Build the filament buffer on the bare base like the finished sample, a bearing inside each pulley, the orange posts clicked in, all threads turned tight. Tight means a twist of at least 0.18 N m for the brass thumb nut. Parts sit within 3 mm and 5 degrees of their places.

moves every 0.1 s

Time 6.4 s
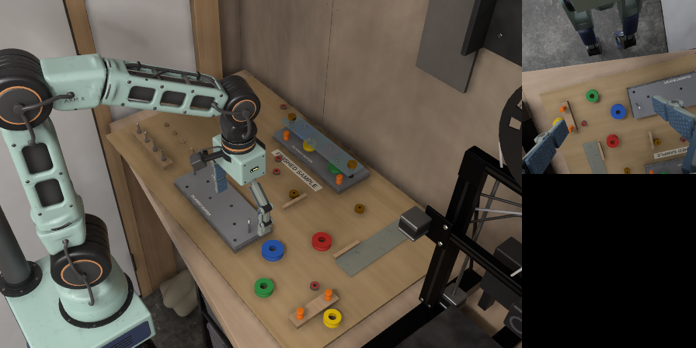C543 R489709449500600500441500581138e412611417

hold
B503503500
B509509500
B518517500
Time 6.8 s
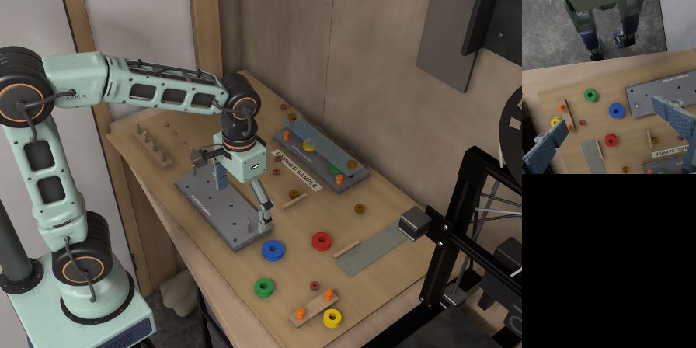C543 R490709452500600500441500581138e413611419

B525524500
B529529500
B529529501
B526525501
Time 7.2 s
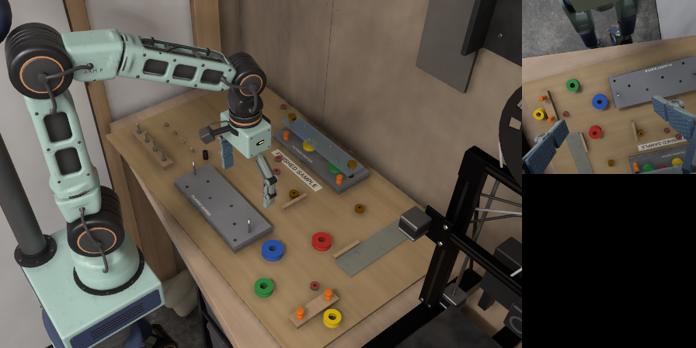C543 R492709470500600500441500580138e415611435

B519519500
B511511500
hold
hold
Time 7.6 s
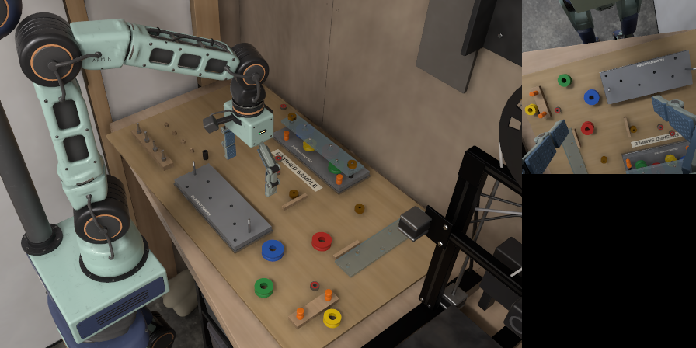C543 R493709476500600500441500580138e417611443

hold
hold
hold
hold
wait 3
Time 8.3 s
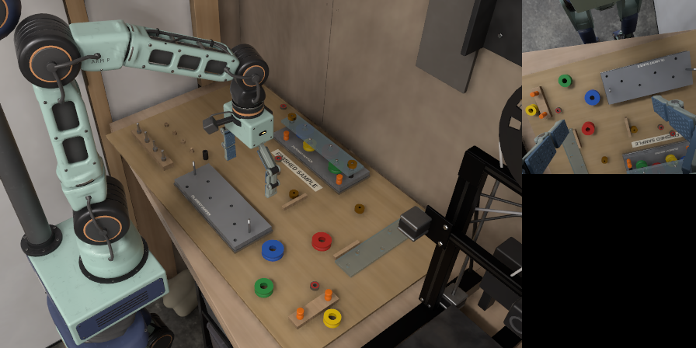C543 R493709475500600500441500580138e416611443

Re502500495
hold
Re503500494
hold
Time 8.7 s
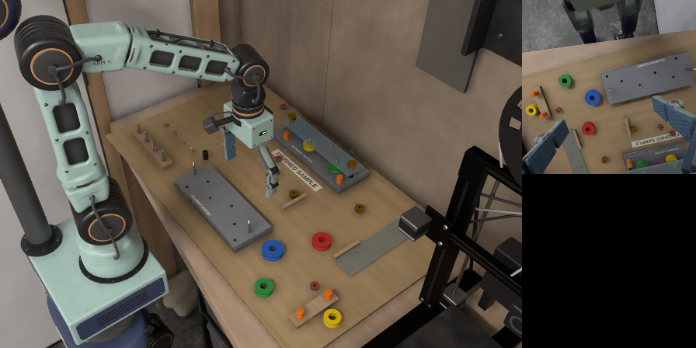C543 R493709475500600500441500580138e417611441

Re503500495
R498501502500500500460
R494503507500500500460
R487505515500500500460
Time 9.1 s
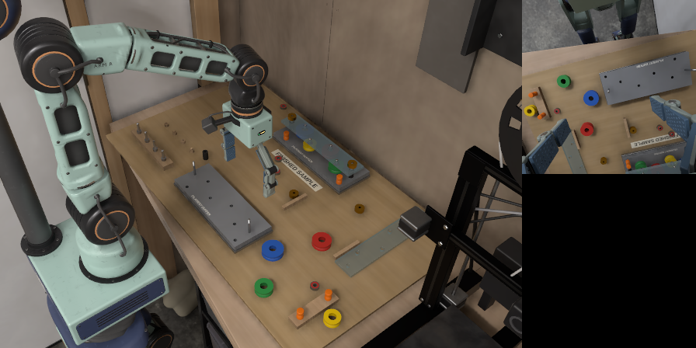C543 R492710477500600500441500581129e418611439

R479509525500500500460
R472512532500500500460
R468514537500500500460
R467515538500500500460
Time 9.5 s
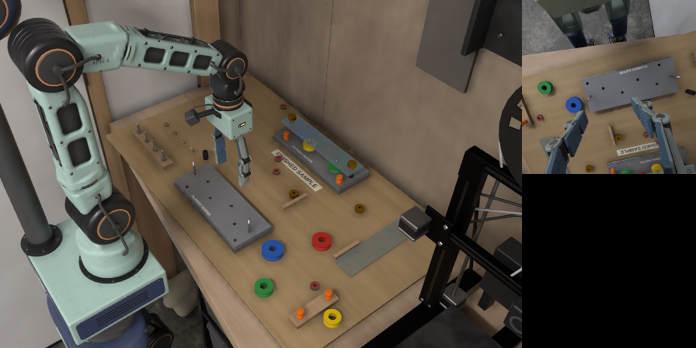C543 R481714490500600499441501581073e417611440

R467515539501500500460
R467514538501500500467
R466515539
R467515539
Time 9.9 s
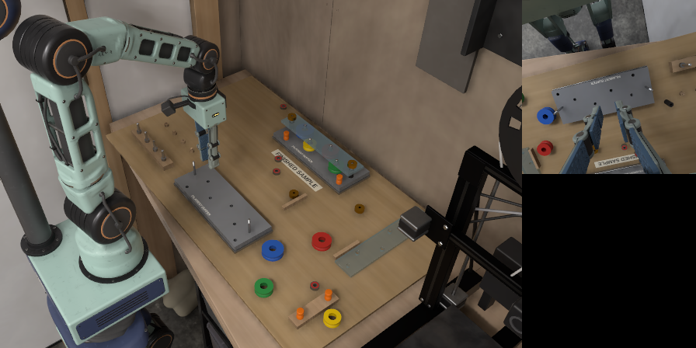C543 R466721507501600499441501581025e419611444

R467515539501501501500
R467514539
R467514540
R467514539
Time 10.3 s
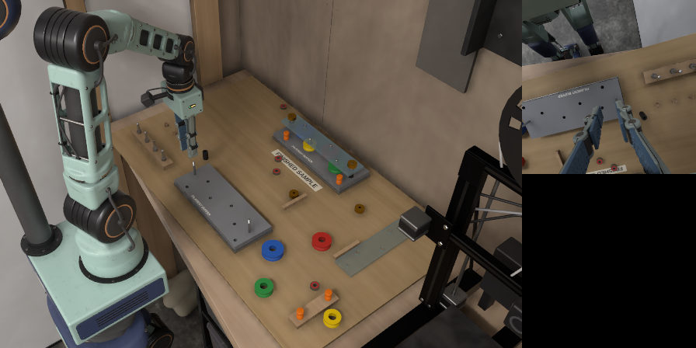C543 R451728524501600499442501581025e425612454

R467515539
R468514538
R470513536
R474511531
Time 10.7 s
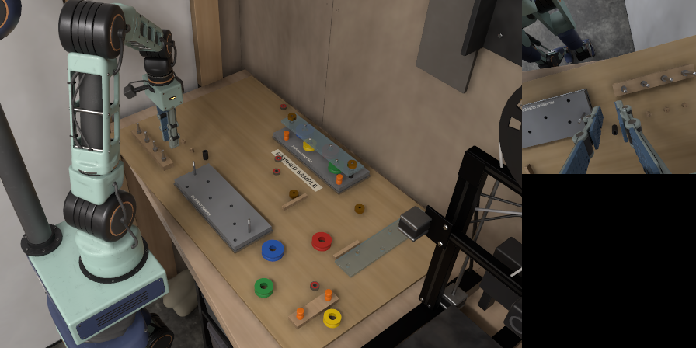C543 R437734541501600499442501581025e429615468

R482508521
R491504511e497503509
hold
hold
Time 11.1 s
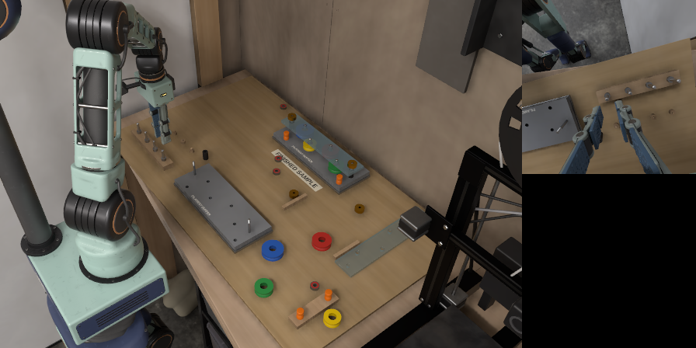C543 R432736547500600500442501581025e429617474

hold
R500500500
R499501500
R498505498
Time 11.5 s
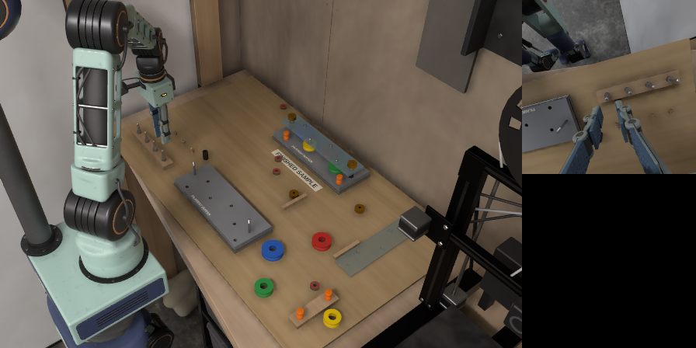C543 R432736547500600500442500581025e429617474

R497511495
R497522495
R498531497
R499528499
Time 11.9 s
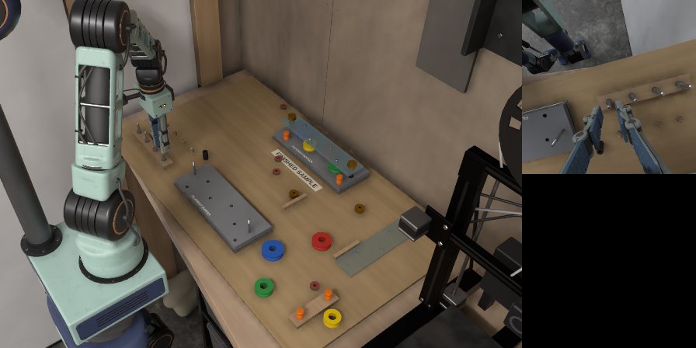C543 R431745545500600500441500581025e429619478

R500518499
R500509499
hold
hold
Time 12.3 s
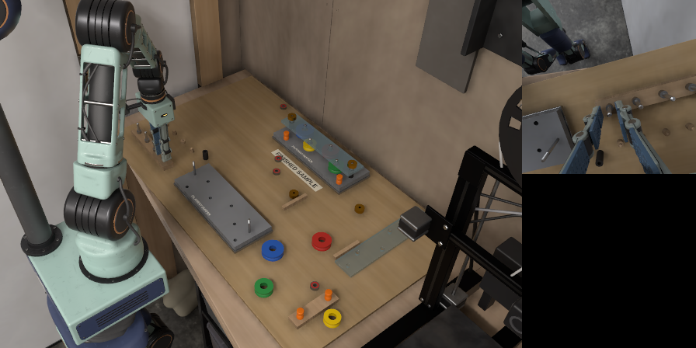C543 R431751545500600500442500581025e430620481

R500499500500501500474
hold
hold
hold
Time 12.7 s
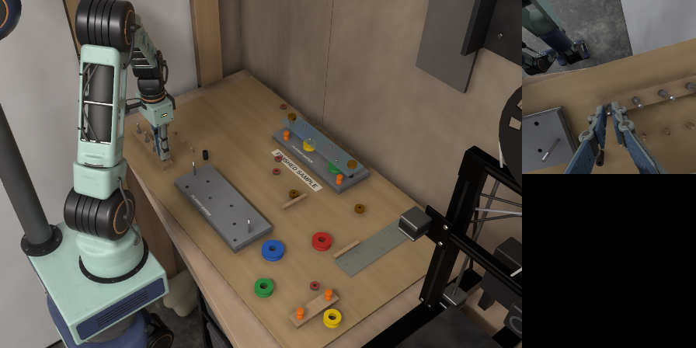C543 R431750545500600500442500582007e430620480

hold
hold
hold
hold
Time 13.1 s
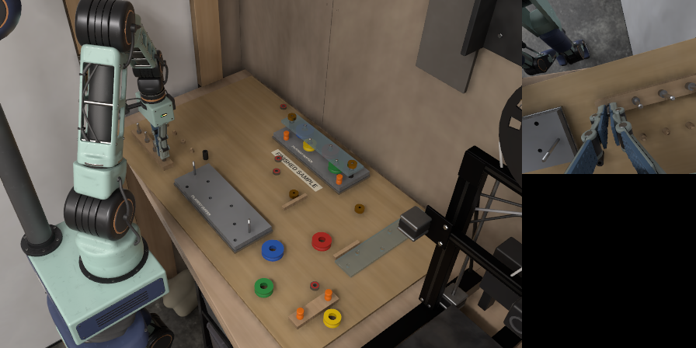C543 R431750545500600500442500582006e430620480

R500494500
R501486499
R504473497
R508462494
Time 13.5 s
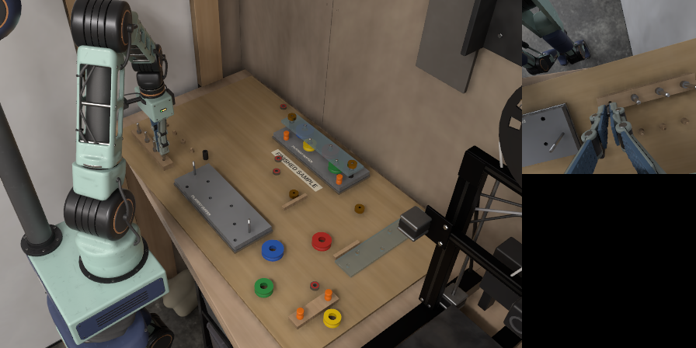C543 R431744544500600500442500582006e429618476

R516459489
R525463482
R534473476
R538484472
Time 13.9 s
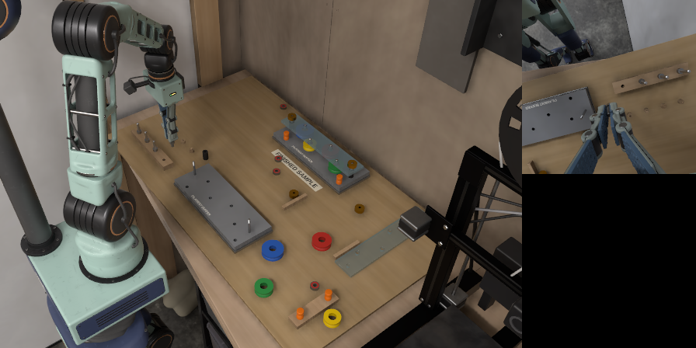C543 R442728537500600501442500582006e427614462

R541494470
R540502470
R535512474
R528519480
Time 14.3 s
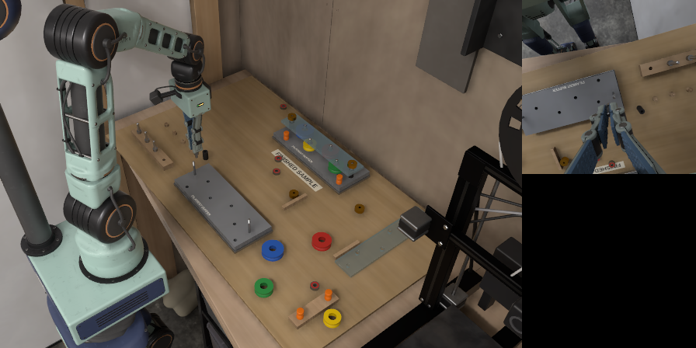C543 R459729524500600501442499582006e427613456

R517520488
R508517494
R502512498
R501507500
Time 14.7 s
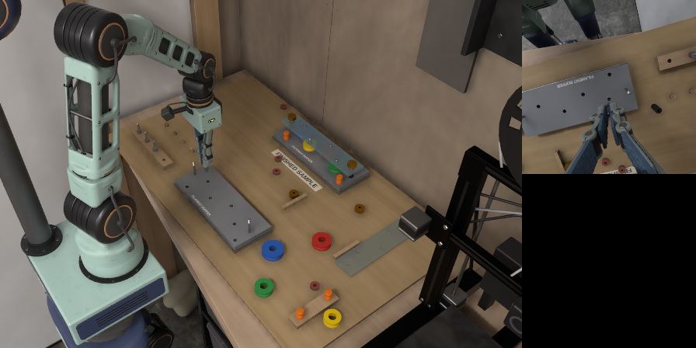C543 R464736521500600500442500582006e430613459

R500504500
R500503500
hold
R500500500
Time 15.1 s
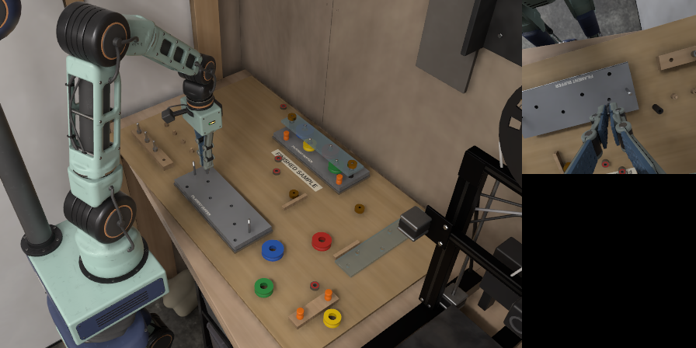C543 R464738521500600500442500582006e431614460

hold
hold
R500508500
R500516500
R500519501500499500500
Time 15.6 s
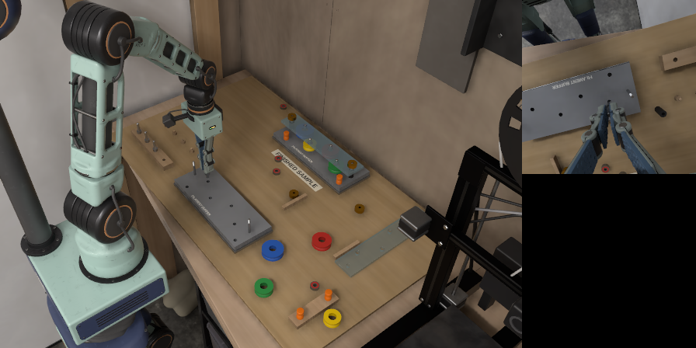C543 R464742521500600500442500582006e432614462

R500517501
R499516500
R500513499
R500508499
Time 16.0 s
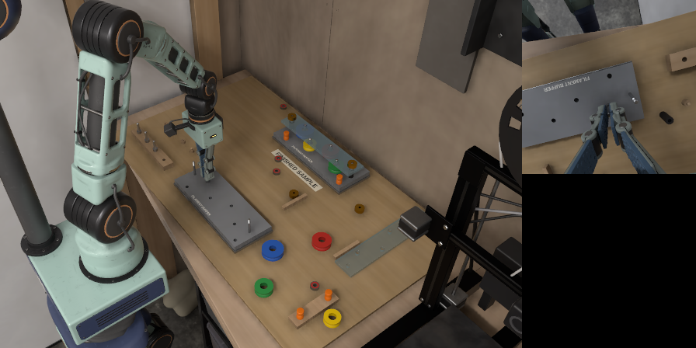C543 R464748521500600500441500581006e435616466

hold
R500501500
hold
R500501500500500501514
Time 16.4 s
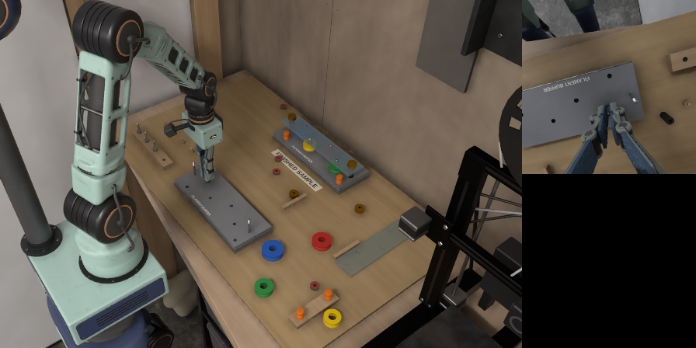C543 R464749521500600500441500581006e435616466

hold
hold
hold
R500499500
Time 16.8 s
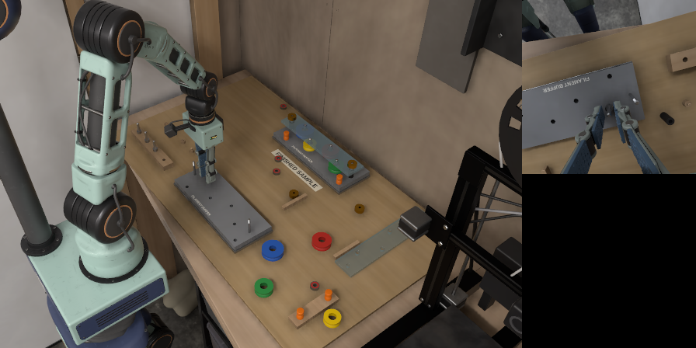C543 R464749521499600500442500581020e435616466

R500494500
R500487501
R498476502
R495469504500500500506
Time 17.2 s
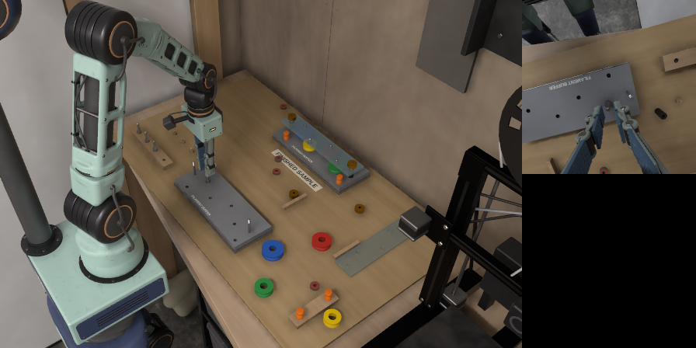C543 R463741521500600500442500581020e433615463

R488470511
R479476518
R471485527
R465494531
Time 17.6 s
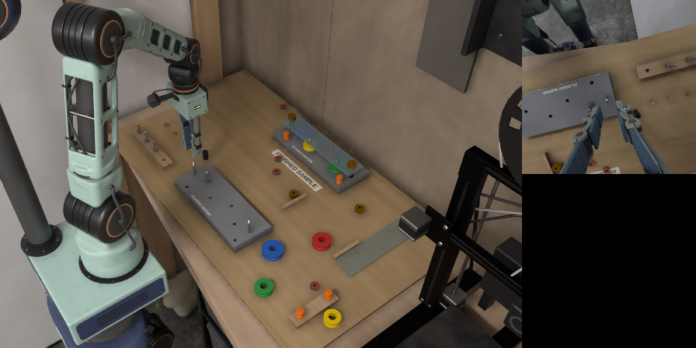C543 R453732531500600500441500581026e429613460

R463501533
R463504533
R463506533
R463507533
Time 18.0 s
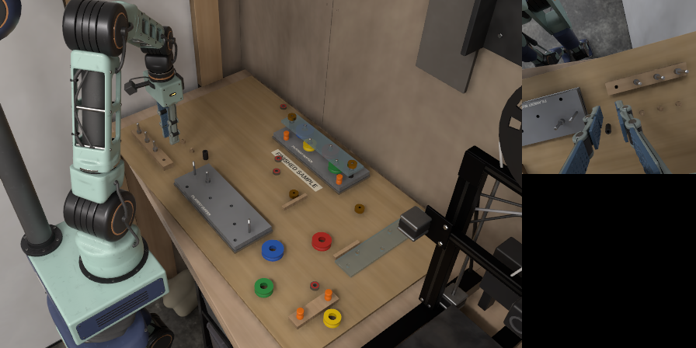C543 R436734545500600500442500581026e429616470

R465506531
R469505527
R478504519
R487503512
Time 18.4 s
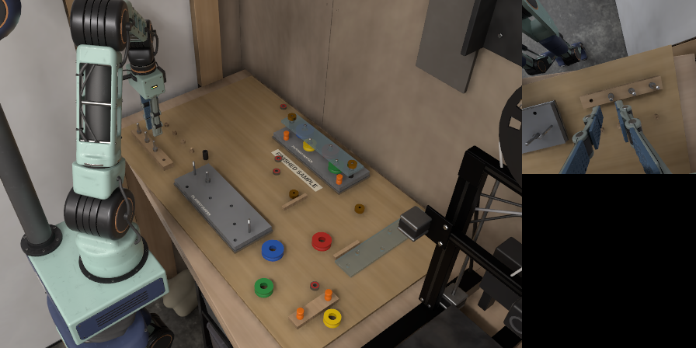C543 R424736555500600500442500581026e428620480

R494501505
hold
hold
hold
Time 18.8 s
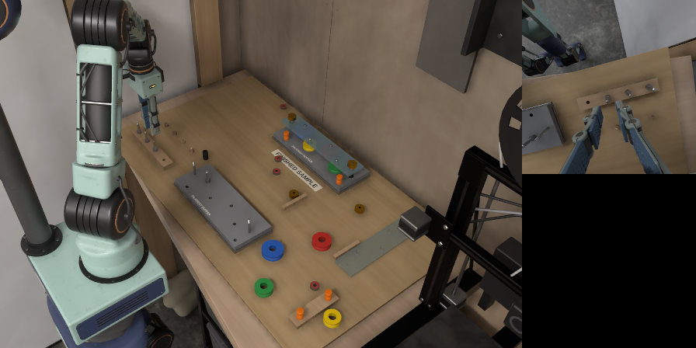C543 R423736556500600500442500581026e428620481

R499506499
R499513498
R499524497
R499530498
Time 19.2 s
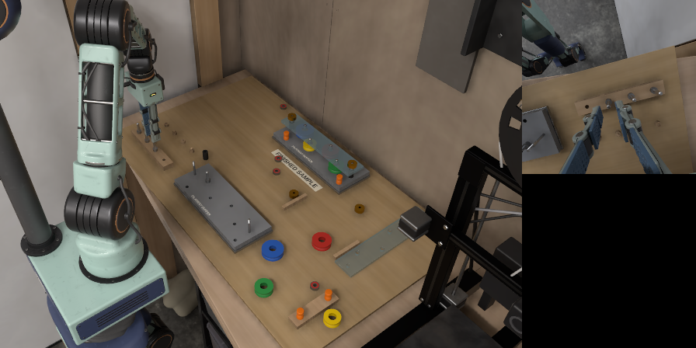C543 R423744555500600500442500581026e428621483

R500527499
R500517500
R500508500
hold
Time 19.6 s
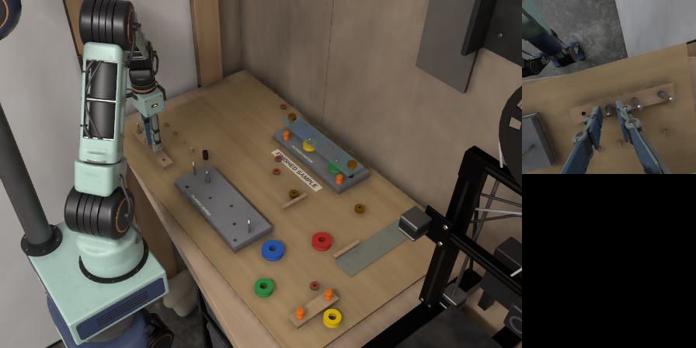C543 R423750555500600500442500581026e429624488

R500500500
R500500500500500500474
hold
hold
hold
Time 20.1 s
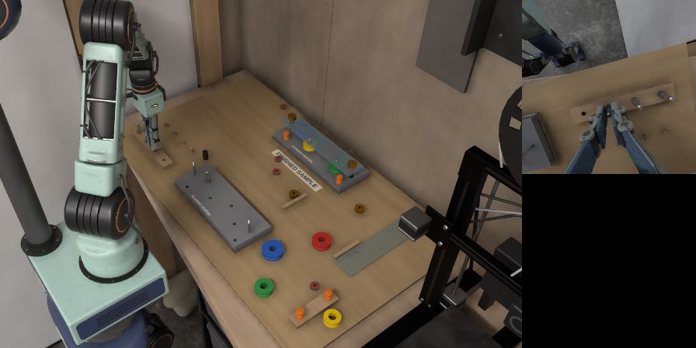C543 R423750555500600500442500581007e429624488

hold
hold
hold
hold
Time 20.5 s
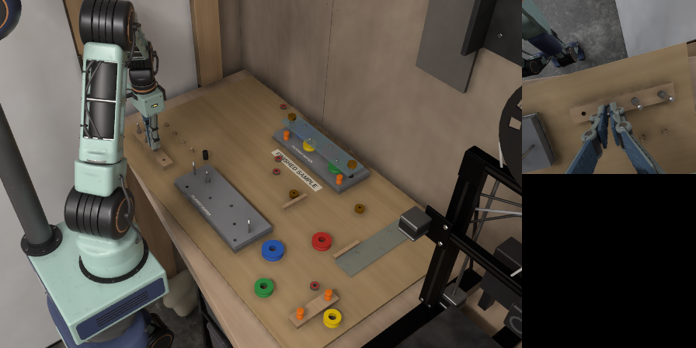C543 R423750555500600500442500581006e429624488

R500493500
R500485499
R502473497
R506463494
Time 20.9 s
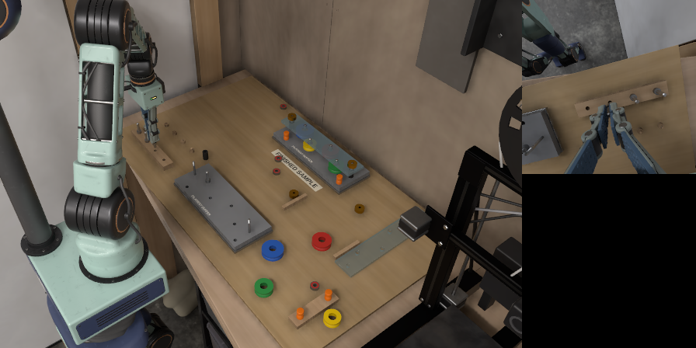C543 R423742554500600500442499581006e428622483

R512458488
R517460480
R524470472
R530482465
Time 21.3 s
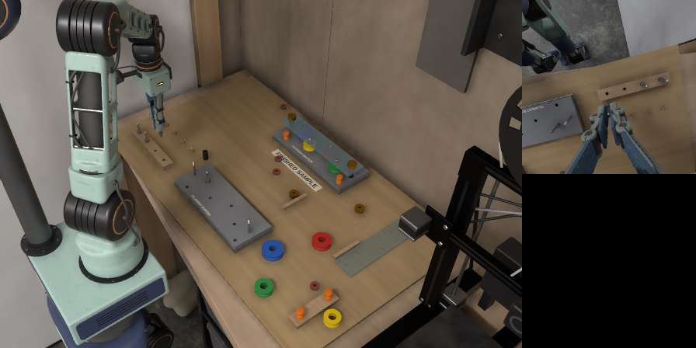C543 R432726544499600501441499581006e427615468

R533496463
R533504462
R532510462
R533514462499500499500
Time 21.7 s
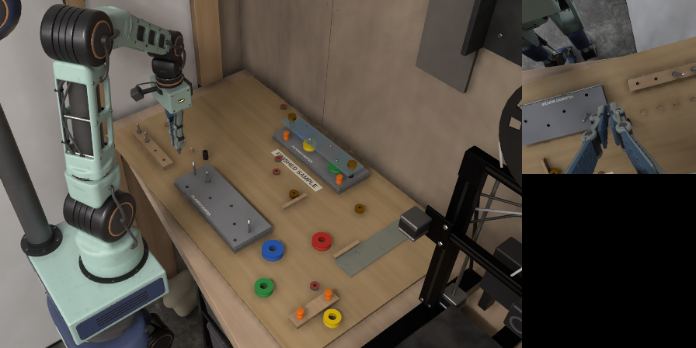C543 R447729528499600501441499581006e425613457

R533515463
R532515463
R529513465
R526511470
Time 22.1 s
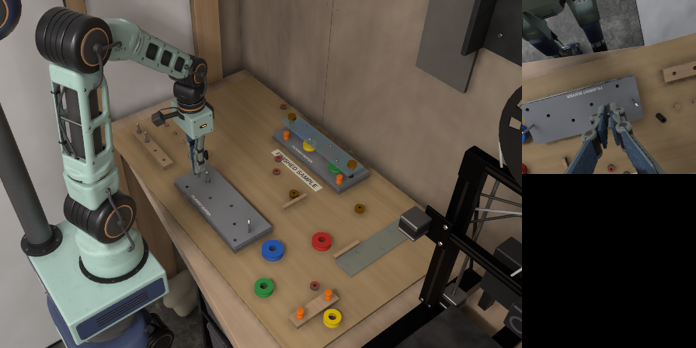C543 R459734514499600500441499581006e425612452

R520509478
R512506485
R507503491
R505502495
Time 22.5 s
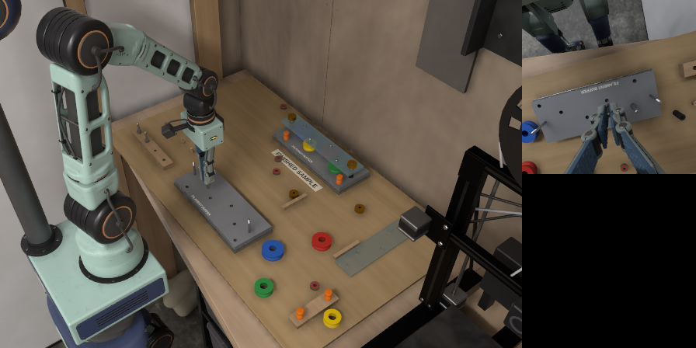C543 R466737506500600500441500581006e425612451

R503501497
R502501498
hold
R500500500
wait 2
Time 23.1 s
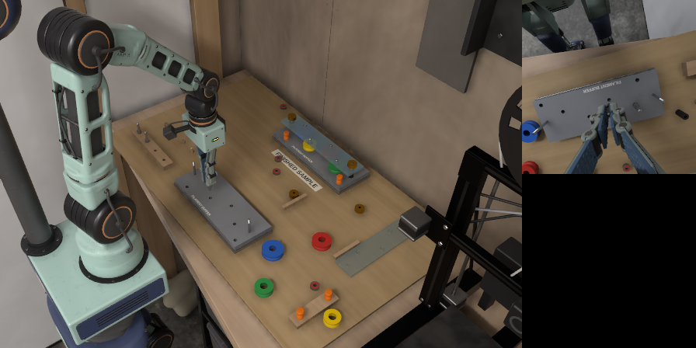C543 R466738505500600500441500581006e426612451

R500508500
R499516500
R500519501
R500517500
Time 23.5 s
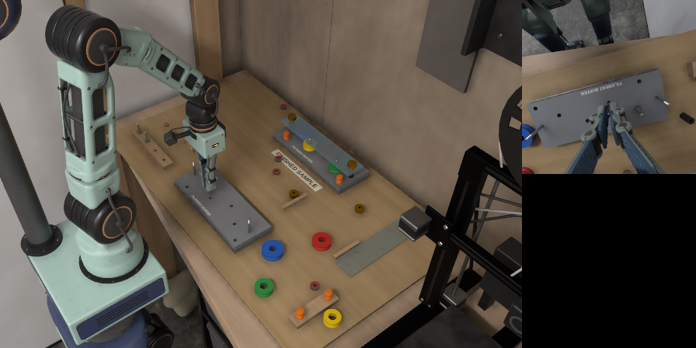C543 R466743506500600500441500581006e429613454

R500515500
R500513500
R500508500
R500503500
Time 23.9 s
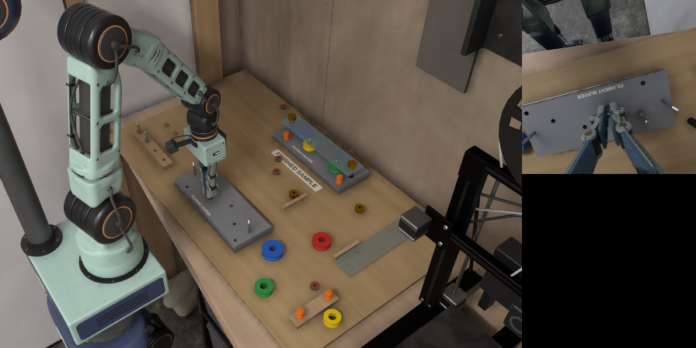C543 R466749506500600500441500581006e431613458

hold
hold
R500501500500500500514
hold
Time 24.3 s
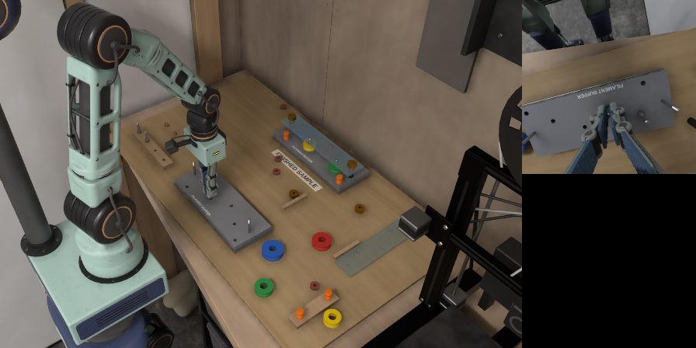C543 R466749506500600500441500581008e431613458

R500501500
hold
R500497500
R500491500
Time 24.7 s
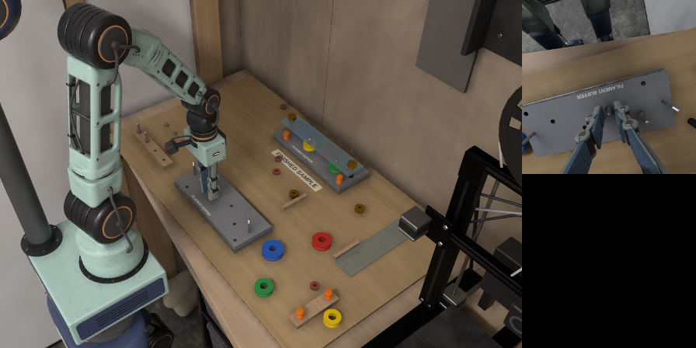C543 R466749506500600500441500581020e431613458

R499481501
R498471503
R492468510500500500506
R484472519
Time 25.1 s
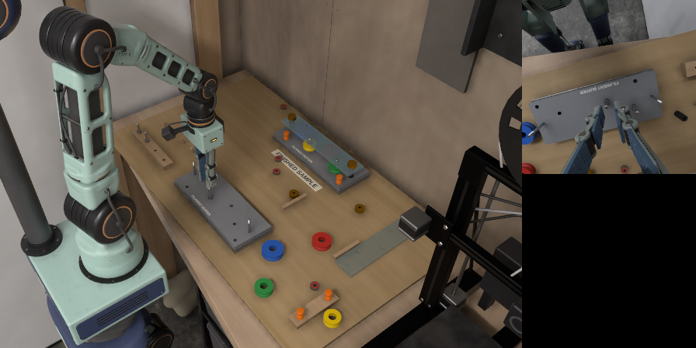C543 R465737507500600500442500581021e425612451

R477480529
R471489536
R468496539
R467500541
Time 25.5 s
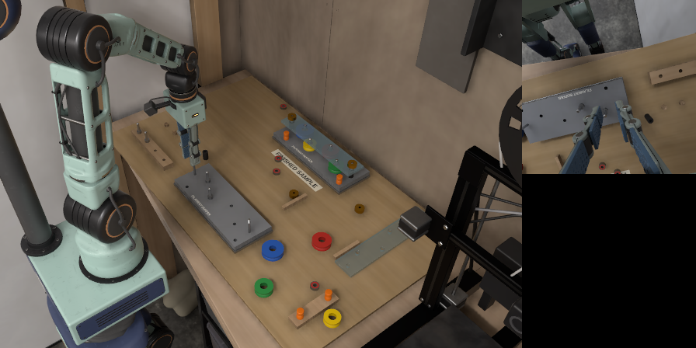C543 R453731522500600500442501581026e425612455

R468503540
R467504541
R468505541
R468505540
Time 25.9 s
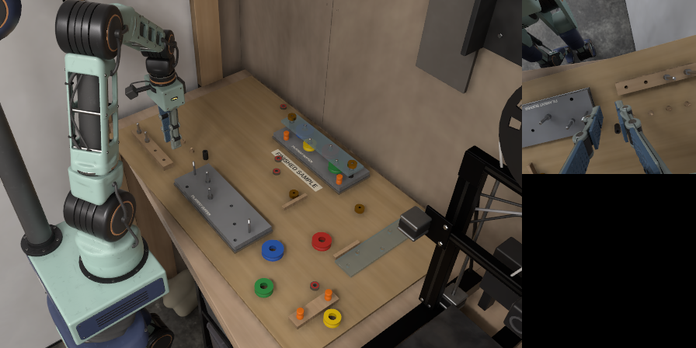C543 R438733540500600499442501581026e428615467

R467505540
R468505540
R469505538
R471504536
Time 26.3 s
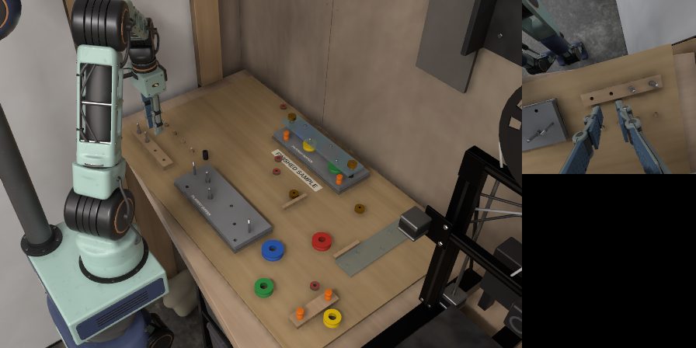C543 R424735557500600499442501581026e428621482

R476503529
R484502520
R492501510
hold
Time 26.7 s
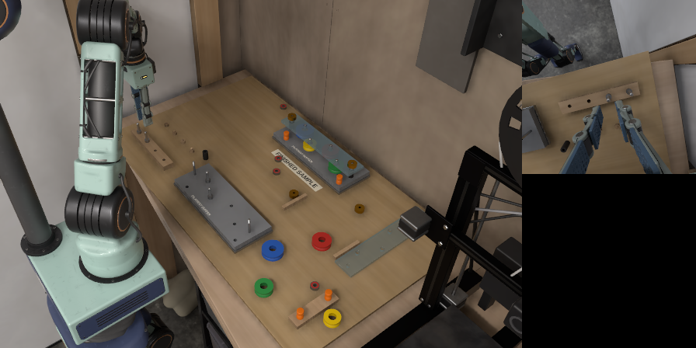C543 R416736566500600499442501581026e427625489

R499500501
R500500500
hold
R500503499
R498509498
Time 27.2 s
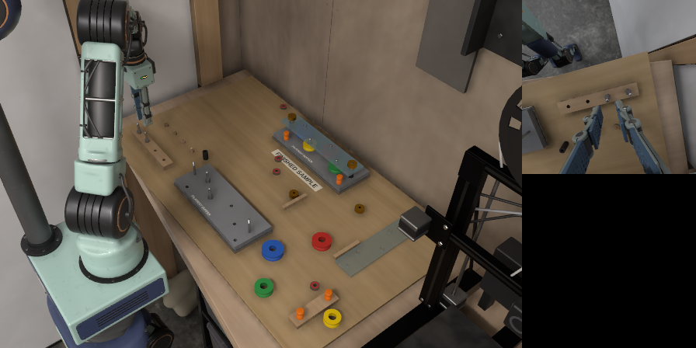C543 R416737566500600500442500581026e427625489

R498518497
R498528497
R499530499
R500523500
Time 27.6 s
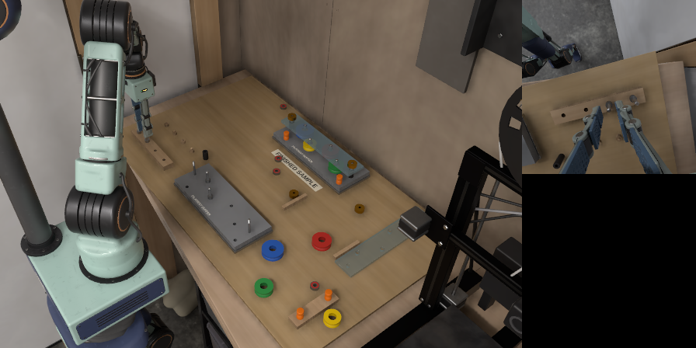C543 R415747565500600500442500581026e427628494

R500512500
R500505499
hold
hold
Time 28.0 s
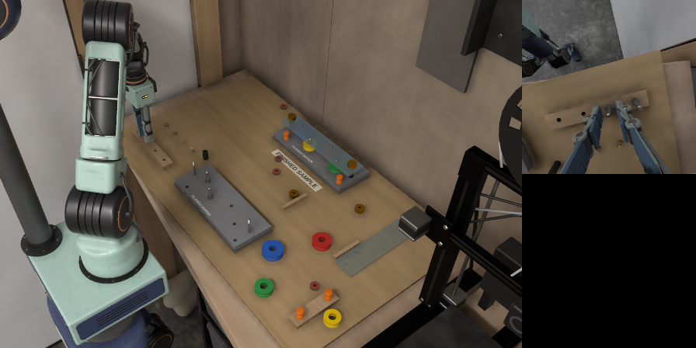C543 R415751565500600500442500581026e427629495

R500499500500500500474
hold
hold
hold
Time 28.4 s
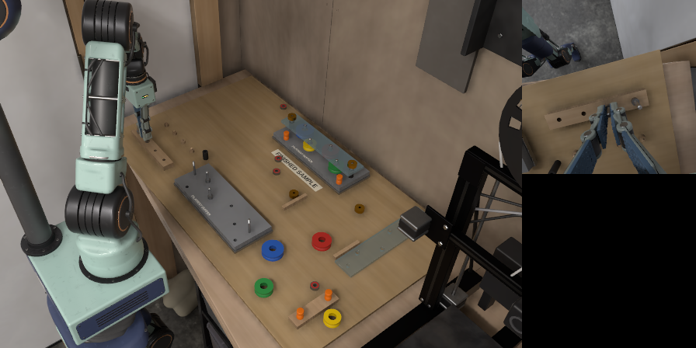C543 R415750565500600500442500581008e427628495

hold
hold
hold
hold
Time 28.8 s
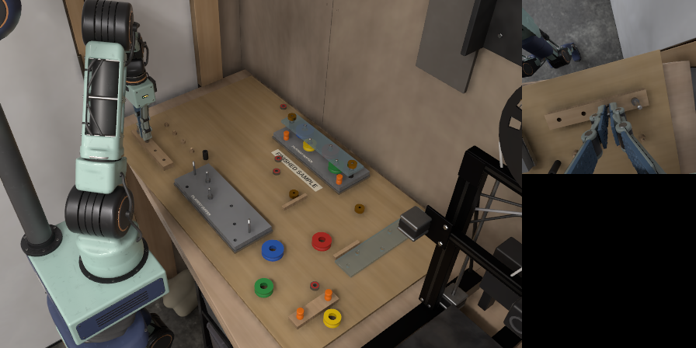C543 R415750565500600500442500581006e427628495

R500494500
R501486500
R503475497
R507468492
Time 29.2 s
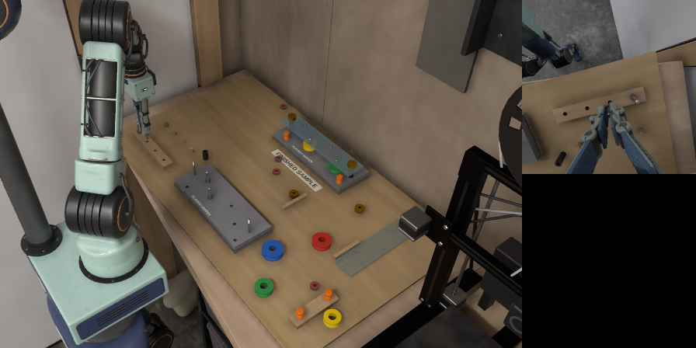C543 R416743564500600500442500581006e427626492

R517467483
R526473473
R533481466
R535488463
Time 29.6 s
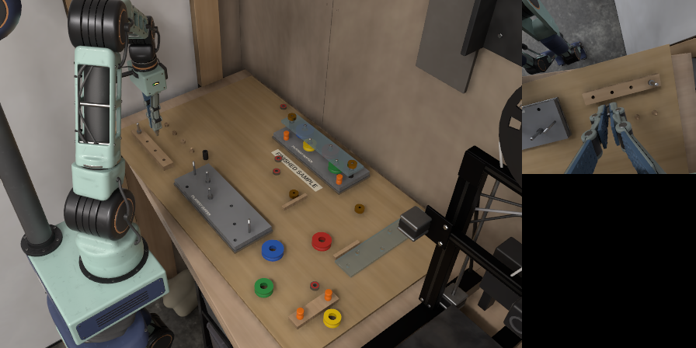C543 R428732552500600501441499581006e428619477

R536492462
R536494461
R537496462
R537496462
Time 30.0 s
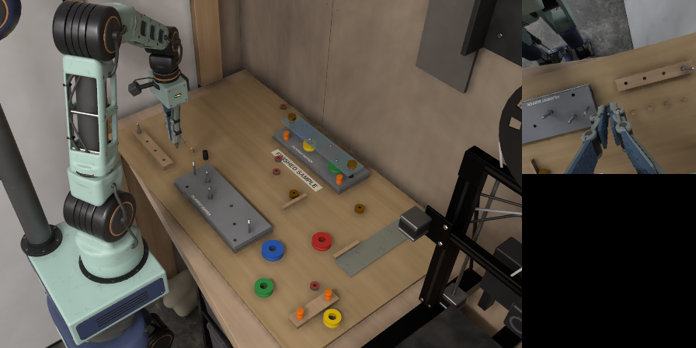C543 R444730535500600501441499581006e427614463

R537496462
R536496461
R536497462
R537498462
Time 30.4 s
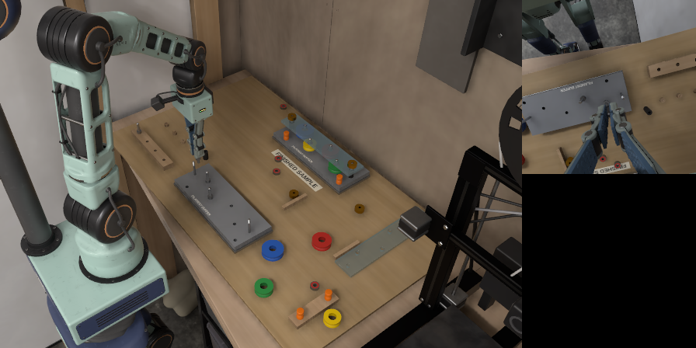C543 R460728519499600501441499581006e425612453

R537501462
R536504462
R533509465
R529514470
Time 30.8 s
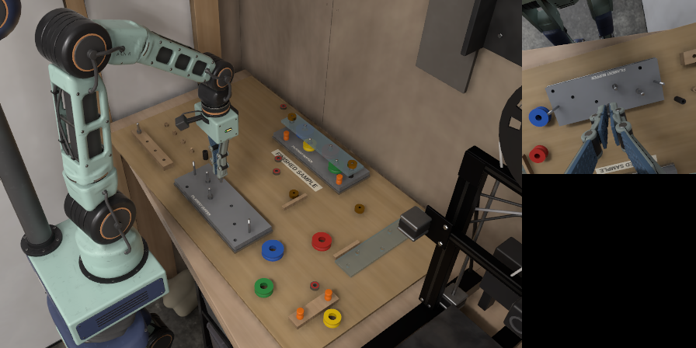C543 R476731503499600500441499581006e425612449

R520517480
R510516490
R504511496
R501507499
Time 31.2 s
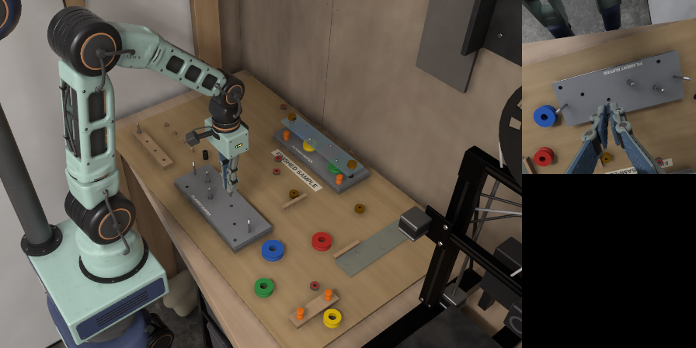C543 R480737498500600500441500581006e429612452

R500504500
R500503500
hold
hold
hold
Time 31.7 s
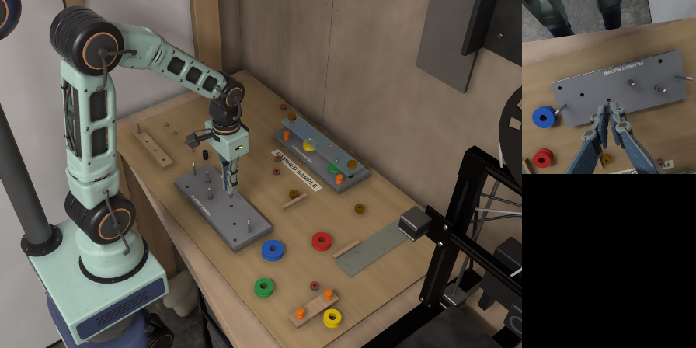C543 R480738498500600500441500581006e430612452

R500508500
R500516500
R500519500
R500517500
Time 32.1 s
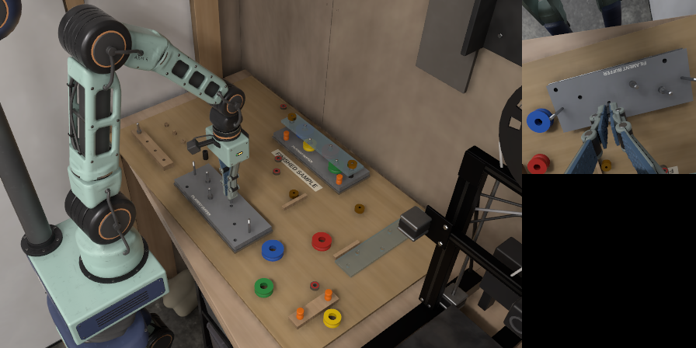C543 R480743498500600500441500581006e433613455

R500515500
R500513501
R500508500
hold
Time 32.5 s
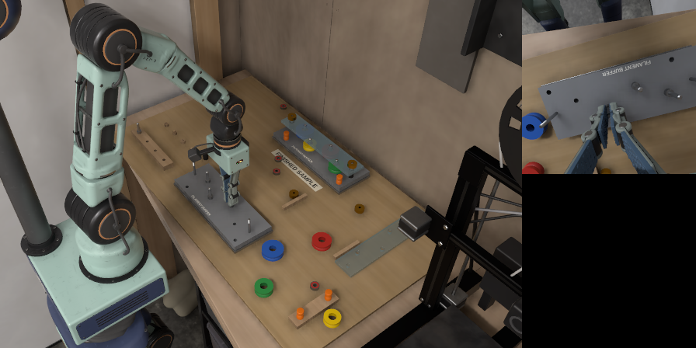C543 R480749498500600500441500581006e436614458

hold
R500501500500501500514
hold
R500501500500500500500
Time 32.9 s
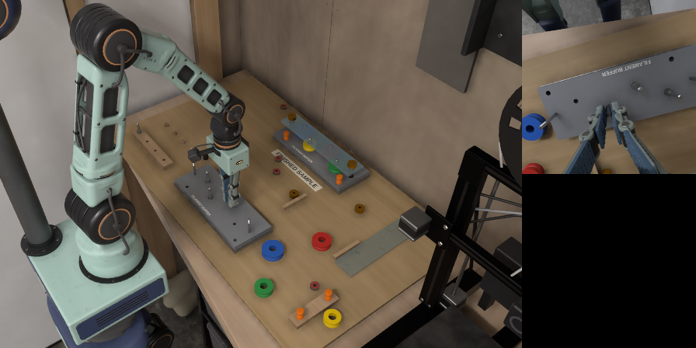C543 R480749498500600500442500582017e436614458

hold
R500496500
R500490500
R499480501
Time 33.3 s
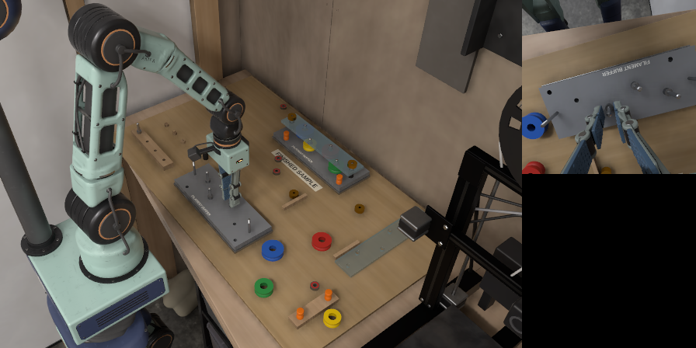C543 R480747498500600500442500581020e435614457

R496470503
R490467511500500500506
R482472521
R473480530
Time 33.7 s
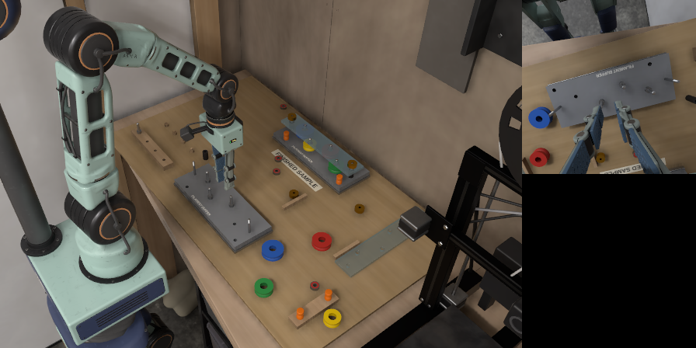C543 R476734503500600500442500581026e427612451

R468489536
R466495539
R465500540
R465503539
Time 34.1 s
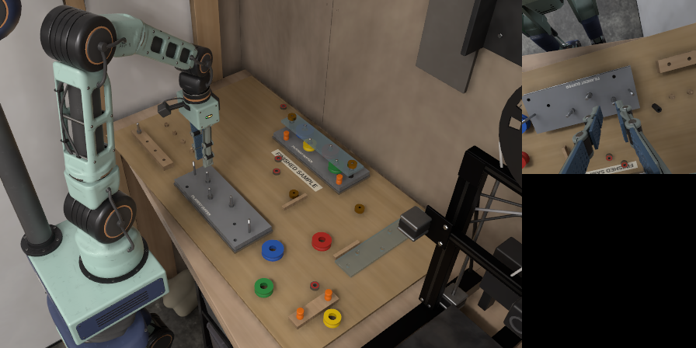C543 R463731518501600500442501581026e426612455

R465504539
R464504540
R465504540
R465503540
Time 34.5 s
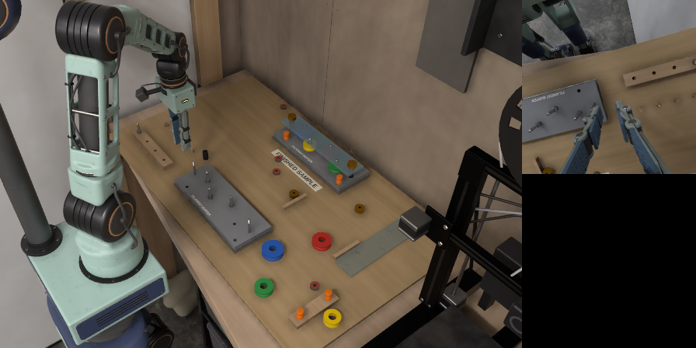C543 R447732535500600499442501581026e429615465

R465503539
R465504539
R464504540
R465504540
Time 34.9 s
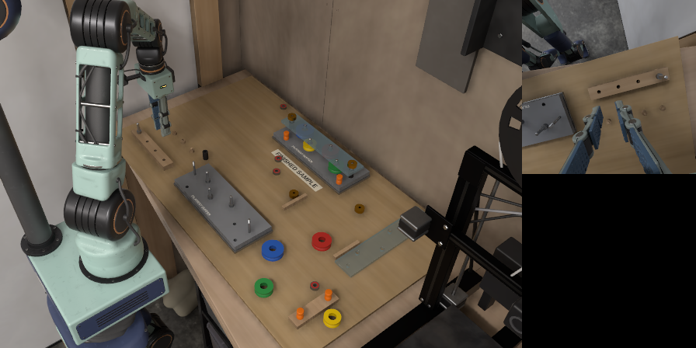C543 R429734554500600499442501581026e429619479

R465504539
R465504538
R467503536
R474502529
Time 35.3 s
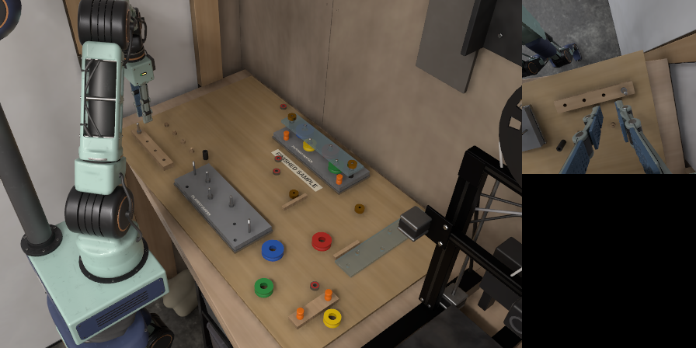C543 R414736571500600499442501582026e426627493

R483502520
R492501510
R497500504
hold
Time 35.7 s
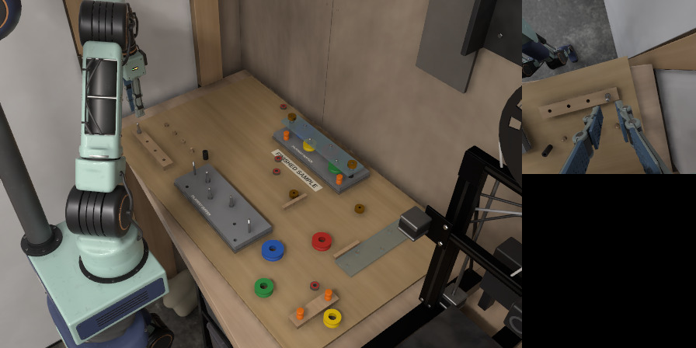C543 R409736577500600500442500581026e424630498

hold
hold
R498506498
R497513496
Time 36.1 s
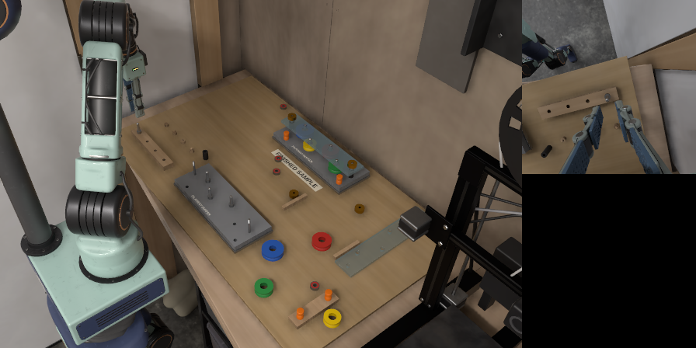C543 R409737576500600500442500581026e424630498

R497524497
R498531498
R499527499
R500518499500499500500
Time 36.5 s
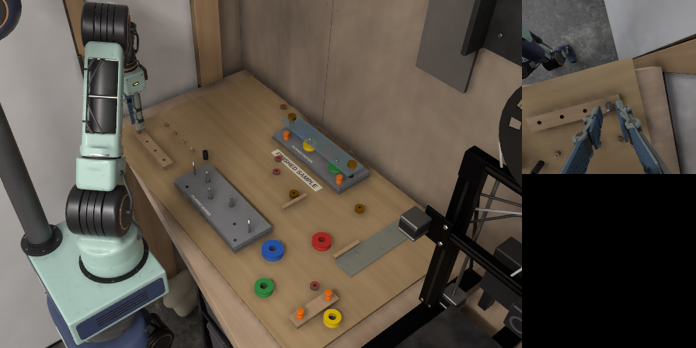C543 R408748575500600500442500582026e424633501

R500509500
hold
R500499500
R500499499500500500474
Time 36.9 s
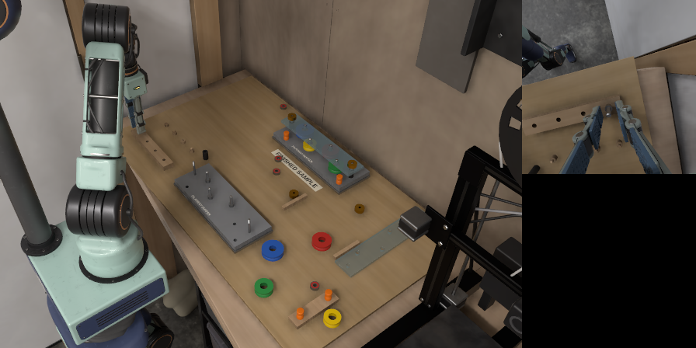C543 R408751575500600500441500581026e424634502

hold
hold
hold
hold
hold
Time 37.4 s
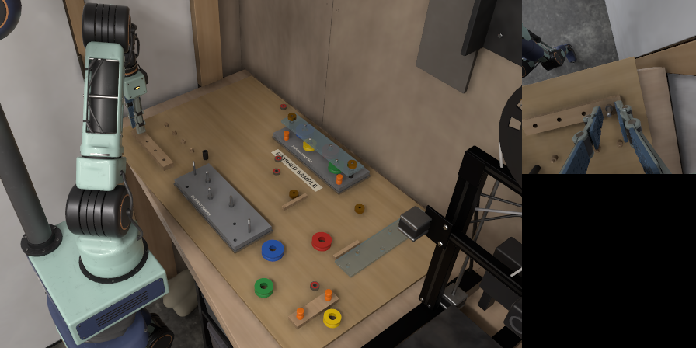C543 R408751575500600500441500581022e424634502

hold
hold
hold
hold
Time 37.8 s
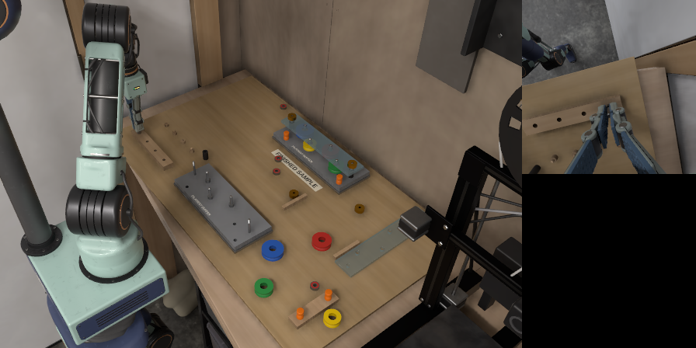C543 R408751575500600500441500581006e424634502

hold
hold
R500493500
R501485500
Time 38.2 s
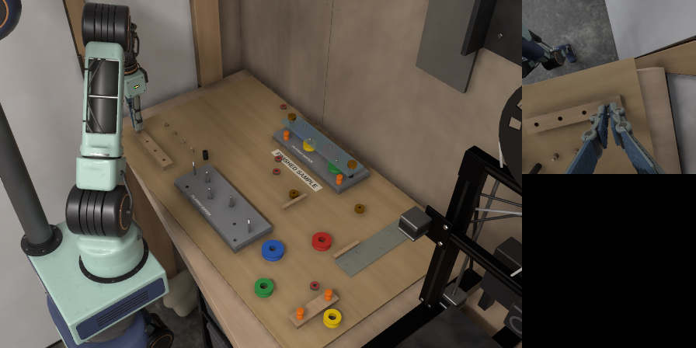C543 R408748575500600500441500581006e424633502

R504476496
R509470489
R518471478
R526477467
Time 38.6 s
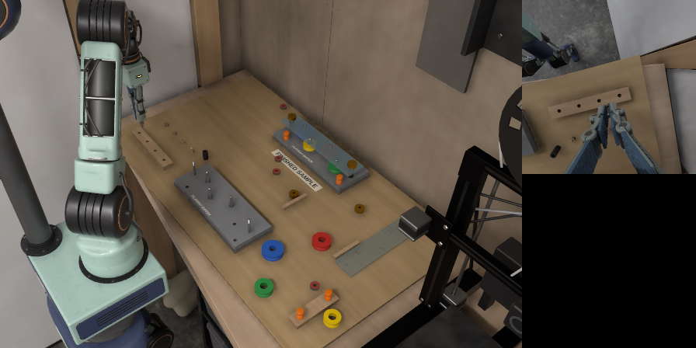C543 R414737568500600501441499581006e425627493

R531486461
R532491459
R533494459
R533495459
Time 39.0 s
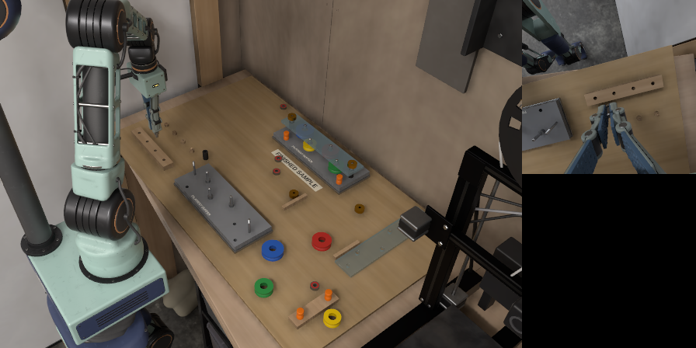C543 R428733550500600501441499581006e427618476

R534496458
R533496458
R534495458
R534495458
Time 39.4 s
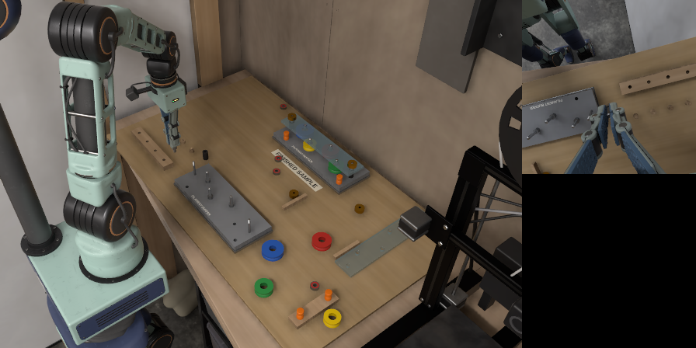C543 R443731532500600501441499581006e426613461

R533496459
R533496459
R533495459
R533495459
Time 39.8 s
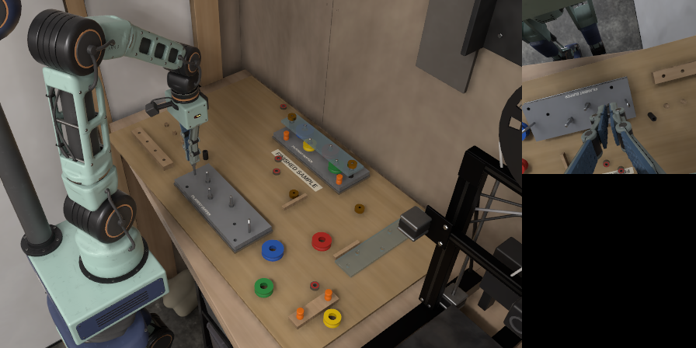C543 R458729514499600501441499581006e422612450

R533497458
R534498458
R534500458
R533504459
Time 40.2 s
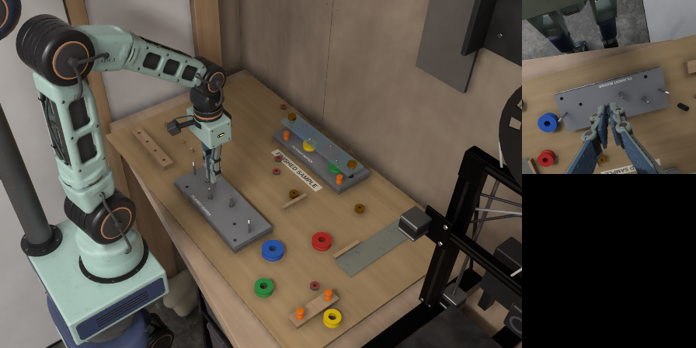C543 R472728496499600501441499581006e420611443

R531510462
R527514468
R518516479
R510516489
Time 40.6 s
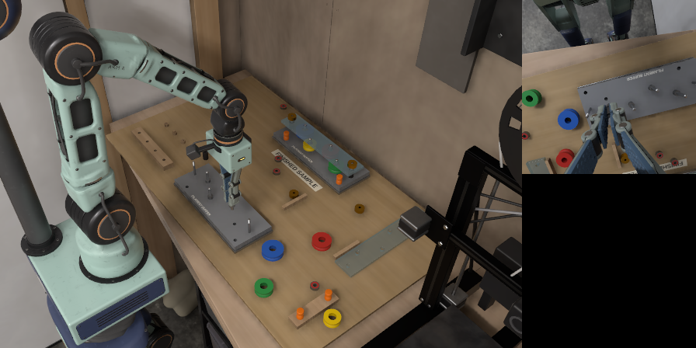C543 R482734483499600500441499581006e423611444

R504512496
R501508498
R500504500
R500502500
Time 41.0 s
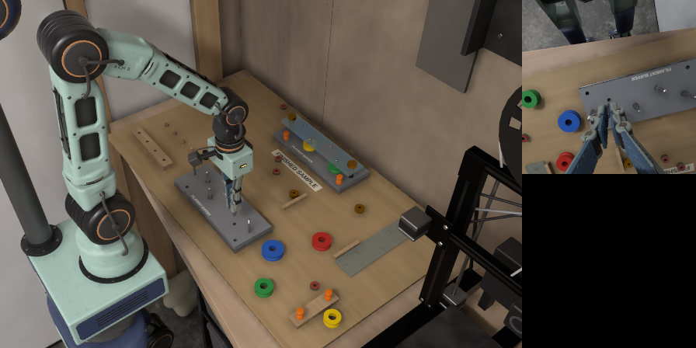C543 R483738483500600500441500581006e425612446

hold
hold
hold
R500509500
R500517500
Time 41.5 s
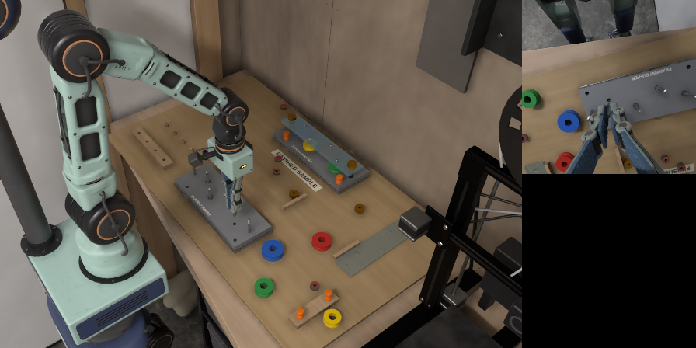C543 R483739483500600500441500581006e427612447

R500519500
R500517500
R500515500
R500514500
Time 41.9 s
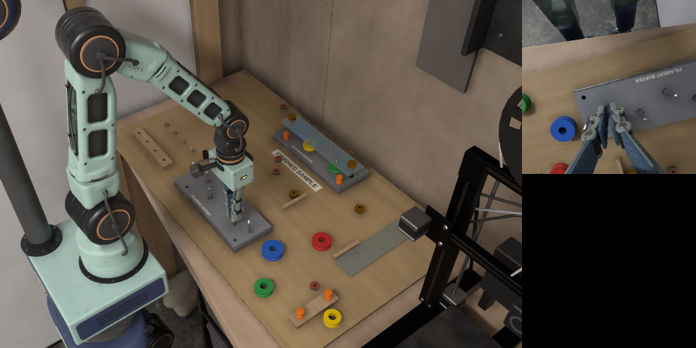C543 R483747483500600500441500581006e432613452

R500508500
hold
hold
R500502500500501500514
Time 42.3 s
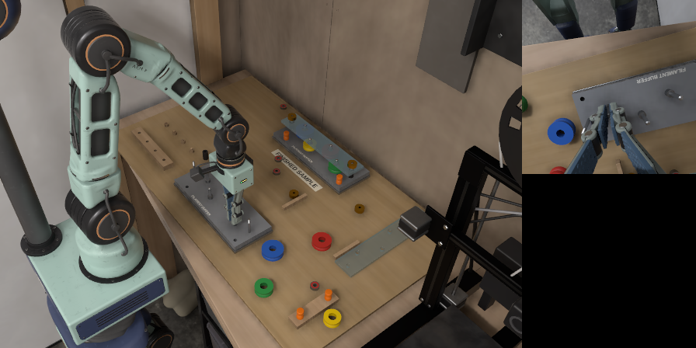C543 R483749483500600500441500581006e433613453

hold
R500501500500500500500
hold
R500495500
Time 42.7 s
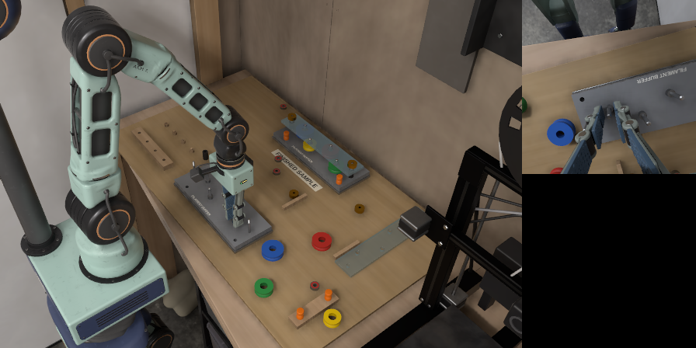C543 R483749483500600500442500581020e433613453

R500488500
R500479502
R502469504
R507467512500501500520
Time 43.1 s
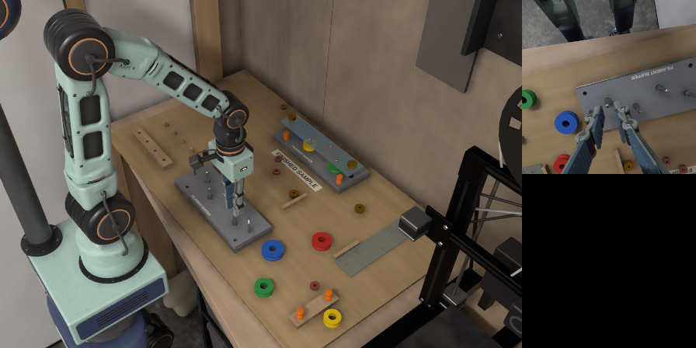C543 R484738484501600500442500581020e428612448

R512474523500503500500
R518488535500504501500
R524500544500504501500
R526509548500504500500
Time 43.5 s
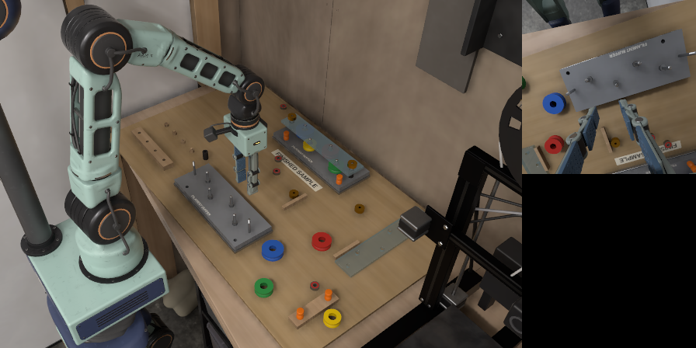C543 R492734500500600500446500584040e433613454

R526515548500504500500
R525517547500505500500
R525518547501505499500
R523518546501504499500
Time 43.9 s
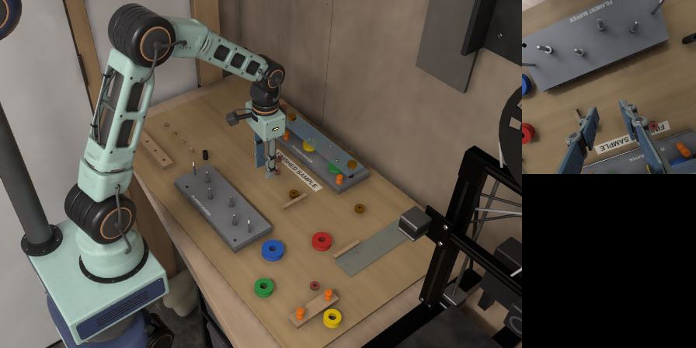C543 R503742521499600499452501588040e447621471

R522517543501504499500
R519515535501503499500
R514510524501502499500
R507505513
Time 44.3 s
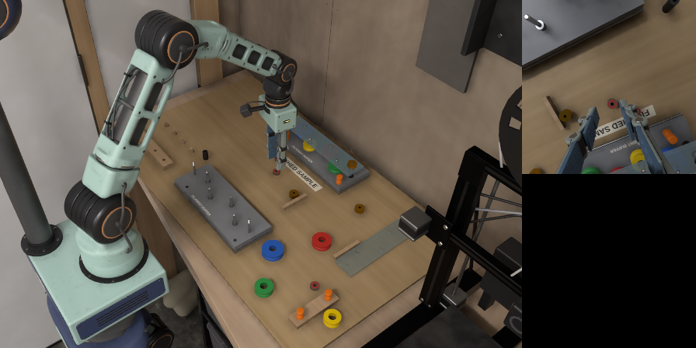C543 R510747534499600499456501590040e456630483

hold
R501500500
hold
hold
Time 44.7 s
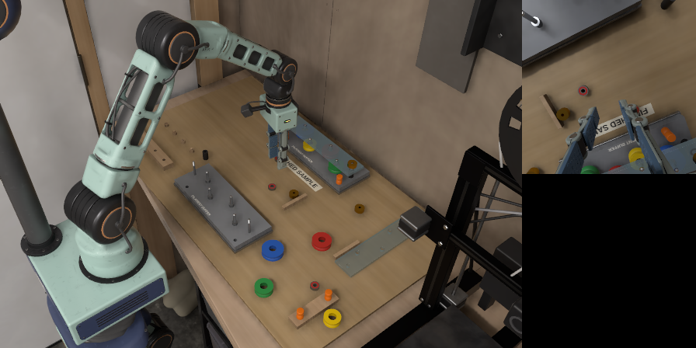C543 R510747535500600500456500590040e456630483

R500500500
R500500499
R498500494
R497500487
R494500476
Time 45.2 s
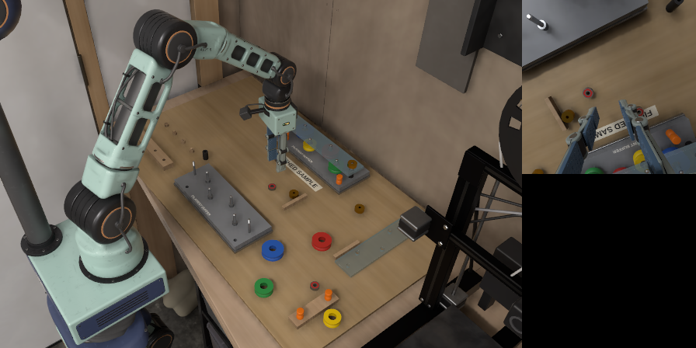C543 R509747531500600500456500590040e456629482

R492500468
R493499473
R496500483
R498501492
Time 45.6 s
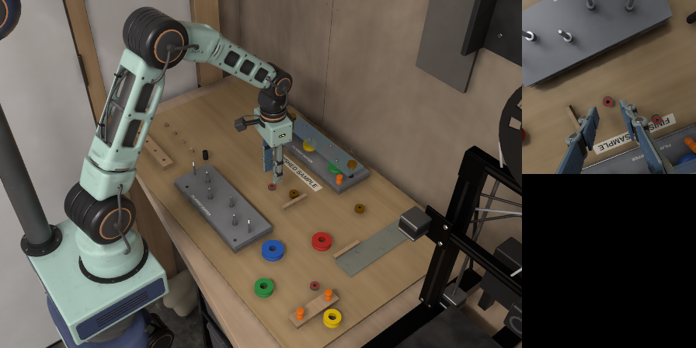C543 R507747521500600500456500590040e453625476

hold
hold
R500500501500501500500
hold
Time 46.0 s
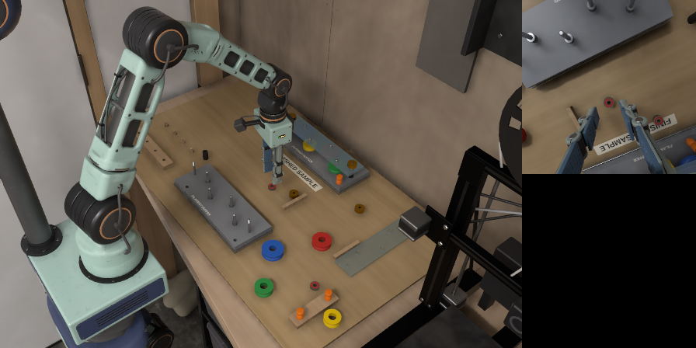C543 R507747521500600500457500590040e452624475

R500500500
hold
R500504500
R500510500
R500517500
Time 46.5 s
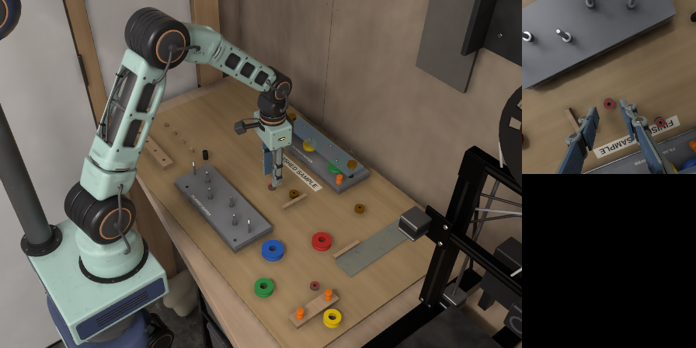C543 R507750520500600500457500590040e453625476

R500522501
R499519501500499500500
R500513500
R500506499
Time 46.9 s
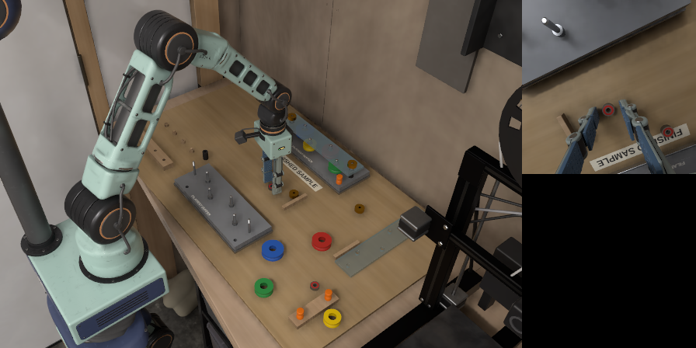C543 R507757521500600500456500590040e456628479

hold
hold
R500499500500500500460
hold
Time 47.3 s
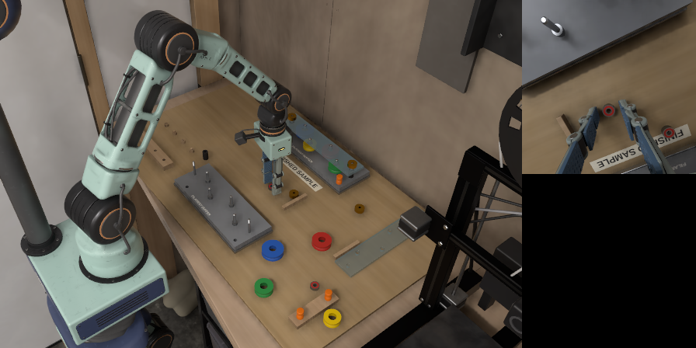C543 R507758521500600500456500590039e457628479

hold
hold
hold
hold
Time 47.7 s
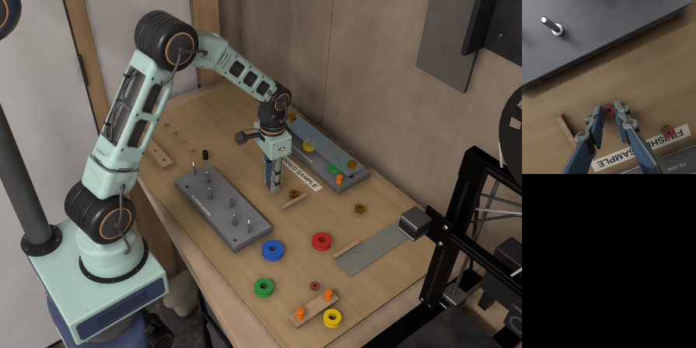C543 R507757521500600500456500590020e457628479

hold
hold
R499493499500501500500
R496485497
R488475491500503500500
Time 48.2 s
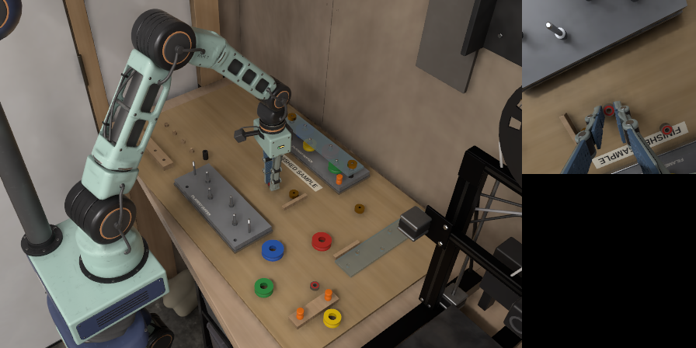C543 R506754520500600500457500590020e455626478

R480469483500505500500
R471469475500506500500
R465475470500507501500
R463480469499507501500
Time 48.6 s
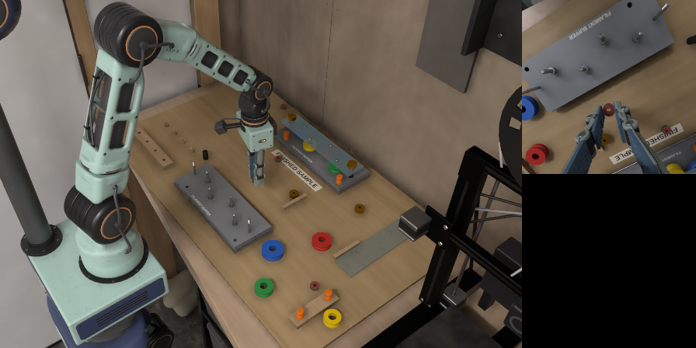C543 R494742510501600501465499594020e441617465

R464484470499506501500
R472491476499504501500
R480497483499503501500
R489502491499502501500
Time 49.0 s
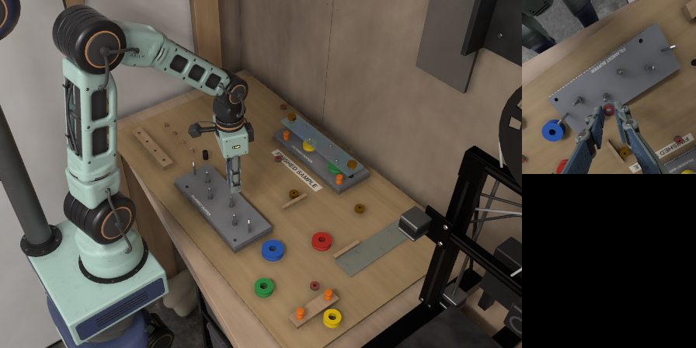C543 R482737499501600500472500596020e430613453

R494504496
R498504498
R500503499
hold
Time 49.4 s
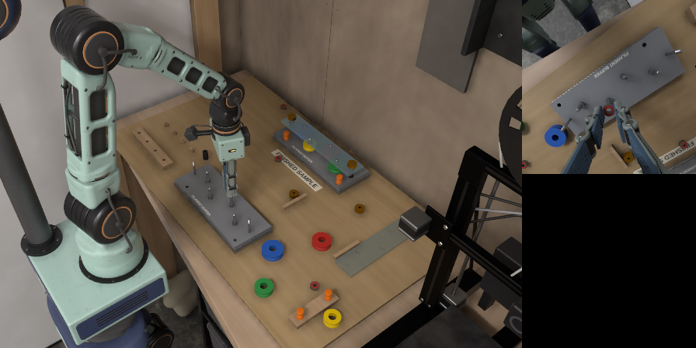C543 R480739498500600500473500596020e430612453

hold
hold
R500506500
R500512500
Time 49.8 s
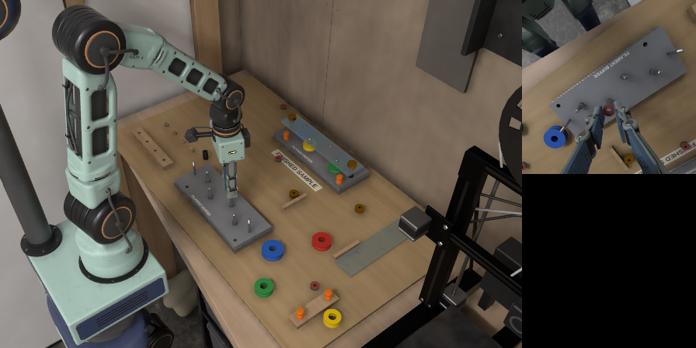C543 R480740498500600500473500596020e430613454

R500513501
R500510500
R500506500
hold
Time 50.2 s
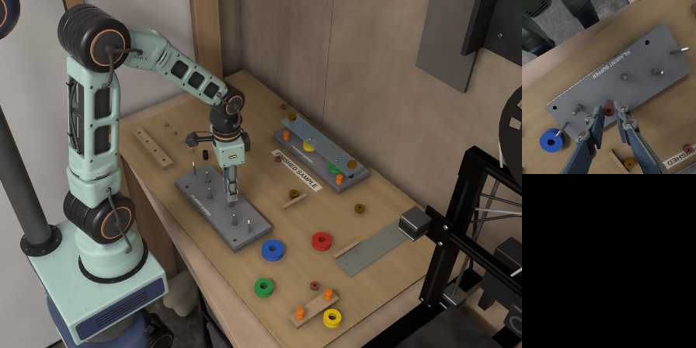C543 R480743498500600500473500596020e432613456

hold
R500505500500500500511
hold
hold
hold
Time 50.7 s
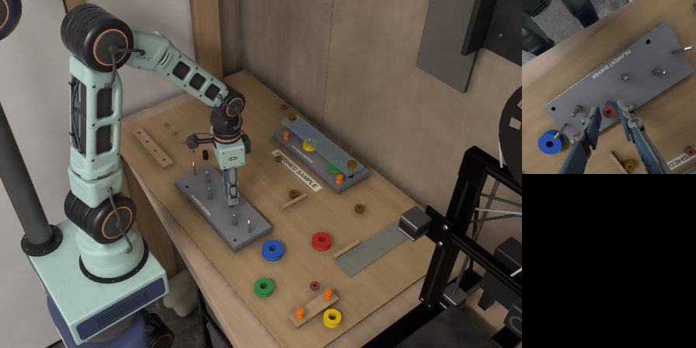C543 R480744498500600500473500596031e433613456

R500495500
R500488500
R500488500
R499494500
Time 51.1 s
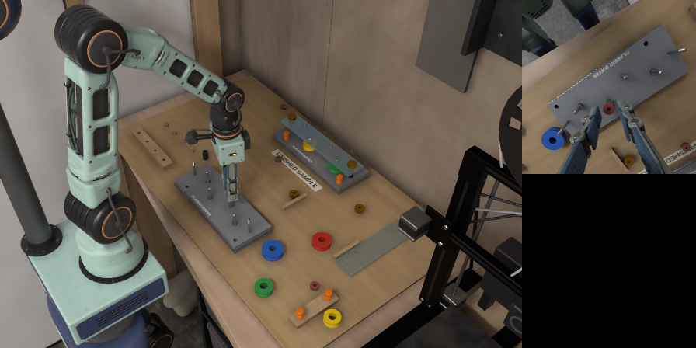C543 R480741498500600500473500596031e431613454

R500499500
R500500500
R500500500500500500481
R500500500
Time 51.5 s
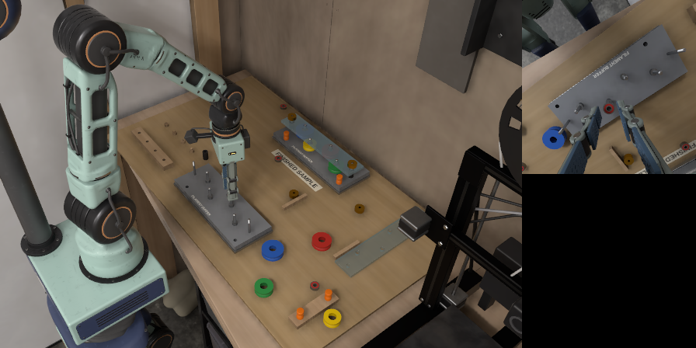C543 R480740498500600500473500596030e430613454

hold
hold
hold
R500503500
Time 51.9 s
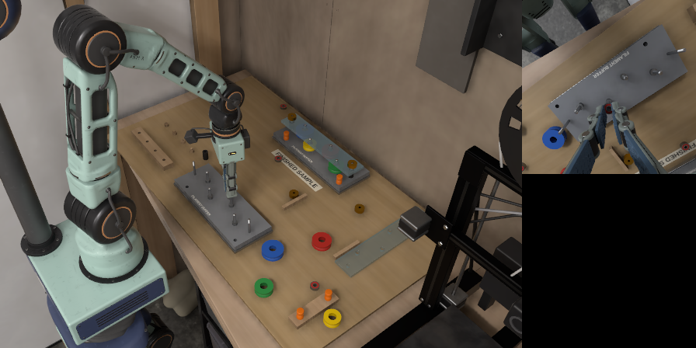C543 R480740498500600500473500596012e430613454

R500506500
R500508500
R500508500
R500510500
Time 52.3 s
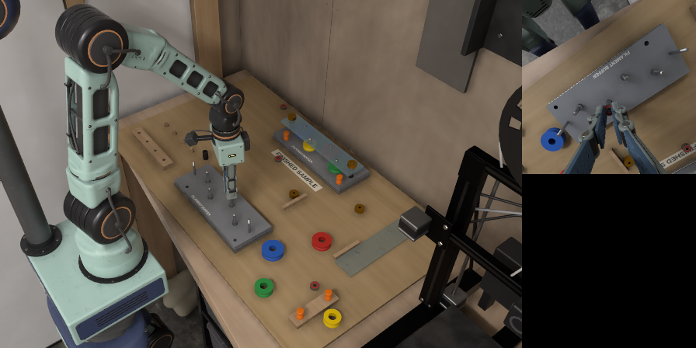C543 R480742498501600501472500596012e431613455

R500513500
R500516500
R500518500
R500517500
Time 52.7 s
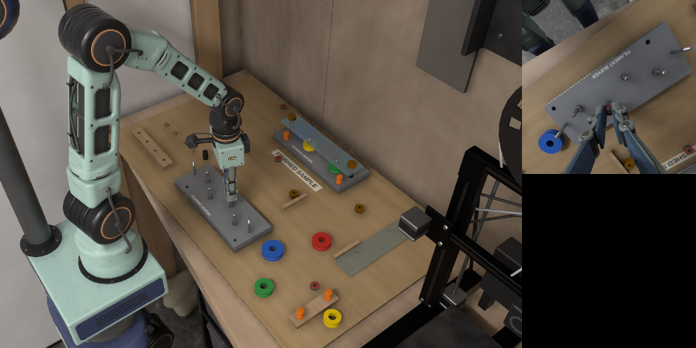C543 R480744498501600501472500596012e433613456

R500515500
R500515500
R500515500
R500515500
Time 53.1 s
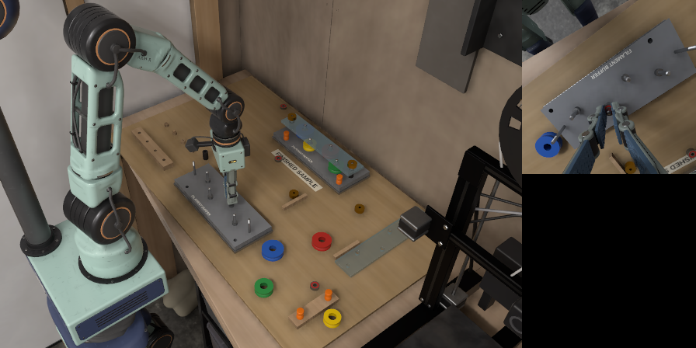C543 R480747498501600501472500596012e434614458

R500515500
hold
hold
hold
R500511500
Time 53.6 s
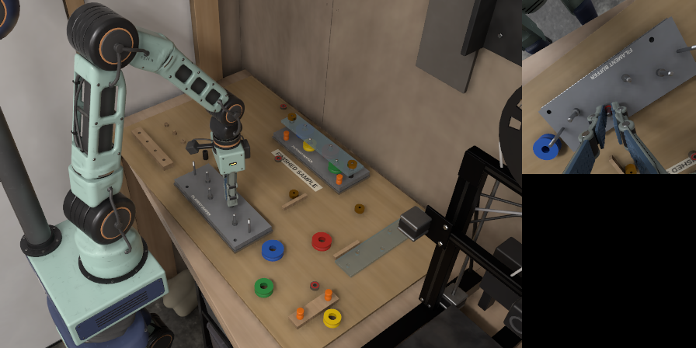C543 R480748498501600501473500596012e435614459

R500512500
hold
hold
R500506499
R500498499
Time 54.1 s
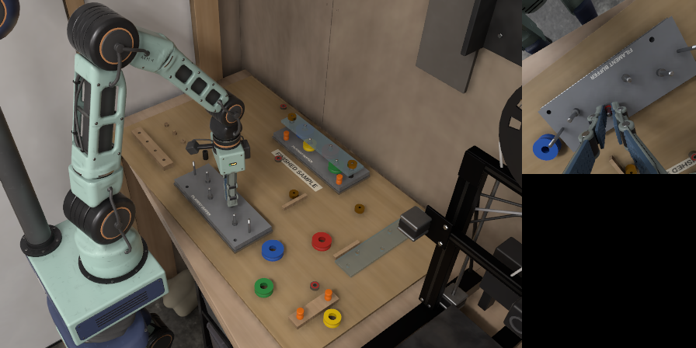C543 R480748498500600501472500596012e435614459

R500484500
R501471502500501500528
R505471509
R512480519499502500500
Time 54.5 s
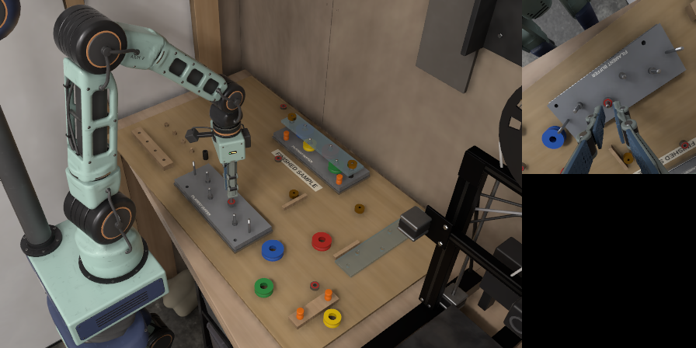C543 R481739500500600501473500596023e431613454

R519490531499503500500
R524499539500504500500
R526505542500504500500
R527508542500504500500
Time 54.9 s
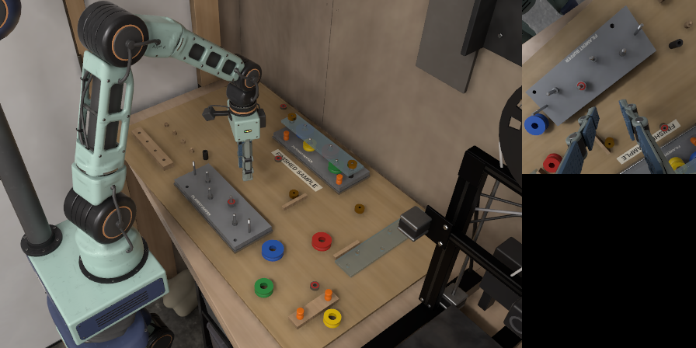C543 R489737513500600499478501598040e439617465

R527509543501504500500e522518536
R526508542501504500500
R526508543501504499500
R526509542501504499500
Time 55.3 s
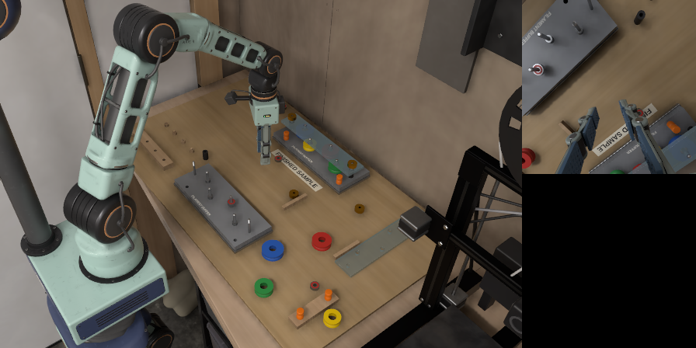C543 R502741534499600499485501599040e449626481

R524511537501504499500
R521512532501503499500
R514512521501502499500
R506511511501501500500
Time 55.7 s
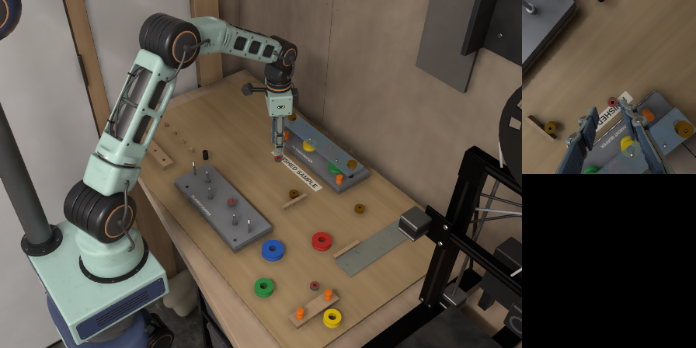C543 R511746548500600499489501599040e456636492

R502506503
hold
hold
hold
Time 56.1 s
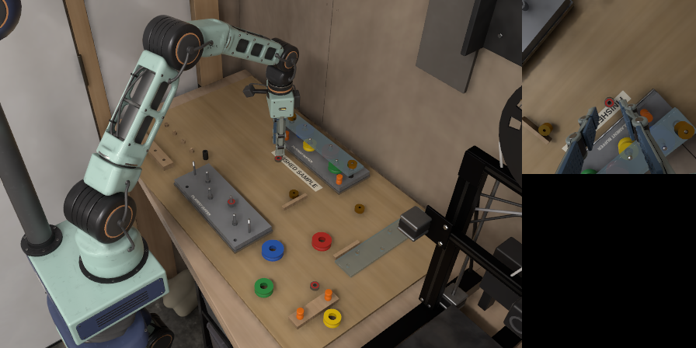C543 R511747549500600500490500599040e457637492

R500505500
R500511501
R500518501
R500522500
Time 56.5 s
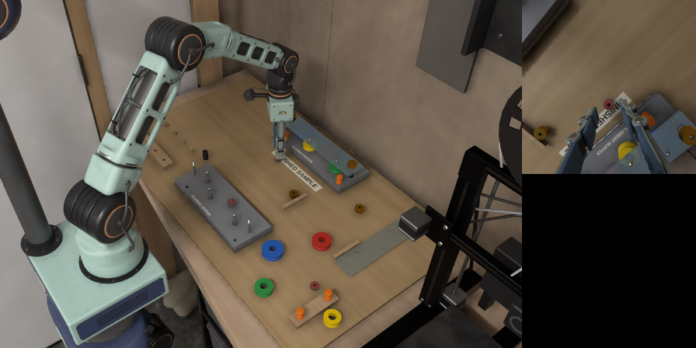C543 R511752549500600500490500599040e458638494

R500519500
R500513500
hold
R500502500
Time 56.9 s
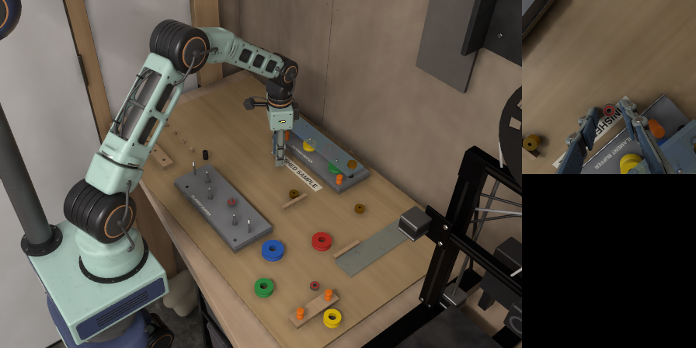C543 R511758549500600500490500599040e460641495

hold
R500500500500501500460
hold
hold
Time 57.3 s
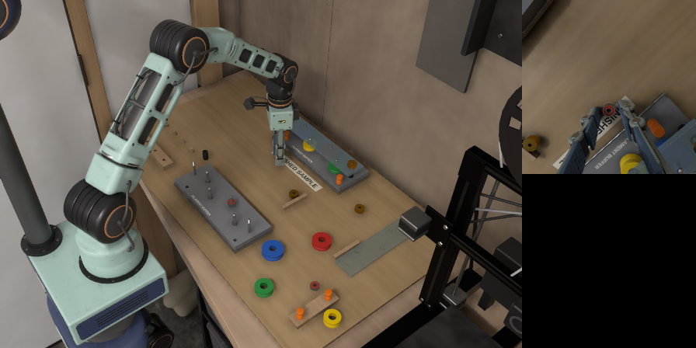C543 R511758549500600500491500600029e460641495

hold
hold
hold
hold
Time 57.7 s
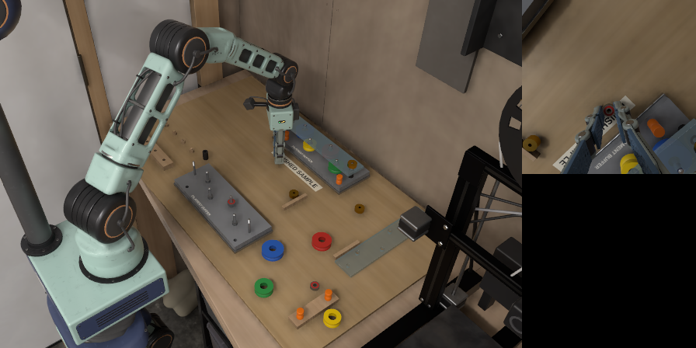C543 R511758549500600500491500600020e460641495

hold
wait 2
R495498497500501500500
R488494493500503500500
R478488487500507500500
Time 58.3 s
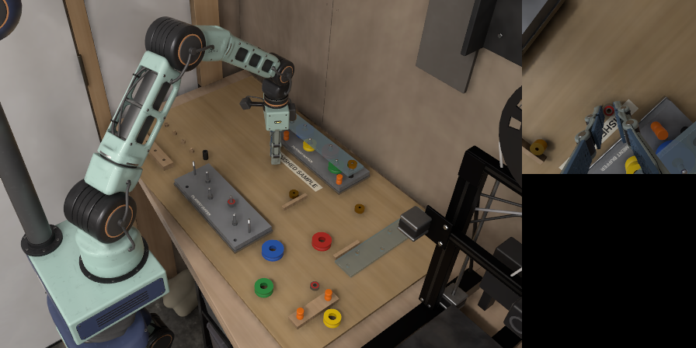C543 R508756547500600500494500600020e458639494

R470483482500510500500
R463479479500511500500
R459477477499512500500
R458477476499513501500
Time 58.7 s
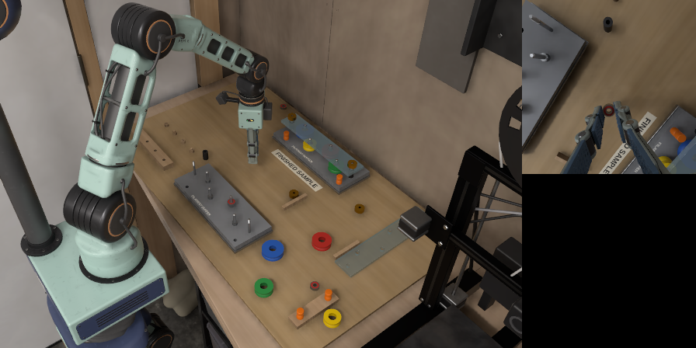C543 R491747537501600501512499599020e445626485

R459478476499513501500
R460479476499513501500
R459480476499513501500
R461484477499512501500
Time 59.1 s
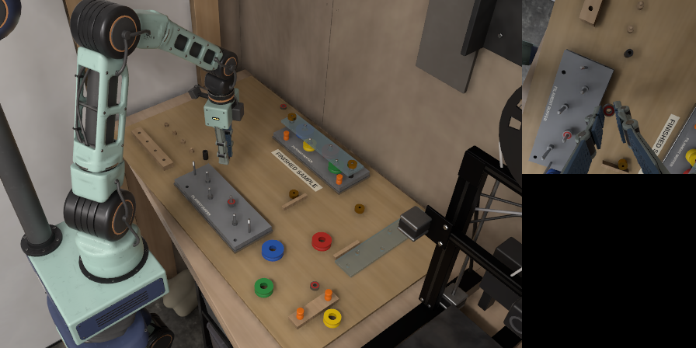C543 R474738527500600501531499595020e433617471

R465489479499510501500
R474497485499508501500
R484504491499505500500
R492507496499503500500
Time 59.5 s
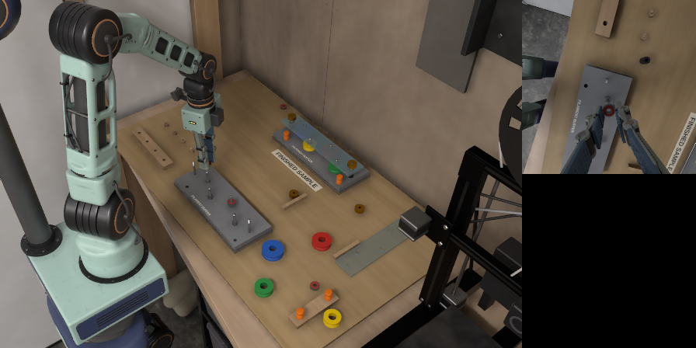C543 R464737521501600500540500591020e427614461

R497506499
R499505500
R500503500
hold
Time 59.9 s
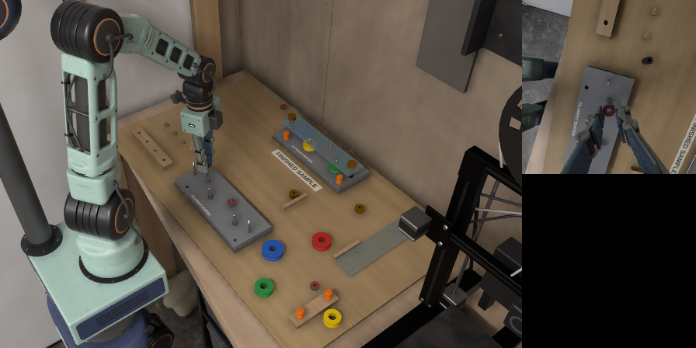C543 R463739521500600499541500591020e427614463

hold
R500506500501500500500
R500512500
R500513499
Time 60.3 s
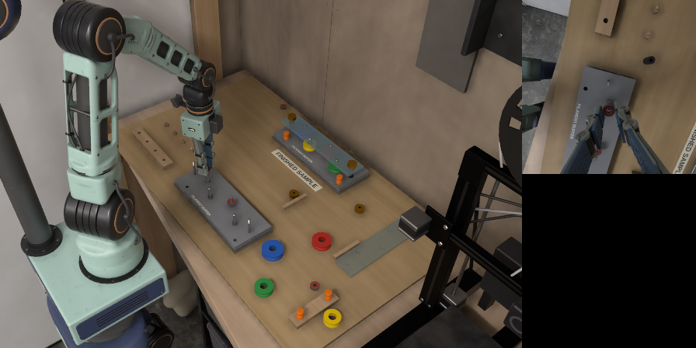C543 R463742521500600500541500591020e428614464

R500510500
R500505500
hold
hold
R500505500500500501510
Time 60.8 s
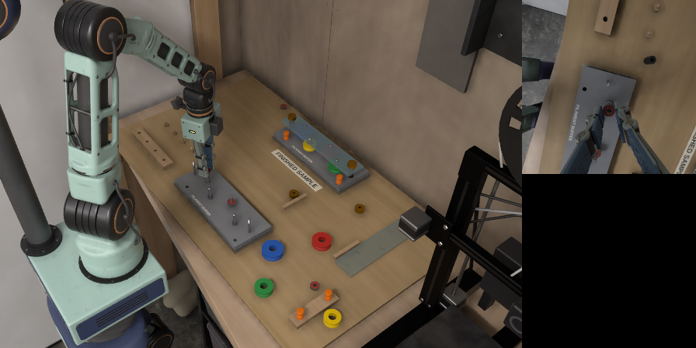C543 R463743521500600501541499591020e428615465

hold
R500504500
hold
R500495499
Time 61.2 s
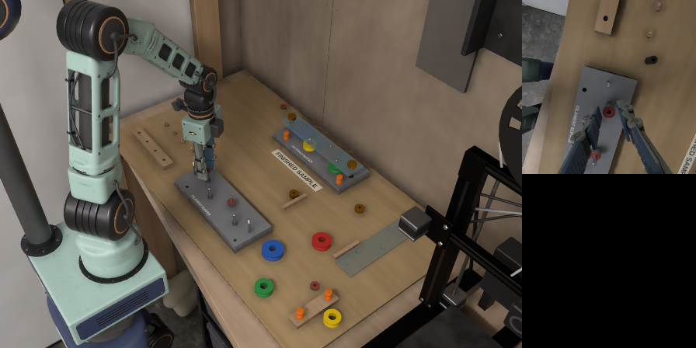C543 R463744521500600501541500591030e429615466

R500489500
R500488501
R500493500
hold
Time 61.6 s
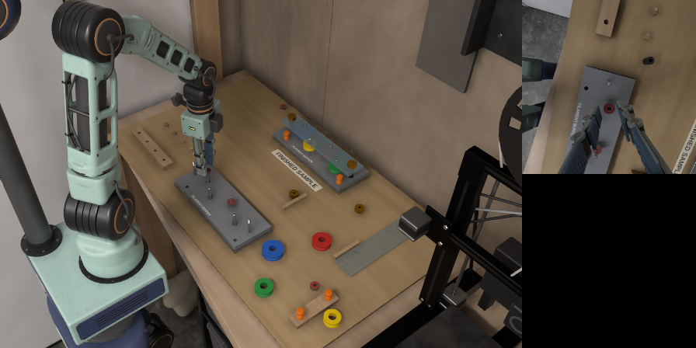C543 R463740521500600501541500591030e428614463

hold
R500500501499500500481
hold
hold
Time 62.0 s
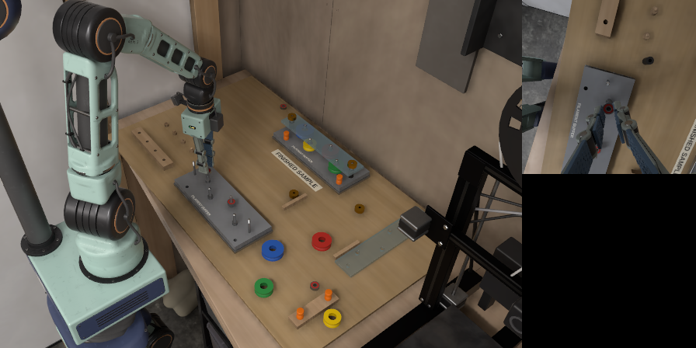C543 R463740521500600500541500591012e428614464

hold
R500501499
R500504499
R500507500
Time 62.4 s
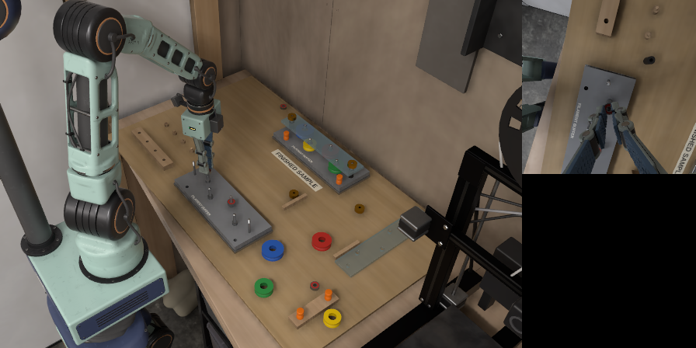C543 R463742521500600500541501591011e428614464

R500509500
R500509500
R500513500
R500515500500500500500
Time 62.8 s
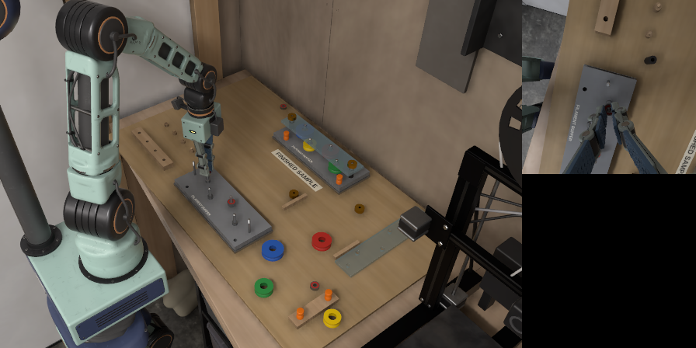C543 R463744521500600500541500591011e429615466

R500515500
R500515500
R500514500
R500512500
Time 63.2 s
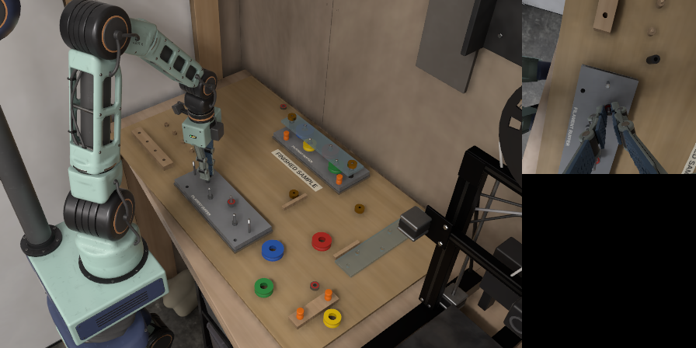C543 R463747521500600500541500591011e430616468

R500511500
R500512500
R500512500
R500512500
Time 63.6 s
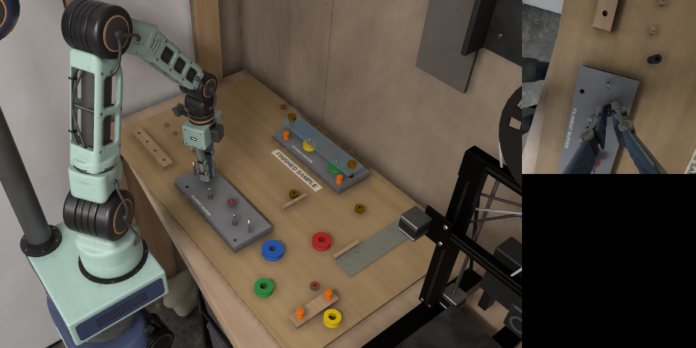C543 R463749521500600501541500591011e430616469

R500513500
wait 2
R500506500
R500496500
R500478499
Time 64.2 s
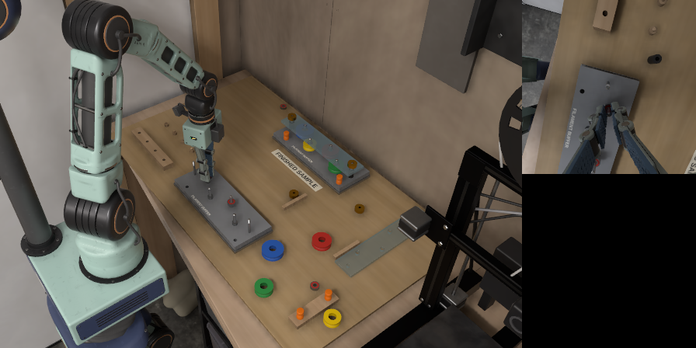C543 R464748521500600500541500591011e430616468

R502460496500500500528
R510457487500502500500
R519463478500504500500
R527475468500504500500
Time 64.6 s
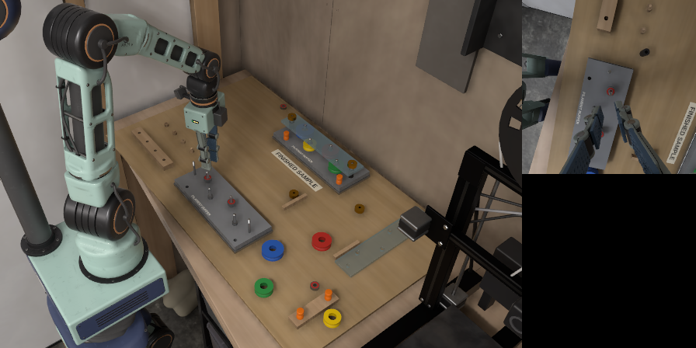C543 R468731515500600500543500590030e426612455

R532487461499505500500
R535497457499505500500
R535504457499505500500
R534508458499505500500
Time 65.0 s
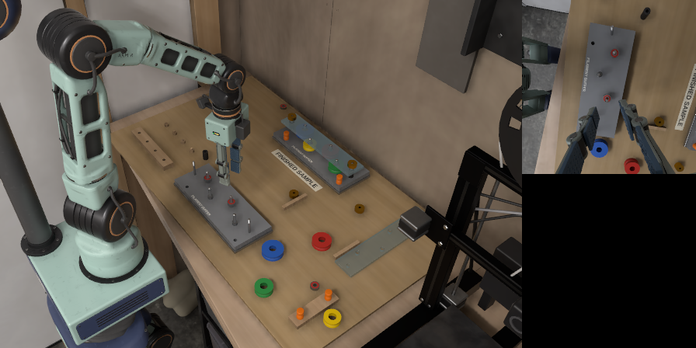C543 R483728497500600500550500587039e426612449

R534511459499505499500
R534513459499505499500
R534514458500505499500
R534515459500505500500
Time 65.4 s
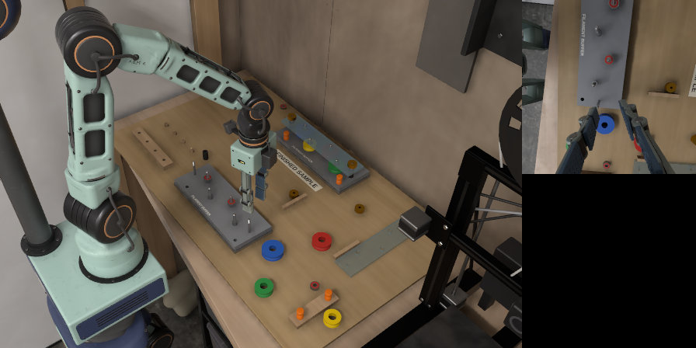C543 R497734479499600501556500583039e431613452

R534515459499506500500
R534514459499506499500
R534514458499505499500
R533514459500505499500
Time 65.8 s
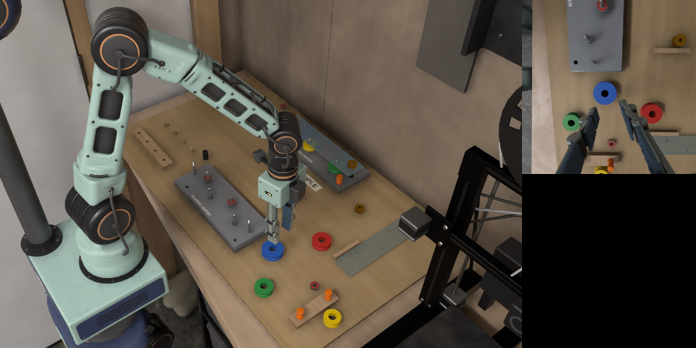C543 R511739463499600500562500578039e444616457

R534515459500505499500e535514510
R532514461499505499500e535515507
R529512465499504499500
R521509475500503499500
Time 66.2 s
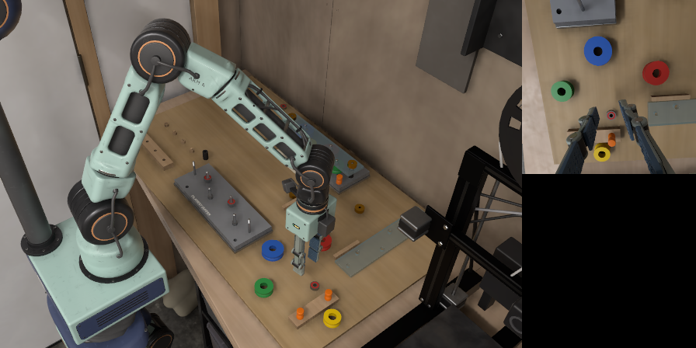C543 R526746444499600501568500573039e459622459

R513506484500502499500
R506502494
R501500499
hold
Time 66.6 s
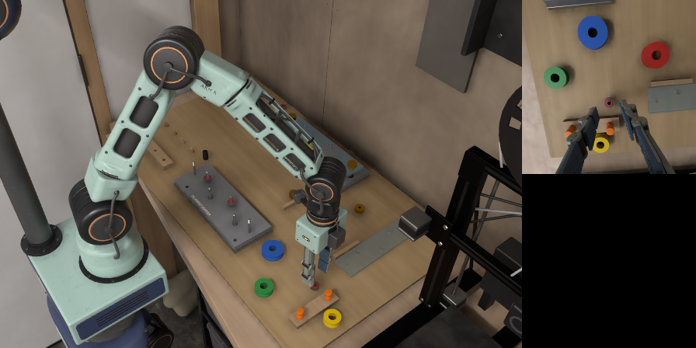C543 R530748440500600501570500572039e463624458

R500500500
R500501500
R500505500
R500510500
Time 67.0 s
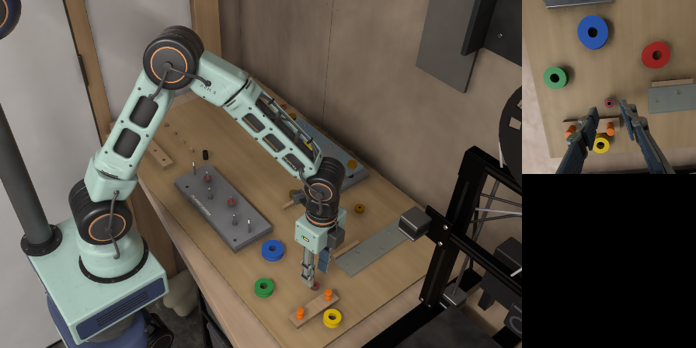C543 R530748440500600501570500572039e463624459

R500516500
R500521500499500500500
R500519500
R500512500
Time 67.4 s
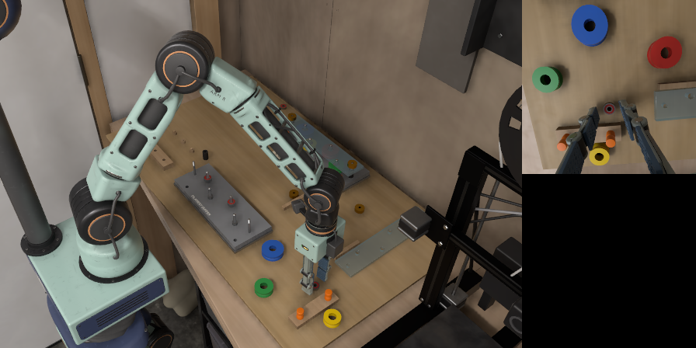C543 R530756440500600500570500572039e468627460

R500506500
hold
hold
R500500500500500500460
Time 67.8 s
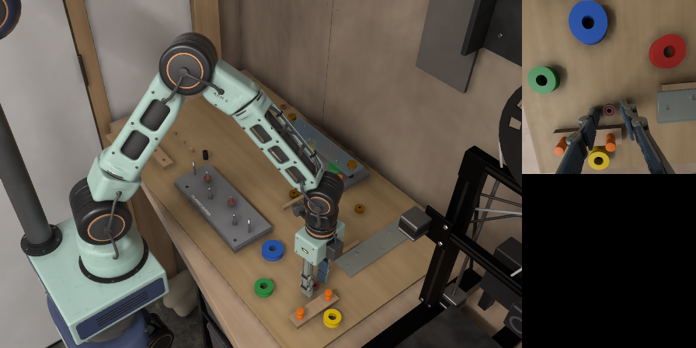C543 R530758440500600500570500572039e469628460

hold
hold
hold
hold
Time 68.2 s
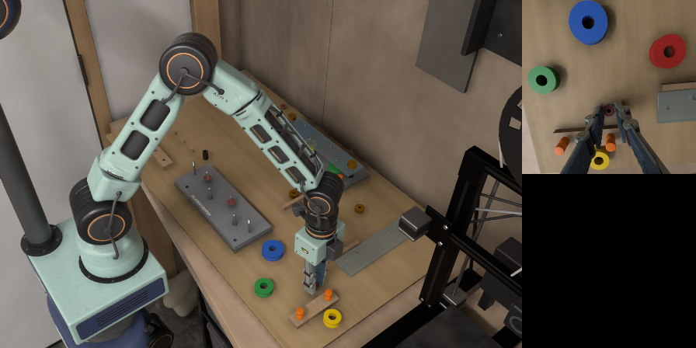C543 R530758440500600500570500572021e469628460

hold
hold
hold
R499494501
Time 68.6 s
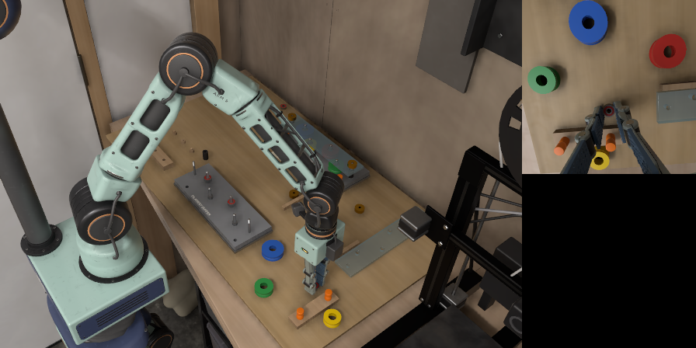C543 R530758440500600500570500572020e469628460

R496486504500498500500
R488478511500494500500
R479474519500489500500
R471474526500486501500
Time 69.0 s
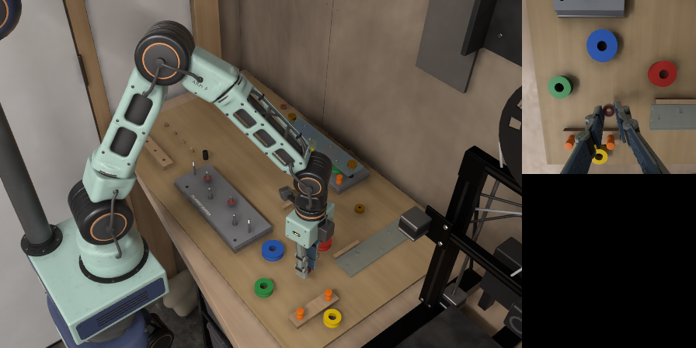C543 R523748446501600500561500579020e459622459

R466477531500485501500
R464480533500486501500
R463481534500486501500
R464482534501485501500
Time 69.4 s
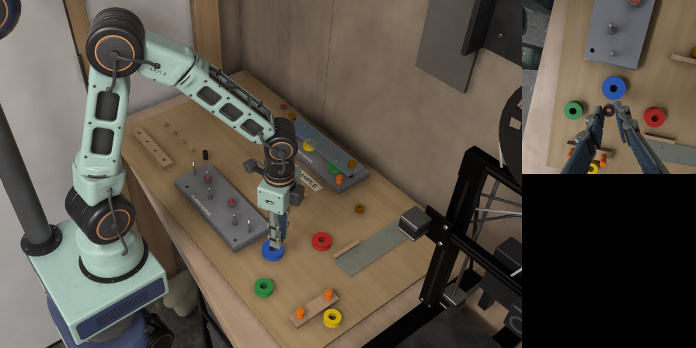C543 R508739460501600499542500591020e441615455

R464483533501485501500
R462485534500485501500
R463489534500485501500
R465496533500486501500
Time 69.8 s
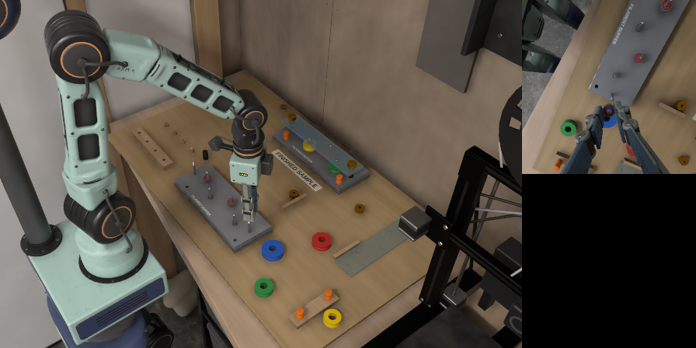C543 R492733475501600499520501598020e427612446

R469503529501488501500
R480509519501491501500
R489513511501494501500
R496511505
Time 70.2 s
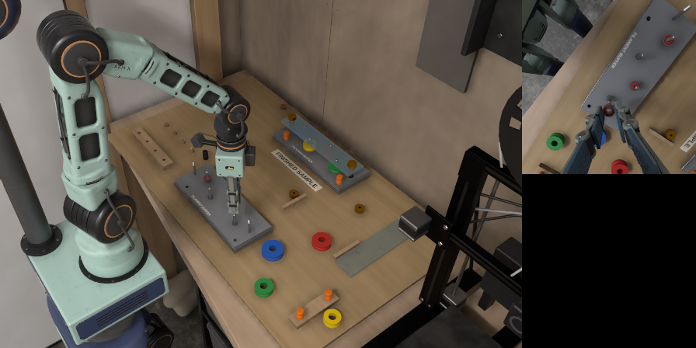C543 R484737482500600500508500600020e426611446

R498508501500499500500
R499504500
R500502500
hold
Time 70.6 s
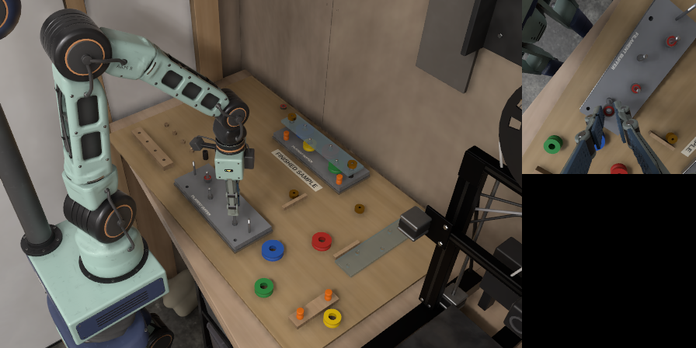C543 R483739483500600500508500600020e426612447

hold
hold
R500507500
R500512500
R500513500
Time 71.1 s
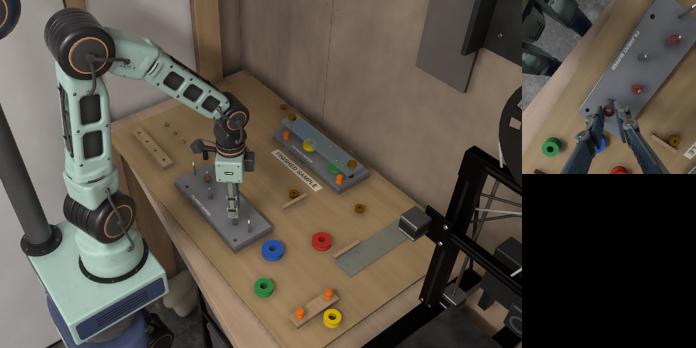C543 R483742483500600500508500600020e428612449

R500510500
R499506500
hold
hold
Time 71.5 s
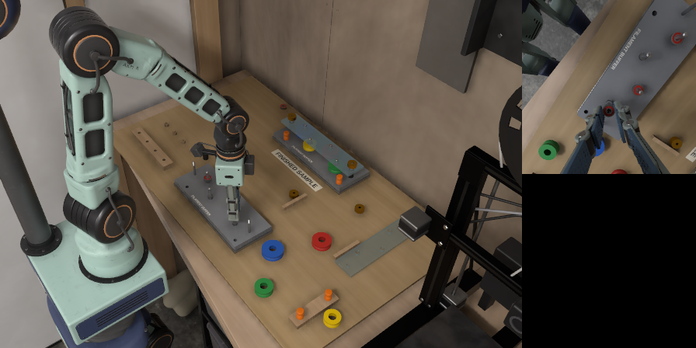C543 R483743483500600500508500600020e429612451

R499504500500499500510
hold
R500503500
hold
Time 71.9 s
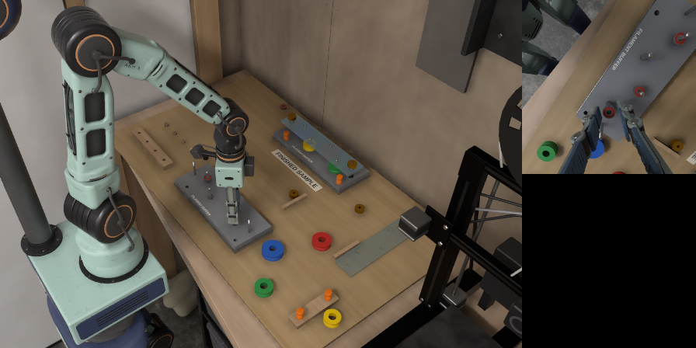C543 R483745483500600500507500600031e429612451

R500495500
R500489500
R500488500
hold
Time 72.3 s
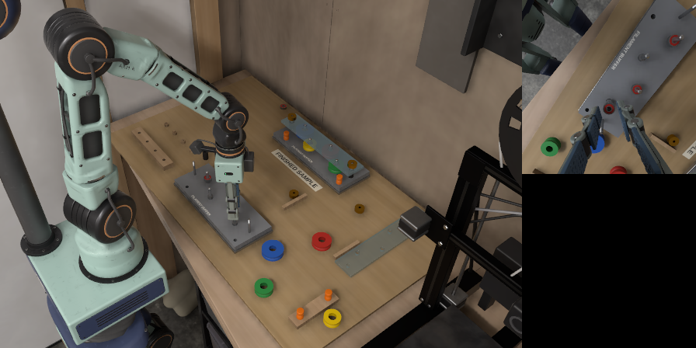C543 R483741483500600500507500600031e427612449

hold
hold
R500500500500500500481
hold
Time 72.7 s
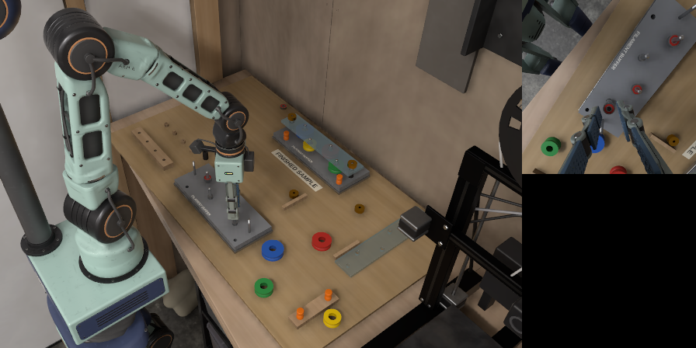C543 R483741483500600500507500600027e427612448

hold
hold
hold
hold
R500502500
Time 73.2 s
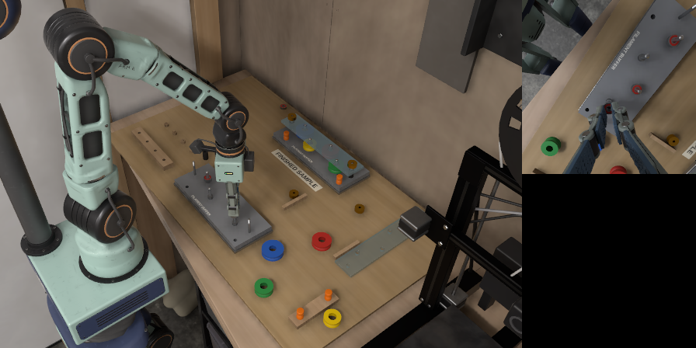C543 R483741483500600500507500600012e427612448

R500505500
R500508500
R500509500
R500510500
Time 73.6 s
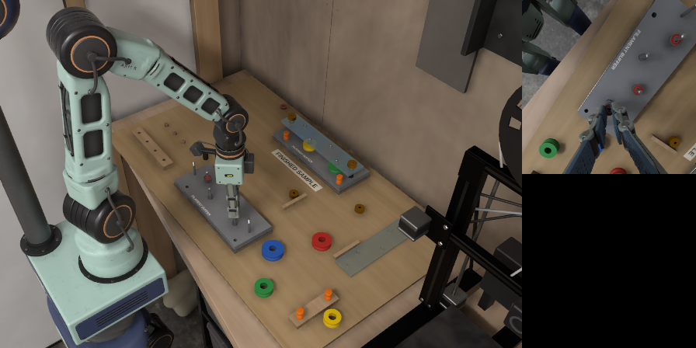C543 R483742483501600500507500600012e428612450

R500514500
R499517500
R499518500
R500517500
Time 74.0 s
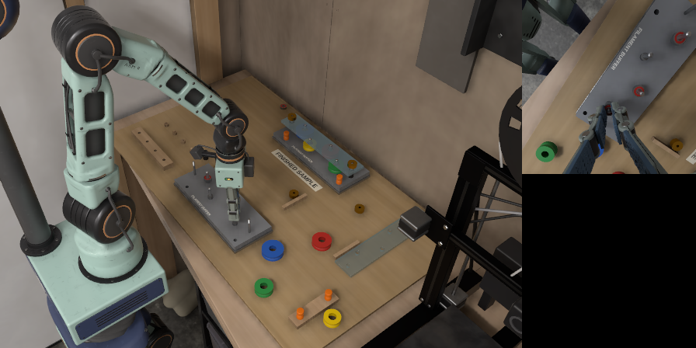C543 R483745483501600500507500600012e430612452

R500516500
R500516500
R500516500
R500515500
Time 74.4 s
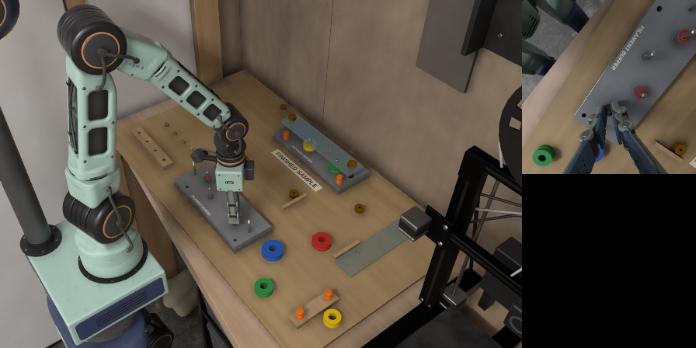C543 R483748483501600500507500600012e432613454

R500515500
R500514500
hold
hold
R500506500
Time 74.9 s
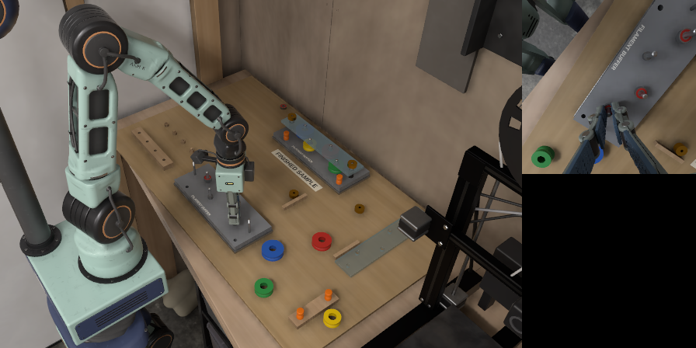C543 R483749483501600500507500600012e432613455

R500498500
R500482500
R500466502500500500528
R503464512500498499500
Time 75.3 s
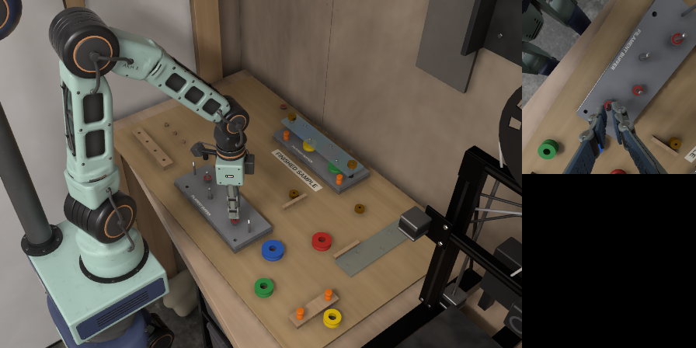C543 R483741483500600500507500600014e428612449

R507472525500496498500
R511483539500494497500
R513491548500493497500
R514497552500492497500
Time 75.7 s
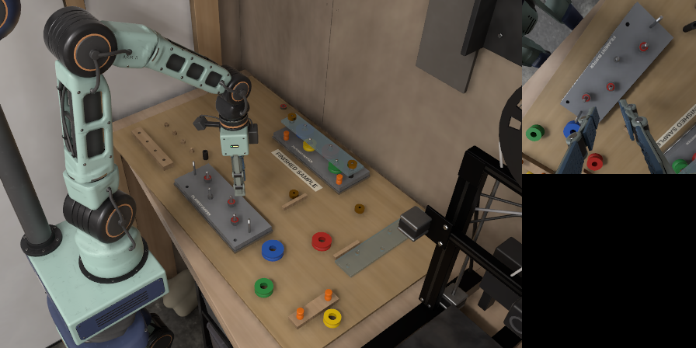C543 R487732498504600500499500600040e428612452

R514500553500492496500
R513501551501492495500
R514502552501492496500
R514502552502492496500
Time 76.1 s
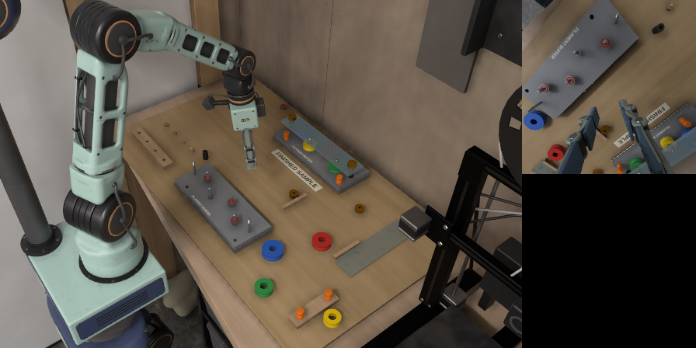C543 R493732521510600500487501599040e435616467

R514502552502492496500
R514501551502492496500e507515532
R514501551502493496500e507516532
R514501552502493495500
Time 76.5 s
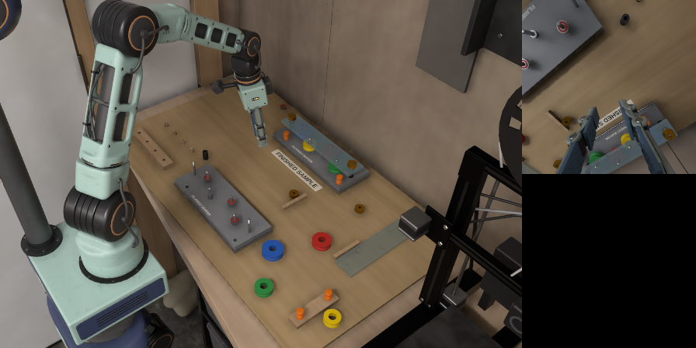C543 R499733544515599503475500597040e439623482

R514501552502492495500
R514501552502492496500
R514501552502492496500
R515501551503492496500
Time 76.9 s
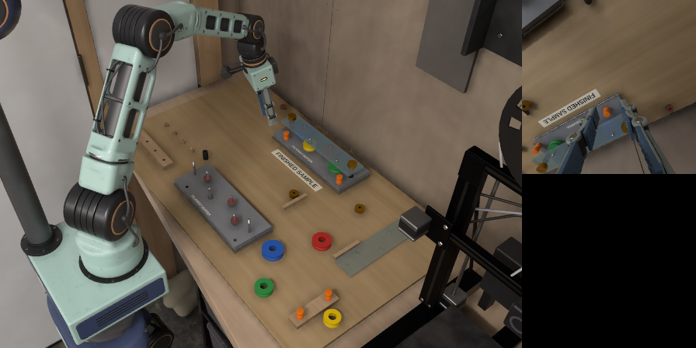C543 R505733567520598507464501593040e444632495

R515501552503492496500
R514503551503492496500
R514505552503492496500
R515508551503492496500
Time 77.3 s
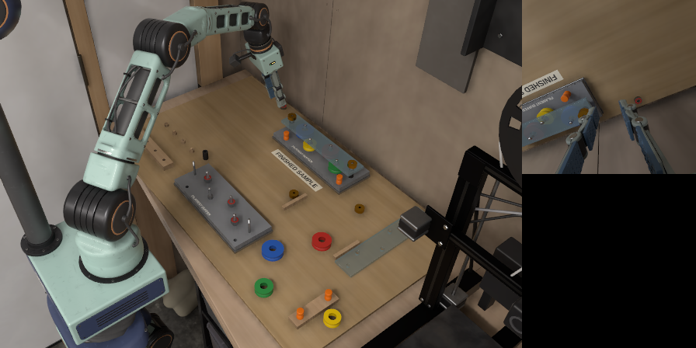C543 R511735590524596512453500588040e450647508

R515512550503493496500
R512519543503493496500
R510523535503493497500
R507521522502495497500
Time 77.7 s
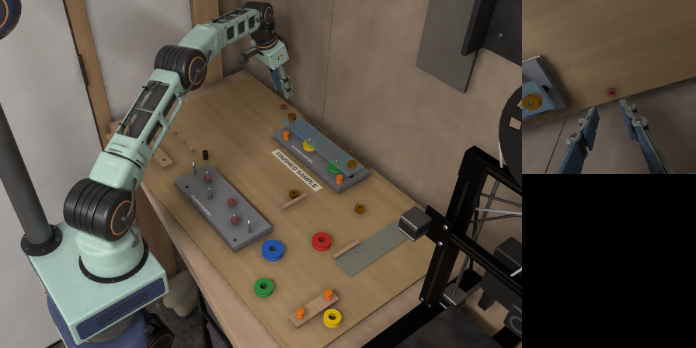C543 R516742608526595518444500583040e456670518

R504516510502497498500
R501508503
hold
hold
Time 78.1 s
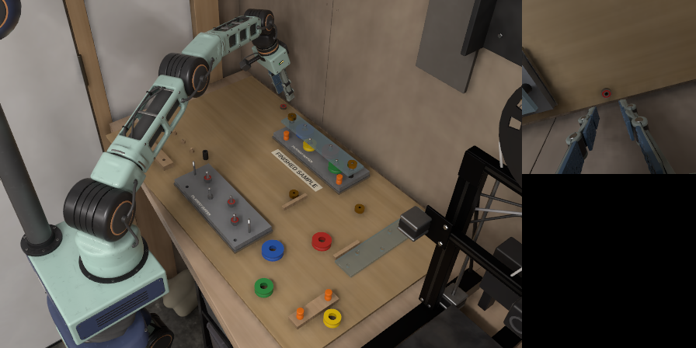C543 R517747611527594520442500581040e456673519

hold
R500504500
R500510500
R499518500
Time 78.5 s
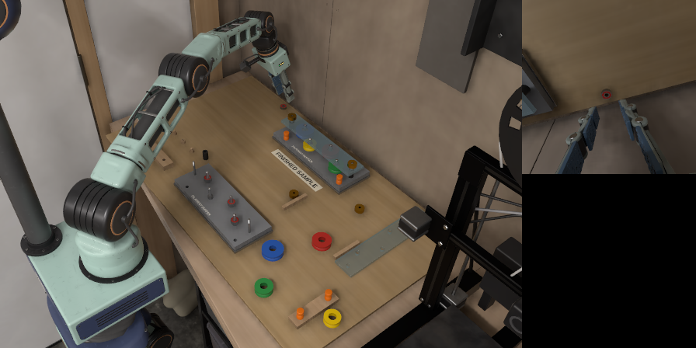C543 R517749611527594520442499581040e457673520

R499522500
R500519500
R500512500
R500506500
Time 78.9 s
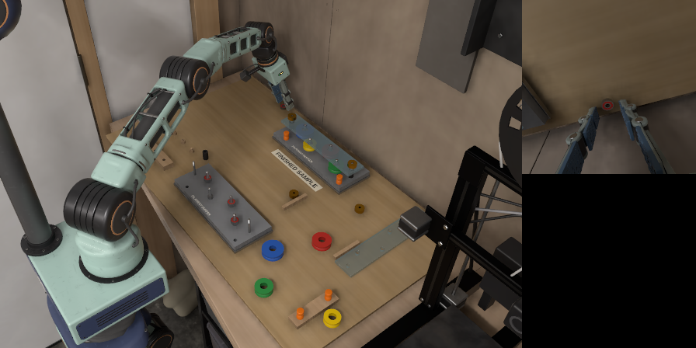C543 R517756611527594520442499582040e457675520

hold
hold
R500500500500500500460
hold
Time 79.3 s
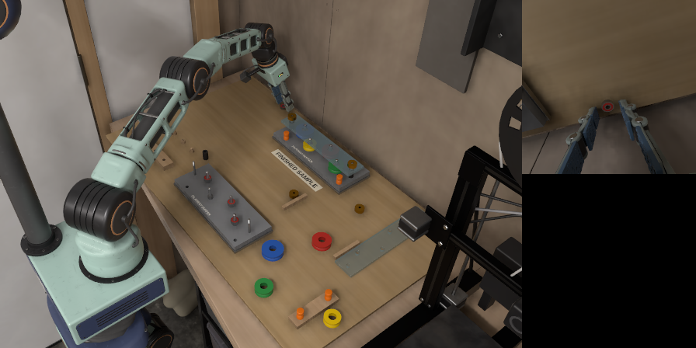C543 R517757611527594520442499581039e457676520

hold
hold
hold
hold
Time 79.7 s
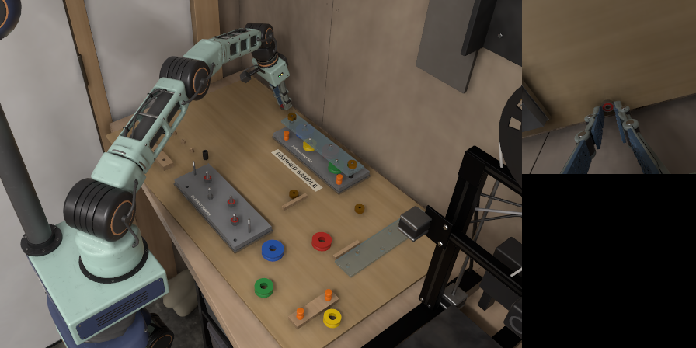C543 R517757611527594520442499582020e457676520

hold
hold
R500493499
R498485496
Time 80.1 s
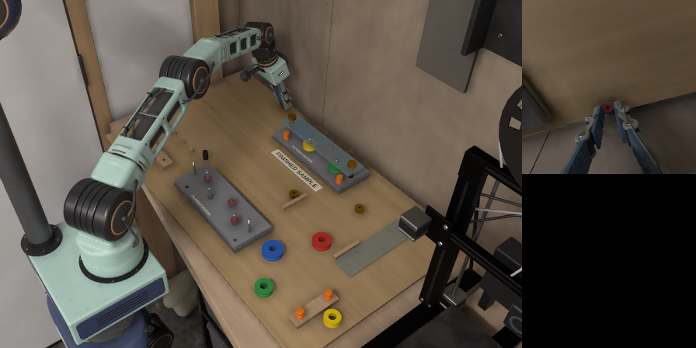C543 R517755611527594520442499581020e456675520

R494475488500502500500
R489470478500506500500
R483472466500508500500
R479478457499509500500
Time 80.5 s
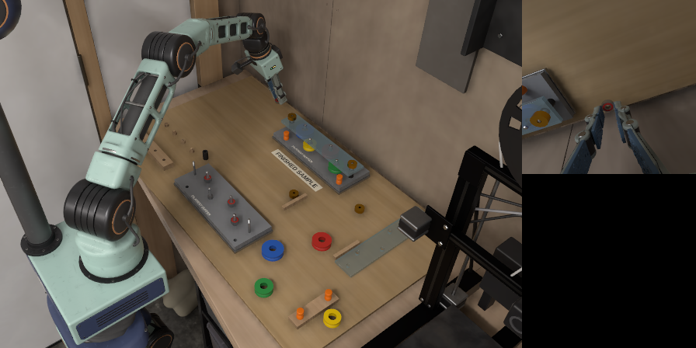C543 R512745602529594519448499585020e450656514

R477485452499509501500
R477491450499509501500
R477495449498510500500
R476497450498510500500
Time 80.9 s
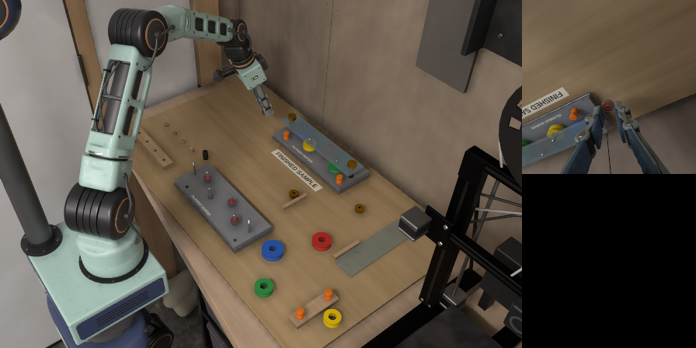C543 R502739581532594515460499592020e439636502

R476498451498509501500
R476498451499509501500
R477497451499509501500
R476497451499509500500
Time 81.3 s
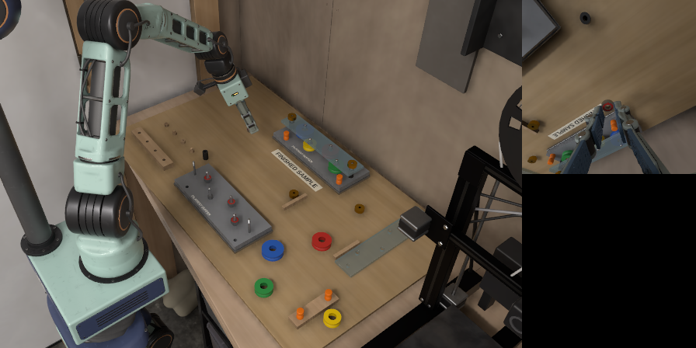C543 R491738557533594510474498597020e429625489

R476497450498510500500
R476497450498510501500
R476497450499510501500
R476497450499510500500
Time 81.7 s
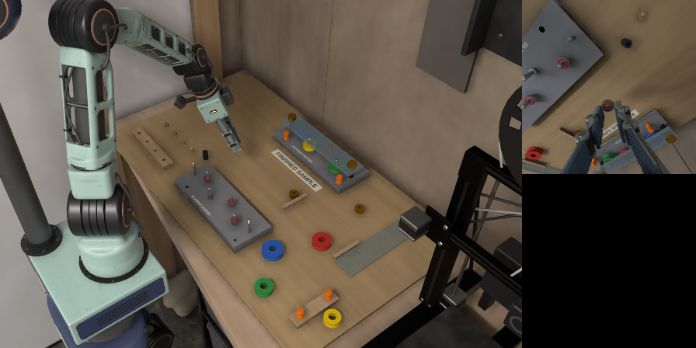C543 R480736535534594505488498599020e423617474

R476497451499509500500
R477497451498509500500
R479497453498509500500
R480499457499509500500
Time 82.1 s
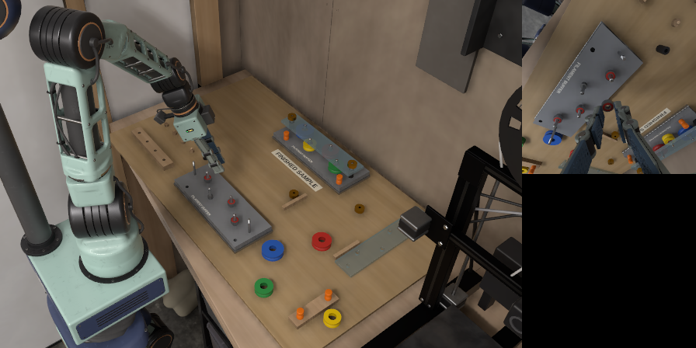C543 R470735514535594501502499600020e422612454

R485502468499506501500
R491504479499504501500
R495505489499503500500
R497506495
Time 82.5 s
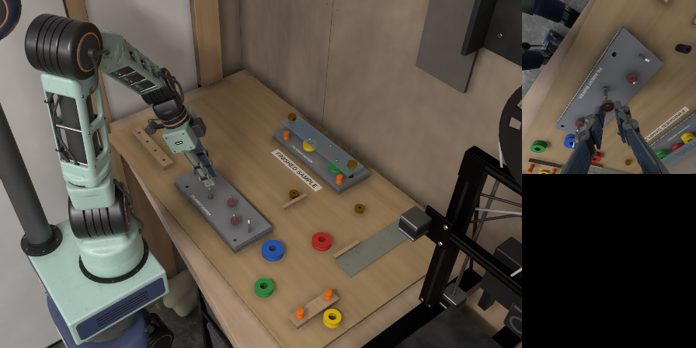C543 R467737506535594498507499600020e423611446

R499504499
R500502500
hold
hold
hold
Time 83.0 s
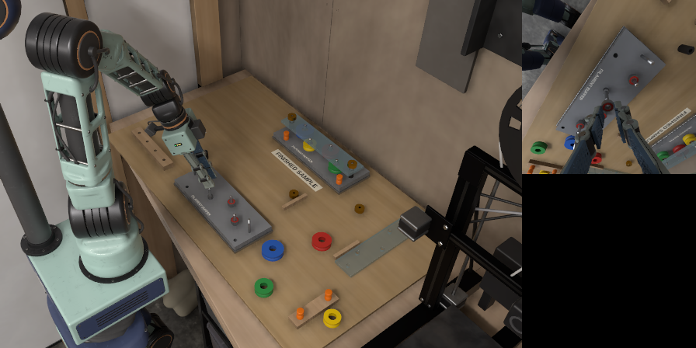C543 R466738506535594498507500600020e422611447

R499506500
R499512499
R501511499
R502506499
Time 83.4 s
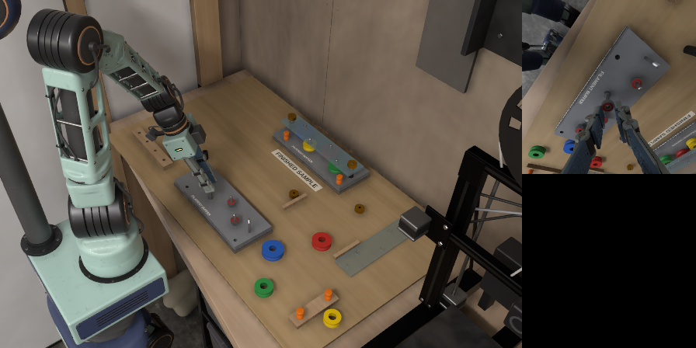C543 R466742505535594498507500600020e422612450

R501505500
R500505500
R500506500
hold
R500505500
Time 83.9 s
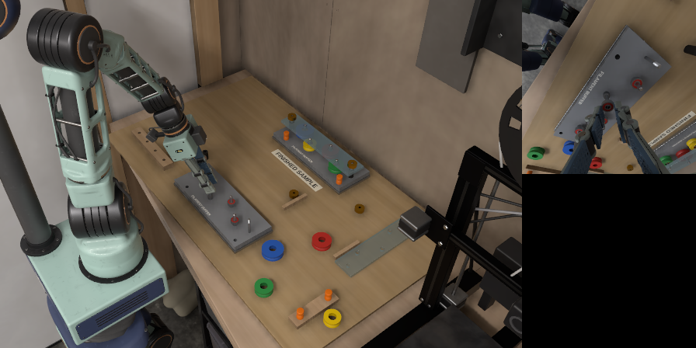C543 R467742505535594498507499600020e422612451

hold
R500505500499500501510
hold
R500504500500500500500
R500500500
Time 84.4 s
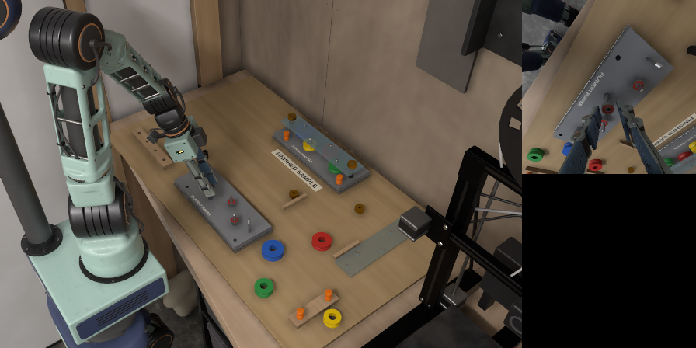C543 R467744506535594497507500600030e422612453

R500499500500500501500
R500499500500500505500
R500497500501500509500
R500496500501500511500
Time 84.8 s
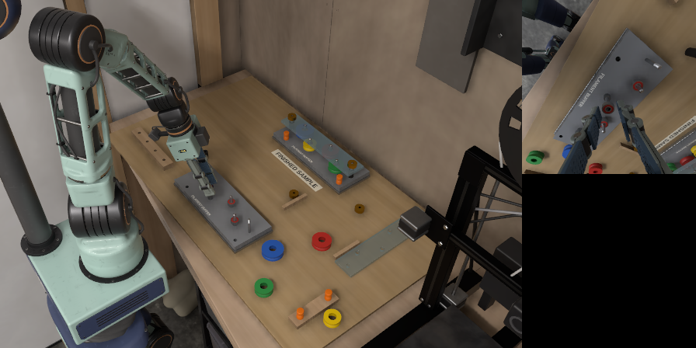C543 R466743505528596498507500600030e422612452

R500496500501500512500
R500497501501500512500
R500497500500500511500
R500497500500500511500
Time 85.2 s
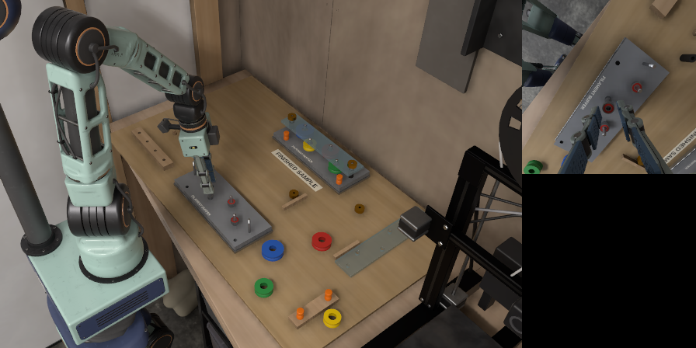C543 R466741505510599499507500600030e424612452

R500497501501500511500
R500498500501500507500
hold
hold
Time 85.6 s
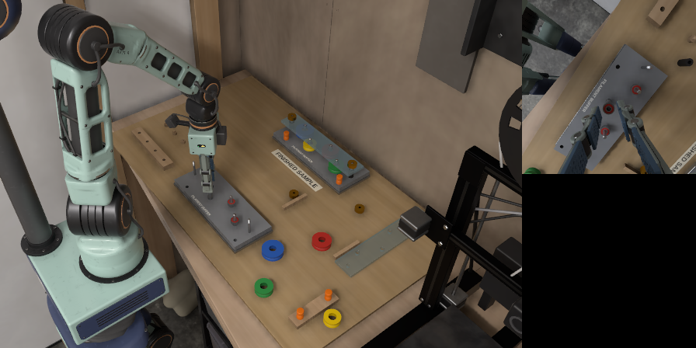C543 R466741505500600500507500600030e425612455

R500500500500500500481
hold
hold
hold
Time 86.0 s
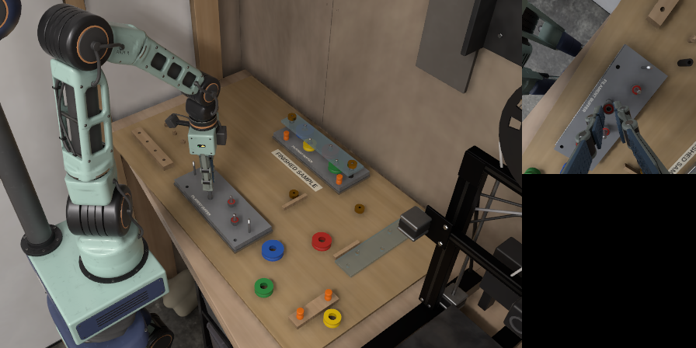C543 R466741505500600500507500600019e425612455

hold
hold
R500501500
R500504500
R500507500
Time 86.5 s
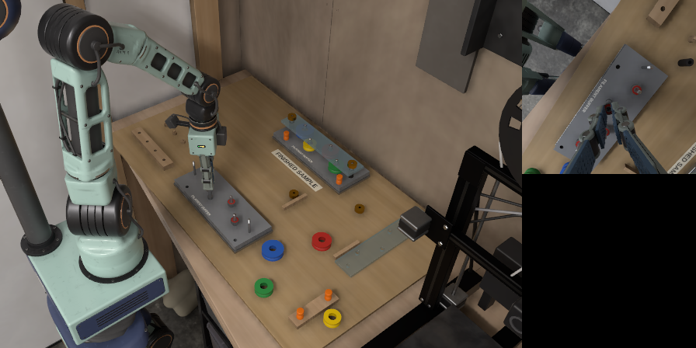C543 R466741505500600500507500600012e425612455

R500508500
R500509500
R500513500
R500515499
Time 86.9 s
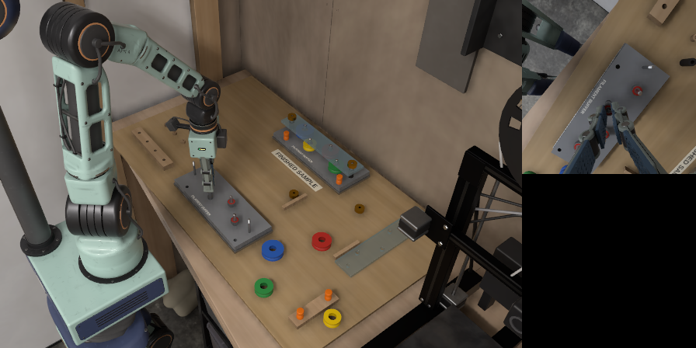C543 R466744506500600500507500600012e425613458

R500515499
R500514499
R500513500
R500512500
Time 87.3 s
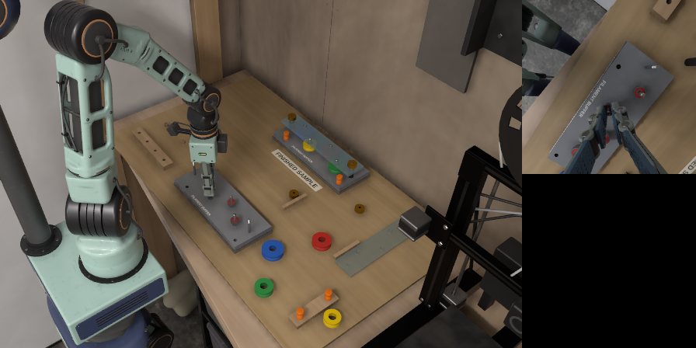C543 R466747506500600500507500600011e425613461

R500512500
R500511499
R500511499
R500512500
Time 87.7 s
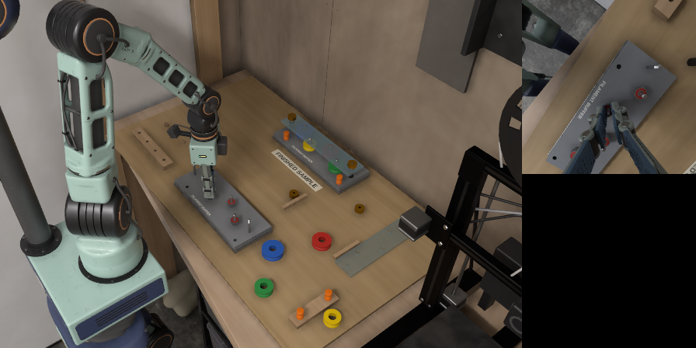C543 R466749506500600500507500600012e426614463

R500513500
hold
hold
R500507499
R500499499
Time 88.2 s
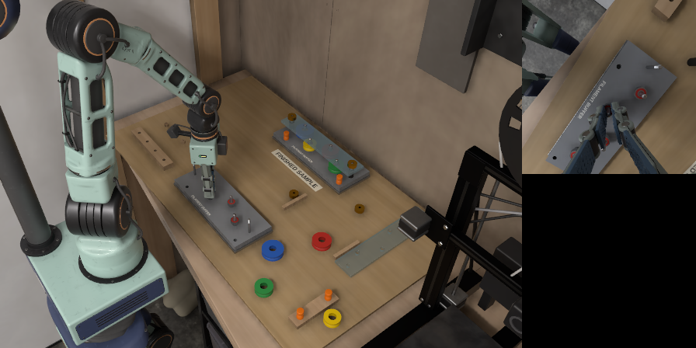C543 R466748506499600500507500600011e426614463

R500485499
R502471498500500499540
R508469491500503499540
R516475483500507500540
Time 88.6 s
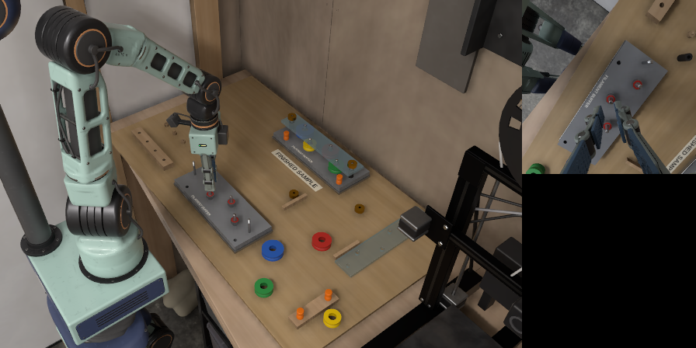C543 R469737503500600500511500599028e425612452

R526483474500510501540
R532490468500511500538
R535496465499512500500
R536499464499512500500
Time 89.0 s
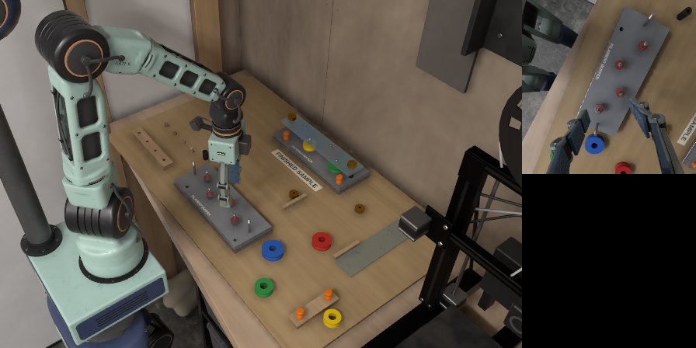C543 R483733488500600500528500596072e425611446

R536500464499512500500
R535502464499512499500
R535507464499512499500
R534511466500512499500e517506531
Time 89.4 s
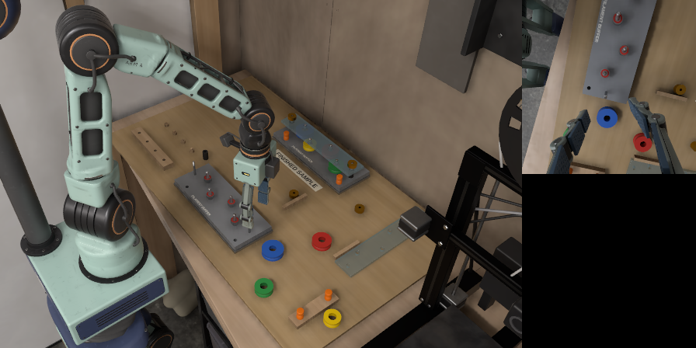C543 R498735473499600500545500590072e430612452

R528518473500511500500e521509535
R521523480499509499500
R512522488499507499500
R504515496499504499500
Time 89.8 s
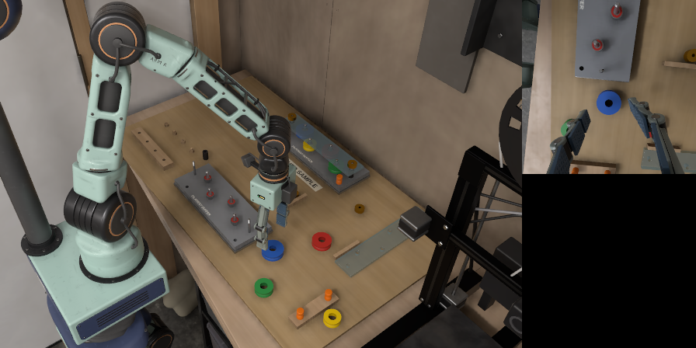C543 R506744465499600500555500583072e439616465

R500508499
hold
hold
hold
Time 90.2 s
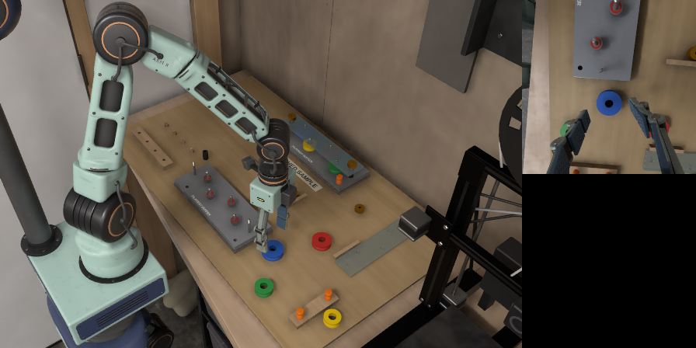C543 R506745465500600500556500583072e440617466

R500505500
R501512499
R501521499
R501526500501501500500
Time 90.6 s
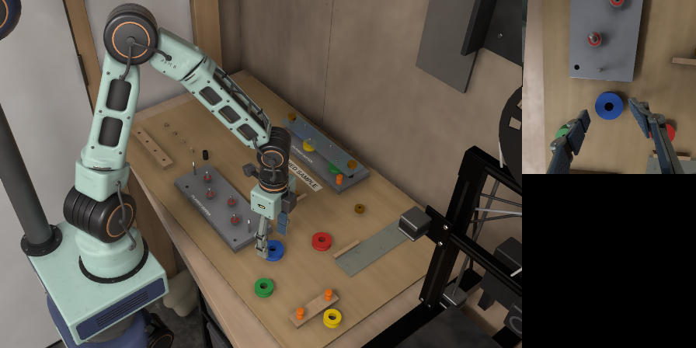C543 R506752465500600500556500583072e444619469

R501523500
R501514499
R499507500
hold
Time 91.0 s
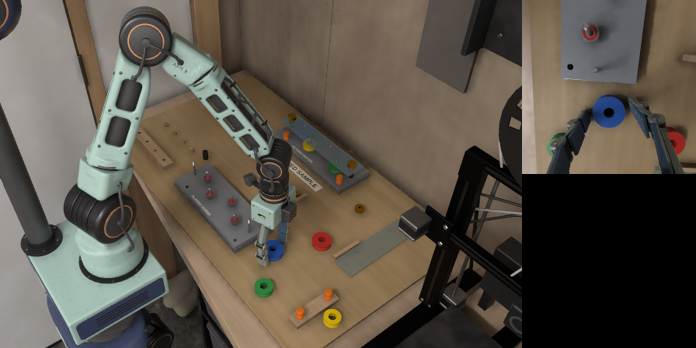C543 R506758465500600501556500583072e449622472

R500500500
R500500500500500500460
R500500500500500500460
R500500500500500500460
R500500500500500500460
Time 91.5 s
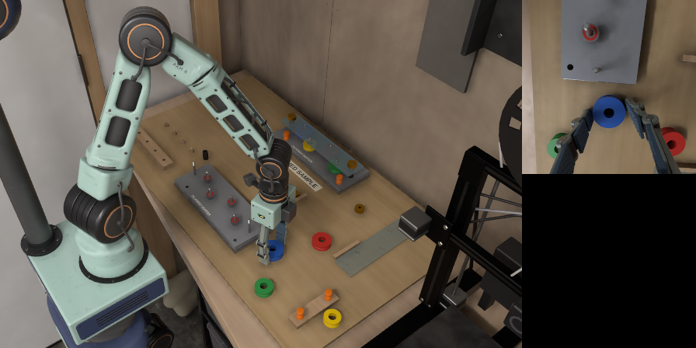C543 R506758465500600501556500583055e449622472

R500500500500500500460
R500500500500500500490
R500500500500500500490
R500500500500500500490
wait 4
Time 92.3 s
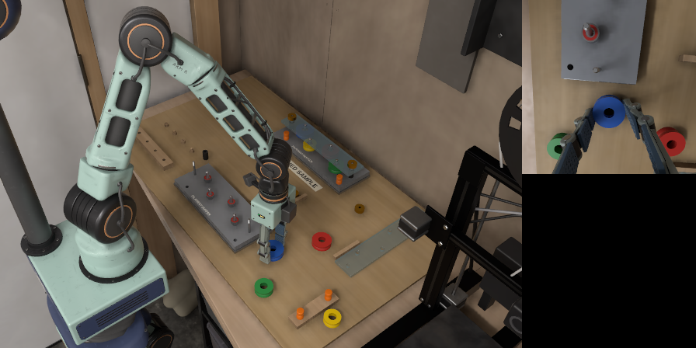C543 R506758465500600501556500583052e449622472

R500493500
R500485500
R500471501
R498461503
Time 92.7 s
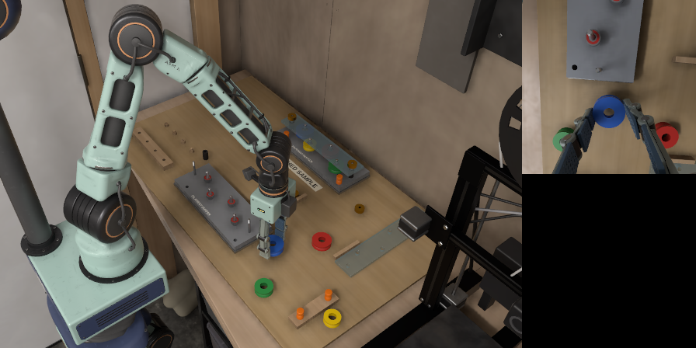C543 R506751465500600501556499583052e444619469

R493457510499501500500
R486459518498502499500
R478468529498503498500
R473480536498504498500
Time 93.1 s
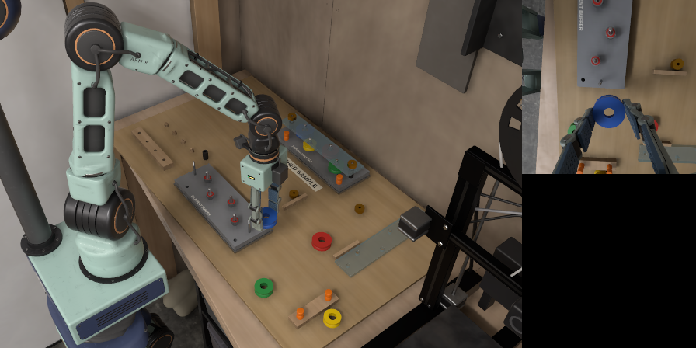C543 R501734473502600499559500581052e430613455

R470490541498504499500
R468497543499504499500
R468502543499504498500
R469505542499504498500
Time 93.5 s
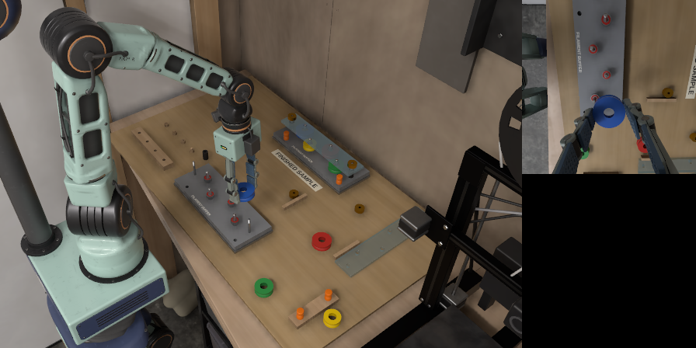C543 R487731491506600495564500577052e426612450

R469507542499504499500
R469506542499504499500
R470507539499503499500
R474508534500503499500e490504524
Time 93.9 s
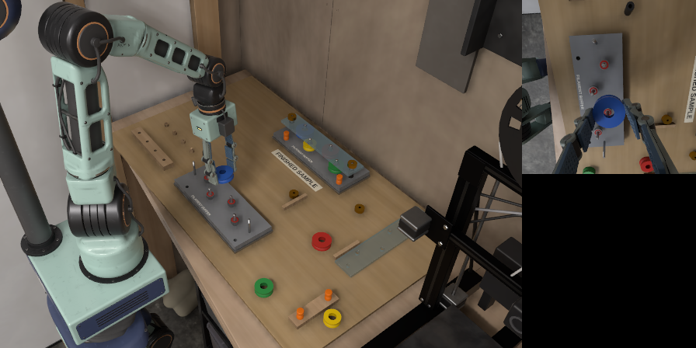C543 R473734509508599492568501574052e423613459

R482508525500502499500
R488508517500502500500
R494508508
R498506504
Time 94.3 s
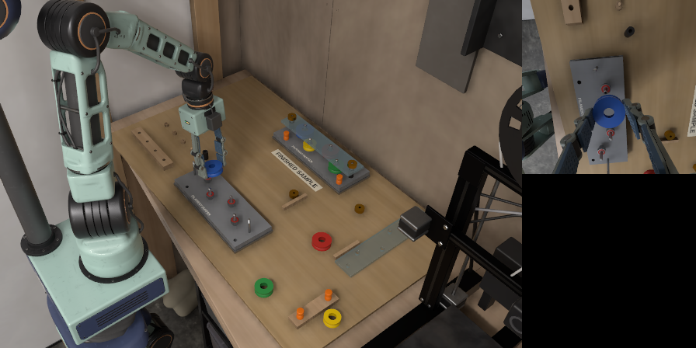C543 R467738517508599491570501571052e420615467

R499504501
hold
R500501500
hold
hold
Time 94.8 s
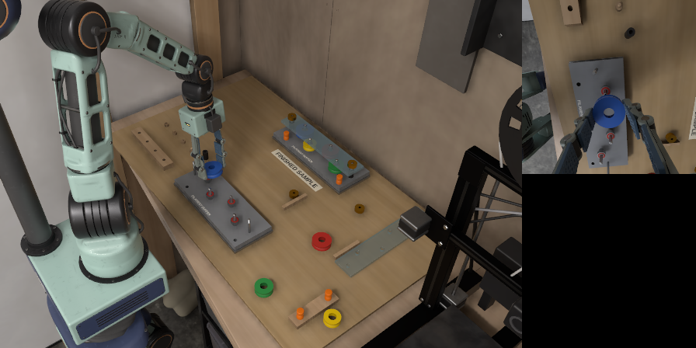C543 R467739517508599492570500571052e420615468

hold
R496502504500500499500
R492505508
R489509510
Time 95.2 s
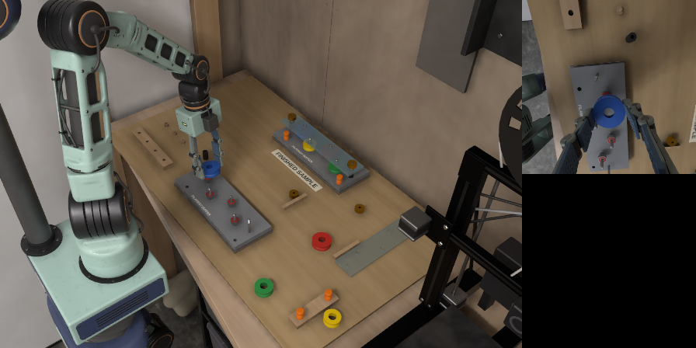C543 R465741520509599491570500572052e420615470

R491511509
R495512506501500501500
R498511502502500502500
R500509499
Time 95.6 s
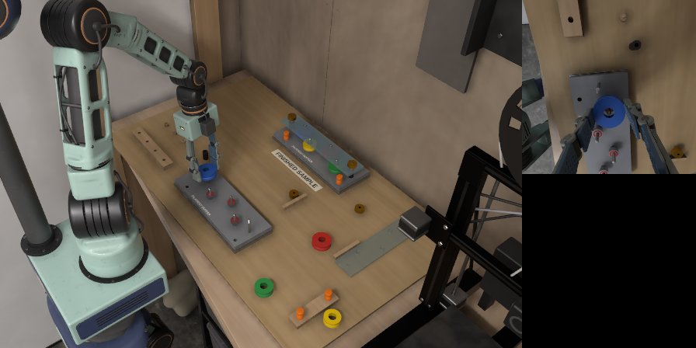C543 R463746522508599493570500571052e419617474

R500506499
hold
hold
hold
R501502500
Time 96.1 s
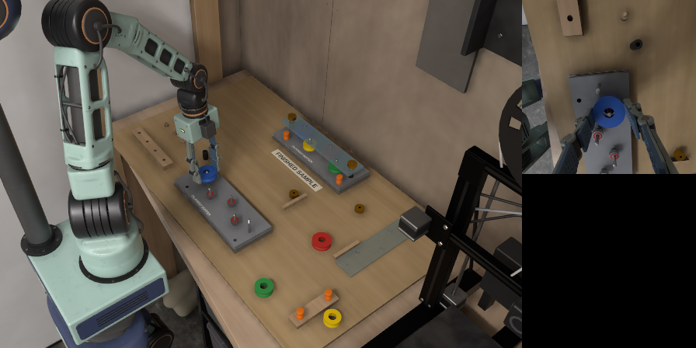C543 R463747522507599493570500571052e419617475

R502505499
R502506499502500502500
R500506499504500504500
R500506499505499505500
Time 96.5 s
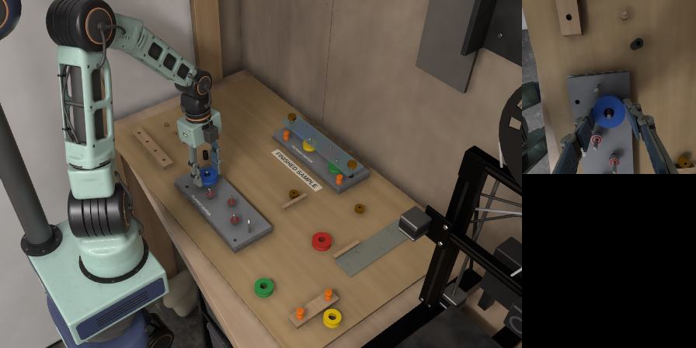C543 R463750521504600497570500572052e421617476

R501506499504500505500
R501504500503500503500
hold
hold
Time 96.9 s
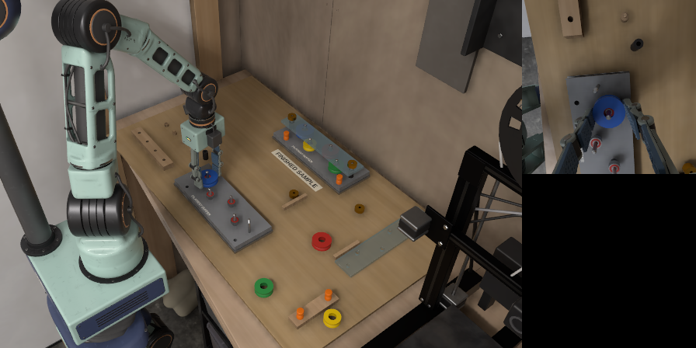C543 R464751521500600501570500572052e423617475

R500501500499500500515
hold
hold
hold
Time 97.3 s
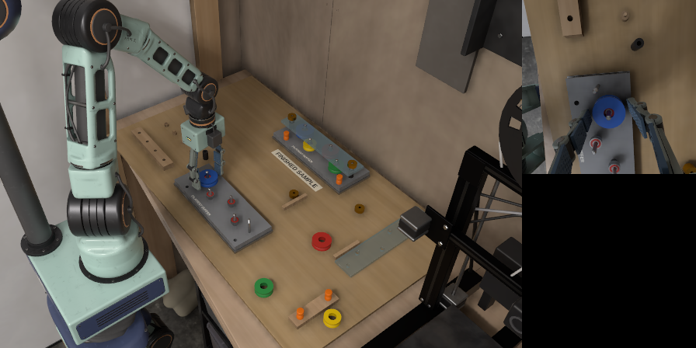C543 R464751521500600500570501572067e423618476

R500499500
R500493500
R500486500
R501475497
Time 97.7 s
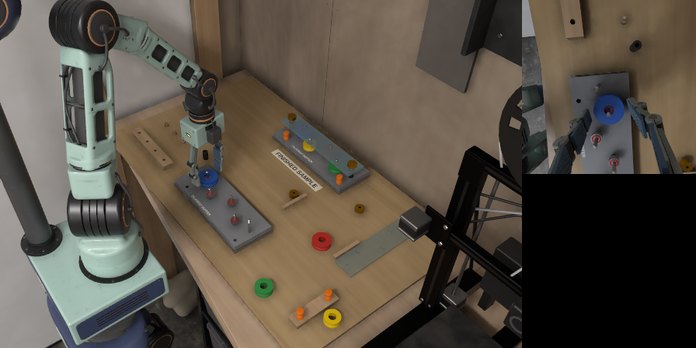C543 R464747521500600500570500572067e423617473

R503468492500500500494
R508469480
R515475468
R519485459
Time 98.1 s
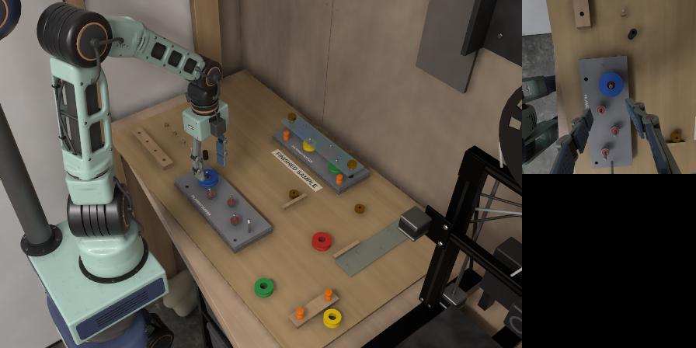C543 R468734510500600500570500572061e424612457

R521492454
R522497451
R521501451
R521504451
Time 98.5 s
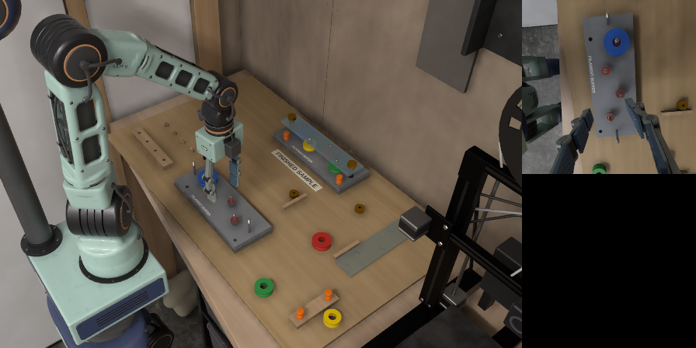C543 R478733489500600500570500572061e425611443

R522504451
R522504452
R523504452e501501490
R523504451e502501495
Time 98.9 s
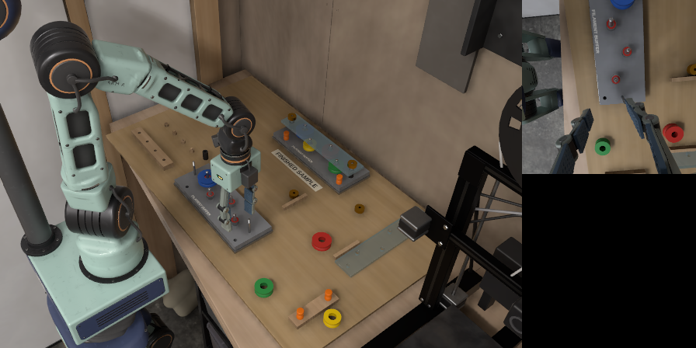C543 R488735468500600501570500572061e425612437

R523504450e503500505
R522506452e506499521
R522508453e513500540
R521513456
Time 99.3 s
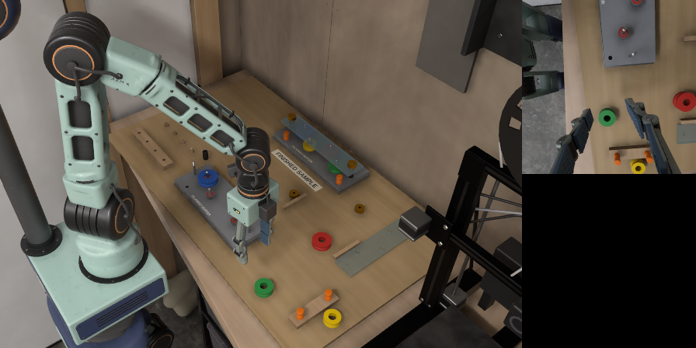C543 R497738446499600501570500572061e428612445

R518517463
R512518476
R506515488
R502508497
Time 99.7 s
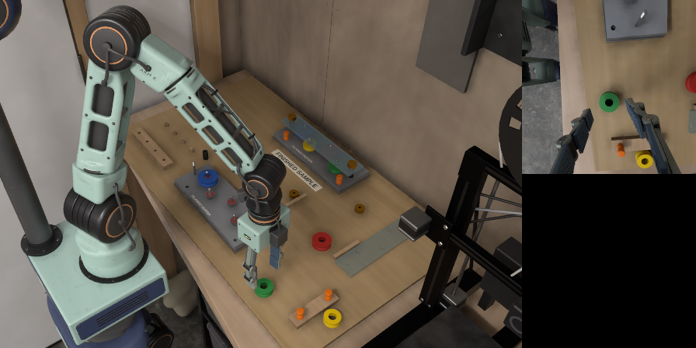C543 R501745438499600500570500572061e440615460

hold
hold
R500500500
R500501500
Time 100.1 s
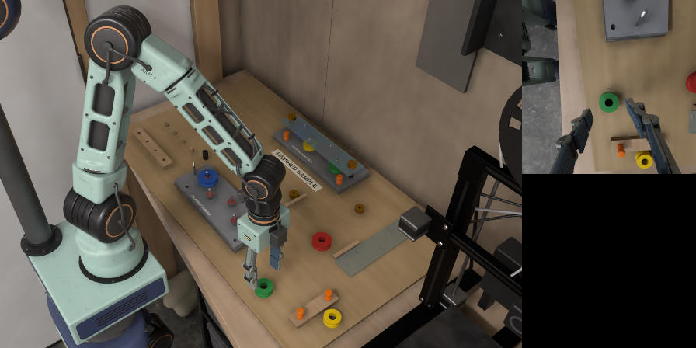C543 R501745438500600500569500572061e440616460

R500505500
R500511500
R500521500
R500527500
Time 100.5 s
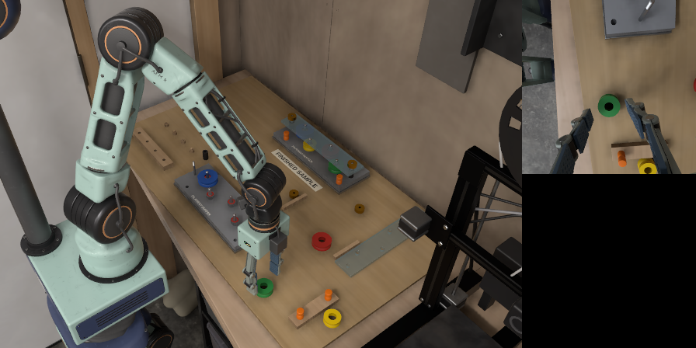C543 R501750438500600500569500572061e445617463

R500523500
R500515500
hold
hold
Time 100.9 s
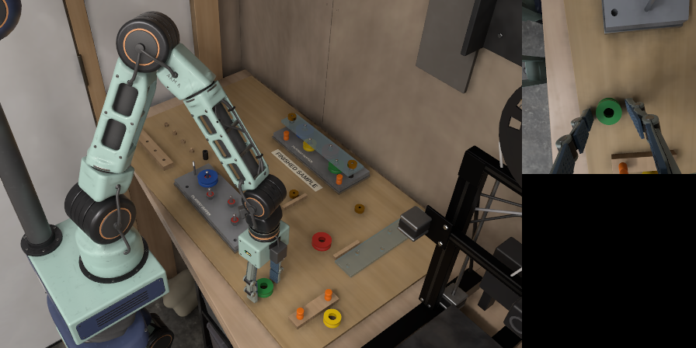C543 R501757438500600500569500572061e452620465

R500500500
R500501500500500500460
R500500500500500500460
R500500500500500500460
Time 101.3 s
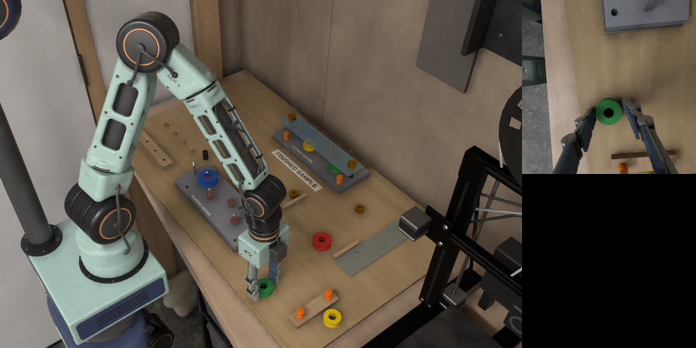C543 R501757438500600500569500572045e452620465

R500500500500500500460
R500500500500500500460
R500500499500500500490
R500500499500500500490
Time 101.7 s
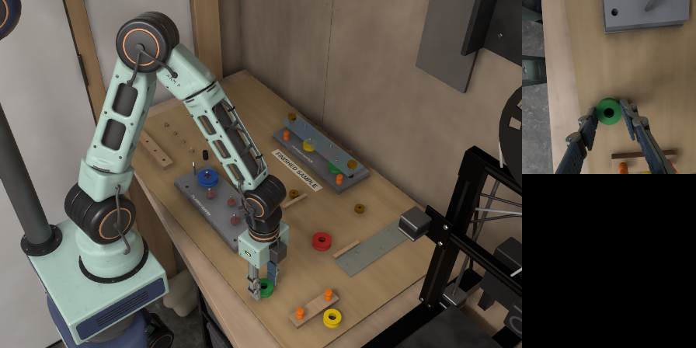C543 R501757438500600500569500572041e451620465

R500500500500500500490
hold
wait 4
R500494501
R500486502
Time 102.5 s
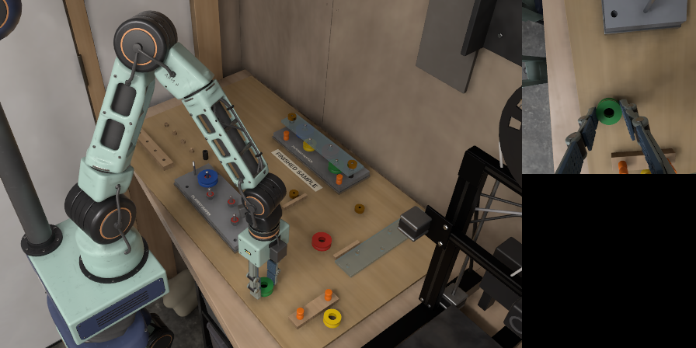C543 R501756438500600500569500572041e451620465

R497476507500500499500
R494468515499500499500
R490467526498500499500e453483468
R487471534498500498500e457486447
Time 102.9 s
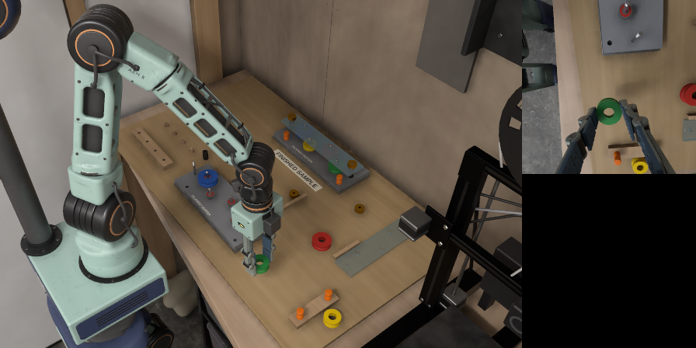C543 R498742446502600498570500572041e435614456

R485476540498500498500e468492442
R485481543498500498500e483498455
R484484545497501498500
R483489545498501498500
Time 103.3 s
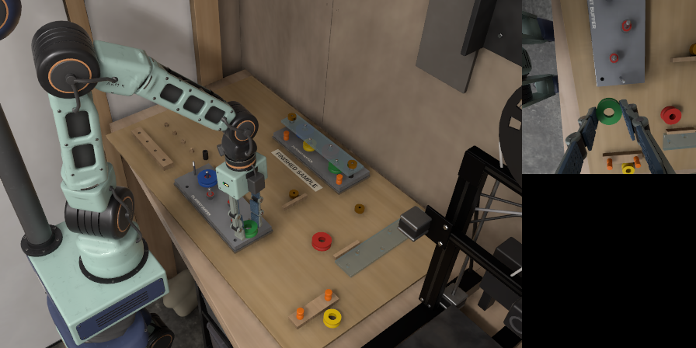C543 R491734465506600493570501572041e425612437

R484494542499500498500
R486499537499500499500
R491505526
R495508516500500499500
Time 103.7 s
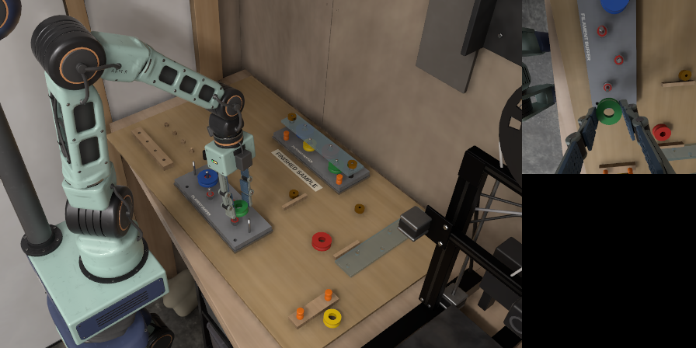C543 R486735479509599491570501572041e425611442

R498508507
R499506502
R500504500
R500502500
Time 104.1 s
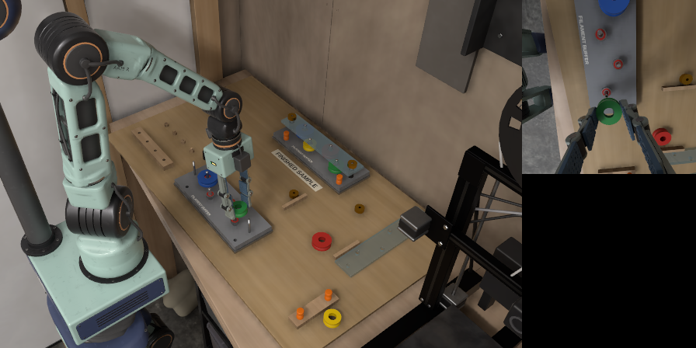C543 R486737480509599491570500572041e425612445

R500501500
hold
hold
R497503503
R494507506
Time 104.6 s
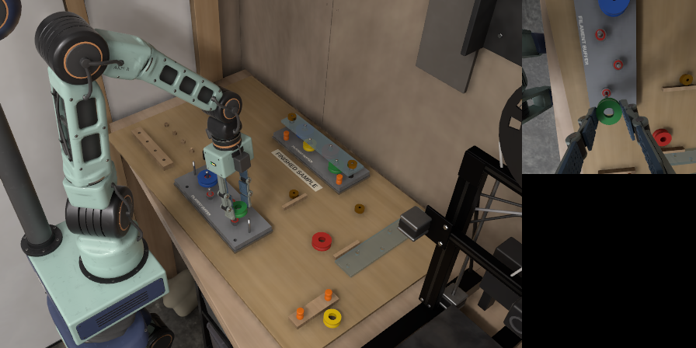C543 R486737480509599491570500572041e425612446

R492512507
R493516507
R496516505501501501500
R499513502502500502500
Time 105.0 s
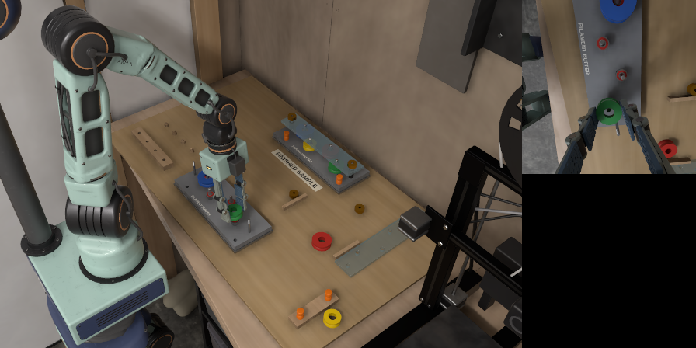C543 R482744484509599491570500572041e426612453

R500509500
R500505499
hold
hold
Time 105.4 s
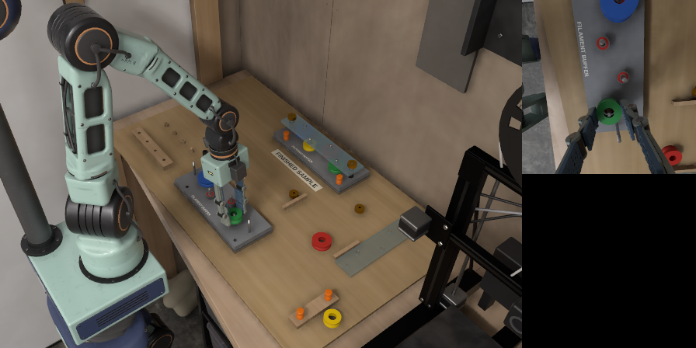C543 R483747484508599493569500572041e427613456

R500500500
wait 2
R501503499
R502505498500501500500
R501506498502501502500
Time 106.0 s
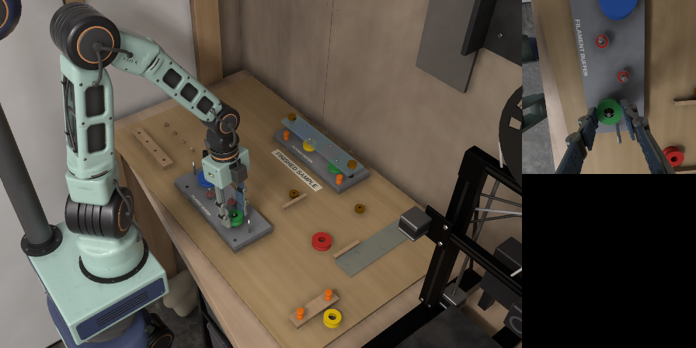C543 R483748483507600493570500571041e428613457

R500505499504500504500
R501506499505500505500
R501506500504500505500
R501504500
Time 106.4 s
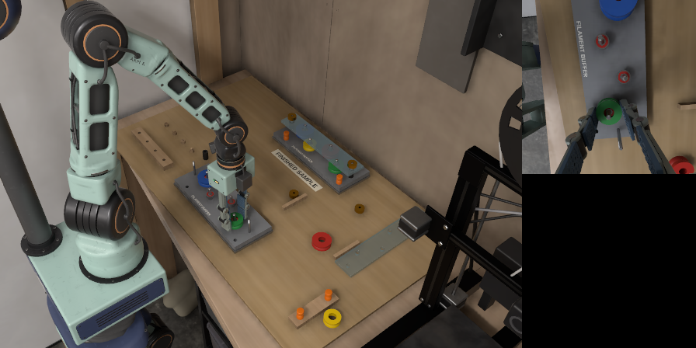C543 R483751483500600499570501572041e431614460

R500501500501500500500
hold
hold
R500501500500500501515
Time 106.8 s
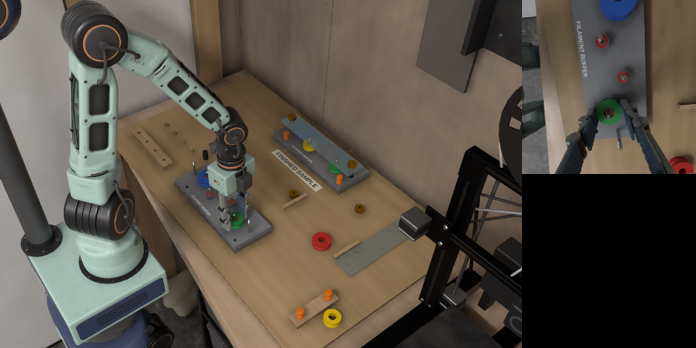C543 R483751483500600500570500572041e431614460

hold
hold
hold
R500499500
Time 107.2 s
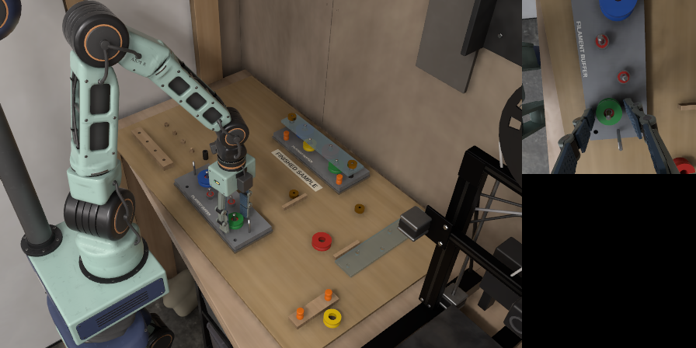C543 R483751483500600500570500572056e431614460

R500494500
R501487500500500500510
R505474499
R510466498
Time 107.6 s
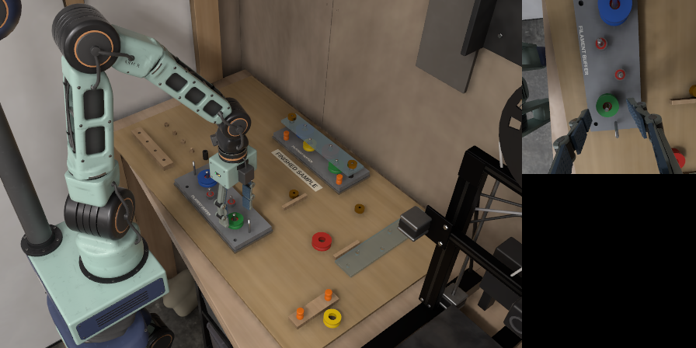C543 R485742483500600500570500572066e429613454

R520467495
R530475493
R540487492
R547498491
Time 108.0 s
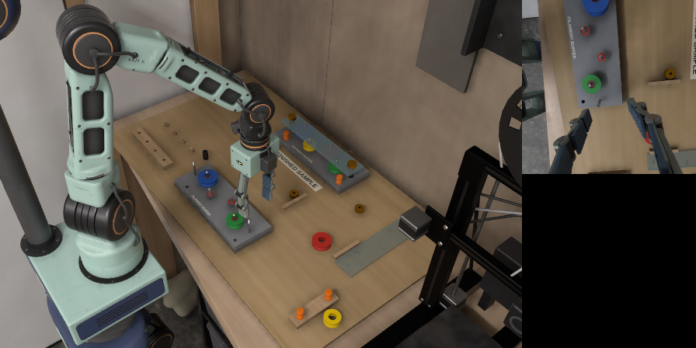C543 R499733479499600500570500572066e430613454

R549507490
R549513490e534517541
R548517490
R548518490
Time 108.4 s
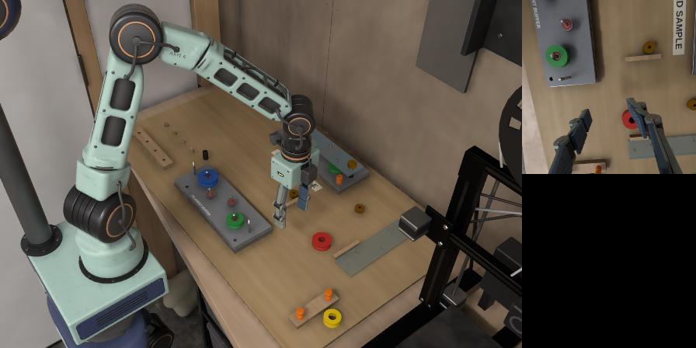C543 R520739475498600500570501572066e445620471

R545516490
R539514491
R528510494
R517506497
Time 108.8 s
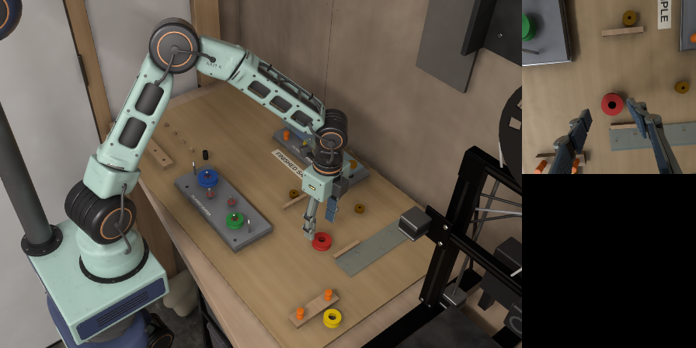C543 R535745472498600500570501572066e460629477

R508502498500500498500
R502501500
hold
hold
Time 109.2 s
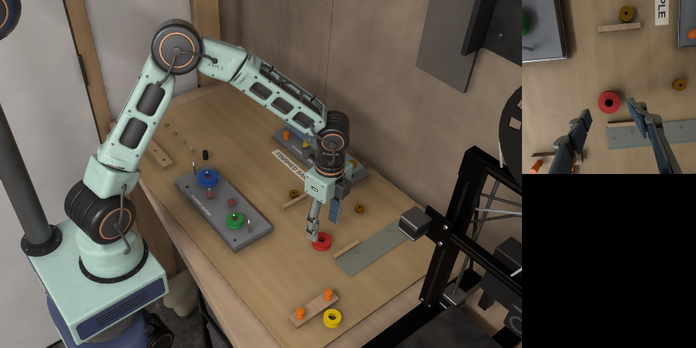C543 R536745472500600500570500572066e461630477

R500505500
R500511500
R500521501
R500526501
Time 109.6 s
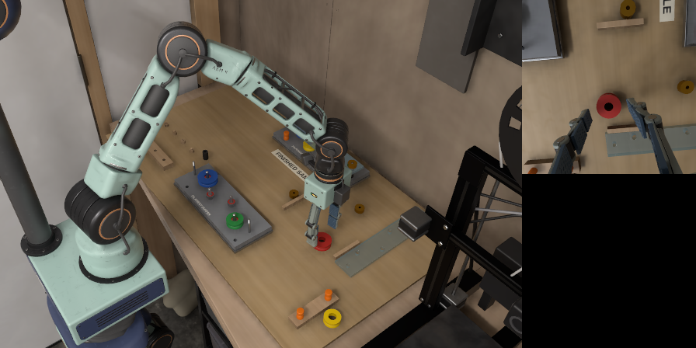C543 R536750472500600500570500572066e463631478

R499523500
R499515500
hold
R500502499
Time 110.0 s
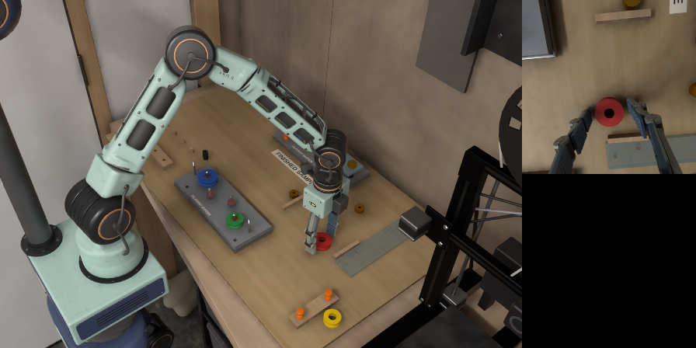C543 R536757472500600500570500572066e467634479

hold
R500500500500500500460
R500500501500500500460
R500500501500500500460
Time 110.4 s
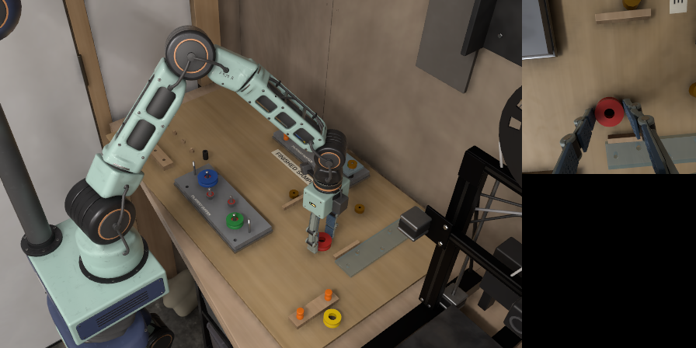C543 R536757472500600500570500572047e467634479

R500500500500500500460
R500500500500500500490
R501500500500500500490
R500500500500500500490
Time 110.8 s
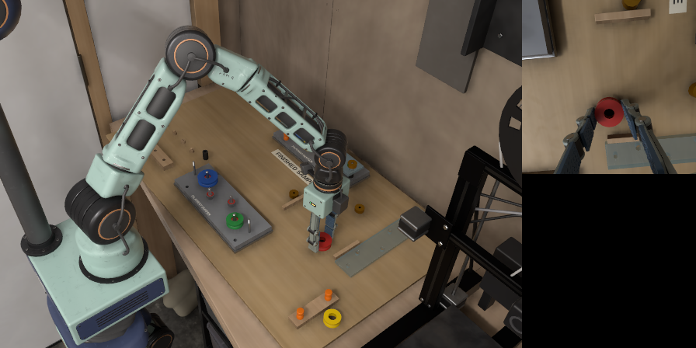C543 R536757472500600500570500572046e467634479

hold
hold
hold
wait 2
R500492500
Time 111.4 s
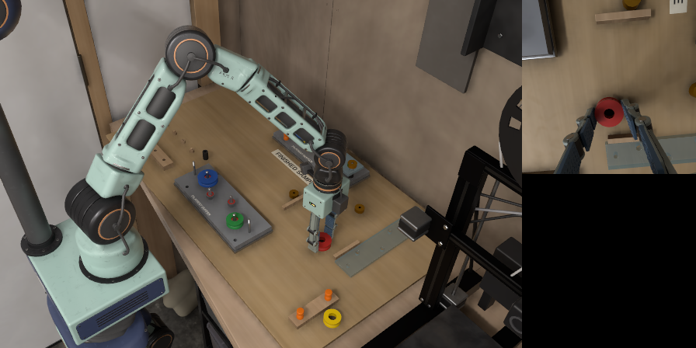C543 R536757472500600500570500572046e467634479

R497484501
R488473505499500499500
R477466511
R465467516498500498500
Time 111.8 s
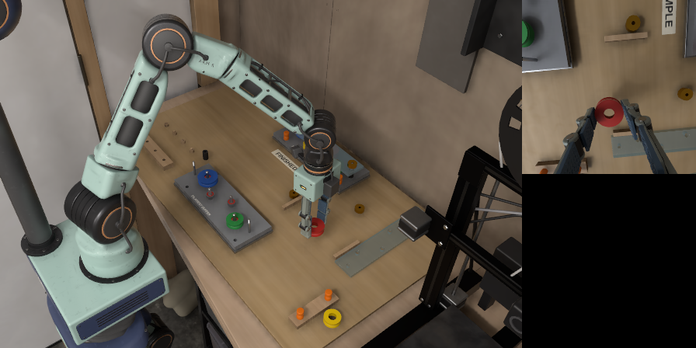C543 R529745475502600499570499572046e457627477

R456474519497500498500
R452481522497500499500
R451485522498500499500
R450489522498500499500
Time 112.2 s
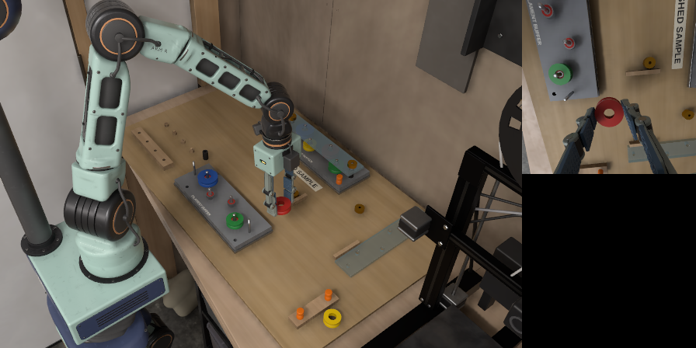C543 R508737484506600496570499572046e437617470

R450491522498500499500
R452495522498500499500
R455499521498500499500
R465505516498500500500
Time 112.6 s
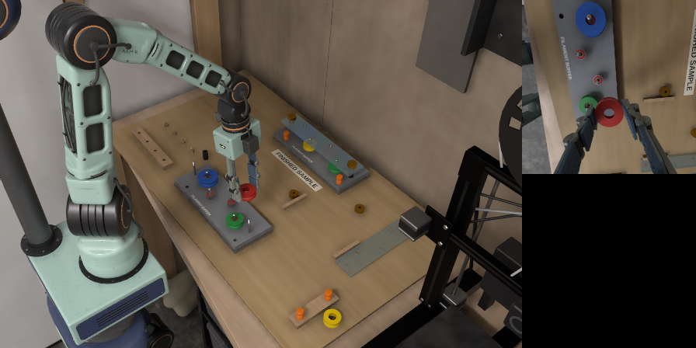C543 R488735494509599492570499572046e426613457

R478509510499500500500
R489509505
R495507502
R498505501
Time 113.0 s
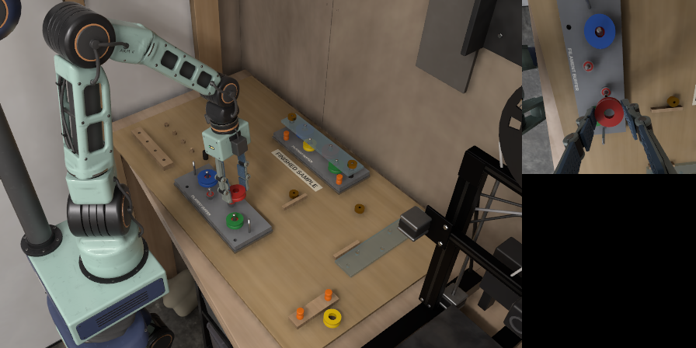C543 R483739496509599492570500572046e425613458

R500503500
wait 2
R500500500
hold
R499501501
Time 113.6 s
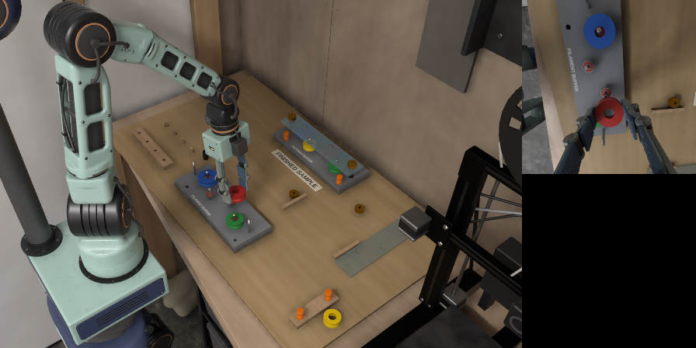C543 R483739496509599492570500572046e425613458

R496502504
R493504507499500500500
R491508508e496502513
R492512508e496503515
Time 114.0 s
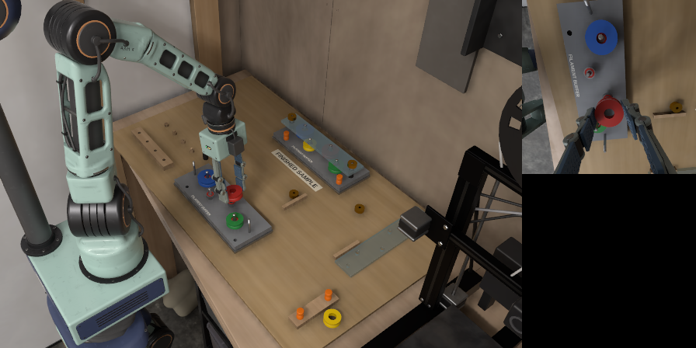C543 R481741498509599491570500572046e424613462

R495513505501500501500e499503514
R498512502502500501500
R500508501502500501500
R500505500
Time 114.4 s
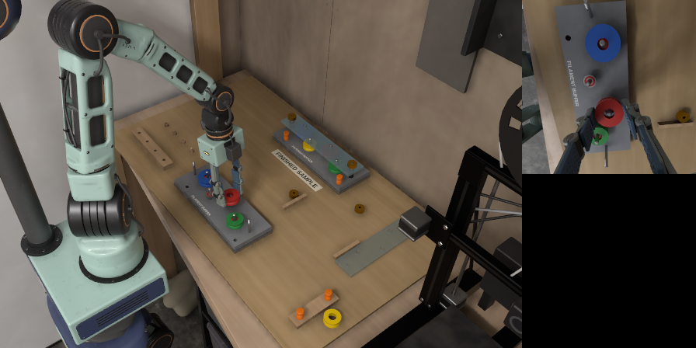C543 R479746500508599493570500572046e424615467

hold
hold
hold
R501503499
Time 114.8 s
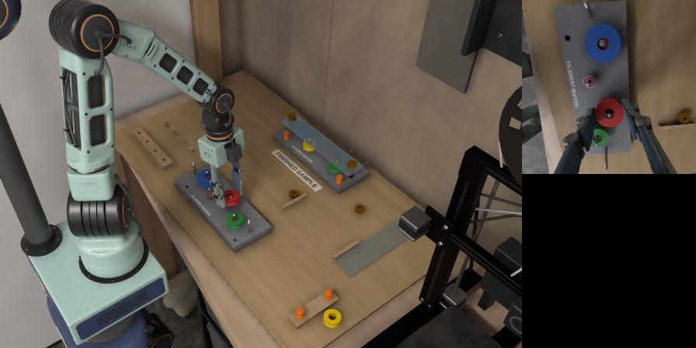C543 R479747500508599493570500572046e425615467

R502506498
R502506498502500502500
R501505499504500504500
R501506499505500505500
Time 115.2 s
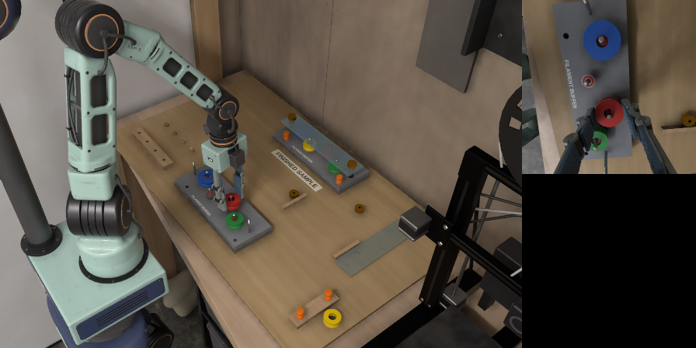C543 R480750499504600497570500572046e426615469

R500506500505500505500
R500504500
hold
hold
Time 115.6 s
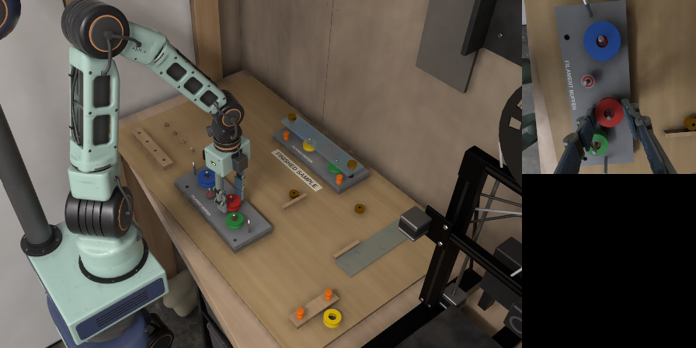C543 R480751499500600500570500572046e429616469

R500502500500500500514
hold
hold
hold
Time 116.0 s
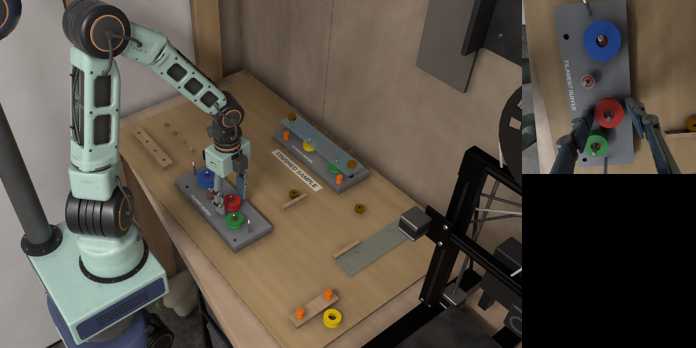C543 R480751499500600500570500572061e429616469

R500498500
R500492500
R500485500500500500495
R502474497
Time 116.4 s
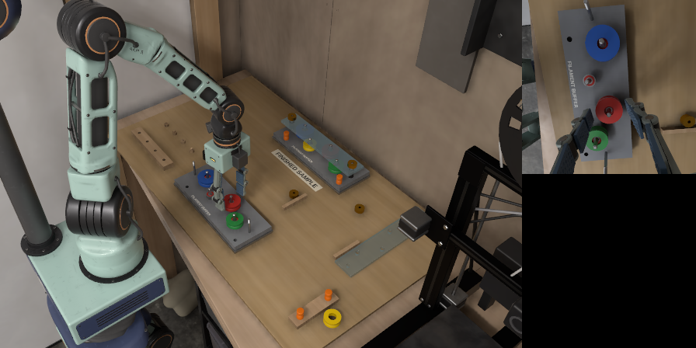C543 R480746499500600500570500572058e428615466

R506467491
R514470480499500500500
R523479468
R528489460499500500500
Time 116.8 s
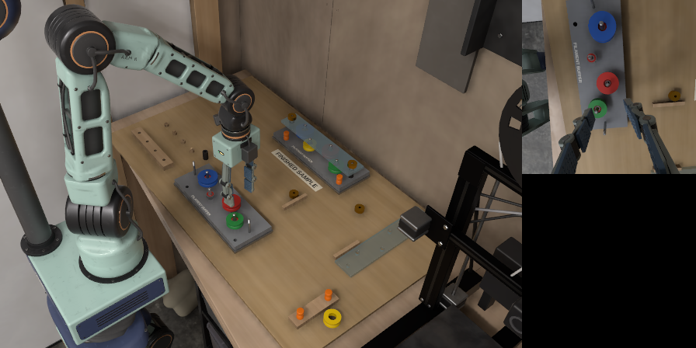C543 R488735488500600500570500572055e427612453

R531497457499500499500
R533503455
R533506455498500499500
R532508455
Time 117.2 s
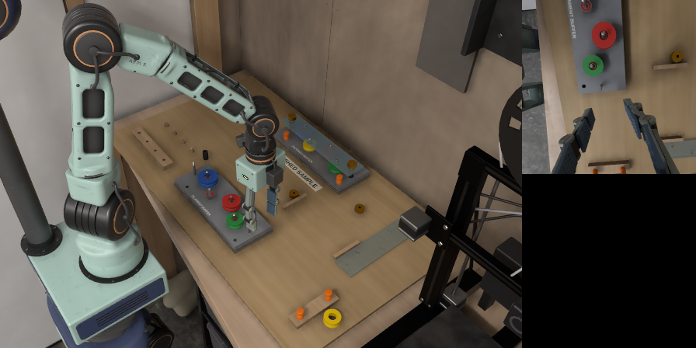C543 R502736468501600499570500572055e431613455

R532508455498500498500
R532508455e525509519
R532508455
R533508455499500499500
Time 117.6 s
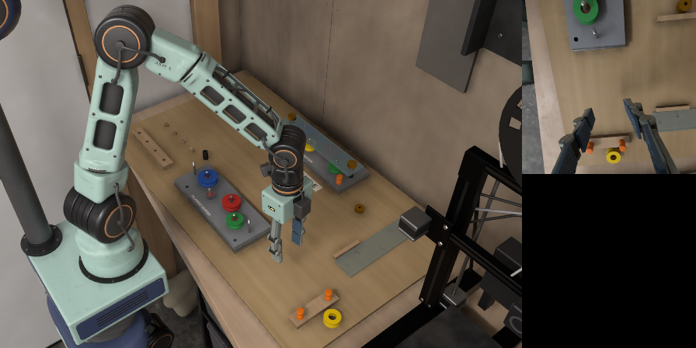C543 R516740449502600498570500572055e443617463

R533508454498500498500
R532508454
R532507455
R531507458499500498500
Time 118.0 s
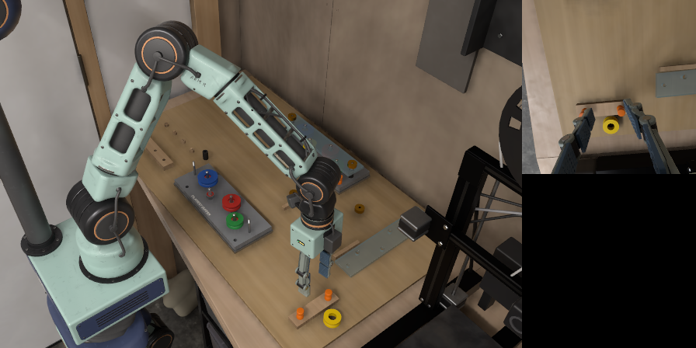C543 R530743429503600497569500572055e459624463

R528507461
R519505472
R512502482499500499500
R506501493
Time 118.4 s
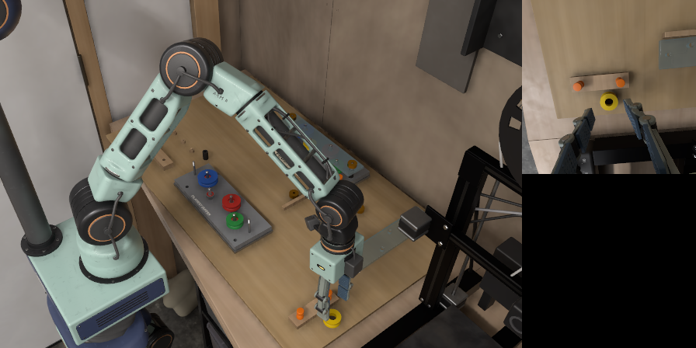C543 R538745418504600496569500572055e470629459

R502500498
hold
hold
R499505501
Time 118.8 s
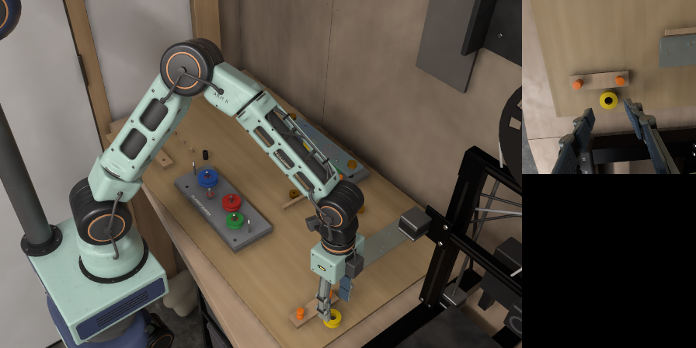C543 R538745418505600496569500572055e470629459

R499512501
R500521500
R500526500
R500522500
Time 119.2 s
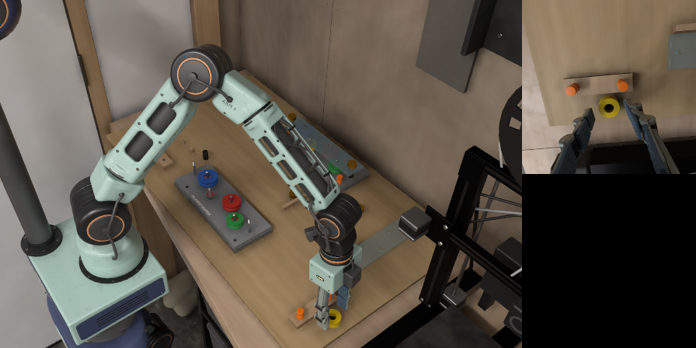C543 R538755418504600496569500572055e474632459

R500514500
R500507501500500499500
hold
hold
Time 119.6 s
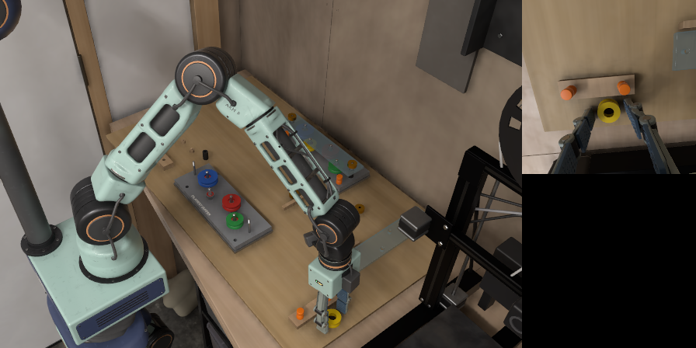C543 R538757418505600496569499572055e476633459

R500500500500500500460
R500500500500500500460
R500500500500500500460
R500500500500500500460
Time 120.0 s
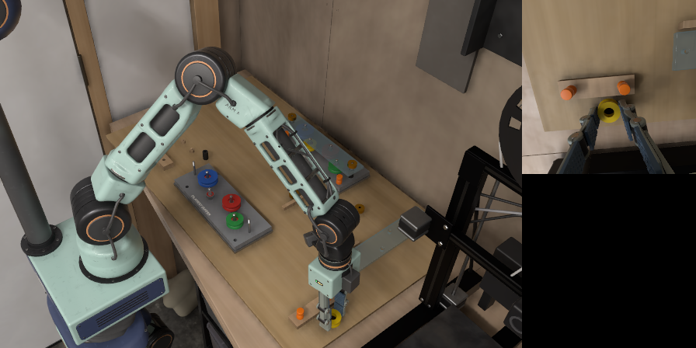C543 R538757418505600496569499572036e476633459

R500500500500500500463
hold
hold
hold
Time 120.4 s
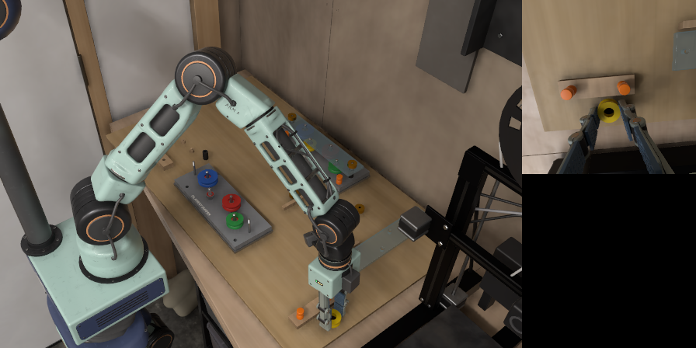C543 R538757418505600496569499572036e476633459

R500493500
R499484501e492495505
R496470505
R491460511
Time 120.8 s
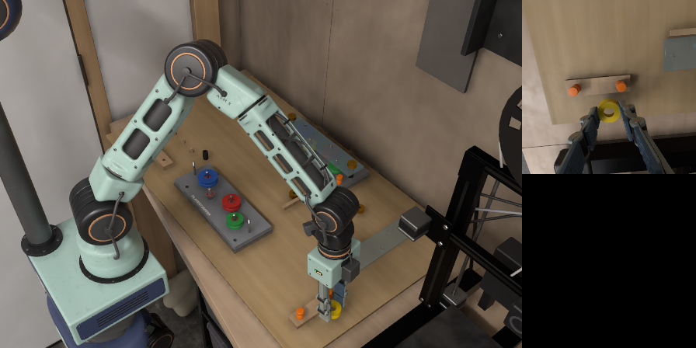C543 R537748420506600496569499572036e471630460

R484459519499500500500
R478463527
R472470534499500500500
R469478538499500499500
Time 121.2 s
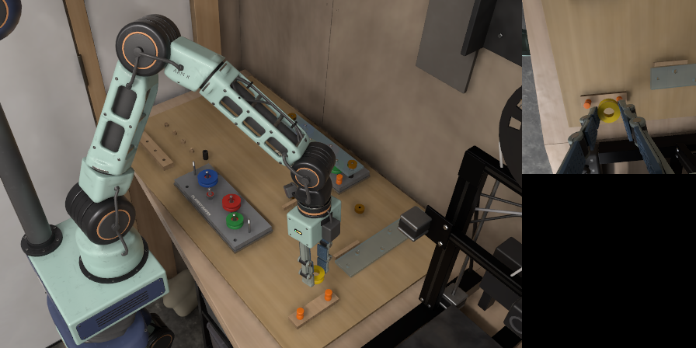C543 R526732432507600494569499572036e452620462

R467486541498500499500
R467492542
R467497542499500500500
R466499542
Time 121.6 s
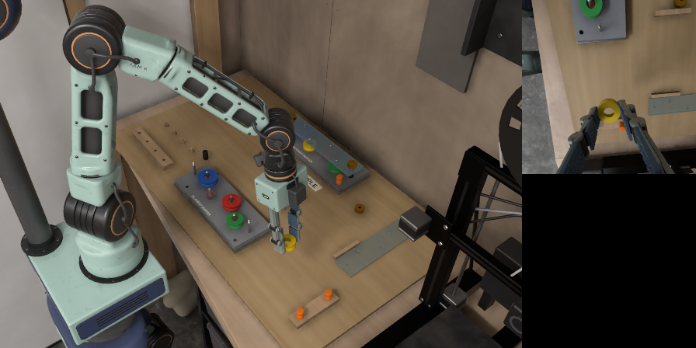C543 R512729450509599491569500572036e433613454

R465502543500500500500
R465504543499501499500
R465505542
R465505542500500500500
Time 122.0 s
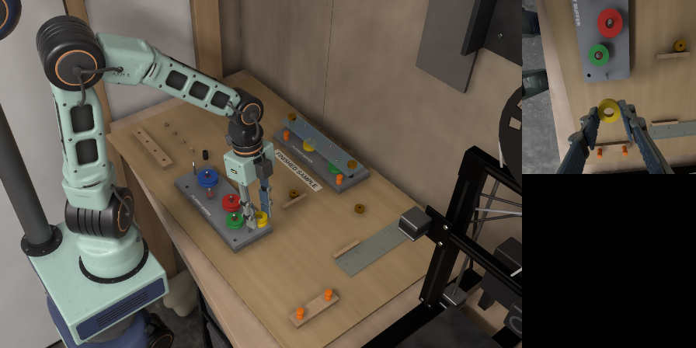C543 R496731469511599489570500572036e426612441

R466505542500500500500
R466505543
R466505542500500499500
R466506542499500499500
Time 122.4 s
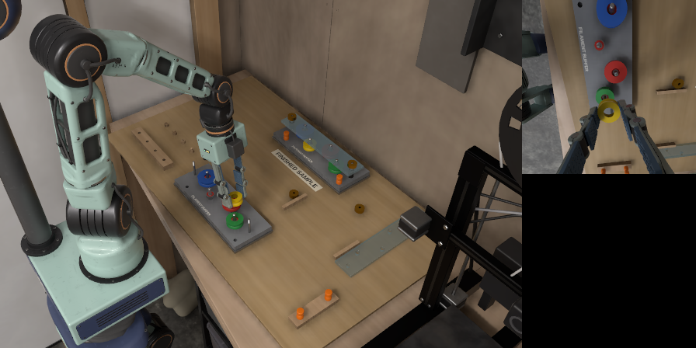C543 R482733487514598488569499572036e425611443

R467506540
R470507538500501500500
R478508528
R485509518
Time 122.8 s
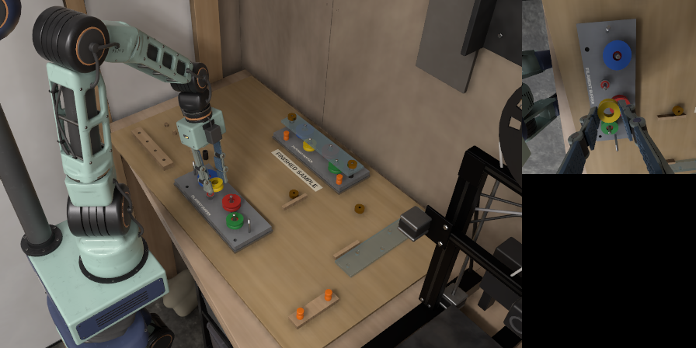C543 R470736502514598486570500572036e423612453

R493508509
R497506505500500500500
R499504502
R500503501
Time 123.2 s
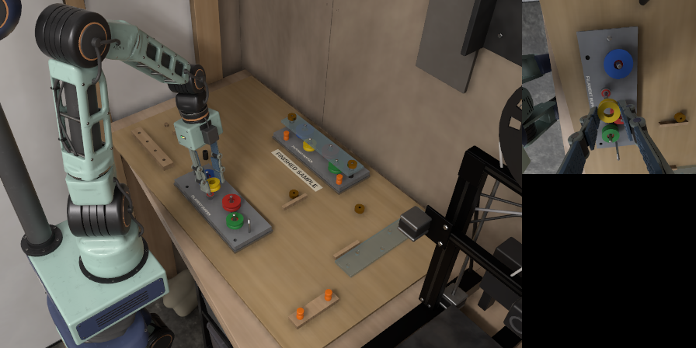C543 R468739504514598486570500572036e423612456

hold
hold
hold
R497502502
R494504505
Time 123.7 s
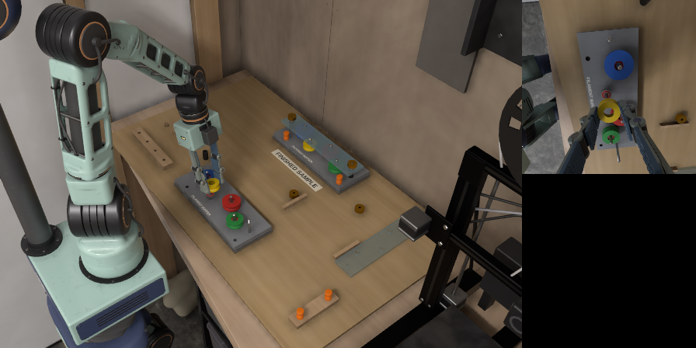C543 R468740504514598487570500572036e423613457

R493508506
R494511506500500501500e496502514
R496512503501500501500e496502513
R499511502502500501500
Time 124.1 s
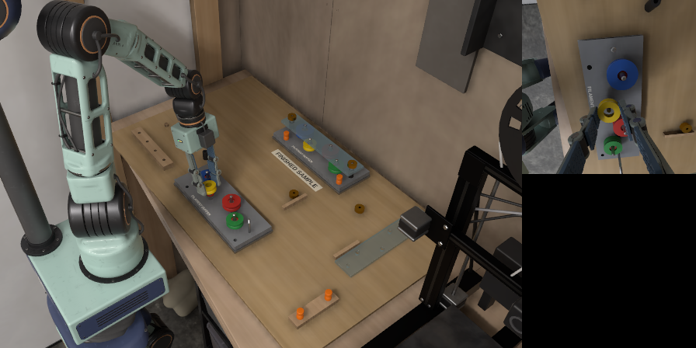C543 R465744506513598487570500572036e422613462

R500509500
R500505500
R500502500
hold
hold
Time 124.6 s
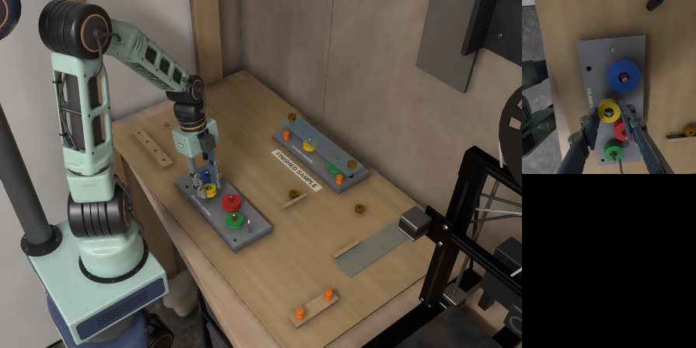C543 R465746506513598488570500572036e422614465

R501503499
R502506498500500501500
R501506498502500503500
R501505499504500504500
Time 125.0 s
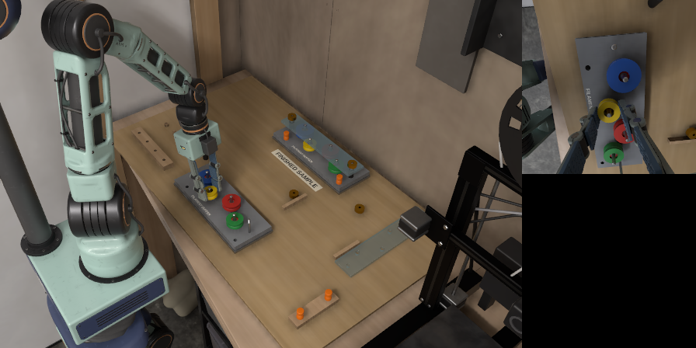C543 R466748506511599489570500572036e423614466

R501506499505500505500
R500507500505500505500
hold
R500502500
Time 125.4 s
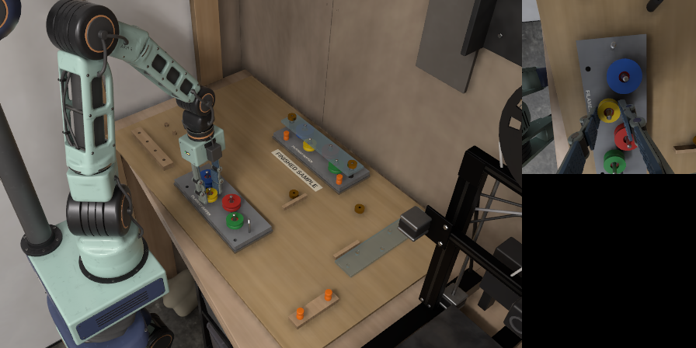C543 R466750505505600495570500572036e425614465

hold
hold
R500502500500500500515
hold
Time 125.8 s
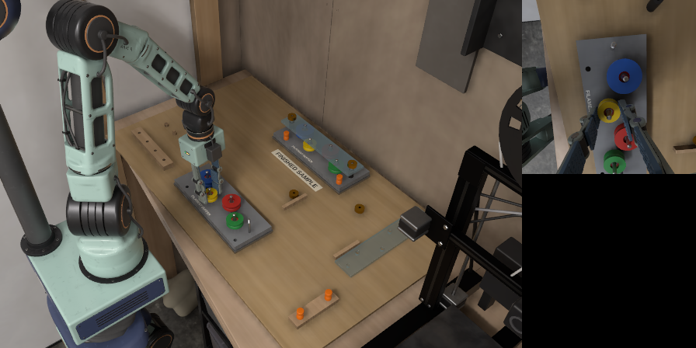C543 R466750505505600495570500572036e425614465

hold
hold
hold
hold
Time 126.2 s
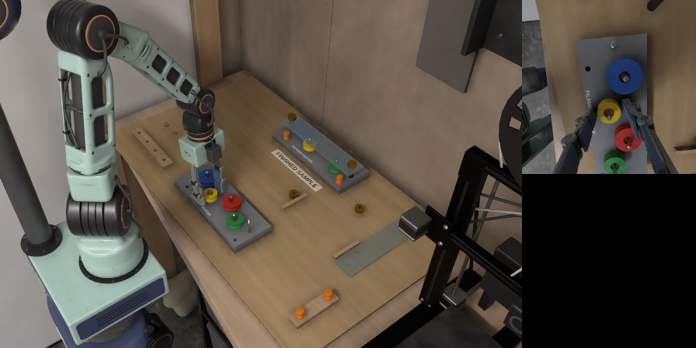C543 R466751505505600495570500572051e425614466

R500496500
R500488500
R500478503500499500483
R499468509
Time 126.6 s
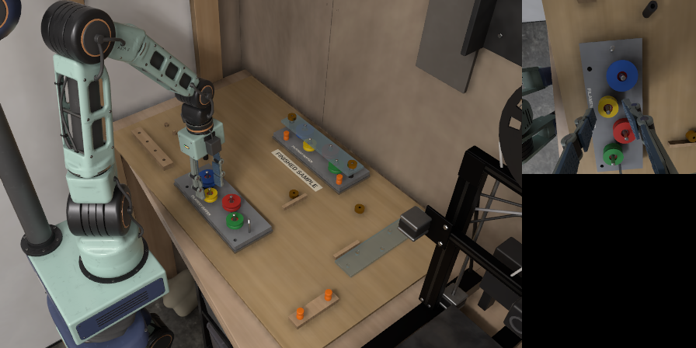C543 R466744506505600495569500572048e424613461

R497467520500498501500
R495471535501496501500
R493480547501495502500
R492489553501495502500
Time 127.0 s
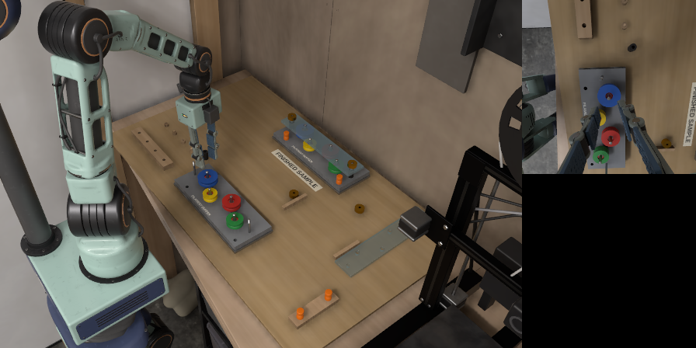C543 R464732523503600497565500576034e423613460

R492496555501495502500
R492502556502494502500
R493511550502495501500
R494520542502496501500
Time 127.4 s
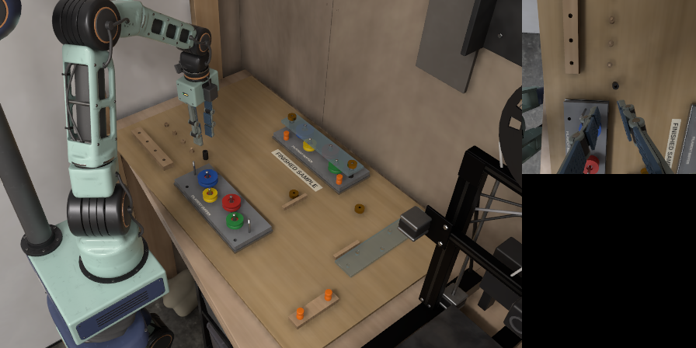C543 R460735545501600498559501581034e422619478

R496524528502496501500
R499522513502497501500
R500514504
R500506500
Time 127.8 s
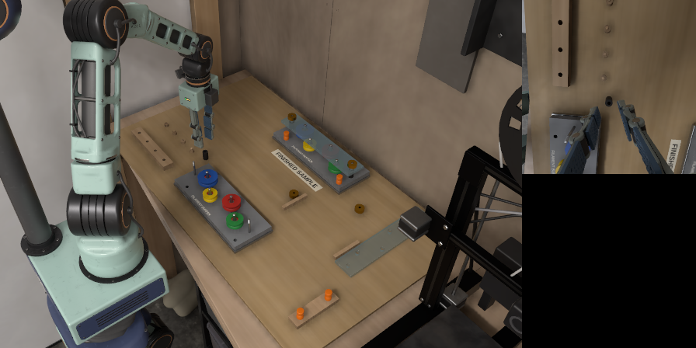C543 R459743551500600500556500583034e424623488

hold
hold
hold
R500505499
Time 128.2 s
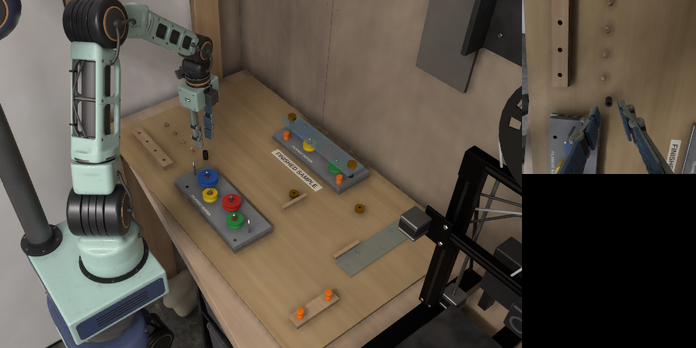C543 R459743551500600500556500583034e424623487

R500512499
R500521500
R501527500
R501523500
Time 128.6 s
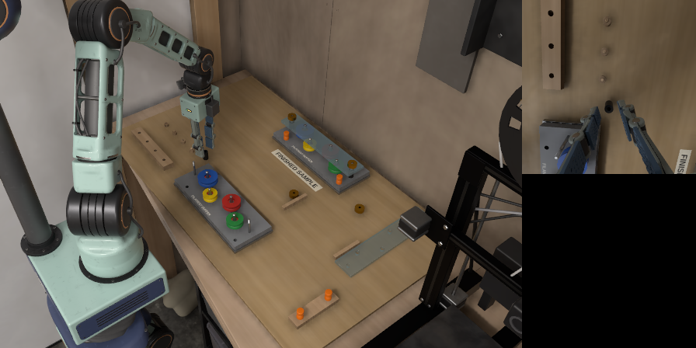C543 R459752551500600500556500583034e425626492

R500515500
R500507499e497503505
hold
hold
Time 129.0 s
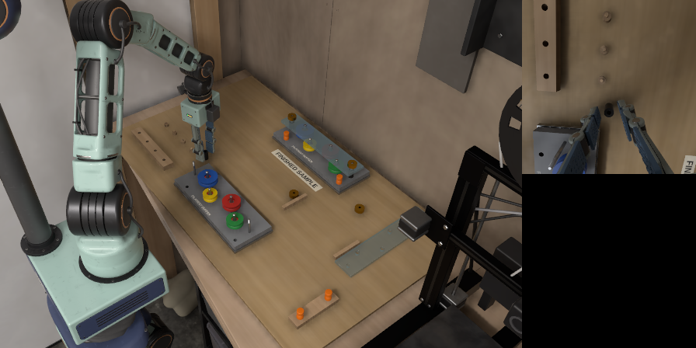C543 R459755551500600500556500583034e424628494

R500500500500500500466
hold
hold
hold
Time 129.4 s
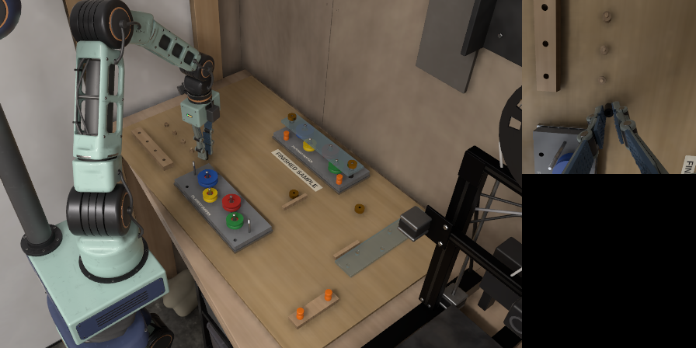C543 R459755551500600500556500583015e424628494

hold
hold
hold
hold
R500493500
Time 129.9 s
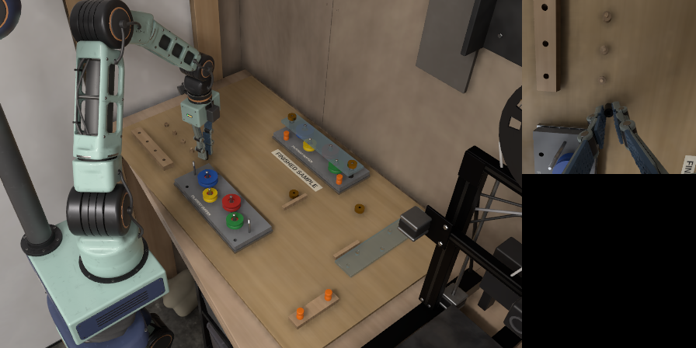C543 R459755551500600500556500583014e424628494

R500485499
R499474495
R497465489
R494462477
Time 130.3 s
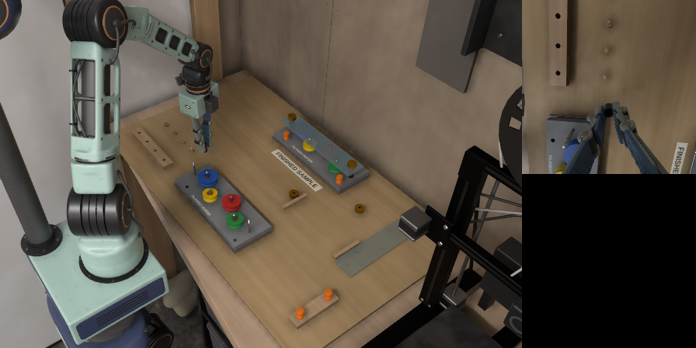C543 R459745549500600500556500583014e423623487

R492465467
R492474463
R492483464
R493492472
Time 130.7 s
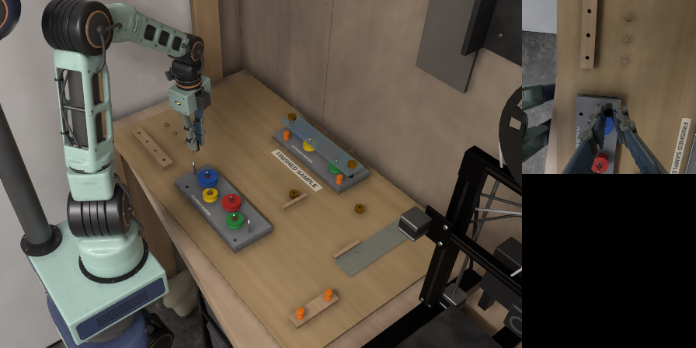C543 R456732533500600501556499583014e422615467

R496498481
R498502489
R499504495
R499504498
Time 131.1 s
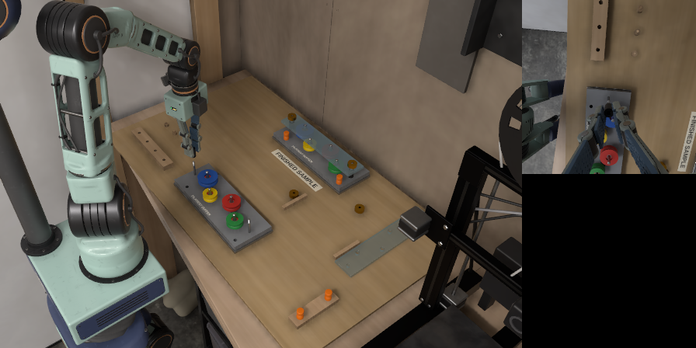C543 R454733528500600500556500583014e422613462

hold
R500501501
hold
hold
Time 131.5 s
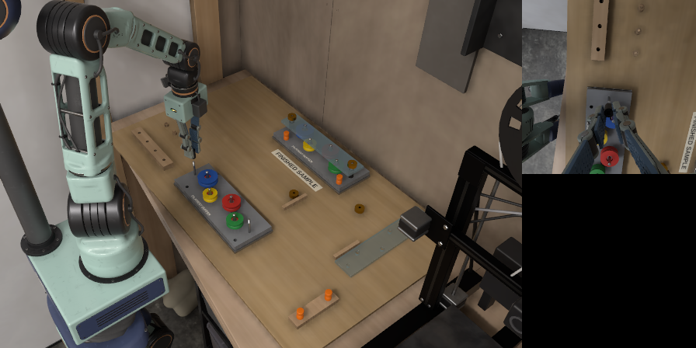C543 R454733528500600500556500583014e422613463

hold
R500505500
R500511499
R500513500
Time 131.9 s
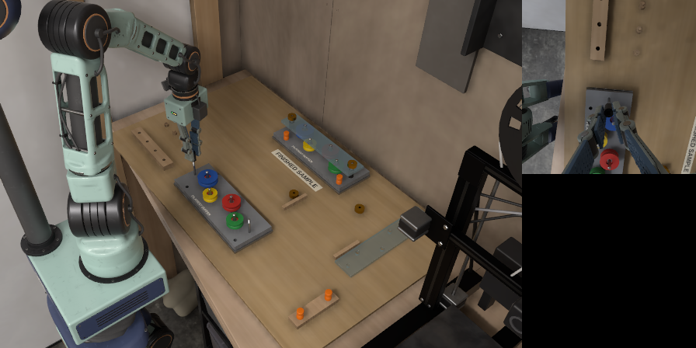C543 R454736528500600500556500583014e422614464

R500513500
R500521500
R500528500
R500525500
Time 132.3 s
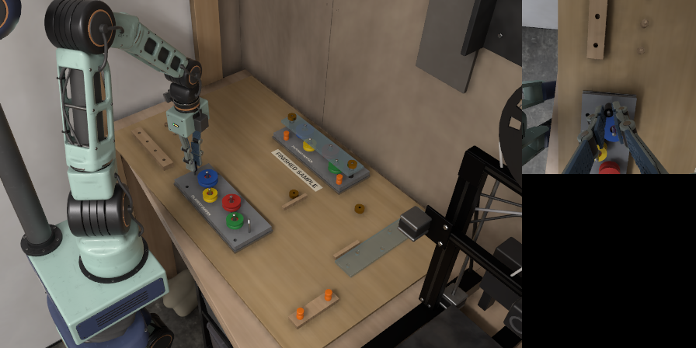C543 R454746528500600500556500583014e422616471

R500517500
R500508499
R500503500
hold
hold
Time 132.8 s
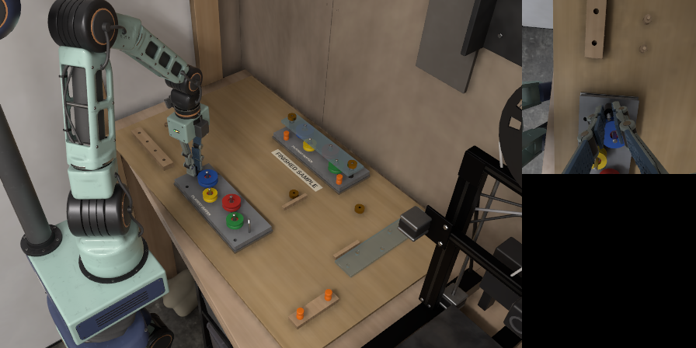C543 R454749528500600500556500583014e422617474

R500501500500500500514
hold
hold
hold
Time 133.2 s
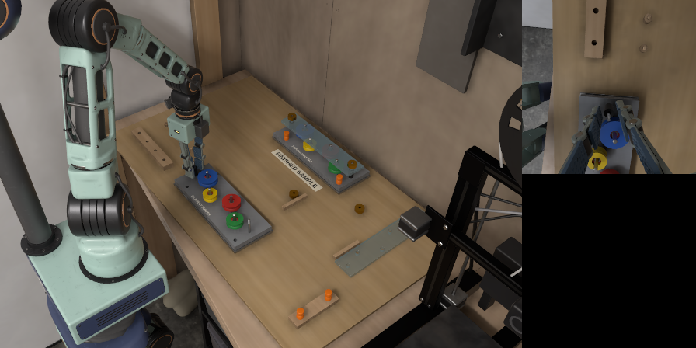C543 R454750528500600500556500583029e422617475

hold
hold
R500496500
R500490500
R501479499
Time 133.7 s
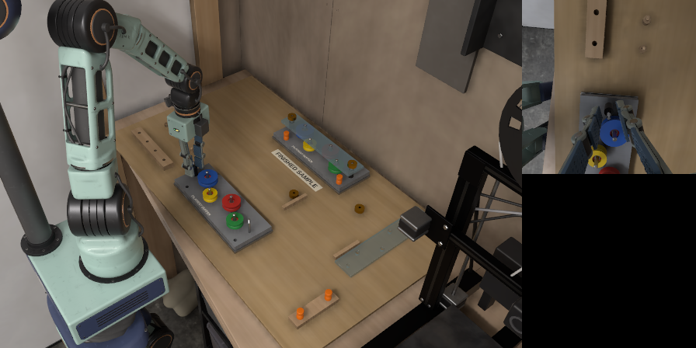C543 R454747528500600500556500583029e422616473

R504468498500499500500
R513464495499497499505
R526469491498495498500
R538478487498494498500
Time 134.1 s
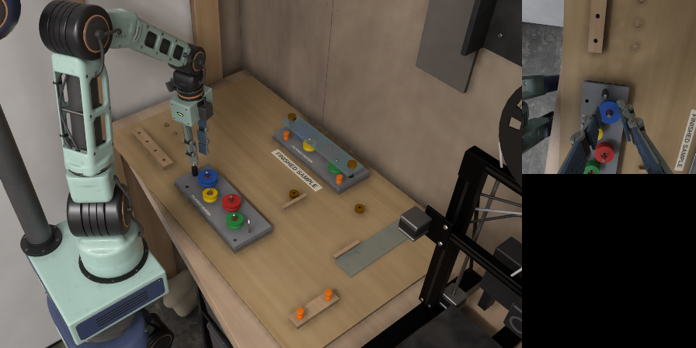C543 R460734525502600499553500585034e423614463

R547486484498493498500
R550494482498492497500
R552499481498492497500
R551502481499492496500
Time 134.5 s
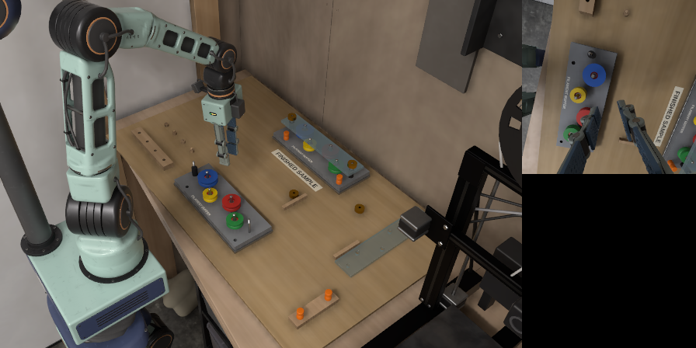C543 R482730518505600497543500590034e427614464

R552505481499492496500
R552505482499492496500
R551505483499492496500
R551505482499492496500
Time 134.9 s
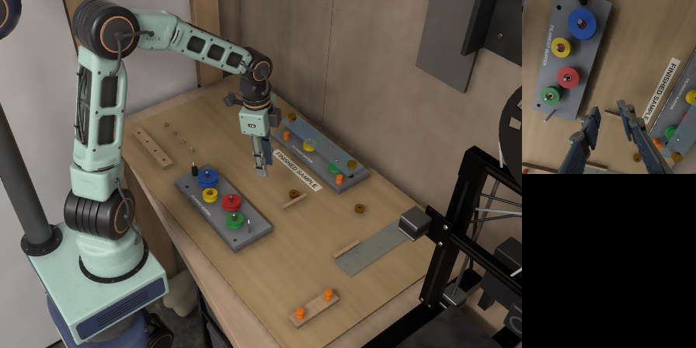C543 R504732510510599497531500595034e434617470

R552505481499492496500e520510516
R552505482499492496500
R551505483499492496500
R551504482499492496500
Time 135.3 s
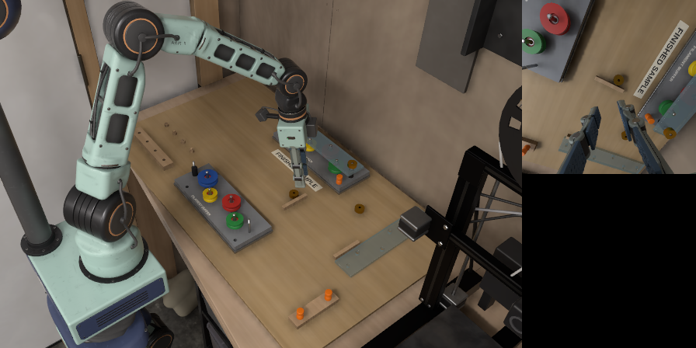C543 R527734502515599497519500598034e445622477

R552505481500492496500
R551505482500492496500
R551504481500492496500
R552504482500492496500
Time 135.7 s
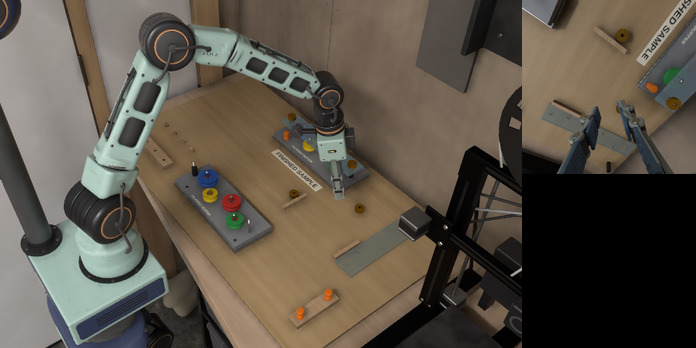C543 R550736494520598499507500600034e459628477

R552505482500492495500
R552505482500491495500
R551505482500491496500
R551504482501492496500
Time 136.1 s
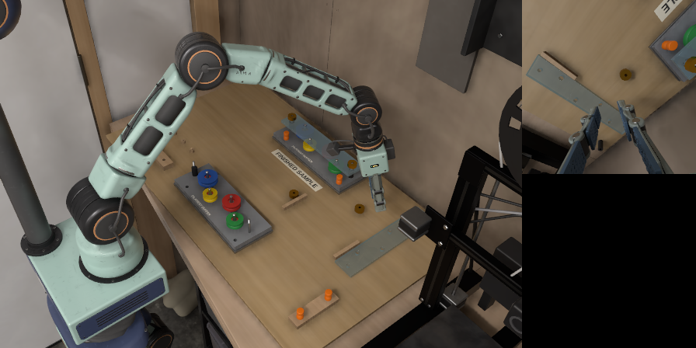C543 R572738486525597501494500600034e474637474

R552504482501492496500
R551504482501492496500
R551505483501492495500
R550505483501493495500
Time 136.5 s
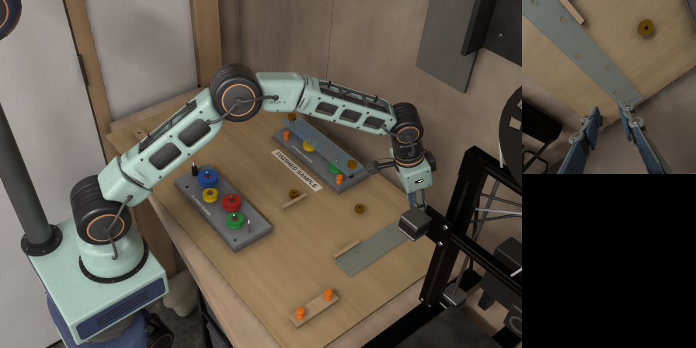C543 R592740479528596505483500599034e490651467

R548504484501493496500
R539504487501494497500
R526502491501496497500
R514500496
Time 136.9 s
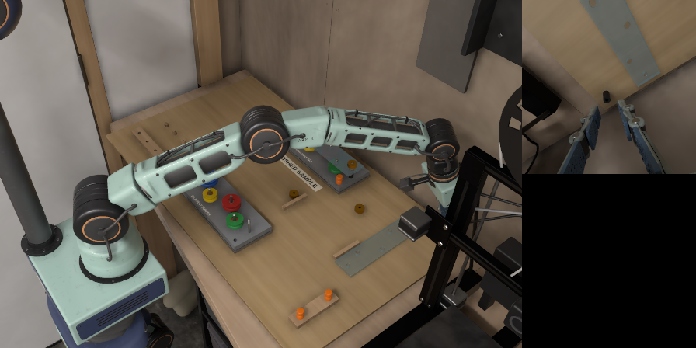C543 R610742472531595509474499597034e501668458

hold
hold
hold
R501505501
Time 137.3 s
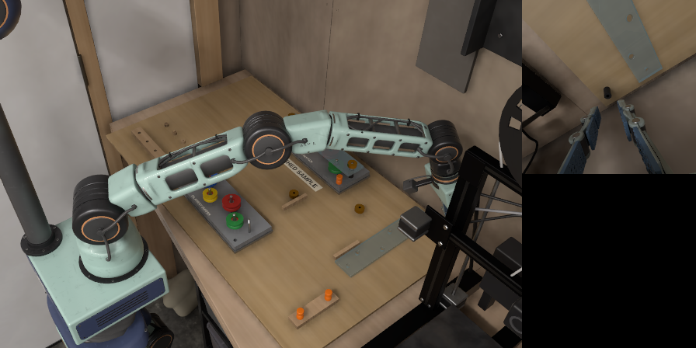C543 R612742471533594510473499596034e502670458

R501512501
R500521502500499500500
R500526501
R500523501
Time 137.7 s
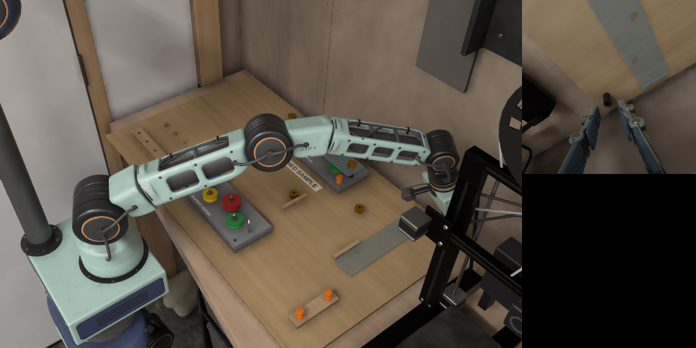C543 R613750472533594510472499596034e503672458

R500516500
R500506500
hold
R500500500
R500500500500500500466
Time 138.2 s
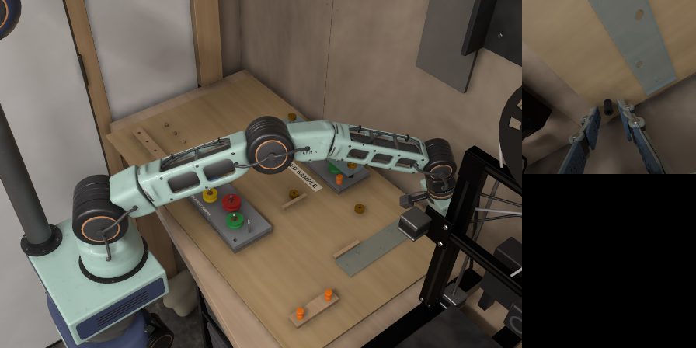C543 R613754472533594510472499596034e503673458

hold
hold
hold
hold
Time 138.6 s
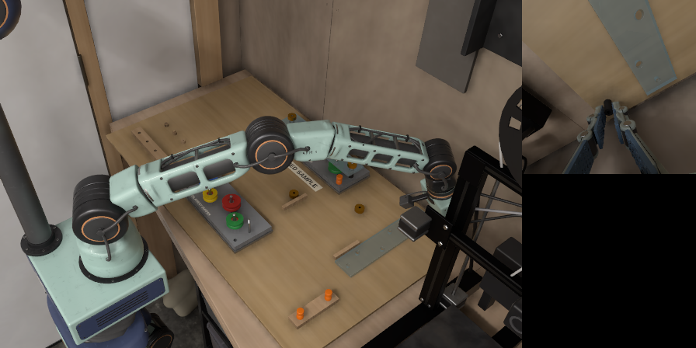C543 R613754472533594510472499596015e503673458

hold
hold
hold
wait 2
R498493500500501500500
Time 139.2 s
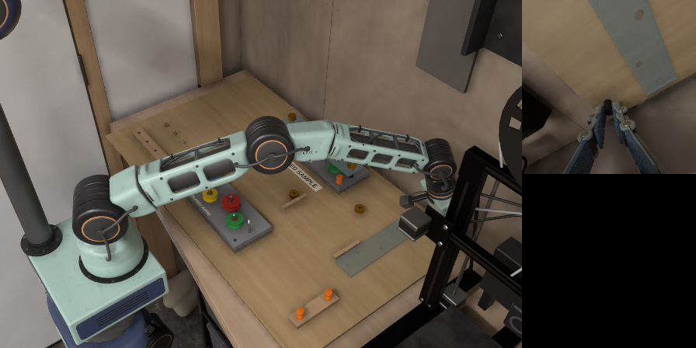C543 R613754472533594510472499596014e503673458

R493486500500502500500
R480480501500504500500
R465479502500506500500
R453481503499508500500e463445519
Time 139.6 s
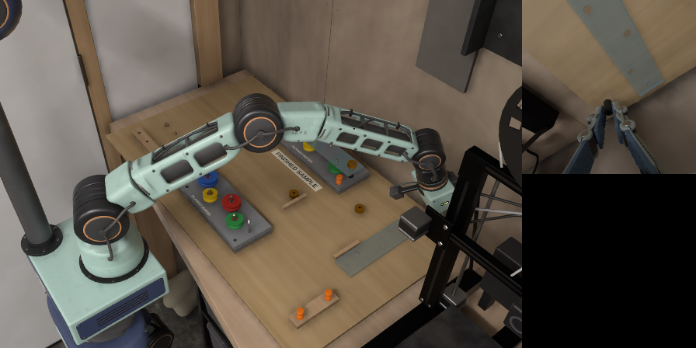C543 R605747472534594509478499598014e496658461

R447487502499509501500e460451518
R445493502500509502500e461458514
R445493501500509502500
R444493502500509502500
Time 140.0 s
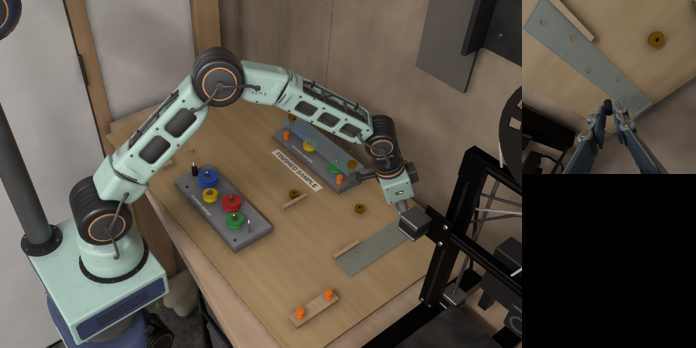C543 R581742473535594504491499600014e478638468

R445493502499509501500
R445493501499509501500
R445493502499509502500
R445493502500509502500
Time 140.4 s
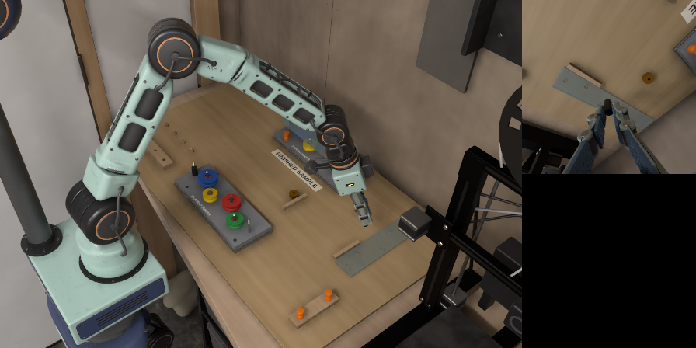C543 R557738474535594499504499600014e459625470

R446493502500509501500
R446493502499509501500
R446493502499509502500
R445492502499510502500
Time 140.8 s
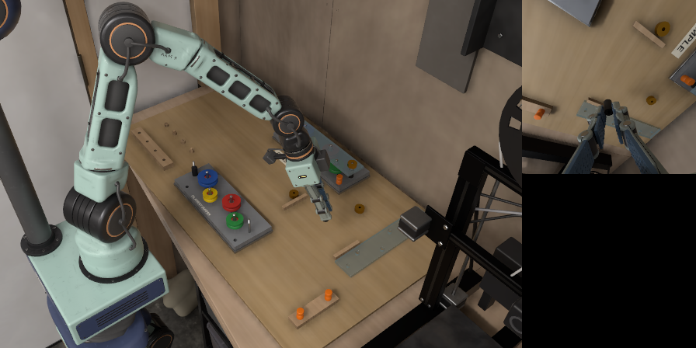C543 R534735475535594495517499598014e440617467

R445492501499510501500
R446492502500509501500
R445492502500509501500
R448493501499509501500
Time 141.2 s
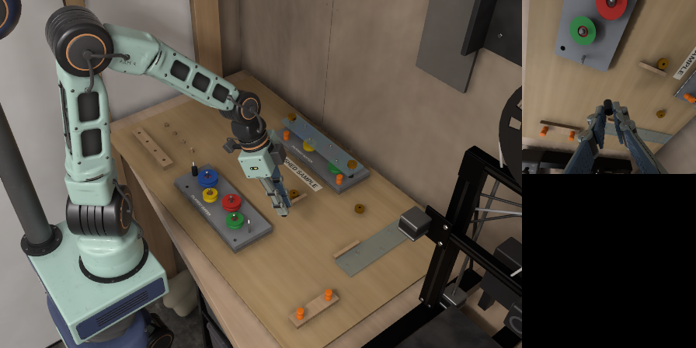C543 R509731476533594490531499595014e426612447

R455494500499508501500
R465497500499507501500
R476501499499505500500
R487504500499503500500
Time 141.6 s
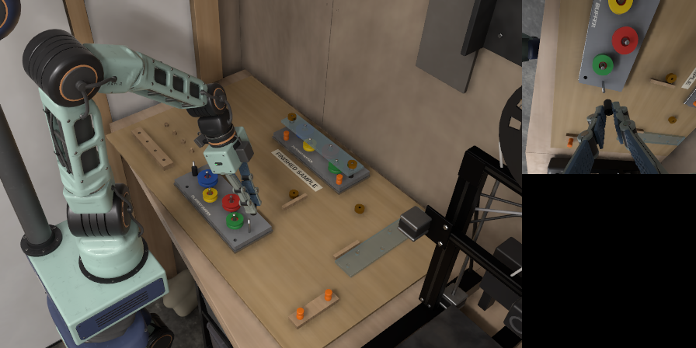C543 R493730476533594487540499592014e425612431

R494505501
R498504501500501501500
R500502500
hold
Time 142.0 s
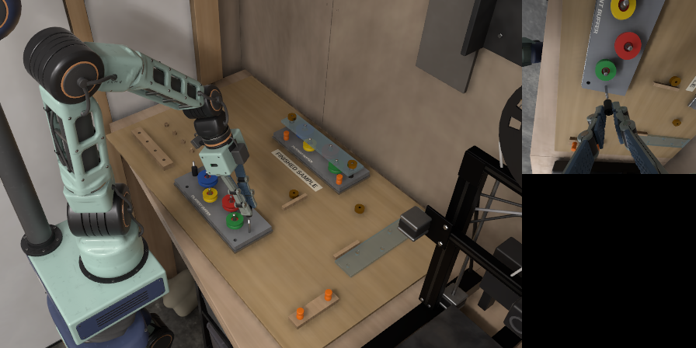C543 R492732476532594486541500591014e425612433

hold
hold
R499506501
R498511501
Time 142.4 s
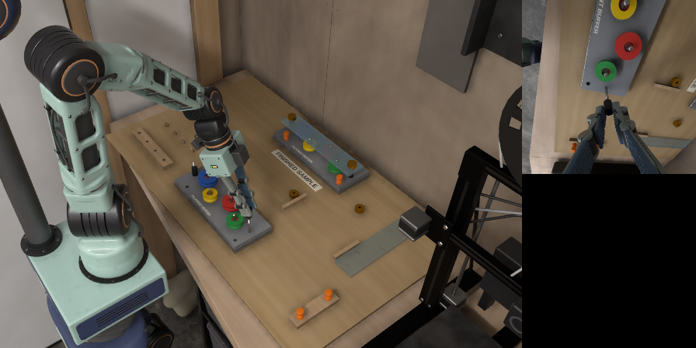C543 R491734476532594486541500591014e425612434

R500510500
R502506499
R501505499
R500507500
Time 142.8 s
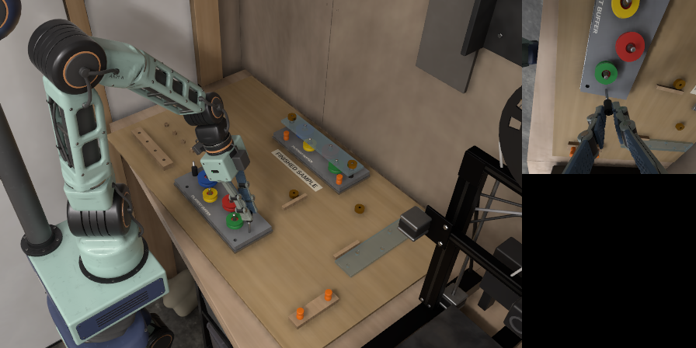C543 R492737476532594486541500591014e425611439

R500513500
R500520500
R500524501
R500524500
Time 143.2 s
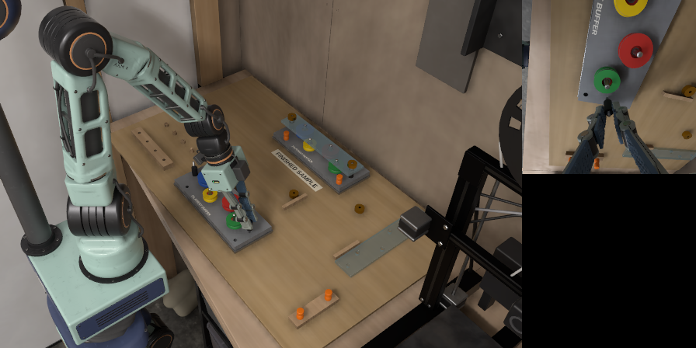C543 R492746476532594485541500591014e425612451

R500514500
R500504500
hold
hold
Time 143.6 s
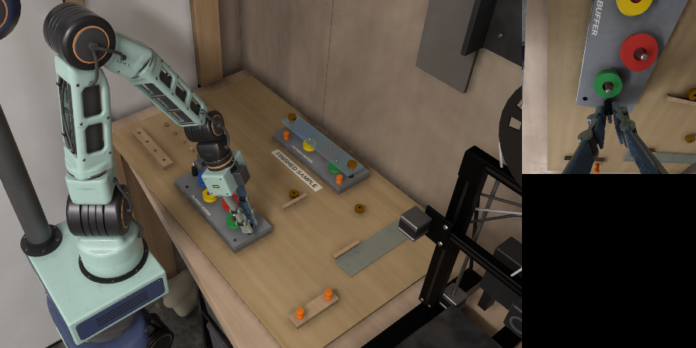C543 R492748476532594486541500591014e426612456

R500501500500500500514
hold
hold
hold
hold
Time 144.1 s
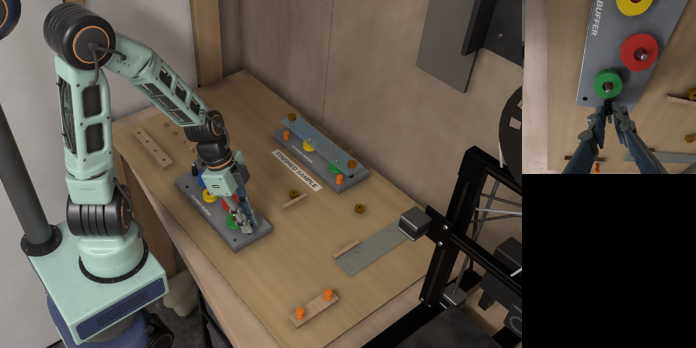C543 R492748476532594486541500591014e426612456

hold
hold
hold
R500496500
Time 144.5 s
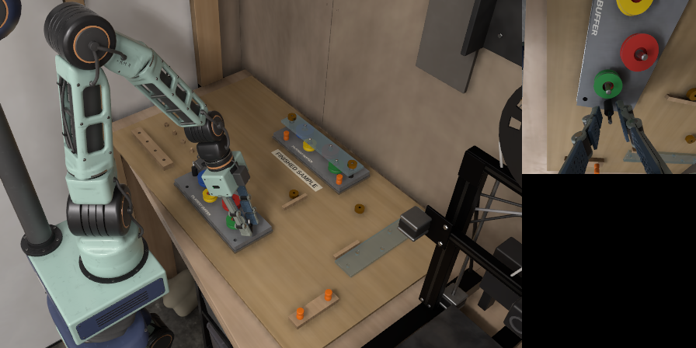C543 R492748476532594486541500591028e426613456

R500490500
R500481500
R501471498
R505468491501497501505
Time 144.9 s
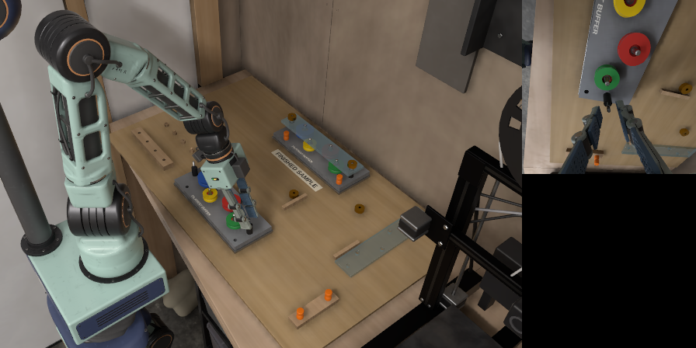C543 R492740476532594486541499591028e425611443

R510472480501492504500e502505440
R516480469501488506500e503509443
R520489461502486507500e503511451
R522497456501485507500e505512458
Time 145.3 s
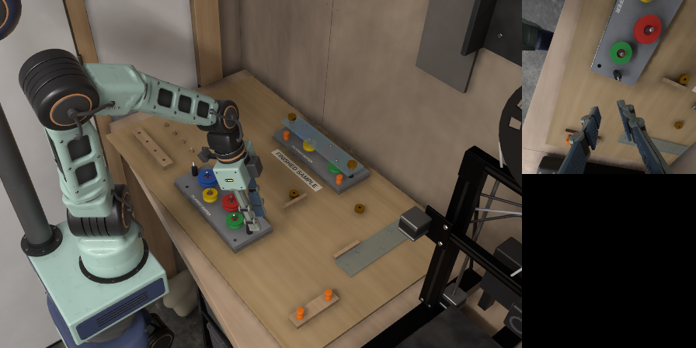C543 R498731463526596494526499597033e426615418

R523504455501485507500e510513464
R523508455500485507500e516516465
R523510454500485507500
R523510454499484507500
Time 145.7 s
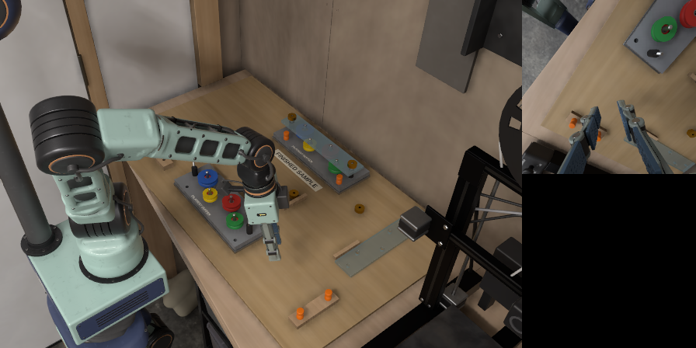C543 R508734443515599500503499600033e433623400

R523511455498484507500
R522511456498485507500e523527469
R521510458498486506500e521527473
R517508467498489504500e516520483
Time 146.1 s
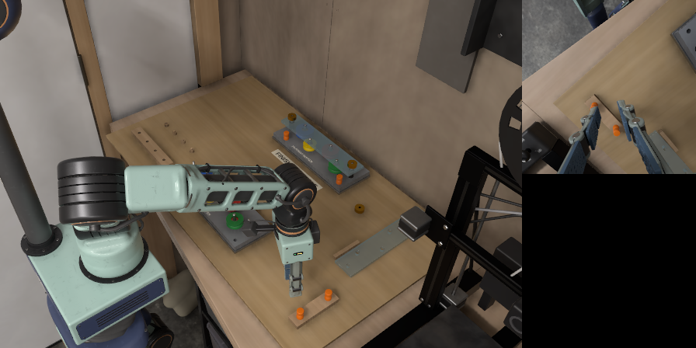C543 R517739423503600502480499598033e442635386

R511505479498493503500e511512491
R507502489498496501500
R503500495
hold
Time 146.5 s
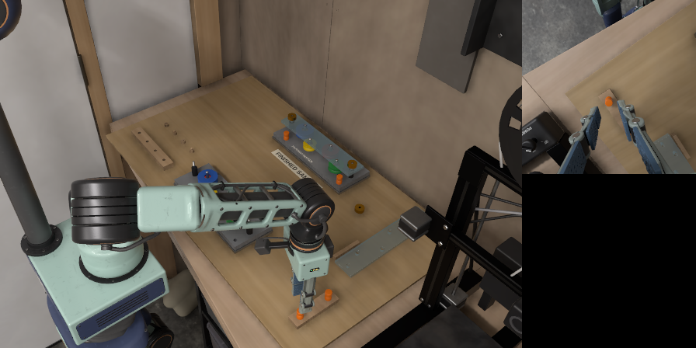C543 R521740417500600500473500596033e445639383

hold
hold
R500505501
R500512501
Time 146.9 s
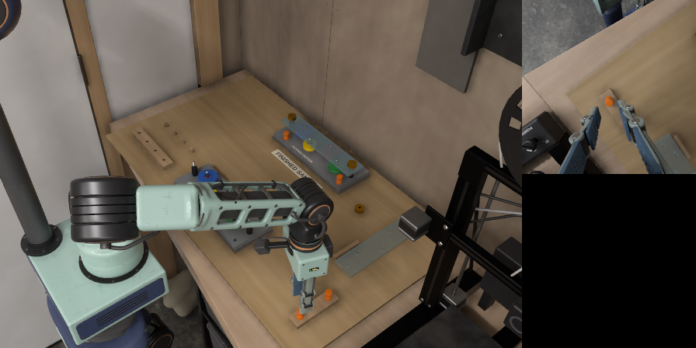C543 R521741417501600500473501596033e446639383

R500521500
R500527500
R500524500
R500515500
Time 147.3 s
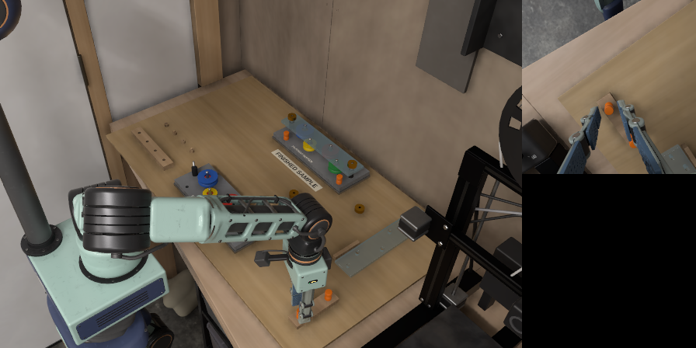C543 R521751417500600500473501596033e450642382

R500507500500500500500
R500502500
hold
R500500500500500500466
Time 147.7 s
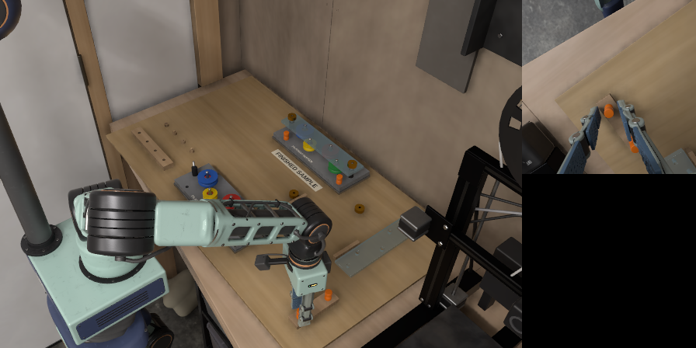C543 R521753417500600500473501596033e451643382

hold
hold
hold
hold
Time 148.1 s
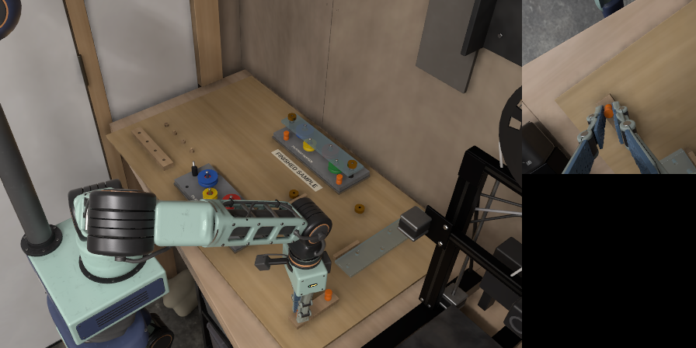C543 R521753417500600500473500596015e451643381

hold
hold
hold
R500492500
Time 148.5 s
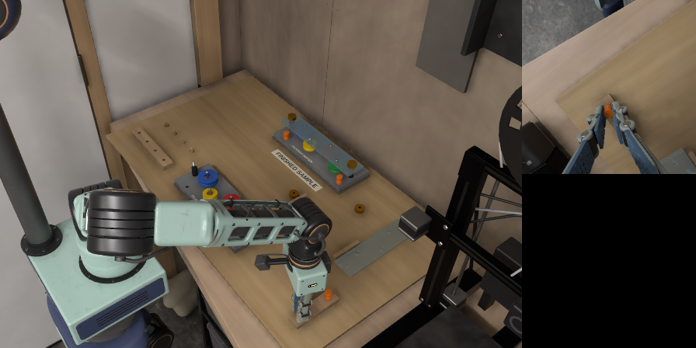C543 R521753417500600500473500596014e451643381

R498485503500499500500
R490482513500494500500
R482482525500489500500
R474486536500485500500
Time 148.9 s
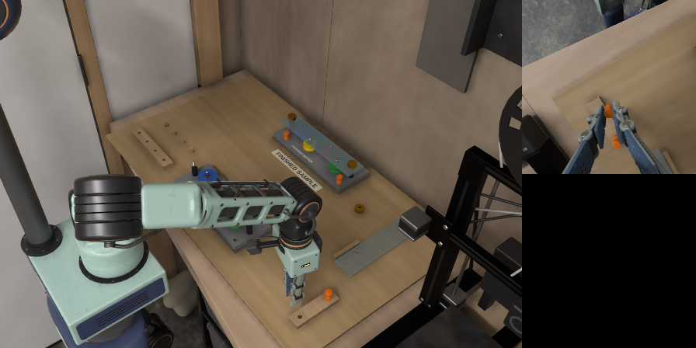C543 R515745425501600499462501593014e446638384

R470492543500483501500e496491508
R469496545500482501500e499494507
R468496546501482501500e502494508
R468496545501483501500e504494509
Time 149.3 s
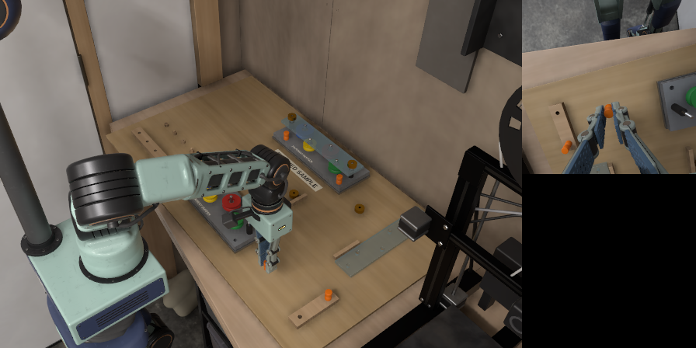C543 R502742445501600499439501579014e445634389

R468496546501482501500e508494511
R469496544501483501500e510496512
R471496542501484501500e512496512
R477497533501488500500e511498511
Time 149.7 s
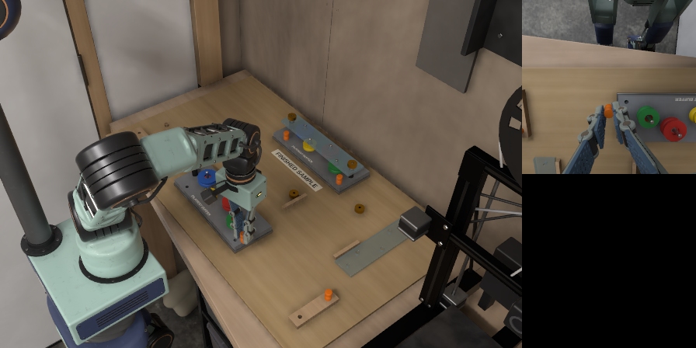C543 R489741463501600499422502562014e449631395

R485498522501492500500
R491498514501495501500
R495499509
R497500505500499500500
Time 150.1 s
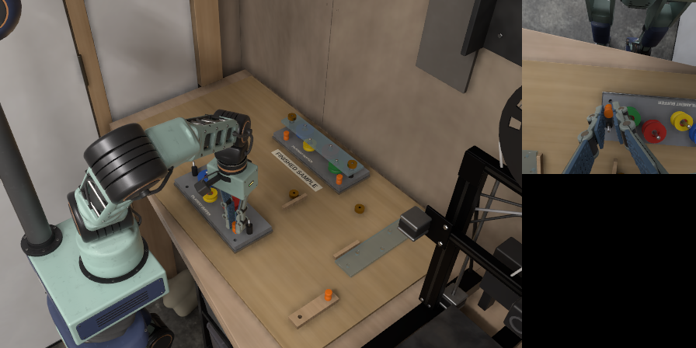C543 R485740469501600499418501557014e452630398

hold
R500499501
hold
R500500500
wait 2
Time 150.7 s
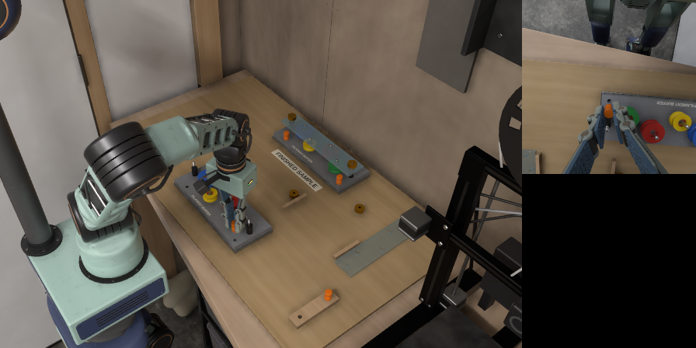C543 R485740469501600499418501557014e452630398

hold
R500506500
R499512500
R499516500
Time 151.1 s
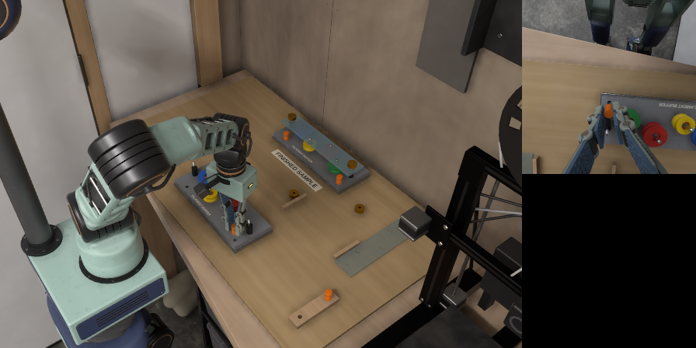C543 R484744469501600499418501557014e453630399

R499517500
R500514500e509503503
R500509500e507503500
R500504500e503501500
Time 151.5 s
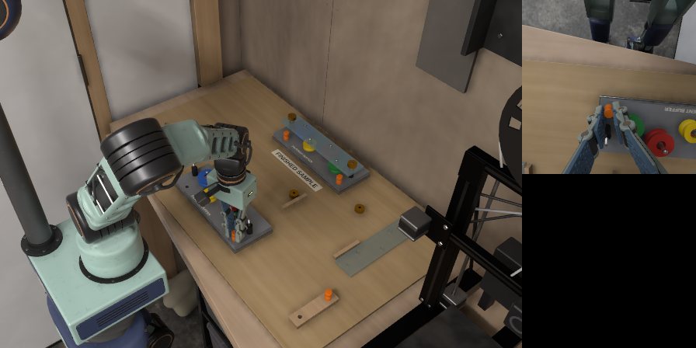C543 R484749469501600499418501557014e456630401

Re501500500
hold
hold
R500503500
R500505500
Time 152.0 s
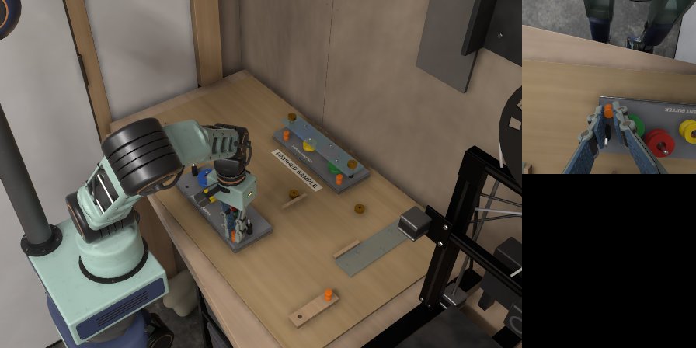C543 R484749469501600499418501557014e457630402

R500505500
R500507500
R500509500
R500510500
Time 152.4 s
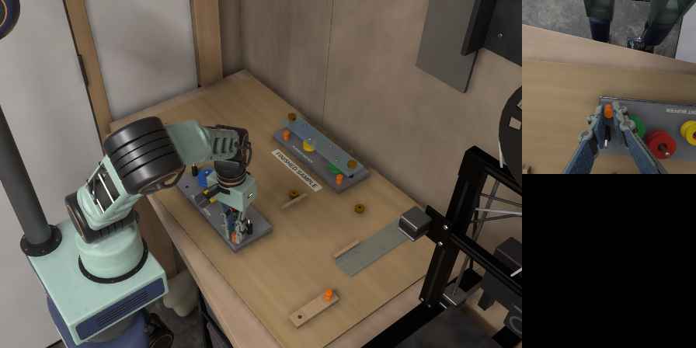C543 R485750469501600499418501557014e458630402

hold
hold
hold
R500506500
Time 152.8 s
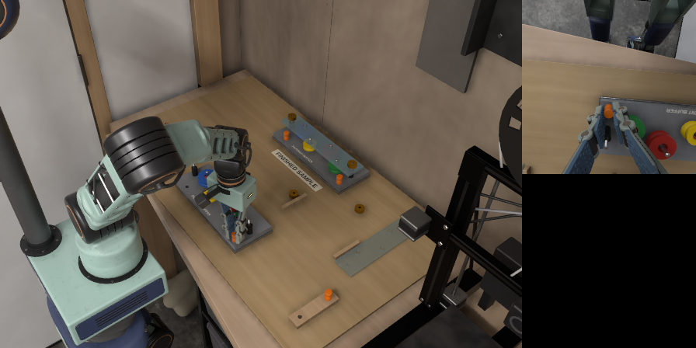C543 R485750469501600499418501557014e458630402

R500503500
R500500500
R500497500
R500496500
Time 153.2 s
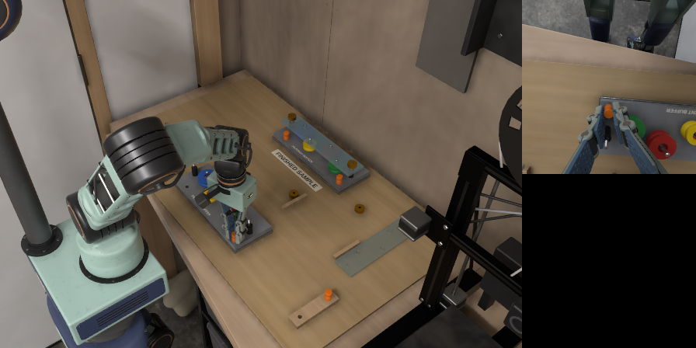C543 R485750469501600499418501557014e457630402

hold
hold
R500496500500500500515
hold
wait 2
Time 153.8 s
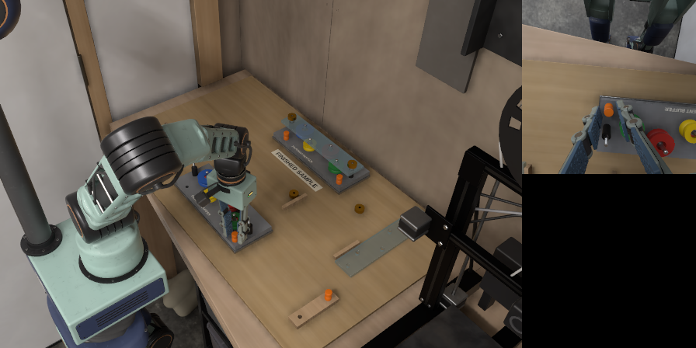C543 R485749469501600500418501557029e457630402

hold
hold
R500497500
R500490500
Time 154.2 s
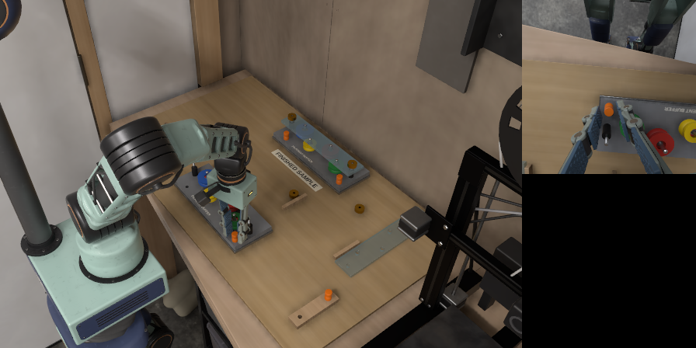C543 R485748469501600499418501557029e456630402

R503482497500501500505
R510476492
R521477484500502501500
R533485475500503501500e496511481
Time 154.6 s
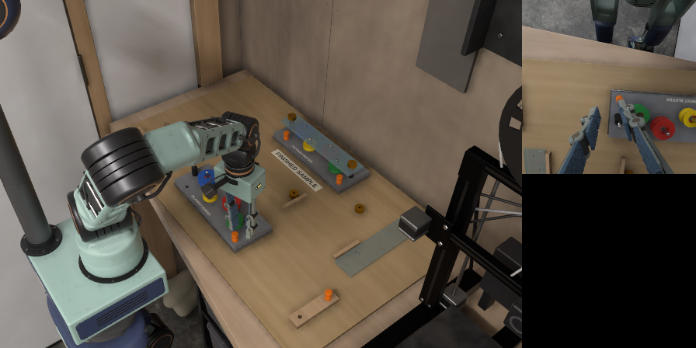C543 R491739464500600500419500559034e451631396

R542494469500504500500e502513483
R544499467500504500500e506512487
R544502467500504500500e509512490
R544503468499504499500e511513491
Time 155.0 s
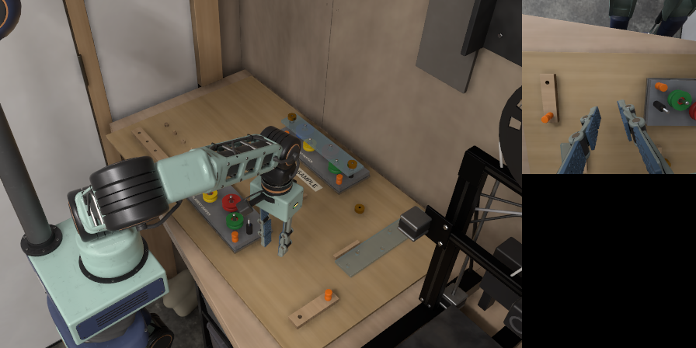C543 R508738452499600501422499563034e453637389

R544503467499504499500
R544503467499504499500
R543503468499504499500
R541503470499504499500
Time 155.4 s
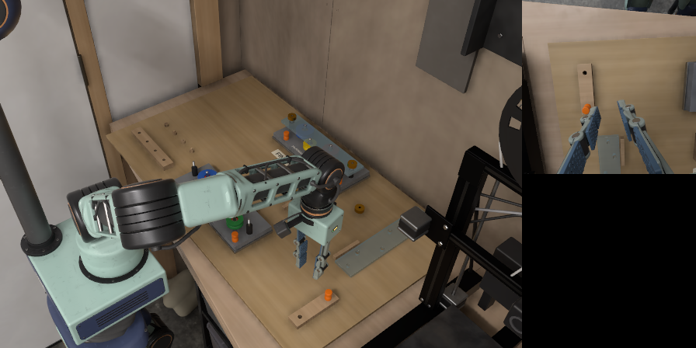C543 R526739437499600500426499567034e459644386

R533503476499503499500
R522502484499502499500
R512501491
R505500497
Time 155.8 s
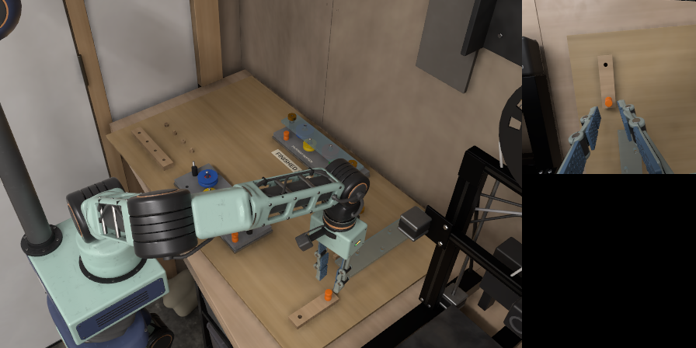C543 R537740429499600500429500570034e464648385

hold
hold
hold
R500505500
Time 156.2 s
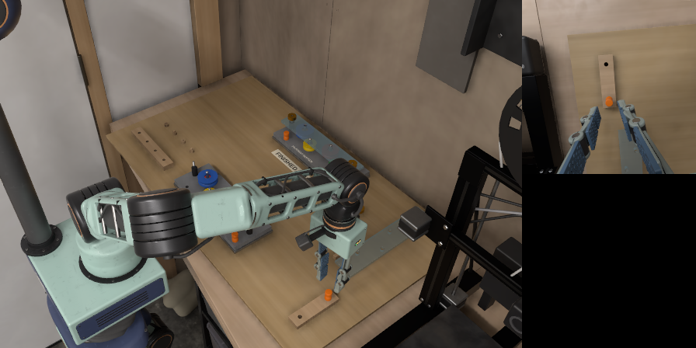C543 R537740429500600499429501570034e464648386

R500512500
R500522501
R500528501
R500523500500501499500
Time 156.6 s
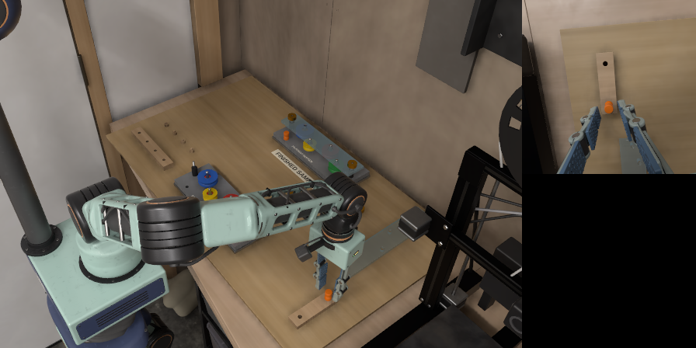C543 R537750429500600499429500570034e466651385

R500515500
R500507500
R500502500
hold
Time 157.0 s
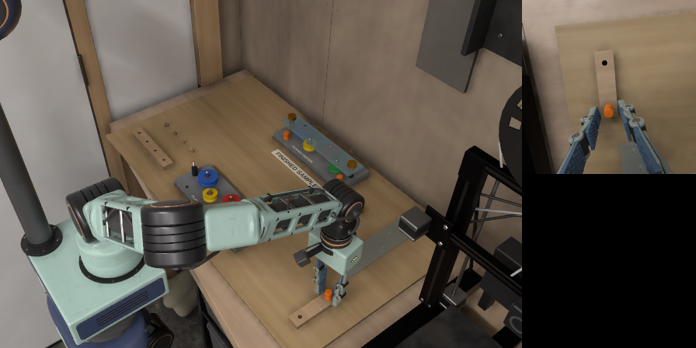C543 R537753429501600499429501570034e467652384

R500499500500500500466
hold
R500500500
hold
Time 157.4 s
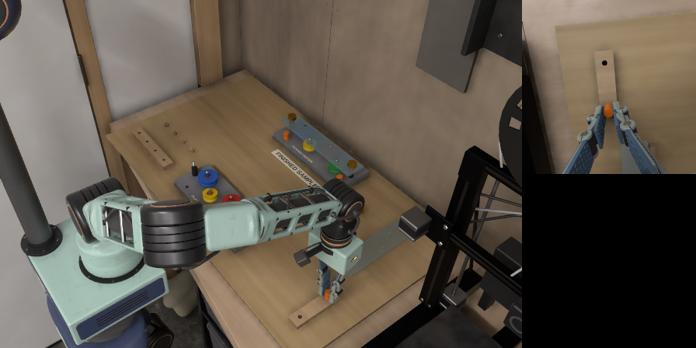C543 R537753429501600499429501570015e467652384

hold
hold
hold
hold
R500494500
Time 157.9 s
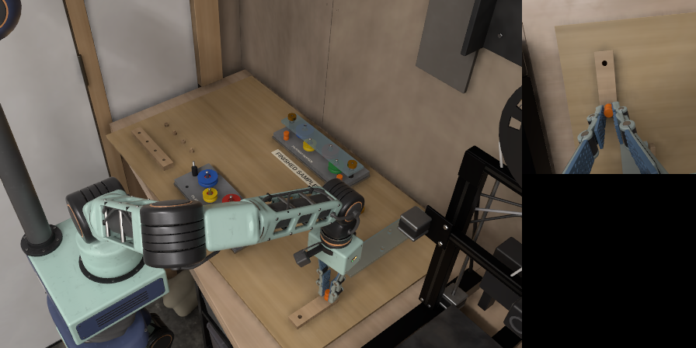C543 R537753429501600499429501570014e467652384

R499485502
R493473507
R486465513e486484504
R478465521e484481506
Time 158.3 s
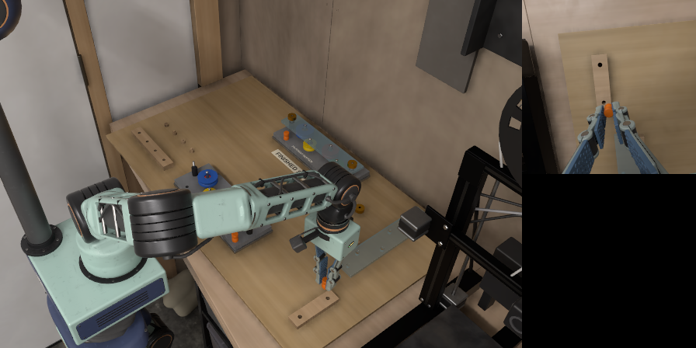C543 R534742432501600499429501571014e463647386

R471470529e483478510
R466478534
R463485537
R462490537
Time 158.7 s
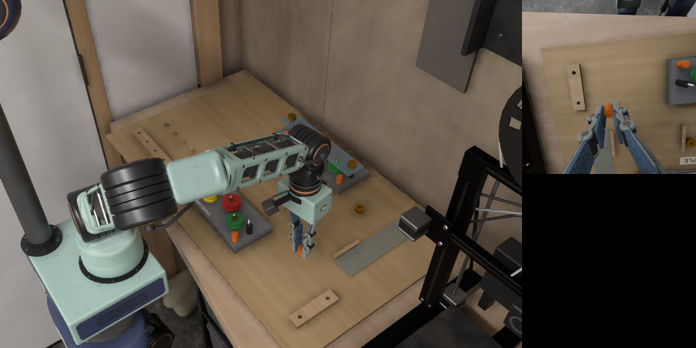C543 R520732446502600499429502570014e455637391

R462493538
R462496538e494488513
R462499539
R462501539
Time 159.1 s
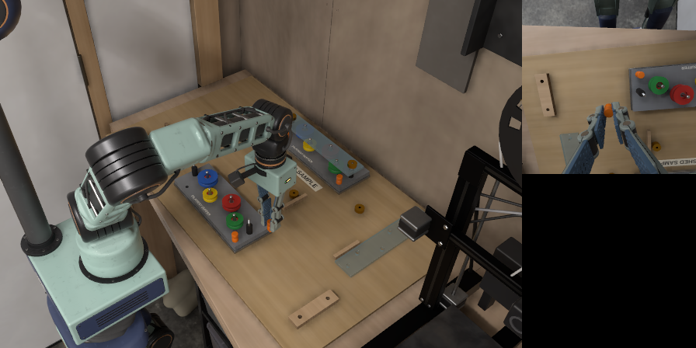C543 R503730463502600499429502570014e452630398

R461501539
R461502538e501490519
R462502538
R462502539
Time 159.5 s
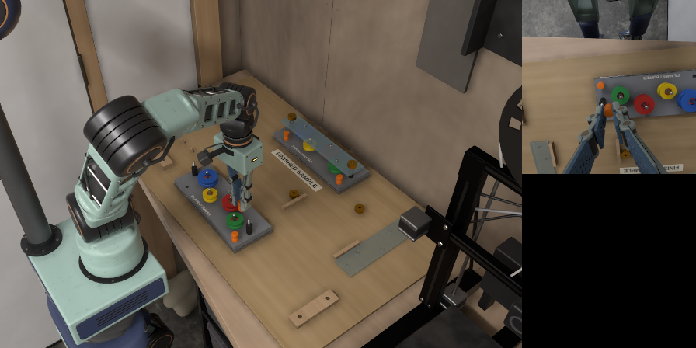C543 R486730480502600499429502570014e451624408

R462502538e501490527
R462502538e501491528
R463502538
R462503539
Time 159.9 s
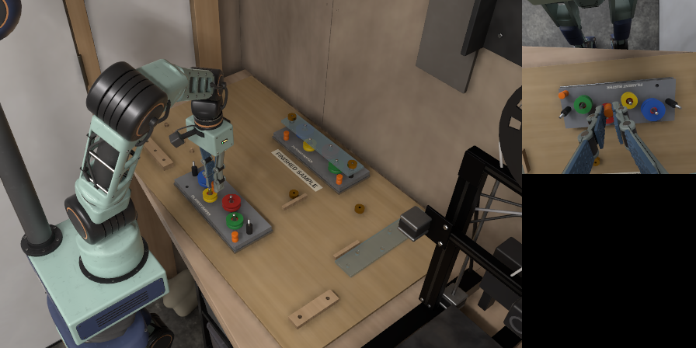C543 R470731496502600499429502570014e449619423

R462504539e491490539
R465507536e491493538
R469511532
R478513524
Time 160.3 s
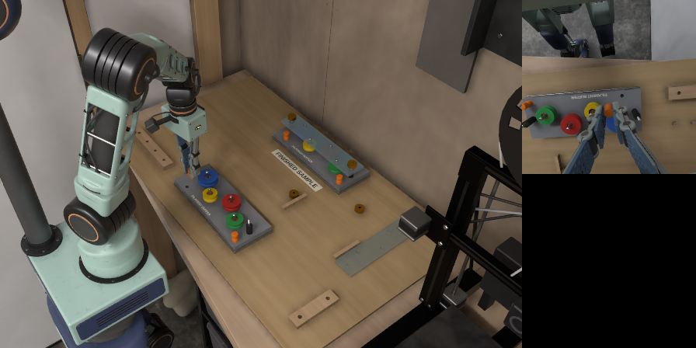C543 R456734510501600499429502570014e444615441

R487512514
R495510506
R498508503
R500505502
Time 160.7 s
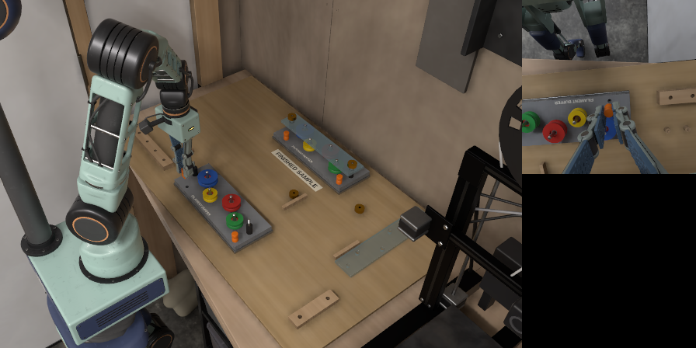C543 R450739516501600500429501570014e445615447

R500502500
hold
R500500500
hold
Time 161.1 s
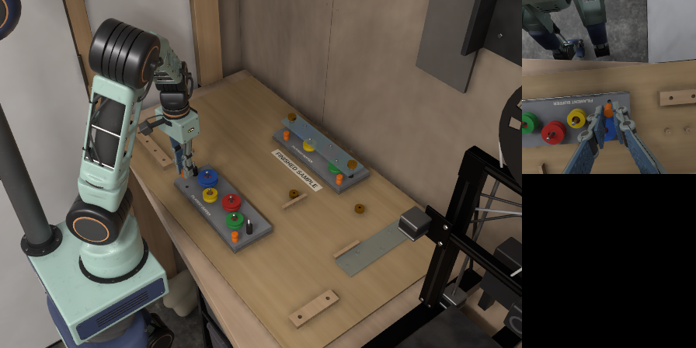C543 R450740516501600500429501570014e445615447

hold
R501506501
R501512501
R500516501
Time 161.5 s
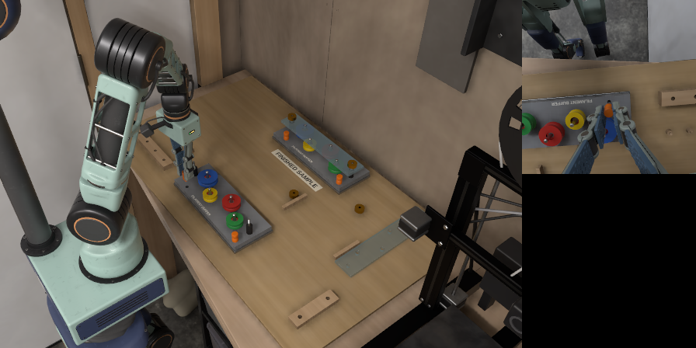C543 R451743516501600500429501570014e448616449

R500517500
R500514500
R500509500
R500504500
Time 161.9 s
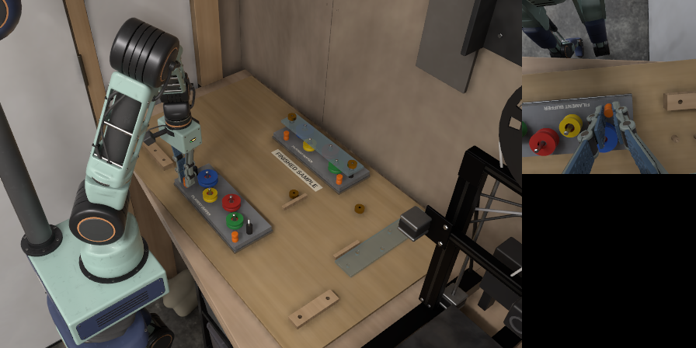C543 R451748516501600500429501570014e452618452

R500502500500499501500
hold
R501500500500500500500
R500500500
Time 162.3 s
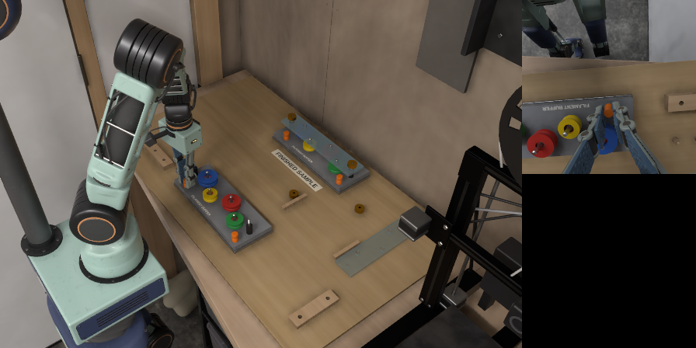C543 R451749516500600500428500569014e453619452

R500502500
R500504500
R500505500
R500507500
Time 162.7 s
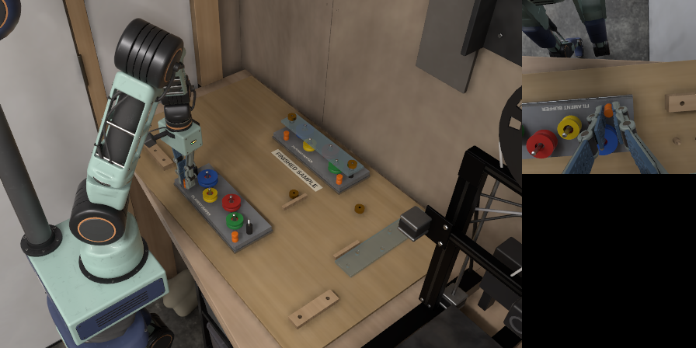C543 R451750516500600500428500570014e454619453

R500509500
R500511500
hold
hold
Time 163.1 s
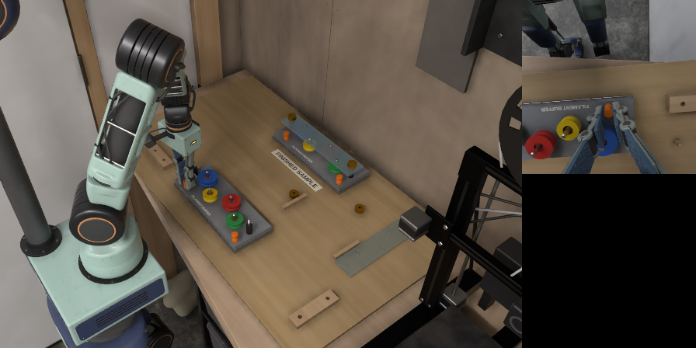C543 R451750516501600500428500569014e454619454

hold
R500506500
R500503500
R500500500
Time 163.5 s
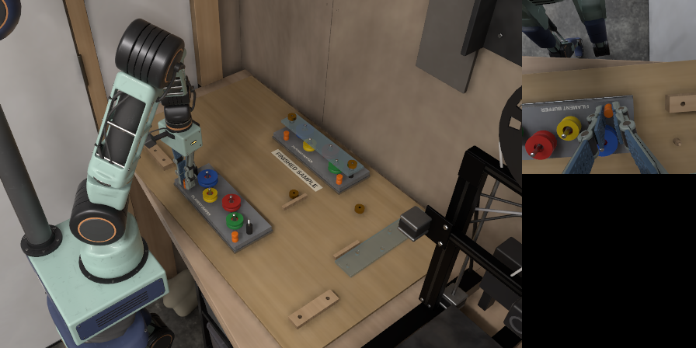C543 R451750516500600500428500570014e454619453

R500497500
hold
R500496500
hold
hold
R500496500500500500515
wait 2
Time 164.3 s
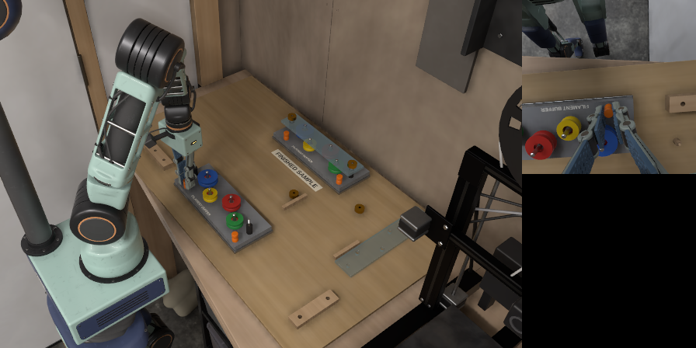C543 R451750516500600500428500570014e454619453

hold
hold
hold
hold
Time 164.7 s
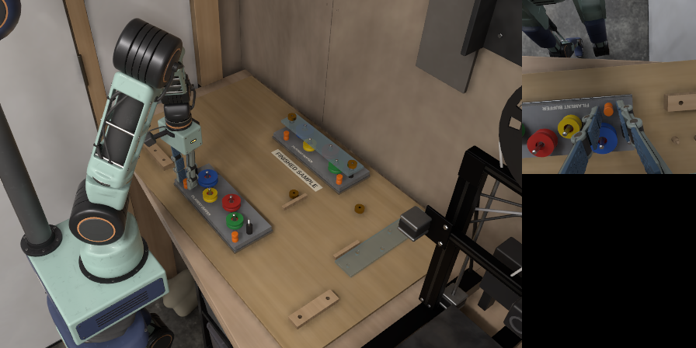C543 R451749516500600500428500570029e453619452

hold
R500497499
R500491499
R503481499500500500540
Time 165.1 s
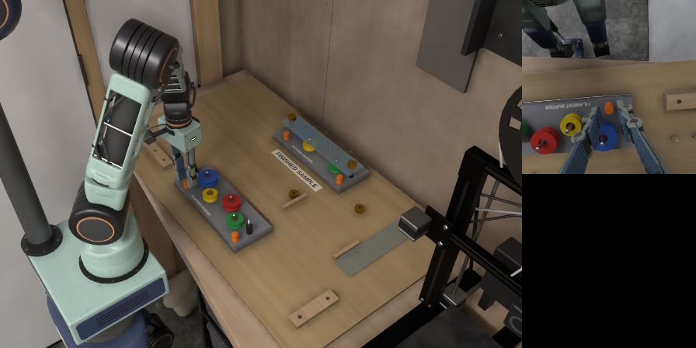C543 R451746516500600500428500570029e452618451

R507471498500501500540e475490483
R516470494500501500540e476491480
R529475489500501500536e489496479
R541483485
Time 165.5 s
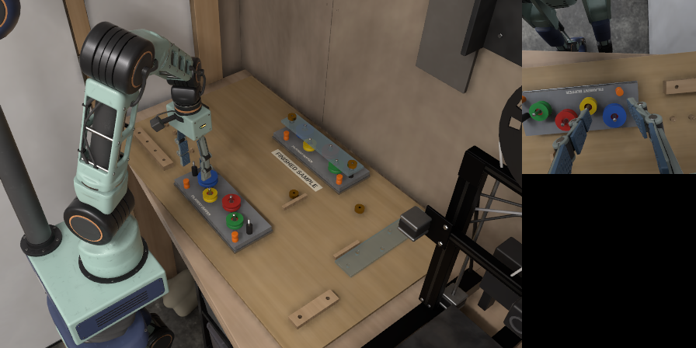C543 R460734513500600500429500571074e444615443

R548490482500502500500
R550496482500502500500
R550500482499502500500
R551502481499502499500
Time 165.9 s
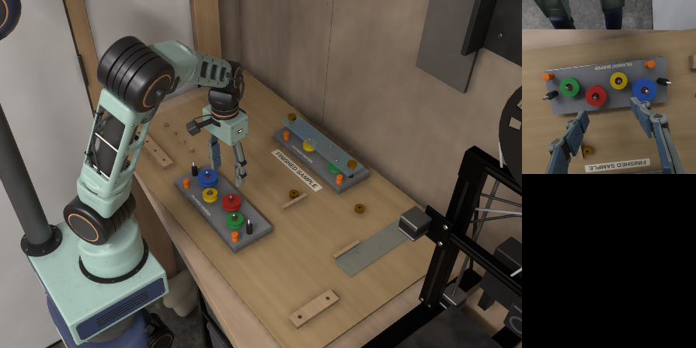C543 R482733505499600500431500573076e451618435

R551503481500502499500
R550502482500502499500
R551502482500502499500
R551503482499502499500
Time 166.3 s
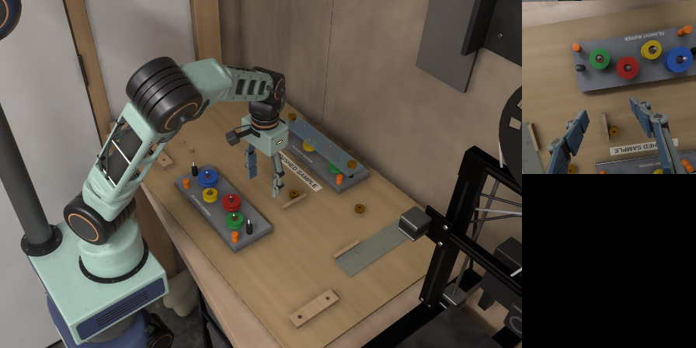C543 R504734496499600500434499575076e462623429

R550503482499502499500
R550502482500502499500
R550502482500502499500
R551502481500502499500
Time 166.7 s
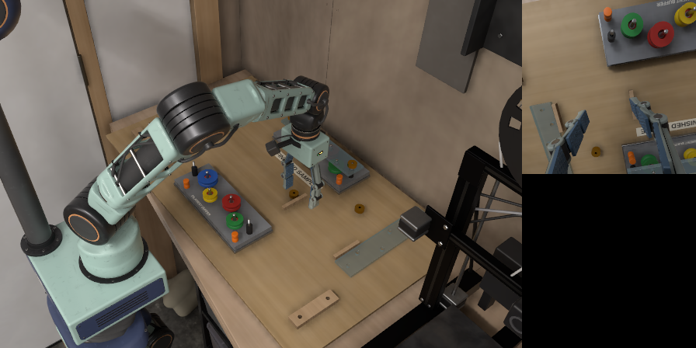C543 R526735488499600500436499577076e473631425

R550503482500502499500
R551502482
R551502483500502499500e521520502
R550502483
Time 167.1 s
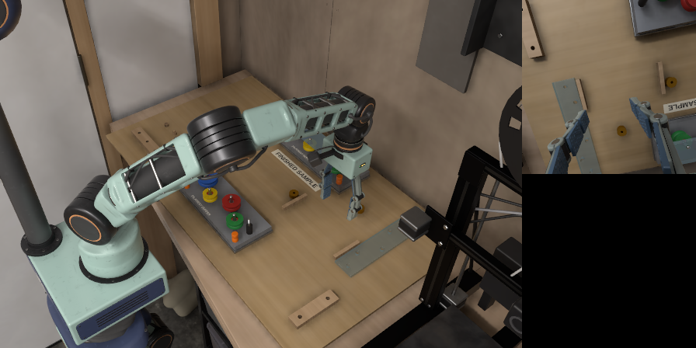C543 R549735480499600501438499579076e484641424

R550502483499502499500
R549503482
R546503484500502499500
R537502487
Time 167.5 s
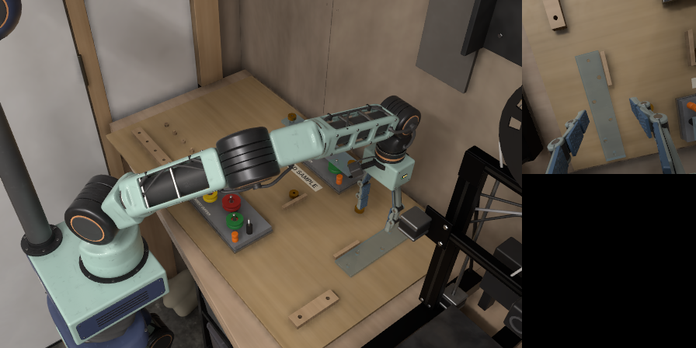C543 R569737472499600500440499580076e494654427

R525500492
R514500495
hold
hold
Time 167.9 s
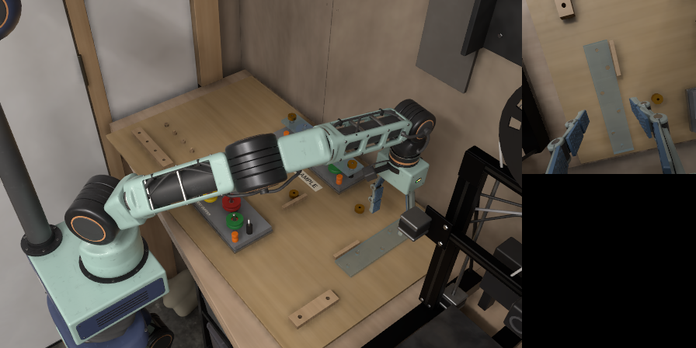C543 R574737470499600500440499580076e497659429

R500499501500501499500
hold
R500500500
R500505500
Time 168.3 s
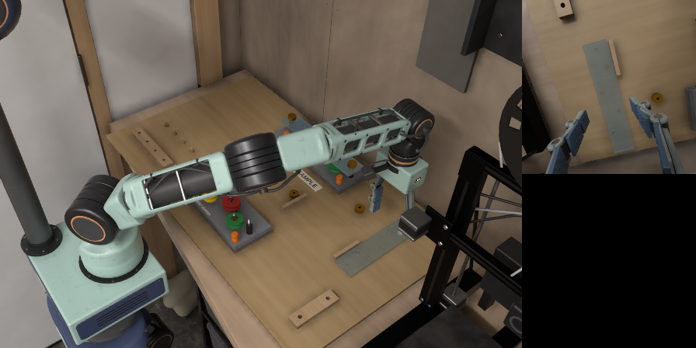C543 R574737470500600500441500581076e497658429

R500513501
R500526501
R499539501e508518493
R499541501e508520493
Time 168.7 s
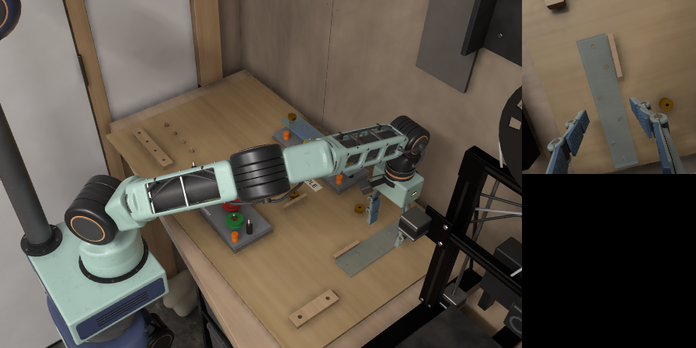C543 R574750471500600500441500581076e499663427

R500532501e506515496
R500517500
R500507500
hold
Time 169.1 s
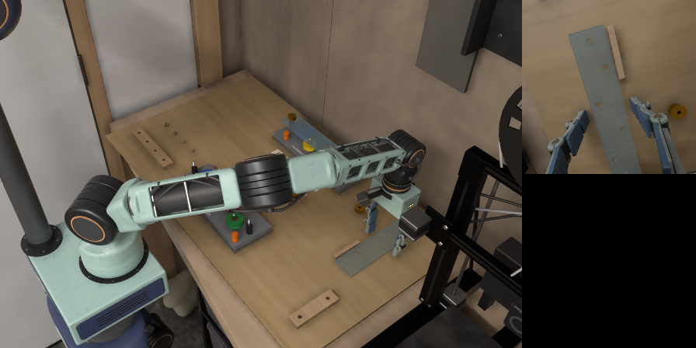C543 R574757471500600500441500581076e501667426

hold
R500500500500500500472
hold
hold
hold
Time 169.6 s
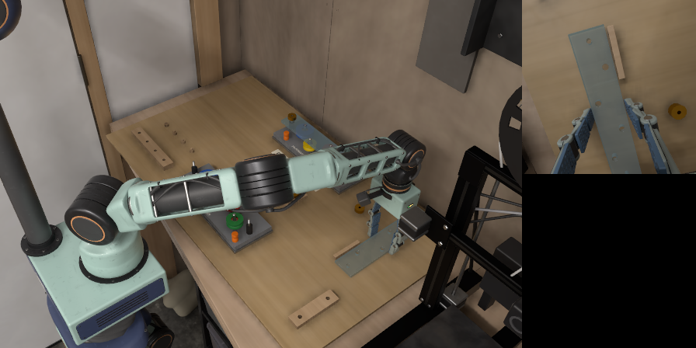C543 R574757471500600500441500581058e501667426

hold
hold
hold
R500500500500500500504
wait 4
R499493500
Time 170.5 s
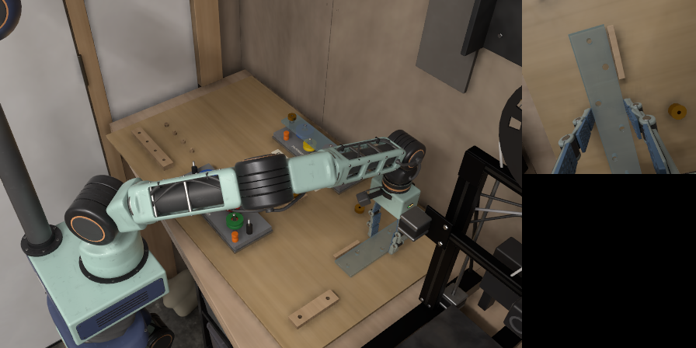C543 R574757471500600500441500581055e501667426

R497484501
R491473503500495500500
R483466504500489500500
R474467507500485500500
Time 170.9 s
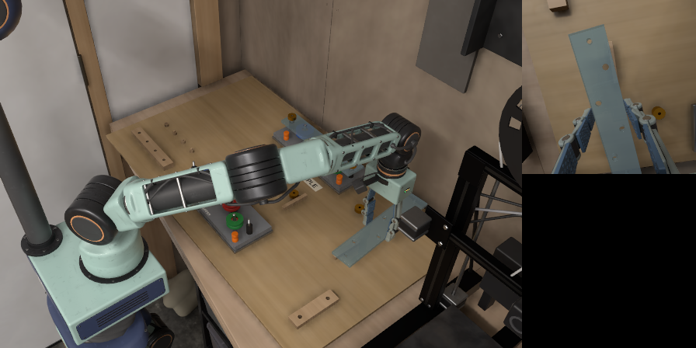C543 R569745472501600500432500574055e497660424

R467471509500483500500
R462477511500482501500
R459481512500481501500
R457484512500481501500
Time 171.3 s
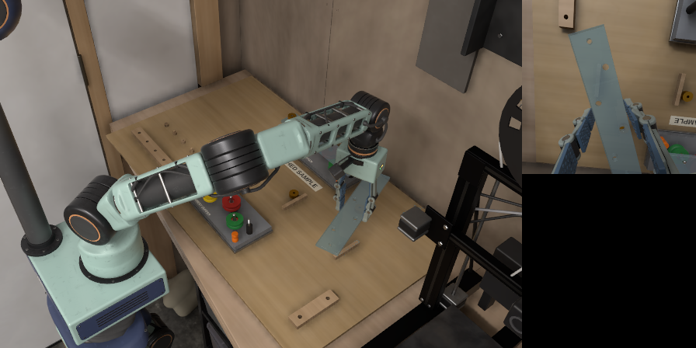C543 R554736477501600500417501555055e489649419

R456487512500481501500
R456490512500482501500
R456491513500482501500
R456492513500481501500
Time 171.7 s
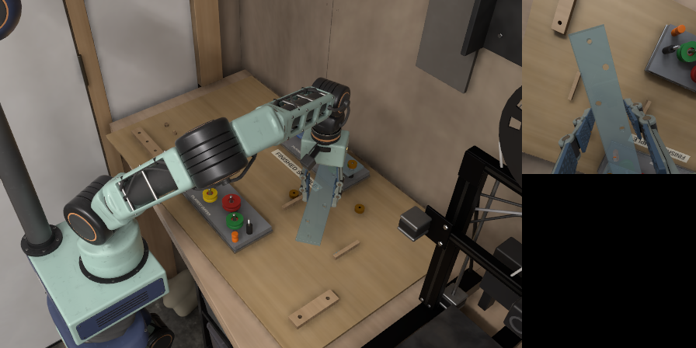C543 R533731483501600500403501526055e480641416

R456493513500481501500
R456493513500481501500
R456493512500482501500
R455494513500482501500
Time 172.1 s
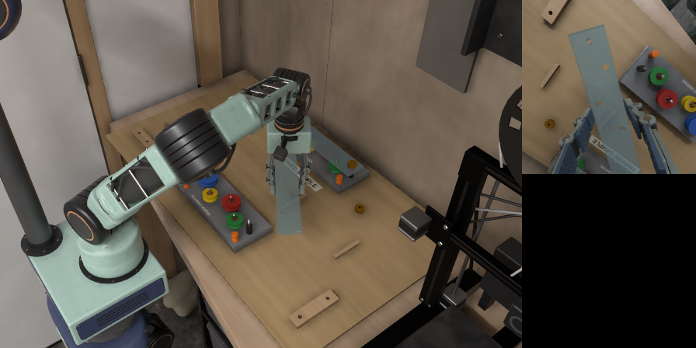C543 R513728488501600499400501497055e473636414

R456494513500481501500
R455496513500481501500
R455497513501481501500
R456499512501482501500
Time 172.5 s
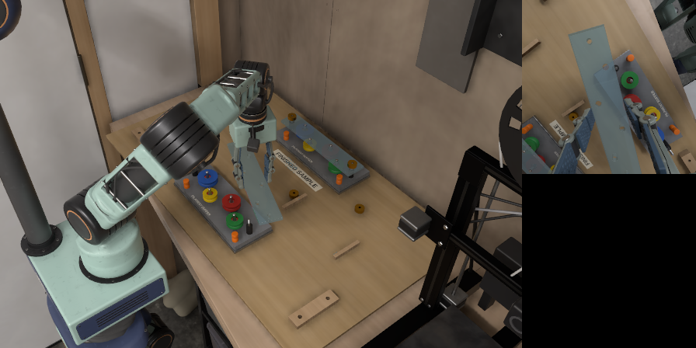C543 R493727494501600500405501469055e469632413

R457503512500482501500
R462508511500483501500
R467512510500485501500
R478514506500489501500
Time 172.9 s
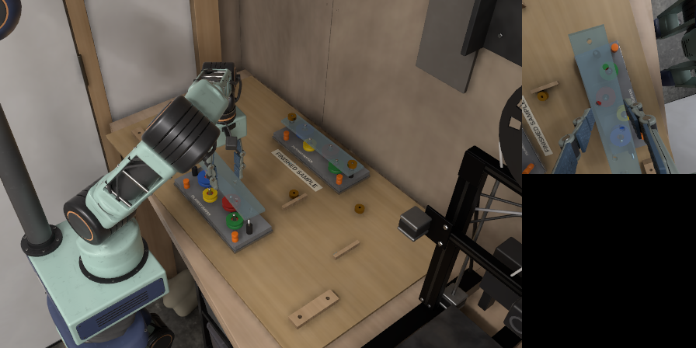C543 R477731499501600500415501447055e469632416

R489513504500493501500
R496510502501496501500
R499506500501498500500
R499504499
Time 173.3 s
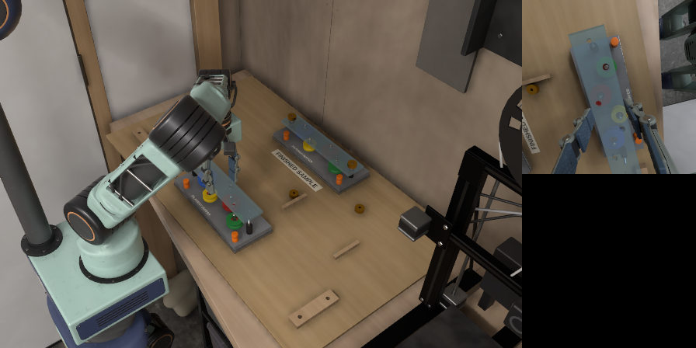C543 R476735499500600500419500442055e471633417

R500502500
hold
hold
hold
R500506500
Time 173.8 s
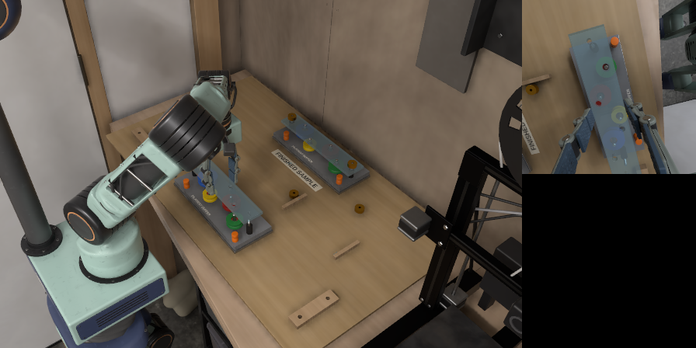C543 R476735499501600500419500442055e471632418

R500512501
R500512501e507503505
R500509500
R500505499
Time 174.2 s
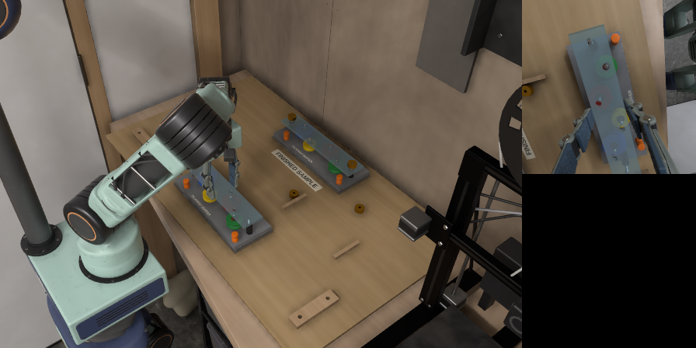C543 R476740499501600500418501442055e474633420

hold
R500500500
hold
hold
R500503500
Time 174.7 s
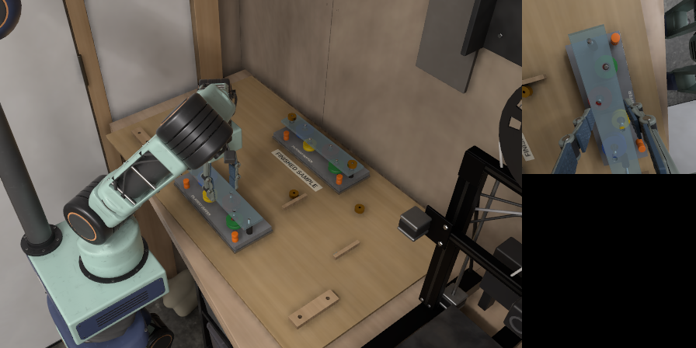C543 R476741499501600500418501442055e474633420

R500507500
R500509500
R500509500
R500505500
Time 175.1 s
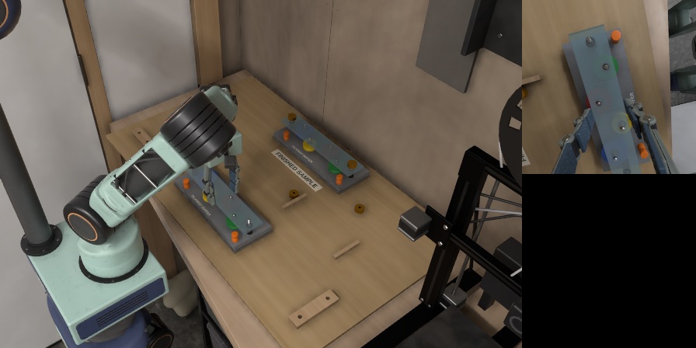C543 R476745499501600500418500442055e475634421

hold
hold
R500502500500500500516
hold
hold
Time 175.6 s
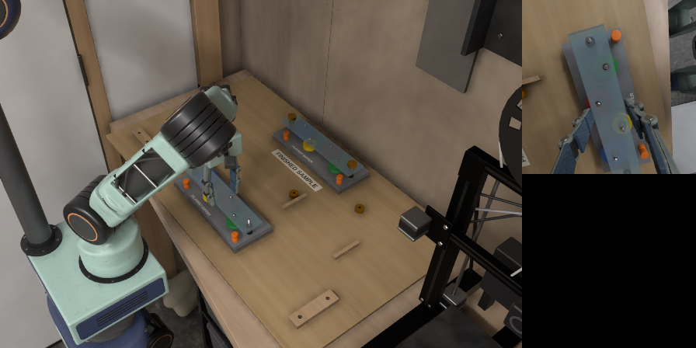C543 R476745499501600500418501442063e475634422

hold
hold
hold
R500496500
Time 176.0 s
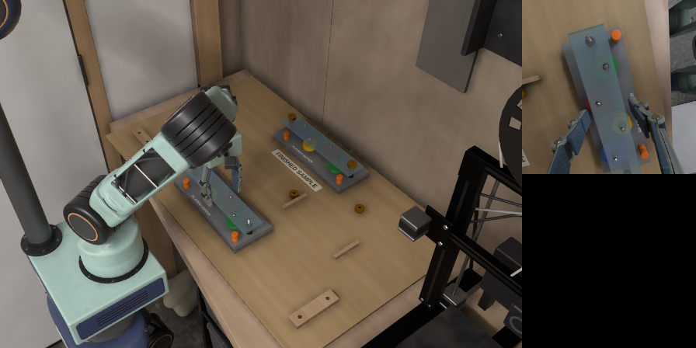C543 R476745499501600500418501442071e475634422

R500491500
R504485501500500500472
R512481503
R524484507
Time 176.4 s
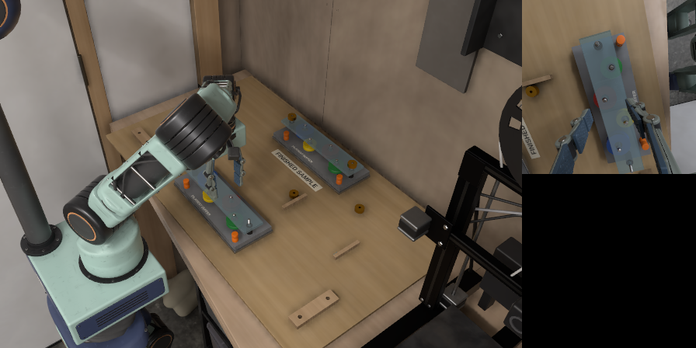C543 R479738500501600500419501442056e474633419

R537492510
R546500513e521516509
R548505513
R549507513
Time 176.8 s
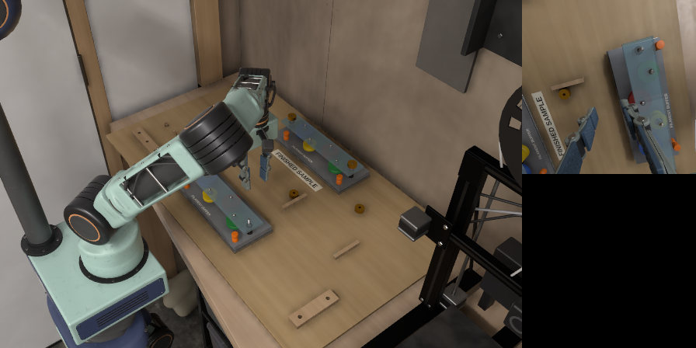C543 R499738505500600500418500442043e482640423

R549507513
R547508513
R542510512
R532512509
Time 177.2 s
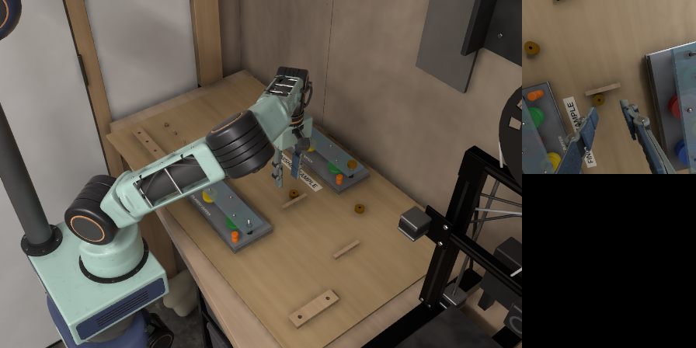C543 R518742511499600500418499442043e491648429

R519512505
R508509502
hold
hold
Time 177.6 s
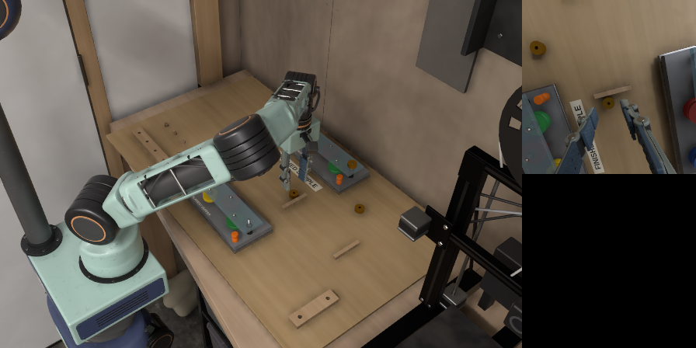C543 R522745511500600500418500442043e494652431

R500500500
hold
R500503500
R500507501
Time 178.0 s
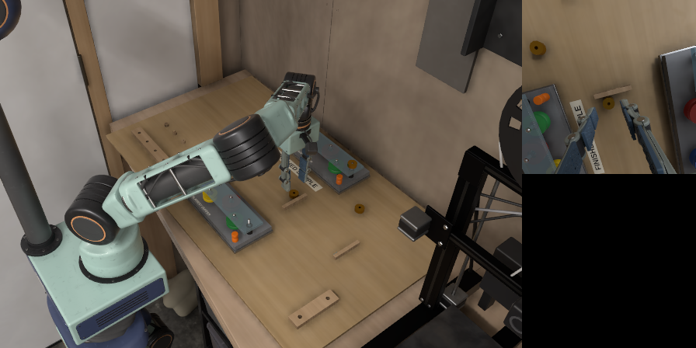C543 R522746511501600500418500442043e493652431

R500514501
R500522501
R500523500
R500517500
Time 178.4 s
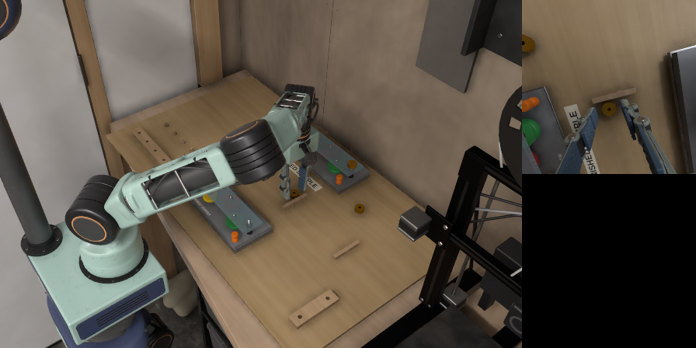C543 R522755512500600500418500442043e496655432

R500510500
hold
hold
R500500500500500500460
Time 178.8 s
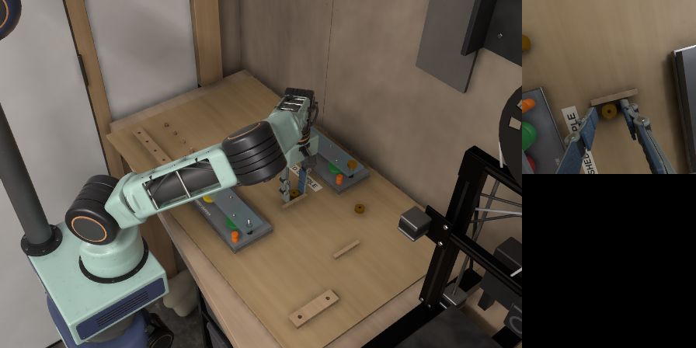C543 R522756512501600500418500442043e497656433

R500500500500500500460
R500500500500500500460
hold
hold
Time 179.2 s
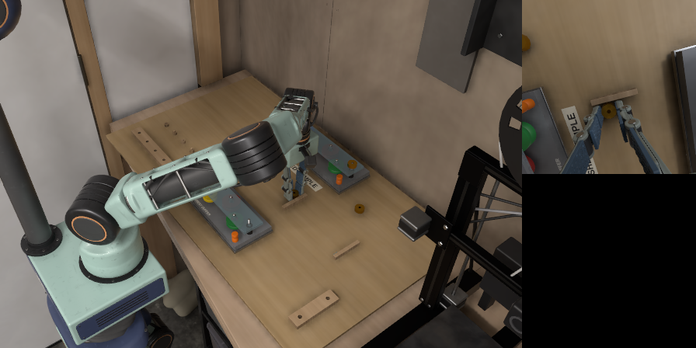C543 R522756512501600500418500442025e497656433

hold
hold
hold
R500493500
R499486499500498500500
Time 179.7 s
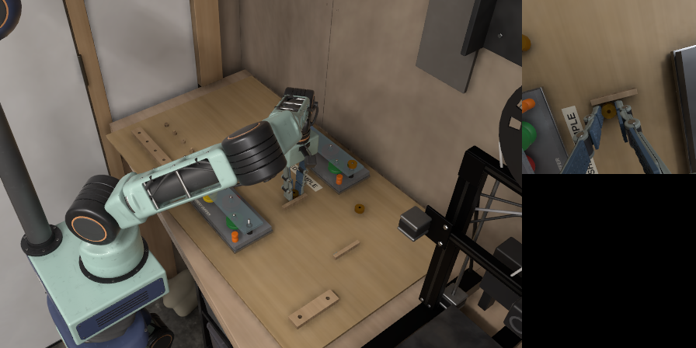C543 R522755512501600500418500442024e496656433

R496478494500488500500
R491472489500476500500
R486472483500466500500
R483476478500461500500
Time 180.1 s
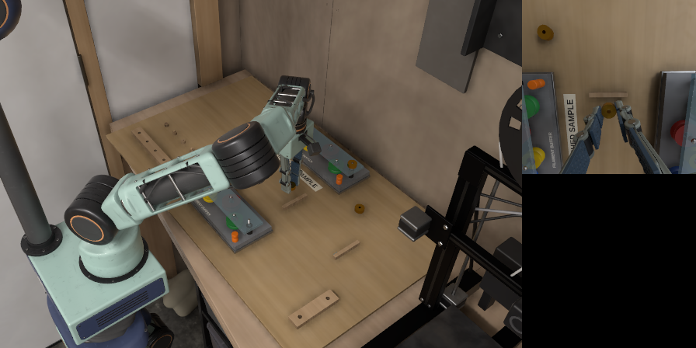C543 R519746508501600500435501424024e493652425

R481479475500459501500
R479481474499459501500
R479483473499459501500
R479483473499459501500
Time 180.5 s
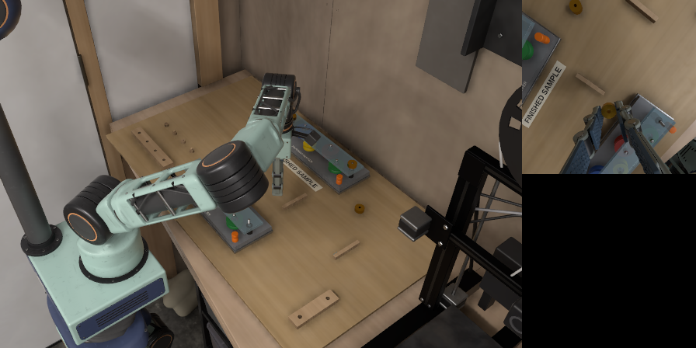C543 R509736496501600500500500400024e487652411

R479484473500459501500e492512468
R478485472500458500500e492516467
R477489472499459500500e492517469
R477493473499460501500e493519472
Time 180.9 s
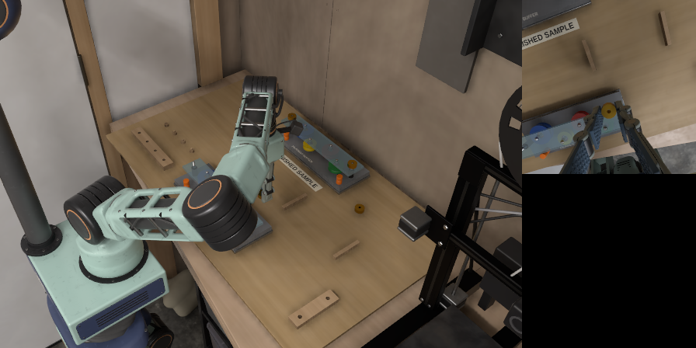C543 R501730485502600501552500415024e483657396

R482501477499466501500e496521477
R487508483499473501500
R492511490499480501500
R496510496500487501500
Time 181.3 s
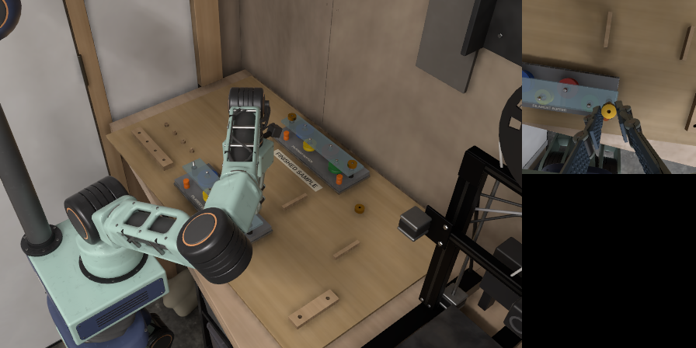C543 R493731476501600500587499451024e482665388

R498509498500492500500
R499507499500496500500
R500504500
R500502501
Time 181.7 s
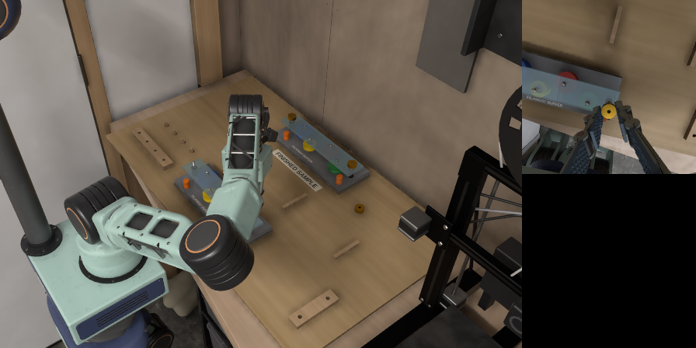C543 R493734475500600500591500458024e482668388

hold
hold
hold
R500506499
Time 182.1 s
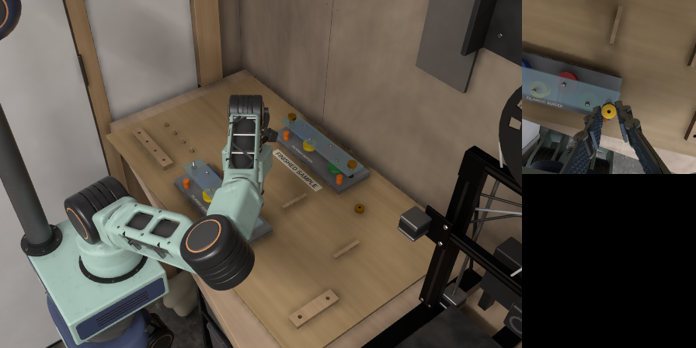C543 R493735475500600500591500458024e482668388

R499512499
R500512500
R501509500
R500505500
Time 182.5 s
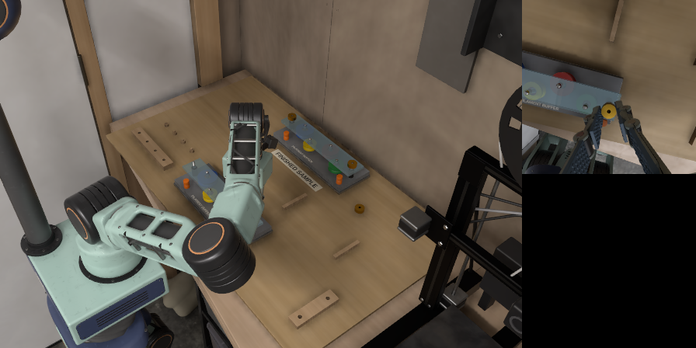C543 R493740475500600500591500458024e483669387

hold
hold
R500503500
R500506500
R500504500500505500500e501502500
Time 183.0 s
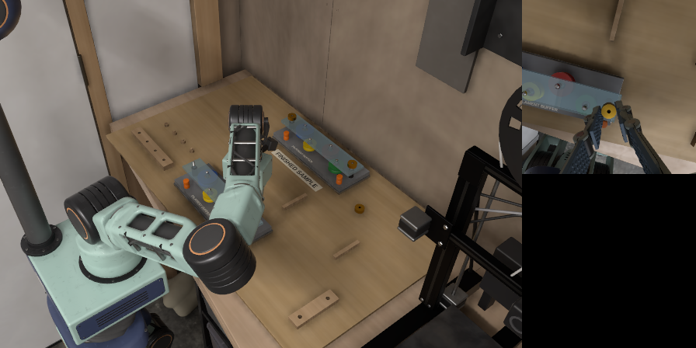C543 R493741475500600500591500458024e483670387

R500501500500514500500e499497501
R500501500500532500500
R500501500500547500500e490478503
R501501500500554500500
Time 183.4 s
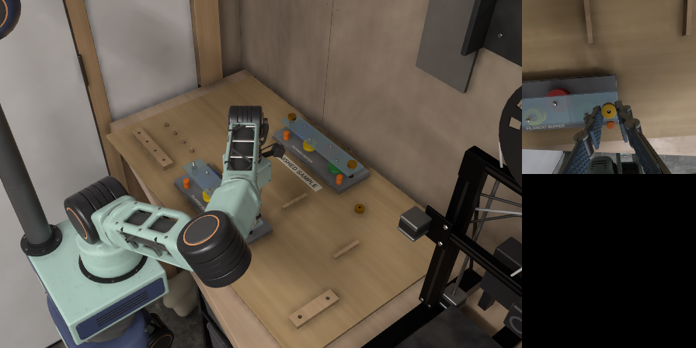C543 R493741475501600500564499423024e481664388

R501501500500556500500e487473506
R501501500500556500500
R501501500500556500500
R501501500500556500500e484472511
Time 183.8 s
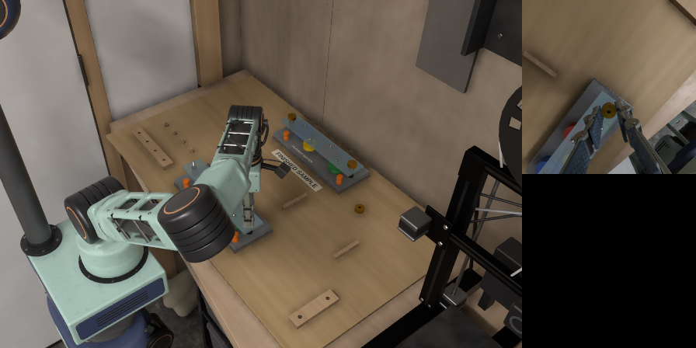C543 R493741475501600500486500401024e474652391

R501501500500555500500
R501501500500555500500
R501501500499555500500e483472518
R501501500499556500500
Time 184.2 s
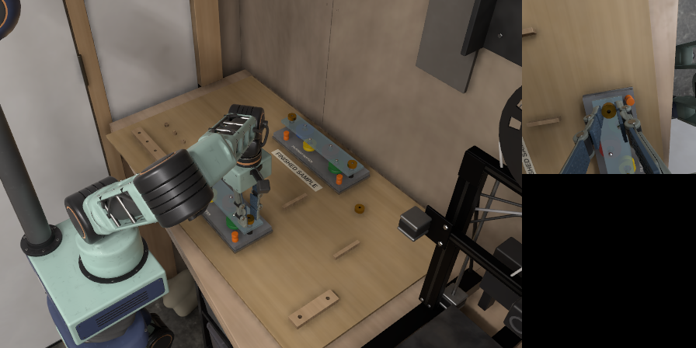C543 R493741475501600500417500444024e467640397

R501501500500556500500
R501501500500555500500
R501501500500555500500e480475526
R500501500499555500500
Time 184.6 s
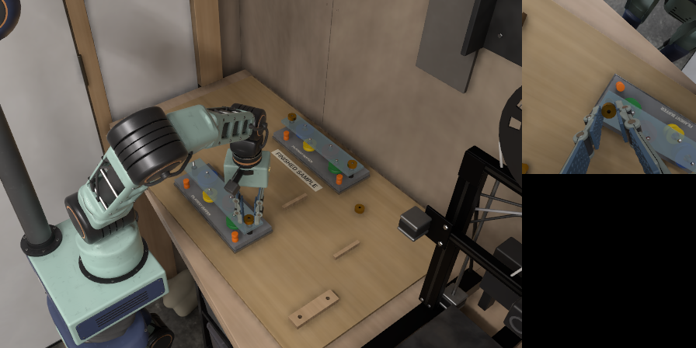C543 R493741476501600500403501524024e458628407

R500501500499556500500
R500501500500555500500
R500501500500555500500
R500501500500555500500
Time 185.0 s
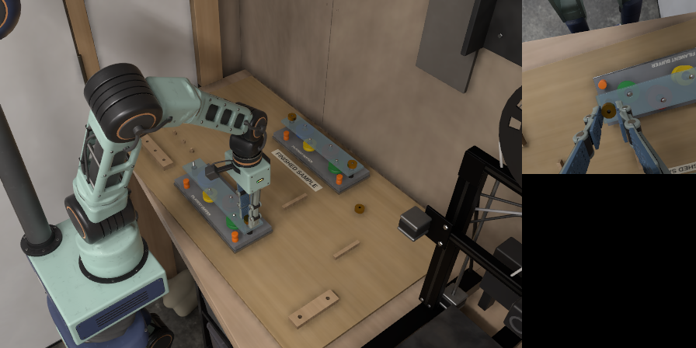C543 R493741476501600500452500588024e448619421

R500502500500556500500
R500502500500555500500
R500502500500555500500
R500502500500555500500
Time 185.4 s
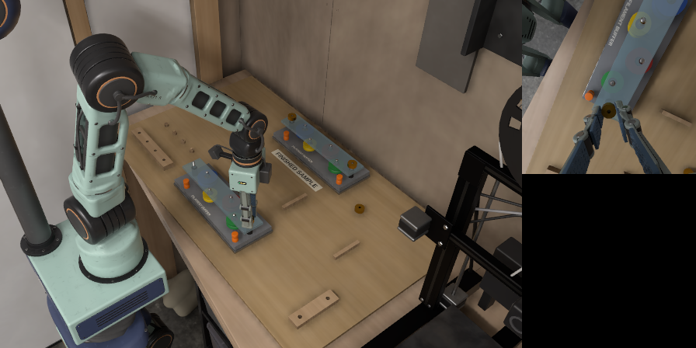C543 R493741476501600500534500594024e441614433

R500502500500555500500
R500502500500555501500
R500502500500555501500
R500502501500556500500
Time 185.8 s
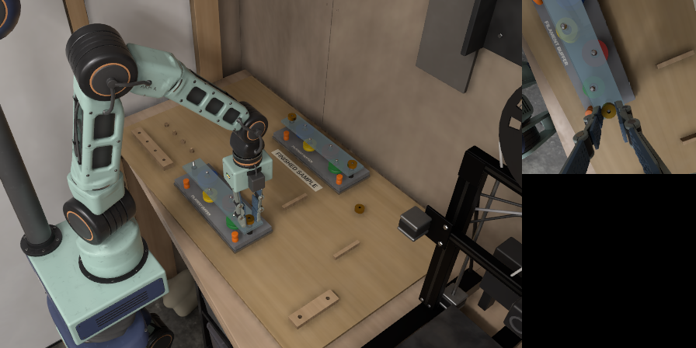C543 R493741476500600500593500537024e438613438

R500502501499554500500
R500502501500555500500
R500502501500555500500
R500502501500550500500e499500506
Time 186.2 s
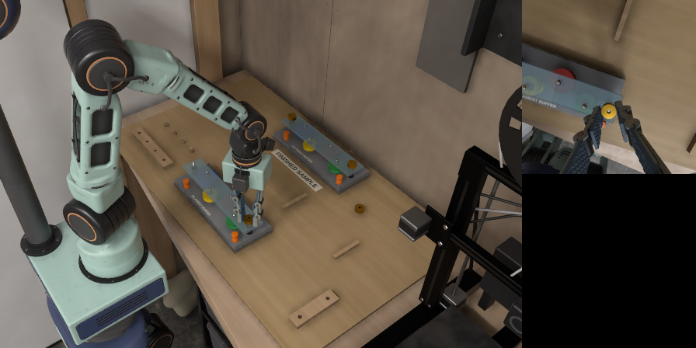C543 R492741476501600500590499456024e437613440

R500502501500541500500
R501502501500523500500
R501502500500507500500
hold
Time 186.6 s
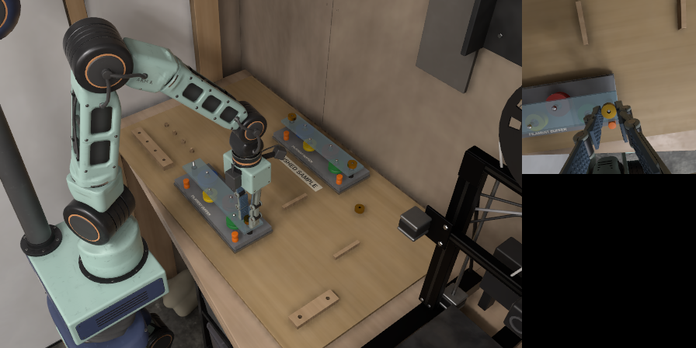C543 R492741476501600500566500425024e436613442

hold
R501502501500493500510
R501502501500484500500
R500501500500467500500
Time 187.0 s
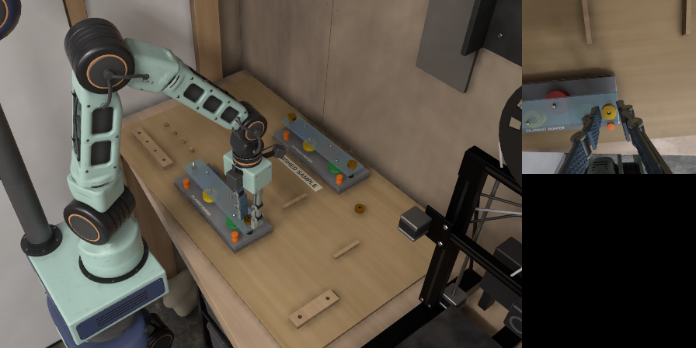C543 R493742476501600500574500433035e437613441

R499500500500451500500e501500497
R499500500500443500500
R500500500500442500500
R500500499500442500500e503501495
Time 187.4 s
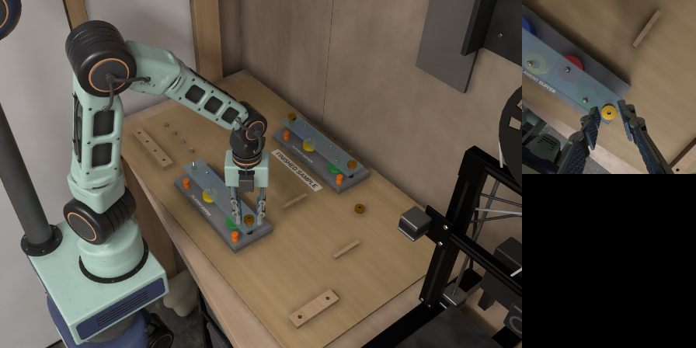C543 R493742476501600500600499495035e438613439

R500500500500442500500
R500500501500441500500
R501500500500443500500e506503489
R500500499500443500500
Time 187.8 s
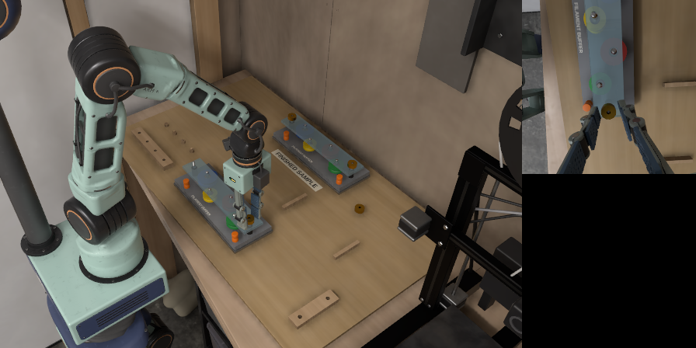C543 R493742476501600500560500580035e440614435

R499500500500442500500
R500500500500443500500
R501500500500443500500
R500500500500443500500e518511472
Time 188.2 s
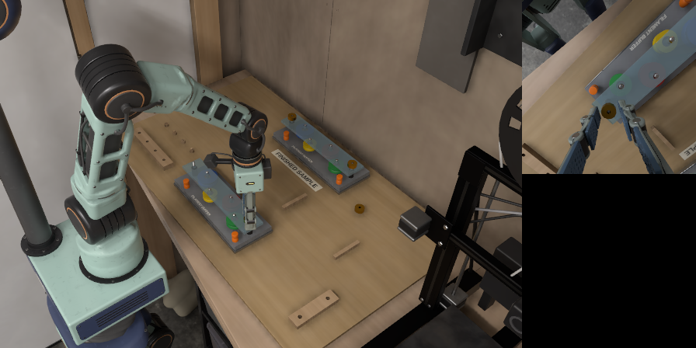C543 R493742476501600500477500597035e445617425

R500500500500442500500
R499500500500442500500
R500500500500442500500
R500500499500443500500
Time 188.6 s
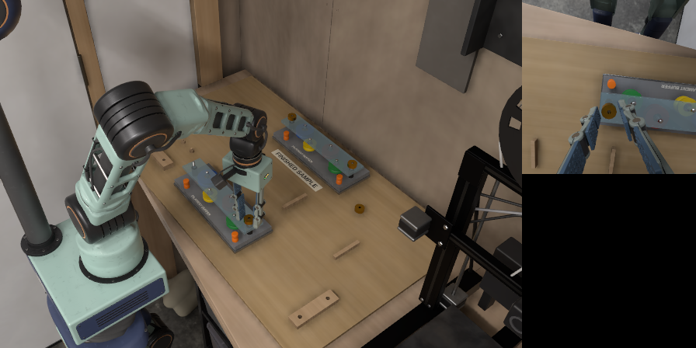C543 R493741475501600500410501544035e454624411

R500500500500443500500
R500500500500443500500
R500500501500443500500e524529476
R500500500500443499500
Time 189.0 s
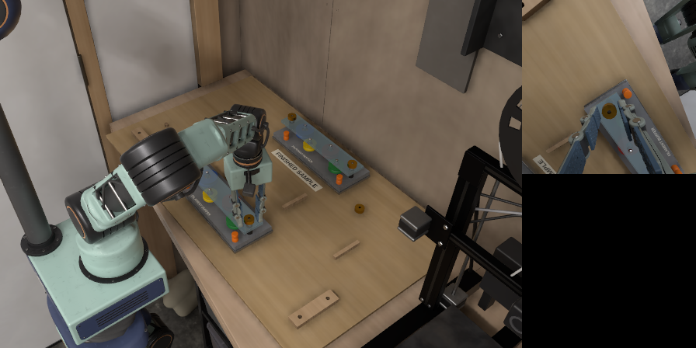C543 R493741475500600500408500460035e464636399

R500500500500443499500
R500500500499442500500e522532484
R500500500499442500500
R500501500500442500500
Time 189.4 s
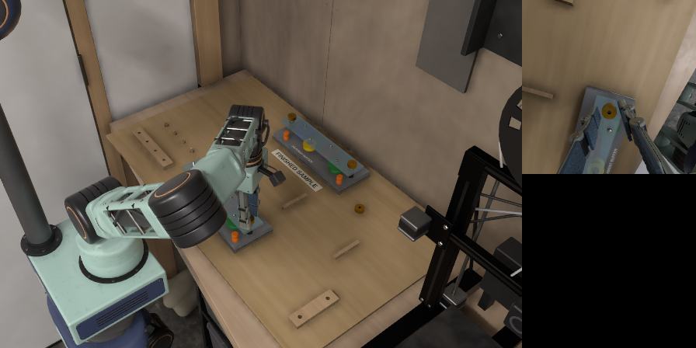C543 R493741475501600500471500404035e473650392

R499501500500444500500e516529490
R500500500500449500500
R500500500500459500465
R500500500500480500500
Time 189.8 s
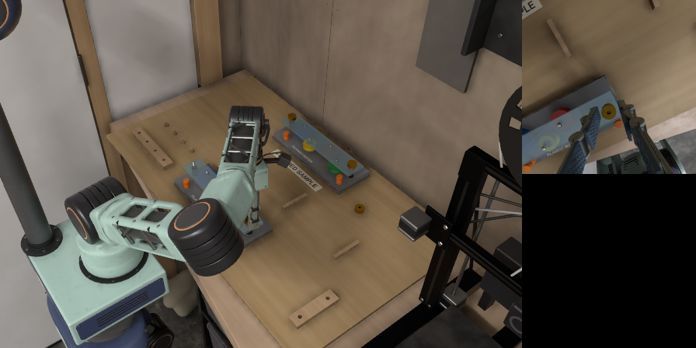C543 R493741475500600500544500410034e479661389

R500500500500505500500e500499501
R500500500500531500500e493486504
R500500500500549500500
R500500500499557500500e485470510
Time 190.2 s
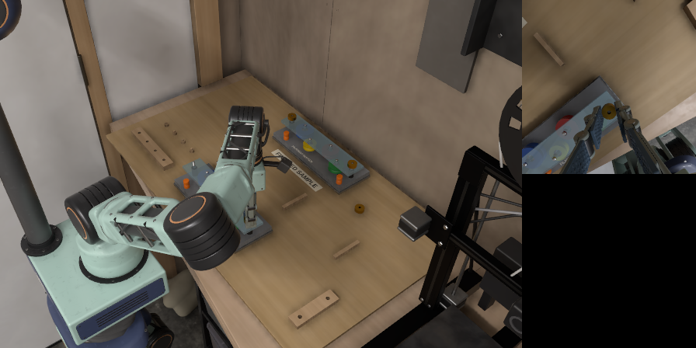C543 R493741475501600500509500400023e476655390

R500500500499558500500
R500500500500558500500e482470513
R500500500500558500500
R500500500500558500500
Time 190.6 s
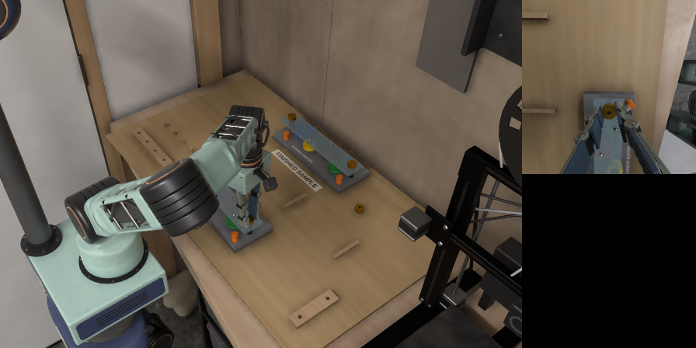C543 R493741475501600500429500429023e468642396

R500500501500558500500e480471521
R500500501500557500500
R500500501500557500500
R500500501500558500500
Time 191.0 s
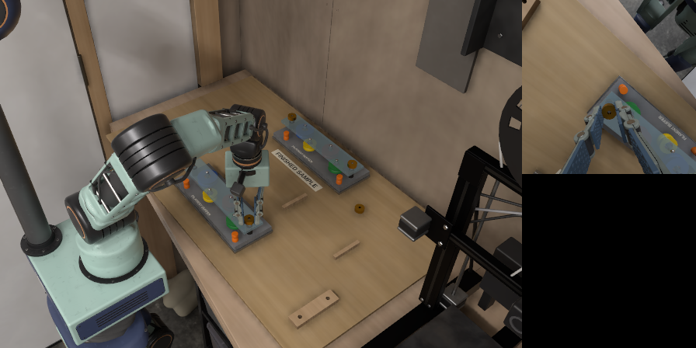C543 R493741475501600500400501509023e459629406

R501500501500558500500e479477530
R501500501500558500500
R501500501500557500500
R501500501500558500500
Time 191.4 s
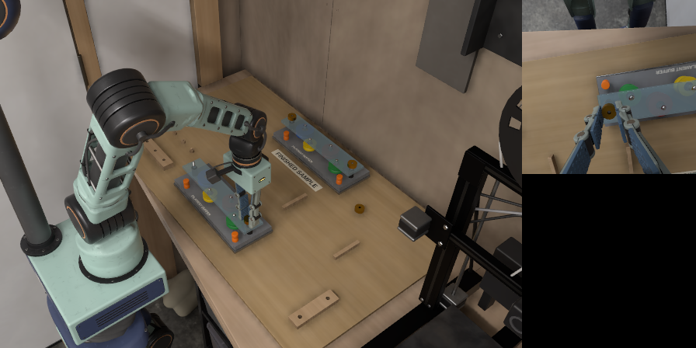C543 R493741475501600500434500575023e449619419

R501500501500558500500
R501500500500557500500
R501500500500557500500
R501500500500558500500
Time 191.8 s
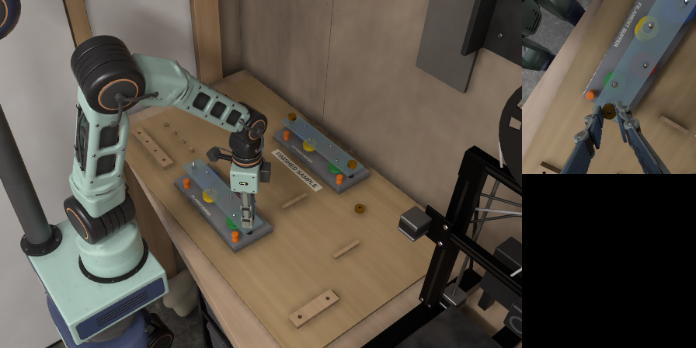C543 R492742476500600500526500597023e441615432

R501500500500557500500
R501500500499557500500
R501500500500557500500
R501500500500557500500
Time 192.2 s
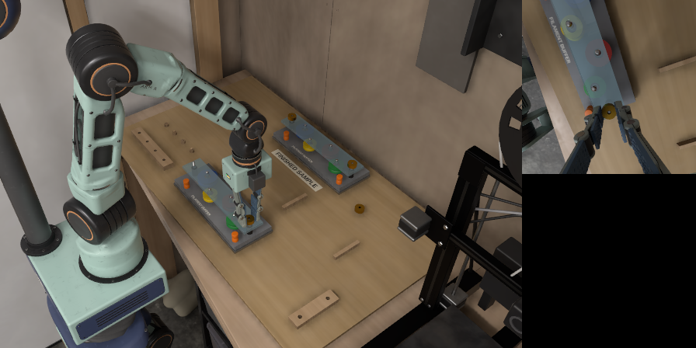C543 R492742476501600500590499543023e438613438

R501501500500558500500
R501501500500558500500e497500508
R500501500500557501500
R500501500500552501500
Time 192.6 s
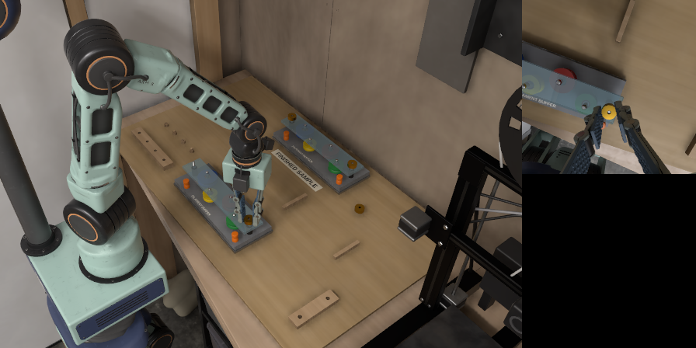C543 R493742476501600500595499468023e437613441

R500501500500542501500
R500501500500525500500
R500501500500509500500
hold
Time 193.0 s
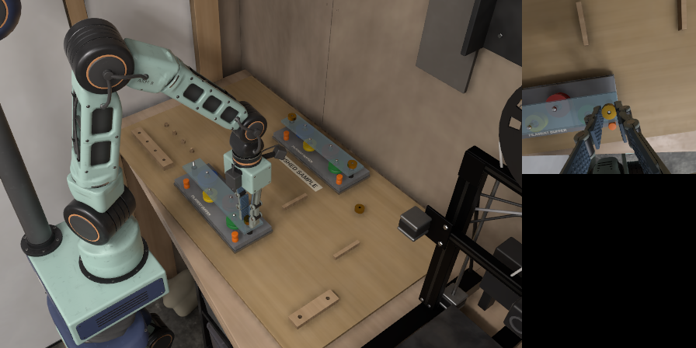C543 R493742476501600500566500425023e437613441

hold
R500501500500493500512
R500501500500485500500
R500500500500468500500e501500499
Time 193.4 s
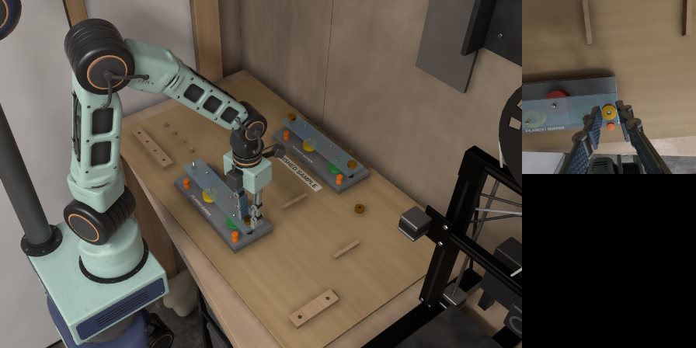C543 R493742476501600500574499433033e437613441

R500500500500451500500
R500500500500443500500
R500500499500442500500e502501496
R500500500500442500500
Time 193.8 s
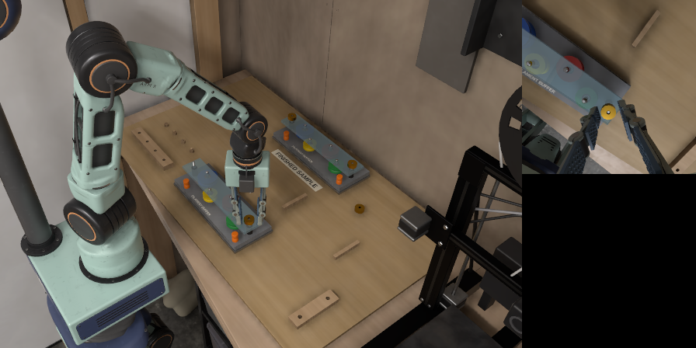C543 R493742476501600500600499505035e438613439

R499500500500442500500
R500500499500442500500e504501492
R500500500500442500500
R500500501500442500500
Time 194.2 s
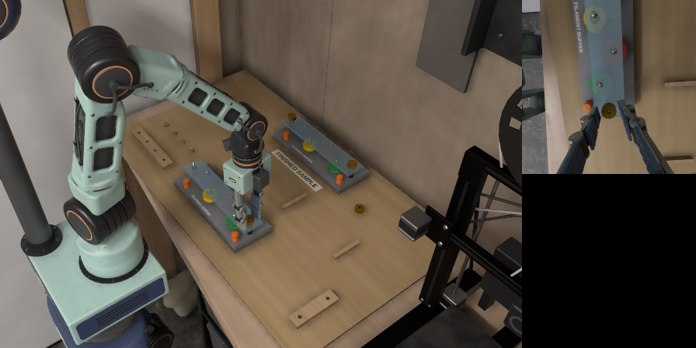C543 R493742476501600500560500580035e440614436

R500500500500442500500e510505482
R500500499500443500500
R500500500500442500500
R500500500500443500500
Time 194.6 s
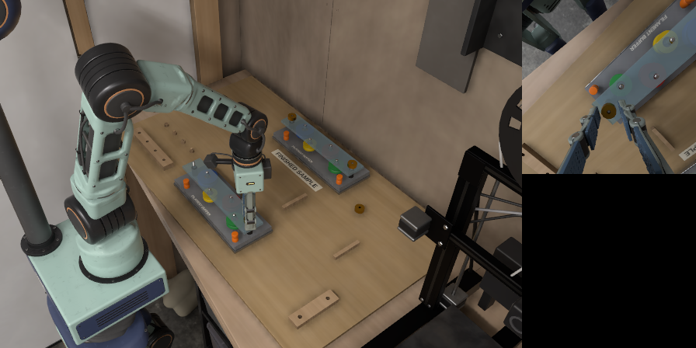C543 R493742476500600500477500597035e445617426

R500500500500443500500
R500500499500443500500
R500500500500442500500
R500500500500442500500
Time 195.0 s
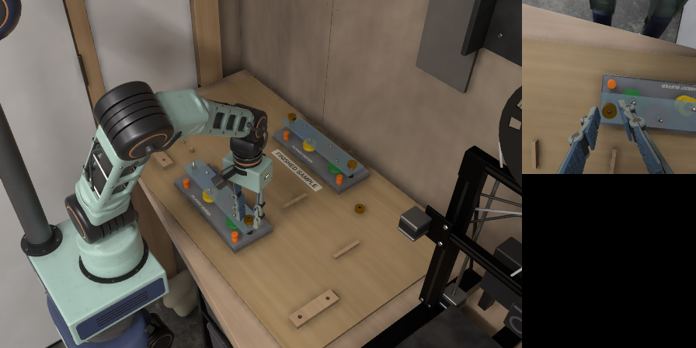C543 R493742475501600500411500545035e454625411

R500500500500443500500
R500500500500442500500
R500500500500443500500
R500501500500443500500
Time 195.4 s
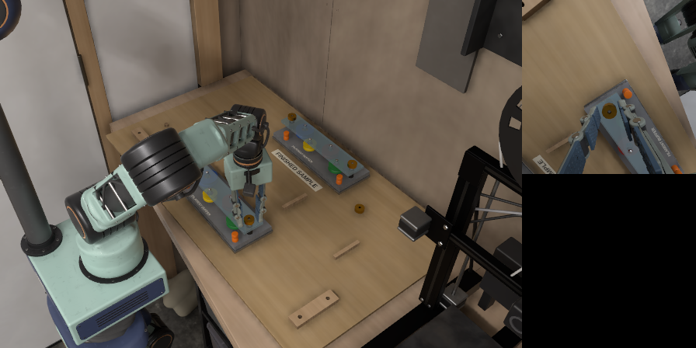C543 R493741475500600500408500460035e464636400

R500501500500443500500e521530481
R500500500500443499500
R500500500500442499500e519531486
R499500500500443500500
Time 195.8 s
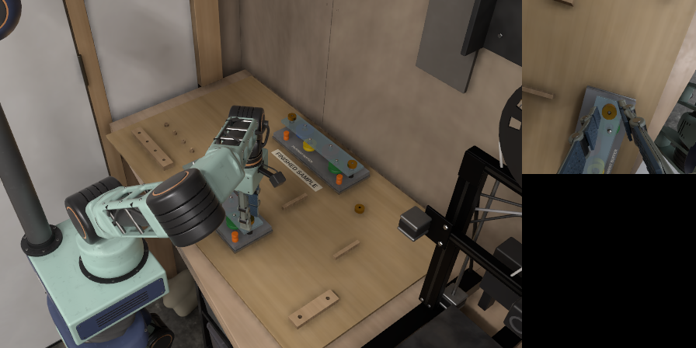C543 R493742475501600500471500404035e473649392

R500500500500444500500
R500501500499449500500e516526494
R499501500499458500465
R500500500500481500500
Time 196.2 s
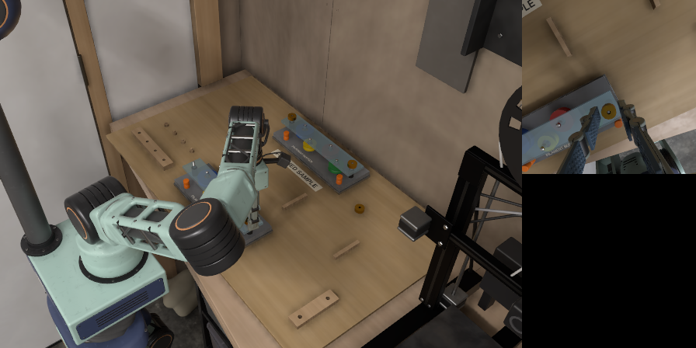C543 R493742475500600499545499411034e479661389

R500500500500506500500
R500500500500531500500e492485504
R500500500500549500500
R500500500500557500500e484471509
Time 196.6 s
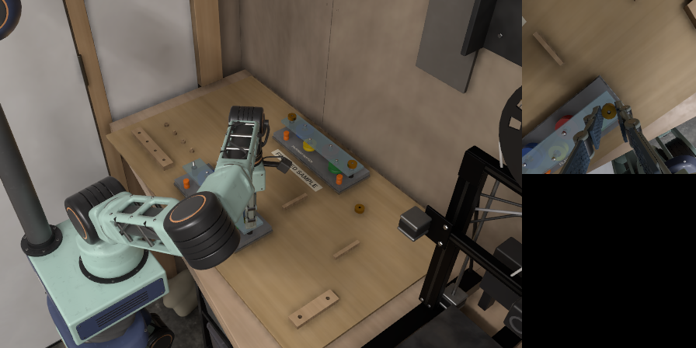C543 R493742475500600500509500400024e476655390

R500500500500558500500
R500500500500558500500e483470514
R500500500499557500500
R500500500499559500500
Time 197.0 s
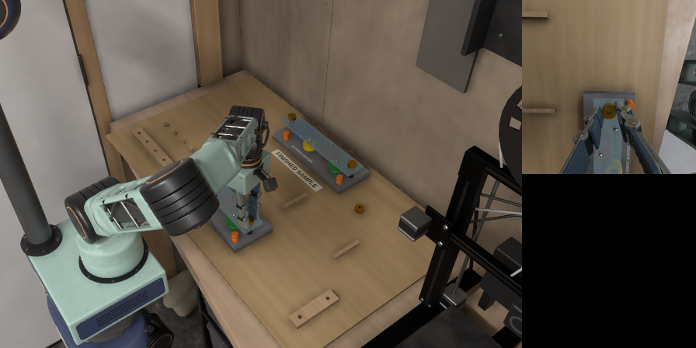C543 R493742475501600500438501422024e469642396

R500500500499559500500e479471521
R500500500500557500500
R501500500500557500500
R501500500499557500500
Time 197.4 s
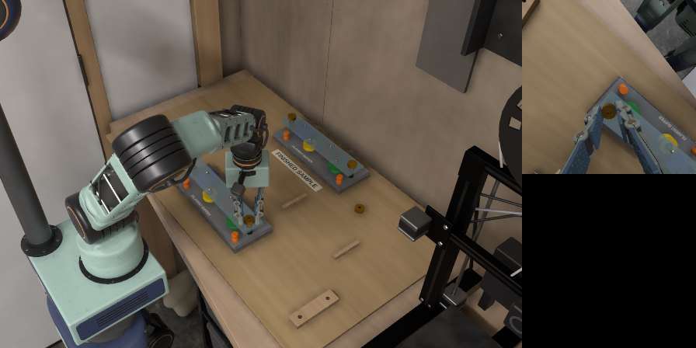C543 R493742475501600500400501509024e459629406

R501500500499558500500
R501500500500558500500
R501500500500558500500e479481531
R501500500499557500500
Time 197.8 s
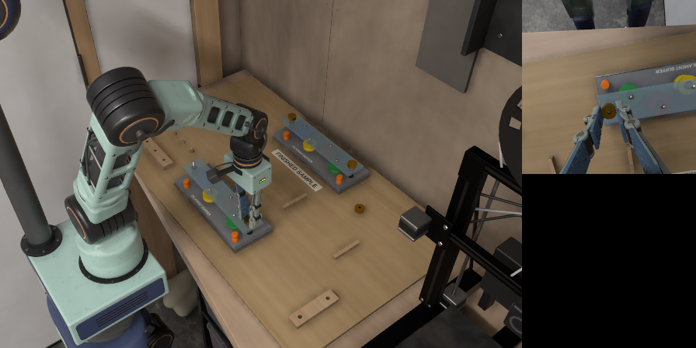C543 R493742475500600500443500582024e449620420

R501500500499556500500
R500500500499557499500
R500500500499558499500
R501500500499558500500
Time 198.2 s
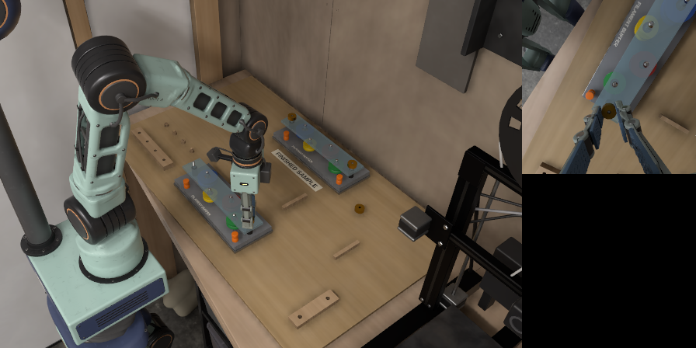C543 R493742476500600500516500599024e441615432

R501500500499557500500
R501500500499556500500
R500500500500557500500
R500500500500557500500
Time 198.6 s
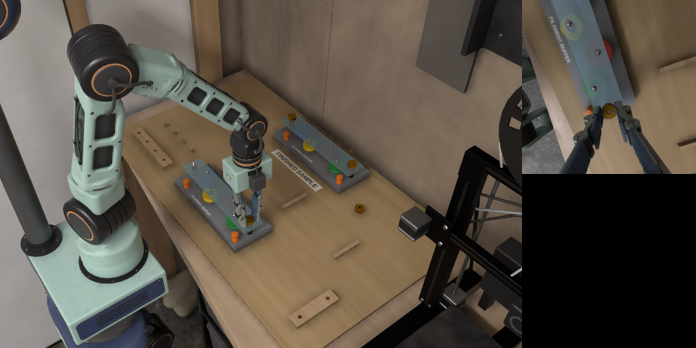C543 R493742476500600500585500552024e439614438

R500500500499558500500
R500500500499558500500
R500500500500557500500e497499507
R500500500500551500500
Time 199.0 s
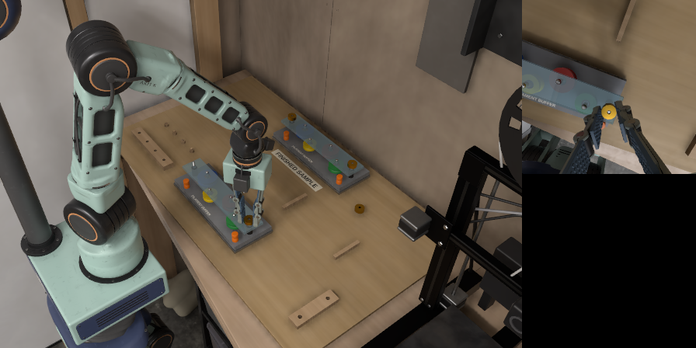C543 R493742476500600500591500459024e437613441

R500500500500543500500
R500500500500526500500
hold
hold
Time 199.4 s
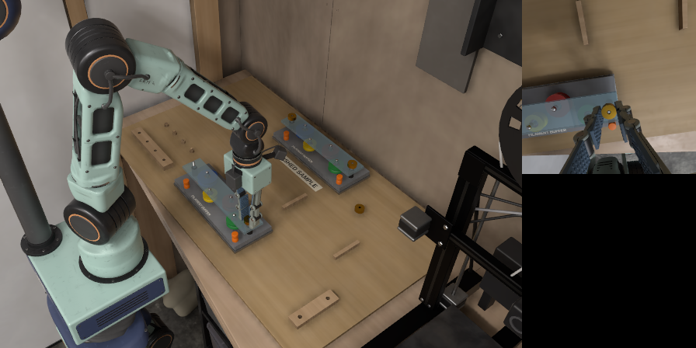C543 R493742476500600500567500426024e437613441

R500500500500500500500
hold
R500500500500499500511
R500500500500494500500
R500500500500485500500
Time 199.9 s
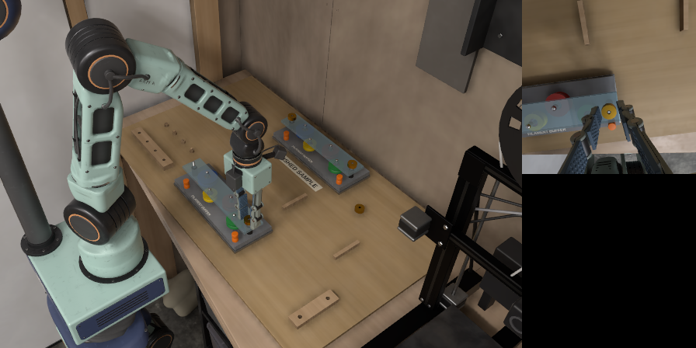C543 R493742476500600500569500428035e437613441

R500501500500468500500e501500500
R500501500500452500500
R500500500500443500500
R500499499500443500500
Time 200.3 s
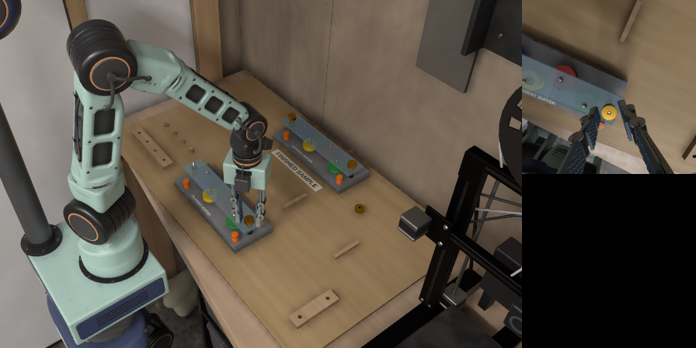C543 R493742476500600500596500473035e438613440

R500500499500443500500e502501495
R500500500500442500500
R500500501500442500500
R500500500500443500500e506502489
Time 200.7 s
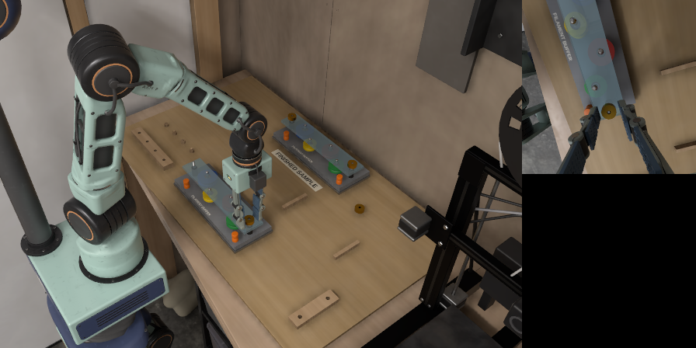C543 R493742476501600500576500565035e439614437

R500500499500442500500
R500500500500442500500e510504483
R500500500500443501500
R500500500500442501500e515509475
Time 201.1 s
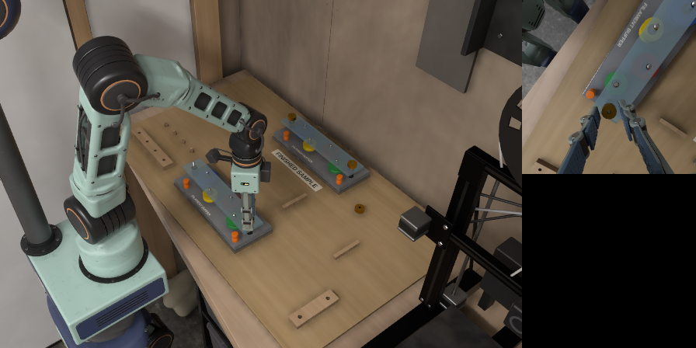C543 R493742476500600500499500600035e444616429

R501500500500442500500
R500500500500442500500
R500500500500442500500
R500500499500443500500
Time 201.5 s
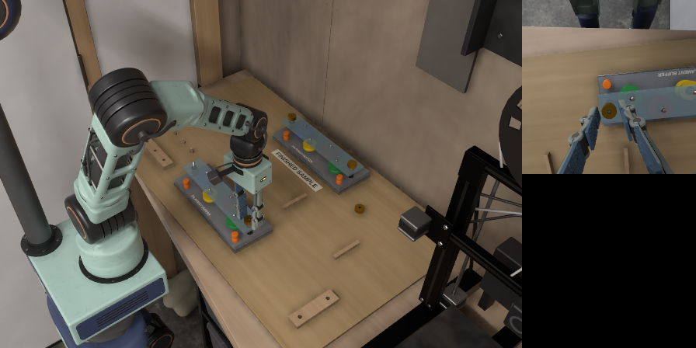C543 R493742475500600500422501563035e452622416

R500500500500443500500
R500500500500443500500
R500500500500443500500
R500501500500443500500
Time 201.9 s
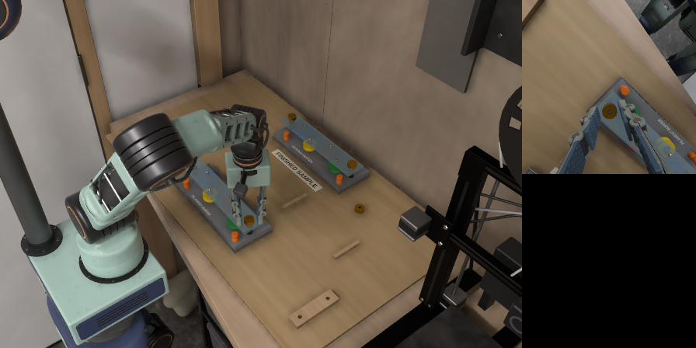C543 R493742475501600500402501481035e461632403

R500501500500443500500e524531477
R500500500500443500500
R500500500500443500500
R499500500500442500500e519531486
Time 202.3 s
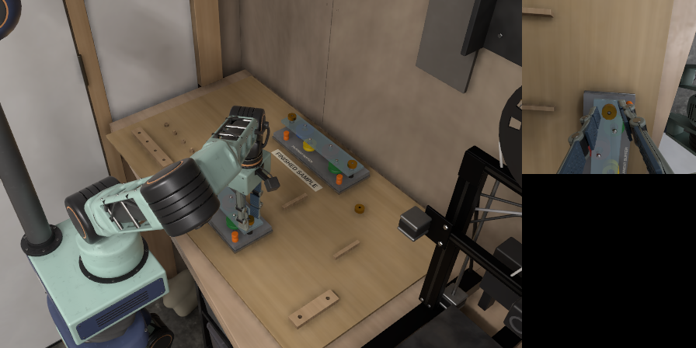C543 R493742475500600500451500413035e471646394

R500500500500443500500
R500500500500444500500e517530490
R500500500500449500500
R500500500500458500464
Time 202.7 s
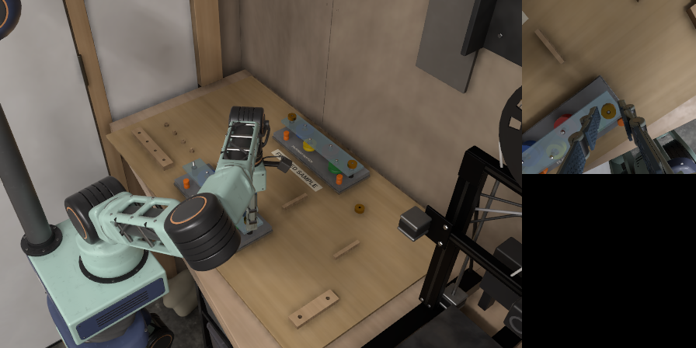C543 R493742475500600500531500405035e478659389

R500501500500481499500
R499501500500505500500
R500500500500531500500e493486504
R500500499499550500500
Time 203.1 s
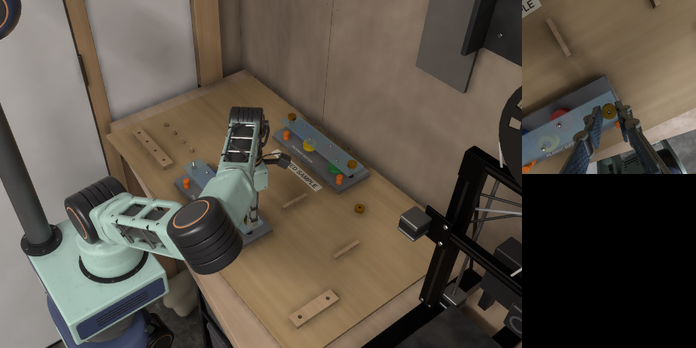C543 R493742475500600500529500404025e478658389

R500500500499558500500e485471510
R500500500500558500500
R500500500500558500500
R500500500500558500500e481469516
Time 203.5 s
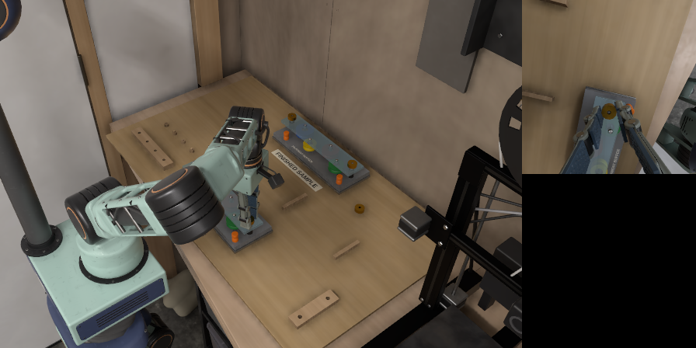C543 R493742475501600500446500416024e470645394

R500500500500558500500
R500500500500558500500
R500500500499558500500e479471524
R501500500499557500500
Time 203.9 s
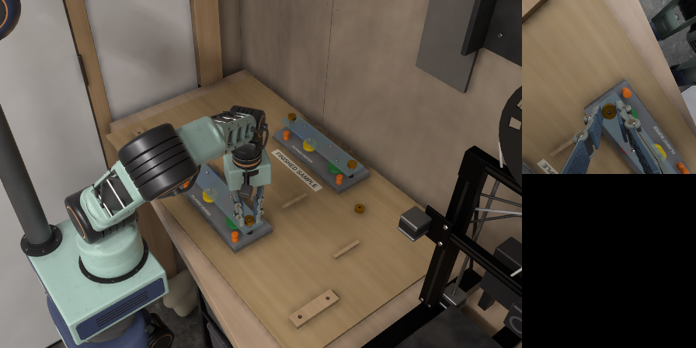C543 R493742475501600500401501487024e461632403

R501500500500558500500
R501500500500558500500
R501500500500558500500
R501500500499558500500
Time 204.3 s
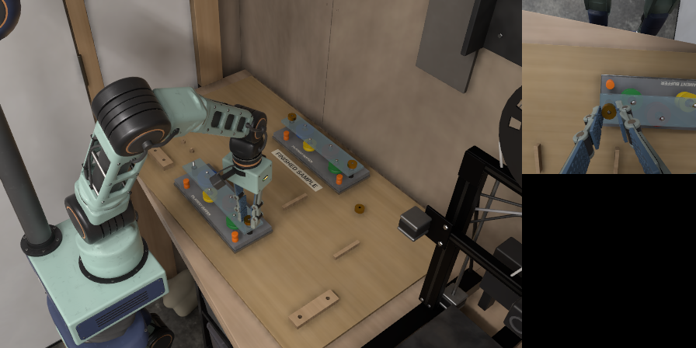C543 R493742475501600500427500568024e451621416

R501500500499557500500
R501500500499558500500
R501500500500557500500
R501500500500557500500
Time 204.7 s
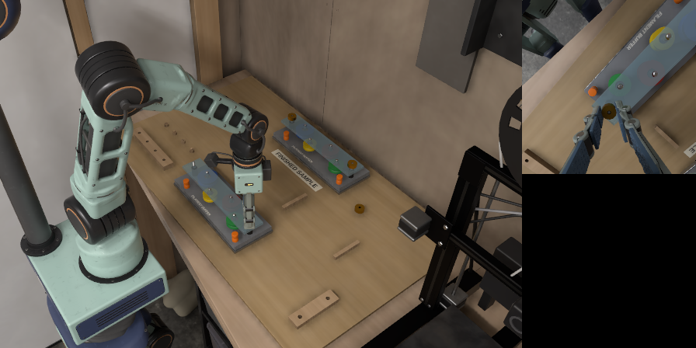C543 R493742476500600500505500600024e443616430

R501500500499557500500
R501500500499557500500
R501500500499558500500
R501500500499557500500
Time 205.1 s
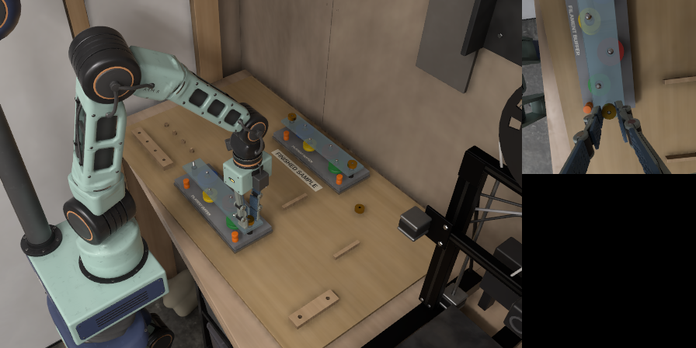C543 R493742476500600500579500561024e440614437

R501500500499557500500
R501500500499557500500
R501500500499558500500
R500500500500557500500
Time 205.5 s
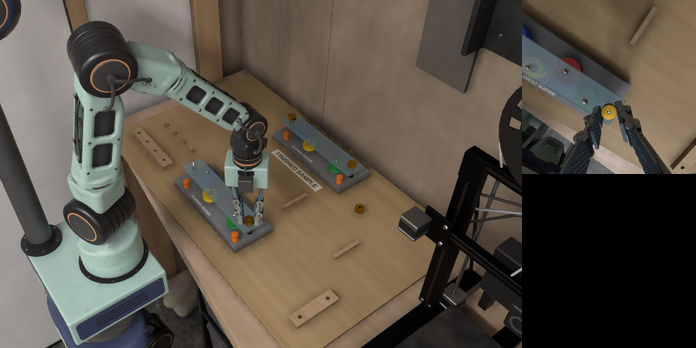C543 R493742476500600500598500478024e438613440

R500500500500551500500
R500500500500542500500e498499506
R500500500500526500500
hold
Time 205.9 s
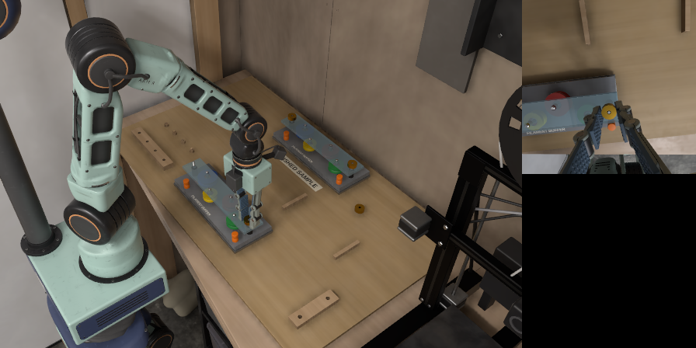C543 R493742476501600500568500426024e437613442

hold
R500500500500500500500
hold
R500500500500499500510
R500500500500495500500
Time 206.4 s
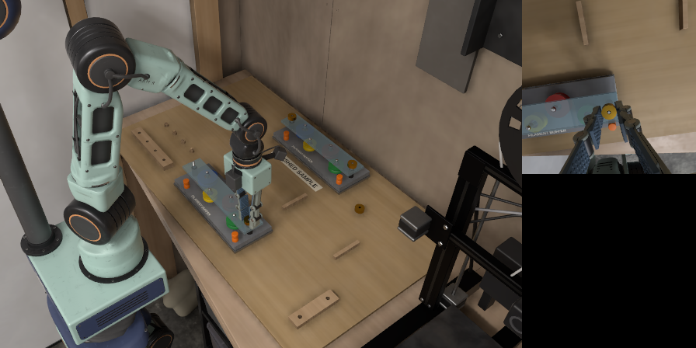C543 R493742476501600500568500426028e437613442

R500500500500487500500
R500500500500472500500
R500500499500457500500
R500500500500451500500
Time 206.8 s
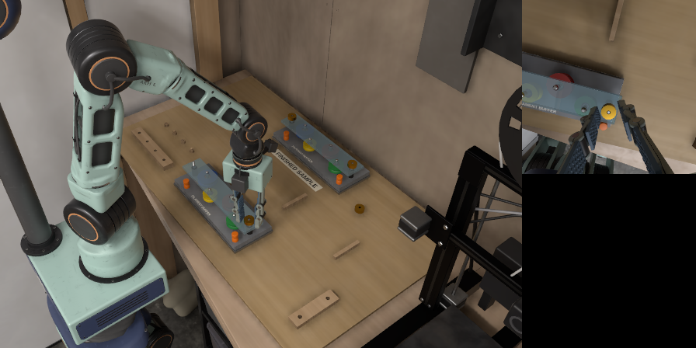C543 R493742476500600500594500467035e438613440

R500500500500451500500
R500500500500449500500
R500500500500449500500
R500500500500450500500
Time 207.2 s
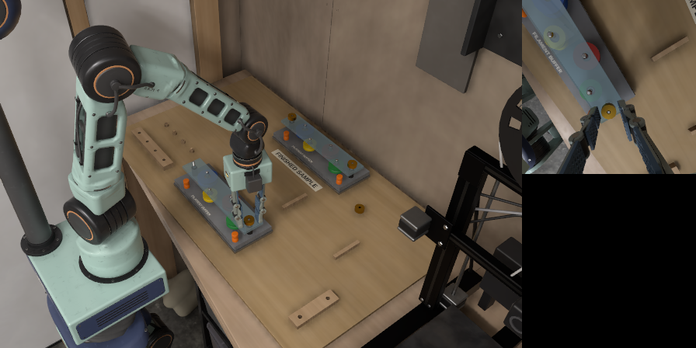C543 R493742476500600500591500541035e440614437

R500500500500450500500
R500500500500449500500e507504486
R500500500500450500500
R500500500500455500500
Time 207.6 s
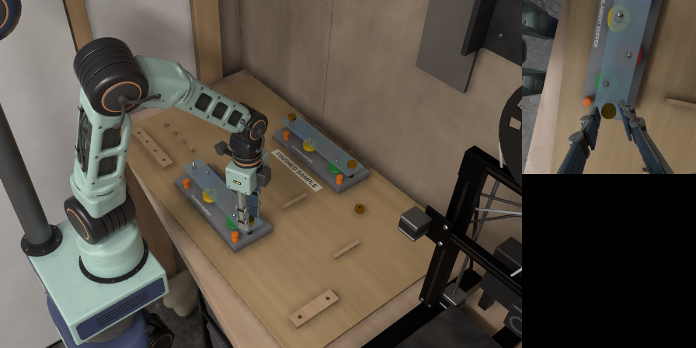C543 R493742476501600500539500592035e443615430

R500500500500464500465
R500500500500483500500
R500500500500506500500
R500500500500530500500
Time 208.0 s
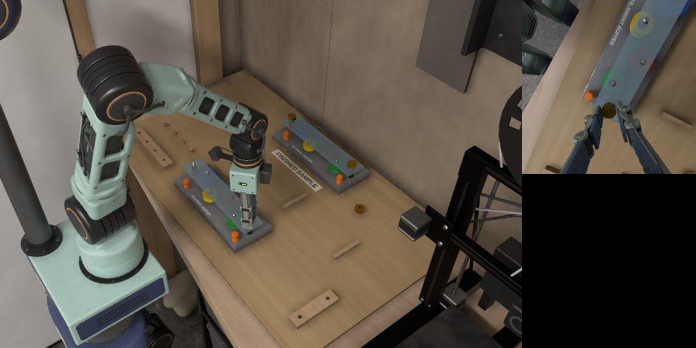C543 R493742476501600500527500596024e445617427

R499500500500547500500
R499500500500554500500
R500500500500554500500
R500500500500549500500
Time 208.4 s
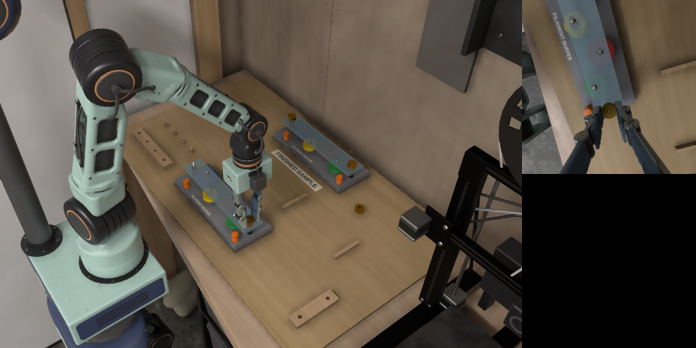C543 R493742476500600500583500556023e440614435

R500500500500541500500
R500500501500526500500
hold
R500500500500503500500
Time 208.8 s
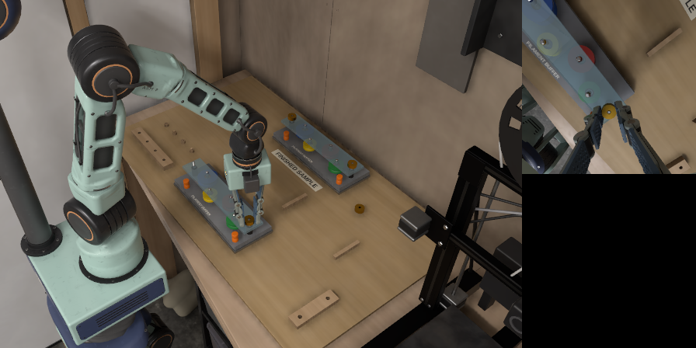C543 R493742476501600500598499522024e439614437

hold
R500500500500501500517
hold
hold
hold
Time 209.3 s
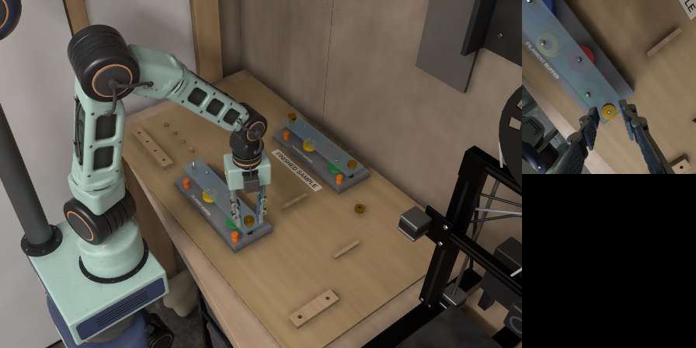C543 R493742476501600500598499521039e439614437

R500499500
R500493500
R502486500500498500500
R509482502500488500500
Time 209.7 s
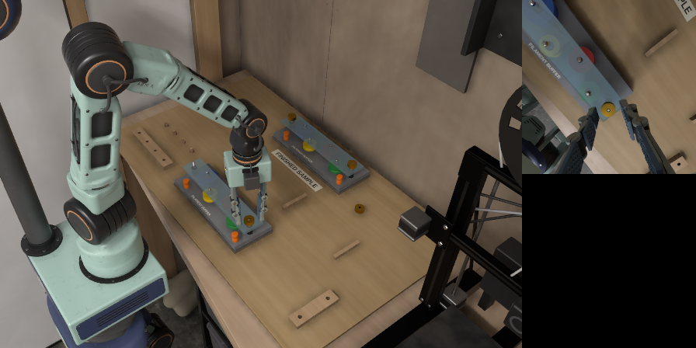C543 R493740476501600500598499521041e436613439

R518482506500477500503e506501496
R528487509500467501500e528507483
R535494511500461500500
R540500512500458500500
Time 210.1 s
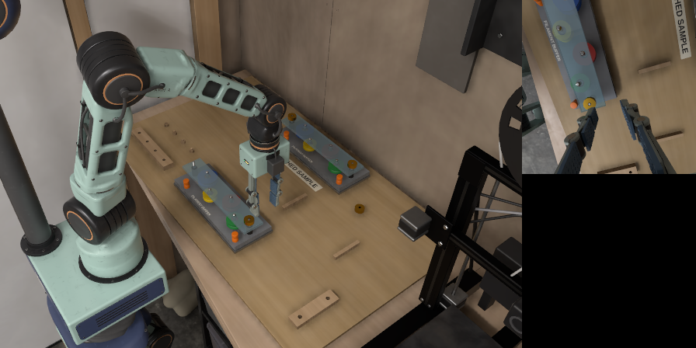C543 R502733479500600500582500557044e446616432

R539502513500458500500
R539503513500457499500
R539503513500457499500
R539504513500458499500e540529494
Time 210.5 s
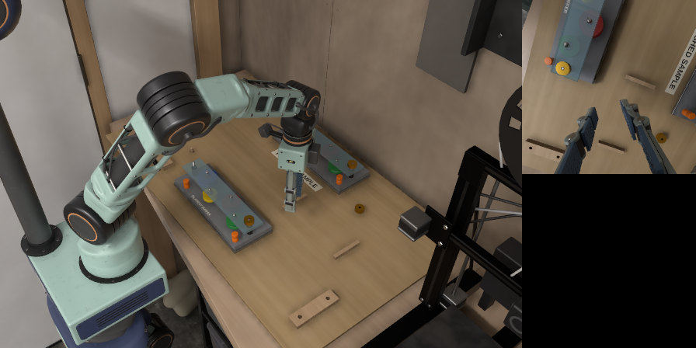C543 R519734484500600500531500595044e469628424

R539504513500458499500e537529498
R539503512500457499500e535531500
R538503512501458500500e533532502
R538504512501458500500
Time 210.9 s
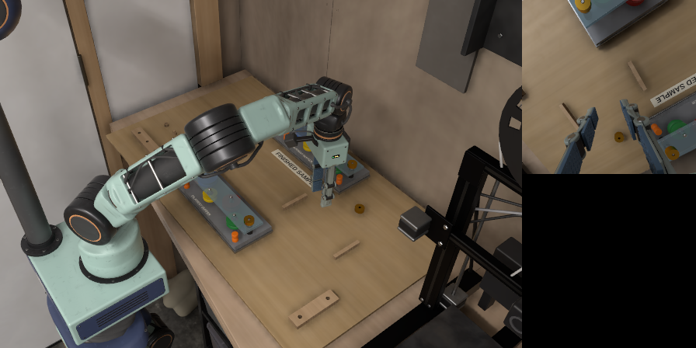C543 R538736490499600500461500592044e485642424

R539504513500457499500
R539506513500458498500
R537508513500458499500
R534513511500459499500
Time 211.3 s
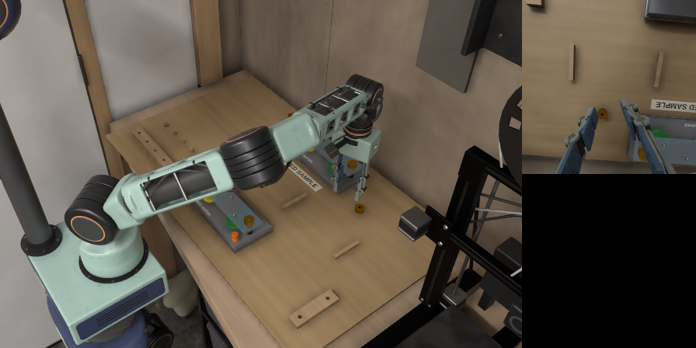C543 R555738495499600500414499550044e497658431

R528517509501463499500
R517515505501474499500
R508511503500483499500
R502506501500492499500
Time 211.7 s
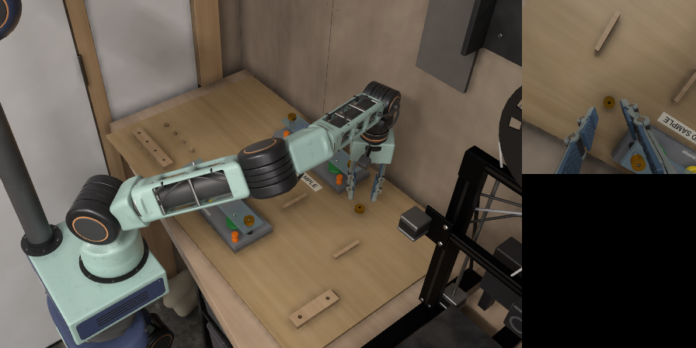C543 R564745498499600500401499511044e502668435

hold
R500500500500500499500
hold
hold
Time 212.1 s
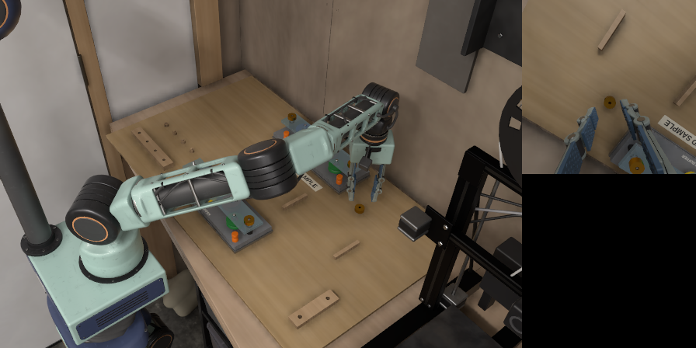C543 R564745498500600500400500508044e502668435

R499504500
R499510500
R499519500
R499524500
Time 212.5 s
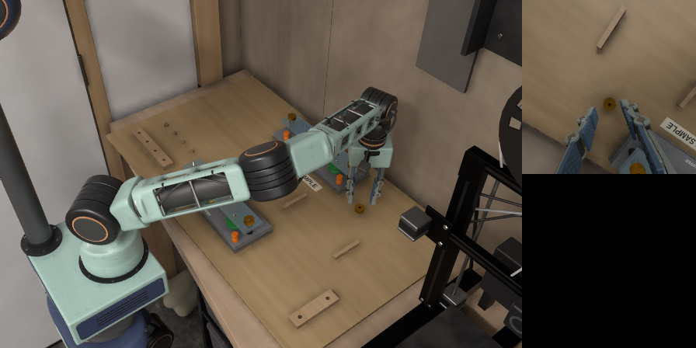C543 R563750498500600500400500509044e503669435

R500521499
R500513499
R500506500
R500502500
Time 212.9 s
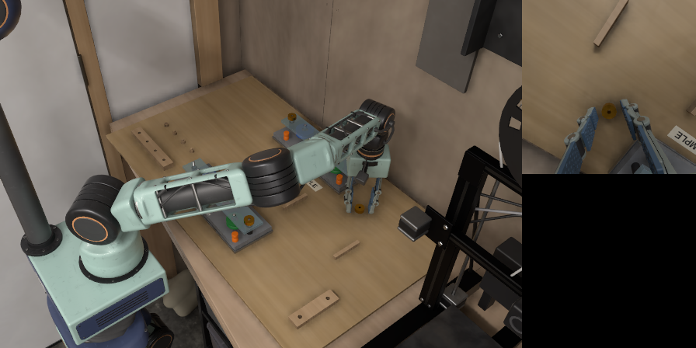C543 R563756498500600500400500509044e504672434

hold
R500500500500500500460
R500500500500500500460
R500500500500500500460
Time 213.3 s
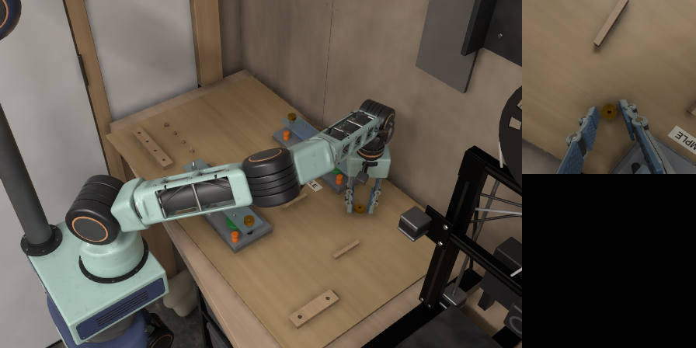C543 R563756498500600500400500509035e504672434

R500500500500500500465
hold
hold
hold
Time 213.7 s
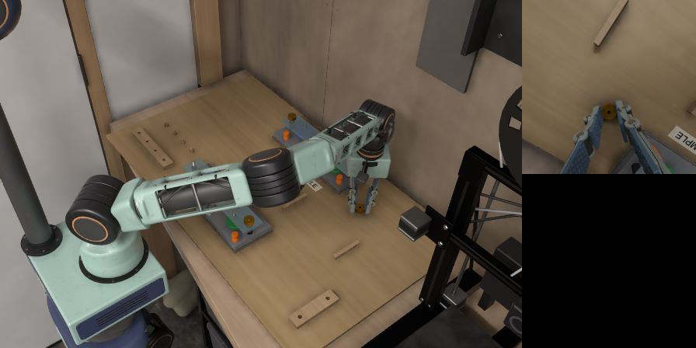C543 R563756498500600500400500509025e504672434

hold
R499492501
R496484501500497500500
R488475503500485500500
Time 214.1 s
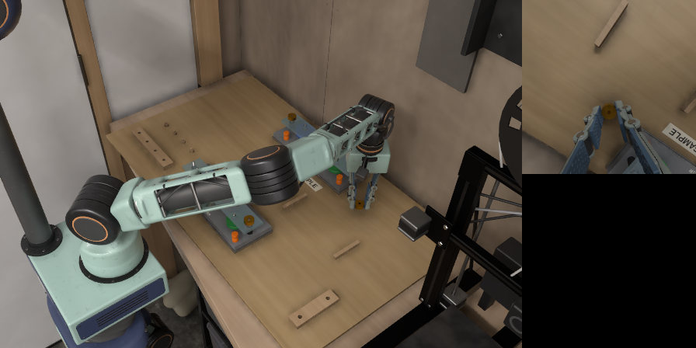C543 R562752498500600500400500504024e503670434

R478470505500471500500
R468469508500462500500
R461475511500458500500
R457481512500457501500
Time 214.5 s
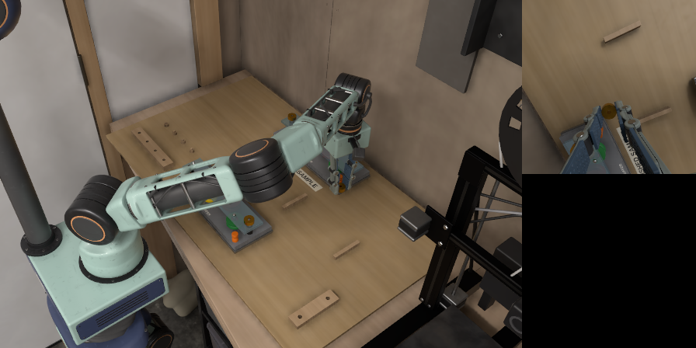C543 R548740502501600500414501449024e499663429

R454485512500457501500
R453488512500457501500
R454490513500457501500
R454492513500457501500
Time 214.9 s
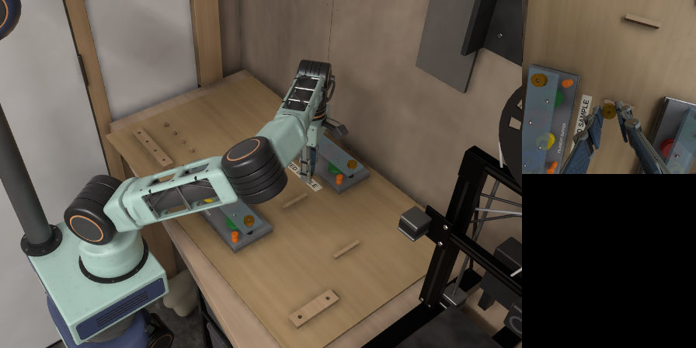C543 R527735508501600500464501407024e497659425

R454493512499457501500
R453492512499457501500
R453492513500457501500
R452492513500456501500
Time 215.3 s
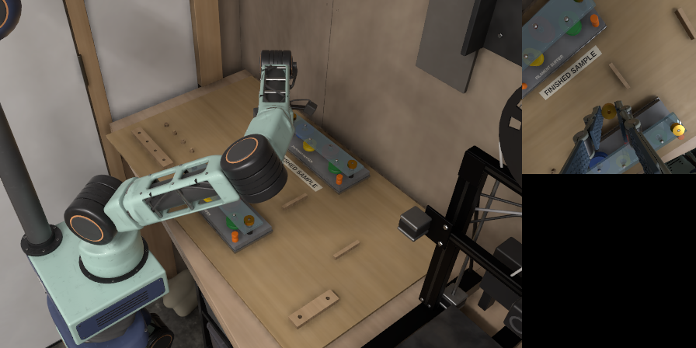C543 R509732512501600500521499402024e496658425

R453492513500457501500
R454492513500457501500e506508513
R453492513500457501500e508510517
R453493513500457501500e507508521
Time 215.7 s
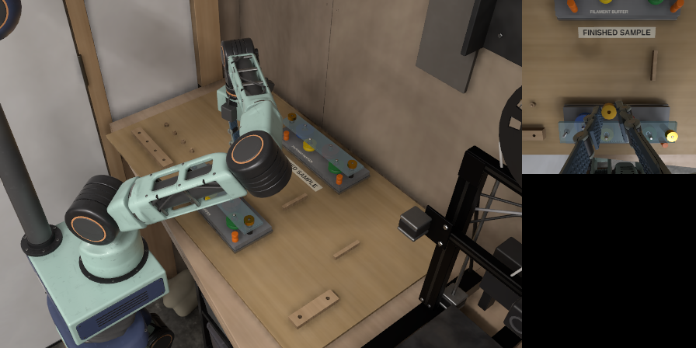C543 R488728518501600500577499436024e499661431

R453495513500457501500e506507524
R452497513500457501500e506508528
R455500512500458501500e505509531
R457506512500459501500e505512533
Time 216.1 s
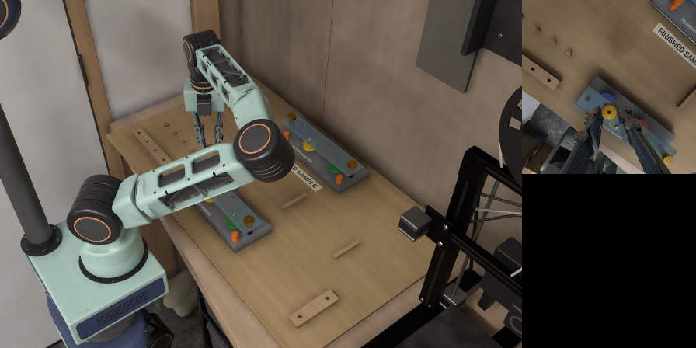C543 R465727525501600500600499504024e501664443

R463511510500464500500e504514531
R475513507500473500500
R486513504500482501500
R494511501500490501500e501504504
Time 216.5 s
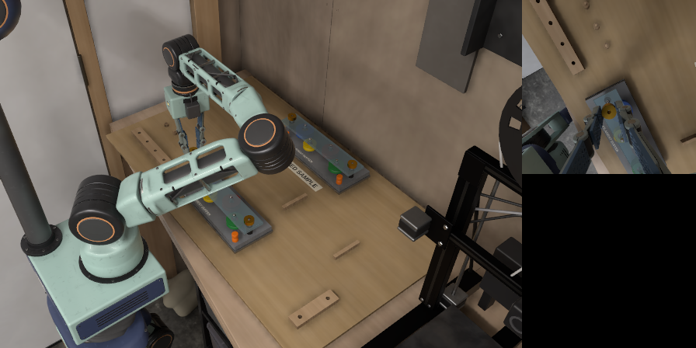C543 R455733528501600500592500540024e502669453

R498508500500495501500e499497499
R499505500e498493497
R500503500e497491497
hold
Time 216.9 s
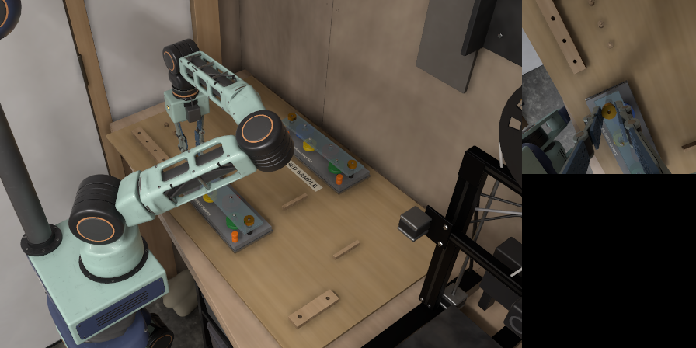C543 R455735528500600500590500543024e502666453

hold
R500506500
R500511500
R500512501
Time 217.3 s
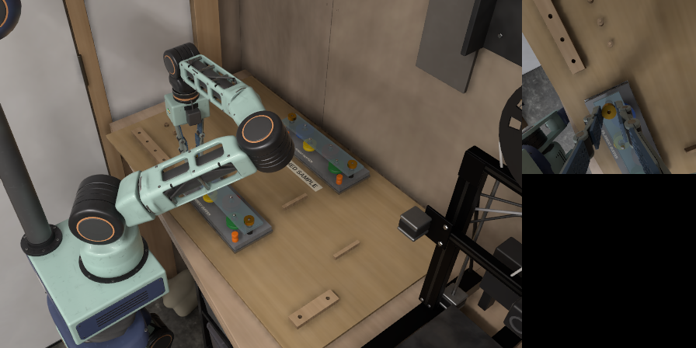C543 R455737527500600500591500542024e502667453

R500509501
R500505500
hold
hold
hold
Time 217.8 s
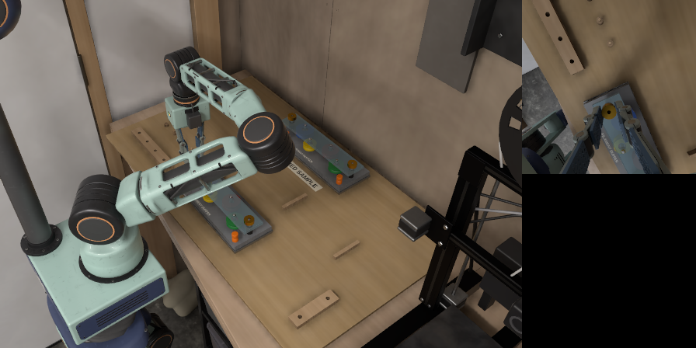C543 R455740528500600500591500542024e502668453

R500503500
R500506500500501499500
R500504500500506499500
R501501500501514500500
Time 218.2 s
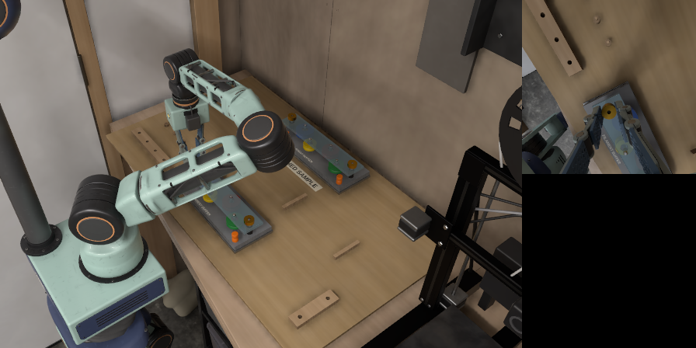C543 R455741528501600500593499536024e502667453

R501501500501532500500e495489496
R501501500500548500500
R501501500499556500500
R501501500500557500500e488477498
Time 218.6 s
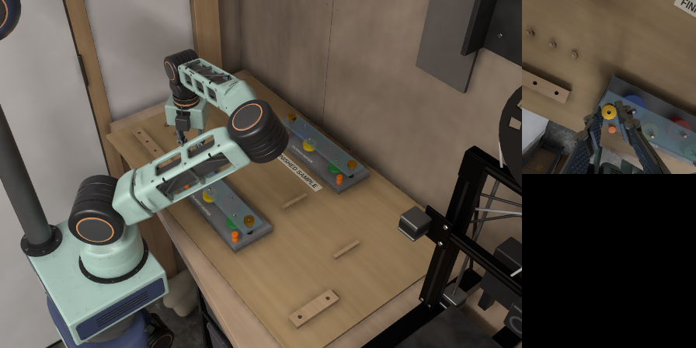C543 R455741528500600500597500477024e498660452

R501501500500556500500
R501501500500556500500
R501501500500557500500
R501501500500557500500
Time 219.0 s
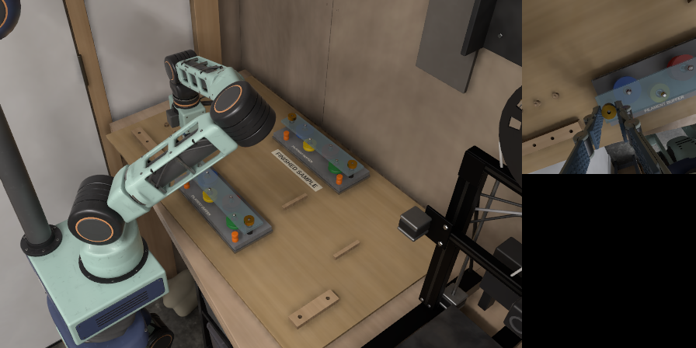C543 R455741528500600501538500407024e492649450

R501501500499556500500e480475501
R501501500499557500500
R501501500500557500500
R501501500500556499500
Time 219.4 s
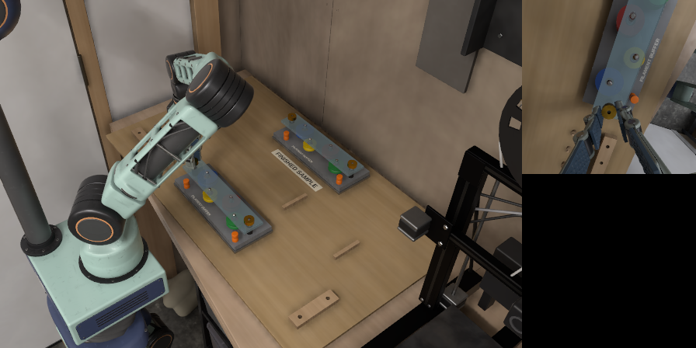C543 R455741528500600501455501411024e482637451

R501501500499557499500
R501501500499557500500
R501501500500557500500
R500501500500557500500
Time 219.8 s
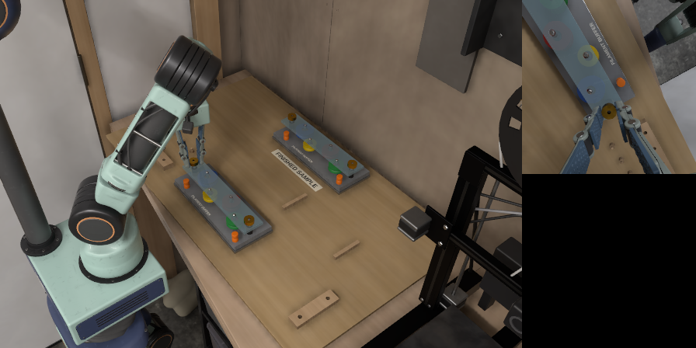C543 R455741528500600501406500465024e469627452

R500501500499557500500
R500501500499557500500
R500501500499557500500
R500501500500556500500e484493505
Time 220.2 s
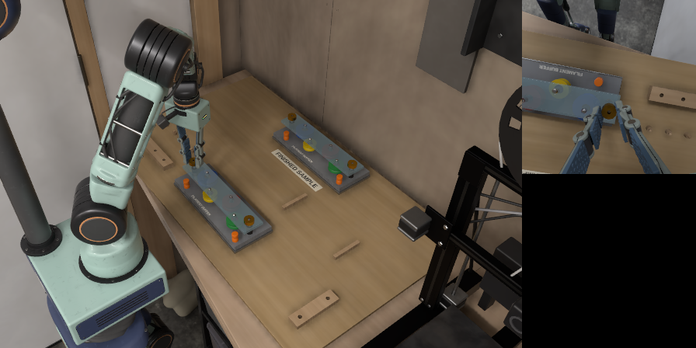C543 R455741528500600500412500548024e457621456

R500501500500557500500e495498502
R500501500500555500500e501501501
R500501500500551500500e502502500
R500501500500542500500
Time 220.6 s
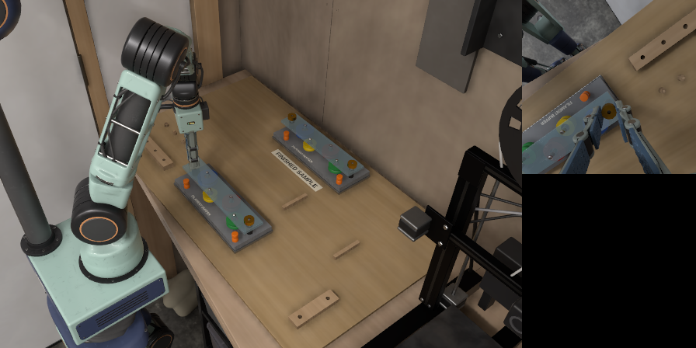C543 R455741528500600501482499598024e456620456

R500501500499525500500
hold
R500501500500501500500
hold
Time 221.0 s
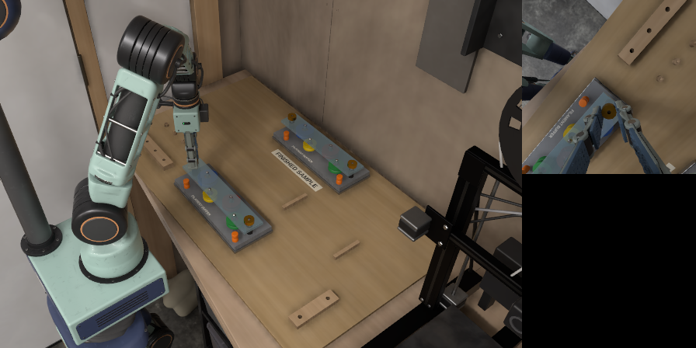C543 R455741528500600500498500600024e454619457

hold
R500501500500505500500e507503499
R500501500500514500500e508503499
R500501500500531500500e504502500
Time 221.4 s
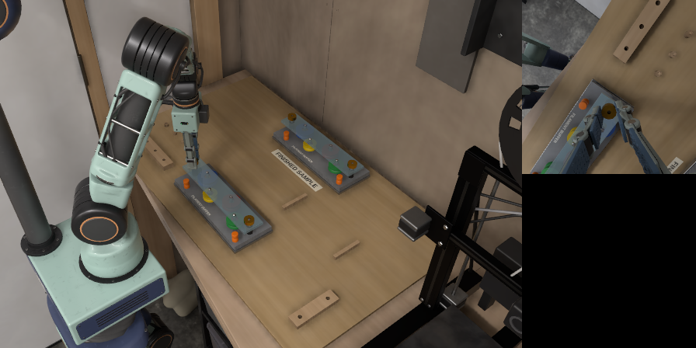C543 R455741528500600500514500599024e456620456

R500501500500545500500e500500501
R500501500500547500500e500501501
R500501500500542500500e501501501
R500501500500525500500
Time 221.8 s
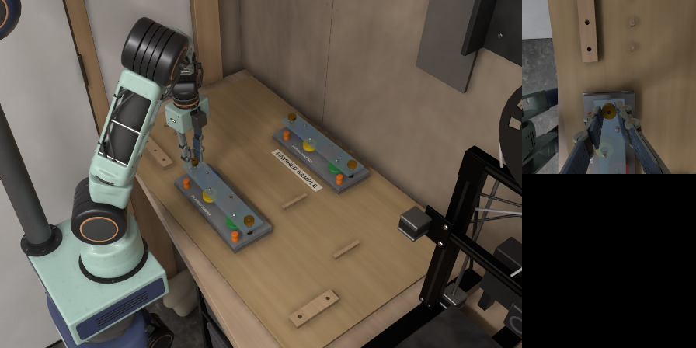C543 R455741528501600500570499571024e456620456

hold
R500501500500501500500
hold
R500501500500500500500
R500501500500504500500
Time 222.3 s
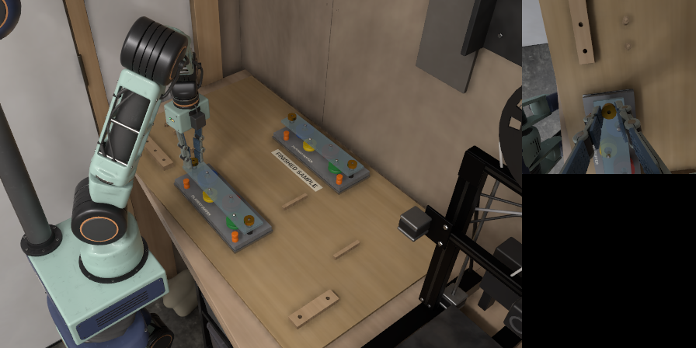C543 R455741528501600500573499569024e455620456

R500501500500510500500
R500501500500523500500
R500501500500534500500
R500501500500536500500
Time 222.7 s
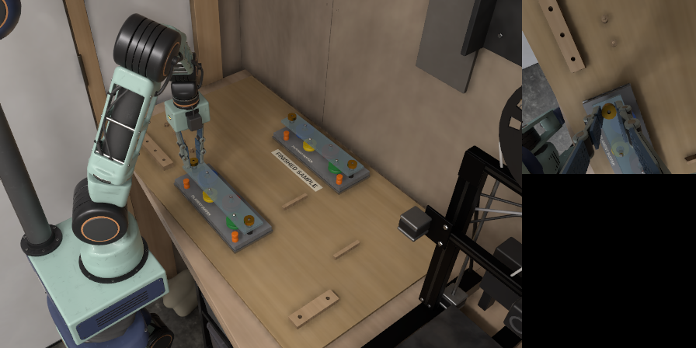C543 R455741528501600500591499542024e452619457

R500501500500531500500
R500501500500518500500
hold
hold
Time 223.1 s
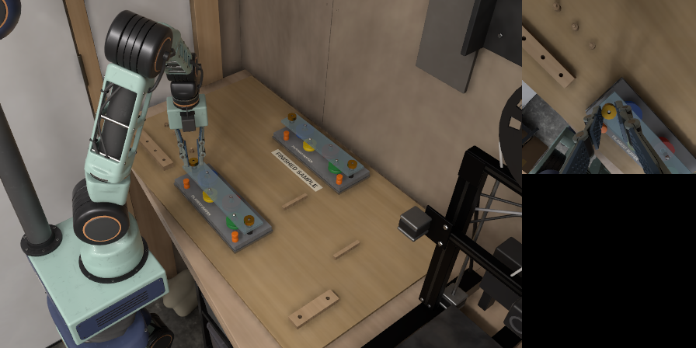C543 R455741528501600501599499513024e449618458

R500501500500494500510
R500501500500485500500
R500501500500467500500
R500500500500450500500e518507496
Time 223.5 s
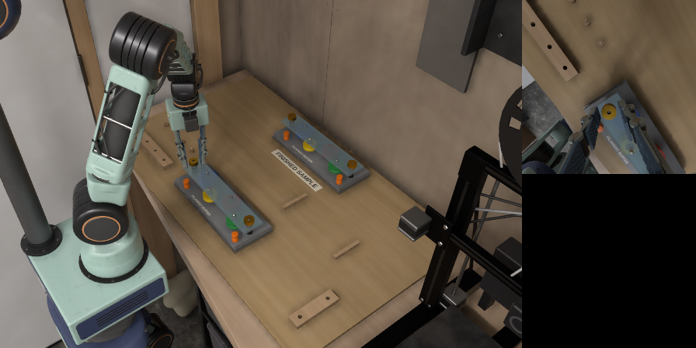C543 R455742528501600500596499529035e452619457

R501500500500443500500
R500500500500442500500
R500500500500442500500
R500500500500442500500
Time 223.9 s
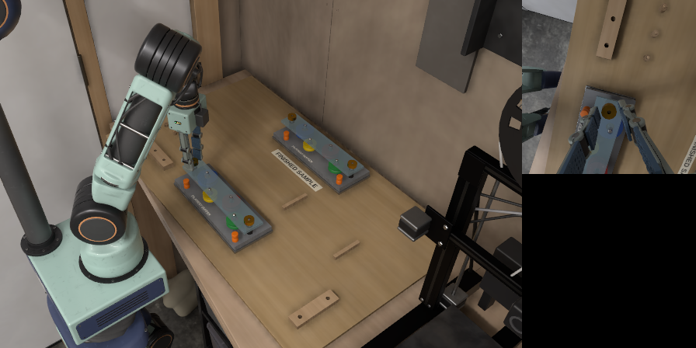C543 R455742528501600500531499595035e463623454

R500500500500443500500
R500500500500443500500
R500500500500443500500
R500500500500443500500
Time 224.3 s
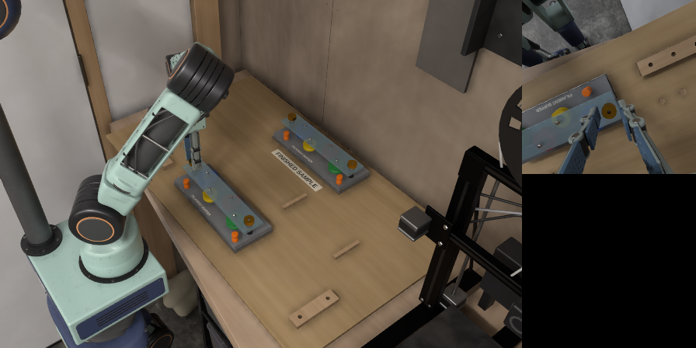C543 R455741528501600501447500585035e476632451

R500500500500443500500e530527498
R500500500499443500500
R501501500500443500500
R500501500500442500500e523528500
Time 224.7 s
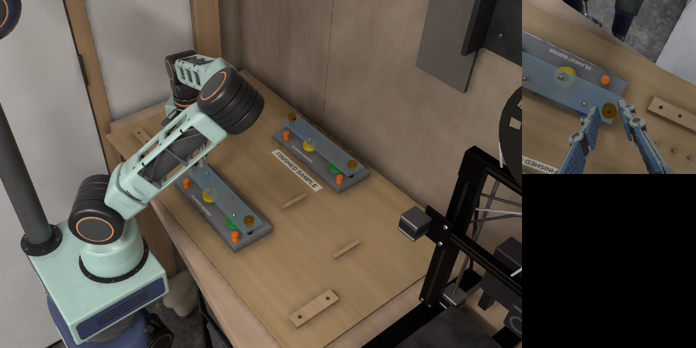C543 R455741528500600500401500515035e488643450

R500500500500443500500
R500500501500443500500e519528502
R500500500500442499500
R500500500500443499500e515527504
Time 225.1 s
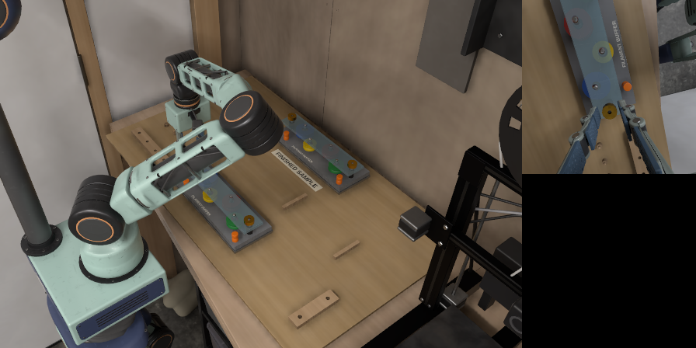C543 R455741528500600500425501434035e496655451

R499500500500443500500
R500500500500443500500
R500500500500442500500e505510502
R499500500500442500500e502504502
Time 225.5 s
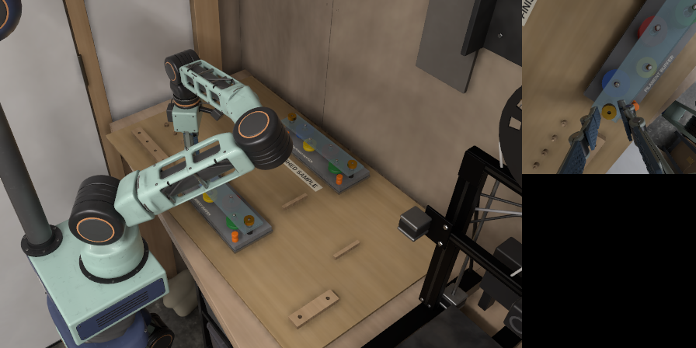C543 R455741528500600500503500400035e501664452

R500500500500443500500e500500501
R500500500500443500500e499497500
R500500499500443500500e500501500
R500500500500443500500e499497499
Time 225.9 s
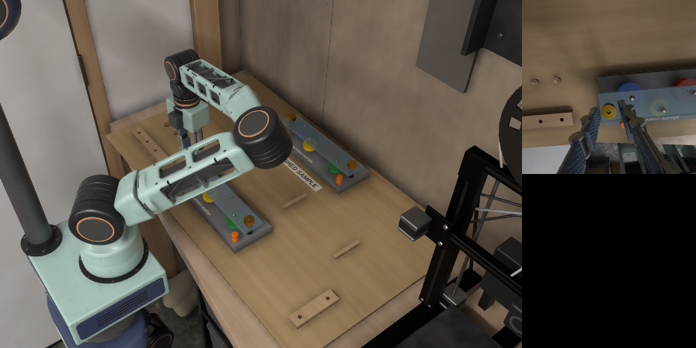C543 R455741527500600500578500438035e501664452

R501500500501449500500
R500500500501458500465
R500501500500480500500
R500501500500506500500
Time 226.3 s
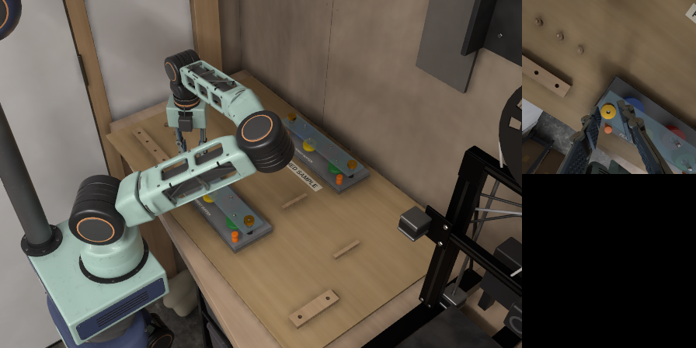C543 R455742527500600500600500490028e502666453

R500500500500531500500
R501500499500549500500
R501500500499557500500e487474497
R501500500499559500500
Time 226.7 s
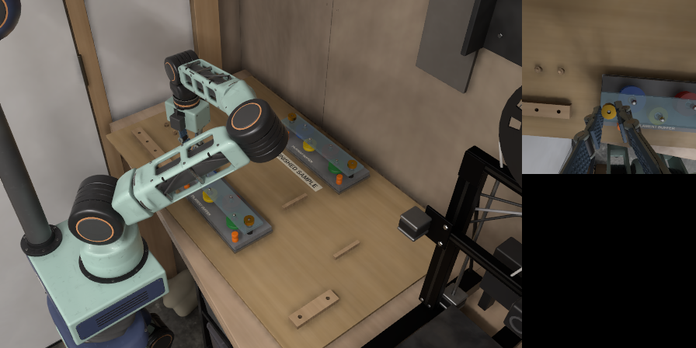C543 R455742528500600500582500443023e497658451

R501500500500559499500e484474498
R501500499499558499500
R501500499499559500500
R501500499499558500500
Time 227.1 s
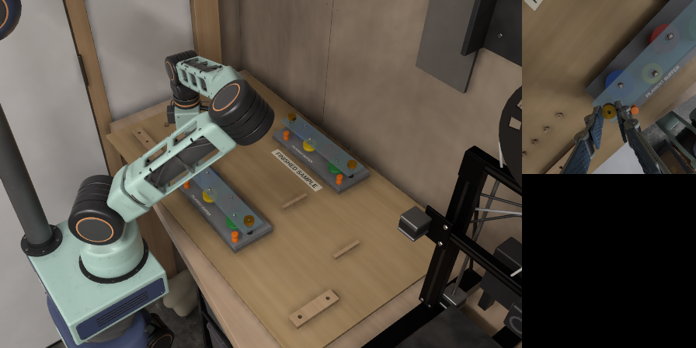C543 R455742528500600500497500400023e490646450

R501500499499558499500e476472502
R501500499499558499500
R501500499499558500500
R501500499499558500500
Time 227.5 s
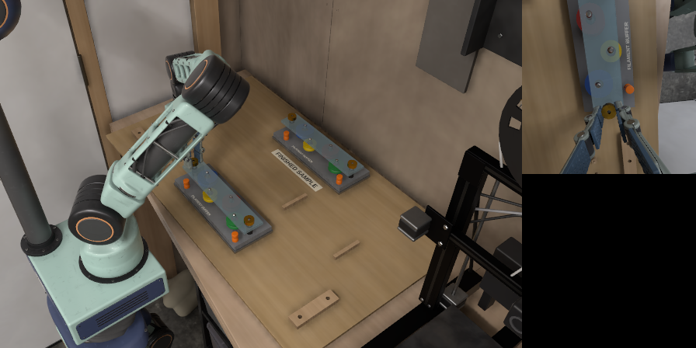C543 R455742528500600501421501439023e479634451

R501500499499557500500
R501500499499558500500
R501500499499558500500
R501500499499558500500
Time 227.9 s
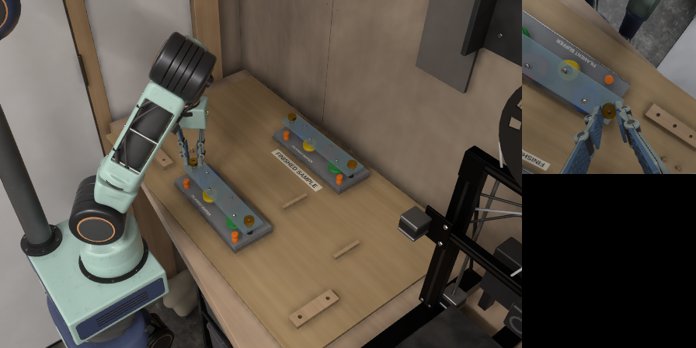C543 R455742528500600501402500520023e465625453

R501500499499558500500
R501500499499557499500
R501500500499557499500e488495504
R501500500500557500500e498499500
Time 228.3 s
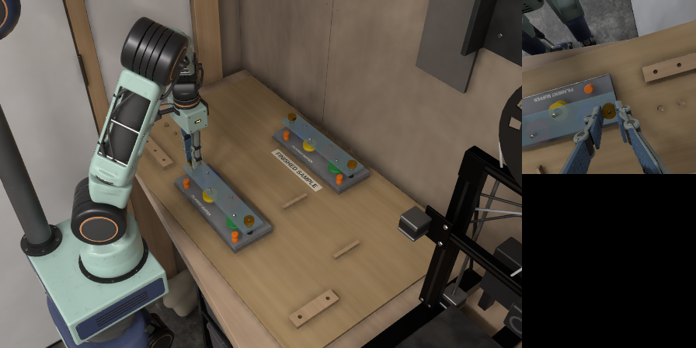C543 R455742528501600500453500588023e456620456

R501500500500558500500e499499500
R501500500499558500500e500500501
R501500500500557500500e500500500
R501500500500558500500e499499501
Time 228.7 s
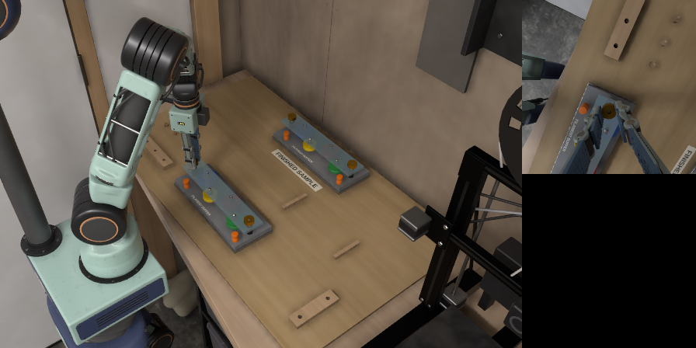C543 R455742528500600501536499593023e456620456

R500500500499558500500
R500500500499557500500
R500500500500552500500
R500500500500543500500e494499501
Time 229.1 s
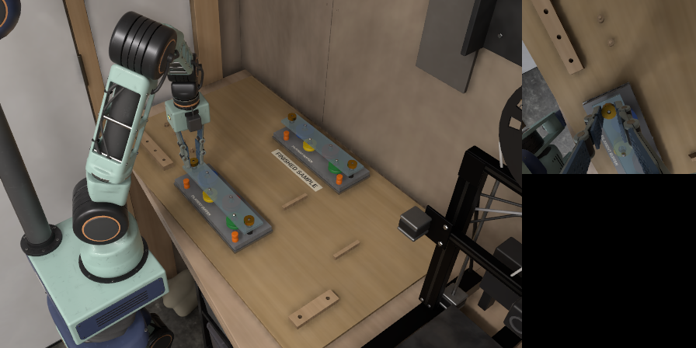C543 R455742528500600500593500536023e450618458

R500500500500526500500
hold
R501500500500501500500
hold
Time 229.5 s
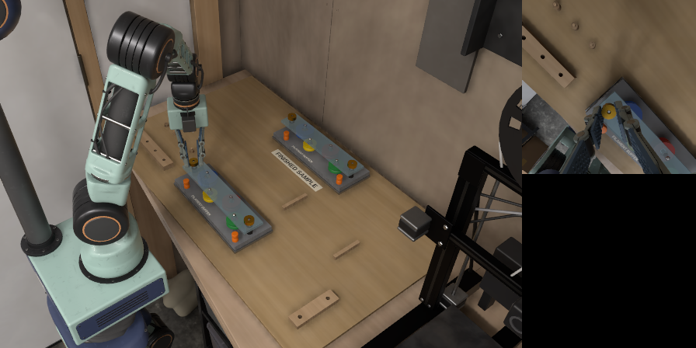C543 R455742528500600500599500513023e450618458

R500500500500499500512
R500500500500494500500
R500500500500485500500
R500500500500468500500
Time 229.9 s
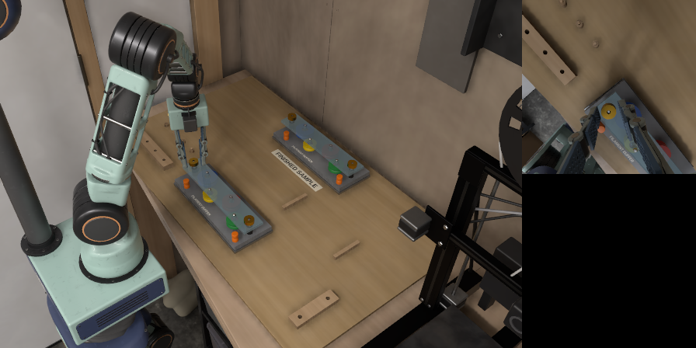C543 R455742528500600500597500524035e451618458

R500500500500451500500
R500500500500444500500
R500500500500443500500
R500500500500443500500
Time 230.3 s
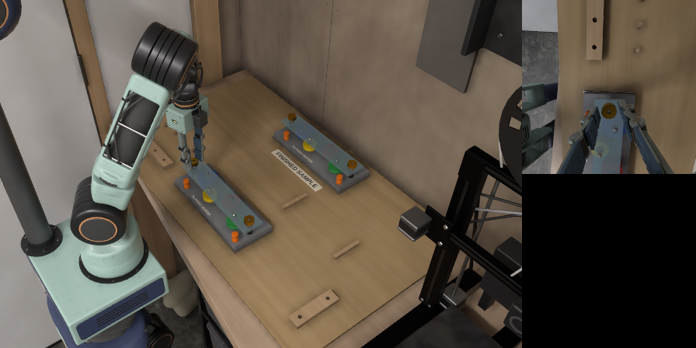C543 R455742528501600500551500586035e461623455

R500500500500443500500
R500500500500442500500
R501500500500443500500
R500500500500442500500
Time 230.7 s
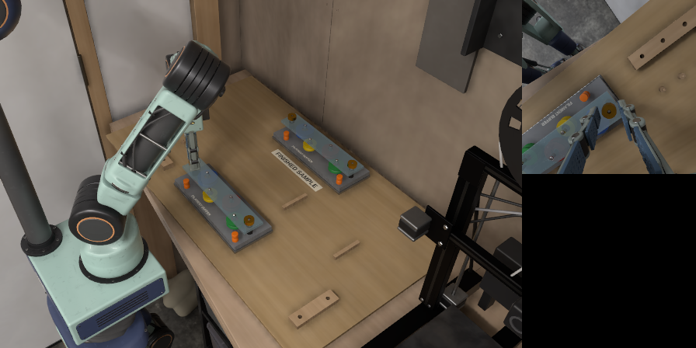C543 R455741528501600500467500594035e474631452

R500500500500443500500
R500501500500443500500e529527498
R500501500500443500500
R500500500500443500500e524528500
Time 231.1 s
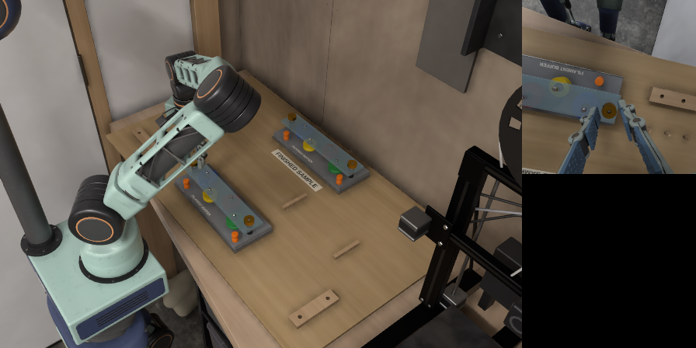C543 R455742528500600501407500536035e486642450

R499500500500442500500
R500500500500443500500e520528502
R500500500500443499500
R500500500500442499500e516527504
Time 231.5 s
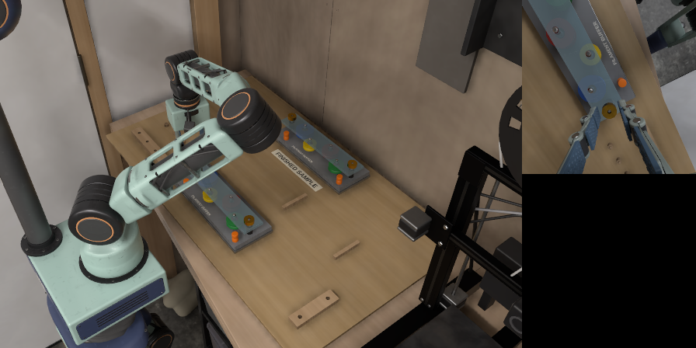C543 R455741528500600501412501452035e495654451

R500500500500442500500
R500500500500442500500e514527504
R500500500500443499500e507515504
R499501499500443499500e503507503
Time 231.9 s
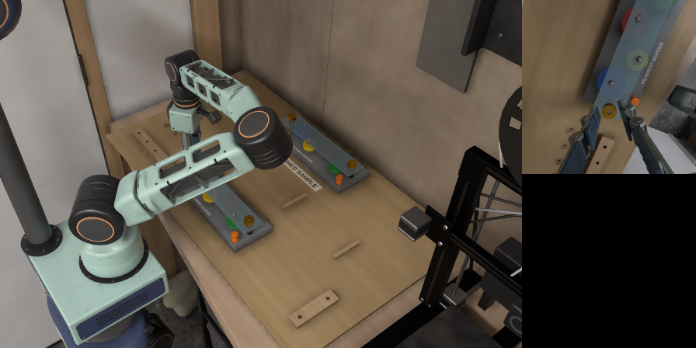C543 R455742528500600500481501402035e501664452

R500500499500442500500e498498501
R500500500500443500500e500500500
R500500500500443500500e499499500
R500500500500442500500e499498500
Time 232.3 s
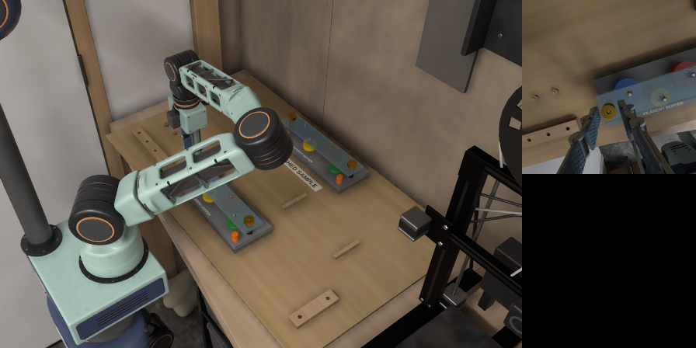C543 R455742527500600500554500416035e501664452

R500500500500444500500e500500500
R500500500500449500500e501501500
R500500500500458500465e499497499
R500500500500480500500
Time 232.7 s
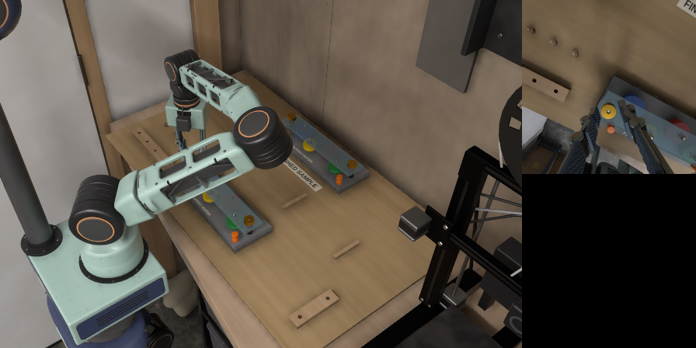C543 R455742527500600500599500487035e500664452

R500500500500506500500
R500500500500531500500
R500500500500549500500
R500500500500556500500
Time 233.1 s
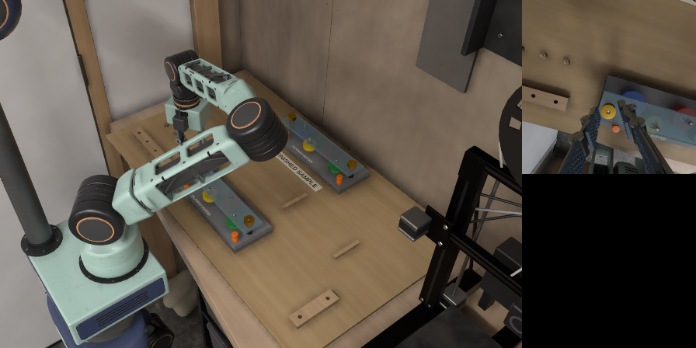C543 R455742527501600500587499450032e497657451

R500500500500557500500e485475497
R501500499500558500500
R501500499500558500500
R501500499499558499500
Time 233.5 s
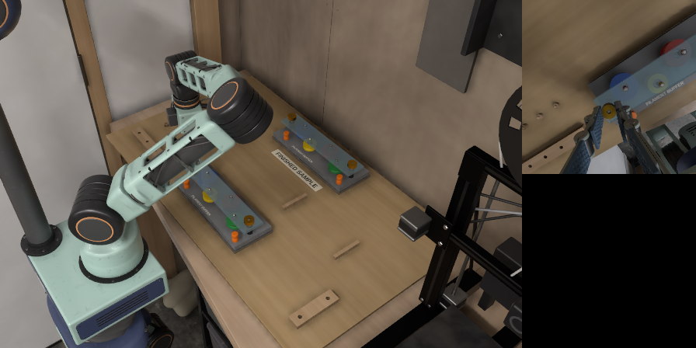C543 R455742528500600500519500402023e489645450

R501500499499558500500e476473501
R501500499499558500500
R501500499499558499500
R501500499499558499500
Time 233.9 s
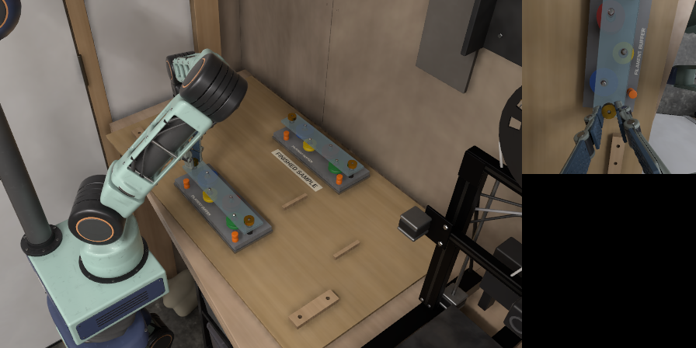C543 R455742528500600501437501423023e478633451

R501500499499558500500
R501500499499557500500
R501500499499557500500
R501500499499558499500
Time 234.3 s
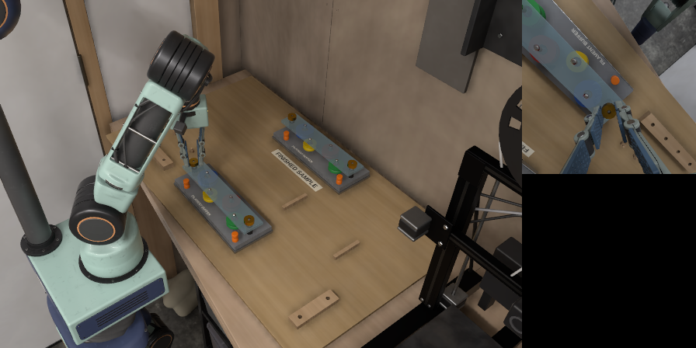C543 R455742528500600501400500498023e465624454

R501500499499559499500
R501500499499557500500e481492505
R501500499499558500500e491496502
R501500499499557500500e496498502
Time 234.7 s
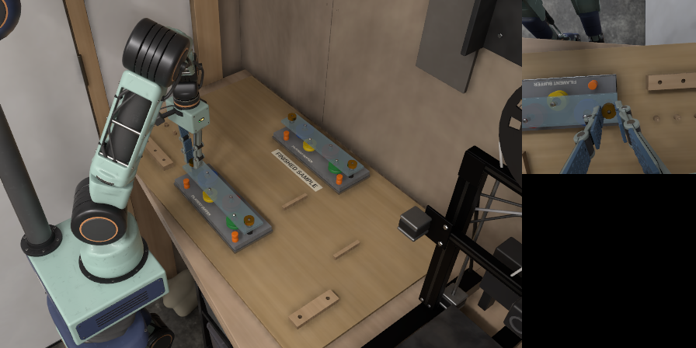C543 R455742528500600501427500568023e456620456

R501500499499558500500e500500500
R501500499499557500500e501500500
R501500499499557500500e503501500
R500500500499558500500e502500500
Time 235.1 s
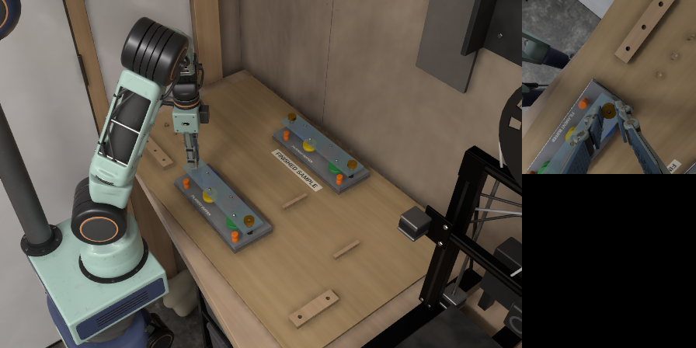C543 R455742528500600501505499600023e456620456

R500500500499558500500e497499502
R500500500499557500500e496498502
R500500500499555500500
R500500500500552500500
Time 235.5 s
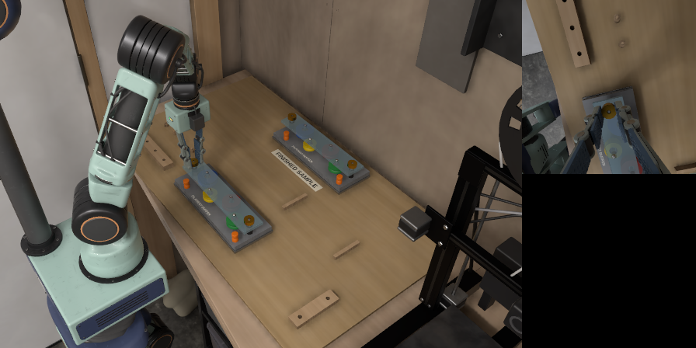C543 R455742528500600500585500552023e453619457

R500500500500543500500
R500500500500525500500
hold
hold
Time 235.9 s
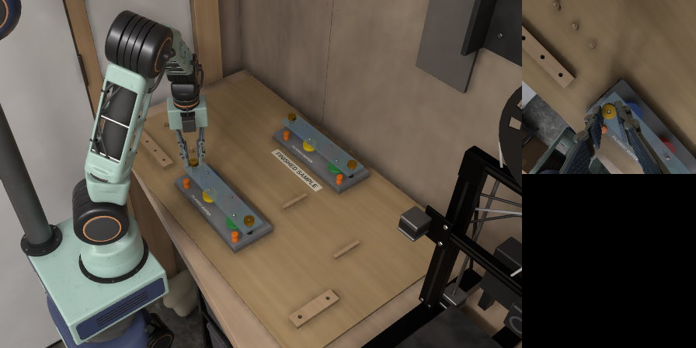C543 R455742528500600501599500513023e449618458

hold
R500500500500494500512
R500500500500485500500
R500500500500468500500
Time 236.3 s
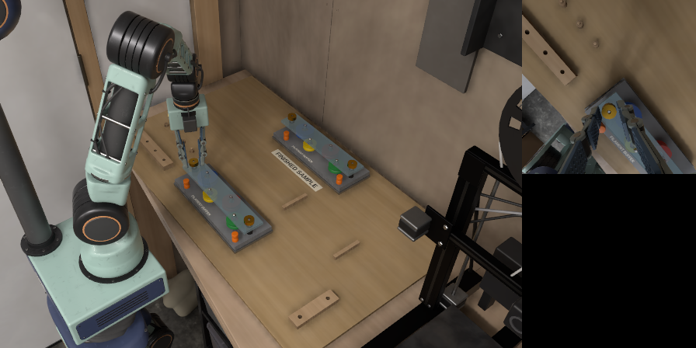C543 R455742528500600501598500520031e450618458

R500500500500451500500
R501500500500443500500
R500500500500442500500
R500500500500442500500
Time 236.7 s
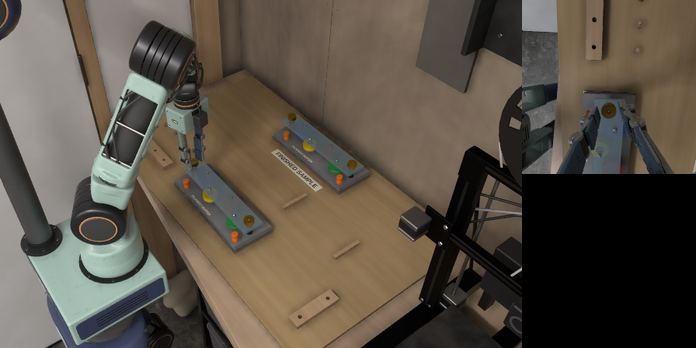C543 R455742528501600500551499586035e460622455

R500500499500443500500
R500500500500443500500
R500500500500443500500
R500501501500443500500
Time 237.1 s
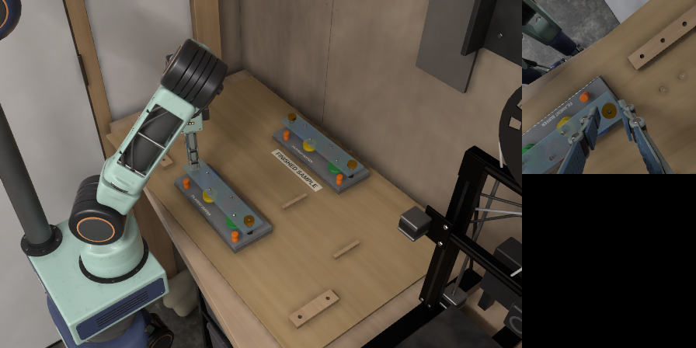C543 R455742528501600500467500594035e473630452

R500501500500443500500
R500500500500442500500e529527498
R500500500500443500500
R500500500500442500500
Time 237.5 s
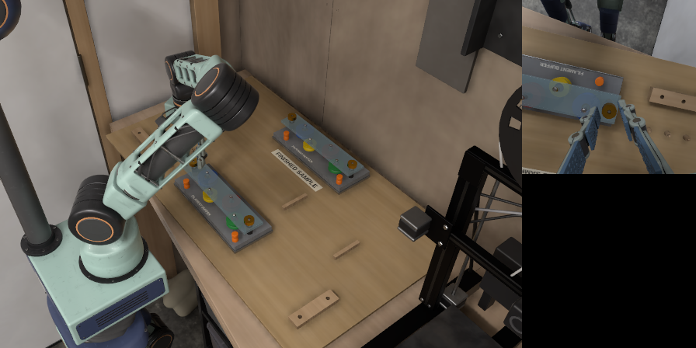C543 R455742528500600501406500535035e485641451

R500500500500443500500e523528501
R500500500500442500500
R500501500500443500500e519528503
R500501500500443499500
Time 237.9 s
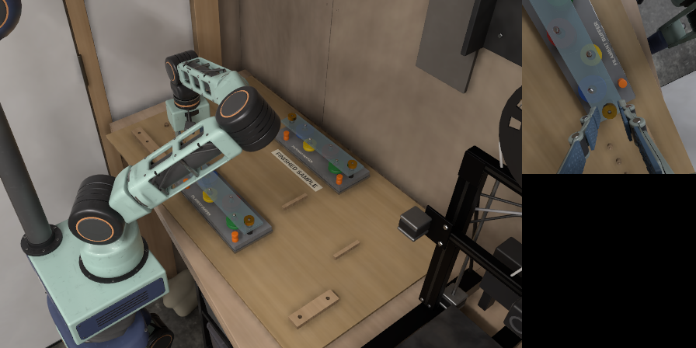C543 R455742528500600500413500451035e495653451

R500500500500443499500e515527504
R500500500500442500500
R500500500500443500500
R500500500500443500500e503508502
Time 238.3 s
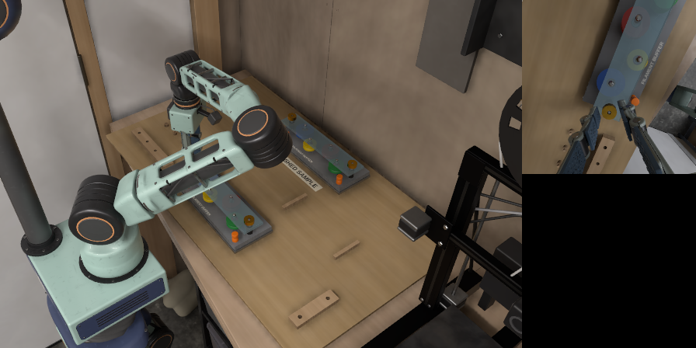C543 R455742527500600500480500402035e501664452

R499500500500442500500e499498501
R500500499500442499500e500500501
R500500500500442500500e499498500
R500501500500442500500e500501500
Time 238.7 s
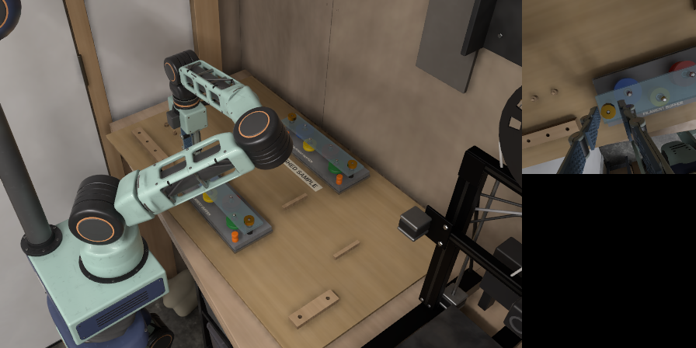C543 R455742527500600500562500422035e500664452

R500500500500443500500e500498499
R500500500500448500500
R500500500500458500465
R500500500500481500500
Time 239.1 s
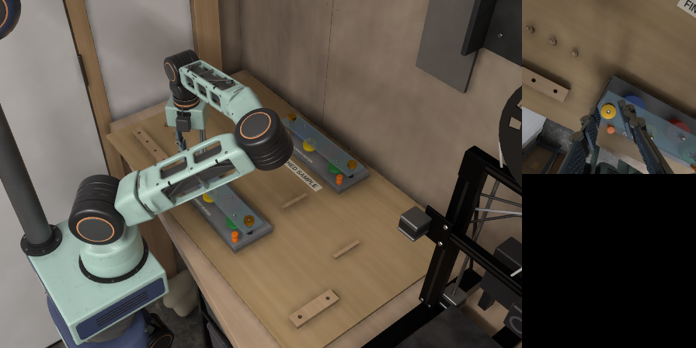C543 R455742527501600500598499480035e501666453

R500500500500506500500
R501500500500531500500
R501500500500549500500e491480495
R501500499500557500500
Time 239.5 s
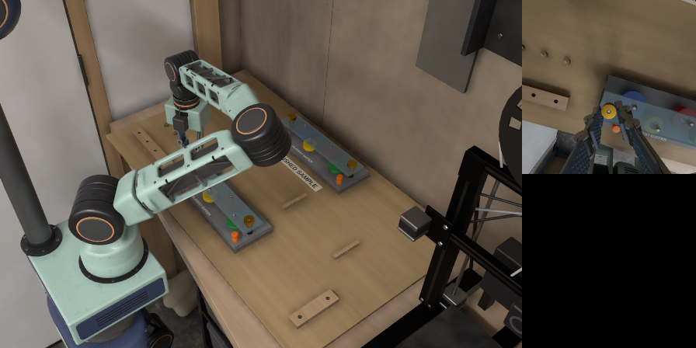C543 R455742527500600500587500452024e499661452

R501500499500559500500
R501500499499558499500e484473498
R501500499499558499500
R501500499499559499500
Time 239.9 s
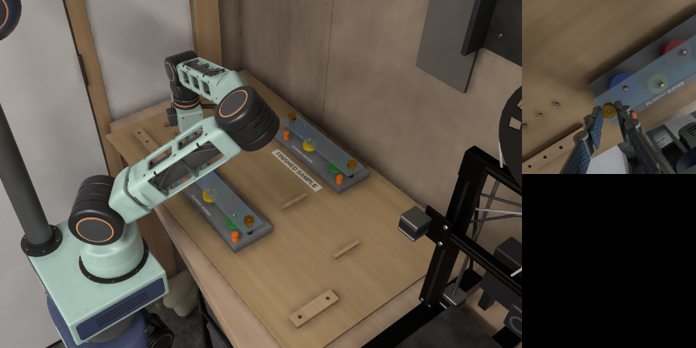C543 R455742528500600500519500402024e492650451

R501500499499558499500e479472501
R501500499499559500500
R501500499499558500500
R501500499499559500500
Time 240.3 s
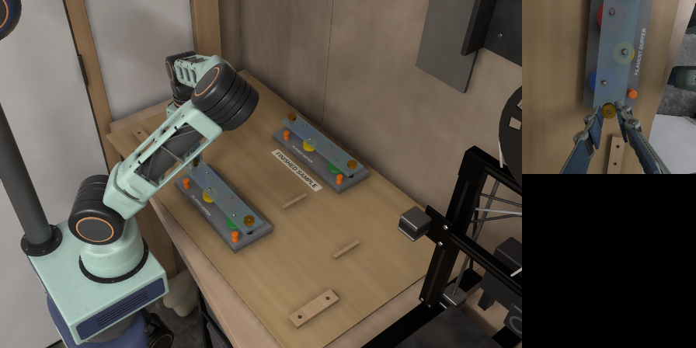C543 R455742528500600501446500416024e483638451

R501500499499559499500
R501500499499558499500
R501500499499558500500
R501500499499558500500
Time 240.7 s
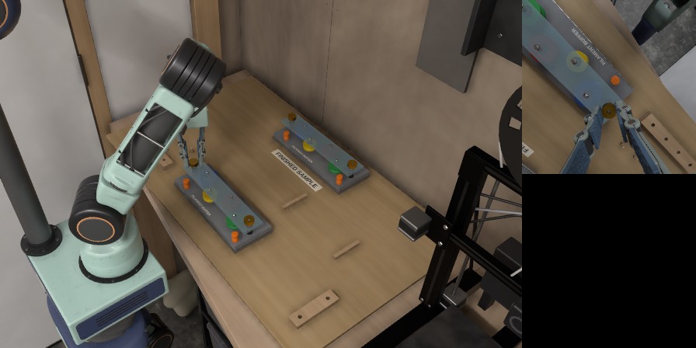C543 R455742528500600500400500498024e469627453

R501500499499559499500
R501500499499558499500
R501500499500558499500e475488506
R501500499500558499500e485493503
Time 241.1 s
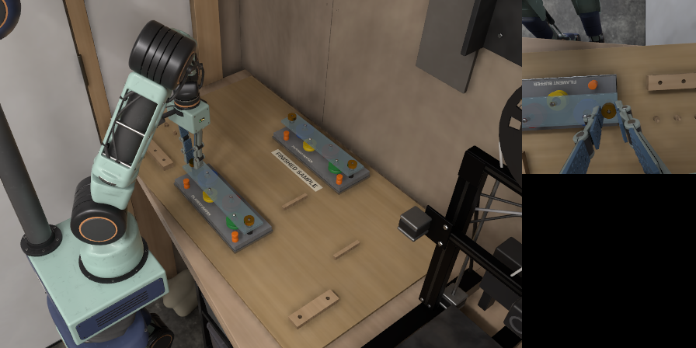C543 R455742528500600500434500575024e458621456

R501500499499558499500e495498501
R500500499499558500500e499500501
R500500499500558500500e499499501
R500500500500558500500e500500501
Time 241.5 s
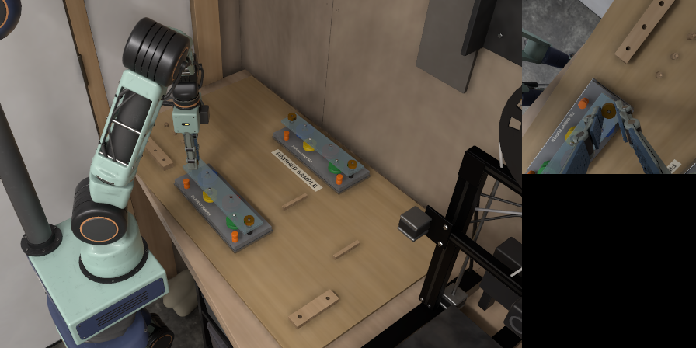C543 R455742528501600500515499599024e456620456

R500500500500558500500e500500501
R500500500500558500500
R500500500500557500500
R500500500499551500500
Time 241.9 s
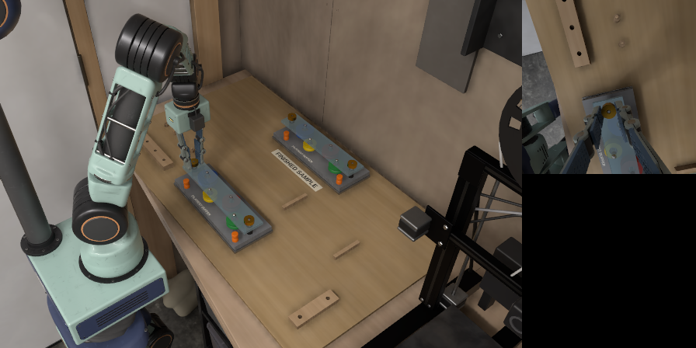C543 R455742528500600500586499552024e452619458

R500500500499543500500
R500500500500526500500e496499501
hold
R500500500500501500500
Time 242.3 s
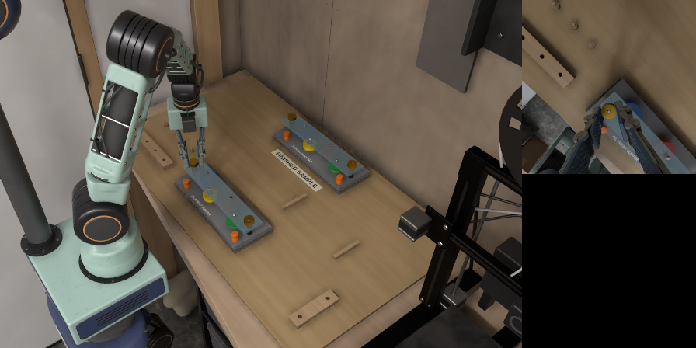C543 R455742528500600500599500513024e450618459

hold
R500500500500499500511
R500500500500494500500
R500500500500487500500
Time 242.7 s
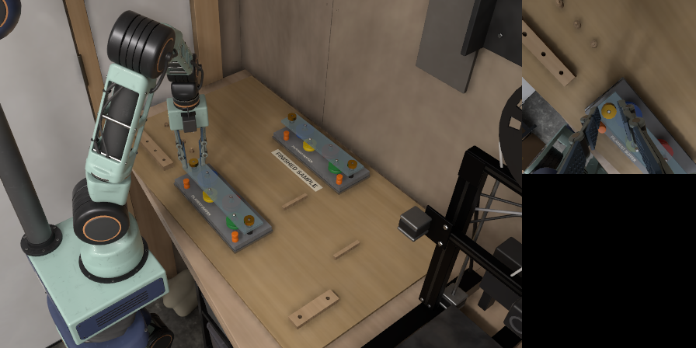C543 R455742528500600500598500520035e450618458

R500500500500471500500
R500500500500455500500
R500500500500448500500
R500500500500448500500
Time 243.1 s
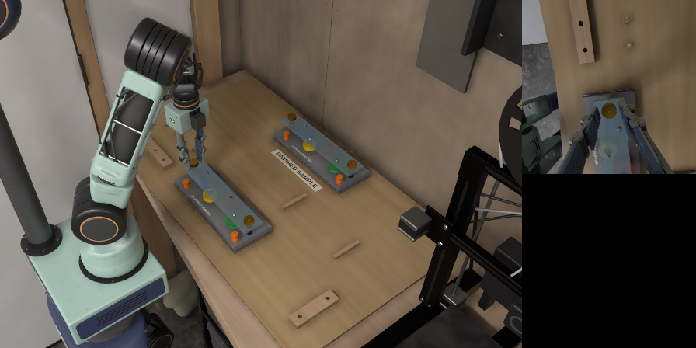C543 R455742528501600500565499576035e457621456

R500500500500448500500
R500500500500448501500
R500501500500448501500
R500501500500447500500
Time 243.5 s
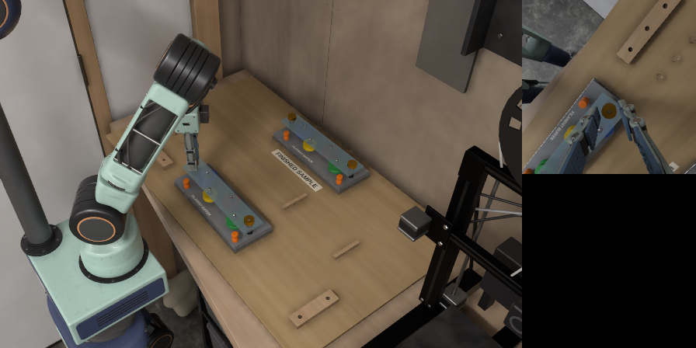C543 R455742528500600500501500600035e468627453

R500500500500448500500
R500500500500449500500
R501500500500453500500
R500500500500463500465
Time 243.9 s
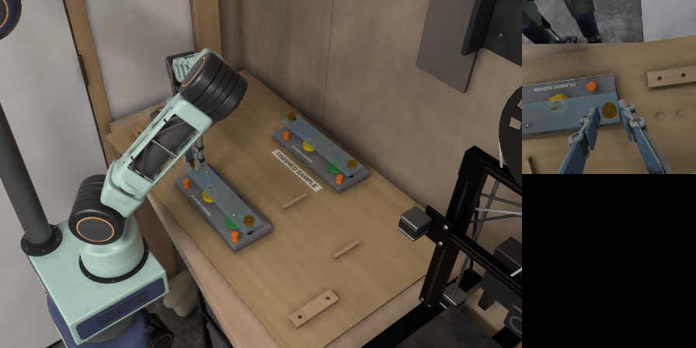C543 R455742528500600500427500569035e479635451

hold
R499500500500503500500
R500500500500524500500
R500501500500538500500e482485503
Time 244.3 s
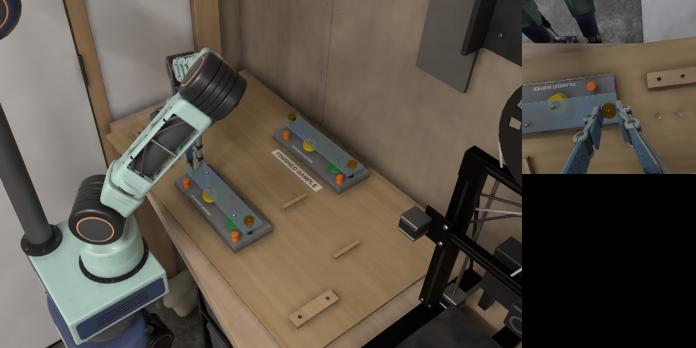C543 R455742528500600501437500578024e479634451

R500501500499544500500
R500501500499545500500
R500501500500544500500
R500501500500543499500
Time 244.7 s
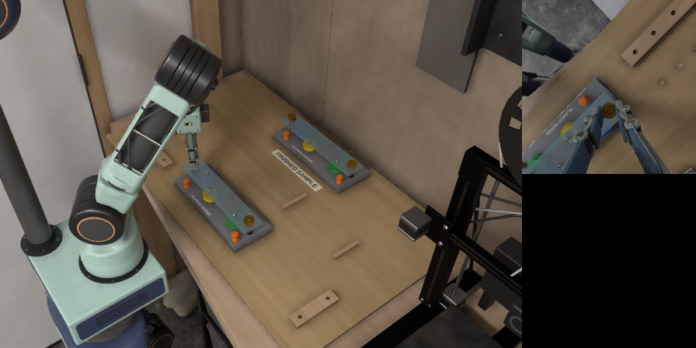C543 R455742528500600500500500600024e469627453

R500501500500539499500e480488505
R500501500500533500500
R500501500500520500500
hold
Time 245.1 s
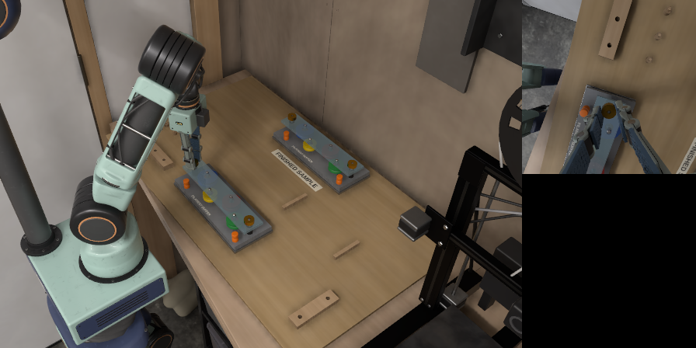C543 R455742528500600500537500593024e462623455

hold
R500501500500501500517
hold
hold
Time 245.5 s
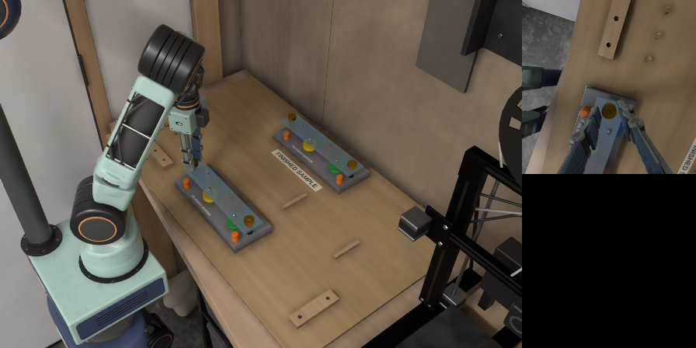C543 R455742528500600500538500592038e462623455

hold
R500498500
R500492501
R502484504
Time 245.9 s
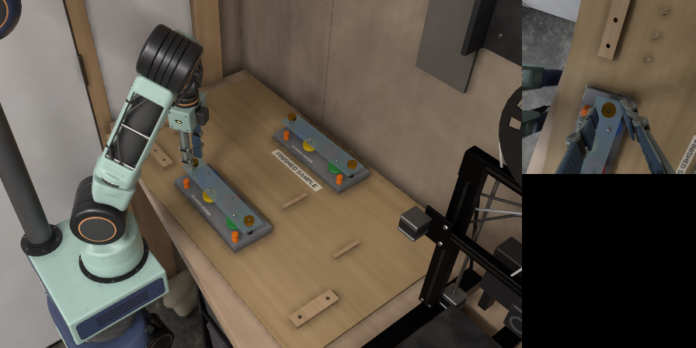C543 R455740528501600500538499592041e462623454

R505472512
R508463519
R511459524
R511462525
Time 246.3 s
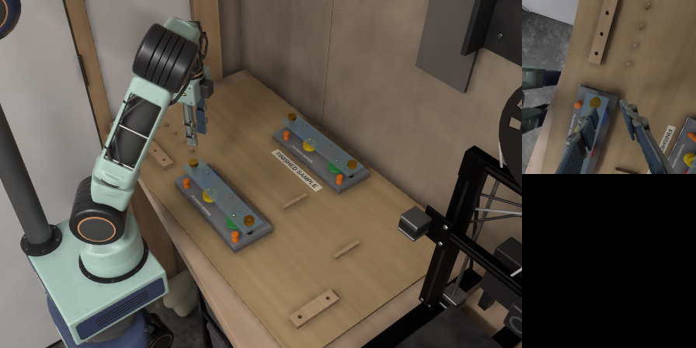C543 R459724536500600501538499592041e460622454

R508472520
R505482513
R503492506
R501498502
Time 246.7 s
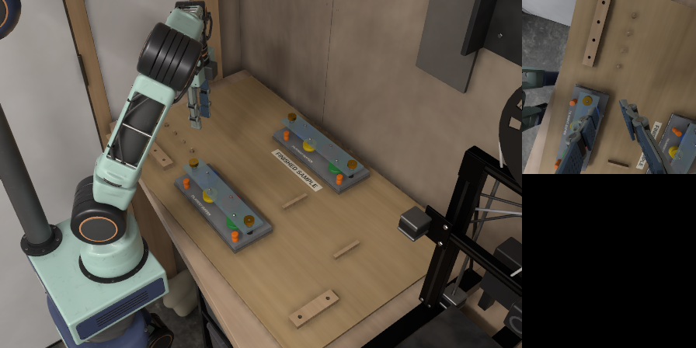C543 R461717541500600500538500592041e461623456

hold
hold
hold
hold
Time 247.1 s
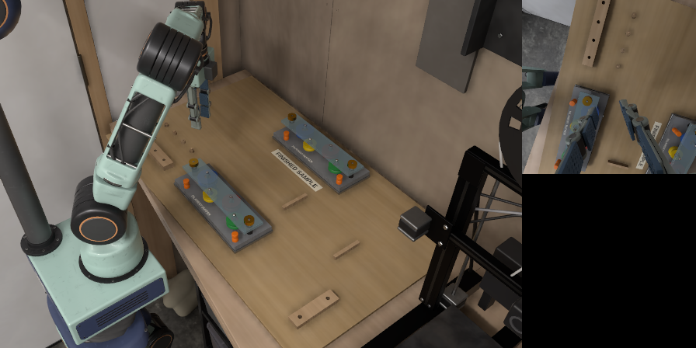C543 R460717541500600500538500592041e461623456

hold
hold
hold
hold
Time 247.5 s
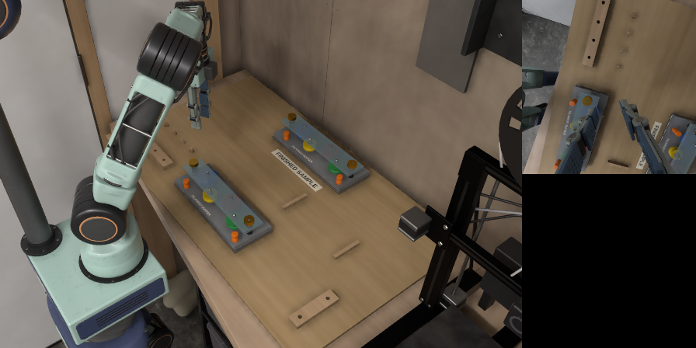C543 R460717541500600500538500592041e461623456

done
